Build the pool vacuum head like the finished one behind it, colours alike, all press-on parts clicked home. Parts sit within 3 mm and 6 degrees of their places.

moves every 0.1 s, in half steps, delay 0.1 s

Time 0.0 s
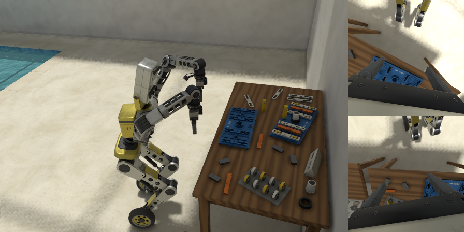C536 R510744564500600500507500600110e448714538 L524743639500600500507500600110e478706693

hold
R500496500 L500496500
R500486500e500486500 L500486500e500486500
R500474500e500472500 L500474500e500472500
R500462500e500462500 L500462500e500462500
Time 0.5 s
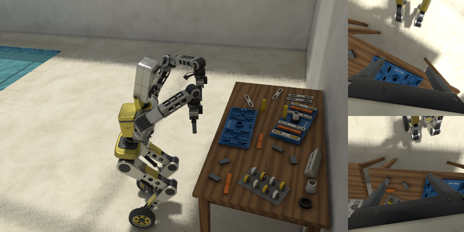C536 R510740564500600500507500600110e448711538 L524740639500600500507500600110e478703693

R500454500e501458502 L500454500e499460498
R500450500e501456504 L500450500e501458497
R500452500e501456502 L500452500e501458497
R500456500e500458500 L500458500e500458500
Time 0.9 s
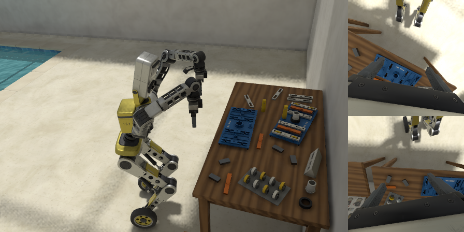C536 R510730564500600500507500600110e448701539 L524730639500600500507500600110e478694692

R500460500e500458500 L500460500e500458500
R500460500e500460500 L500460500e500458500
R500460500e500460500 L500458500e500460500
R500460500e500460500 L500460500e500460500
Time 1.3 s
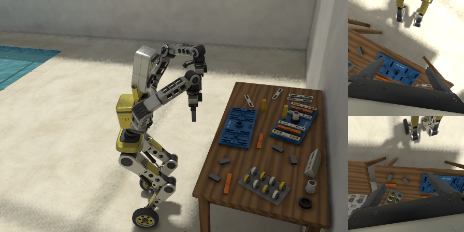C536 R510721564500600500507500600110e448692539 L524720639500600500507500600110e478685692

R500462500e500460500 L500462500e500460500
R500460500e500460500 L500462500e500460500
R500462500e500460500 L500460500e500460500
R500462500e499460498 L500462500e501460502
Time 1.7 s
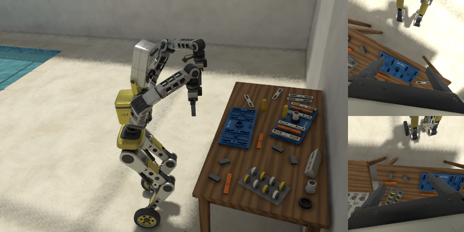C536 R510712564500600500507500600110e448683539 L524712639500600500507500600110e478676692

R500464500e499460498 L500464500e501460502
R500470500e499462496 L500470500e501460504
R500480500e498472494 L500480500e500468504
hold
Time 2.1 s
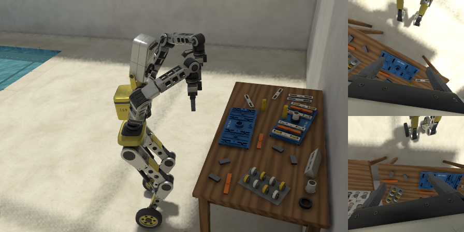C536 R510706564500600500507500600110e448676538 L523705639500600500507500600110e478668693

hold
hold
hold
hold
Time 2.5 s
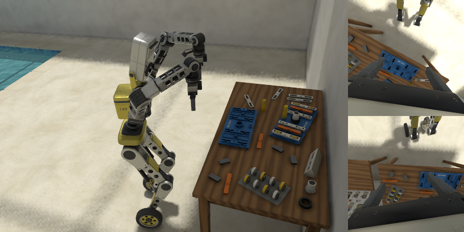C536 R510706564500600500507500600110e448675538 L524705639500600500507500600110e478668693

B501500498
B508500491
B519500479
B531499466
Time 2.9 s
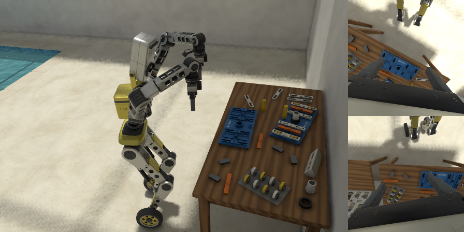C536 R511705562500600500510500599110e448675537 L526705636500600500510500600110e483668691

R503502497 L506502498 B542498454
B551497444
B557497435
L501502497 B562496430
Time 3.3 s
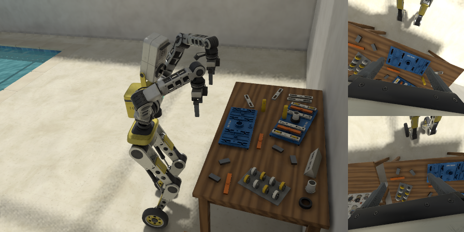C536 R518706545500600500526500597110e451676531 L546705616500600500526500597110e512668677

B564496428
B564496428
L499498498 B562496430
B558496435
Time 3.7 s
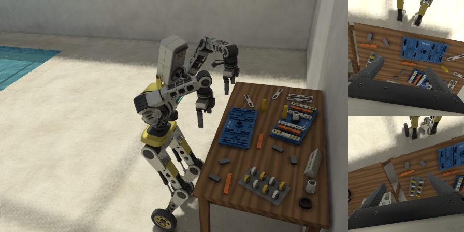C536 R522706521500600500547500589110e454676523 L565705585500600500546500589110e545668652

B551497442
L498500501 B542498452
B532498463
B521499476
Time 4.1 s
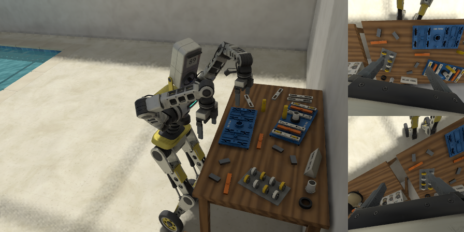C536 R522706505500600500559500580110e455676516 L574706561500600500559500581110e564668630

L499498503 B510500489
R501498504 L500498504 B502500501
B499500512
B499500521
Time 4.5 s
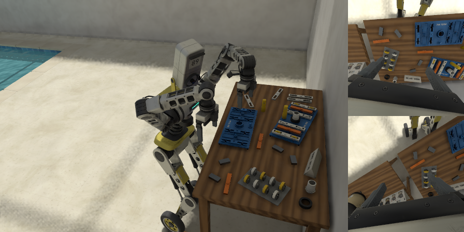C536 R523705503500600500560500580110e457675515 L575705559500600500560500580110e566668629

B500500530
L503500501 B501500538
B501500546
R503500501 L501500502 B500500554
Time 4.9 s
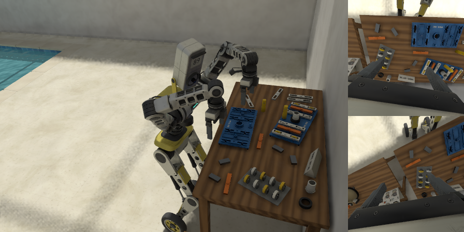C536 R536706507500600500550500586110e468675512 L581705569500600500550500586110e564668637

L501500502 B500500561
B500500566
B500500571
B500500576
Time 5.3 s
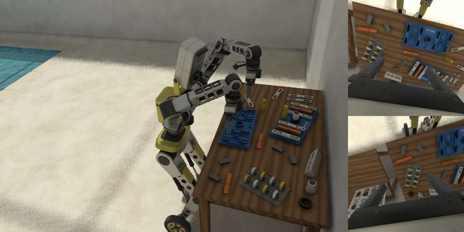C536 R557706519500600500532500595110e489675509 L589705588500600500532500595110e558668651

B500500579
B500500580
B500500581
R500500500 B500500581
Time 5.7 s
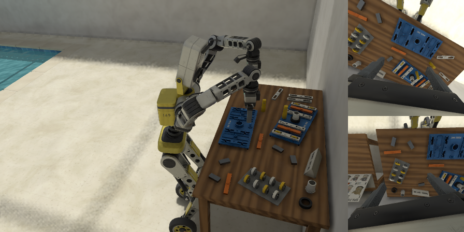C536 R578706537500600500509500600110e515675512 L592705612500600500508500600110e548668666

B500500579
B500500576
B500500573
B500500569
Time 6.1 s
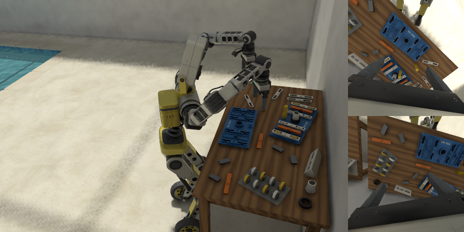C536 R594706560500600500485500599110e538675520 L590705636500600500485500599110e534668678

B500500563
B500500556
B500500549
R499500498 B500500542
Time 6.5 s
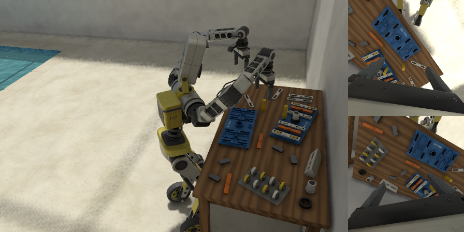C536 R602706579500600500468500595110e554675530 L585705653500600500468500595110e523668685

B500500533
R499500498 L499500498 B500500524
B500500515
R499500498 L501500497
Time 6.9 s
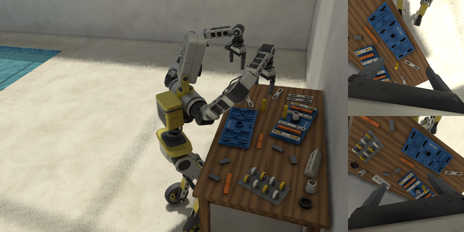C536 R604706587500600500461500592110e561675535 L582705660500600500460500592110e517668687

hold
hold
hold
R500500500
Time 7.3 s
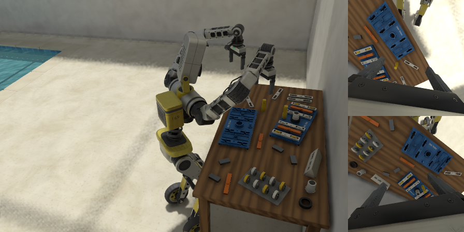C536 R604706587500600500461500592110e561675535 L582705660500600500460500592110e517668687

hold
hold
R500506494500512500460 L488512515500498500500
R501512485500528500460 L478524534500494500500
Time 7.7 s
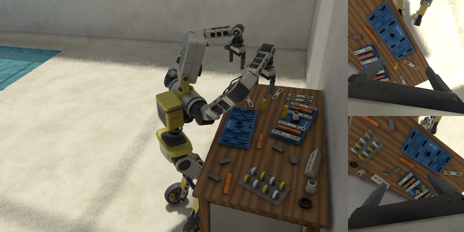C536 R604706586500600500464500593108e560676535 L581706661500600500460500592110e516668688

R502524471500540500460 L469534550500492500500e468504563
R506536457500548500460 L462542559500494500500
R508548442500556500464 L457548567500494500500e456518582
R507556431500560500500 L452550571500492500500e454526583
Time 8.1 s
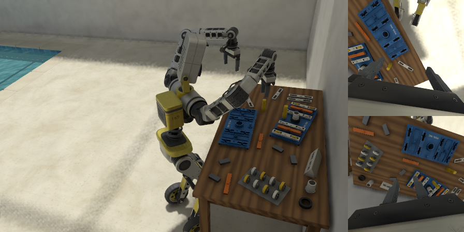C536 R605714577500600500499500600032e558679527 L573715674500600500455500589110e508670703

R507560427500562500500 L451554574500492500500e455536585
R508562424500562500500 L451554574500492500500e453542581
R508564423500562500500 L452554573500494500500e452544573
R509566422498560501500 L452554573501494502500e454554571
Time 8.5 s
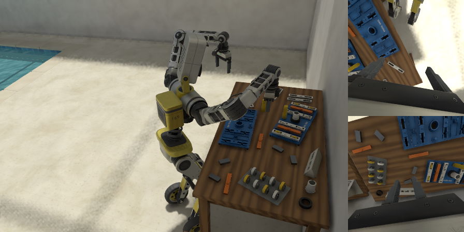C536 R607727561500600501544499590032e554689515 L562727690501600500450501587110e497678721

R509568420498560501500 L451554574501492502500
R509568420498562501500e479560455 L451556576501492502500
R509568420500562500500e470538466 L452556573500494500500e444562551
R508568418500562500500e465524475 L452556571500494500500e445572548
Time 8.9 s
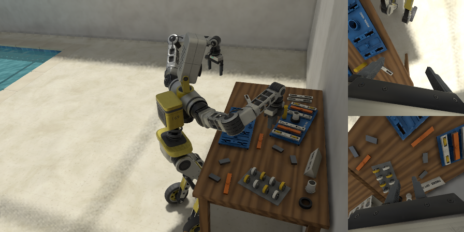C536 R609743544500600501580500561032e549700506 L551739706500600500446500584110e485691734

R508566418498562501500e467518480 L452556573501492502500
R508568418498562501500e472510487 L454556571503492501500
R510570417497562499500 L456554565502494499500e445574525
R508568418497560499500 L460552560500494500500e452576520
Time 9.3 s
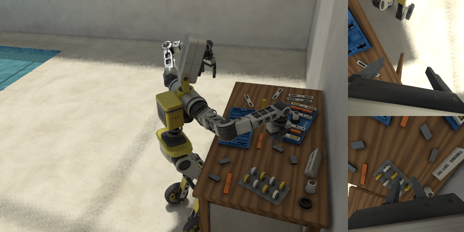C536 R611758526500600501598500518032e543703502 L541752721500600500441500581110e473707741

R507568421498560501500 L469546550500494500500
R508568423500562500500 L478536534501494502500
R508568424500562500500 L489520517
R508564429500560500500
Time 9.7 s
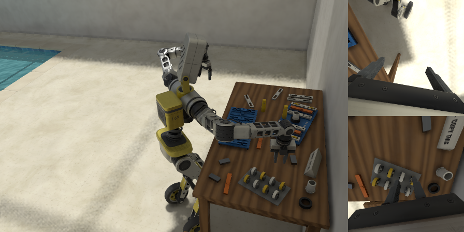C536 R613772509500600501596500472032e542705502 L536759729500600500438500579110e467716743

R507558438498556501500 L500500500
R505550449497552499500
R505538466497544499500
R503526480500532500500
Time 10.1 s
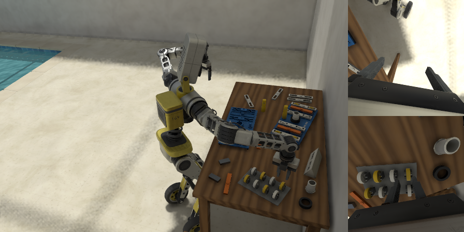C536 R614784498500600500578500437032e545708501 L536760729500600500438500579110e467717743

R501512491500518500500
hold
hold
R500500500
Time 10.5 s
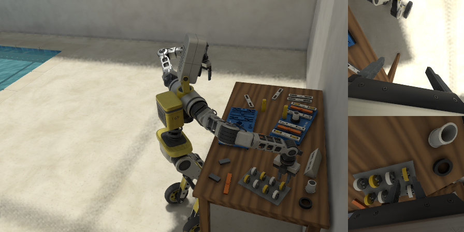C536 R614785497500600500572500431032e546708501 L536759729500600500438500579110e467716743

R500504500
R501516504
R502530506500498500500
R501536504
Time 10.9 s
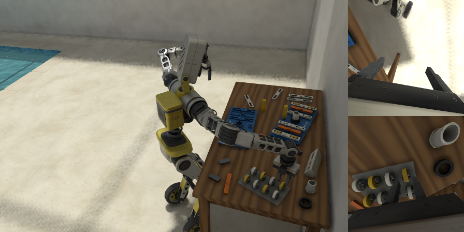C536 R614788497500600500573500431032e546709501 L536759729500600500438500579110e467716743

R503532501
R500520500
R500510500
hold
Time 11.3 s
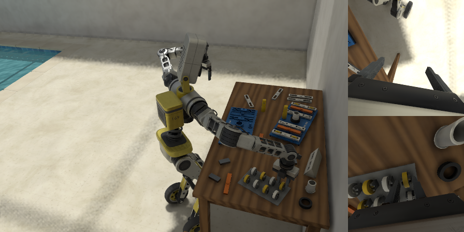C536 R614793497500600500573500432032e548711501 L536759729500600500438500579110e467716743

hold
R500500500500500500468
hold
hold
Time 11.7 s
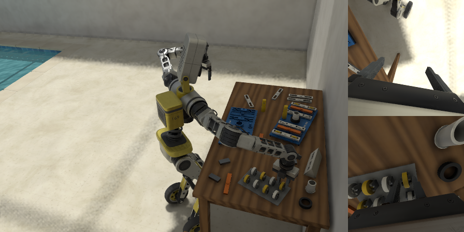C536 R614793497500600500573500432012e548711501 L536759729500600500438500579110e467716743

hold
hold
hold
Re497506497
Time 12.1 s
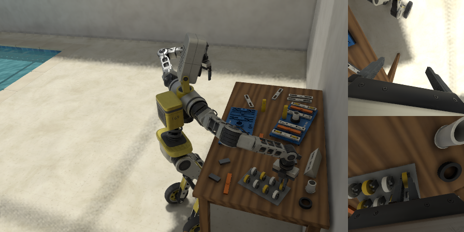C536 R614793497500600500573500432011e548711501 L536759729500600500438500579110e467716743

Re493518492
Re490524491
Re490526491
Re493526492
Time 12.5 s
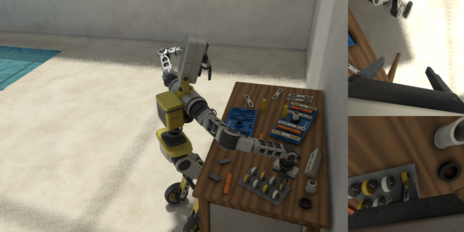C536 R614793497500600500573500432011e546716499 L536759729500600500438500579110e467716743

Re495526493
Re493524494
Re492522495
Re496524495
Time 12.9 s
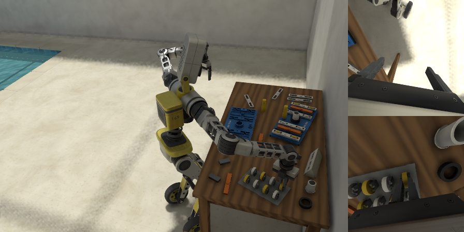C536 R614793497500600500573500432011e544721498 L536759729500600500438500579110e467716743

hold
Re499522496
hold
Re497520497
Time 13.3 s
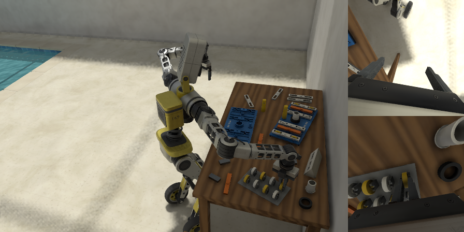C536 R614793497500600500573500432011e544725497 L536759729500600500438500579110e467716743

Re497522497
Re497522497
Re497518497
Re499518498
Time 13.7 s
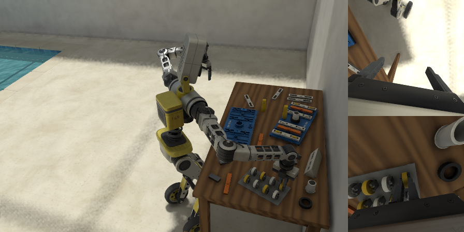C536 R614794497500600500573500432011e543730497 L536759729500600500438500579110e467716743

R500478500
R500448500
R499434513500492500500e497504499 L500500500e501500502
R497442531500480500500 Le498498501
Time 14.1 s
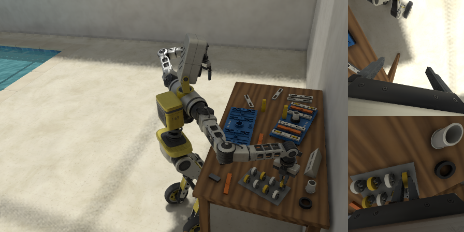C536 R614785499500600500575500433011e542731497 L536759729500600500438500579110e467717743

R494456558500470500500
R487468581500466500500
R485476597500466500500
R485482604501466502500
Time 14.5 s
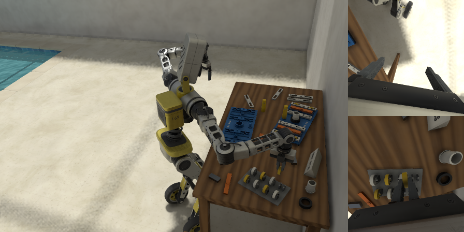C536 R612777515501600499588499453011e543731497 L536760729500600500438500579110e467716743

R486486607501466502500
R486490607500468500500
R484494606501470502500
R484494606503470501500
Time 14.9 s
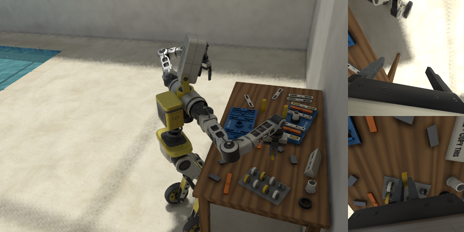C536 R609774538500600499597500476011e550731499 L536760729500600500438500579110e467716743

R486496606502470499500
R484498606502470499500
R485498608501470502500
R486498607501470502500
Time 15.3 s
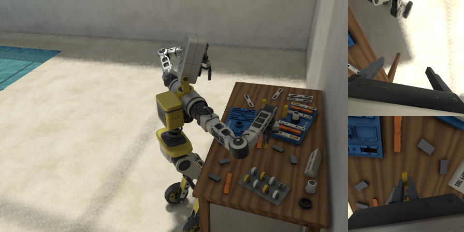C536 R605773561500600500600500499011e562730505 L536760728500600500438500579110e467716743

R486500606500470500500e570492551
R484500606502470499500e570488555 Le502496499
R486502606502472499500e571492565
R486502606500472500500e570496574
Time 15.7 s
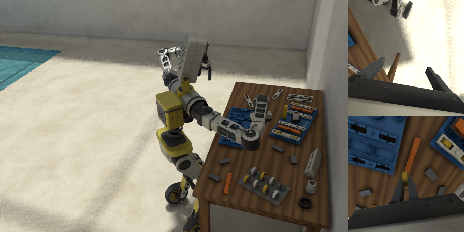C536 R602774585500600500598500521011e578729517 L536760729500600500438500579110e467716743

R486502606500470500500e566494580
R484504606502470499500e559494589
R484504606502470499500e552496589
R486502606500472500500e546496596
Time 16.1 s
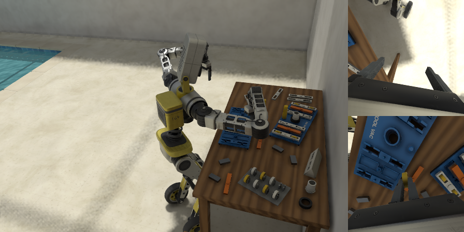C536 R599774608500600500591500543011e592728537 L536760729500600500438500579110e467716743

R486504607501470502500
R486508606502470499500
R486506606502470499500
R486506606502470499500
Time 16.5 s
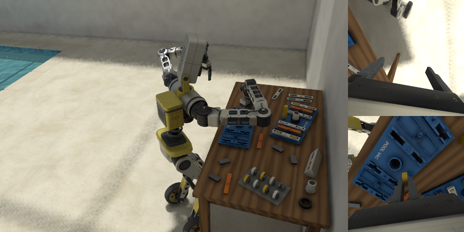C536 R596776631500600500579500562011e599728559 L536760729500600500438500579110e467716743

R486508606500468500500
R484510606500468500500
R484510606502468499500
R486510606502466499500
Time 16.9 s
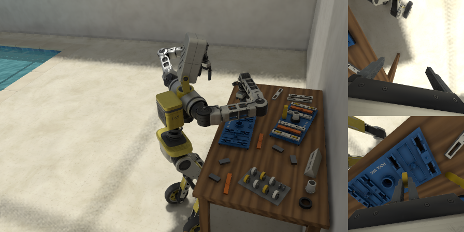C536 R592778654500600499562501579011e598728583 L536760729500600500438500579110e467716743

R487512597502466499500
R489512585502468499500
R494512564502472499500
R496512540500478500500
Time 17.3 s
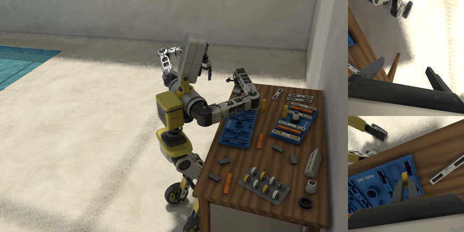C536 R589780673500600500541500591011e592729601 L536760729500600500438500579110e467716743

R498508518500486500500
R500502506
R501500502502498499500
R500500500
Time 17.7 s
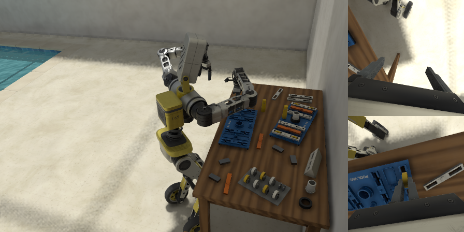C536 R589781675500600500535500594011e591730603 L536760729500600500438500579110e467716743

hold
hold
R496508495
R493520488498502501500
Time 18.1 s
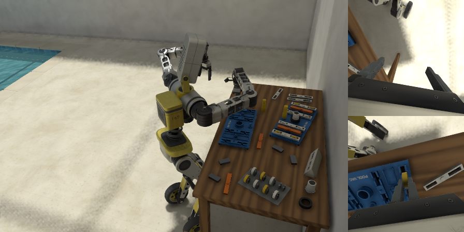C536 R589782675500600500535500594011e591730603 L536760729500600500438500579110e467716743

R494528489
R496530495
R499530498
R502530499
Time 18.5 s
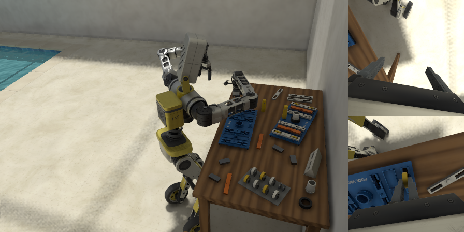C536 R588788673500600499536501593011e592733602 L536760729500600500438500579110e467716743

R500530500
R500528500
R500524500
R500518500
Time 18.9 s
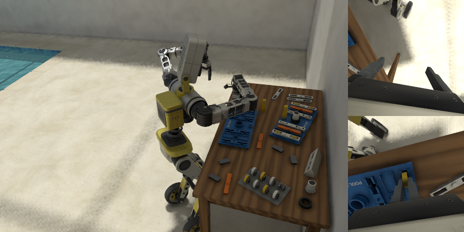C536 R588794673500600500536501593011e592736602 L536760729500600500438500579110e467716743

hold
R500502500
hold
hold
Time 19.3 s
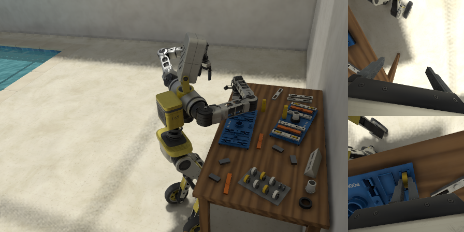C536 R588795673500600500536500593011e592737602 L536760729500600500438500579110e467716743

R500500500500500500512
hold
hold
hold
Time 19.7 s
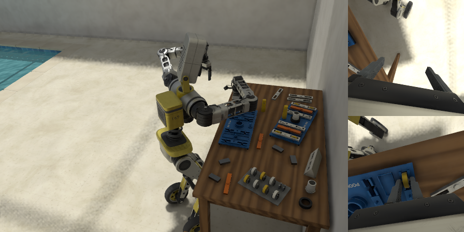C536 R588795673500600500536500593023e592737602 L536760729500600500438500579110e467716743

hold
hold
R500484500
R499468498500502500500
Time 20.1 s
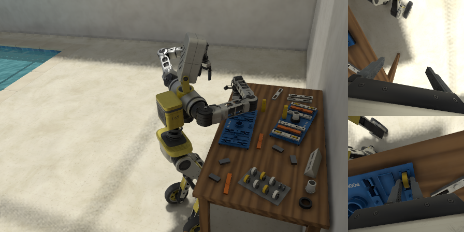C536 R588794673500600500536500593023e592736602 L536760729500600500438500579110e467716743

R501464485500510500500
R503472467500520500508
R505476438500530500500
R506478412500534500500
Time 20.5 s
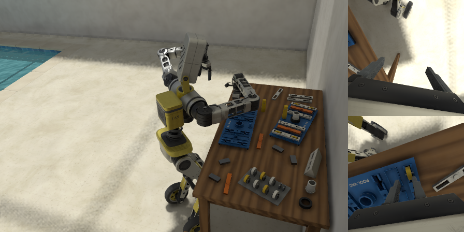C536 R589787666500600500548500588031e595733594 L536760729500600500438500579110e467716743

R509484398500534500500
R508488395500532500500
R507490393499532503500
R507492393499530503500
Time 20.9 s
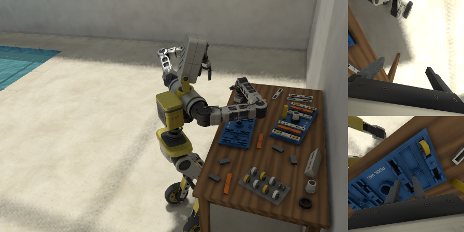C536 R590784644500600500568500573031e599732572 L536760729500600500438500579110e467716743

R509494392498530501500e496494393
R509496392500530500500e484492393
R508496395500528500500e476494396
R508496395498528501500
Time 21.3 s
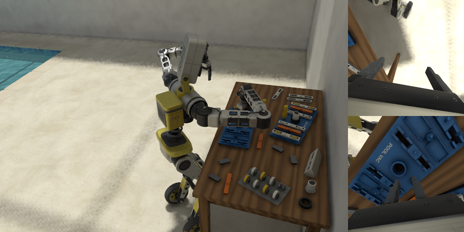C536 R592783620500600501583499556031e596731548 L536760728500600500438500579110e467716743

R508496395498528501500
R507498393498528501500
R507500393498528501500
R508500395500528500500
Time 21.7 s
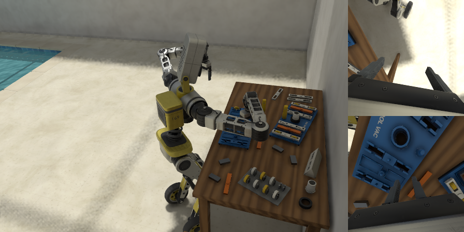C536 R594782597500600500593500537031e585731525 L536760729500600500438500579110e467716743

R508500395500526500500
R510500394498526501500
R510500394498528501500
R508500395500528500500
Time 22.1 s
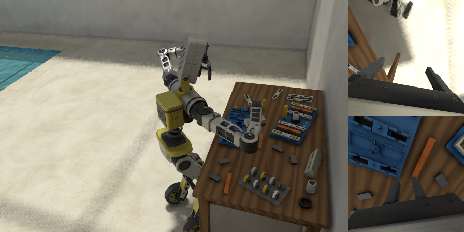C536 R596782574500600500599500517031e567731508 L536760729500600500438500579110e467716743

R507500393500528500500
R507500393498528501500
R510502394498528501500
R510502394500528500500e427502476
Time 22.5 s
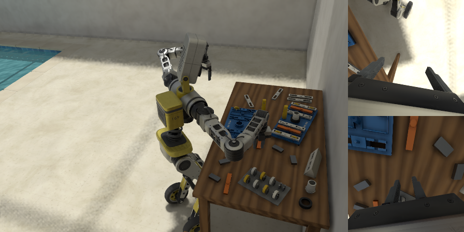C536 R597783551500600500600500496031e548730498 L536760729500600500438500579110e467716743

R508502395500528500500e435504481
R508502395497528499500e442502487
R508504395497528499500e454500491
R508506395500528500500e460502496
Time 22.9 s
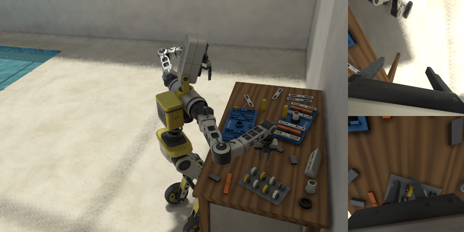C536 R599783527500600500597500475031e535731495 L536760729500600500438500579110e467716743

R510504394500530500500e470502494
R507504393498530501500e478500499
R508506395498532501500e487500499
R509508397498532501500e496500500
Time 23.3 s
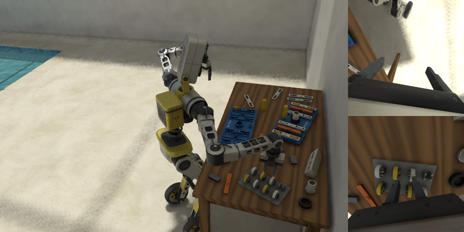C536 R601784504500600501588501453031e530731495 L536760729500600500438500579110e467716743

R508508405497532499500
R506510419499530498500
R505510445500526500500
R503508469498520501500
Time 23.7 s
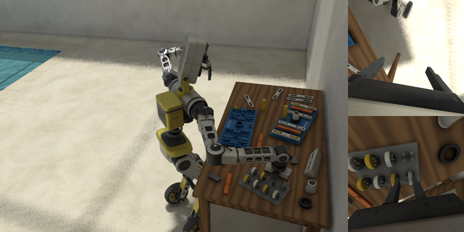C536 R602786487500600501576501435031e531731495 L536760728500600500438500579110e467716743

R501504487
R500502496
hold
hold
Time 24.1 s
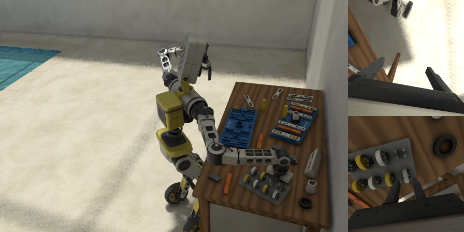C536 R602787485500600500573500431031e531731495 L536760729500600500438500579110e467716743

R501512502
R500526500
R500528500
R502522499
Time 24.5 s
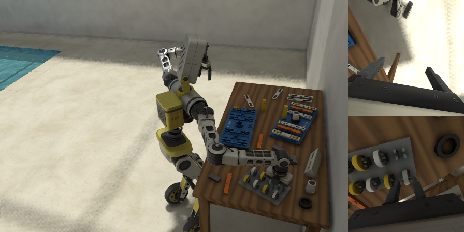C536 R603791485500600500573500431031e531731495 L536760728500600500438500579110e467716743

R500514500
R500508500
hold
hold
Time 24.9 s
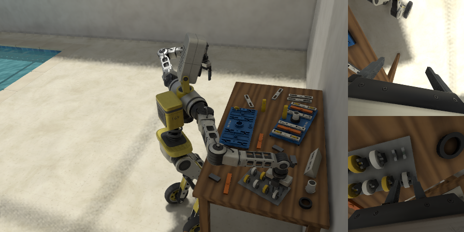C536 R603793485500600500573500431031e532731495 L536760729500600500438500579110e467716743

R501500502500500500468
hold
R500500500
hold
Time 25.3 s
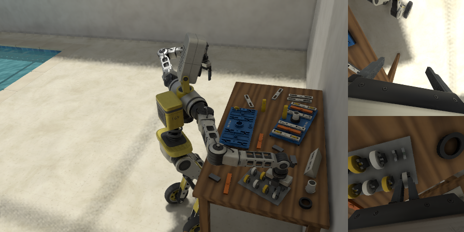C536 R603793485500600500573500431011e532731495 L536760729500600500438500579110e467716743

hold
hold
R500468500e495504498
R499436503e493506498
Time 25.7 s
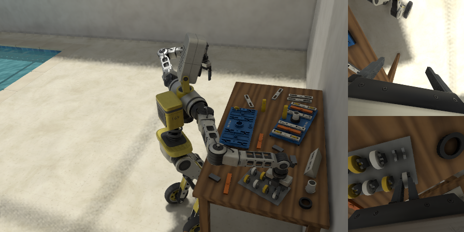C536 R603791485500600500573500431011e531731495 L536759728500600500438500579110e467716743

R498434518500488500500
R495448538500476500500
R489460564500468500500
R486470584500464500500
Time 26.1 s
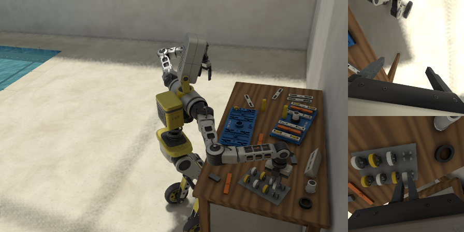C536 R601779493501600499582499443011e529731495 L536760728500600500438500579110e467716743

R486478599501464502500
R485484604503464501500e504504499
R486488606503464501500e511508500
R486492607502466499500e520504501
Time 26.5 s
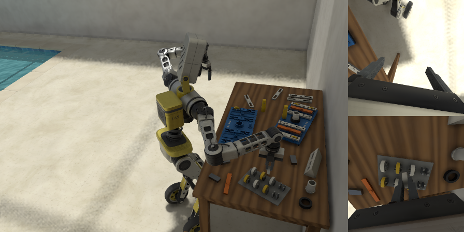C536 R598775515500600500595500468011e530731495 L536760729500600500438500579110e467716743

R485494608500466500500e529500502
R485494608501466502500e538500505
R485496608503468501500e550500507
R486498606502468499500
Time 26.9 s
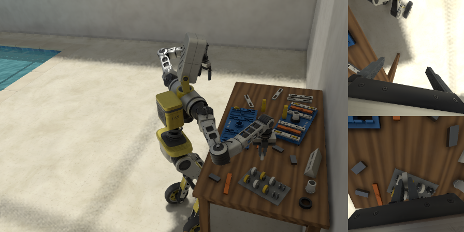C536 R595774539500600500600500493011e538731496 L536760729500600500438500579110e467716743

R484500606500468500500
R484500606501468502500
R486500607503468501500
R486502607502468499500
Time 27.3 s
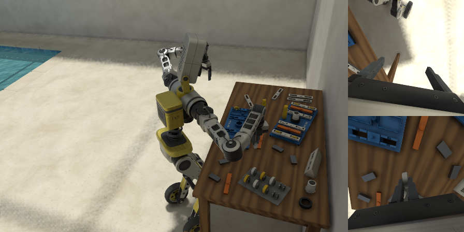C536 R591773562500600500599500517011e555730501 L536760729500600500438500579110e467716743

R484504606500468500500
R484504606500468500500
R484504606500470500500e592494577
R486504606502470499500
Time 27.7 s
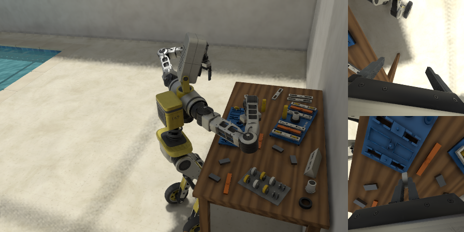C536 R588774585500600499592500540011e576730515 L536760728500600500438500579110e467716743

R486504606503468501500
R484506606501466502500
R485506608500466500500
R485508608502468499500
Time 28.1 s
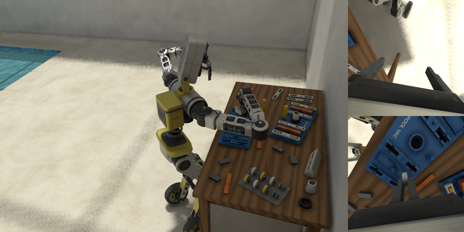C536 R585775608500600499579501562011e592730538 L536760729500600500438500579110e467716743

R484508606502466499500
R486510606502466499500e528500611
R485510604500464500500e519496608
R484512602502464499500
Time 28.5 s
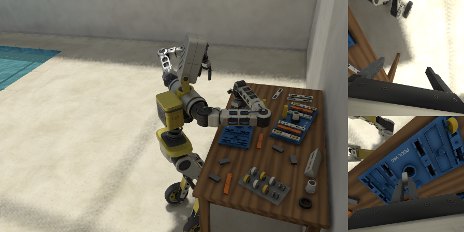C536 R581778631500600499560501580011e599730562 L536760729500600500438500579110e467716743

R487512590502466499500
R491512574502468499500
R495512549500474500500
R495510527500480500500
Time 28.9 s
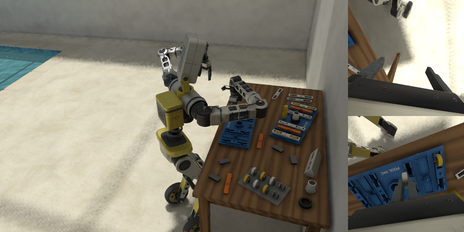C536 R579780648500600499540501592011e599731579 L536760729500600500438500579110e467716743

R498506511
hold
hold
hold
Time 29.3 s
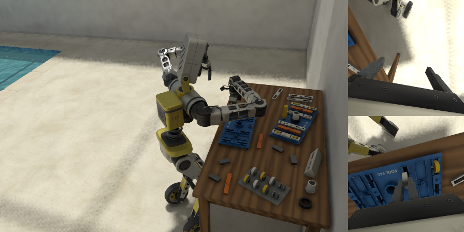C536 R579781649500600500536500593011e599731580 L536760729500600500438500579110e467716743

R500520500
R502540499501498502500
R502544499
R502538499
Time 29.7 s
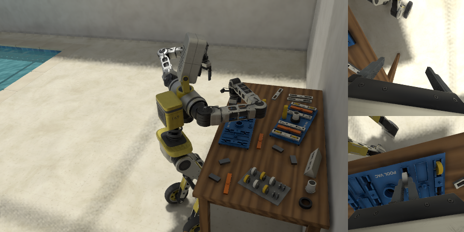C536 R579788649499600500535500594011e599735580 L536760729500600500438500579110e467716743

R500534500
R500532500
R500524500
R500514500
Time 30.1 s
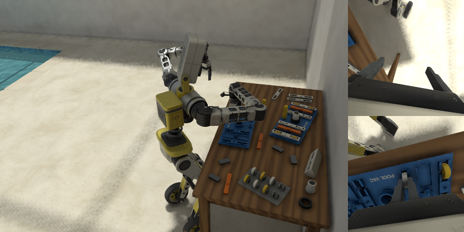C536 R579794649499600500535500594011e598738579 L536760729500600500438500579110e467716743

R500506500
R500502500
hold
hold
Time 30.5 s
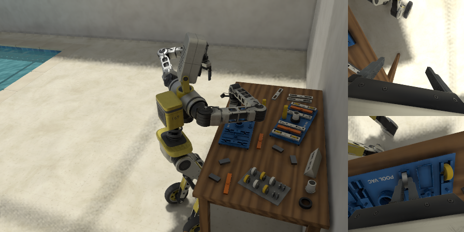C536 R579795649499600500535500594011e598739579 L536760729500600500438500579110e467716743

R500500500500500500512
hold
hold
hold
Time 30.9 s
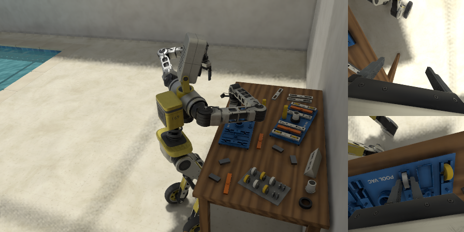C536 R579795649499600500535500594023e598739579 L536760729500600500438500579110e467716743

hold
hold
R500484500
R501466497500502500500
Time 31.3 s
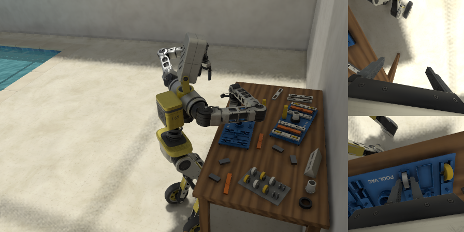C536 R579794649499600500535500594023e598738579 L536760729500600500438500579110e467716743

R508462486500510500500
R519468470500520500526
R537476446500530500500
R551482424500534500500
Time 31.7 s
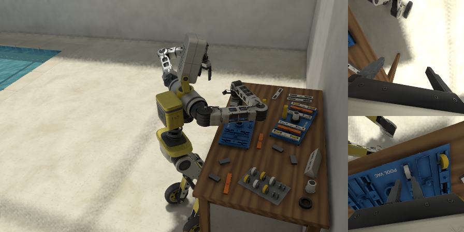C536 R583787643500600500548500588049e599735572 L536760729500600500438500579110e467716743

R557488413500534500500
R558494410500534500500
R559498412498532501500
R559500412498532501500
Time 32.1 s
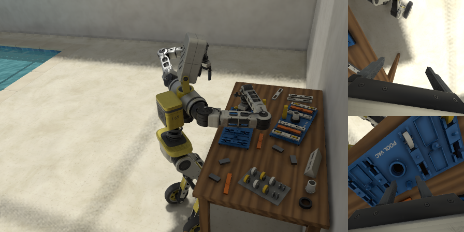C536 R596785623499600501568500573049e597734551 L536760729500600500438500579110e467716743

R560502409499532498500
R560504409499530498500
R558504410500530500500e468490431
R559504412498530501500
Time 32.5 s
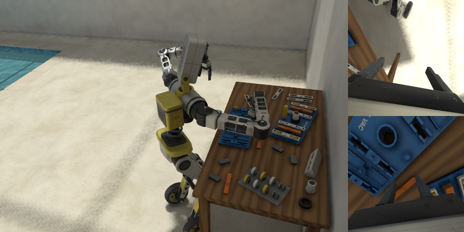C536 R609786604500600501584500555049e590733534 L536760728500600500438500579110e467717743

R559506412498530501500
R559508412500530500500
R558508410499530498500
R558508410499530498500
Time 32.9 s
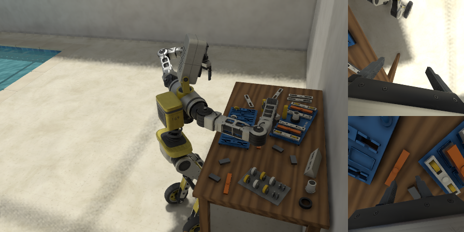C536 R622787584500600500594500534049e583733523 L536759728500600500438500579110e467717743

R559510412500530500500
R559512412500532500500
R559514412498534501500
R559514412497534499500e493498494
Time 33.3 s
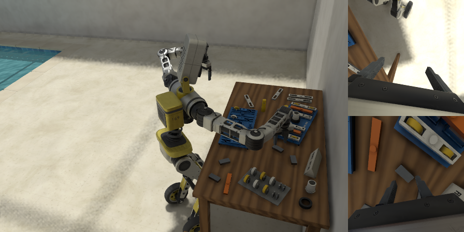C536 R635790565499600500599501510049e579734518 L536760729500600500438500579110e467717743

R554516420499532498500e497496497
R545518430499530498500
R533516451500524500500
R521512471500518500500
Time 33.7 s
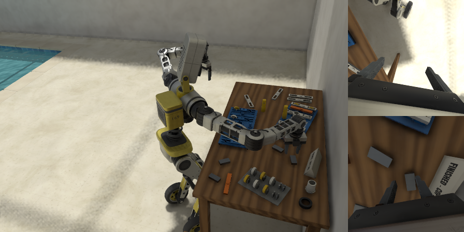C536 R645793550499600500599501488049e580734519 L536760728500600500438500579110e467716743

R508508488499512498500
hold
R500500500
hold
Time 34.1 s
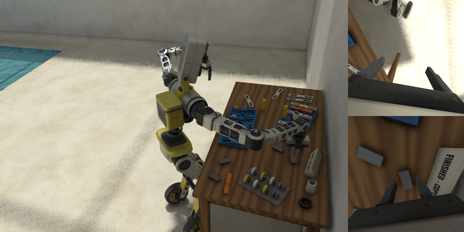C536 R646794548500600500599500483049e580735519 L536760729500600500438500579110e467716743

R500500500
R497506492500498500500
R495514487
R497526491
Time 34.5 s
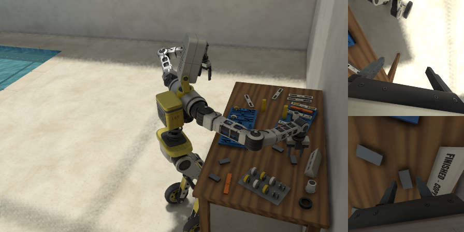C536 R645796546500600500599500484049e579735518 L536760729500600500438500579110e467716743

R499532498
R498526501
R500512500
R500504500
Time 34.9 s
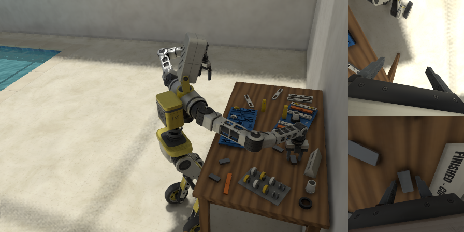C536 R645801546500600500599500484049e579736518 L536760729500600500438500579110e467716743

hold
R500500500498500501460
R500500500498500501460
R500500500500500500471
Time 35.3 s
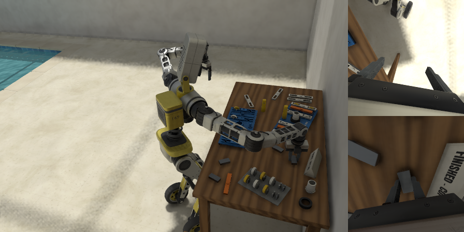C536 R645801546500600499599500484029e579736519 L536760729500600500438500579110e467716743

hold
hold
hold
R500486500
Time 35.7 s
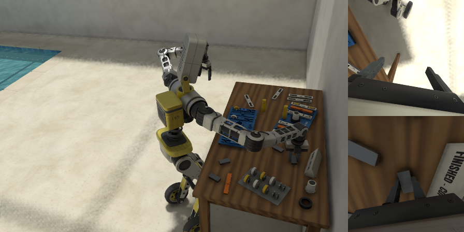C536 R645801546500600500599500484029e579736518 L536760729500600500438500579110e467716743

R499472503500498500500
R493462515500490500500
R483460534500480500500
R470462558500474500500
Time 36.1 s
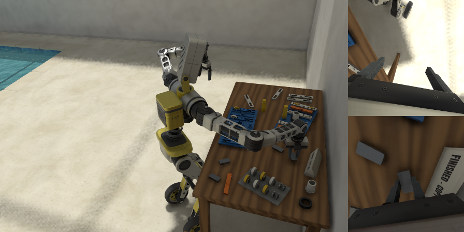C536 R643794550500600500600500492029e579735518 L536760728500600500438500579110e467716743

R458466577500470500500
R454472588500468500500
R453476592501470502500
R453480592501472502500e521492522
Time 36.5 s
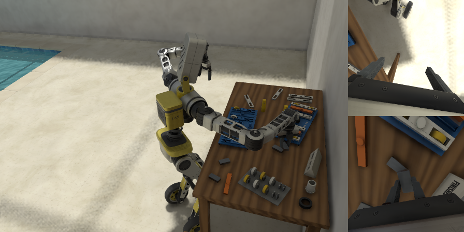C536 R634788568500600499599500514029e580734520 L536760728500600500438500579110e467716743

R453482592500472500500e522490526
R451484593500472500500
R450486591500472500500
R450488591503472501500
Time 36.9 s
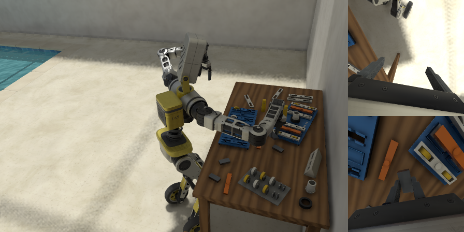C536 R623785588500600499594500535029e586733526 L536760729500600500438500579110e467716743

R451488593503472501500
R453490592500472500500
R453490592500472500500
R453490592500474500500e532490569
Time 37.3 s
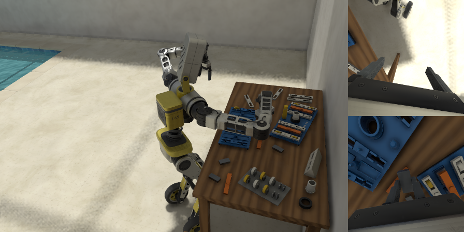C536 R613783608500600500584500554029e593733539 L536760729500600500438500579110e467716743

R451492593500474500500
R451494593500472500500
R451496593503472501500
R451496593503472501500
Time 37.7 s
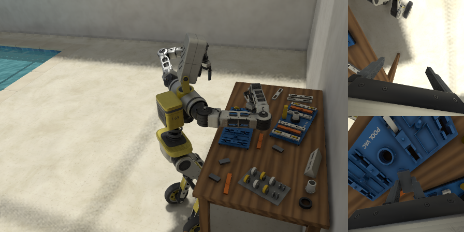C536 R602782628500600500571500570029e598732557 L536760729500600500438500579110e467716743

R451498593500472500500
R453500592500470500500
R452504590502468499500
R455510585502470499500
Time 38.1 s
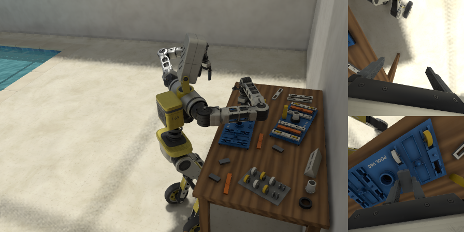C536 R591782648500600500553500585029e599732577 L536760729500600500438500579110e467716743

R461514574500472500500
R473518553500476500500
R483518530502482499500
R492512514502490499500
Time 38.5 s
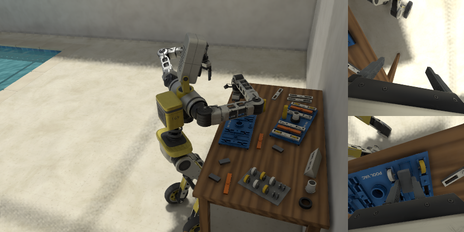C536 R585786660500600500537500593029e597734589 L536760729500600500438500579110e467716743

R497504503500496500500
R500498500
hold
hold
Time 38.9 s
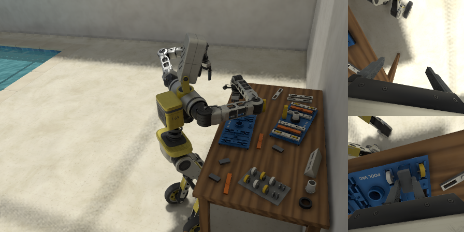C536 R585787661500600500535500594029e596734590 L536760729500600500438500579110e467716743

hold
R500522500
R500544500
R500542500
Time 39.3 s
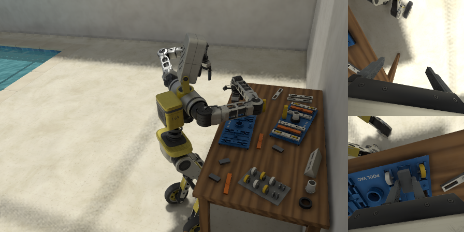C536 R585791661500600500536500593029e596736590 L536760729500600500438500579110e467716743

R500528500
R500516500
R499510498
R500504500
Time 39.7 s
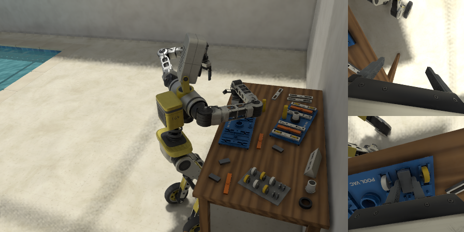C536 R585796661500600500536500593029e596739590 L536760729500600500438500579110e467716743

hold
hold
hold
R500500500501500502513
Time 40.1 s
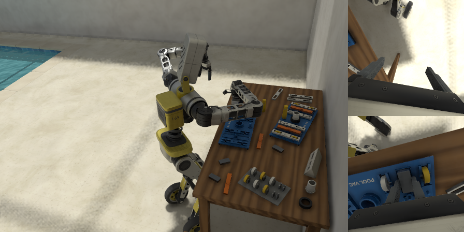C536 R585796661500600500536500593029e596739590 L536760729500600500438500579110e467716743

hold
hold
hold
hold
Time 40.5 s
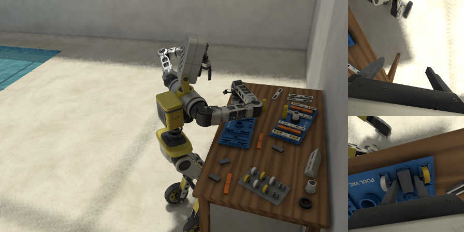C536 R585796661499600500536500593042e596739590 L536760729500600500438500579110e467716743

hold
R499488498
R500474496499502498500
R506460483
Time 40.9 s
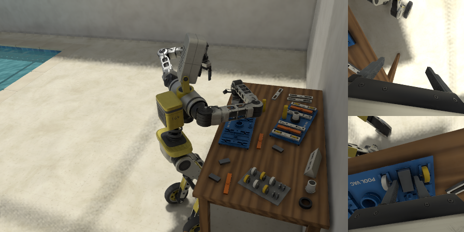C536 R585793661500600500536500593042e596737589 L536760729500600500438500579110e467716743

R516454462499502496518
R528456432499504496500
R535464410499506496500
R540472400499506496500
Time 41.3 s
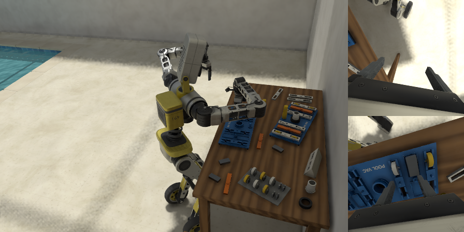C536 R590784647503600500539499592060e599732576 L536760729500600500438500579110e467716743

R539478398496504495500
R539482398496504495500
R541484397497504497500
R540486396497504497500
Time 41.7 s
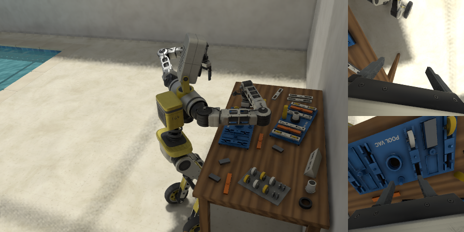C536 R599780625506600498542500591060e598730554 L536760729500600500438500579110e467716743

R540488396497504497500e472488406
R541490397499504496500
R541492397499504496500
R540494396497504497500
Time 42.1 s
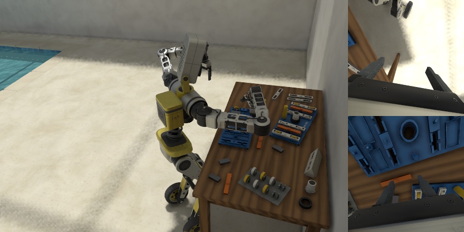C536 R608778602509600497544499590060e590729533 L536760729500600500438500579110e467716743

R541494397497504497500
R541496397497504497500
R540496396496504495500
R540498396496504495500
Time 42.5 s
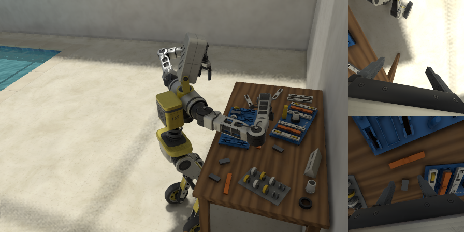C536 R617777579511599494547500588060e579730518 L536760729500600500438500579110e467716743

R540498396497504497500
R543498397499504496500
R543498397499504496500
R540500396496504495500
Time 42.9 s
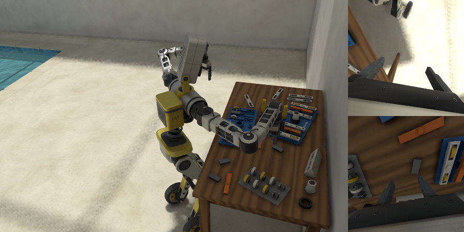C536 R626776557513599493550499587060e569731509 L536760729500600500438500579110e467716743

R540502396496504495500
R541502397497504497500
R540504396497506497500
R540506396498506494500
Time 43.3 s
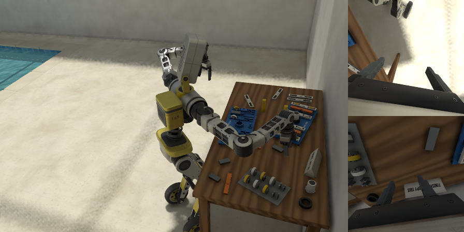C536 R635777534516598490553500585060e563731505 L536760729500600500438500579110e467716743

R540506396498504494500
R541506397496504495500
R542510399496504495500
R539514404496504495500
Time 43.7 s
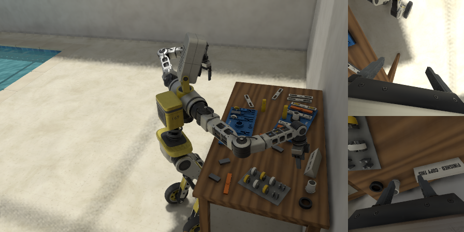C536 R643779511519598488555500583060e562731505 L536760729500600500438500579110e467716743

R534516413497504497500
R526520433497504497500
R521524454496504495500
R511516479
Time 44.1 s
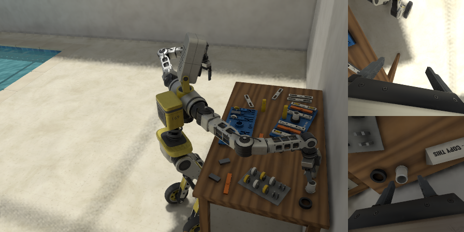C536 R649783495521597485558500582060e566732507 L536760729500600500438500579110e467716743

hold
R500500500
hold
hold
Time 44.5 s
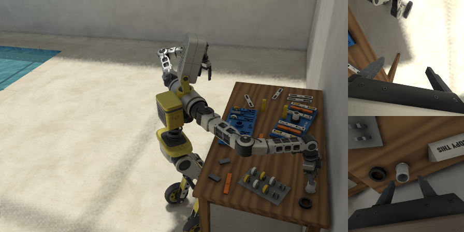C536 R650784495521597485558500582060e566732507 L536760729500600500438500579110e467716743

R497506492
R495516487
R496540489
R500558496
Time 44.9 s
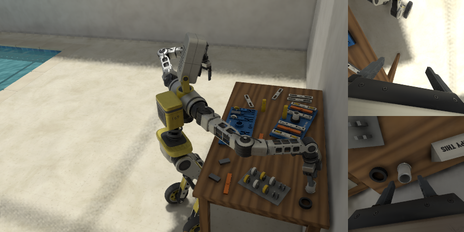C536 R649788493521597485558500582060e565733507 L536760729500600500438500579110e467716743

R502544499
R501518502
R498504501
hold
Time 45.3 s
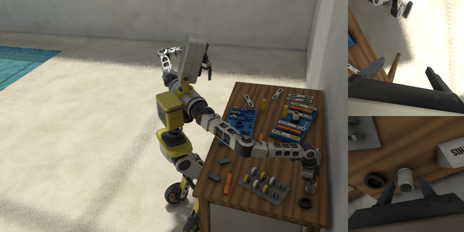C536 R649794493521597485558500582060e566734507 L536760729500600500438500579110e467716743

R500500500
R500500500500502500460
R500500500500502500460
R500500500500500500460
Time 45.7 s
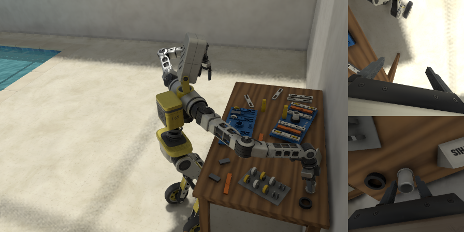C536 R649794492521597485559500581037e566734507 L536760729500600500438500579110e467716743

R500500500500500500490
R500500500500500500490
R500500500500500500490
hold
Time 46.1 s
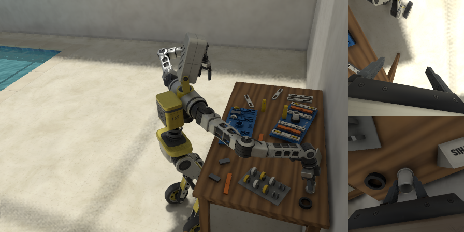C536 R649794493521597485558500581037e566734507 L536760729500600500438500579110e467716743

hold
hold
hold
R500486500
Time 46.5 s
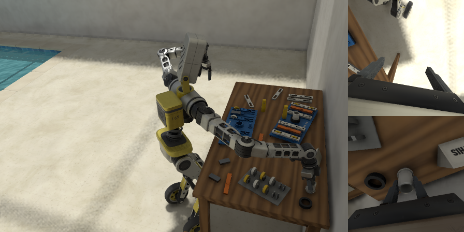C536 R649794493521597485558500581037e566734507 L536760729500600500438500579110e467716743

R498474505
R488470526500496500500
R478474549500492500500
R467478572500492500500
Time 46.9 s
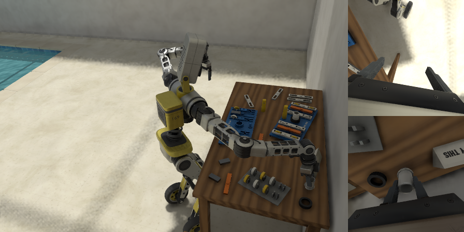C536 R646788498522596485556500583037e562732505 L536760729500600500438500579110e467716743

R460482587501492502500
R456486595501492502500
R454488596502492499500
R454488596502492499500
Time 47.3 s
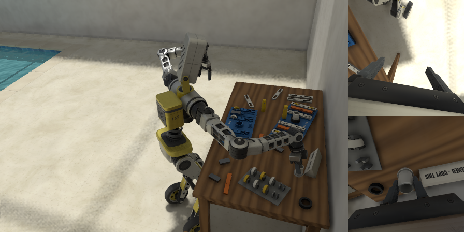C536 R637785518523596486551500586037e556731502 L536760729500600500438500579110e467716743

R455490598501492502500
R455492598501492502500
R455492598501492502500
R454492596501492502500
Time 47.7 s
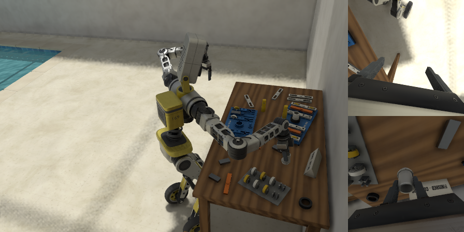C536 R627783539523596488546500589037e557731502 L536760729500600500438500579110e467716743

R454492596501494502500
R454492596502494499500
R455492598502492499500
R455494598501492502500e550504533 Le500502500
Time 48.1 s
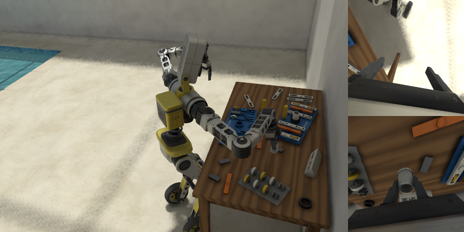C536 R617781560524596489541500591037e564732506 L536760729500600500438500579110e467716743

R454494596501492502500
R454494596500492500500
R454496596500494500500
R457494597500494500500
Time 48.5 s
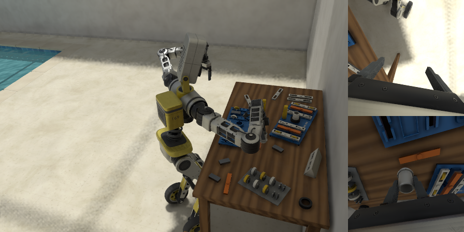C536 R607780581525596490536500593037e577733516 L536760728500600500438500579110e467716743

R457494597501492502500
R454496596501492502500
R454498596500492500500e557496592
R454498596500492500500e551476598
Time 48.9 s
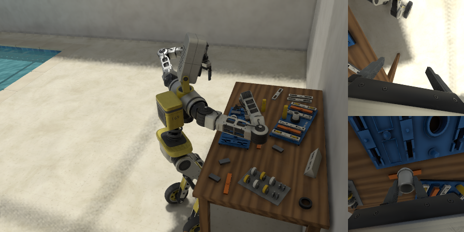C536 R597779602525597491531501595037e591734535 L536759728500600500438500579110e467716743

R454498596502492499500e542466602 Le500502500
R457500591503492501500e530466598
R462500582501492502500
R469506567500492500500
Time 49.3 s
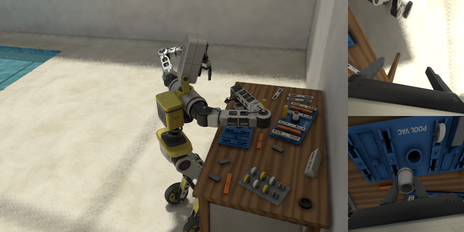C536 R588779621525597493525501597037e598728557 L536760729500600500438500579110e467716743

R476508550500494500500
R486506526
hold
R500500500502498499500
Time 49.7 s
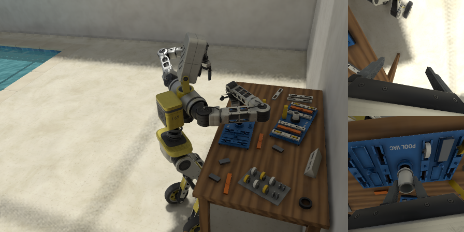C536 R585780628525597493523501597037e599729565 L536760729500600500438500579110e467716743

R502500499
hold
R500502500499500503500
R504514499503500514500
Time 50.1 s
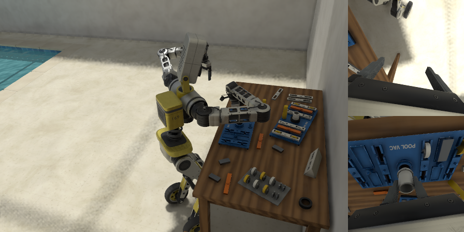C536 R585780628525597494522500598037e599729565 L536760729500600500438500579110e467716743

R506524498506500523500
R506522498504500518500
R502516499
R504510499
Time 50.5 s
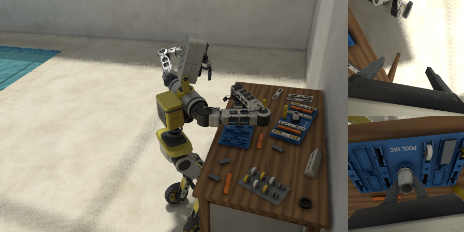C536 R586784628514599497522500598037e599733561 L536760729500600500438500579110e467716743

R506506498
R504506499499500498500
R500508500500500494500
R500510500498500490500
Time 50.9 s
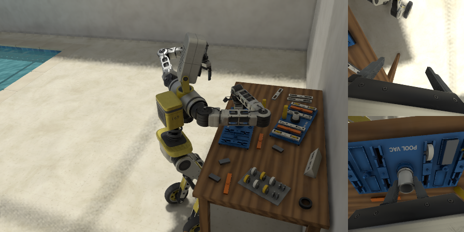C536 R586786628515599497522500598037e599733560 L536760729500600500438500579110e467716743

R500508500498500488500
R498506501497502486500
R496506501497502486500
R496504501497500491500
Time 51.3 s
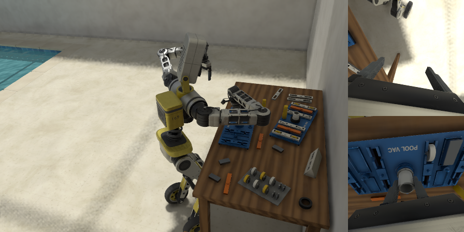C536 R585787628524597495522500597037e599733564 L536760729500600500438500579110e467716743

hold
hold
R500502500
R500502500501500502515
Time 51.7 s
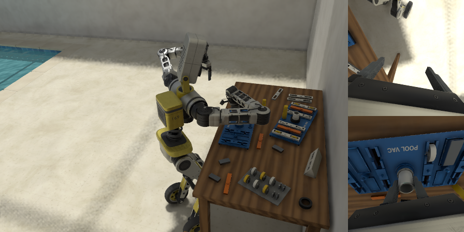C536 R585787628526596494522500598037e599733565 L536760728500600500438500579110e467716743

hold
hold
hold
hold
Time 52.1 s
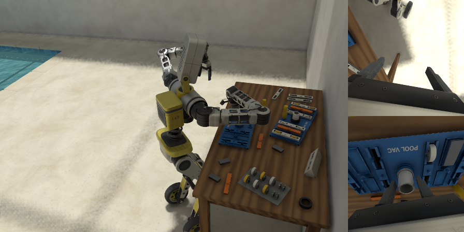C536 R585788628525597494522500598052e599733565 L536760729500600500438500579110e467716743

hold
R500468500
R500438496e499452496
R507434474500506500500e495438470
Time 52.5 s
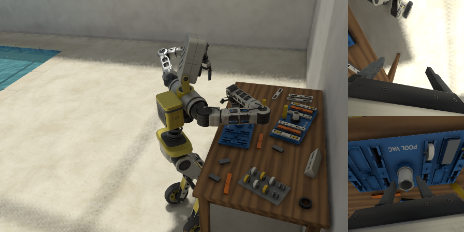C536 R585781628525597494522500598052e599728564 L536759729500600500438500579110e467716743

R517448449500512500528e490456444
R527466422501514502500e483482413
R532480407501512502500
R533492398499512503500
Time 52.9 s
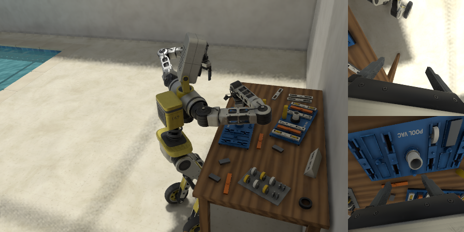C536 R591773612524597493531499595080e595723546 L536759729500600500438500579110e467716743

R535498398499512503500
R535504398501512502500
R535506398500512500500
R535506399498512501500
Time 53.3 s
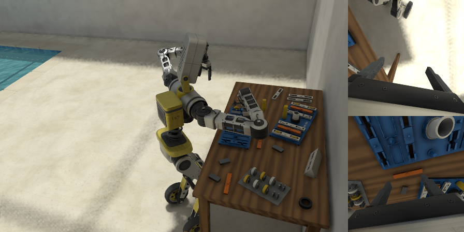C536 R598773590522597491539499592080e583726523 L536760728500600500438500579110e467716743

R533508400499512503500
R533510400501512502500
R535512398500512500500
R535512398500512500500
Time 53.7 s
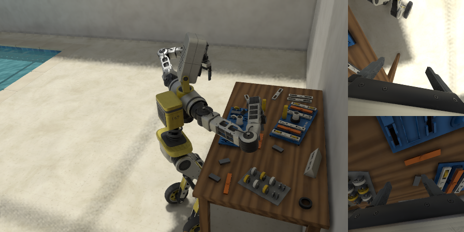C536 R605775568519598490547500588080e567730508 L536760728500600500438500579110e467716743

R533512400500510500500
R533514400500510500500
R535516399500512500500
R533516400501512502500
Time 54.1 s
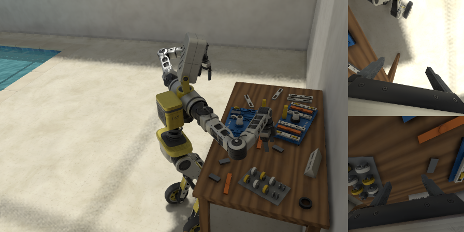C536 R613778546518598489554500584080e553731500 L536760729500600500438500579110e467716743

R533516400499510503500e468506488
R533516400500510500500e476510492 Le498504501
R534516402500512500500
R534516402500512500500
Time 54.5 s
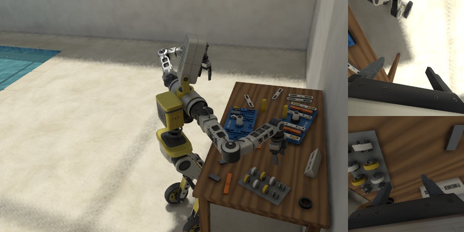C536 R620782524516598488561500579080e547732498 L536759729500600500438500579110e467717743

R533520400500512500500
R533520400500512500500
R533522400501510502500
R534522402501510502500
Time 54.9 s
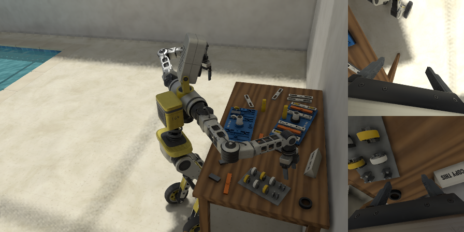C536 R628786502514598488567500574080e549731498 L536760729500600500438500579110e467717743

R535524404500512500500
R532524409500512500500
R530524419500512500500
R523522436500512500500
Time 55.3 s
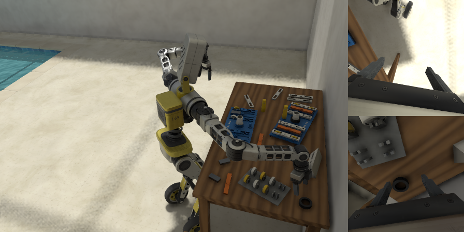C536 R634791482512598487574500567080e557732502 L536760728500600500438500579110e467717743

R518520455500510500500
R511512477500506500500
hold
hold
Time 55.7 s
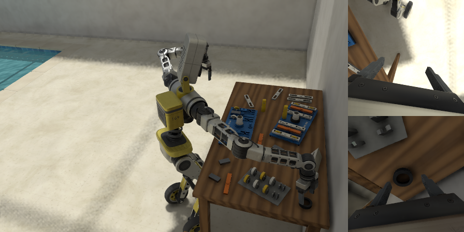C536 R637794475511599487577500564080e562733505 L536760729500600500438500579110e467717743

hold
R497506491
R494516483
R495530487
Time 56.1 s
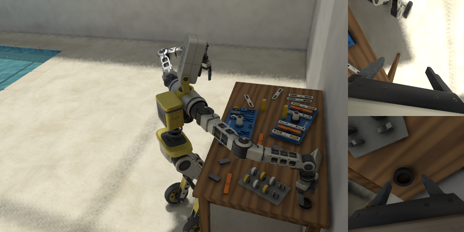C536 R636796474511599487577500564080e562733505 L536760729500600500438500579110e467717743

R499538496
R500530500
R501514502
R501504502
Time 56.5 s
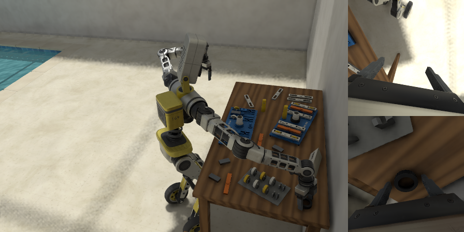C536 R636802473511599487577500564080e563734505 L536760729500600500438500579110e467717743

hold
hold
R500500500500500500460
R500500500500500500460
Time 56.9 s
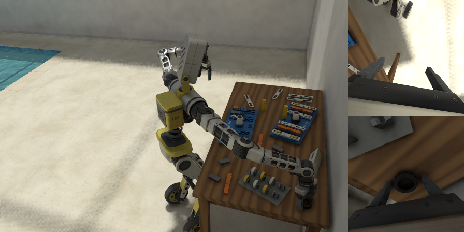C536 R636802473511599487577500564074e563734505 L536760729500600500438500579110e467717743

R500500500500500500460
R500500500500500500490
R500500500500500500490
R500500500500500500490
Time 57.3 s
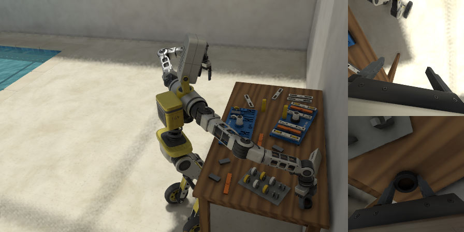C536 R636802473511599487577500564057e563734505 L536760729500600500438500579110e467717743

hold
hold
hold
hold
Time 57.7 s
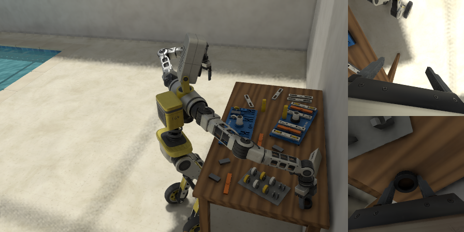C536 R636802473511599487577500564057e563734505 L536760729500600500438500579110e467717743

R500486500
R500472504
R493462522
R484460544500498500500
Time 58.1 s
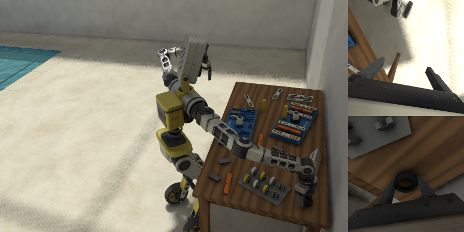C536 R635797475511598487577500564057e561733504 L536760729500600500438500579110e467717743

R475462571500496500500
R469466590500494500500
R467470600
R467474602501496502500
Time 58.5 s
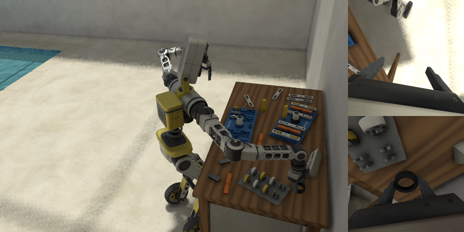C536 R629789493512598486575500566057e550731499 L536760729500600500438500579110e467717743

R468478604503496501500
R466480604503496501500
R466482604501496502500e495504498
R466482604501496502500e504506500
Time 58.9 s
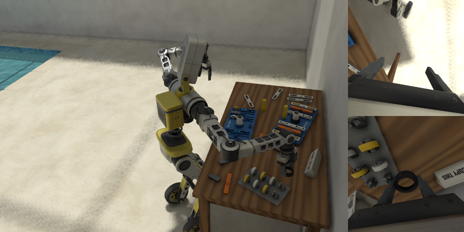C536 R622784515513598487573500568057e547730498 L536760729500600500438500579110e467717743

R466484604503496501500e514502503
R466484604503496501500e524500506
R466486604501496502500e532502512
R466486604501496502500
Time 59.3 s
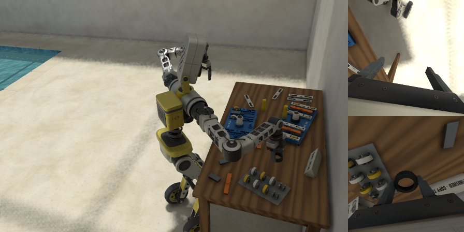C536 R614780538513598487571500571057e551731499 L536760729500600500438500579110e467717743

R466486604503494501500
R466486604
R466486604500496500500
R466488604500496500500
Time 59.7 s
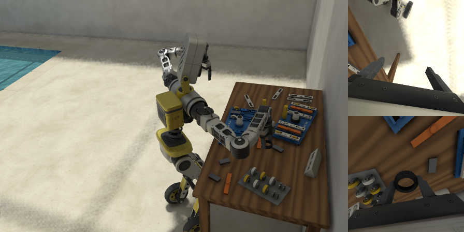C536 R607777561513598488568500573057e563731505 L536760728500600500438500579110e467717743

R466490604501496502500e575494553 Le500500500
R468490604501496502500
R468490604500496500500
R466492604502496499500
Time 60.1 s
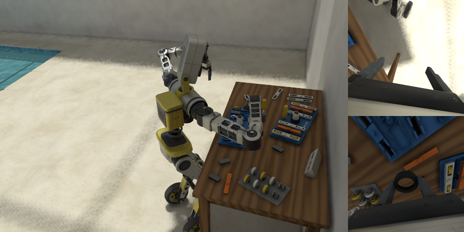C536 R600775583513598488566500575057e580730519 L536760729500600500438500579110e467717743

R465494602502496499500
R465494602501496502500
R466496604501496502500e552474605
R466498604502496499500e540468609
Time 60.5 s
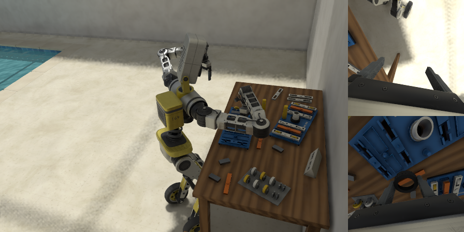C536 R592774606513599489564500577057e594728541 L536759729500600500438500579110e467717743

R468502597502496499500e529476602
R471506588500496500500
R479514570502496499500
R484520549502496499500
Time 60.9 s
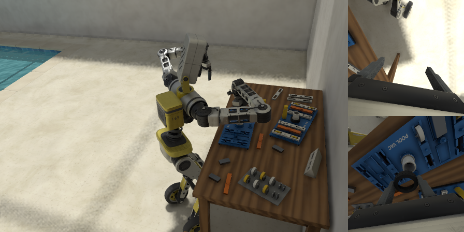C536 R586775625514598489562500579057e599725562 L536760729500600500438500579110e467717743

R492514524
hold
hold
hold
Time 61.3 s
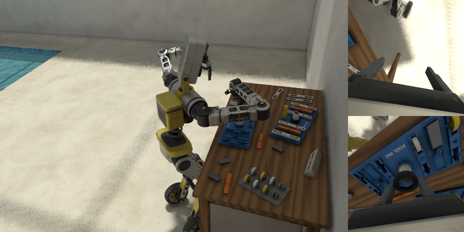C536 R585777628514598490561499579057e599726565 L536760729500600500438500579110e467717743

hold
R500512500
R500524500
R500526500
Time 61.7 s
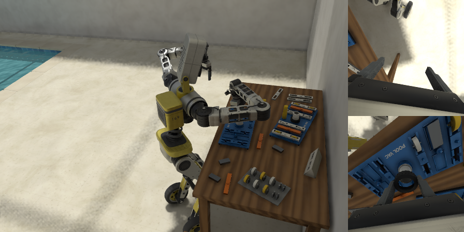C536 R585780628514598490561500579057e599727565 L536760729500600500438500579110e467717743

R500522500
R500518500
R500516500
R500510500
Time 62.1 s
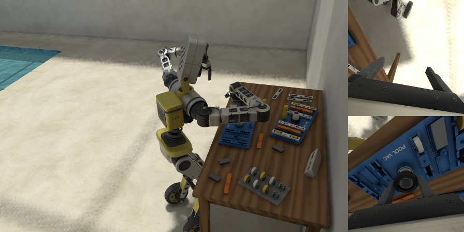C536 R585784628514598490561499579057e599729565 L536760729500600500438500579110e467717743

hold
hold
R500514500499500498500
R500530500
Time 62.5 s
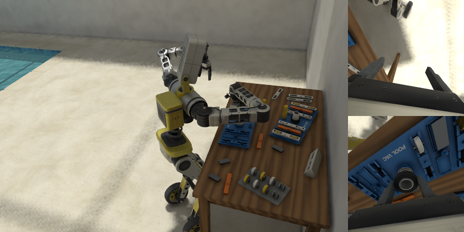C536 R585785628515598490561499579057e599730565 L536760729500600500438500579110e467717743

R498534501
R500530500
R500526500
R500520500
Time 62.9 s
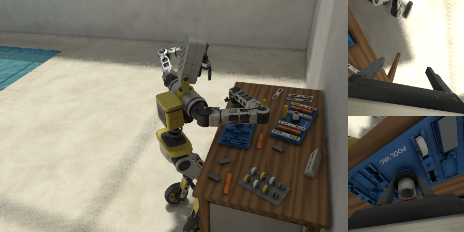C536 R585792628515598490561499579057e599733566 L536760729500600500438500579110e467717743

R500512500
hold
hold
hold
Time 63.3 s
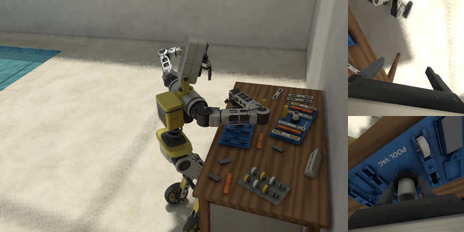C536 R585794628515598490561499579057e599734566 L536760729500600500438500579110e467717743

R500510500
R502520499
R502524499
R502530499
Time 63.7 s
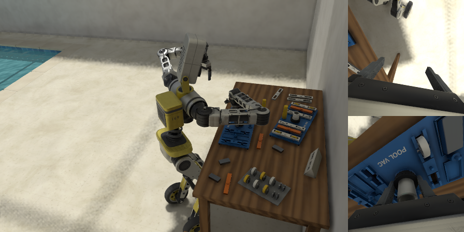C536 R585794628515598490561499579057e599735566 L536759728500600500438500579110e467717743

R501534497
R502534499
hold
R502530499
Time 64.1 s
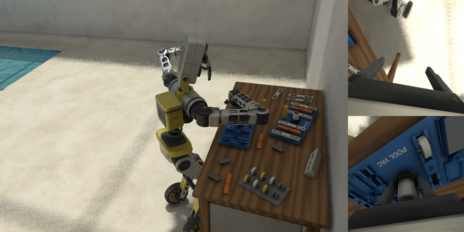C536 R585795628516598489560499580056e599735566 L536760728500600500438500579110e467717743

R502518499
R500506500
R500496500
R500490500501500502500
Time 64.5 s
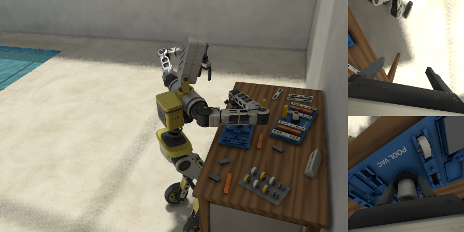C536 R585795628516598489561499580056e599735566 L536760729500600500438500579110e467717743

R500488500
hold
R499492503
hold
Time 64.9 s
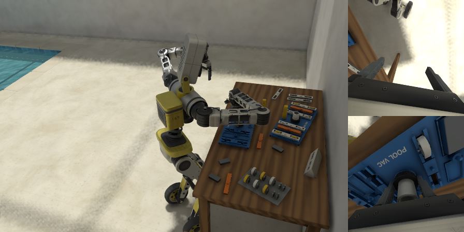C536 R585794628515598488561500580056e599735566 L536759729500600500438500579110e467717743

hold
R501498502
R501502502502500499517
R500502500
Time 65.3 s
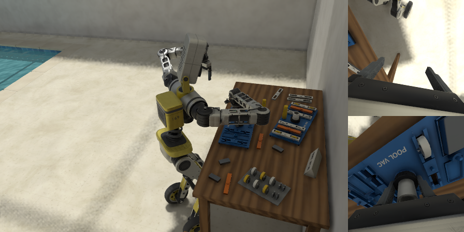C536 R585794628515598489561500580071e599735566 L536759729500600500438500579110e467717743

hold
hold
hold
hold
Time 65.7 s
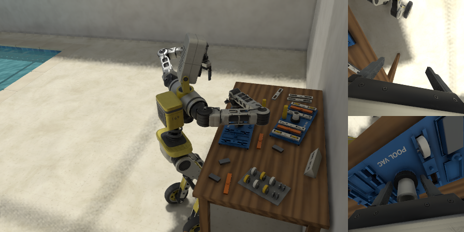C536 R585794628515598489561499580073e599735566 L536760729500600500438500579110e467717743

hold
R500482500
R500462500
R500444500
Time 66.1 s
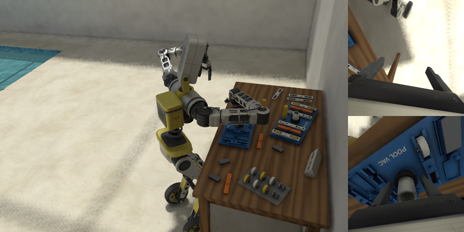C536 R585790628515598489561499580073e599733566 L536760729500600500438500579110e467717743

R498434501
R500428500
R500428500e496444500
R500440500e494440496
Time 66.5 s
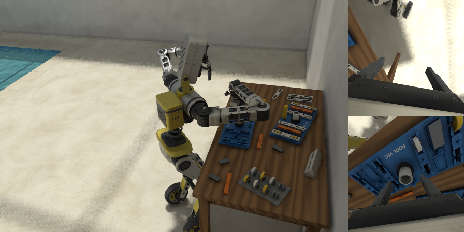C536 R585775628515598489561499580073e599724565 L536760729500600500438500579110e467717743

R500454500e495460498
R500476500e497482499
R500492500
hold
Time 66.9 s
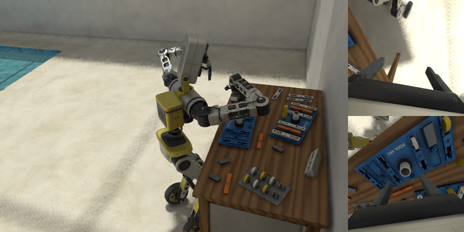C536 R585769628515598489561499580073e598718565 L536760729500600500438500579110e467717743

hold
B497500497
B489500488
B478501474
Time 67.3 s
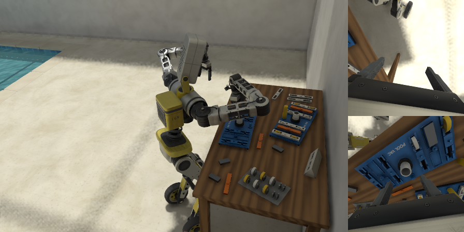C536 R583769626515598489562500579073e596718563 L536760727499600500439500580110e467717742

L499498498 B466501461
R499500496 L499498498 B456502450
R499500496 B448503440
L499498498 B442504433
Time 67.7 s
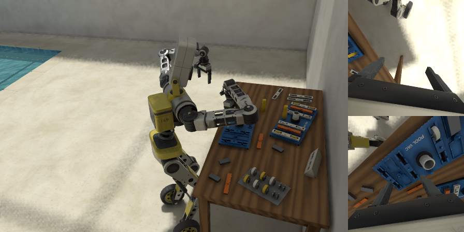C536 R567769606513598487573500569073e570718542 L535760714499600500451500587110e469717739

B437504428
L500500500 B435504425
B436504425
B439504429
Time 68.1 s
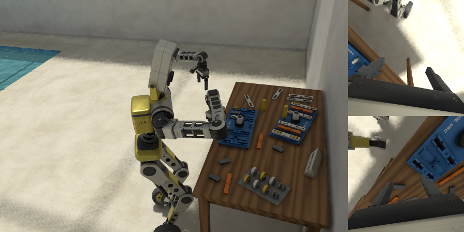C536 R536769581510598485586499551073e525718518 L529759693500600500472500596110e471716732

B443504434
B450503442
B458502451
B468501463
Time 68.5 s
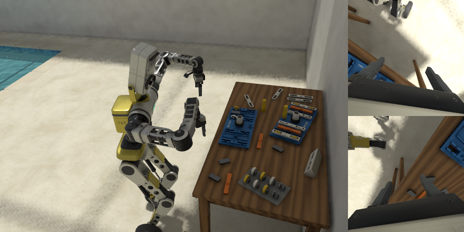C536 R508769567507598483594499535073e486718507 L521759678500600500490500599110e471716727

L501502502 B479501475
R503500501 B491500488
R503500503 L501502502 B501500493
L503500501 B509500486
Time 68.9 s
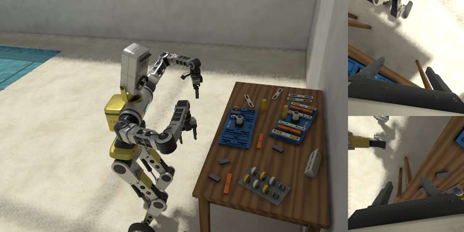C536 R501769564506598483595499530073e475718505 L519760674500600500495500600110e471717726

B516500473
R501502497 L501500497 B522499460
B528498449
L501500497 B533498440
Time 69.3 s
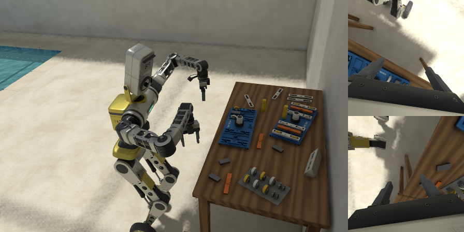C536 R504769553504598482598499519073e472718497 L535759660500600500506500600110e493717717

R499500498 B537498433
R499500498 B539498428
L501500497 B541497425
B542497424
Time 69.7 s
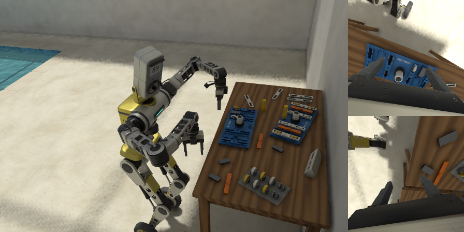C536 R507769530500598481600499497073e463718482 L560759628500600500528500596110e531716693

B541497425
B539497428
B536497434
L498500501 B532498442
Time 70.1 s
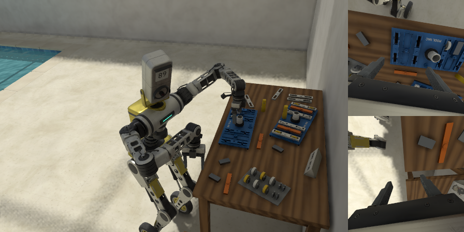C536 R504769507496598482597500476073e451718470 L577759591500600500548500588110e563716660

B527499451
B521499461
B515500473
R501500502 L499500503 B508500486
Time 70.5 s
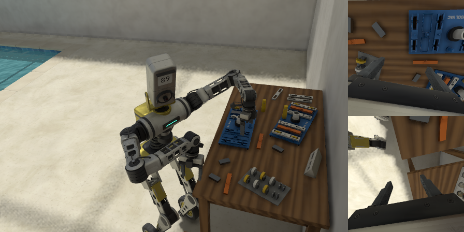C536 R500769494494598483593500464073e444718464 L583760568500600501558500581110e578716639

L500500506
hold
hold
hold
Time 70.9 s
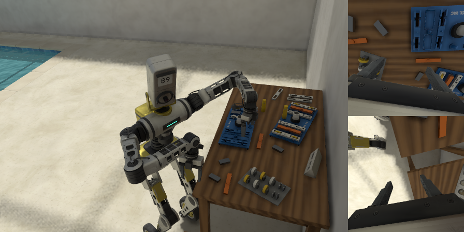C536 R500769494494598483593499463073e443718464 L583760568500600500559500581110e578717639

hold
L500504489500488500460
L503508473500476500460
L507516450500466500460
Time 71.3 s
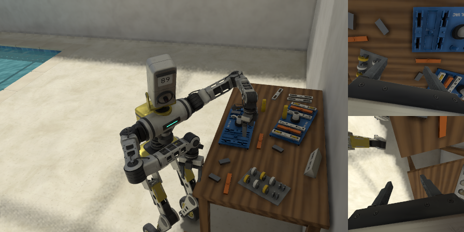C536 R500769494494598483593500463073e443718464 L584760565500600500551500586070e579715636

L508522431500458500462
L510526417500454500500
L511528409500452500500e517478408
L511530404499452498500e513484403
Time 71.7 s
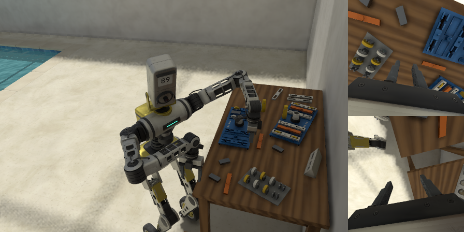C536 R500769494494598483593499463073e444718464 L586766548500600501520499598032e583708620

L511532404497452499500e507486404
L511530404497454499500
L511532404498454501500
L513532403498454501500
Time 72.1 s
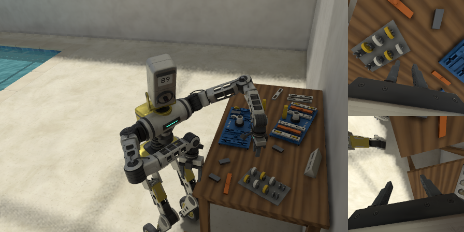C536 R500769494494598483593499463073e444718464 L588773528500600501485499599032e583707598

L512532406497454499500
L512532406499454498500
L513534408499452498500
L510536413497454499500
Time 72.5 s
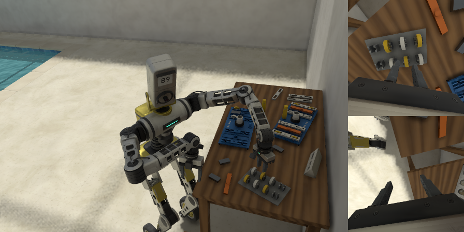C536 R500769494494598483593499463073e444718464 L591780507500600501452499588032e579711577

L510534424497456499500
L509528443500462500500
L506522464500470500500
L502512482497484499500
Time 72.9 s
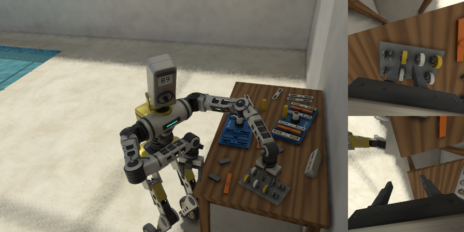C536 R500769494494598483593500463073e444718464 L593787495499600501429499570032e573719562

hold
hold
hold
L503514501
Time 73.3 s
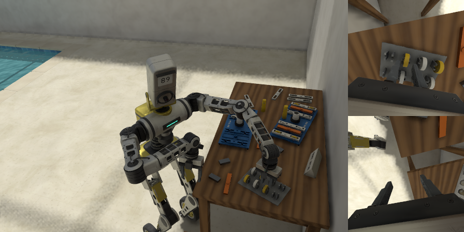C536 R500769494494598483593500463073e443718464 L593787494500600500428500569032e573719562

L503526503
L501528504
L501520502
L500514500
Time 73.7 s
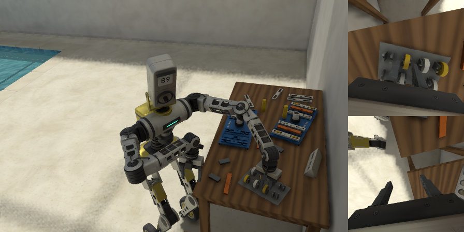C536 R500769494494598483593500463073e443718464 L593792494500600500428500569032e573722562

L500510500
hold
hold
L500500500502500499468
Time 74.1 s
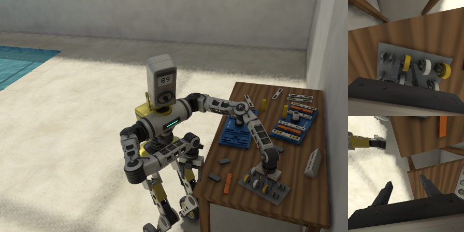C536 R500769494494598483593500463073e443718464 L593793494500600500428500569032e573722562

hold
L500500500500500500500
hold
hold
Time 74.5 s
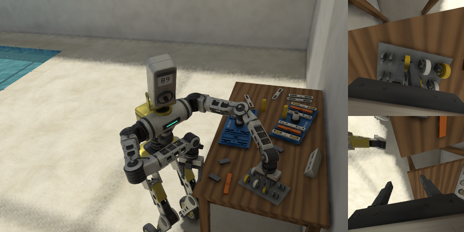C536 R500769494494598483593500463073e443718464 L593793494500600500428500569012e573722562

hold
L500466500e496476501
L501436502500498500500
L501432519500488500500
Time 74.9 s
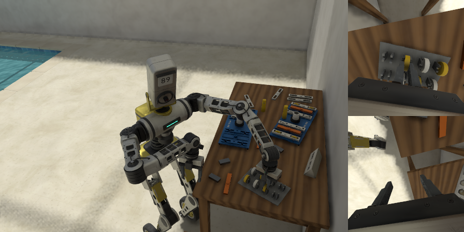C536 R500769494494598483593500463073e443718464 L593787495500600500427500569012e573718562

L505448541500476500500
L509460569500468500500
L511470592501464502500
L511478605501462502500
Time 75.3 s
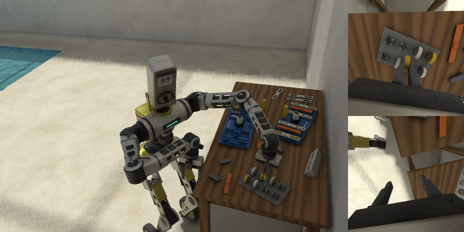C536 R500769494494598483593500463073e443718464 L595777508500600500414501551012e579709578

L512484608501462502500e530488610
L512488608501464502500e525502612
L513492610502466499500e520516612
L513494610502468499500
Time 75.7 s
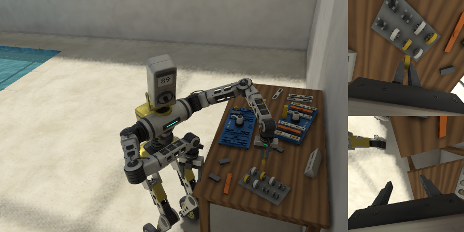C536 R500769494494598483593500463073e443718464 L597774532500600500403500526012e584708602

L513496610501468502500
L513498610501468502500e495538608
L513498610502468499500e488546605
L513498610502468499500
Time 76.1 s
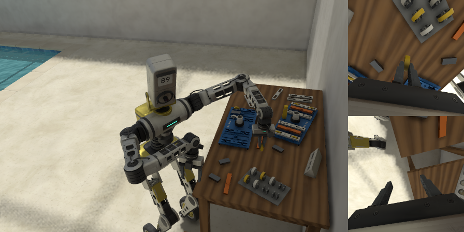C536 R500769494494598483593500463073e443718464 L600774556500600499400500502012e583716627

L511500611503468501500
L513502610503468501500
L513502610502468499500
L513502610502468499500
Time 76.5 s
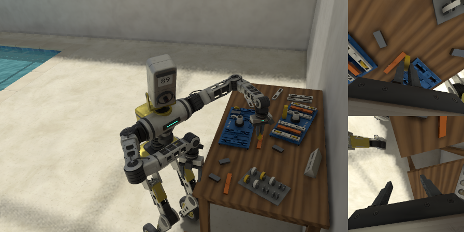C536 R500769494494598483593500463073e443718464 L602774580500600500403500477012e575729646

L513504610500468500500
L513504610501470502500
L513506610503470501500e446544550
L516506611503468501500e443524549
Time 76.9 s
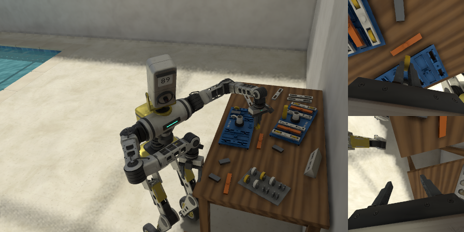C536 R500769494494598483593500463073e443718464 L605775604500600499411499455012e564742659

L514506612502468499500e446508544
L513506610502468499500e447494541
L513506610502466499500e446484539
L513508610500466500500e450476533
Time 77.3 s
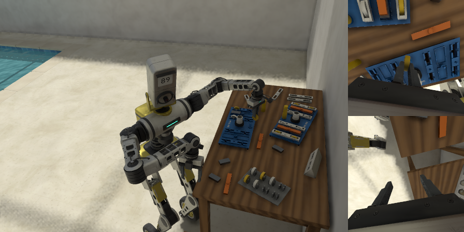C536 R500769494494598483593500463073e443718464 L608776628500600500425500434012e552741669

L512510608500466500500e452466531
L512512608500466500500e458454526
L514510606502464499500e468462518
L511510594502464499500
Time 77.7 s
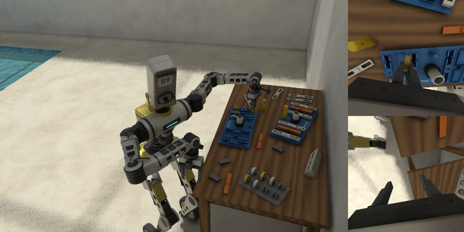C536 R500769494494598483593500463073e443719464 L610778652500600500445499417012e543734674

L510512578502468499500
L505514554502474499500
L503512531500480500500
L503506514500490500500
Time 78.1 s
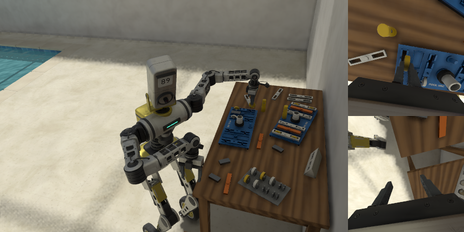C536 R500769494494598483593499463073e443719464 L612781664500600500463500407012e541733675

hold
hold
L499500498
hold
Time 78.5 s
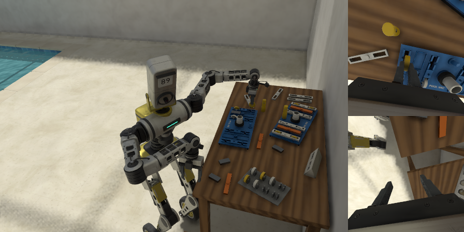C536 R500769494494598483593500463073e443719464 L612781665500600500464500407012e541733675

hold
L496514501500498500500
L492526503500496500500
L494530502
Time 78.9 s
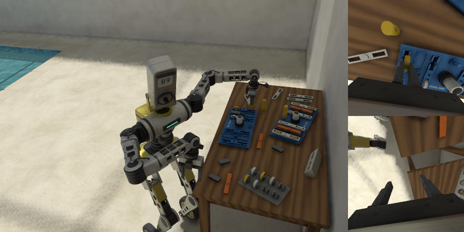C536 R500769494494598483593500463073e443719464 L611784665500600500465500406012e540733675

L498530501
L502530499
L502530499
L500530500
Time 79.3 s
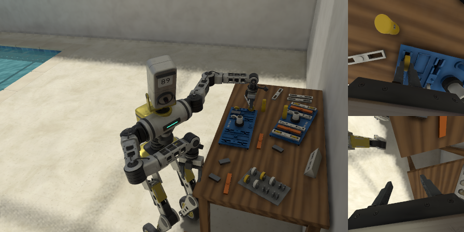C536 R500769494494598483593500463073e443719464 L611791665500600500465500406012e540734675

L500528500
L500520500e502508499
L500512500e502510499
L498506501
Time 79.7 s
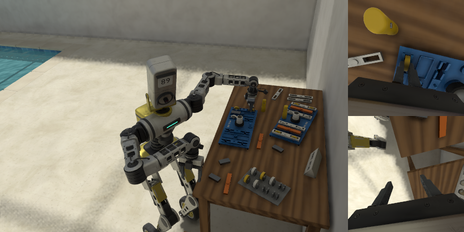C536 R500769494494598483593500463073e443719464 L611795665500600500465500406012e540735675

hold
hold
L498502501500500500512
hold
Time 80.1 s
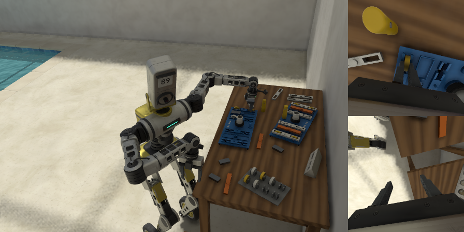C536 R500769494494598483593500463073e443719464 L611795665500600500465500406024e539736675

L500502500
hold
hold
hold
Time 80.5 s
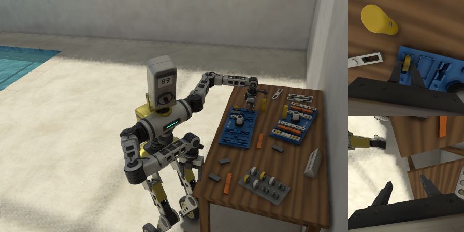C536 R500769494494598483593500463073e443719464 L611796665500600500465500406024e539736675

L500482500
L500466496500498500500
L498462477500490500500
L498466454499482503508
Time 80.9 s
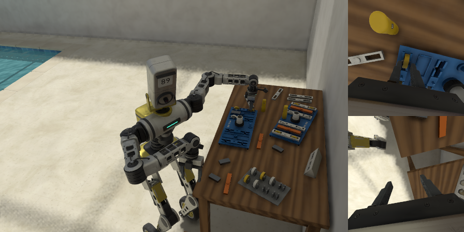C536 R500769494494598483593500463073e443719464 L611790663500600500468500405024e539734675

L498472426501478502500
L497480405500478500500e522504490
L496484397500478500500
L496488397500478500500
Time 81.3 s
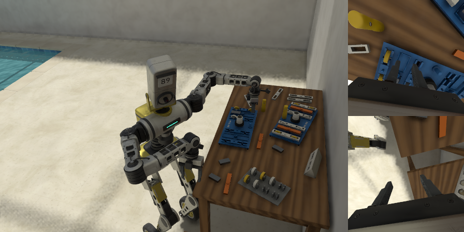C536 R500769494494598483593499463073e443718464 L610785644500600500484500401032e544734673

L495492395500478500500
L495494395498478501500
L495494395498478501500e550502469
L495496393500480500500e556504462
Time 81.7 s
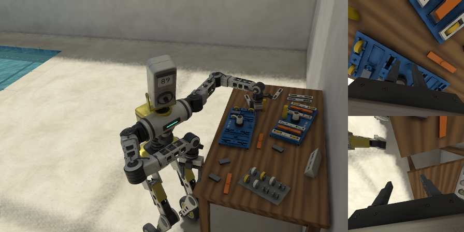C536 R500769494494598483593500463073e443719464 L609783621500600500500500400032e554733668

L496496393500480500500
L497496394498480501500
L495498395498480501500
L495500395500480500500
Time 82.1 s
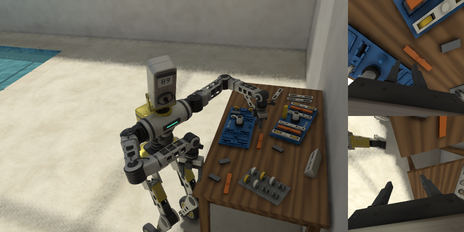C536 R500769494494598483593500463073e443719464 L608783598500600500515500401032e567733657

L495500395500480500500
L497500394500480500500
L497500394500480500500
L495500395499480498500
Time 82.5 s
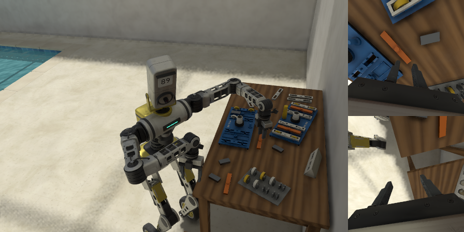C536 R500769494494598483593499463073e443719464 L608783575500600501530501405032e579732640

L495500395497480499500
Re500500500 L495502395498480501500e531492412
L495504395500480500500
L497502394499480498500
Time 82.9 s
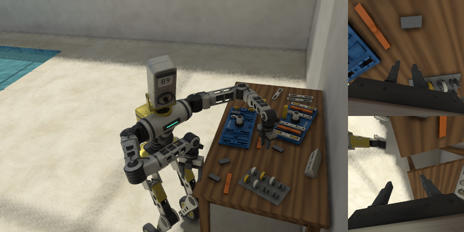C536 R500769494494598483593499463073e443719464 L607783552500600500544500410032e586731621

L495504395500480500500
L496504397500480500500
L495506395499480498500
L496506397497478499500
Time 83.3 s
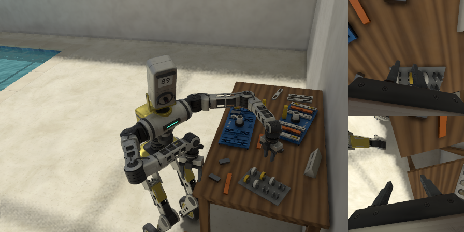C536 R500769494494598483593500463073e443719464 L606784529500600501557501418032e587732598

L495508401498478501500
L497510412500478500500
L497512433499480498500
L499512456499484498500
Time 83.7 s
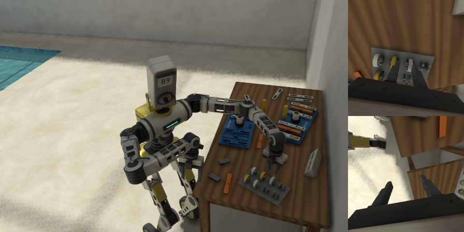C536 R500769494494598483593500463073e443719464 L605786510500600500570501429032e583733578

L501508478499490498500
hold
hold
hold
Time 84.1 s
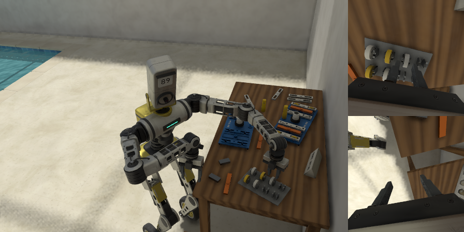C536 R500769494494598483593500463073e443719464 L605787507500600500573500432032e581733575

hold
L499512496
L497526492499502503500
L498528494
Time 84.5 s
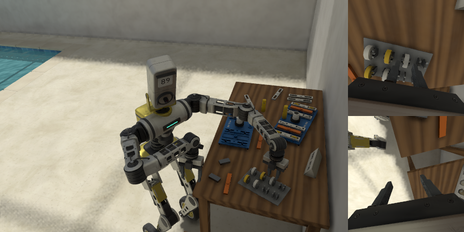C536 R500769494494598483593500463073e443719464 L604790506500600500573500431032e581734575

L499522498500500500500
L500514500
L500508500
L500504500
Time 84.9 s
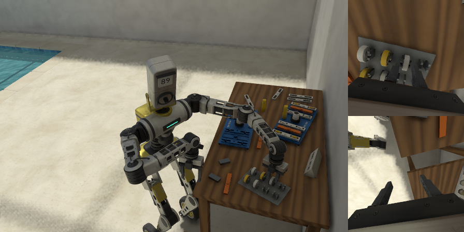C536 R500769494494598483593500463073e443719464 L604793506500600500573500431032e581736574

hold
L500500500500500500468
hold
hold
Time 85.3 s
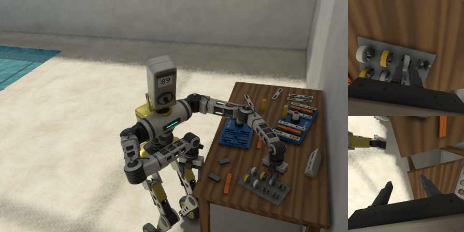C536 R500769494494598483593500463073e443719464 L604793506500600500573500431012e581736574

hold
hold
hold
L500466500
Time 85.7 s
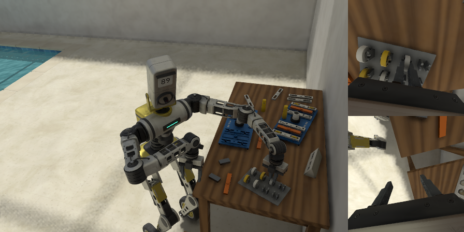C536 R500769494494598483593500463073e443719464 L604793506500600500573500431012e581736574

L500436504500502500500
L500436528500512500500
L499456556500522500500
L500470581500526500500
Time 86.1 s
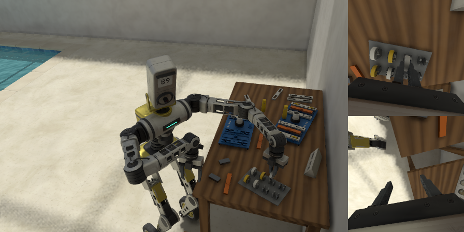C536 R500769494494598483593500463073e443719464 L604782512500600500567500425012e584731581

L499478594501526502500
L498484603501526502500
L498490603501526502500
L498494605502524499500
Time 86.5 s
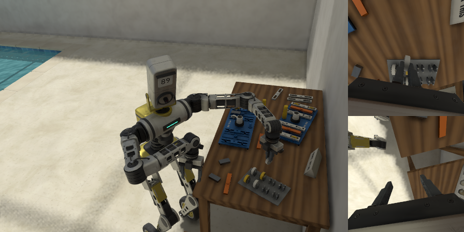C536 R500769494494598483593500463073e443719464 L604778534500600499551499414012e588730604

L498494605502522499500
L498494603501522502500
L500496603501524502500
L500500604501524502500
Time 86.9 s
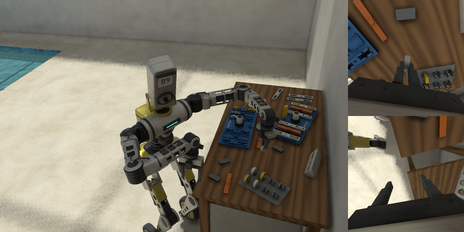C536 R500769494494598483593500463073e443719464 L604776556500600500535500406012e585731626

L498500605500522500500
L498500603502522499500
L498500603502522499500
L500500603501522502500
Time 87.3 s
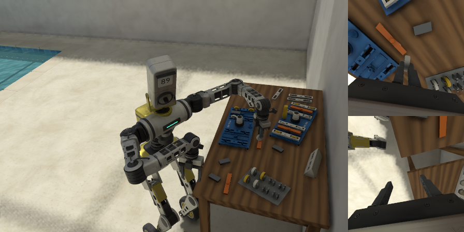C536 R500769494494598483593500463073e443719464 L603777579500600500518500402012e576732645

L500502604501522502500
Re500500500 L498502605500524500500e440510569
L498502603500524500500
L500504603500524500500
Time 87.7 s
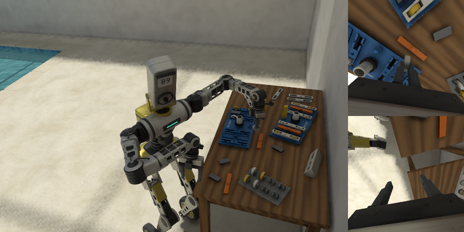C536 R500769494494598483593500463073e443719464 L603777602500600499501499400012e563734661

L500506603502524499500
L498506603502524499500
L498508603502526499500e435510539
L500510598500526500500e445510529
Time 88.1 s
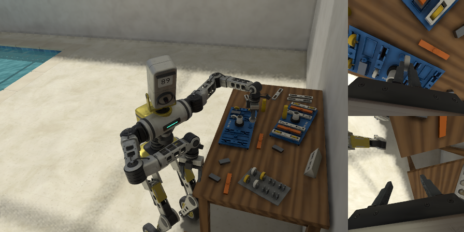C536 R500769494494598483593500463073e443719464 L602778624500600500483500402012e548735671

L500510587500524500500e455508521
L498512565500522500500e465504515
L498512541502518499500e479506508
L499508522502510499500e491502503
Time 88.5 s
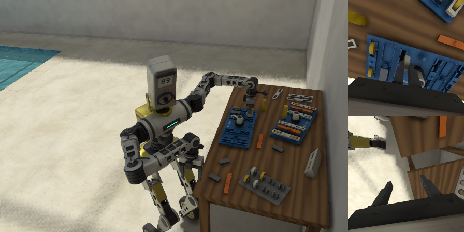C536 R500769494494598483593500463073e443719464 L602781639500600500467500406012e540736675

L500502506500504500500
hold
hold
L500522500
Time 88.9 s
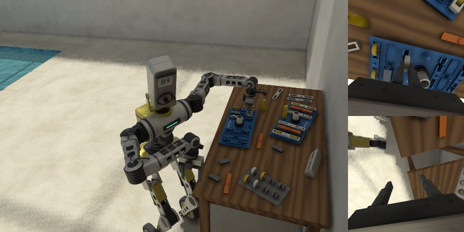C536 R500769494494598483593500463073e443719464 L602781640500600500465500406012e540736675

L499542503
L499544503
L500538500
L500534500
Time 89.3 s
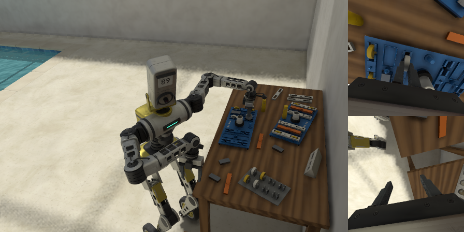C536 R500769494494598483593500463073e443719464 L602790640500600500465500406012e539736675

L500532500
L500524500e498506501
L500514500e498506501
Le498504501
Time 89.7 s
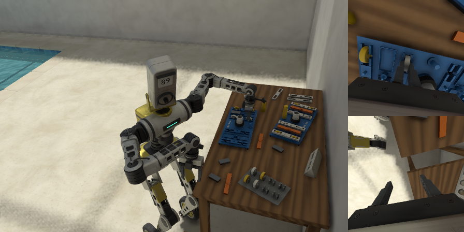C536 R500769494494598483593500463073e443719464 L602795640500600500465500406012e539737675

hold
L500502500
hold
L500502500500500500512
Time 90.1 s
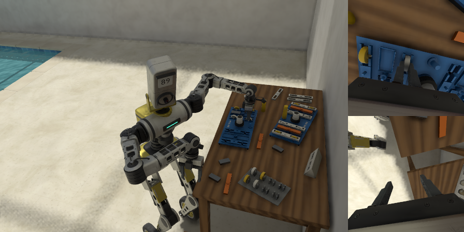C536 R500769494494598483593499463073e443719464 L602795640500600500465500406012e539737675

hold
hold
hold
hold
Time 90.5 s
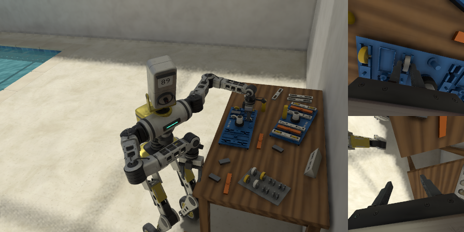C536 R500769494494598483593500463073e443719464 L602795640500600500465500406024e539737675

hold
L500482500
L499466496500502500500
L497460480500516500500
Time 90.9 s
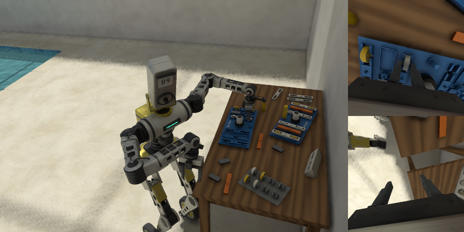C536 R500769494494598483593500463073e443719464 L602792640500600500465500406024e539737675

L493464458500534500508
L490470427501546502500e535502485
L485476403501552502500
L485482390500554500500
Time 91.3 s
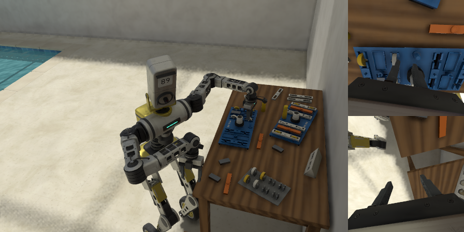C536 R500769494494598483593499463073e443718464 L600785625500600500437500422032e546736672

L482488389500552500500
L482492389500550500500
L484494389498548501500
L484496387498548501500
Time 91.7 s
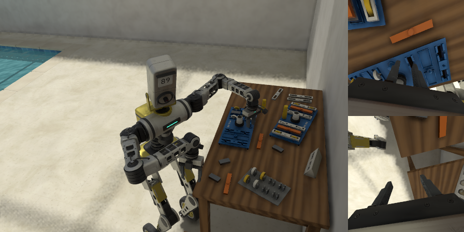C536 R500769494494598483593500463073e443718464 L596783601500600500413500451032e560734663

L484498389500548500500
L482498389500548500500
L482500389498546501500
L484502389498546501500
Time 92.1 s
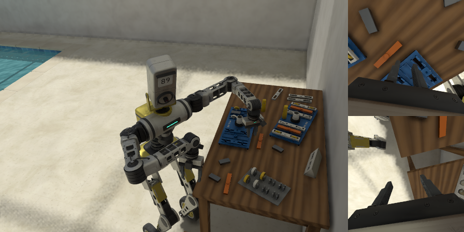C536 R500769494494598483593499463073e443718464 L592783577500600501401500486032e575732646

L484502389500546500500
L484502389500548500500
L482504389497550499500e532490396
L482506389497550499500
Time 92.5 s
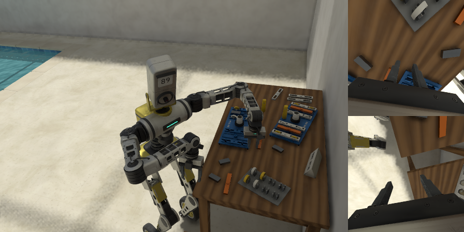C536 R500769494494598483593500463073e443719464 L589783552500600501402500522032e585731624

L485506390498550501500
L485510397500550500500
L486512409500548500500
L490514433497542499500
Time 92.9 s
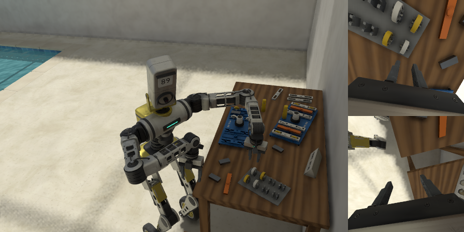C536 R500769494494598483593499463073e443719464 L586785530500600501417499556032e588730602

L495512459497532499500
L497508482500518500500
hold
hold
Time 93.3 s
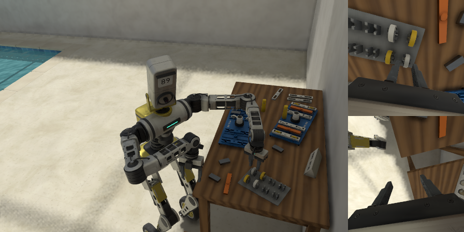C536 R500769494494598483593500463073e443719464 L585787524500600501427499569032e587731596

hold
hold
L502506506
L503514509498502501500
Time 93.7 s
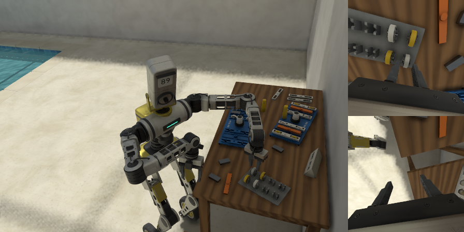C536 R500769494494598483593500463073e443719464 L585788525500600500427500569032e587731597

L503524508
L501530502
L499524498
L499512498
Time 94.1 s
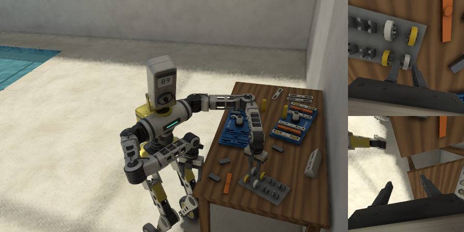C536 R500769494494598483593500463073e443719464 L585793526500600500428500569032e587734598

L500504500
hold
hold
L500500500500500500468
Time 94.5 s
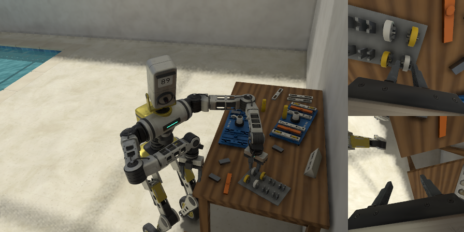C536 R500769494494598483593500463073e443719464 L585793526500600500428500569032e587734598

hold
hold
hold
hold
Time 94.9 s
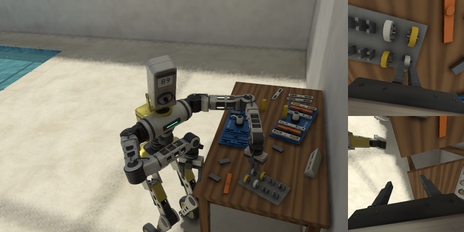C536 R500769494494598483593500463073e443719464 L585793526500600500428500569012e587734598

hold
L500466500
L501438504500502500500
L501442519500512500500
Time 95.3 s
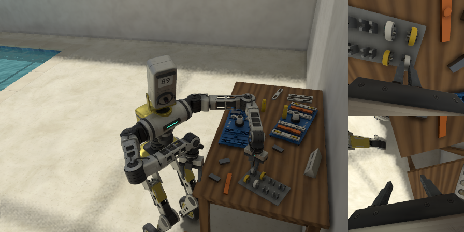C536 R500769494494598483593500463073e443719464 L585787526500600499428500570012e587731598

L502466540500524500500
L505480564500532500500
L506484585500536500500
L506486596502538499500
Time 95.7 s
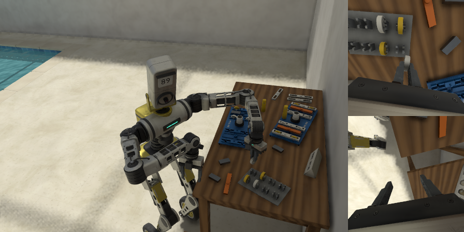C536 R500769494494598483593500463073e443719464 L586781539500600499445501584012e587730611

L505490600502538499500
L506492602500538500500
L507494604501538502500
L507496604503538501500
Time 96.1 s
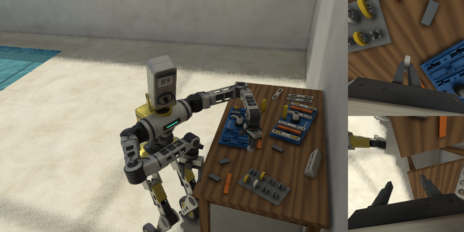C536 R500769494494598483593500463073e443719464 L587779561500600499472501596012e582731633

L505498605502536499500
L505498605502536499500
L507500604501538502500
L508502602501538502500e431512579
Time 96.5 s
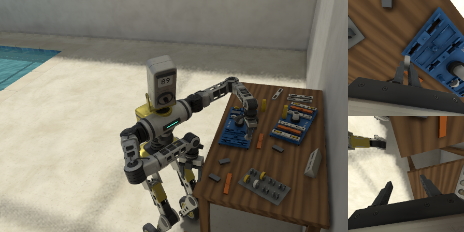C536 R500769494494598483593500463073e443719464 L589779584500600500499500600012e570732654

L506502596502538499500e431516568
L504504586502536499500e437516553
L504508573502532499500
L504512552500528500500
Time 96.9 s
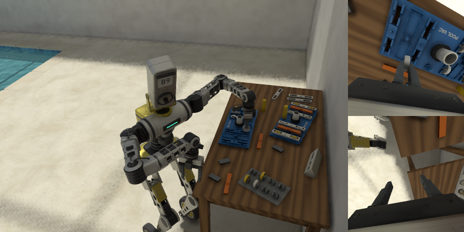C536 R500769494494598483593499463073e443718464 L589780603500600500525500597012e556735666

L503512531500522500500
L500506513
hold
L500500500
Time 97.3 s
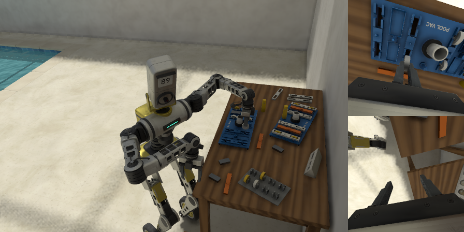C536 R500769494494598483593500463073e443719464 L590781607500600500534500594012e553736669

hold
L502504499
L503522501
L505540502
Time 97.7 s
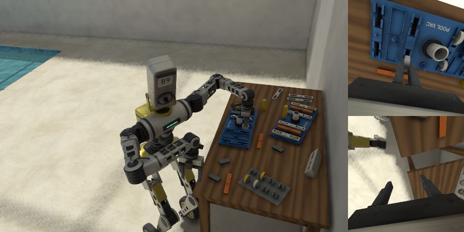C536 R500769494494598483593500463073e443719464 L590783607500600500534500594012e553736669

L505542502
L501538502500502500500
L500534500
L500532500
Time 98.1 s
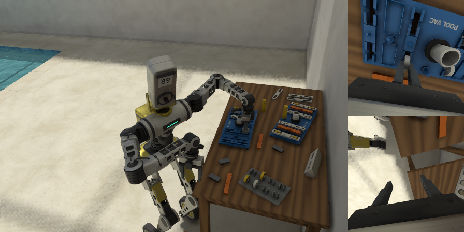C536 R500769494494598483593499463073e443719464 L590792608500600500535500594012e552735669

L500524500e501508497
L500514500e500506500
hold
hold
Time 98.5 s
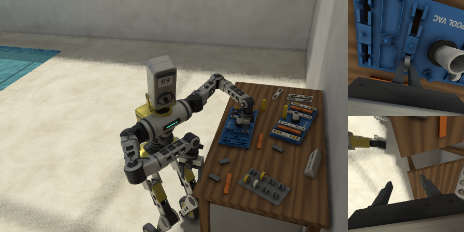C536 R500769494494598483593499463073e443719464 L590795608500600500535500594012e553735669

hold
L500502500500500500512
hold
hold
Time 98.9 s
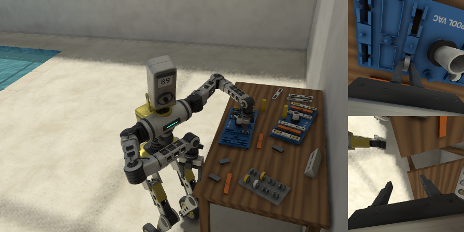C536 R500769494494598483593500463073e443719464 L590795608500600500535500594024e553735669

hold
L500500500
hold
hold
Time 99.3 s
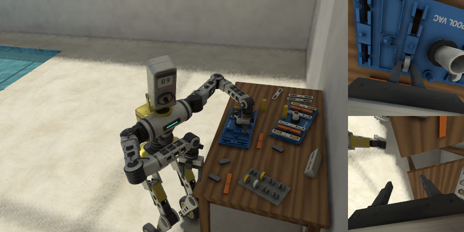C536 R500769494494598483593500463073e443719464 L590796608500600500535500594024e553735669

L500482500
L501466497500498500500
L497460482501490502500
L496464461502480506508
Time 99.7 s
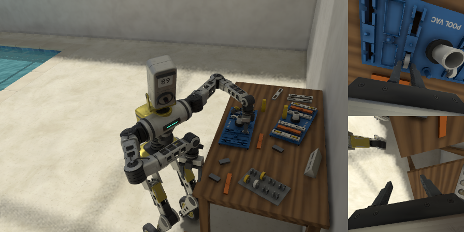C536 R500769494494598483593499463073e443719464 L590790606499600500532500595024e554735668

L495470429503470508500
L492474405502466510500
L490480393502466510500
L491486390501466508500
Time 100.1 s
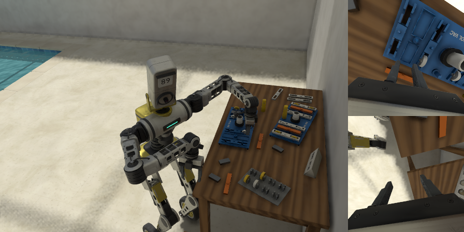C536 R500769494494598483593500463073e443719464 L589784587493600501509500600032e569733655

L493492388499466509500
L492494386499466509500
L490496386499466509500e546488406
L490498386496468508500e537484405
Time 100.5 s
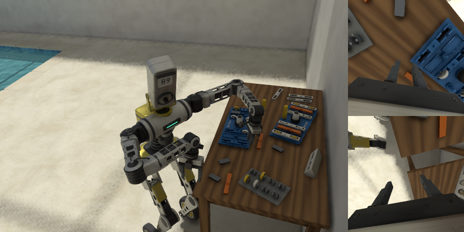C536 R500769494494598483593499463073e443719464 L587782563486599499484499599032e582731634

L493498388496468508500
L493500388496468508500
L494502385496466508500
L492504386495466508500
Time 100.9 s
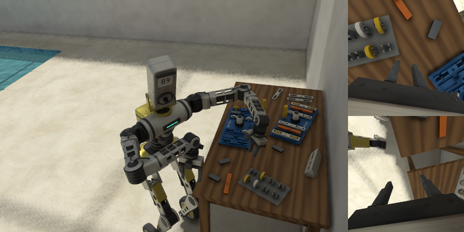C536 R500769494494598483593500463073e443719464 L585782538481598493460499592032e587729613

L492506386494466507500
L494508387494466507500
L495508395494468507500
L496510410493470505500
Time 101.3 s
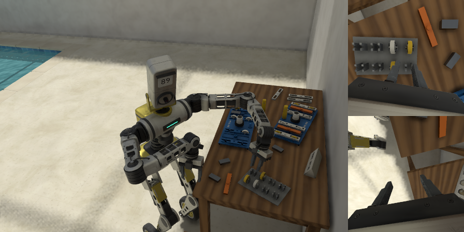C536 R500769494494598483593500463073e443719464 L584784514478596484438499579032e587731594

L498514437493474505500
L501512461494480502500
L502508482496488501500
hold
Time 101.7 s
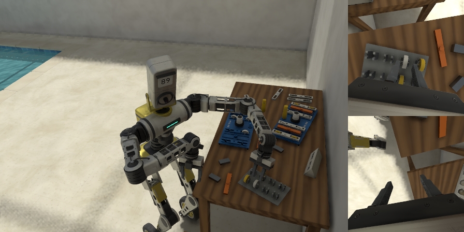C536 R500769494494598483593500463073e443719464 L583786504479595478427500569032e586732587

hold
hold
hold
hold
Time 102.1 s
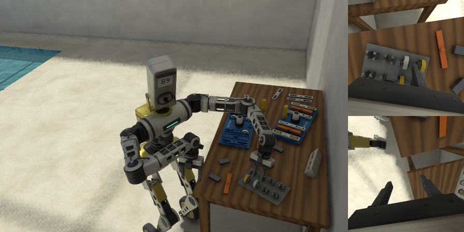C536 R500769494494598483593500463073e443719464 L583786504479595477427500568032e586733588

L498512501
L498526501500498500500
L498528501e501502502
L500520500
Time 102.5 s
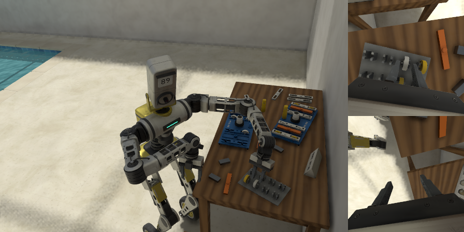C536 R500769494494598483593500463073e443719464 L583791504479595477426500568032e586734588

L500512500
L500510500
hold
hold
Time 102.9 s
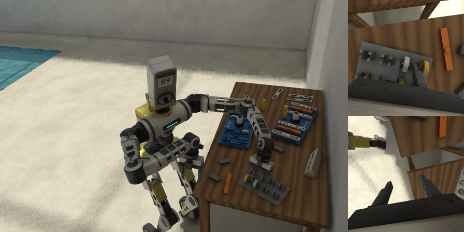C536 R500769494494598483593500463073e443719464 L583793504479595477426500568032e586734588

L500500500500500500468
hold
hold
hold
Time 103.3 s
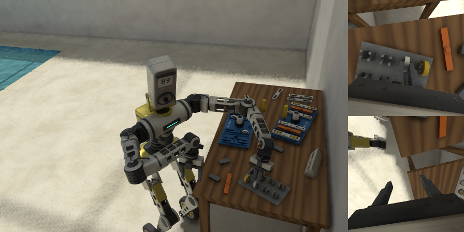C536 R500769494494598483593500463073e443719464 L583793504479595477426500568012e586734588

hold
hold
L500466500
L500436504500502500500
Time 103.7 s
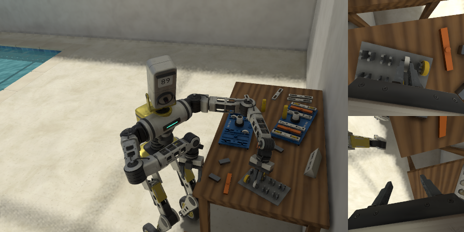C536 R500769494494598483593500463073e443719464 L583790504479595477426500568012e586733588

L496434525500512500500
L492454552500524500500
L489468579500530500500
L485476597500532500500
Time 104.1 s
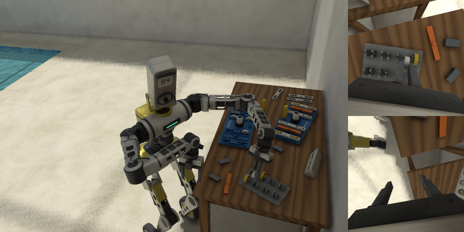C536 R500769494494598483593500463073e443719464 L582779514476595480437501578012e587729597

L483484604503532501500
L484490606503530501500
L484494606501530502500
L485496608500530500500
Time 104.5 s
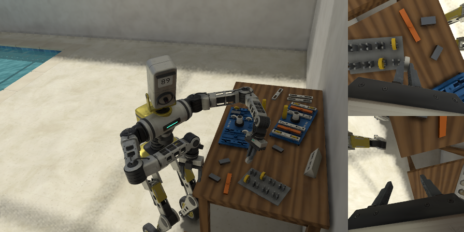C536 R500769494494598483593500463073e443719464 L578776537472595486457501590012e587730616

L485498608502530499500
L485498608503528501500
L484500606501528502500
L485502608501528502500
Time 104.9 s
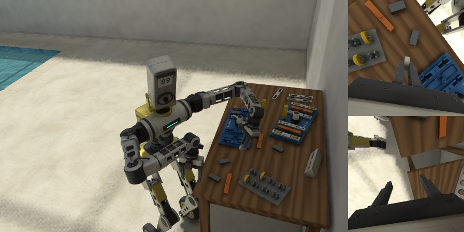C536 R500769494494598483593500463073e443719464 L575776560470595492477501597012e581731636

L485504608503528501500
L485504608502528499500
L486504607500530500500
L486504607501530502500e437510572
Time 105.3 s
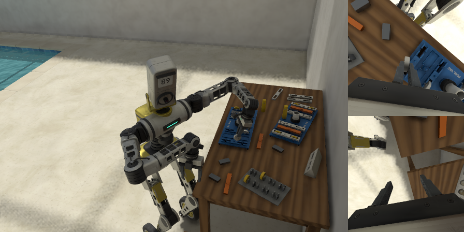C536 R500769494494598483593500463073e443719464 L571776584470595499498501600012e570732654

Re500500500 L486506606503530501500e433514567
L486508606502530499500
L487512598500530500500e425496558
Re500500500 L488514590503530501500e430478547
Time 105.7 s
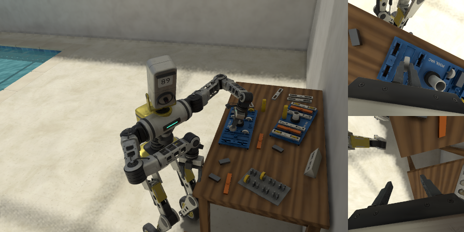C536 R500769494494598483593500463073e443719464 L568778606470595505520501598012e554734668

L494512564502526499500e449470530
L496512540500520500500e469470514
L498508518
hold
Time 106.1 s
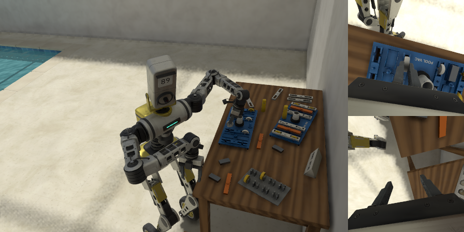C536 R500769494494598483593500463073e443719464 L567781616471595510534500594012e546729672

L502500499502500499500
hold
L500500500500500500500
hold
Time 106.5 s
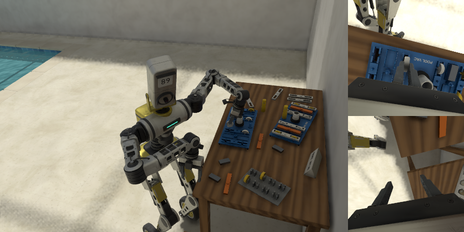C536 R500769494494598483593500463073e443719464 L567781616471595511535500594012e546729672

L500502500
L500520500
L499540503
L499544503
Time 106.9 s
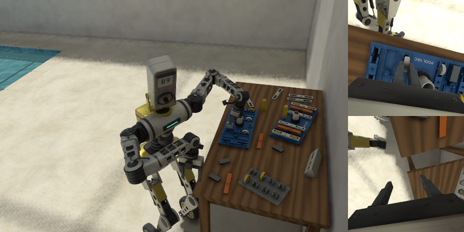C536 R500769494494598483593500463073e443719464 L567785616471595511535500594012e546728672

L501538502
L500534500
L500532500
L500524500
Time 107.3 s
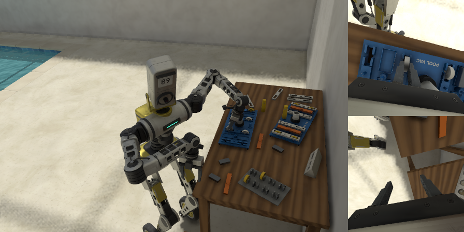C536 R500769494494598483593500463073e443719464 L567793617471595511535500594012e547727672

L500514500
hold
L500502500
hold
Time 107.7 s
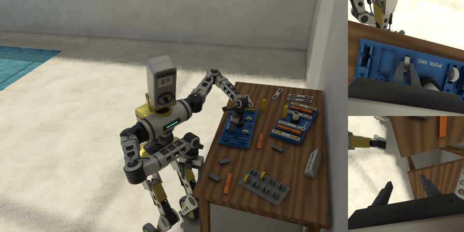C536 R500769494494598483593499463073e443719464 L567794617471595511535500594012e547727672

hold
L500502500500500500512
hold
hold
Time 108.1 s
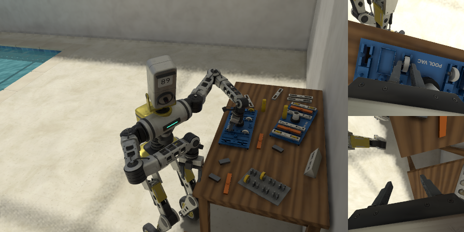C536 R500769494494598483593500463073e443719464 L567795617471595511534500594024e547727672

hold
hold
hold
L500484500
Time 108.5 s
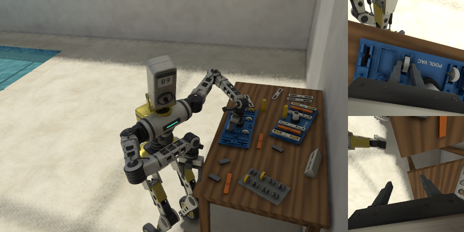C536 R500769494494598483593500463073e443719464 L567795617471595511535500594024e547727672

L501466497
L501460480499490498500e503512501
L502464459498480494508
L503470428497472492500
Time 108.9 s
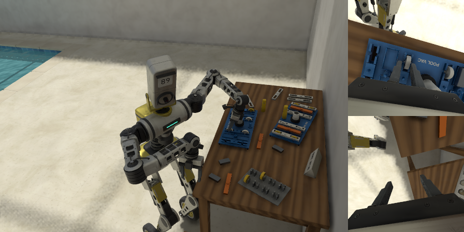C536 R500769494494598483593499463073e443719464 L567787612472596508528500596032e548729671

L506476402499466492500
L507484386499464492500
L506488385499464492500
L505492387498466490500
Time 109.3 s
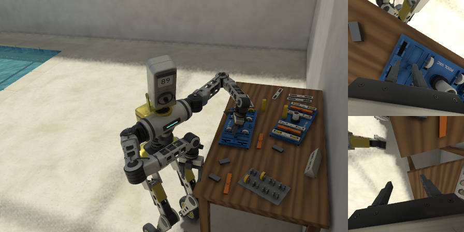C536 R500769494494598483593500463073e443719464 L569783589477597501502499600032e565731659

L507496386498466490500
L507498386499466492500
L507500386501468491500
L507500386501468491500
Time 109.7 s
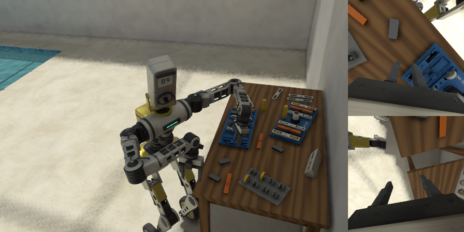C536 R500769494494598483593500463073e443719464 L570782564485599497478500598032e580734638

L507502386501466491500e541504387
L508504388504466492500e531498388
L508504388504468492500
L508506388503466490500
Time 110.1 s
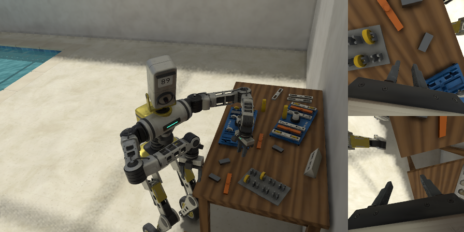C536 R500769494494598483593500463073e443719464 L572783540491600497455499589032e587734613

L507508391503466490500
L506512400504466492500
L507514414504468492500
L507514438504474494500
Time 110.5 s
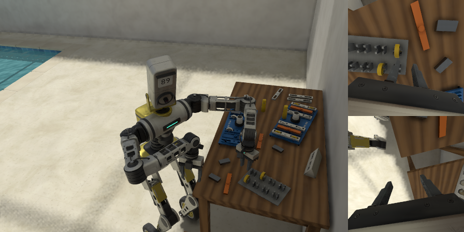C536 R500769494494598483593499463073e443719464 L573785518498600499434500575032e586735590

L506512464502480495500
L503508486501488497500
L503504497
hold
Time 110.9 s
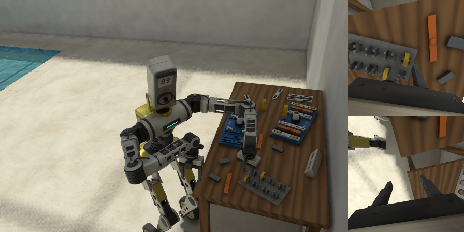C536 R500769494494598483593500463073e443719464 L573787513500600500427500568032e585735584

L500500500
L500502500
L500514500
L501526502
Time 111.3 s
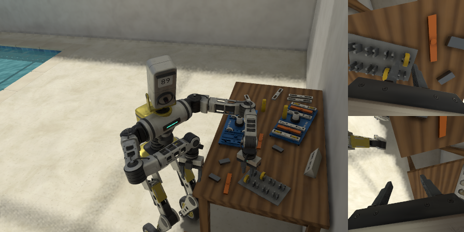C536 R500769494494598483593500463073e443719464 L573788513500600500427500568032e585736584

L501526502500502500500
L500520500
L500514500
L500510500
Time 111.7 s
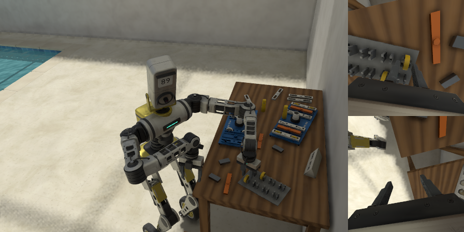C536 R500769494494598483593500463073e443719464 L573793513500600500428500569032e584738584

hold
hold
L500500500500500500468
hold
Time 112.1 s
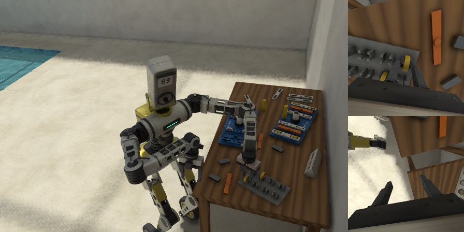C536 R500769494494598483593500463073e443719464 L573793513500600500428500569026e584738584

hold
hold
hold
hold
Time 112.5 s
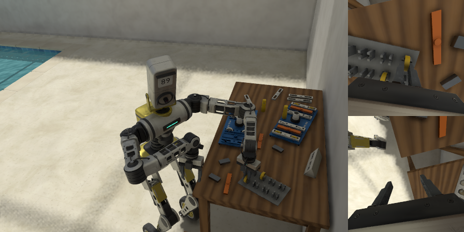C536 R500769494494598483593500463073e443719464 L573794513500600500428500569012e584738584

L500466500
L500436504500502500500
L502440529500518500500
L508462561500538500500
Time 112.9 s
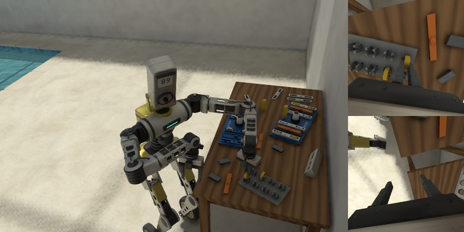C536 R500769494494598483593499463073e443719464 L573784515500600500432500573012e585734587

L511476588500546500500
L512482602500548500500
L512488608502548499500
L513492610503546501500
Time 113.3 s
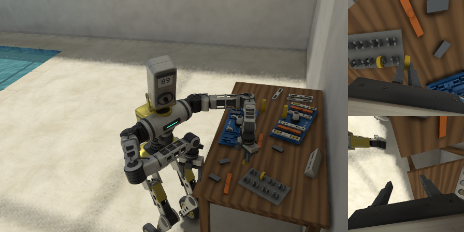C536 R500769494494598483593500463073e443719464 L576780536501600499461501592012e588733607

L513494610501546502500
L513496610501546502500
L513500610502546499500
L512502608502546499500
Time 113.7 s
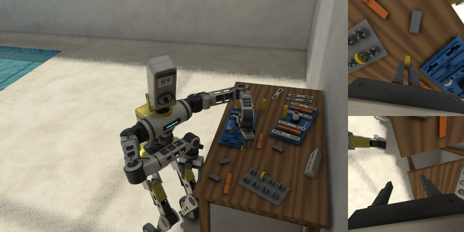C536 R500769494494598483593500463073e443719464 L579779560500600499495501600012e583733632

L512504602502546499500
L511506592503544501500
L509510569501538502500
L507514547500532500500
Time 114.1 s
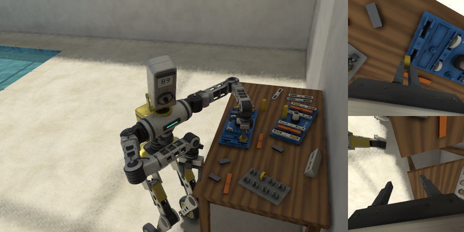C536 R500769494494598483593500463073e443719464 L581780580500600500527500596012e572732651

L503510525502518499500
hold
hold
L501500497500500500500
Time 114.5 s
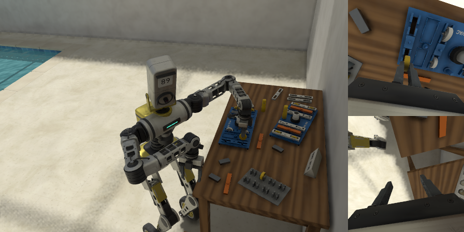C536 R500769494494598483593500463073e443719464 L581781583500600500535500594012e570732654

L502504499
L500522500
L500540500
L500542500
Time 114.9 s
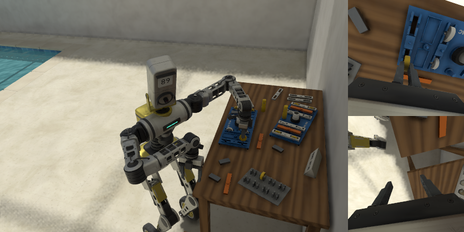C536 R500769494494598483593500463073e443719464 L581786583500600501535500594012e570732654

L500536500
L500534500
L500532500
L500524500
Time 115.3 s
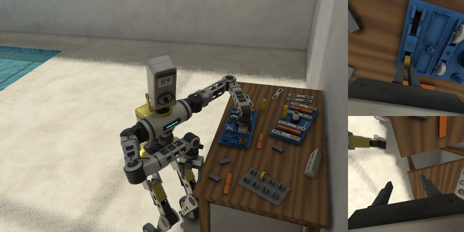C536 R500769494494598483593500463073e443719464 L581794583500600501535500594012e570732654

L500514500
hold
hold
L502502499500500500512
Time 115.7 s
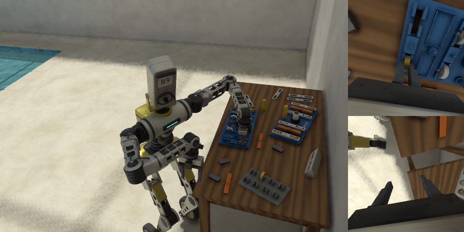C536 R500769494494598483593499463073e443719464 L581795583500600500535500594012e570732654

hold
hold
hold
hold
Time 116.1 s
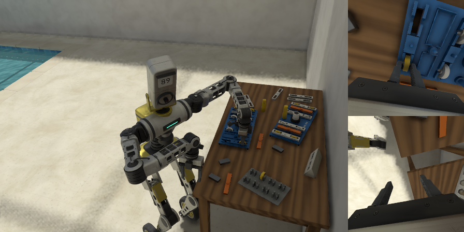C536 R500769494494598483593500463073e443719464 L582796583500600500535500594024e570732653

hold
hold
L500482500
L499466496498498501500
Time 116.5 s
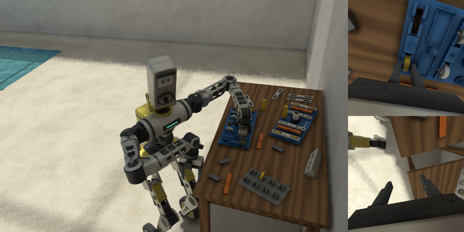C536 R500769494494598483593500463073e443719464 L582794583500600500535500594024e570732654

L501456480500486504500
L508456459503470508508
L514464429504458511500
Re500500500 L518472406502452512500e556504409
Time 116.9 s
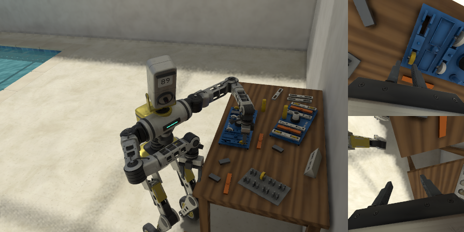C536 R500769494494598483593499463073e443719464 L583785574495600501515500599032e576733645

L521482394500450513500e552498404
L522488392499450513500
L522496392499452513500
L522500392496452512500
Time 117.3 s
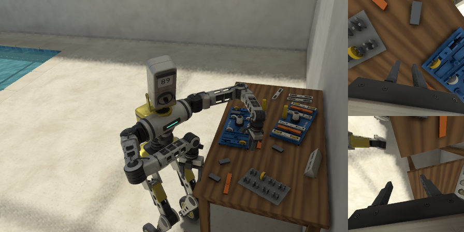C536 R500769494494598483593499463073e443719464 L588782551485599497478499598032e586733623

L523502389493450511500
L524504391493450511500
L522510398493452511500
L521514407493454509500
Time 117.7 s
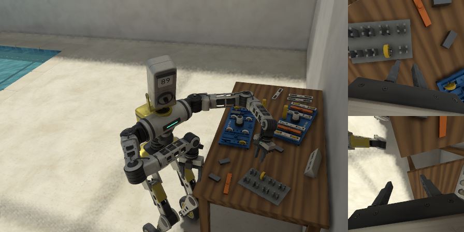C536 R500769494494598483593499463073e443719464 L592783527479597487444499583032e588735605

L517518430492462507500
L510518453493470505500
L507512478494482502500
hold
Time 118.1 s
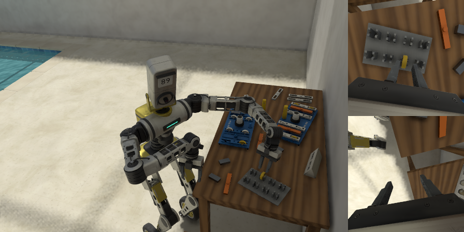C536 R500769494494598483593500463073e443719464 L595786516478595478427499569032e587737598

hold
hold
hold
hold
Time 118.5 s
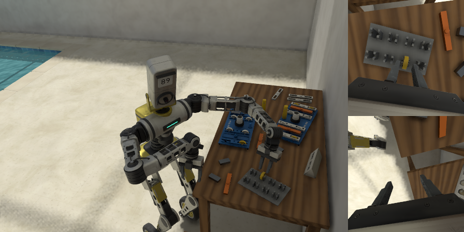C536 R500769494494598483593500463073e443719464 L595786516479595477427500568032e587737598

L500514500
L500526500500498500500
L500528500
L500522500
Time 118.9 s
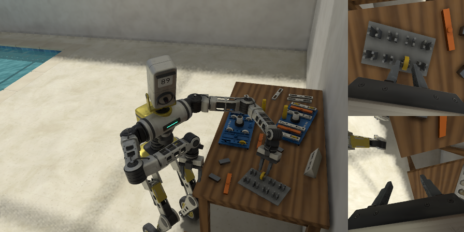C536 R500769494494598483593500463073e443719464 L595790516479595477426500568032e587739598

L500514500
L499508498
hold
hold
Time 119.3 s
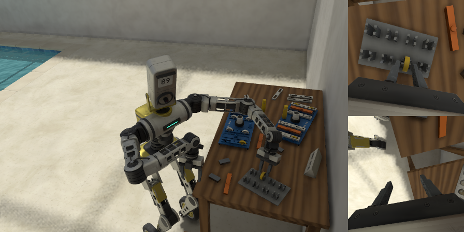C536 R500769494494598483593500463073e443719464 L595793516479595477427500568032e587740598

L500500500500500500468
hold
hold
hold
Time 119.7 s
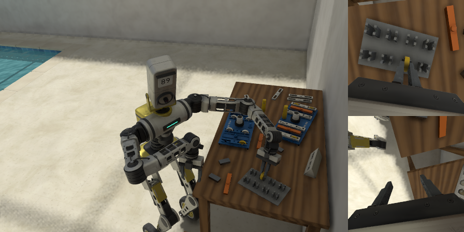C536 R500769494494598483593500463073e443719464 L595793516479595477427500568012e587740598

hold
hold
L500468500
L497438503500502500500e502468506
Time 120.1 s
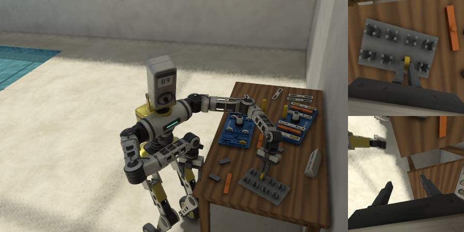C536 R500769494494598483593500463073e443719464 L595790516479595477426500568012e587739598

L490442519499512498500
L480466539502524499500
L472480562501534502500
L463484578500538500500
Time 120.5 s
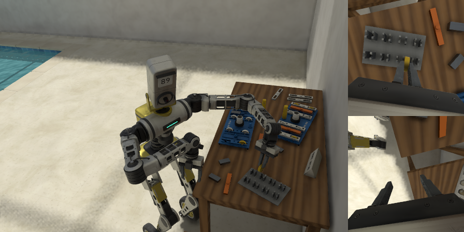C536 R500769494494598483593500463073e443719464 L591781524476595481438500579012e588735605

L455488587500538500500
L453490592501538502500
L452492595503538501500
L453492596503538501500
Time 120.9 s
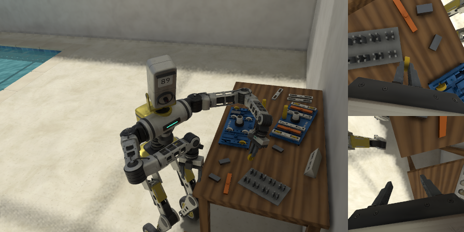C536 R500769494494598483593500463073e443719464 L581779544472595488463501593012e586734621

L451496597501540502500
L451498599501540502500
L453498596500538500500
L454498596502538499500
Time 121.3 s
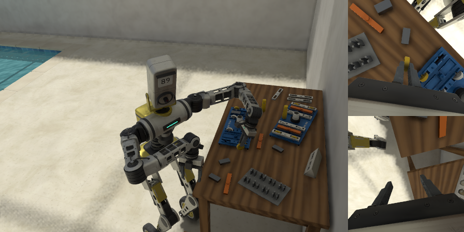C536 R500769494494598483593500463073e443719464 L571778565470595497491501600012e580733638

L456502593503538501500
L457504591501538502500
L462506580501536502500
L468508569503532501500
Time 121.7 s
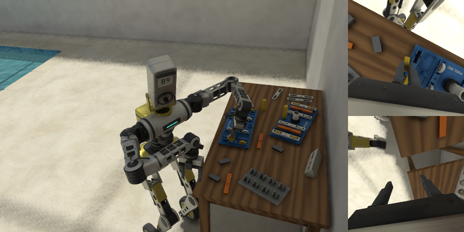C536 R500769494494598483593500463073e443719464 L561778584470595505519501598012e571731653

L478510549503528501500e475500531
L487510528500522500500e485506518
L494506513
hold
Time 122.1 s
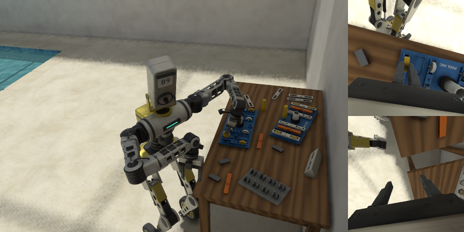C536 R500769494494598483593500463073e443719464 L558780591471595511535500594012e567731657

hold
hold
L501522502
L501542502
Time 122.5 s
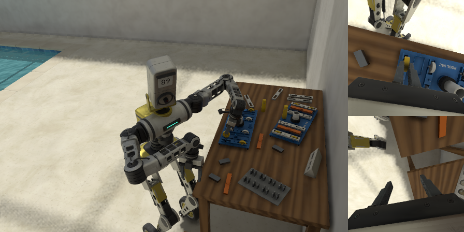C536 R500769494494598483593499463073e443719464 L558782592471595511534500594012e566731658

L500544500
L500536500
L500534500
L500532500
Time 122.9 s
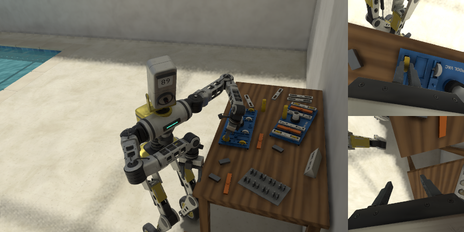C536 R500769494494598483593500463073e443719464 L558791592471595511534500594012e567731657

L502524499500502500500
L500514500
hold
hold
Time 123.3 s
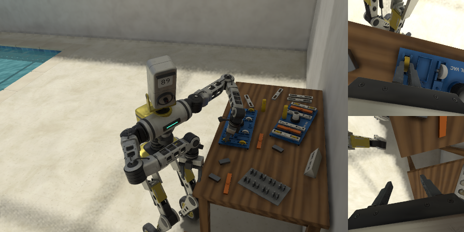C536 R500769494494598483593499463073e443719464 L558794592471595511535500594012e567731657

L500502500500500500512
hold
hold
hold
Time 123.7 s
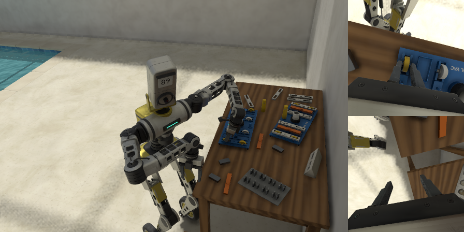C536 R500769494494598483593500463073e443719464 L558795592471595511535500594024e567731657

hold
hold
L500482500
L503464501500498500500
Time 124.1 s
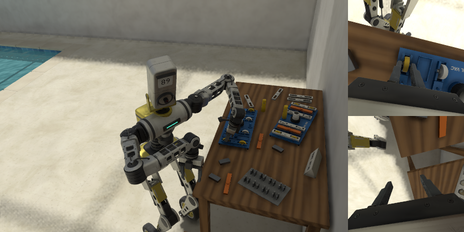C536 R500769494494598483593500463073e443719464 L558793592471595511535500594024e567731657

L508450510499488496500
L515442522497474492524
L528444552498462490500e432494557
L543454576498454488500e407498566
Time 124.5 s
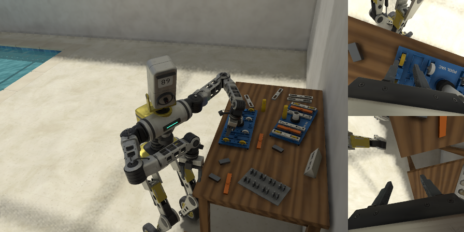C536 R500769494494598483593500463073e443719464 L561781598475597505518500598048e558730665

L550468590498450488500e400500558
L553480596502450489500e407500547
L555488597502452489500e415498536
L556496599504454488500e430496524
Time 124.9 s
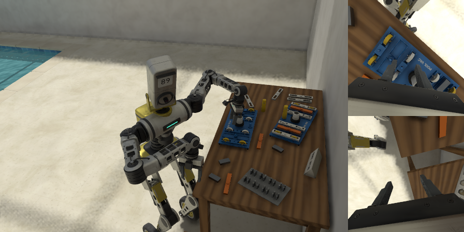C536 R500769494494598483593500463073e443719464 L573776618483598496481501598048e537730676

L556500599506454487500e442500517
L556504599506454487500e457498510
L556506601507456489500e467500508
L555508601507456489500
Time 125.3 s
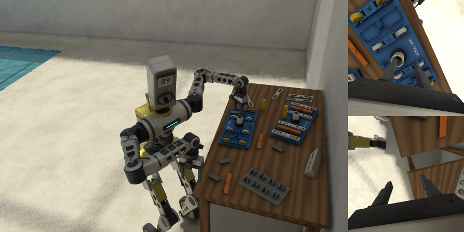C536 R500769494494598483593500463073e443718464 L585777640493600496449500586048e527730679

L555512601507456491500
L555514601509456490500
L556516599512456491500e512502498
L556520599512456491500
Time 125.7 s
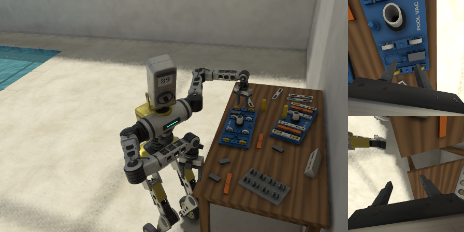C536 R500769494494598483593499463073e443719464 L596779662500600500423500564048e526729679

L556522599512456491500
L555522601512454493500
L554526599513454495500e549508488
L553528598513454495500
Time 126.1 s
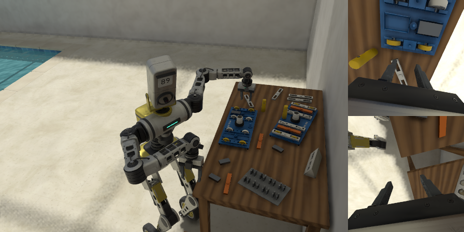C536 R500769494494598483593499463073e443719464 L607784684503600509406499534048e534729677

L550532590513454495500
L544534580514454497500
L534534558512460498500
L521532535510470498500
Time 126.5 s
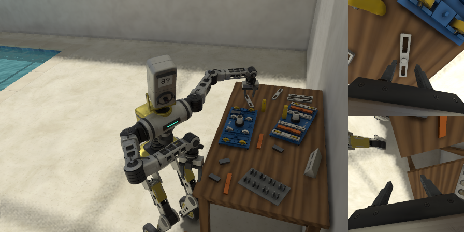C536 R500769494494598483593500463073e443718464 L616792702500598518400500501048e547731672

L512520515506484500500
hold
hold
hold
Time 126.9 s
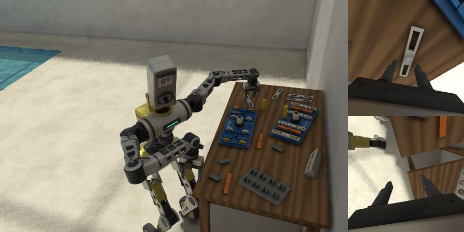C536 R500769494494598483593500463073e443718464 L617794704498598520400500494048e550732671

L497506497502500499500
L492516495
L492530495
L497538497e502516499
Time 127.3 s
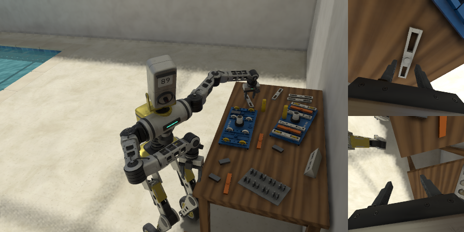C536 R500769494494598483593500463073e443718464 L616798703499598521400500493048e548732671

L502530499e501518497
L502514499
L500504500
L500500500500500500460
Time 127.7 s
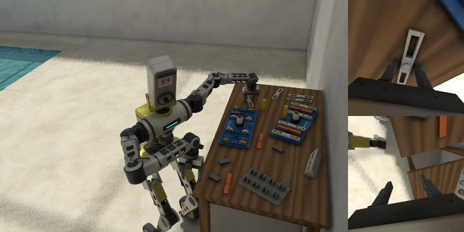C536 R500769494494598483593500463073e443719464 L616802703499598521400500494048e549735671

L500500500500500500460
L498500501500500500467
hold
hold
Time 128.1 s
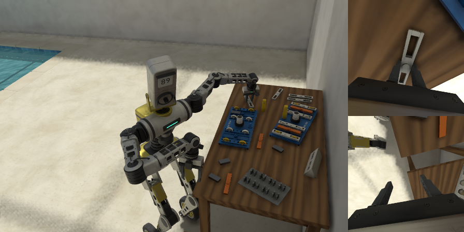C536 R500769494494598483593500463073e443719464 L616802703499598521400500494027e548735671

hold
L500486500
L499470498500498500500
L496452489500492500500
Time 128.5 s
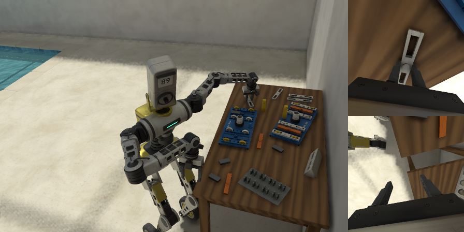C536 R500769494494598483593500463073e443719464 L616799703499598521400500493027e548733672

L491440476500486500500
L479436450500480500500
L468438424500476500500e461480516
L462448409498472501500e462486514
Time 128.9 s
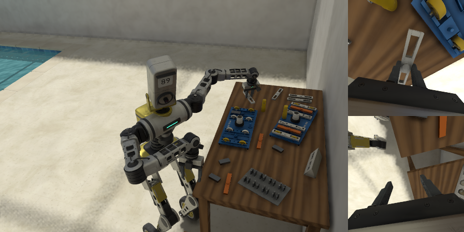C536 R500769494494598483593500463073e443719464 L611785692496598521402501479027e542728674

L459460402498472501500e472490510
L458470398499472503500e481496507
L457474396498472501500e484482504
L457480394498472501500e491468499
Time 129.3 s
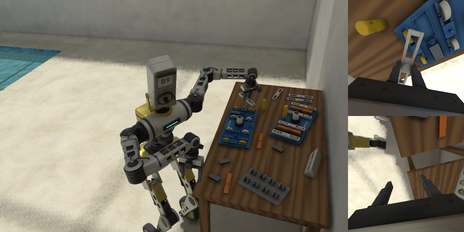C536 R500769494494598483593500463073e443719464 L603777671492598520409501459027e536725676

L456484393498474501500e500460494
L458488392498474501500e506472493
L458492392498472501500e512472491
L458496392498472501500e521478488
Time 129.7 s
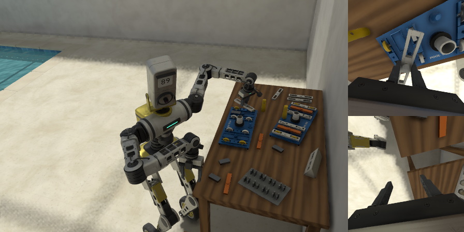C536 R500769494494598483593500463073e443719464 L593774648489598518418501442027e537718675

L455498391499472503500
L455502391499474503500
L458504392498474501500
L458508392498472501500
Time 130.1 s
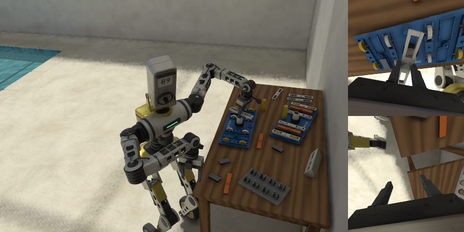C536 R500769494494598483593500463073e443719464 L584774625485598516432501427027e545717671

L456510393498472501500
L457516394498472501500e566532465
L459522396498470501500
L462530403498470501500
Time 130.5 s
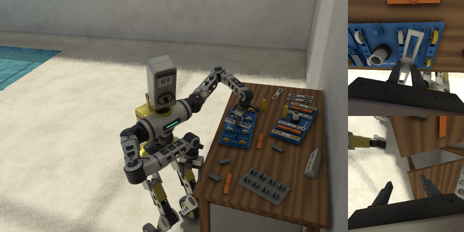C536 R500769494494598483593499463073e443719464 L575778602482598512448501414027e560723663

L467536416498472501500
L476540441498478501500
L487542464500482500500
L494528485
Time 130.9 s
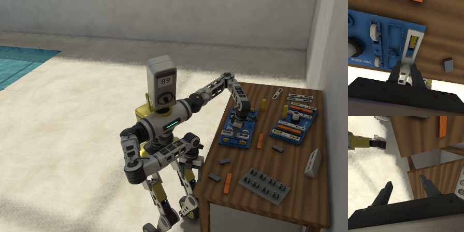C536 R500769494494598483593500463073e443719464 L569786588480598508464500407027e569728655

hold
hold
hold
hold
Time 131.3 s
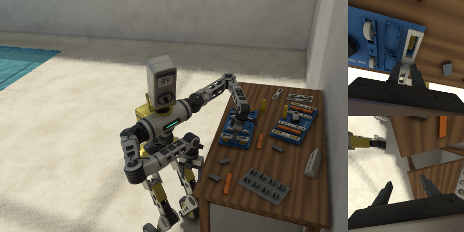C536 R500769494494598483593500463073e443719464 L569787588480598508465500406027e569729655

hold
L497506499
L496514500498500501500
L496528500
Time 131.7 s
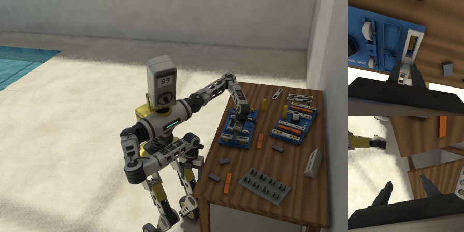C536 R500769494494598483593500463073e443719464 L568789588480598507465500406027e569729655

L498536501
L500528500
L502520499
hold
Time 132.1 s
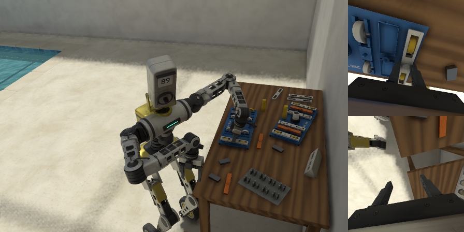C536 R500769494494598483593500463073e443719464 L568794588480598507465499406027e569729654

hold
hold
L498510501
L498518501
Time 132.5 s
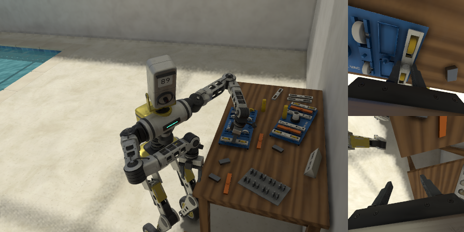C536 R500769494494598483593499463073e443719464 L568795588481598507465499406027e569729654

L498524501
L496530501
L496532501
L496532501
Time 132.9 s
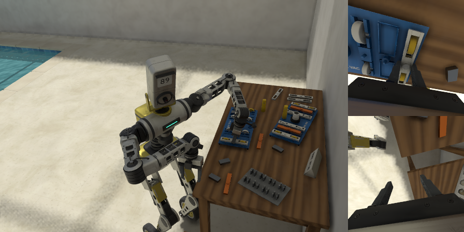C536 R500769494494598483593499463073e443719464 L568795588481598507465500406027e569729654

L496534501
L498532501
L498522501
L499510498
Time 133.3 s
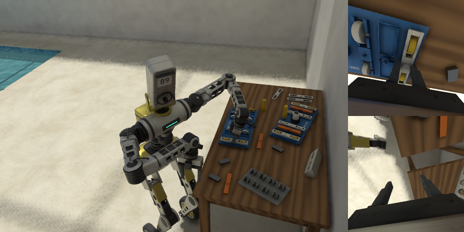C536 R500769494494598483593499463073e443719464 L568795588481598507465500406027e569729654

L499500498
L499492498
L500490500
hold
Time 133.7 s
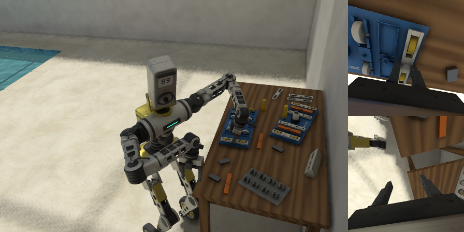C536 R500769494494598483593500463073e443719464 L568794588481598506465499406027e569729655

hold
hold
L499502498
L499506498503500501514
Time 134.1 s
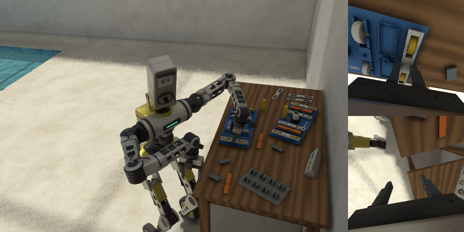C536 R500769494494598483593500463073e443719464 L568794588481598506465499406027e569729655

hold
L500500500
hold
hold
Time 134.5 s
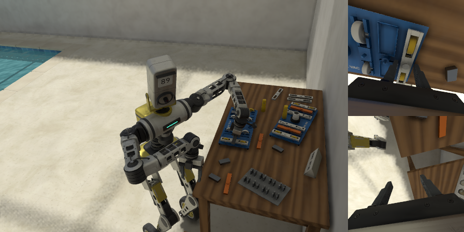C536 R500769494494598483593500463073e443719464 L568795587480598507465500406041e570729654

hold
hold
R491490493502492499500 L500484500
R477478483504484499500 L497466499
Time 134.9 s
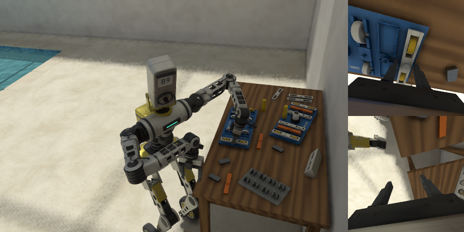C536 R500768493494598483594500466073e442718463 L568794587480598507465500406041e570729654

R454474468506476498500 L490458485499504498500
R437474455506470500500 L480462465498510494509
R424476445508466499500 L466474438497514492500
R416478441508464499500 L457486420497516492500
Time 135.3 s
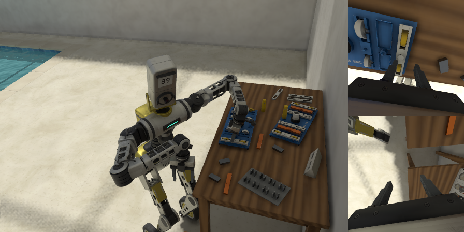C536 R487762484499599487599499486073e423720462 L564786580484598507459500409050e574733648

R412482436509464501500 L452494411498516494500
R411484437509464501500 L450500412498516494500
R411486437507464502500 L452504411495514493500e535540382
R411488437508464504500 L452508411495514493500e524534380
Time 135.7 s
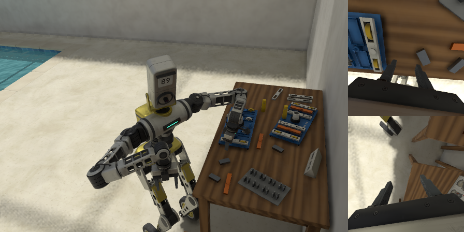C536 R467759470502600494599499513073e398725467 L554785561489599506449500414050e585744624

R417494443508464504500 L452512411495514493500e512530378
R428500450508466504500 L450514412496514495500e503516382
R448504464505472502500 L450514412494516496500e495502389
R468508478503480503500 L453516413493516494500e486504394
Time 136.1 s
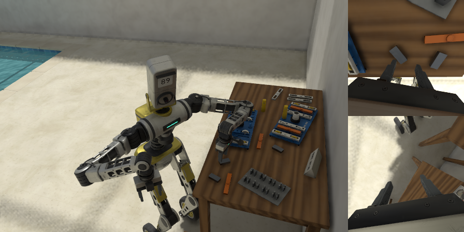C536 R452758460501600500593499537073e385728474 L543788541494600504439500420050e586748597

R486506490501490502500 L457520418493514494500e480508405
L460522425494514496500e473512416
R500500500 L468522442496512495500
L477522460497510497500
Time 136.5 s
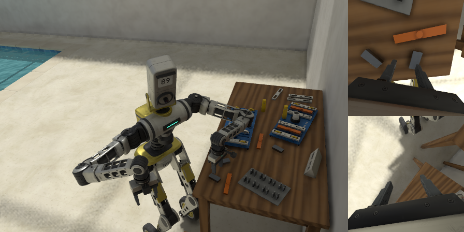C536 R450759458500600500591500541073e384728475 L535792525499600502432501427050e581750579

L488514479497506499500
L497504492497504499500
hold
hold
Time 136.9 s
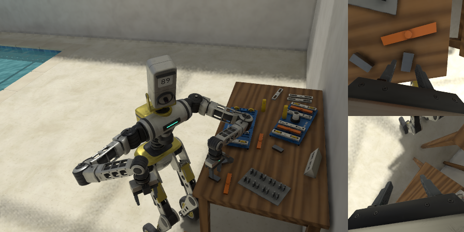C536 R450759458500600500591500541073e384728475 L533794522500600500429500430050e579751576

hold
L496514500500490500500
L491526499500484500500
L493530498498488501500
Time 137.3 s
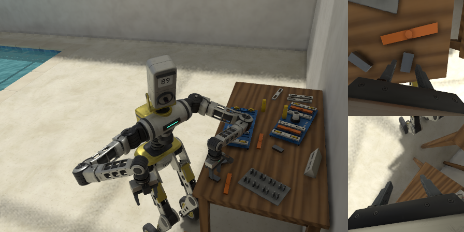C536 R450759458500600500591500541073e384728474 L532797522500600500434500425050e579752576

L497524499
L500516500500500500500
L500510500
hold
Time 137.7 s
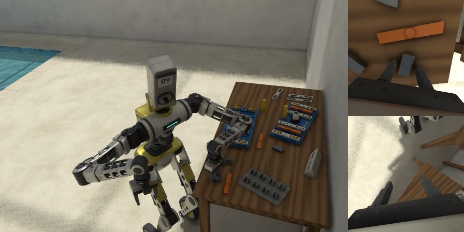C536 R450759458500600500591500541073e384728474 L532801522500600500435500424050e579754577

hold
L500500500500500500460
L500500500500500500460
L500500500500500500460
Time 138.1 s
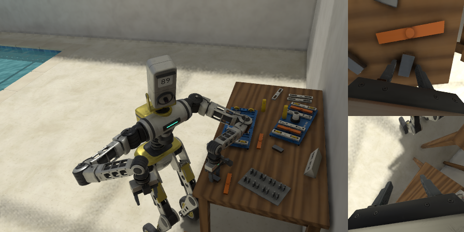C536 R450759458500600500591500541073e384728474 L532801522500600500435500424029e578754577

L500500500500500500490
L500500500500500500490
L500500500500500500490
hold
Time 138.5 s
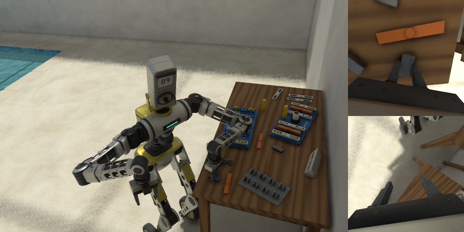C536 R450759458500600500591500541073e384728474 L532801522500600500435500424029e578754577

hold
L500486500
L501472504
L514460514500498500500
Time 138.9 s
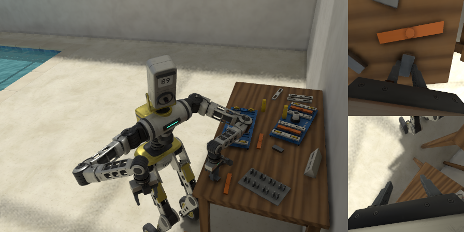C536 R450759458500600500591500541073e384728474 L532798522500600500435500424029e579753577

L533456531500494500500
L550456550500492500500
L562460564500494500500
L568464573500494500500
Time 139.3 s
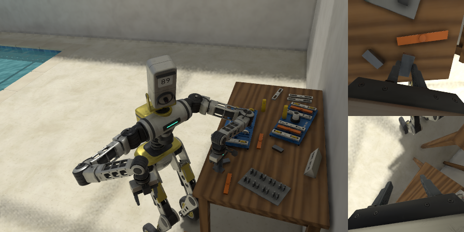C536 R450759458500600500591500541073e384728474 L542789532500600499438500421029e584748589

L568468575500494500500
L567472578502494499500
L566474580502494499500
L562476581500494500500
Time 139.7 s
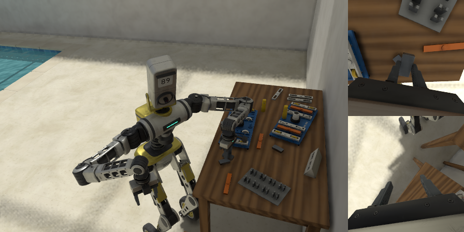C536 R450759458500600500591500541073e384728475 L557783549500600500442500418029e587743614

L560478582500492500500
L561480584502492499500
L559480585502494499500
L556482588500494500500
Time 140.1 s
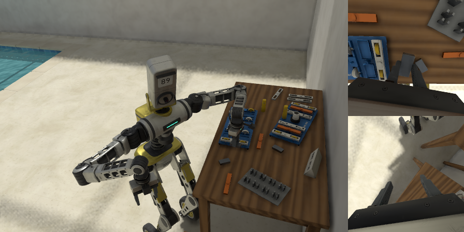C536 R450759458500600500591500541073e384728474 L570779568500600500446500416029e580736638

L554482589500494500500
L553484591500494500500
L553486591502494499500e434470576
L549488593502494499500e433476566
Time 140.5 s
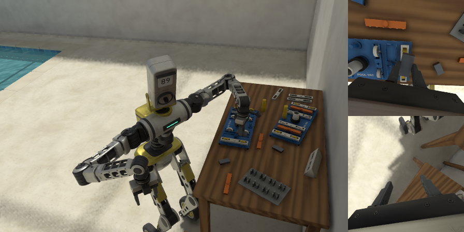C536 R450759458500600500591500541073e384728474 L581776588500600500450499413029e566728658

L547488593500494500500e432478557
L544490595500494500500e434480548
L542492597502494499500e440486539
L541496598502494499500
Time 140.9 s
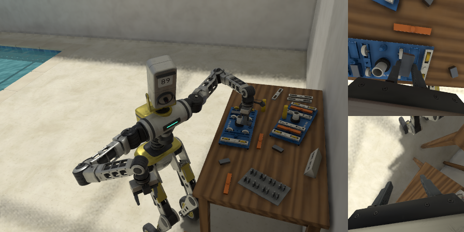C536 R450759458500600500591500541073e384728474 L591774608500600499454499411029e552724669

L539498599502494499500
L537502599501492497500
L534506598499492498500e461498516
L530512600500494500500e467504514
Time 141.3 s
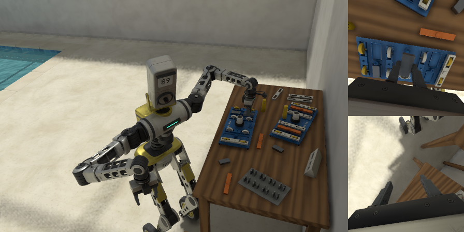C536 R450759458500600500591500541073e384728474 L599774630500600499459500409029e541722674

L527518597500494500500
L524528587502494499500
L520538576502494499500
L512544551502494499500
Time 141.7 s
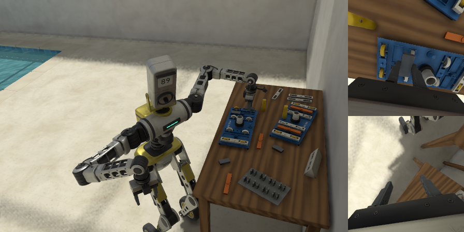C536 R450759458500600500591500541073e384728474 L604781649500600500463500407029e537722675

L506542528
L502526510
hold
hold
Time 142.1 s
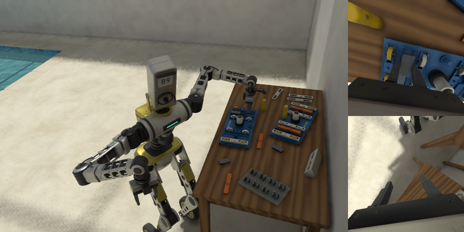C536 R450759458500600500591500541073e384728474 L605787653500600500465500406029e537723675

hold
L501522497
L501542497498498501500e508514499
L502540499
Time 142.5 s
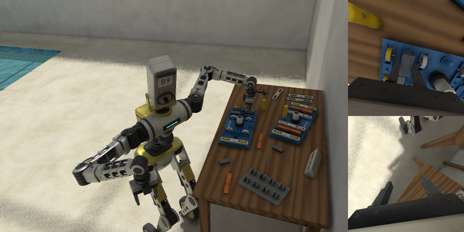C536 R450759458500600500591500541073e384728474 L605792653500600500466500406029e538724675

L502526499
L500516500
L498510501
hold
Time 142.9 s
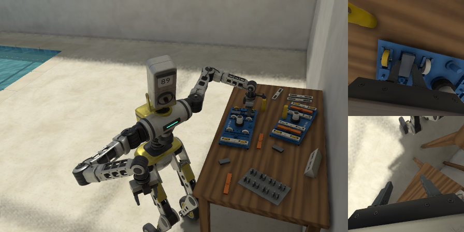C536 R450759458500600500591500541073e384728474 L605796653500600499466499406029e539725675

L500500500
hold
hold
L500502500500500500513
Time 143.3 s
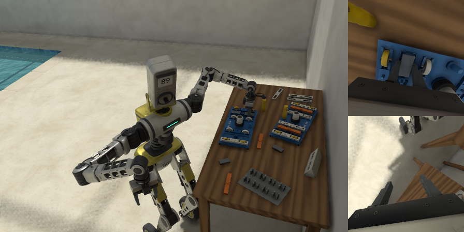C536 R450759458500600500591500541073e384728474 L605796653500600499466499406029e539725675

hold
L500500500
hold
hold
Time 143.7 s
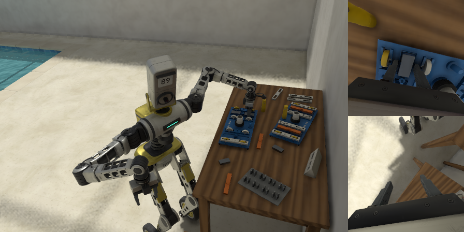C536 R450759458500600500591500541073e384728474 L606796653500600499466500406042e539725675

hold
L500488500
L499474496
L497460480500496500500
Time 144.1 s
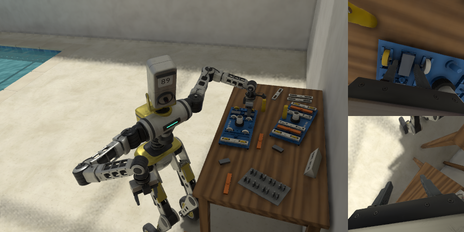C536 R450759458500600500591500541073e384728474 L605794653500600499466499406042e538724675

L494454460500490500508
L487458430500486500500e508500497
L480468405500484500500
L476480394500484500500
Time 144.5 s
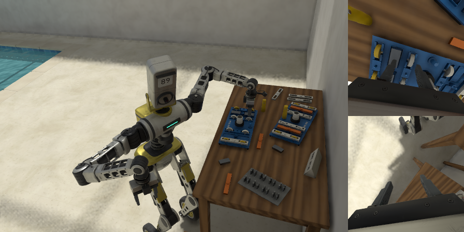C536 R450759459500600500591500541073e384728474 L603785638501600500475500403050e540723674

R500500500 L470490391500484500500
L467496393501484502500
L463500394501486502500e549514477
L457502396498486501500
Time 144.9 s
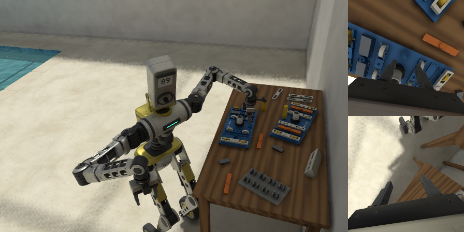C536 R450759458500600500591500541073e384728474 L596784615500600501486501401050e549724670

L454504398498484501500
L451506401500484500500
L447508402500484500500
L443510404498484501500
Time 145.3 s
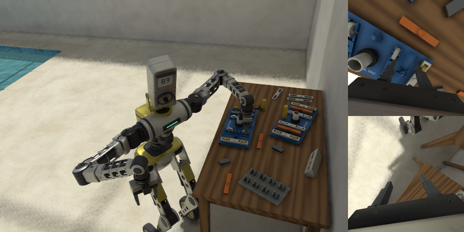C536 R450759459500600500591500541073e384728475 L585785593501600500497500400050e562727661

L437512406498486501500
L432514410501486502500
L431514412500484500500
L428516416498484501500
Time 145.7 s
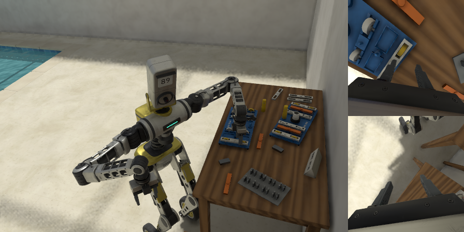C536 R450759459500600500591500541073e384728475 L571788573501600501508500400050e577734645

L426518421498484501500
L428518426500484500500e540532396
L433520435500484500500e529528400
L445520448500486500500e518524417
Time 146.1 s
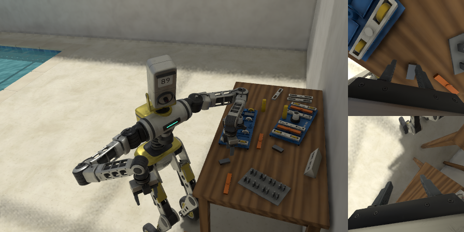C536 R450759458500600500591500541073e384728475 L555792557501600500519500402050e585742622

L457520465499488503500
L478512480
L492504495500498500500
hold
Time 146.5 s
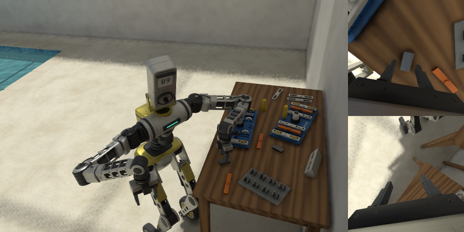C536 R450759459500600500591500541073e384728474 L549794552500600500525500403050e586745614

hold
L501514497
L500526494498502501500
L500528496
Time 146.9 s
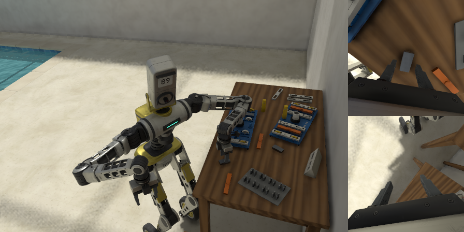C536 R450759459500600500591500541073e384728474 L549797551500600500524500403050e586746613

L500524500
L500516500
L500508500
hold
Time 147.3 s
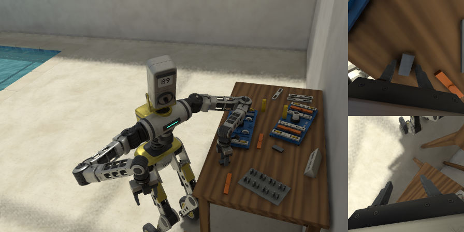C536 R450759459500600500591500541073e384728474 L549801551500600499524499403050e586747614

hold
L500500500500500500460
L500500500500500500460
L500500500500500500470
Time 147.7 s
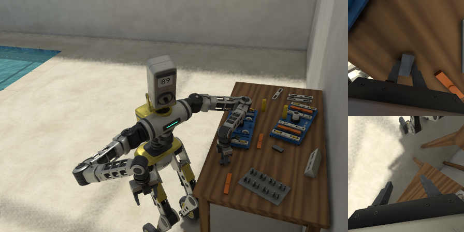C536 R450759459500600500591500541073e384728474 L549801551500600499524499403029e586747614

hold
hold
hold
L500488500
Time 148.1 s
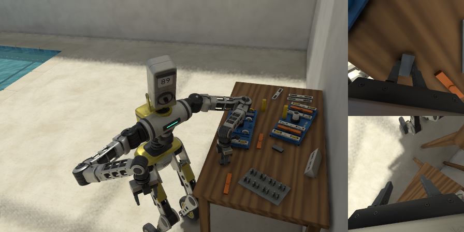C536 R450759459500600500591500541073e384728474 L549801551500600499524500403029e586747614

L503472501
L512456515500508500500
L524448531500518500500
L544450554500524500500
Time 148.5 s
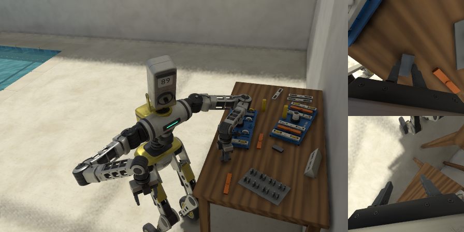C536 R450759458500600500591500541073e384728474 L552793555500600500518500402029e586743619

L559460574500528500500
L567470584500530500500
L571478587502530499500
L571484587502530499500
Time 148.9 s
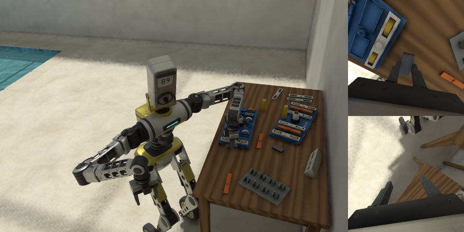C536 R450759459500600500591500541073e384728475 L566786572500600500496500400029e577734643

L569488588500530500500
L565494583500530500500
L559500574501528497500e445480554
L547508557501526497500e460490536
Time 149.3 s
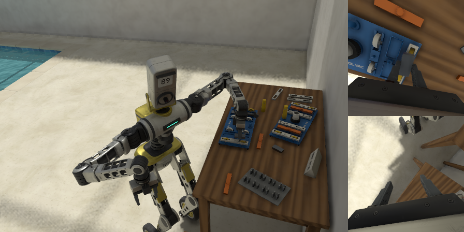C536 R450759459500600500591500541073e384728475 L580785590500600500475500403029e564728660

L532512539500520500500e474494522
L517508522500512500500
hold
hold
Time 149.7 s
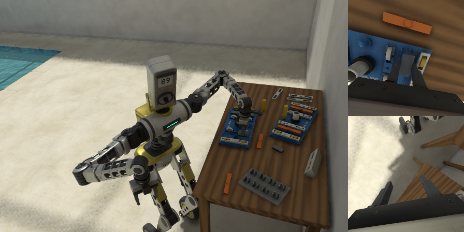C536 R450759459500600500591500541073e384728474 L584787596500600500465500406029e560727663

L499500498
L499504498
L498522501
L496540501
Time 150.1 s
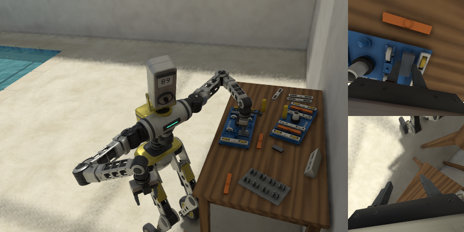C536 R450759459500600500591500541073e384728474 L584789595500600500465500406029e560727663

L497540503
L500528500
L500516500
L500510500
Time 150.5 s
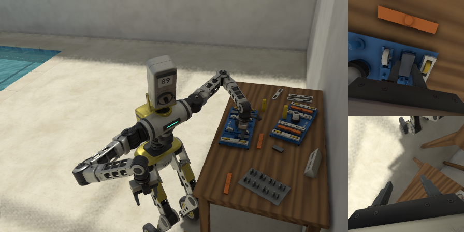C536 R450759459500600500591500541073e384728475 L584796596500600500465500406029e561726663

L500504500
hold
hold
L500502500500500500513
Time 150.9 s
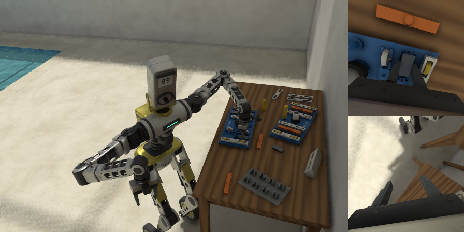C536 R450759459500600500591500541073e384728475 L584796596500600500465500406029e561726663

hold
hold
hold
hold
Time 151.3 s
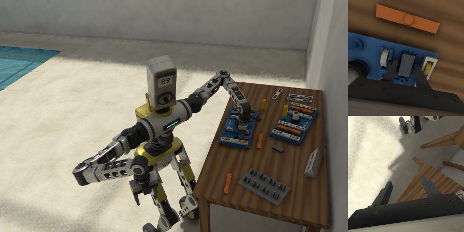C536 R450759459500600500591500541073e384728474 L584796596500600500465500406042e561726662

hold
L500488500
L502472499
L511454494501506502500
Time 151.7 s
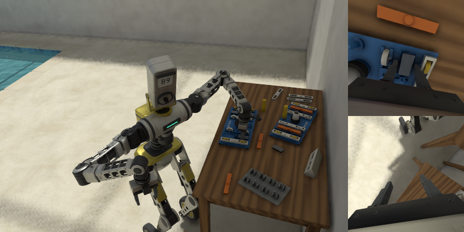C536 R450759459500600500591500541073e384728474 L584794596500600500465500406042e560726663

L527446486501512504508
L553454472505518507500
L580470457505524509500
L592488449505526509500
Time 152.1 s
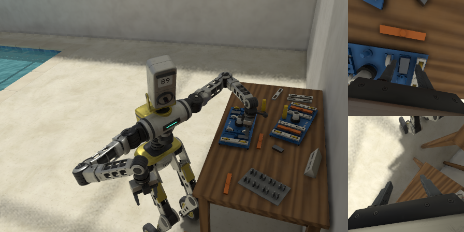C536 R450759459500600500591500541073e384728475 L595784590495600502453500411050e569730655

L596504449505526507500
L596516449505526507500
L595524452504526505500e550522405
L588528455506524504500e539518404
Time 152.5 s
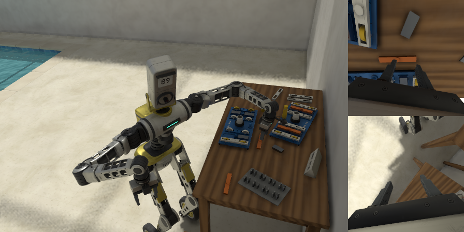C536 R450759459500600500591500541073e384728475 L616786579490599507437499422050e582737635

L579530460505522502500
L562534471505520502500
L545532479504516500500
L526520488502510499500
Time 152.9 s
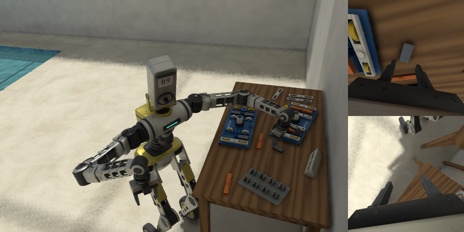C536 R450759458500600500591500541073e384728474 L629793572488598512426499432050e586740618

hold
hold
hold
L501502502
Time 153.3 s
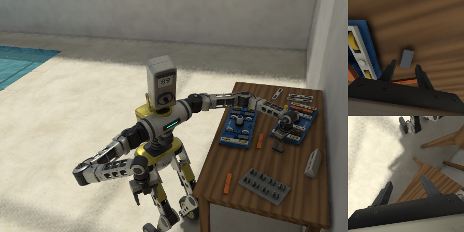C536 R450759459500600500591500541073e384728474 L630794571488599512425500434050e587740616

hold
L501502502
hold
hold
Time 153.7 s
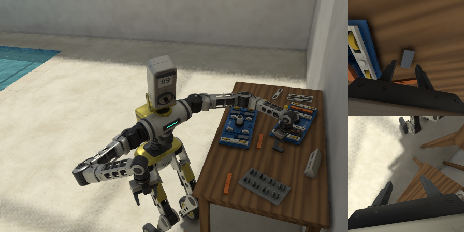C536 R450759459500600500591500541073e384728474 L630794572489599513425500434050e587740617

hold
L497514499
L496526500503502501500
L497528499
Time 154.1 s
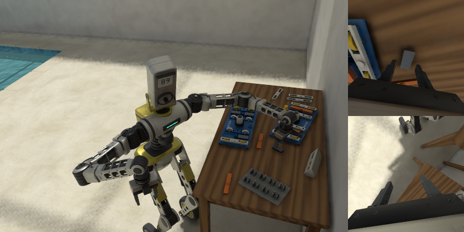C536 R450759459500600500591500541073e384728474 L630797572488598513425500434050e586741616

L499524498500500500500
L500516500
L500508500
L500504500
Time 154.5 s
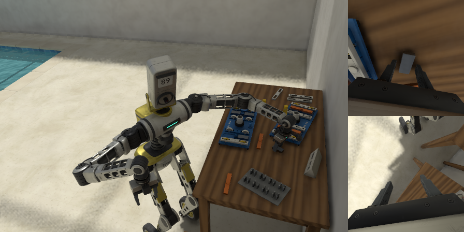C536 R450759459500600500591500541073e384728474 L630800572488598513425500434050e586742616

hold
hold
L500500500500500500460
L500500500500500500460
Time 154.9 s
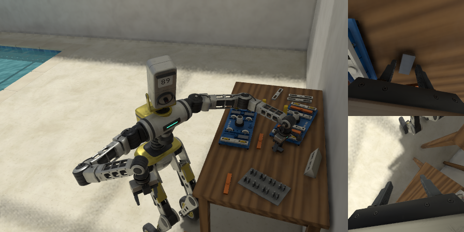C536 R450759459500600500591500541073e384728474 L630801571488598513425500434050e586742616

L500500500500500500460
hold
hold
hold
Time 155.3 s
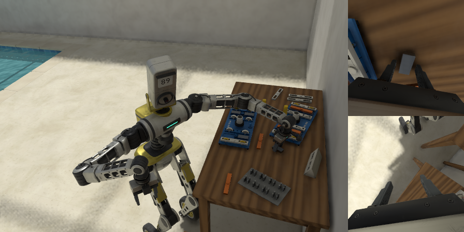C536 R450759459500600500591500541073e384728474 L630801571488598513425500434045e586742616

L500500500500500500460
L500500500500500500490
L500500500500500500490
L500500500500500500490
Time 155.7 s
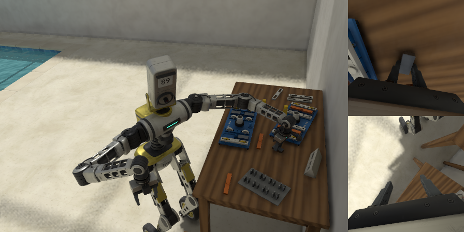C536 R450759459500600500591500541073e384728474 L630801571488598513425500434029e586742616

hold
hold
hold
hold
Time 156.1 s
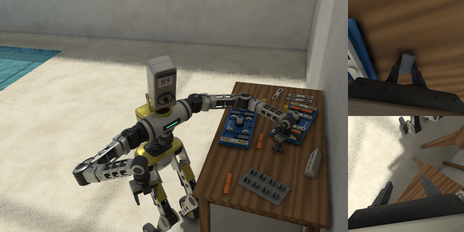C536 R450759459500600500591500541073e384728474 L630801571488598513425500434029e586742616

hold
hold
L499498498
hold
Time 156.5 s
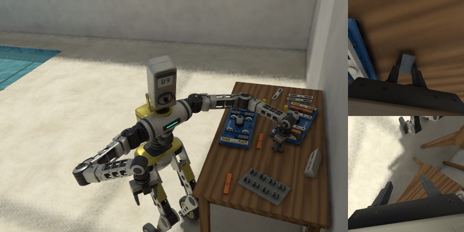C536 R450759459500600500591500541073e384728474 L630801571488598513425500434029e586742616

hold
hold
L500484500
L496470501
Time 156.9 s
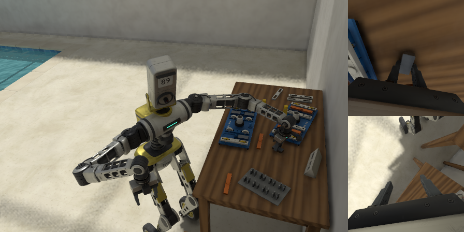C536 R450759459500600500591500541073e384728474 L630800571488598513425500434029e586742616

L480462510500494500500
L458462520500488500500
L435464533500484500500
L417468541500482500500
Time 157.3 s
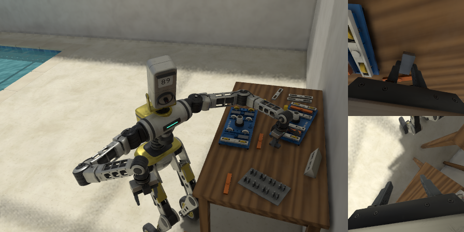C536 R450759458500600500591500541073e384728474 L621792575488598513430500428029e585739626

L410470544501482502500
L407474543501482502500
L407476543501482502500
L408478545499482503500
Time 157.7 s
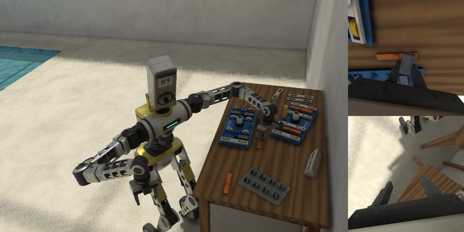C536 R450759458500600500591500541073e384728474 L602786585487598511440501420029e577735644

L408482545499482503500
L408484545501482502500
L405488544501484502500
L407492543500484500500
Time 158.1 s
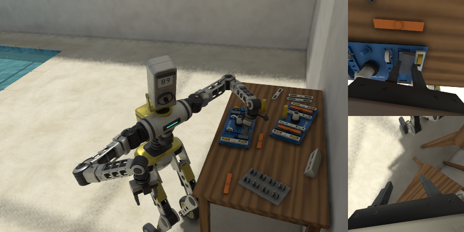C536 R450759459500600500591500541073e384728474 L581783594485598509451500413029e566729658

L413498543501482502500e437478555
L420504538501482502500e439484548
L439514527499484503500e450486533
L459522517499488503500e467492521
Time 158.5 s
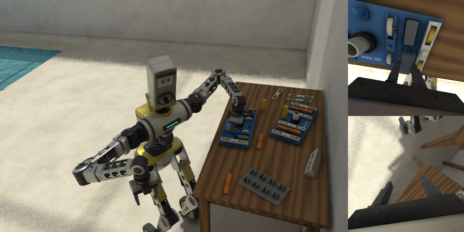C536 R450759459500600500591500541073e384728474 L565784602484598507463500407029e553724668

L480516510500494500500e483496511
hold
hold
L500498500
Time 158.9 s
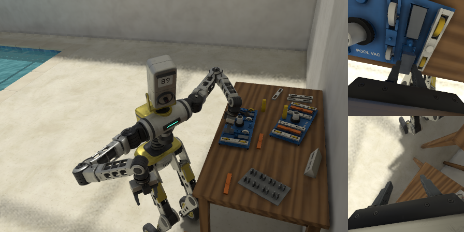C536 R450759459500600500591500541073e384728475 L562786604484598506465500406029e551724669

L500502500
L498522501
L499542503
L501540502
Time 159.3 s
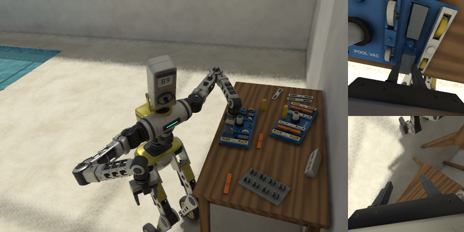C536 R450759459500600500591500541073e384728475 L562791604483598506465500406029e552723669

L500526500
L499516498
L500510500
L500504500
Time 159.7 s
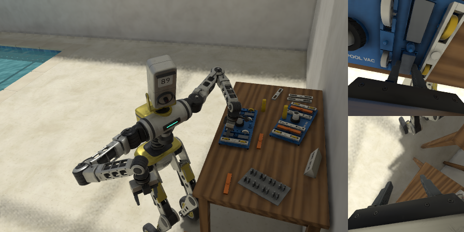C536 R450759459500600500591500541073e384728475 L562796604484598506465500406029e553723668

hold
hold
L500500500500498500513
hold
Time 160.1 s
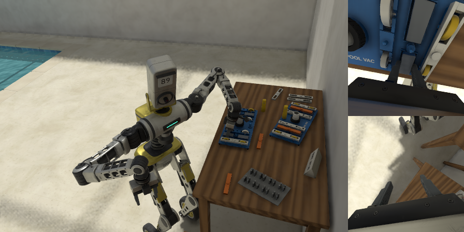C536 R450759459500600500591500541073e384728475 L562796604483598506466500406042e553723668

L500500500500500500500
hold
hold
hold
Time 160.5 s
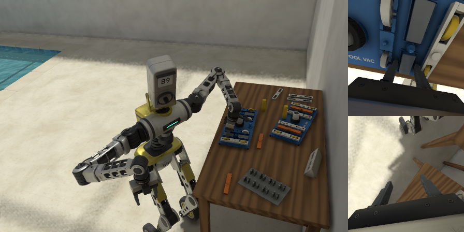C536 R450759459500600500591500541073e384728475 L562796604483598506466500406042e553723668

L500488500
L500472500
L502452495500506500500
L505438483499516498500
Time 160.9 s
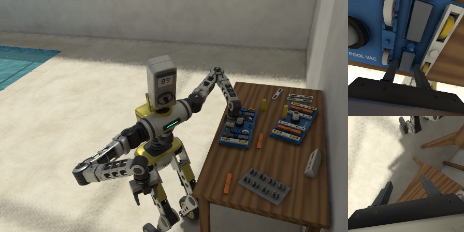C536 R450759459500600500591500541073e384728475 L562790603484598506464500407042e552723668

L512430457499528496500
L519432429499538496500
L519448408499544496500
L517470396497546497500
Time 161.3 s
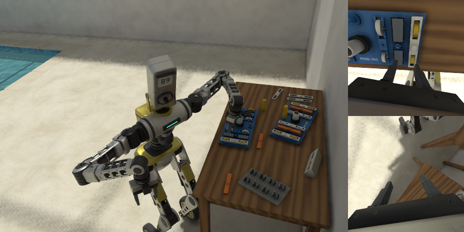C536 R450759459500600500591500541073e384728475 L565776590489599509441500419042e567729657

L512488389497548497500
L506500385497548497500
L500508385494546496500e555528377
L493514388494546496500e538520379
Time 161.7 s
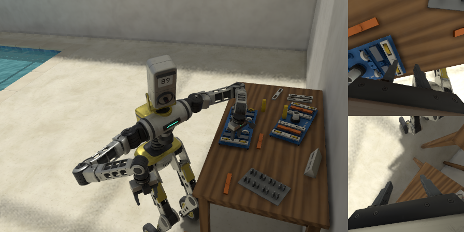C536 R450759458500600500591500541073e384728475 L567776565494599509417500445042e584737629

L485520390495546498500
L479526391493544498500e513512386
L473530393493544498500e504506396
L466532395493544498500e497508401
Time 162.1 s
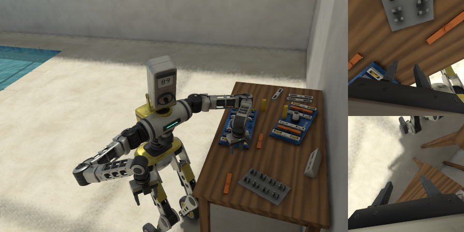C536 R450759459500600500591500541073e384728475 L563780542498600507403500476042e587740605

L461538399494546500500e489514402
L458540403494546500500
L454538410494542500500
L454538423494540500500
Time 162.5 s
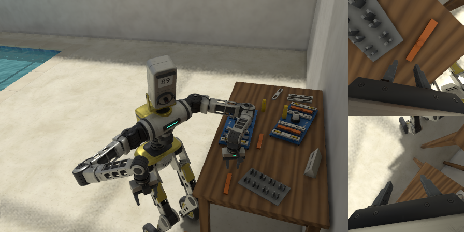C536 R450759458500600500591500541073e384728474 L554788521500600504400500509042e584743583

L464536443494536500500
L475530462494530500500
L489518481496518501500
hold
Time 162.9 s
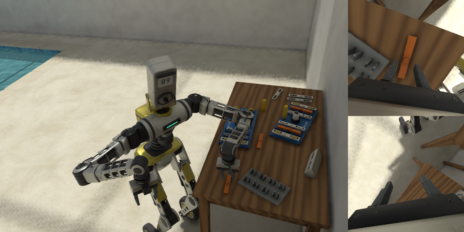C536 R450759459500600500591500541073e384728474 L548795511500600500405500531042e580746575

hold
L500500500
L500502500
L501514502
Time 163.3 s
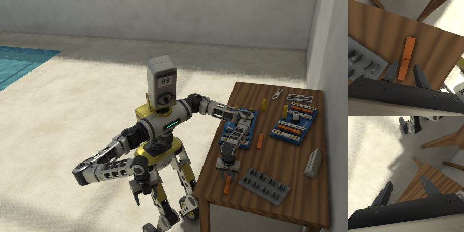C536 R450759459500600500591500541073e384728474 L548795511500600500405500531042e580746575

L502526506500498500500
L503532503
L500530500
L500522500
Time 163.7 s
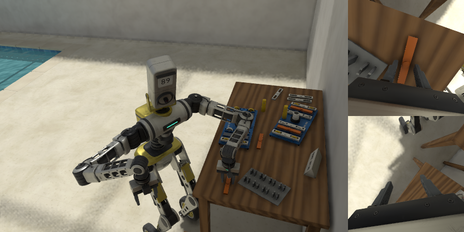C536 R450759459500600500591500541073e384728474 L548801512500600500405500530042e580749576

L500510500
hold
L500500500
L500500500500500500460
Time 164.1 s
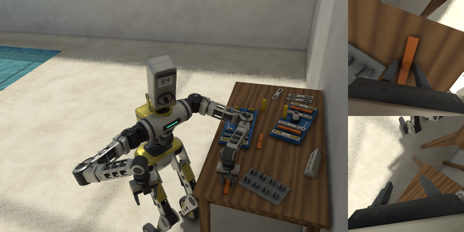C536 R450759459500600500591500541073e384728474 L548802512500600500405500530042e580749577

L500500500500500500460
L500500500500500500476
hold
hold
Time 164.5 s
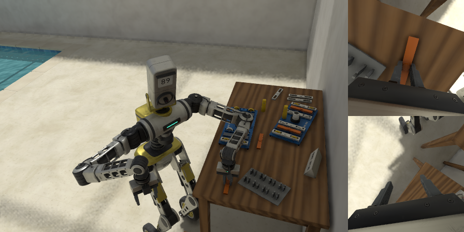C536 R450759459500600500591500541073e384728474 L548802512500600500405500530021e580749577

hold
L500486500
L501474502500498500500
L506470517500490500500
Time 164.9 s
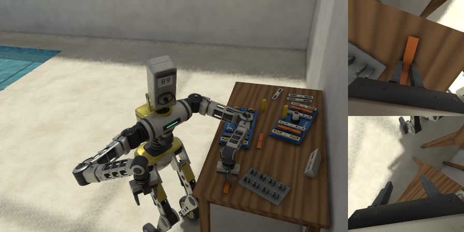C536 R450759458500600500591500541073e384728474 L548800512500600500404500530021e580748577

L511474536500482500500
L519472563500474500500
L528468586500468500500
L532468597500468500500
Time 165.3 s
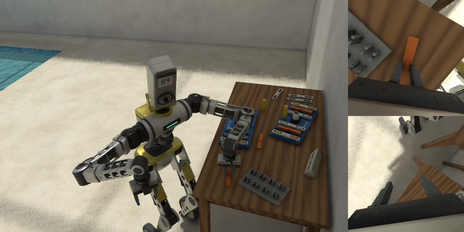C536 R450759458500600500591500541073e384728474 L552793525500600499401500512021e585746589

L532472599503470501500
L532474599503472501500
L530476600502472499500
L530476600500474500500
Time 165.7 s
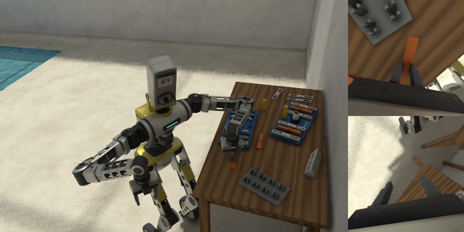C536 R450759458500600500591500541073e384728474 L559787546500600499401500489021e587742612

L532478599501474502500
L532478599503474501500
L532480599502474499500
L532482599502474499500
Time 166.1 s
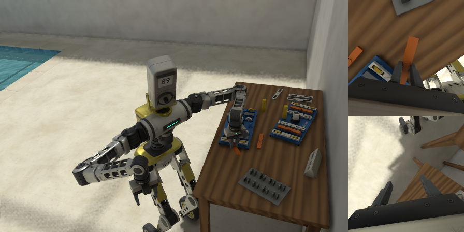C536 R450759458500600500591500541073e384728475 L566782568500600500405500470021e580735638

L532482599500474500500
L533482601500474500500
L533482601500474500500e411476593
L533486601502474499500e410484578
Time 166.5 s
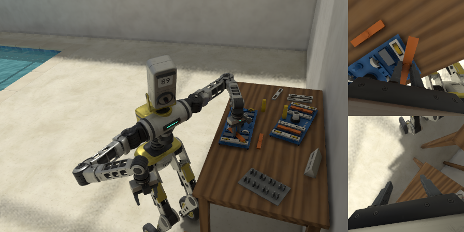C536 R450759459500600500591500541073e384728474 L573778590500600499412500452021e562728661

L532488599502472499500e409484566
L531488601502472499500
L531490601500474500500
L533492601501474502500
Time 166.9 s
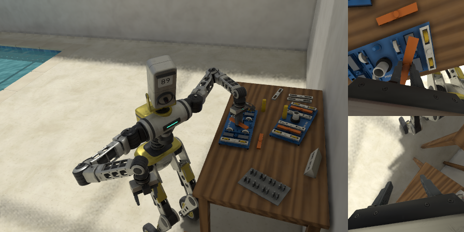C536 R450759459500600500591500541073e384728474 L580776612500600499424500435021e542725674

L533494601503472501500e436496524
L533498601502472499500e446498516
L533502601502472499500e452498514
L533508601502470499500e461500510
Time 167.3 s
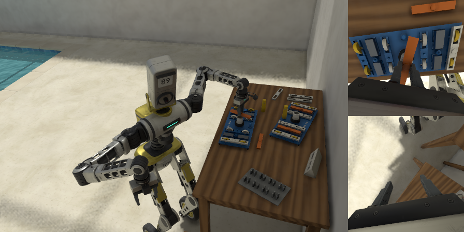C536 R450759459500600500591500541073e384728474 L587775634500600500439500421021e530724678

L532516599502470499500
L529526590500470500500
L524536576500472500500
L517544551502478499500
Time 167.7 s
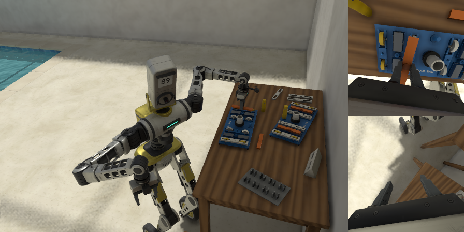C536 R450759459500600500591500541073e384728474 L593781654499600499459499409021e526724678

L510544526502484499500
L503528509e503514501
L501508502499498498500e496508501
Le498504501
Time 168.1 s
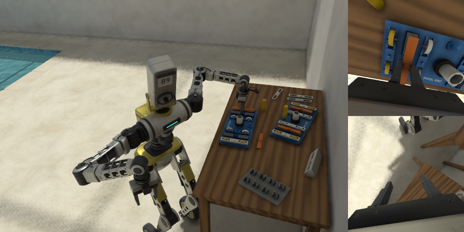C536 R450759459500600500591500541073e384728475 L594787657500600500465500406021e526726679

hold
hold
L501510497
L503518497
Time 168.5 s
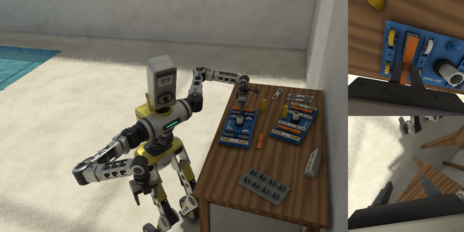C536 R450759459500600500591500541073e384728475 L594788657500600500465500406021e526726679

L504524499
L503526501
L500520500
L499514498
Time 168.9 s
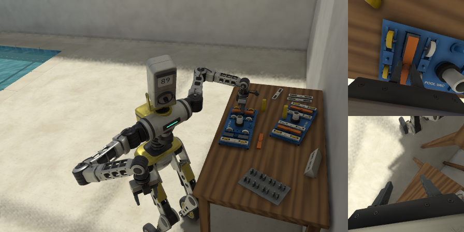C536 R450759459500600500591500541073e384728475 L595793657500600500465500406021e527727679

hold
L500502500501500502500
hold
hold
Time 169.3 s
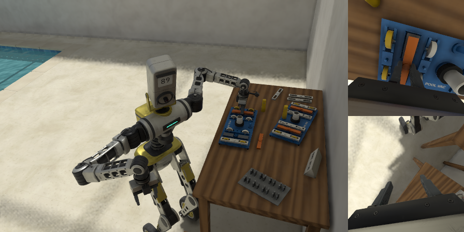C536 R450759458500600500591500541073e384728475 L595793657499600500465500406021e527727678

L500510500
L500518500
L500524500
L500530500
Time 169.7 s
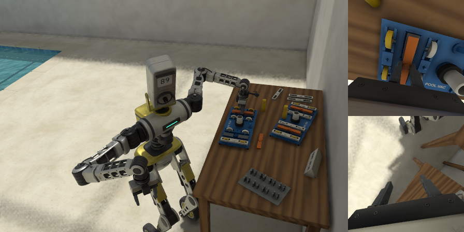C536 R450759458500600500591500541073e384728475 L595793657500600501466501406021e527727678

L499532498
L499534498
hold
hold
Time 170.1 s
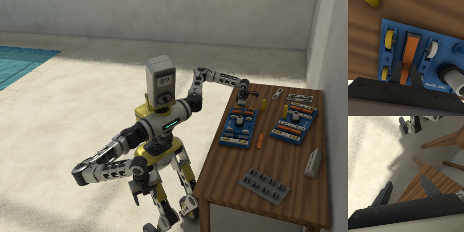C536 R449760458500600500591500541073e384728475 L595794657500600501465501406021e528727678

L499522498
L499510498
L499500498
L499492498e500504500
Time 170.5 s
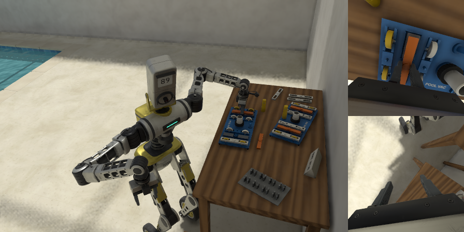C536 R450759459500600500591500541073e384728475 L595794657500600500465500406021e527726678

hold
hold
L499490498
hold
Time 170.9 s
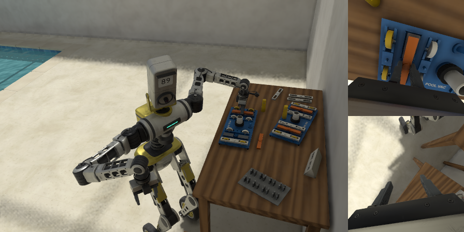C536 R450759459500600500591500541073e384728474 L595793657500600500465500406021e527727679

hold
hold
L499498498
L499502498500500500514
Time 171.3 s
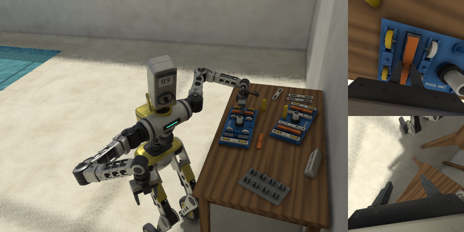C536 R450759459500600500591500541073e384728474 L595793657500600500465500406021e527727679

L499500498
hold
hold
hold
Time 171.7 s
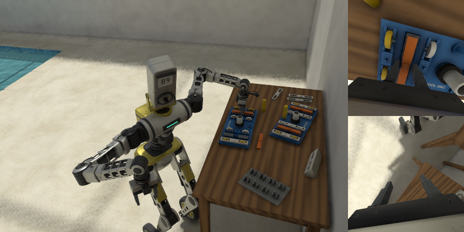C536 R450759459500600500591500541073e384728474 L595793657500600500465500406035e527727678

hold
L500486500
L500466500
L502448493500510500500
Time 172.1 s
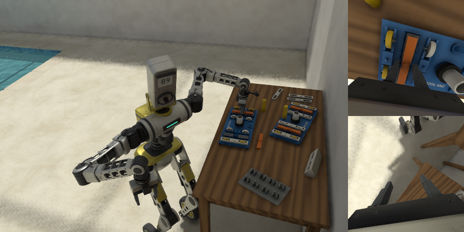C536 R450759459500600500591500541073e384728475 L595790657500600501465500406035e527726678

L503438480500524500507
L510444452500542500500e525494493
Re500498500 L517456425500556500500e541506491
L522476409501562502500
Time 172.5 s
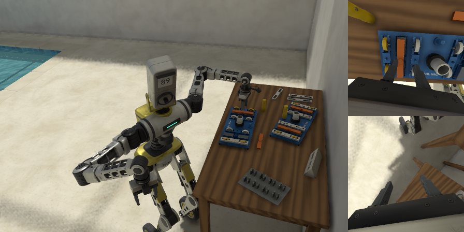C536 R450759459500600500591500541073e384728474 L597778647500600501440501420042e532725677

L522494404500562500500
L521510401498562501500
L522518398498560501500
L522528398500560500500
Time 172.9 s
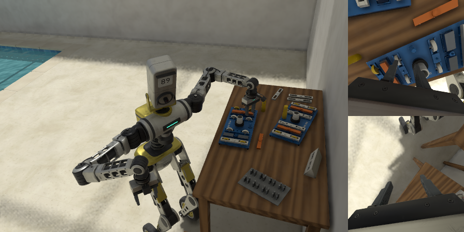C536 R450759459500600500591500541073e384728475 L602779626500600500410500456042e547726672

L522532398500562500500
L523536400500562500500
L522538404498560501500
L519540414498556501500
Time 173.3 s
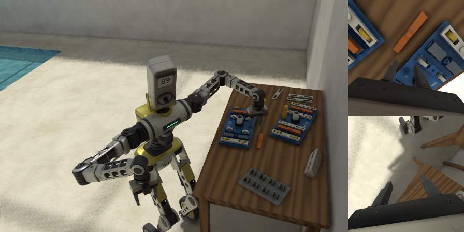C536 R450759458500600500591500541073e384728475 L607787604499600500400499501042e563729661

L515540426499552498500
L510534447499544498500
L508526469500532500500
L505514485498518501500
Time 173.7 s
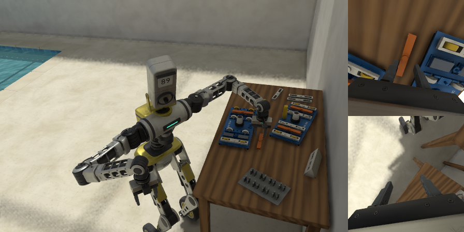C536 R450759458500600500591500541073e384728475 L609794592500600501406499534042e571732652

hold
L500500500499500498500
hold
hold
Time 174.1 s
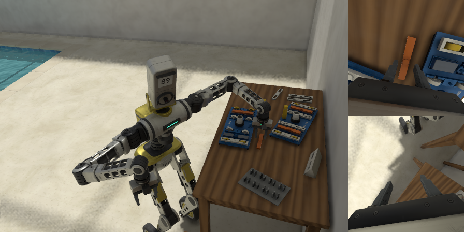C536 R450759459500600500591500541073e384728475 L609795591500600500407500536042e572732652

L501512502
L501526502
L501532502
L500530500
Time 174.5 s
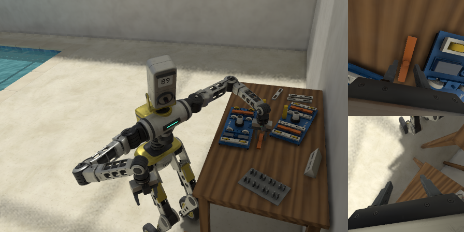C536 R450759459500600500591500541073e384728475 L610799591500600500407500536042e572732652

L500522500
L500512500
hold
hold
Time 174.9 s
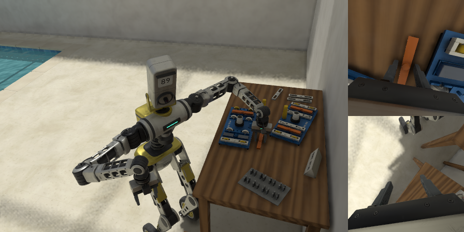C536 R450759459500600500591500541073e384728475 L610802591500600500407500536042e572732651

L500500500500500500460
L500500500500500500460
L500500500500500500460
L500500500500500500490
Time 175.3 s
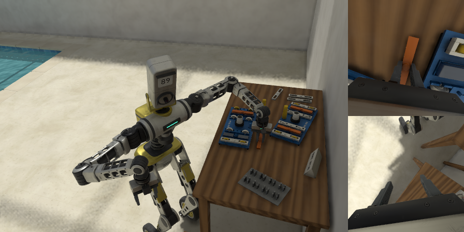C536 R450759459500600500591500541073e384728475 L610802591500600500407500536021e572732651

L500500500500500500490
L500500500500500500490
hold
hold
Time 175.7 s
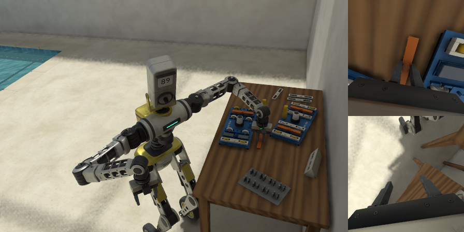C536 R450759459500600500591500541073e384728475 L610802591500600500407500536021e572732651

hold
hold
hold
hold
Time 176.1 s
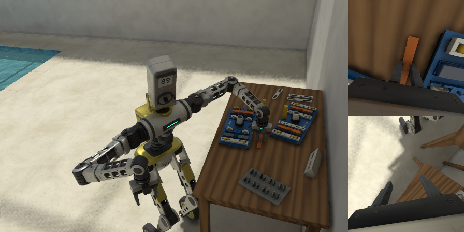C536 R450759459500600500591500541073e384728475 L610802591500600500407500536021e572732651

L500486500
L498470501500502500500
L492454503500514500500
L486444503501528502500
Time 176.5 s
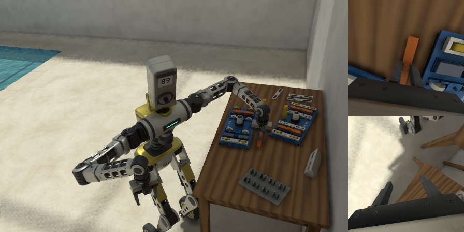C536 R450759458500600500591500541073e384728475 L609797592500600500408500540021e571732652

L470444507501544502500
L459452509500554500500e481496524
L451464512500558500500e477498525
L448476511500558500500
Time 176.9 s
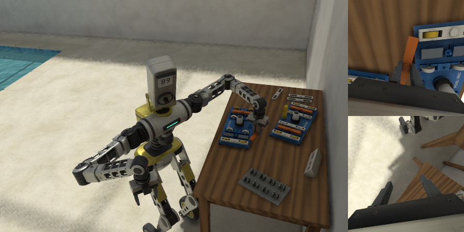C536 R450759459500600500591500541073e384728475 L601786593500600500430500571021e567731657

L447484511500558500500
L445490512501560502500
L447494513501560502500
L447498513500560500500
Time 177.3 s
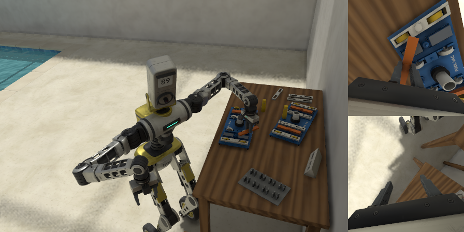C536 R450759458500600500591500541073e384728475 L589783596500600500468500595021e561729662

L447502511500558500500e473498520
L448506511501558502500e475500520
L455508510501556502500e478502517
L460512508500550500500
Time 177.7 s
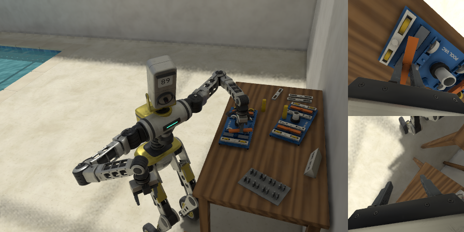C536 R450759458500600500591500541073e384728475 L578784598500600500511500599021e555728667

L472514506500542500500
L484514504500532500500
L494508500500516500500
L498504501500504500500
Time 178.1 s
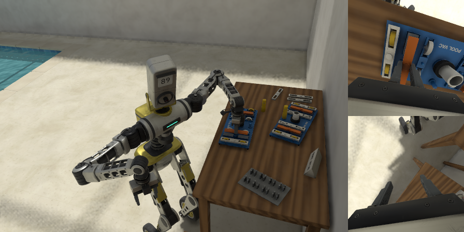C536 R450759459500600500591500541073e384728475 L574787599500600500534500594021e553728668

hold
hold
L501508502
L503516503
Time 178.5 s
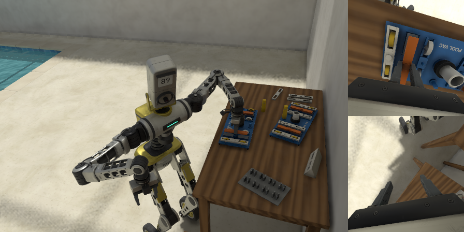C536 R450759459500600500591500541073e384728475 L574788599500600500534500594021e553728668

L503524501
L500526500
L500520500
L500512500
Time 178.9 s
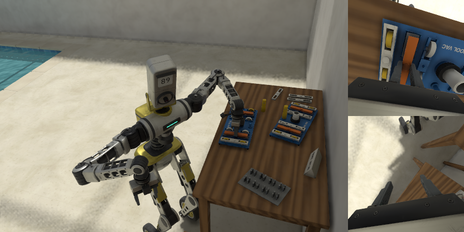C536 R450759458500600500591500541073e384728475 L574793600500600500534500594021e554727668

hold
L500502500
L500502500501500502500
hold
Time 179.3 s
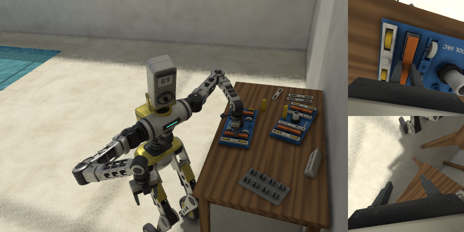C536 R450759459500600500591500541073e384728475 L574793600500600500534500594021e554727668

hold
L500510500
L500518500
L500524500
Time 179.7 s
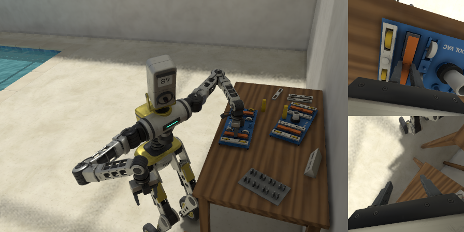C536 R450759459500600500591500541073e384727475 L574793600500600500534500594021e554727668

L500530500
L500532500
L501534502
hold
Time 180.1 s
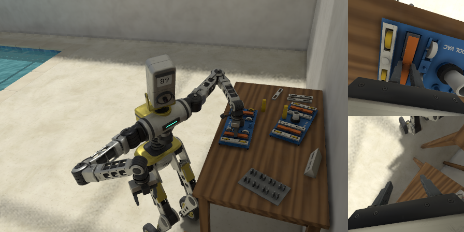C536 R449759458500600500591500541073e384727475 L574794600500600500534500594021e554727668

L500532500
L500522500
L500510500
L500500500
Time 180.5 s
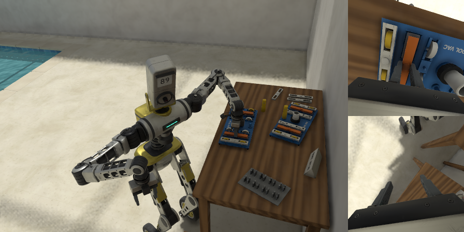C536 R450759459500600500591500541073e384728475 L574794600500600500534500594021e554727668

L500492500
L500490500
hold
hold
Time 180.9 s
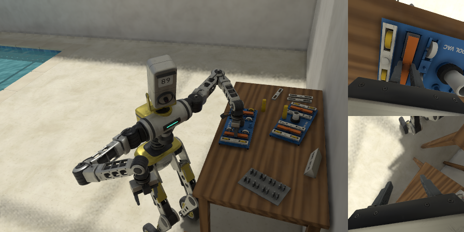C536 R450759459500600500591500541073e384728475 L574793600500600500534500594021e554727668

hold
L500498500
L500502500501500502514
hold
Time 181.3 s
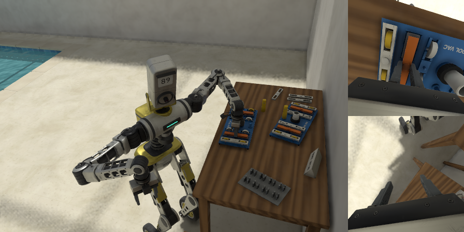C536 R450759458500600500591500541073e384728475 L574794599500600500534500594033e554727668

hold
L500502500
hold
hold
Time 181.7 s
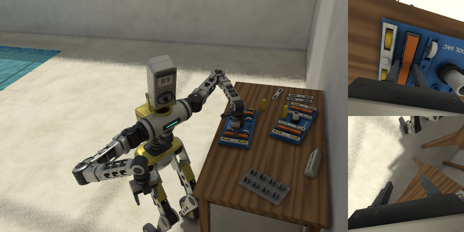C536 R450759459500600500591500541073e384728475 L574793599499600500534500594035e554727668

hold
L498480501
L500456500e492508507
L500436500e493508505
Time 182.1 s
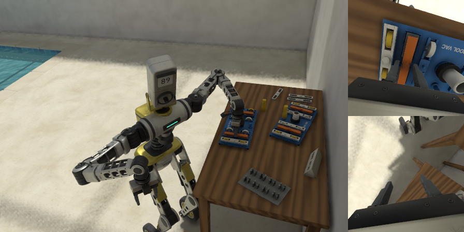C536 R450759459500600500591500541073e384728475 L574789599499600500534500594035e553727668

L500426500e499510503
L500432500
L500448500
L500472500
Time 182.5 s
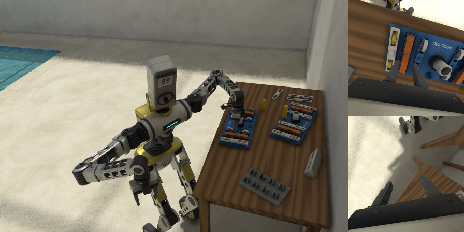C536 R450759459500600500591500541073e384728475 L574775600499600500534500594035e553729668

hold
L500500500
hold
hold
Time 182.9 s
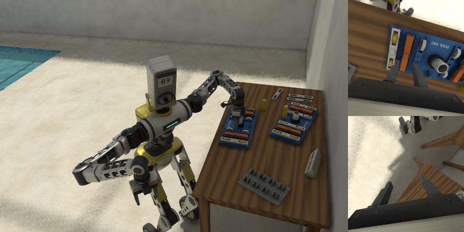C536 R450759459500600500591500541073e384728475 L574774600499600500534500594035e554729668

B500500495
B500500486
B500500476
B500500467
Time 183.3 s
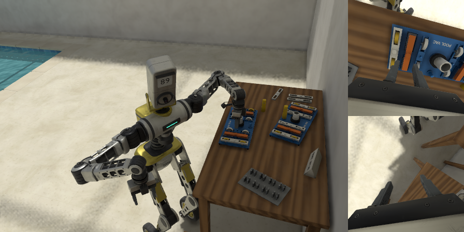C536 R445759459500600500593500537073e380728478 L575774595499600500538500593035e557729664

R498500501 L499500498 B500500457
B500500449
L499500498499502498500 B500500442
B500500435
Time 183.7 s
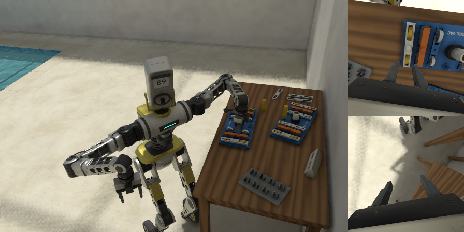C536 R427759463500600500597500523073e365728491 L576774578500600500552500586035e569729649

R498500501 L502500499500500500500 B500500429
B500500425
B500500423
B500500421
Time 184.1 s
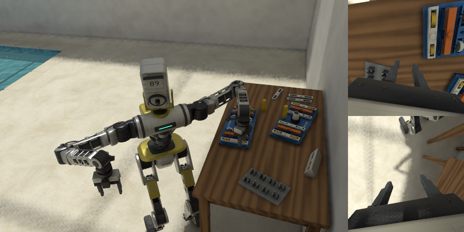C536 R402759474500600500600500500073e348728515 L573774552500600500570500572035e582729623

B500500420
B500500420
B500500423
B500500426
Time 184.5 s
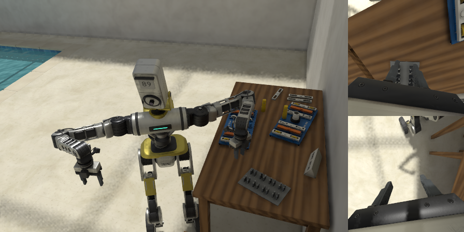C536 R378759491500600500597500476073e336728545 L563774527500600500585500553035e589729593

B500500430
B500500436
B500500443
B500500450
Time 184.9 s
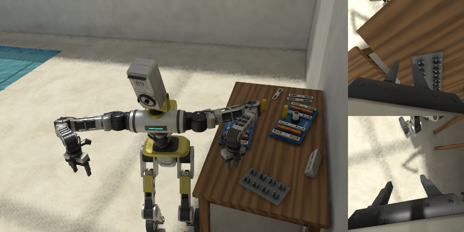C536 R362759510500600500591500458073e331728570 L550774508500600500594500535035e589729568

B500500458
R501500497 L501500502 B500500468
B500500477
B500500487
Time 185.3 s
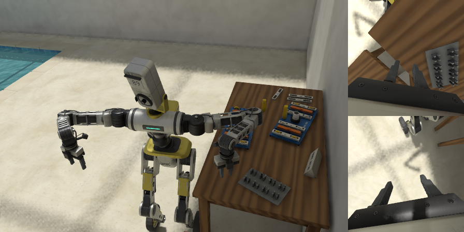C536 R356759520500600500586500449073e331728584 L542774500500600500597500526035e587729556

B499500495
B496500500
B491500500
B485500500
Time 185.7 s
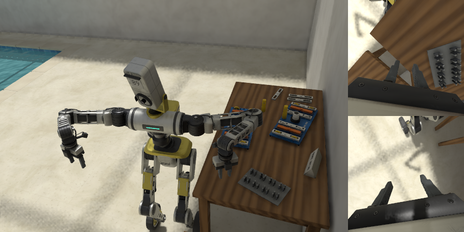C536 R356759523500600500585500448073e332728586 L542774500500600500597500525035e587729556

L501498502 B479500499
B473500498
L501500502 B468500498
B463500498
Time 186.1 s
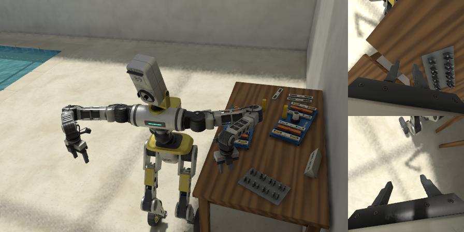C536 R359759534500600500585500448073e335728598 L545774511500600500597500524035e590729567

B459500498
R500500500 B454500498
B450500498
B446500497
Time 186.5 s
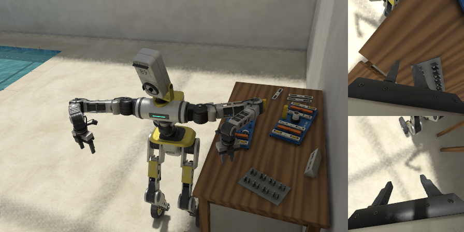C536 R364759553500600500585500447073e340728617 L550774529500600500597500524035e596729585

B442500497
B439500497
B436500497
B433500496
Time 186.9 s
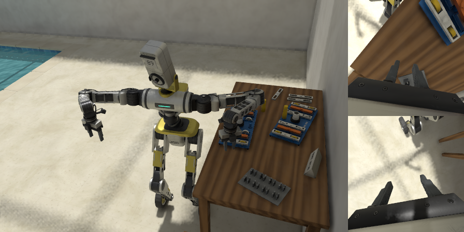C536 R371759580500600500584500446073e348728644 L557774554500600500597500523035e603729609

B431500496
B429501497
B428501497
B427500496
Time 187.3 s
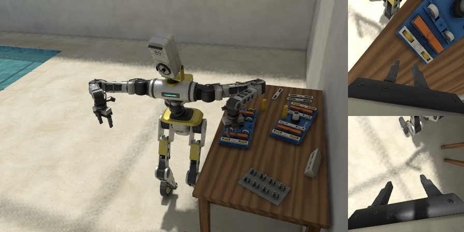C536 R380759610500600500584500445073e358728675 L566774583500600500598500522035e612729637

B427500496
R500500500 B426500496
B426500496
B427500496
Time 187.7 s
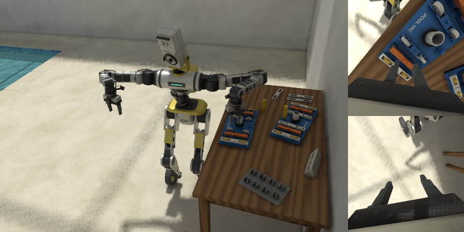C536 R389759643500600500583500444073e368728707 L575774613500600500598500520035e622729666

B429500497
B430500497
B432501497
B434501496
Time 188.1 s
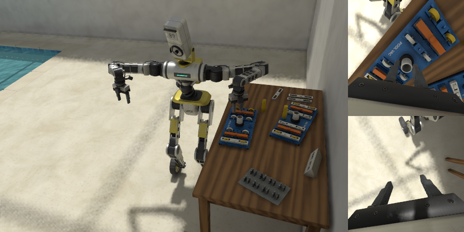C536 R399759673500600500582500443073e378728738 L584774641500600500598500520035e631729694

B437500496
B440500497
B444500498
B448500498
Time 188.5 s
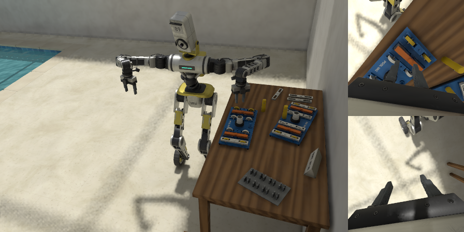C536 R407759699500600500582500443073e387728764 L592774665500600500598500519035e640729718

B452500497
B456500497
B461500498
B466500499
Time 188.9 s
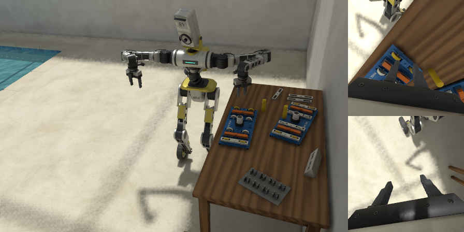C536 R413759718500600500581500442073e394728783 L598774683500600500598500518035e646729736

B471500499
B476500499
B482500499
B487500499
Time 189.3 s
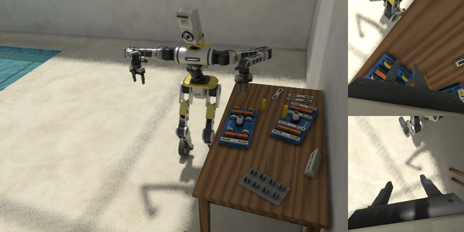C536 R417759729500600500581500442073e397728794 L601774693500600500598500518035e650729745

B493500499
hold
hold
hold
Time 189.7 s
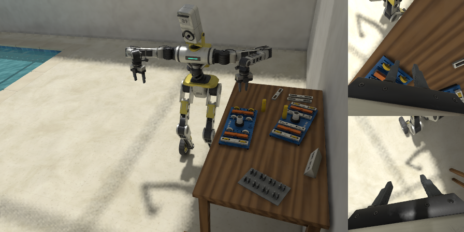C536 R417759730500600500581500442073e398728796 L602774694500600500598500517035e651729747

hold
L505496502500488500513
L512494504500474500500
L527496509500462500500
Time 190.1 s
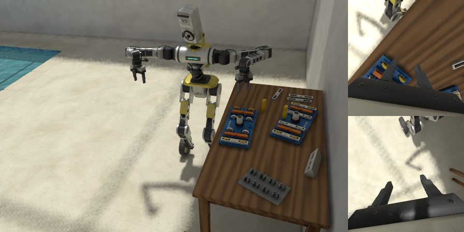C536 R417759730500600500581500442073e398728795 L603773695500600500596500526048e651728748

L542500514500454500500
L552504519500448500500
L559508521500444500500e493500562
L563512521500444500500e490498566
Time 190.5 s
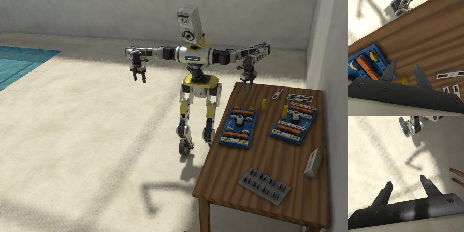C536 R418759730500600500581500442073e398728796 L614774699500600500579500561048e650727761

L566516523500444500500e486494561
L567516524500442500500e485498557
L568516522499442498500
L568520524499444498500
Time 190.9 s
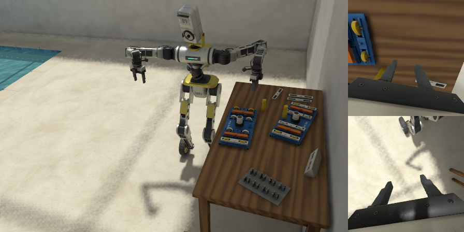C536 R418759730500600500581500442073e398728796 L628777704500600500546500589048e647726773

L568520524500444500500
L569520526500444500500
L571522525500444500500e487502528
L568522524500442500500e489506523
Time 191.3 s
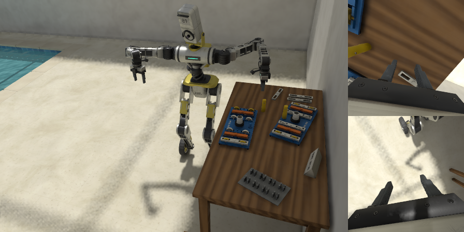C536 R417759730500600500581500442073e398728796 L643782709499600500505500600048e644726781

L568522522502442499500e493502515
L567524524501444497500e493502515
L566524523499444498500e495506510
L564524523500444500500e499506503
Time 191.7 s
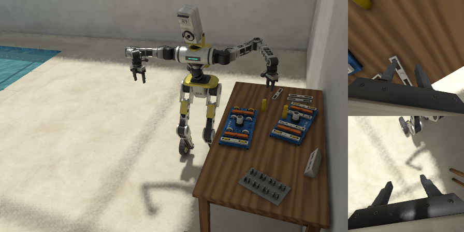C536 R417759730500600500581500442073e398728795 L658787714500600500462500593048e642727784

L561526520500444500500e500504500
L554526518499446498500e500506500
L544522516499452498500e501508497
L531518510500460500500e503508497
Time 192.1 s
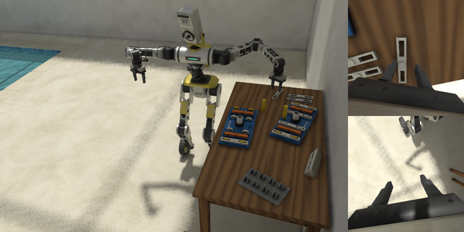C536 R418759730500600500581500442073e398729795 L670792719500600500429500570048e642728785

L519514506500470500500e503508497
L508510504500484500500
hold
hold
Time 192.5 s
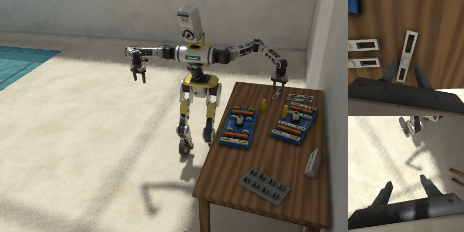C536 R418759730500600500581500442073e398727796 L672795719499600500420500559048e642729784

hold
hold
hold
L499500498
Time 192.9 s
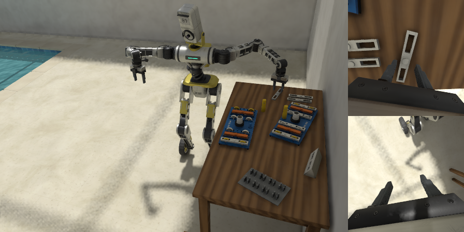C536 R418759730500600500581500442073e398727796 L672795719500600500420500560048e642729784

hold
hold
hold
L502512499502498499500
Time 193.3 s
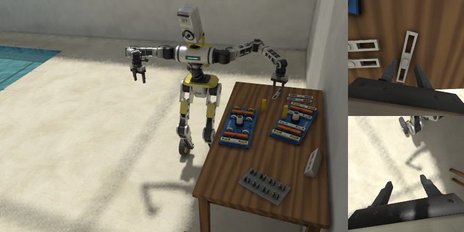C536 R418759730500600500581500442073e398727796 L672795719500600500420500560048e643729784

L504526499
L502532499
L500530500
L500522500
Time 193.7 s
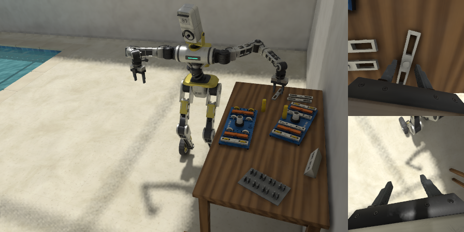C536 R418759730500600500581500442073e398727796 L673801719500600501419500559048e643731783

L500512500
hold
L500500500
L500500500500500500460
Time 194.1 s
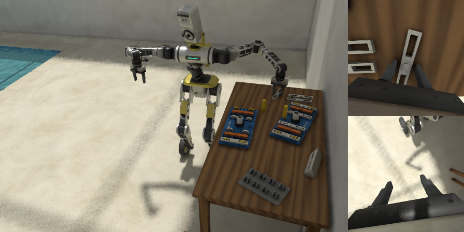C536 R418759730500600500581500442073e398727796 L673802719500600501419500559048e643731783

L500500500500500500460
L500500500500500500464
hold
hold
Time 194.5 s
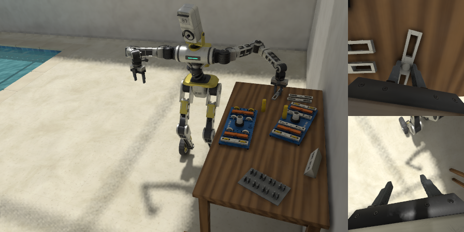C536 R418759730500600500581500442073e398727796 L673802719500600501419500559027e643731783

hold
L500486500
L497472499500502500500
L485472499500510500500
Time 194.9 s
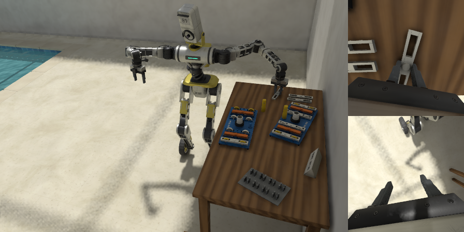C536 R418759730500600500581500442073e398727796 L673799719500600501420500559027e643730783

L466476495500520500500e493496511
L443478489500530500500e493496511
L421476482500536500500e495492508
L408478476500538500500e499492503
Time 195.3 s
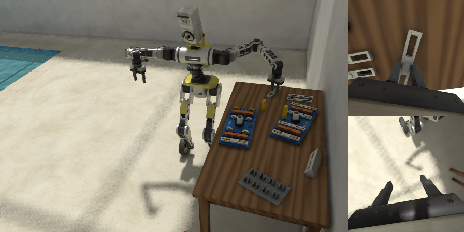C536 R417759730500600500581500442073e398728795 L661794717501600500434500575027e642728785

L404482472500538500500
L404484465501536502500
L406486458501536502500
L408488453501538502500e524504449
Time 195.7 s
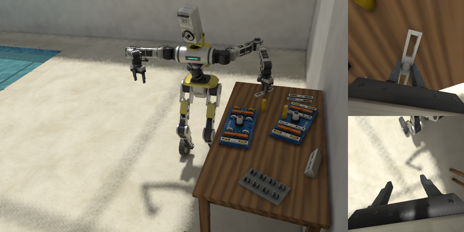C536 R418759730500600500581500442073e398728796 L640790709501600500457500590027e644726780

L410488448501538502500e527510435
L414488440498538501500e526508420
L419488436498538501500e521508402
L424490432500538500500
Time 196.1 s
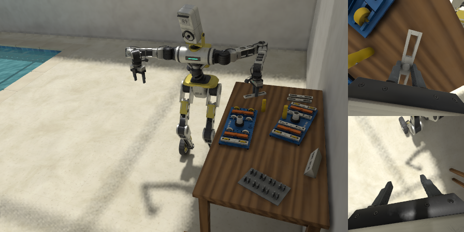C536 R417759730500600500581500442073e398728795 L621788697501600500485500599027e650728763

L430492426500536500500
L435496422500536500500
L439496422501538502500
L448498428498536501500
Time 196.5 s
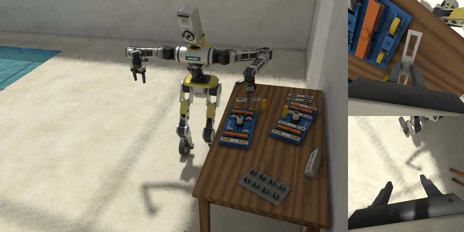C536 R418759730500600500581500442073e398728795 L607786680501600501513499599027e650730738

L457502437498532501500
L473506455500526500500
L483508472500520500500
L493504488
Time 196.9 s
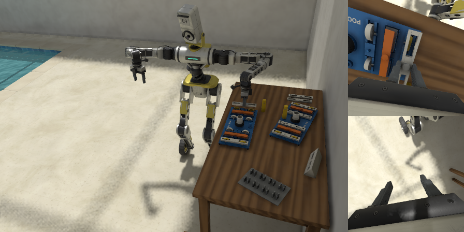C536 R418759730500600500581500442073e398728795 L600788670501600500533499594027e646732724

L499500498498504501500
hold
L500500500500500500500
hold
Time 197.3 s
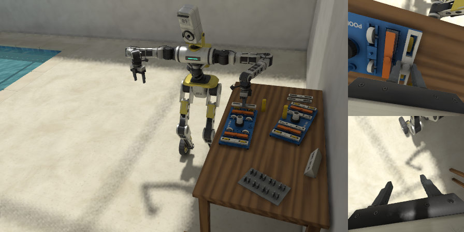C536 R418759730500600500581500442073e398728795 L600788669500600500535500594027e646732724

L500502500
L502508499
L506518498
L504530499
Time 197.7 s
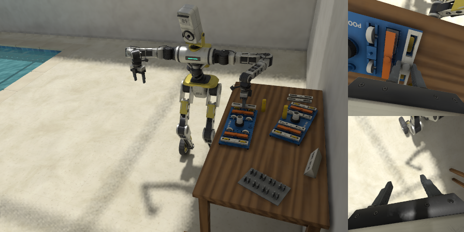C536 R417759730500600500581500442073e398728795 L600790669500600500535500594027e646732724

L503536501
L500528500
L500516500
L500506500
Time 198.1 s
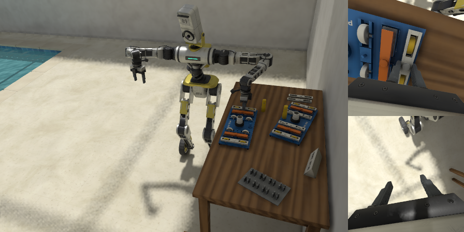C536 R417759730500600500581500442073e398728795 L600795669500600500534500594027e646732724

hold
hold
L500512500
L500518500
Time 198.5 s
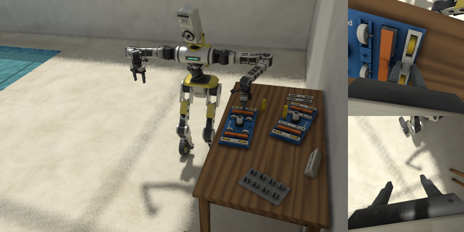C536 R417759730500600500581500442073e398728795 L600795669500600500534500594027e646732724

L500526500
L500532500
L500534500502500499500
L502536499
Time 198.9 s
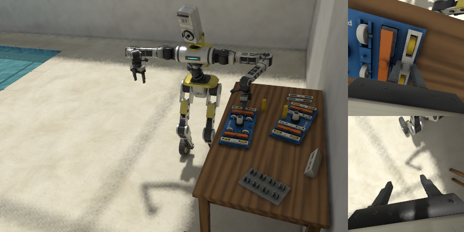C536 R417759731500600500581500442073e398728796 L600795669501600499534500594027e646732724

hold
L502534499
L502524499
L502512499
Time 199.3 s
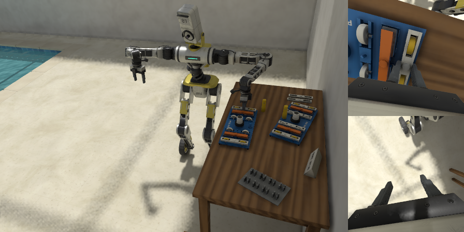C536 R417759731500600500581500442073e398728796 L600795669501600499534500594027e646732724

L500502500
L500494500
L500492500
hold
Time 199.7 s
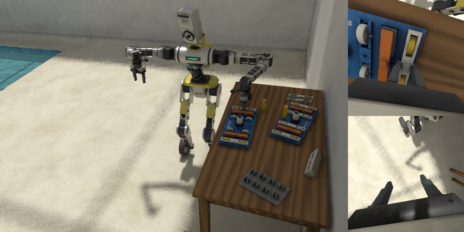C536 R418759730500600500581500442073e398728795 L600795669501600500534500594027e646732724

hold
hold
L500498500
L500502500500500500514
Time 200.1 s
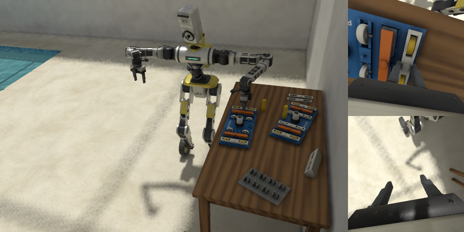C536 R418759730500600500581500442073e398728795 L600795669501600500534500594027e646732724

hold
L500502500
hold
hold
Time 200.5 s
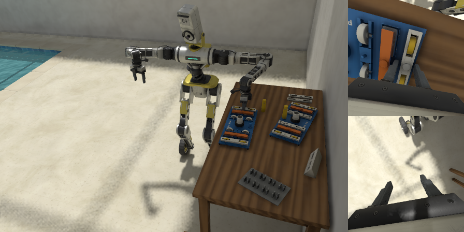C536 R418759730500600500581500442073e398728795 L600795669501600500534500594041e646732724

hold
hold
L500484500
L503466501
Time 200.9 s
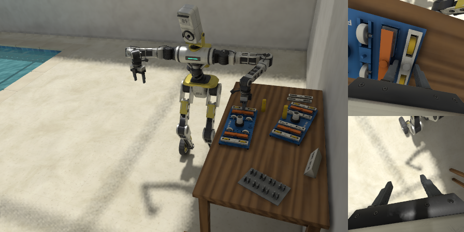C536 R418759730500600500581500442073e398728795 L600794669501600500534500594041e646732724

L514454510
L530454523500500500507
L554460537e519496563
L575470547e520500584
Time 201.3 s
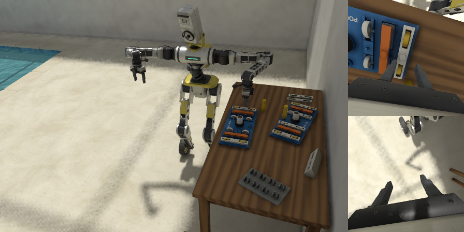C536 R417759730500600500581500442073e398728795 L607785674501600500534500594048e649731733

L587482551e516498594
L592492551e508494591
L594498546e502492585
L596502541e497494572
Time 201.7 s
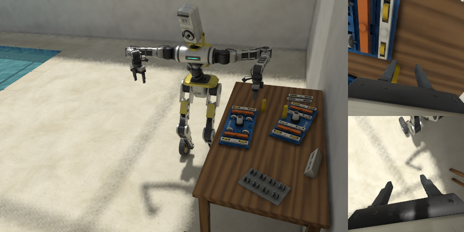C536 R418759730500600500581500442073e398728796 L627782684500600500534500594048e651730753

L597504537
L598506534
L600508529
L603510524e496502523
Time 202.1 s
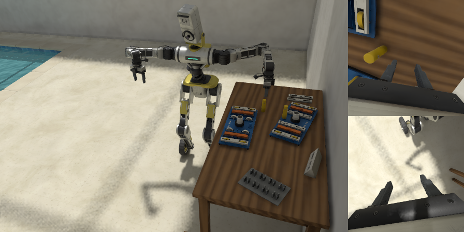C536 R417759730500600500581500442073e398728795 L648783692500600500534500594048e649728764

L603512519e498504511
L602514516e501506497
L602516509500502500500e502504489
L601518503e505502473
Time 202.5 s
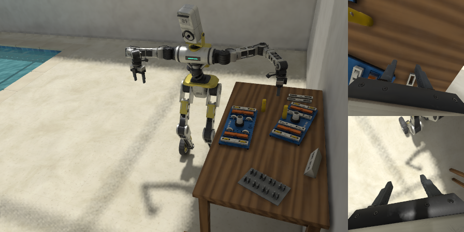C536 R418759730500600500581500442073e398728796 L670786696500600500535500594048e649730764

L602518499e507510461
L601518497
L595520492
L586522490
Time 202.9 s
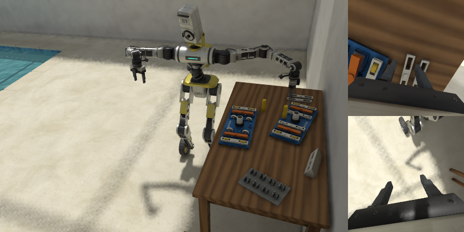C536 R418759730500600500581500442073e398728796 L692790696499600500535500594048e651731754

L568522488
L549522488
L527512492
hold
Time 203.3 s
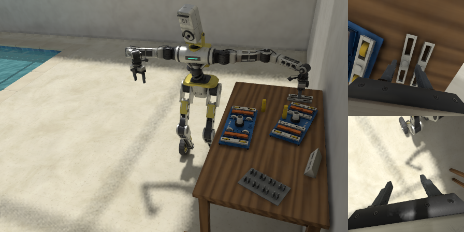C536 R418759730500600500581500442073e398728796 L704794694500600500535500594048e650733742

L499500498
hold
hold
hold
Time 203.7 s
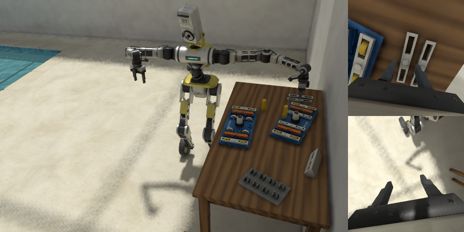C536 R418759730500600500581500442073e398728796 L703794694500600500535500594048e650733742

L504514499
L507526495
L504532494
L502532499
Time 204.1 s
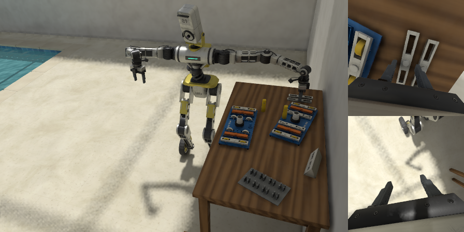C536 R418759730500600500581500442073e398728796 L704799693500600500535500594048e650734739

L501522502
L500510500
hold
hold
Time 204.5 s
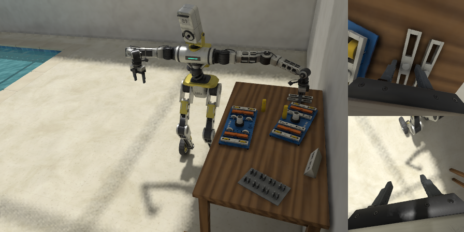C536 R418759730500600500581500442073e398728796 L704802693500600500535500594048e650735739

L500500500500498500460
L500502500500498500460
L500502500500500500467
hold
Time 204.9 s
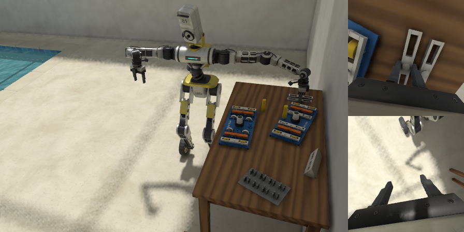C536 R417759730500600500581500442073e398728796 L704802693500600500535500594027e650735739

hold
hold
L500488500
L497472499
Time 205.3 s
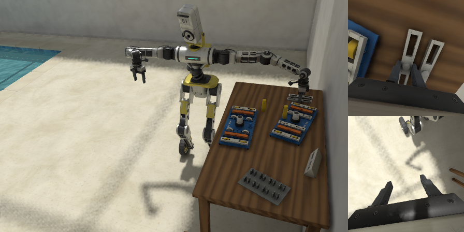C536 R418759730500600500581500442073e398728796 L704801693500600500535500594027e650734739

L483460494e504494522
L462454484e505492532
L439450474e505488537
Re501498502 L422448467e501488532
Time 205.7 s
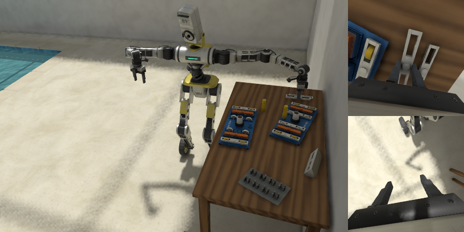C536 R418759730500600500581500442073e398727796 L697792690500600500535500594027e651732745

L414452464
L411458462
L409462461
L406464460
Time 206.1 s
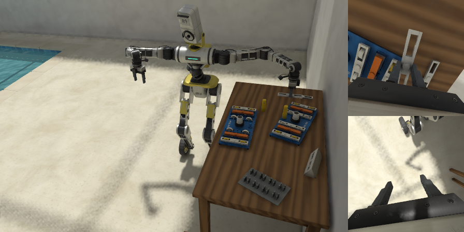C536 R418759730500600500581500442073e398728796 L678782682501600500535500594027e651730749

L406466458
L406470458e499504475
L406472460e498506467
L404474459e497504463
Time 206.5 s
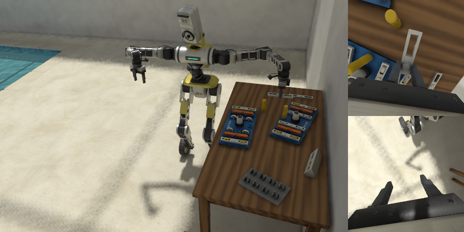C536 R418759730500600500581500442073e398728796 L657775673501600500535500594027e650730744

L404478459e495504457
L404480459
L404482459
L404486459
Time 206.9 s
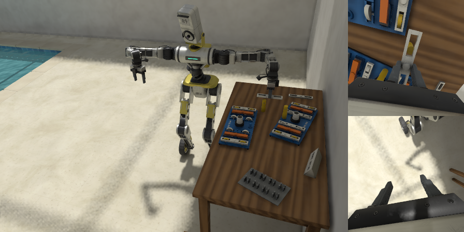C536 R418759730500600500581500442073e398728796 L636770664501600500535500594027e649731733

L403490457
L403494457
L402502460
L404510459
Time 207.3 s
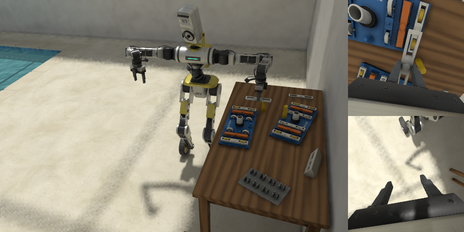C536 R418759730500600500581500442073e398728796 L615769655500600500535500594027e644732718

L406522460
L411536461
L426552468
L447564477e477508468
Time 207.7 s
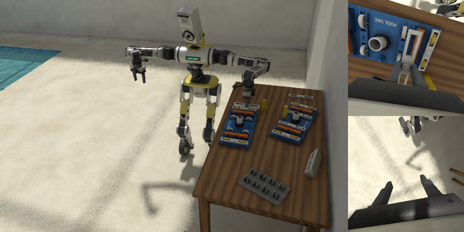C536 R417759730500600500581500442073e398728796 L596777646500600500535500594027e636734705

L469562486
L485550493
L496530500
hold
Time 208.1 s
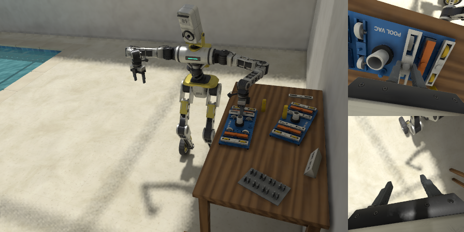C536 R418759730500600500581500442073e398728796 L591787645500600500535500594027e634736703

L502500499
hold
L500502500
L500508500
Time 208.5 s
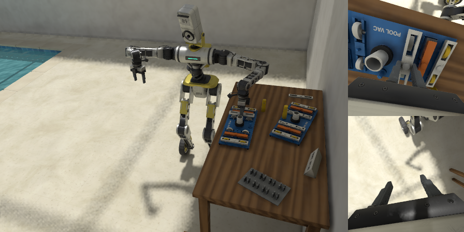C536 R418759730500600500581500442073e398728796 L591788644500600500535500594027e634736703

L502516499
L502528499
L501536502
L500528500
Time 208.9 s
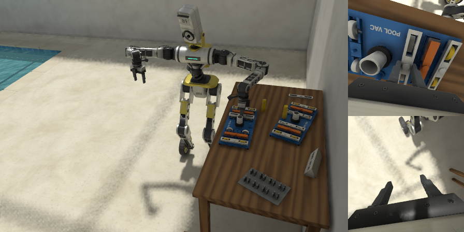C536 R418759730500600500581500442073e398728796 L591793644500600500535500594027e634737703

L502516499499498498500
L500506500
hold
hold
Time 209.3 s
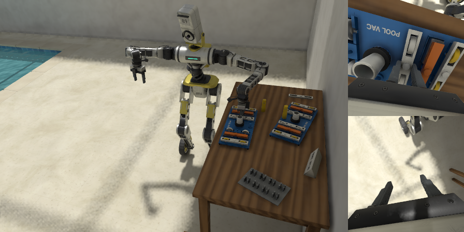C536 R417759730500600500581500442073e398728796 L591795644500600499534500594027e634737703

L500510500
L500518500
L502524499
L503530501
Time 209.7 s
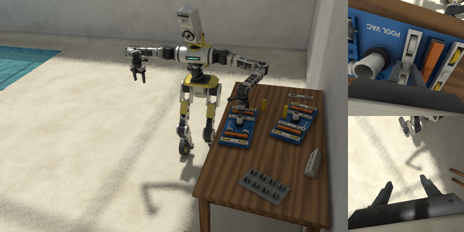C536 R417759731500600500581500442073e398727796 L591795644500600499534501594027e634737703

L503534501
L502534499
hold
hold
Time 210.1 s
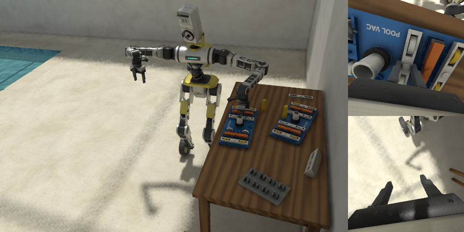C536 R417759731500600500581500442073e398727796 L591795645500600499534501594027e634738703

L502522499
L502510499
L502500499
L502492499
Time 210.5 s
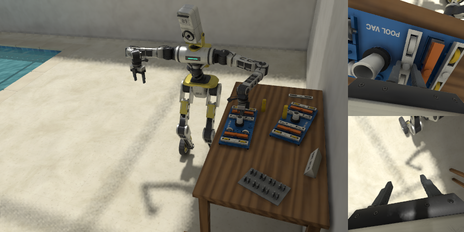C536 R417759730500600500581500442073e398728796 L591795645500600500534500594027e634738703

hold
hold
hold
hold
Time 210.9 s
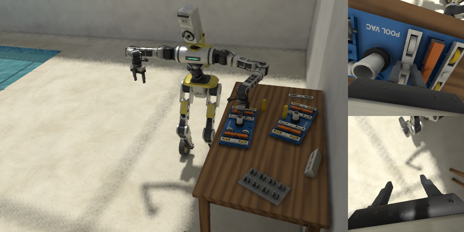C536 R417759730500600500581500442073e398728796 L591795645500600500534500594027e634738703

L502496499
L502500499500500500514
hold
hold
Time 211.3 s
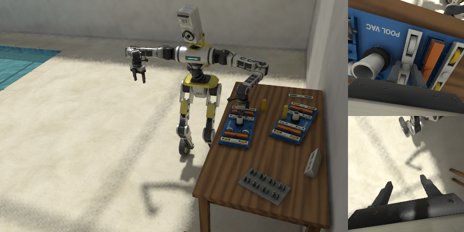C536 R418759730500600500581500442073e398727796 L592795644500600500534500594041e634738703

hold
hold
hold
L498484501
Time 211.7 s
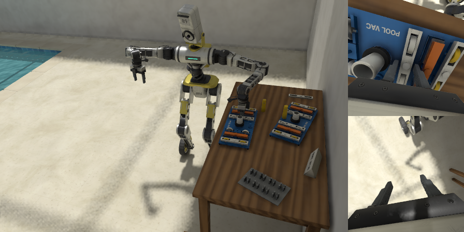C536 R418759730500600500581500442073e398728796 L592795644500600500534500594041e634738703

L503466501
L518454502499500498500
L539452507499500496507
L569460513500500496500
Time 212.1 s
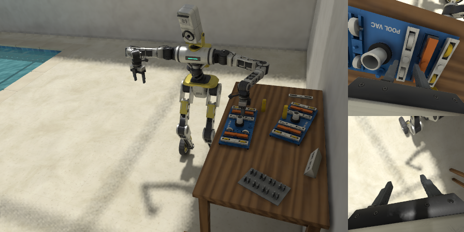C536 R417759730500600500581500442073e398728796 L596786645502600499534500594041e636735705

L592468517500502496500
L604478521499502496500
L605484525499500496500
L604490528499500496500
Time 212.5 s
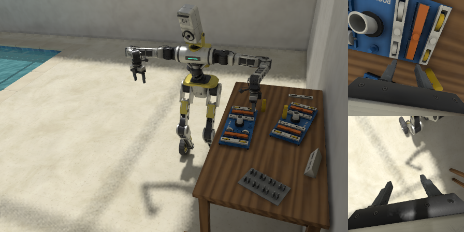C536 R418759730500600500581500442073e398728796 L617781650504600498535500594048e643733717

L603496530498500494500
L602498535
L601498537499500496500
L602502539498500494500e517494558
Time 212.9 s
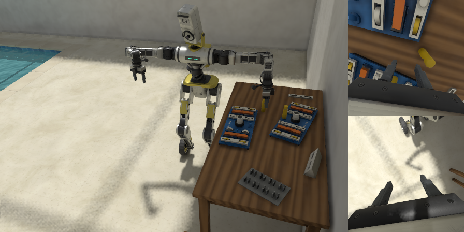C536 R418759730500600500581500442073e398728796 L639780657507600497535500594048e648730730

L599504542e513498553
L598504545499500496500e510496550
L597506549499500496500e508494550
L594508553498500494500e505492549
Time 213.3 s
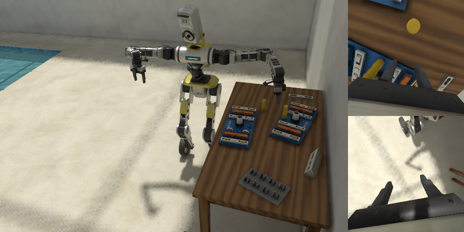C536 R418759730500600500581500442073e398727796 L661781667510599496535500594048e650729741

L592508553e503494548
L591510556500500496500e502500540
L590512558498500494500
L587514562498500494500
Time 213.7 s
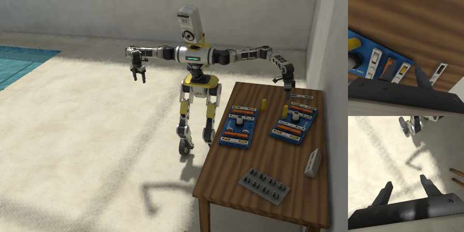C536 R418759730500600500581500442073e398727796 L681783679513599495535500594048e651728751

L586514564
L584518567499500496500
L580520566498500494500e498506529
L573522565498500494500e498512524
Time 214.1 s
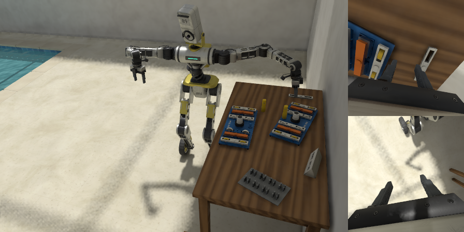C536 R418759730500600500581500442073e398728796 L699787694516598493535500594048e650728757

L565526559e499516515
L549528546500500496500
L535530532500500496500
L517518517
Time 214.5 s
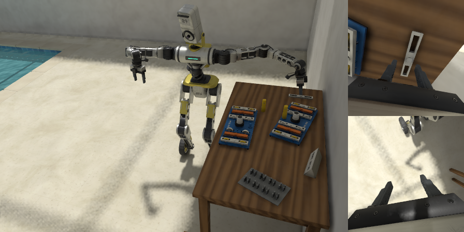C536 R418759730500600500581500442073e398728796 L710793704519598493535500593048e650731760

L504506505499500498500
hold
hold
L501512497
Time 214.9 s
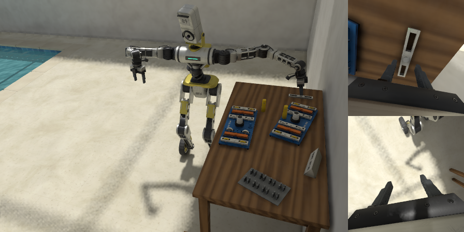C536 R418759730500600500581500442073e398728796 L711794705520598493536500593048e650732760

L503526497
L503532497
L501530497
L499522498
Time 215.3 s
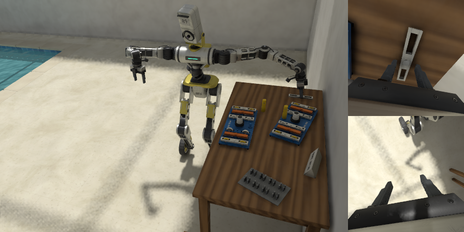C536 R418759730500600500581500442073e398728796 L711800704520598493535500594048e650733758

L500512500
hold
L500500500
L500500500500500500460
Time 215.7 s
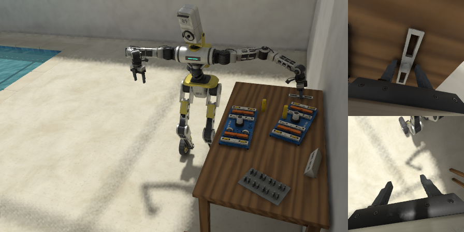C536 R418759730500600500581500442073e398728796 L711802704520598493535500593048e650734758

L500500500500500500460
L500500500500500500460
L500500500500500500490
L500500500500500500490
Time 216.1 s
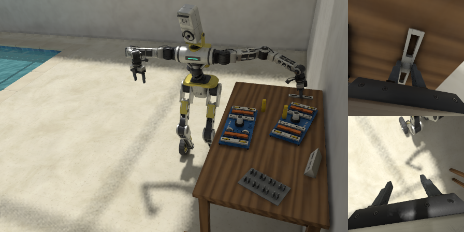C536 R418759730500600500581500442073e398728796 L711802704520598493535500593027e650734758

L500500500500500500490
hold
hold
hold
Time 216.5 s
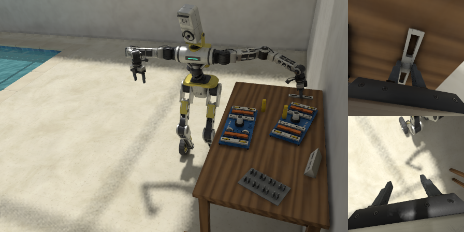C536 R418759730500600500581500442073e398728796 L711802704520598493535500593027e650734758

hold
L500486500
L499470498
L490454491
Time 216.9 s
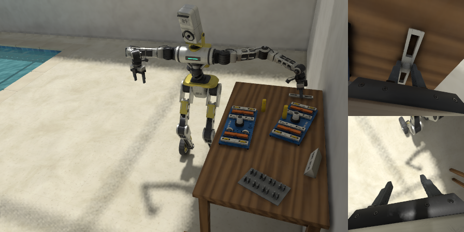C536 R418759730500600500581500442073e398728796 L711799704520598493535500593027e650733759

L482442479e501486502
L466436459
L448436440
L435444428
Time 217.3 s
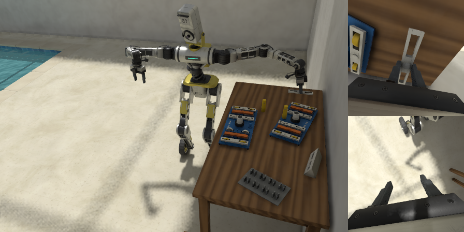C536 R418759730500600500581500442073e398727796 L704785696520598493535500594027e650728758

L432452425
L430460426e503498461
L427464425e501504457
L424468426e500500453
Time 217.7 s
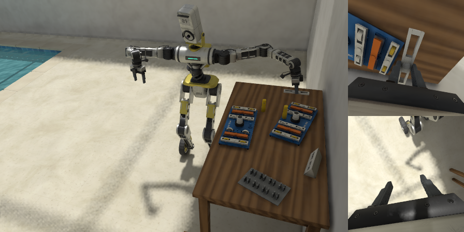C536 R418759730500600500581500442073e398728796 L689776679520598493535500594027e651727750

L422470427e499502445
L420474427
L418476428
L417480431
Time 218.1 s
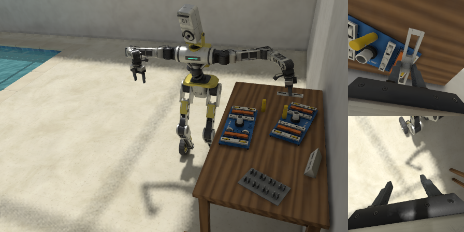C536 R418759730500600500581500442073e398727796 L671770664520598493535500594027e650728738

L415482431
L412484435
L410486435500498500500
L408488436
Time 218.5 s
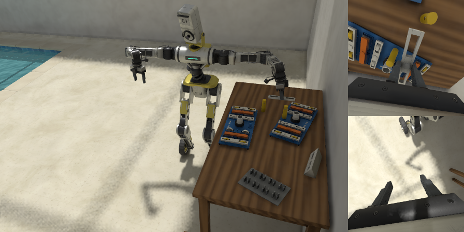C536 R418759730500600500581500442073e398727796 L652766649520598493535500594027e645731722

L409490438
L408494440
L406496443
L404500444
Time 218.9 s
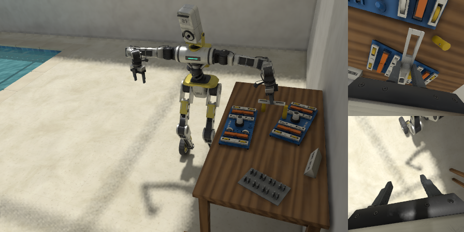C536 R418759730500600500581500442073e398727796 L632765636520598493535499594027e636734706

L403502446e446502435
L402508449e444496440
L400510449e439498446
L401516451e431508447
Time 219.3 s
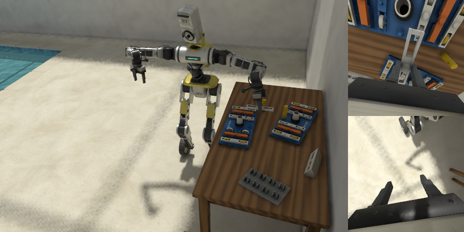C536 R418759730500600500581500442073e398728796 L610766624520598493534499594027e623734692

L402524455e431508453
L404536459e429512458
L407542462e429514462
L421556470
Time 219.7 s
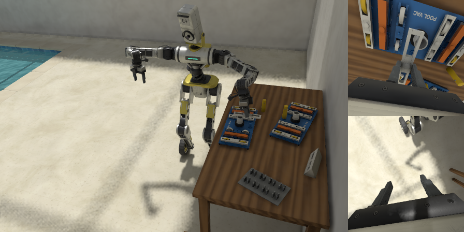C536 R418759730500600500581500442073e398728796 L589773615520598493534499594027e607736682

L438564476
L463564486
L483554494
L495530498
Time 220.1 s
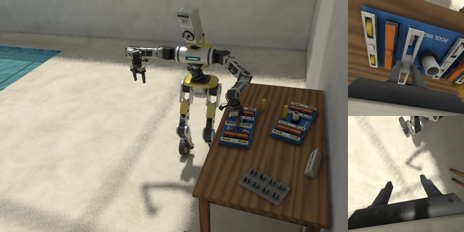C536 R417759730500600500581500442073e398728796 L580786612520598493534500594027e600741680

hold
L500500500
hold
hold
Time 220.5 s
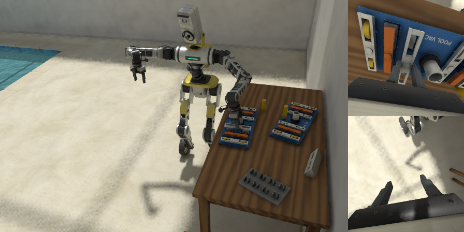C536 R418759730500600500581500442073e398728796 L580787611520598493535500594027e600742680

L500506500
L498516501
L498528501
L500536500
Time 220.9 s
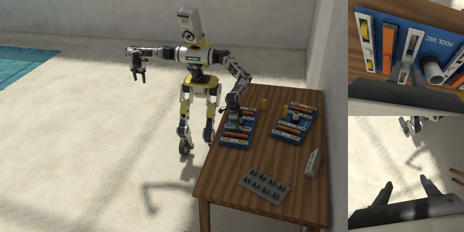C536 R418759730500600500581500442073e398728796 L579791612520598493535500594027e600743680

L500528500
L500516500
hold
hold
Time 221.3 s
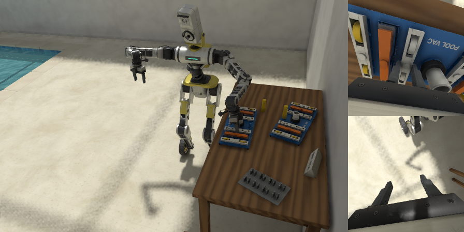C536 R417759730500600500581500442073e398728796 L580794612520598493535500594027e600745680

hold
L502510499
L502518499
L504524499
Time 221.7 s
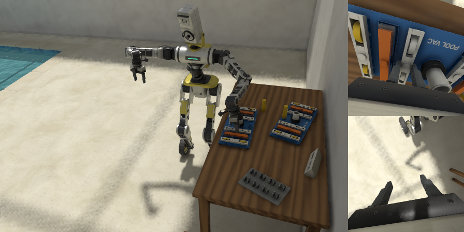C536 R417759731500600500581500442073e398728796 L580794612520598492535500594027e600745680

L504530499
L504534499
L504536499
hold
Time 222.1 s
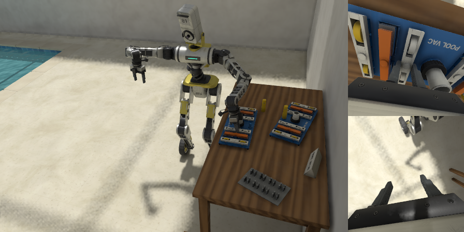C536 R417759731500600500581500442073e398728796 L580795611520598492535501594027e600745680

L504532499
L502522499
L502510499
L500500500
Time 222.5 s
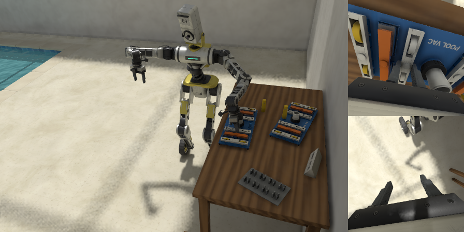C536 R417759731500600500581500442073e398728796 L580795611520598493535500594027e600745680

L500494500
L500492500
hold
hold
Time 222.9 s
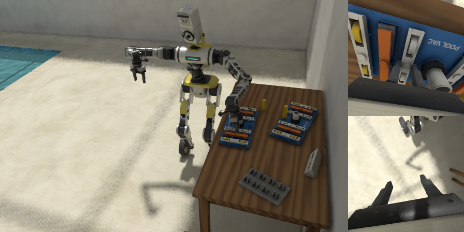C536 R418759730500600500581500442073e398728796 L580795611520598493535500594027e600745680

L500496500
L500500500500500500514
hold
hold
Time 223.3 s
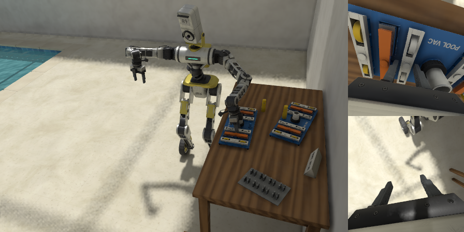C536 R418759730500600500581500442073e398728796 L580794611520598492534500594041e600745680

hold
hold
hold
hold
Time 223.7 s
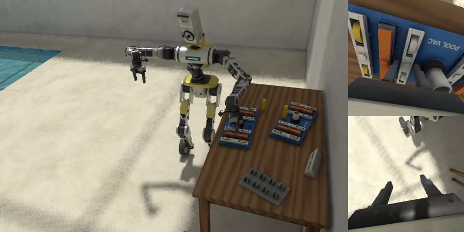C536 R418759730500600500581500442073e398728796 L580795611520598493535500594041e600745680

L500502500
hold
L500502500
hold
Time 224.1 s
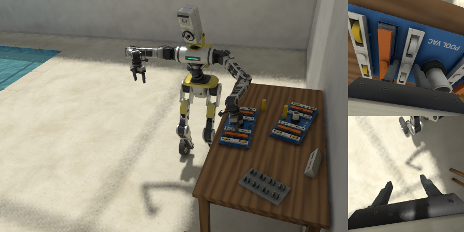C536 R418759730500600500581500442073e398728796 L580795611520598493535500594041e600745680

hold
hold
L501484502
L501464502
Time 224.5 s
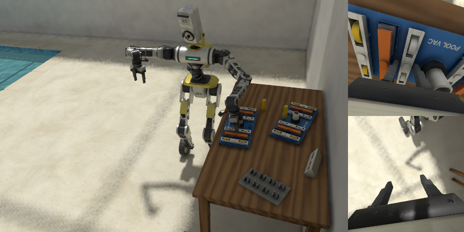C536 R418759730500600500581500442073e398728796 L580794612520598493535500594041e600744680

L503446501501500502500
L504434505501500502513
L511420513501500502500
L522410524501500504500
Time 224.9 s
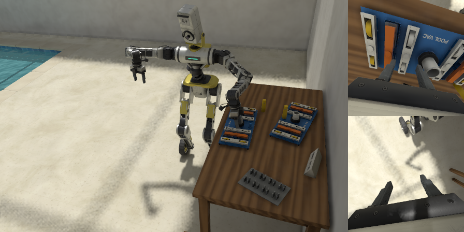C536 R417759730500600500581500442073e398728796 L581780613519598493535500594054e602739680

L535414538501500504500
L547426551502500506500
L557444562502500506500
L564462570504500505500
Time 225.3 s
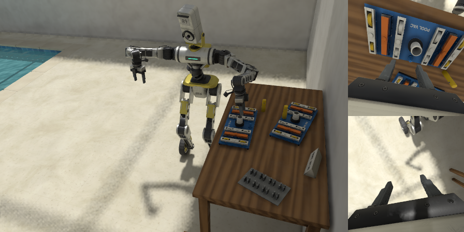C536 R417759730500600500581500442073e398728796 L590763623515599493535501594054e615734686

L568480575505500507500
L571492576505500507500
L571504576505500507500
L571512576503500508500
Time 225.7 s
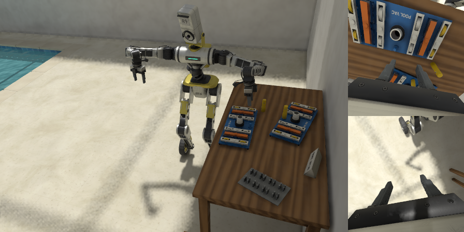C536 R418759730500600500581500442073e398728796 L605761640510599496535500594054e632734700

L571520576502500506500
L570524574504500505500
L568528573505500507500
L565534572503500508500
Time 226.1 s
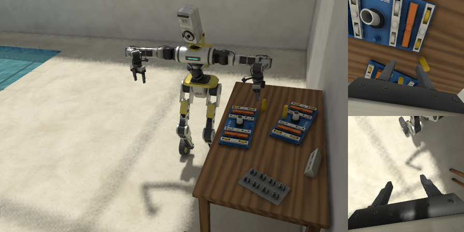C536 R418759730500600500581500442073e398728796 L621766656506600498535500594054e645731721

L561536567503500508500
L556536560504500505500e520480582
L543536548504500505500e511490560
L529532532502500506500
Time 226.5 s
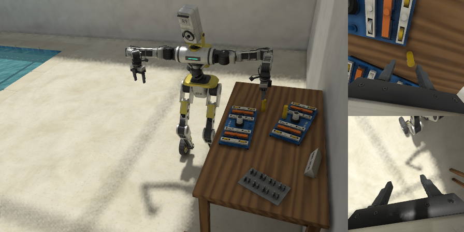C536 R418759730500600500581500442073e398728796 L632774669501600500535500594054e650727739

L514518516
hold
L500500500
hold
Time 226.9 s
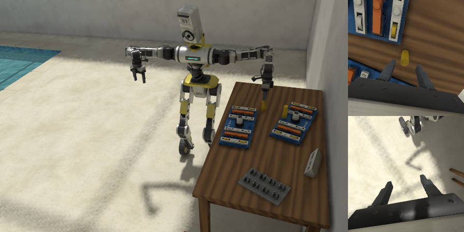C536 R417759730500600500581500442073e398728796 L634776671500600500535500594054e650726742

hold
hold
L499514496
L500528494
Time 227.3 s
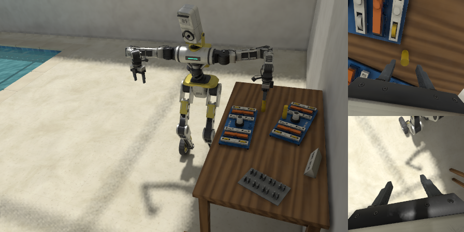C536 R417759730500600500581500442073e398728796 L634777671500600500535500594054e650726741

L500532496
L499528498
L498520501
L500510500
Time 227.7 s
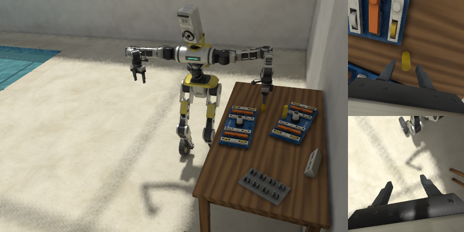C536 R418759730500600500581500442073e398728796 L634783670500600500535500594054e650726741

L500504500
hold
L500500500
L500500500500500500460
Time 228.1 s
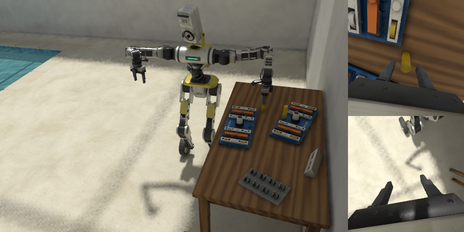C536 R418759730500600500581500442073e398728796 L634784671500600500535500594054e650726741

L500500500500500500460
L500500500500500500460
L500500500500500500490
L500500500500500500490
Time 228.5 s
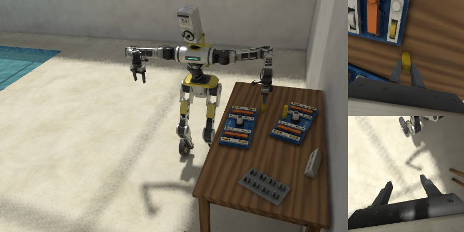C536 R418759730500600500581500442073e398728796 L634784671500600500535500594024e650726741

L500500500500500500490
hold
hold
hold
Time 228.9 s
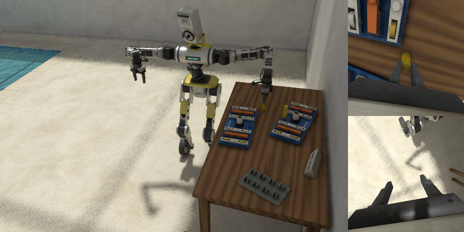C536 R418759730500600500581500442073e398728796 L634784671500600500535500594024e650726741

hold
L500486500
L499472498
L491458488
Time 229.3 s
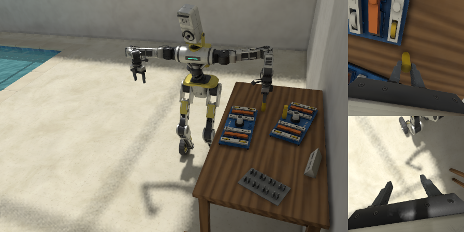C536 R418759730500600500581500442073e398728796 L634781670500600500535500594024e650726741

L481452473500502500500
L467452452
L454456434500504500500
L448464423
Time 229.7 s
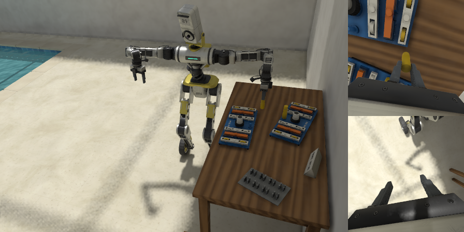C536 R418759730500600500581500442073e398728796 L627770661500600500537500593024e648729729

L447470421500504500500
L445476420
L444482418499504498500
L444488418e441508415
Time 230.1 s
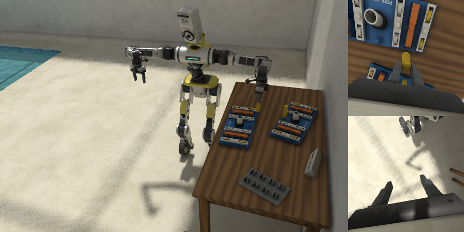C536 R418759730500600500581500442073e398728796 L616765643500600501539499592024e637734707

L445494420498504501500e437498423
L448500423
L453510430
L466522449499502498500
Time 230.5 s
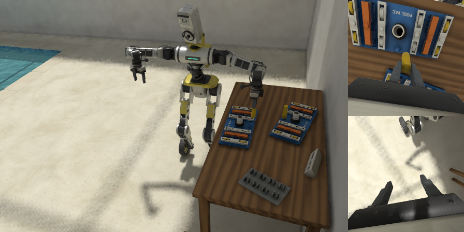C536 R417759730500600500581500442073e398728796 L604765627499600501541500591024e623734692

L479528467499504498500
L492520484
L496508495
hold
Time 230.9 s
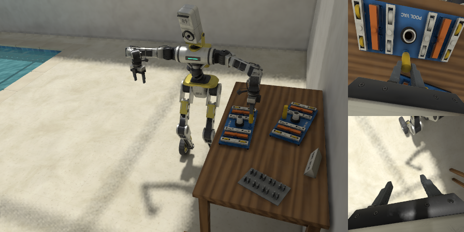C536 R418759730500600500581500442073e398728796 L601769622500600500542500591024e619735689

hold
hold
hold
L502504499501500502500
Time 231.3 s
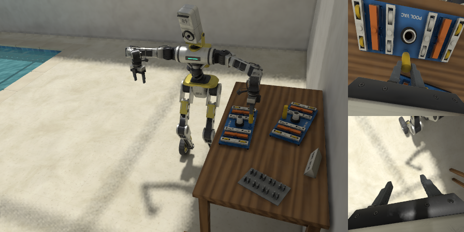C536 R418759730500600500581500442073e398728796 L601769622500600500542500591024e619735689

L504508499501500504500
L502518499
L502526499
L500528500
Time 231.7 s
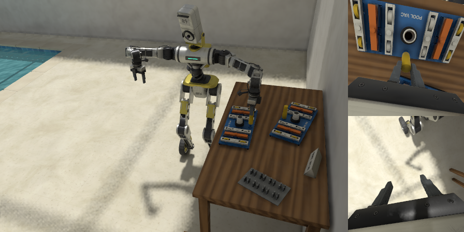C536 R418759730500600500581500442073e398728796 L602773622499600501542500591024e619736689

L500526500
L500520500
L500514500
hold
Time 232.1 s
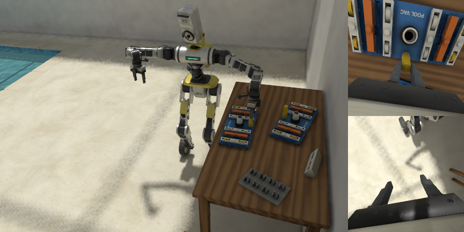C536 R418759730500600500581500442073e398728796 L602777622499600501542500591024e620738690

hold
hold
L500510500
L500518500
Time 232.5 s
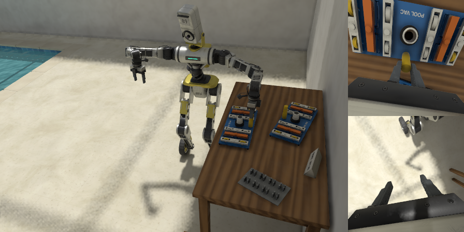C536 R417759730500600500581500442073e398728796 L602777622499600501542500591024e620738690

L500526500
L500530500
L504532500
L504534500
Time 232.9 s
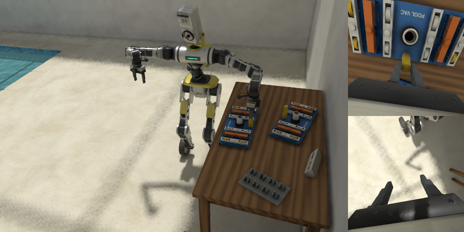C536 R417759731500600500581500442073e398728796 L601777622499600500542501591024e620738690

L504536500
L504534500
L504522500
L504510500
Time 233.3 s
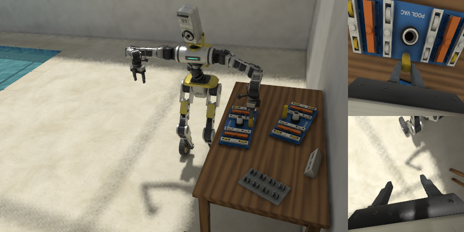C536 R417759731500600500581500442073e398728796 L601777622499600500543501591024e620738690

L504500500
L504494500
L504492500
hold
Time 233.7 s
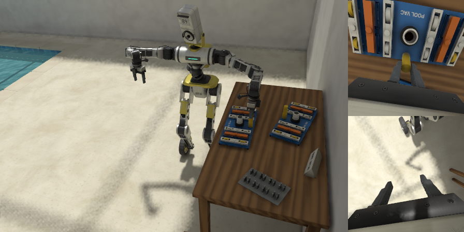C536 R417759730500600500581500442073e398728796 L601777622498600500543500590024e620738690

hold
L504496500
L504500500502500499517
hold
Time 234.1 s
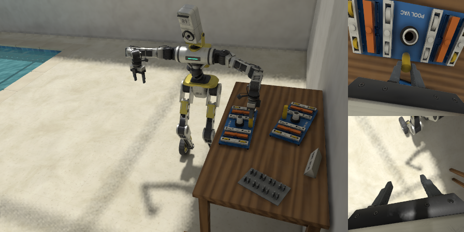C536 R417759730500600500581500442073e398728796 L602777622498600501542500591041e620738690

hold
L498502501500500500500
hold
L500500500
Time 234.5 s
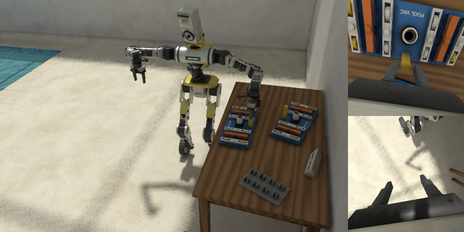C536 R418759730500600500581500442073e398728796 L602777622498600501543500591041e620738690

hold
hold
hold
L500480500
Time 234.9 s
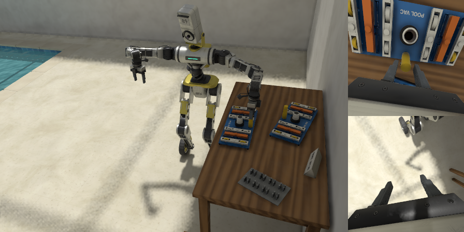C536 R418759730500600500581500442073e398728796 L602777622498600501542500591041e620738690

L498458501
L495446508
L489446521500500500540
L475448543500500500540
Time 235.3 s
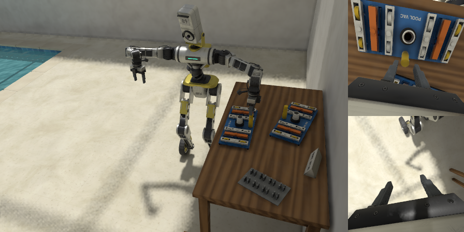C536 R417759730500600500581500442073e398728796 L600767624498600501542500591041e620734690

L463454563500500500540e534482524
Re499504498 L459464573500500500539e537476531
L456474578e535486532
L456486576e526496524
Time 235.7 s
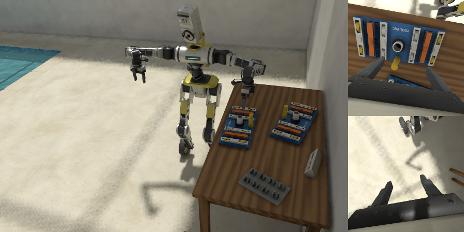C536 R418759730500600500581500442073e398728795 L592759639499600500543501590110e627731696

L458494571
L468504557
L477512541
L486510520
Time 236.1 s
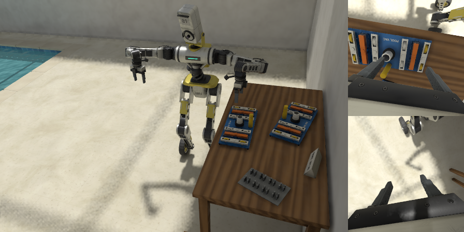C536 R418759730500600500581500442073e398728795 L585759651499600500543501590110e631731700

hold
hold
hold
hold
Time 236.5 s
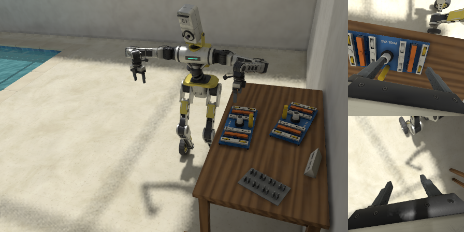C536 R418759730500600500581500442073e398728795 L584759652498600500543500590110e631731700

hold
hold
L501500502
hold
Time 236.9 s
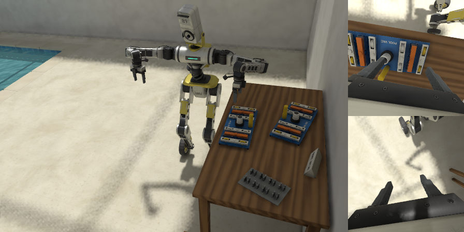C536 R418759730500600500581500442073e398728795 L584759652498600501543500590110e631731700

hold
hold
hold
hold
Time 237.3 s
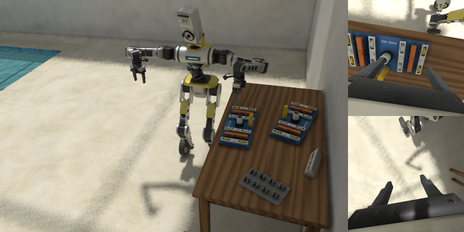C536 R418759730500600500581500442073e398728795 L584759652498600501543500590110e631731700

hold
hold
hold
hold
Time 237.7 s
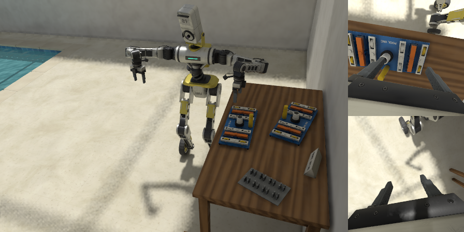C536 R418759730500600500581500442073e398728795 L584759652498600501543500590110e631731700

done
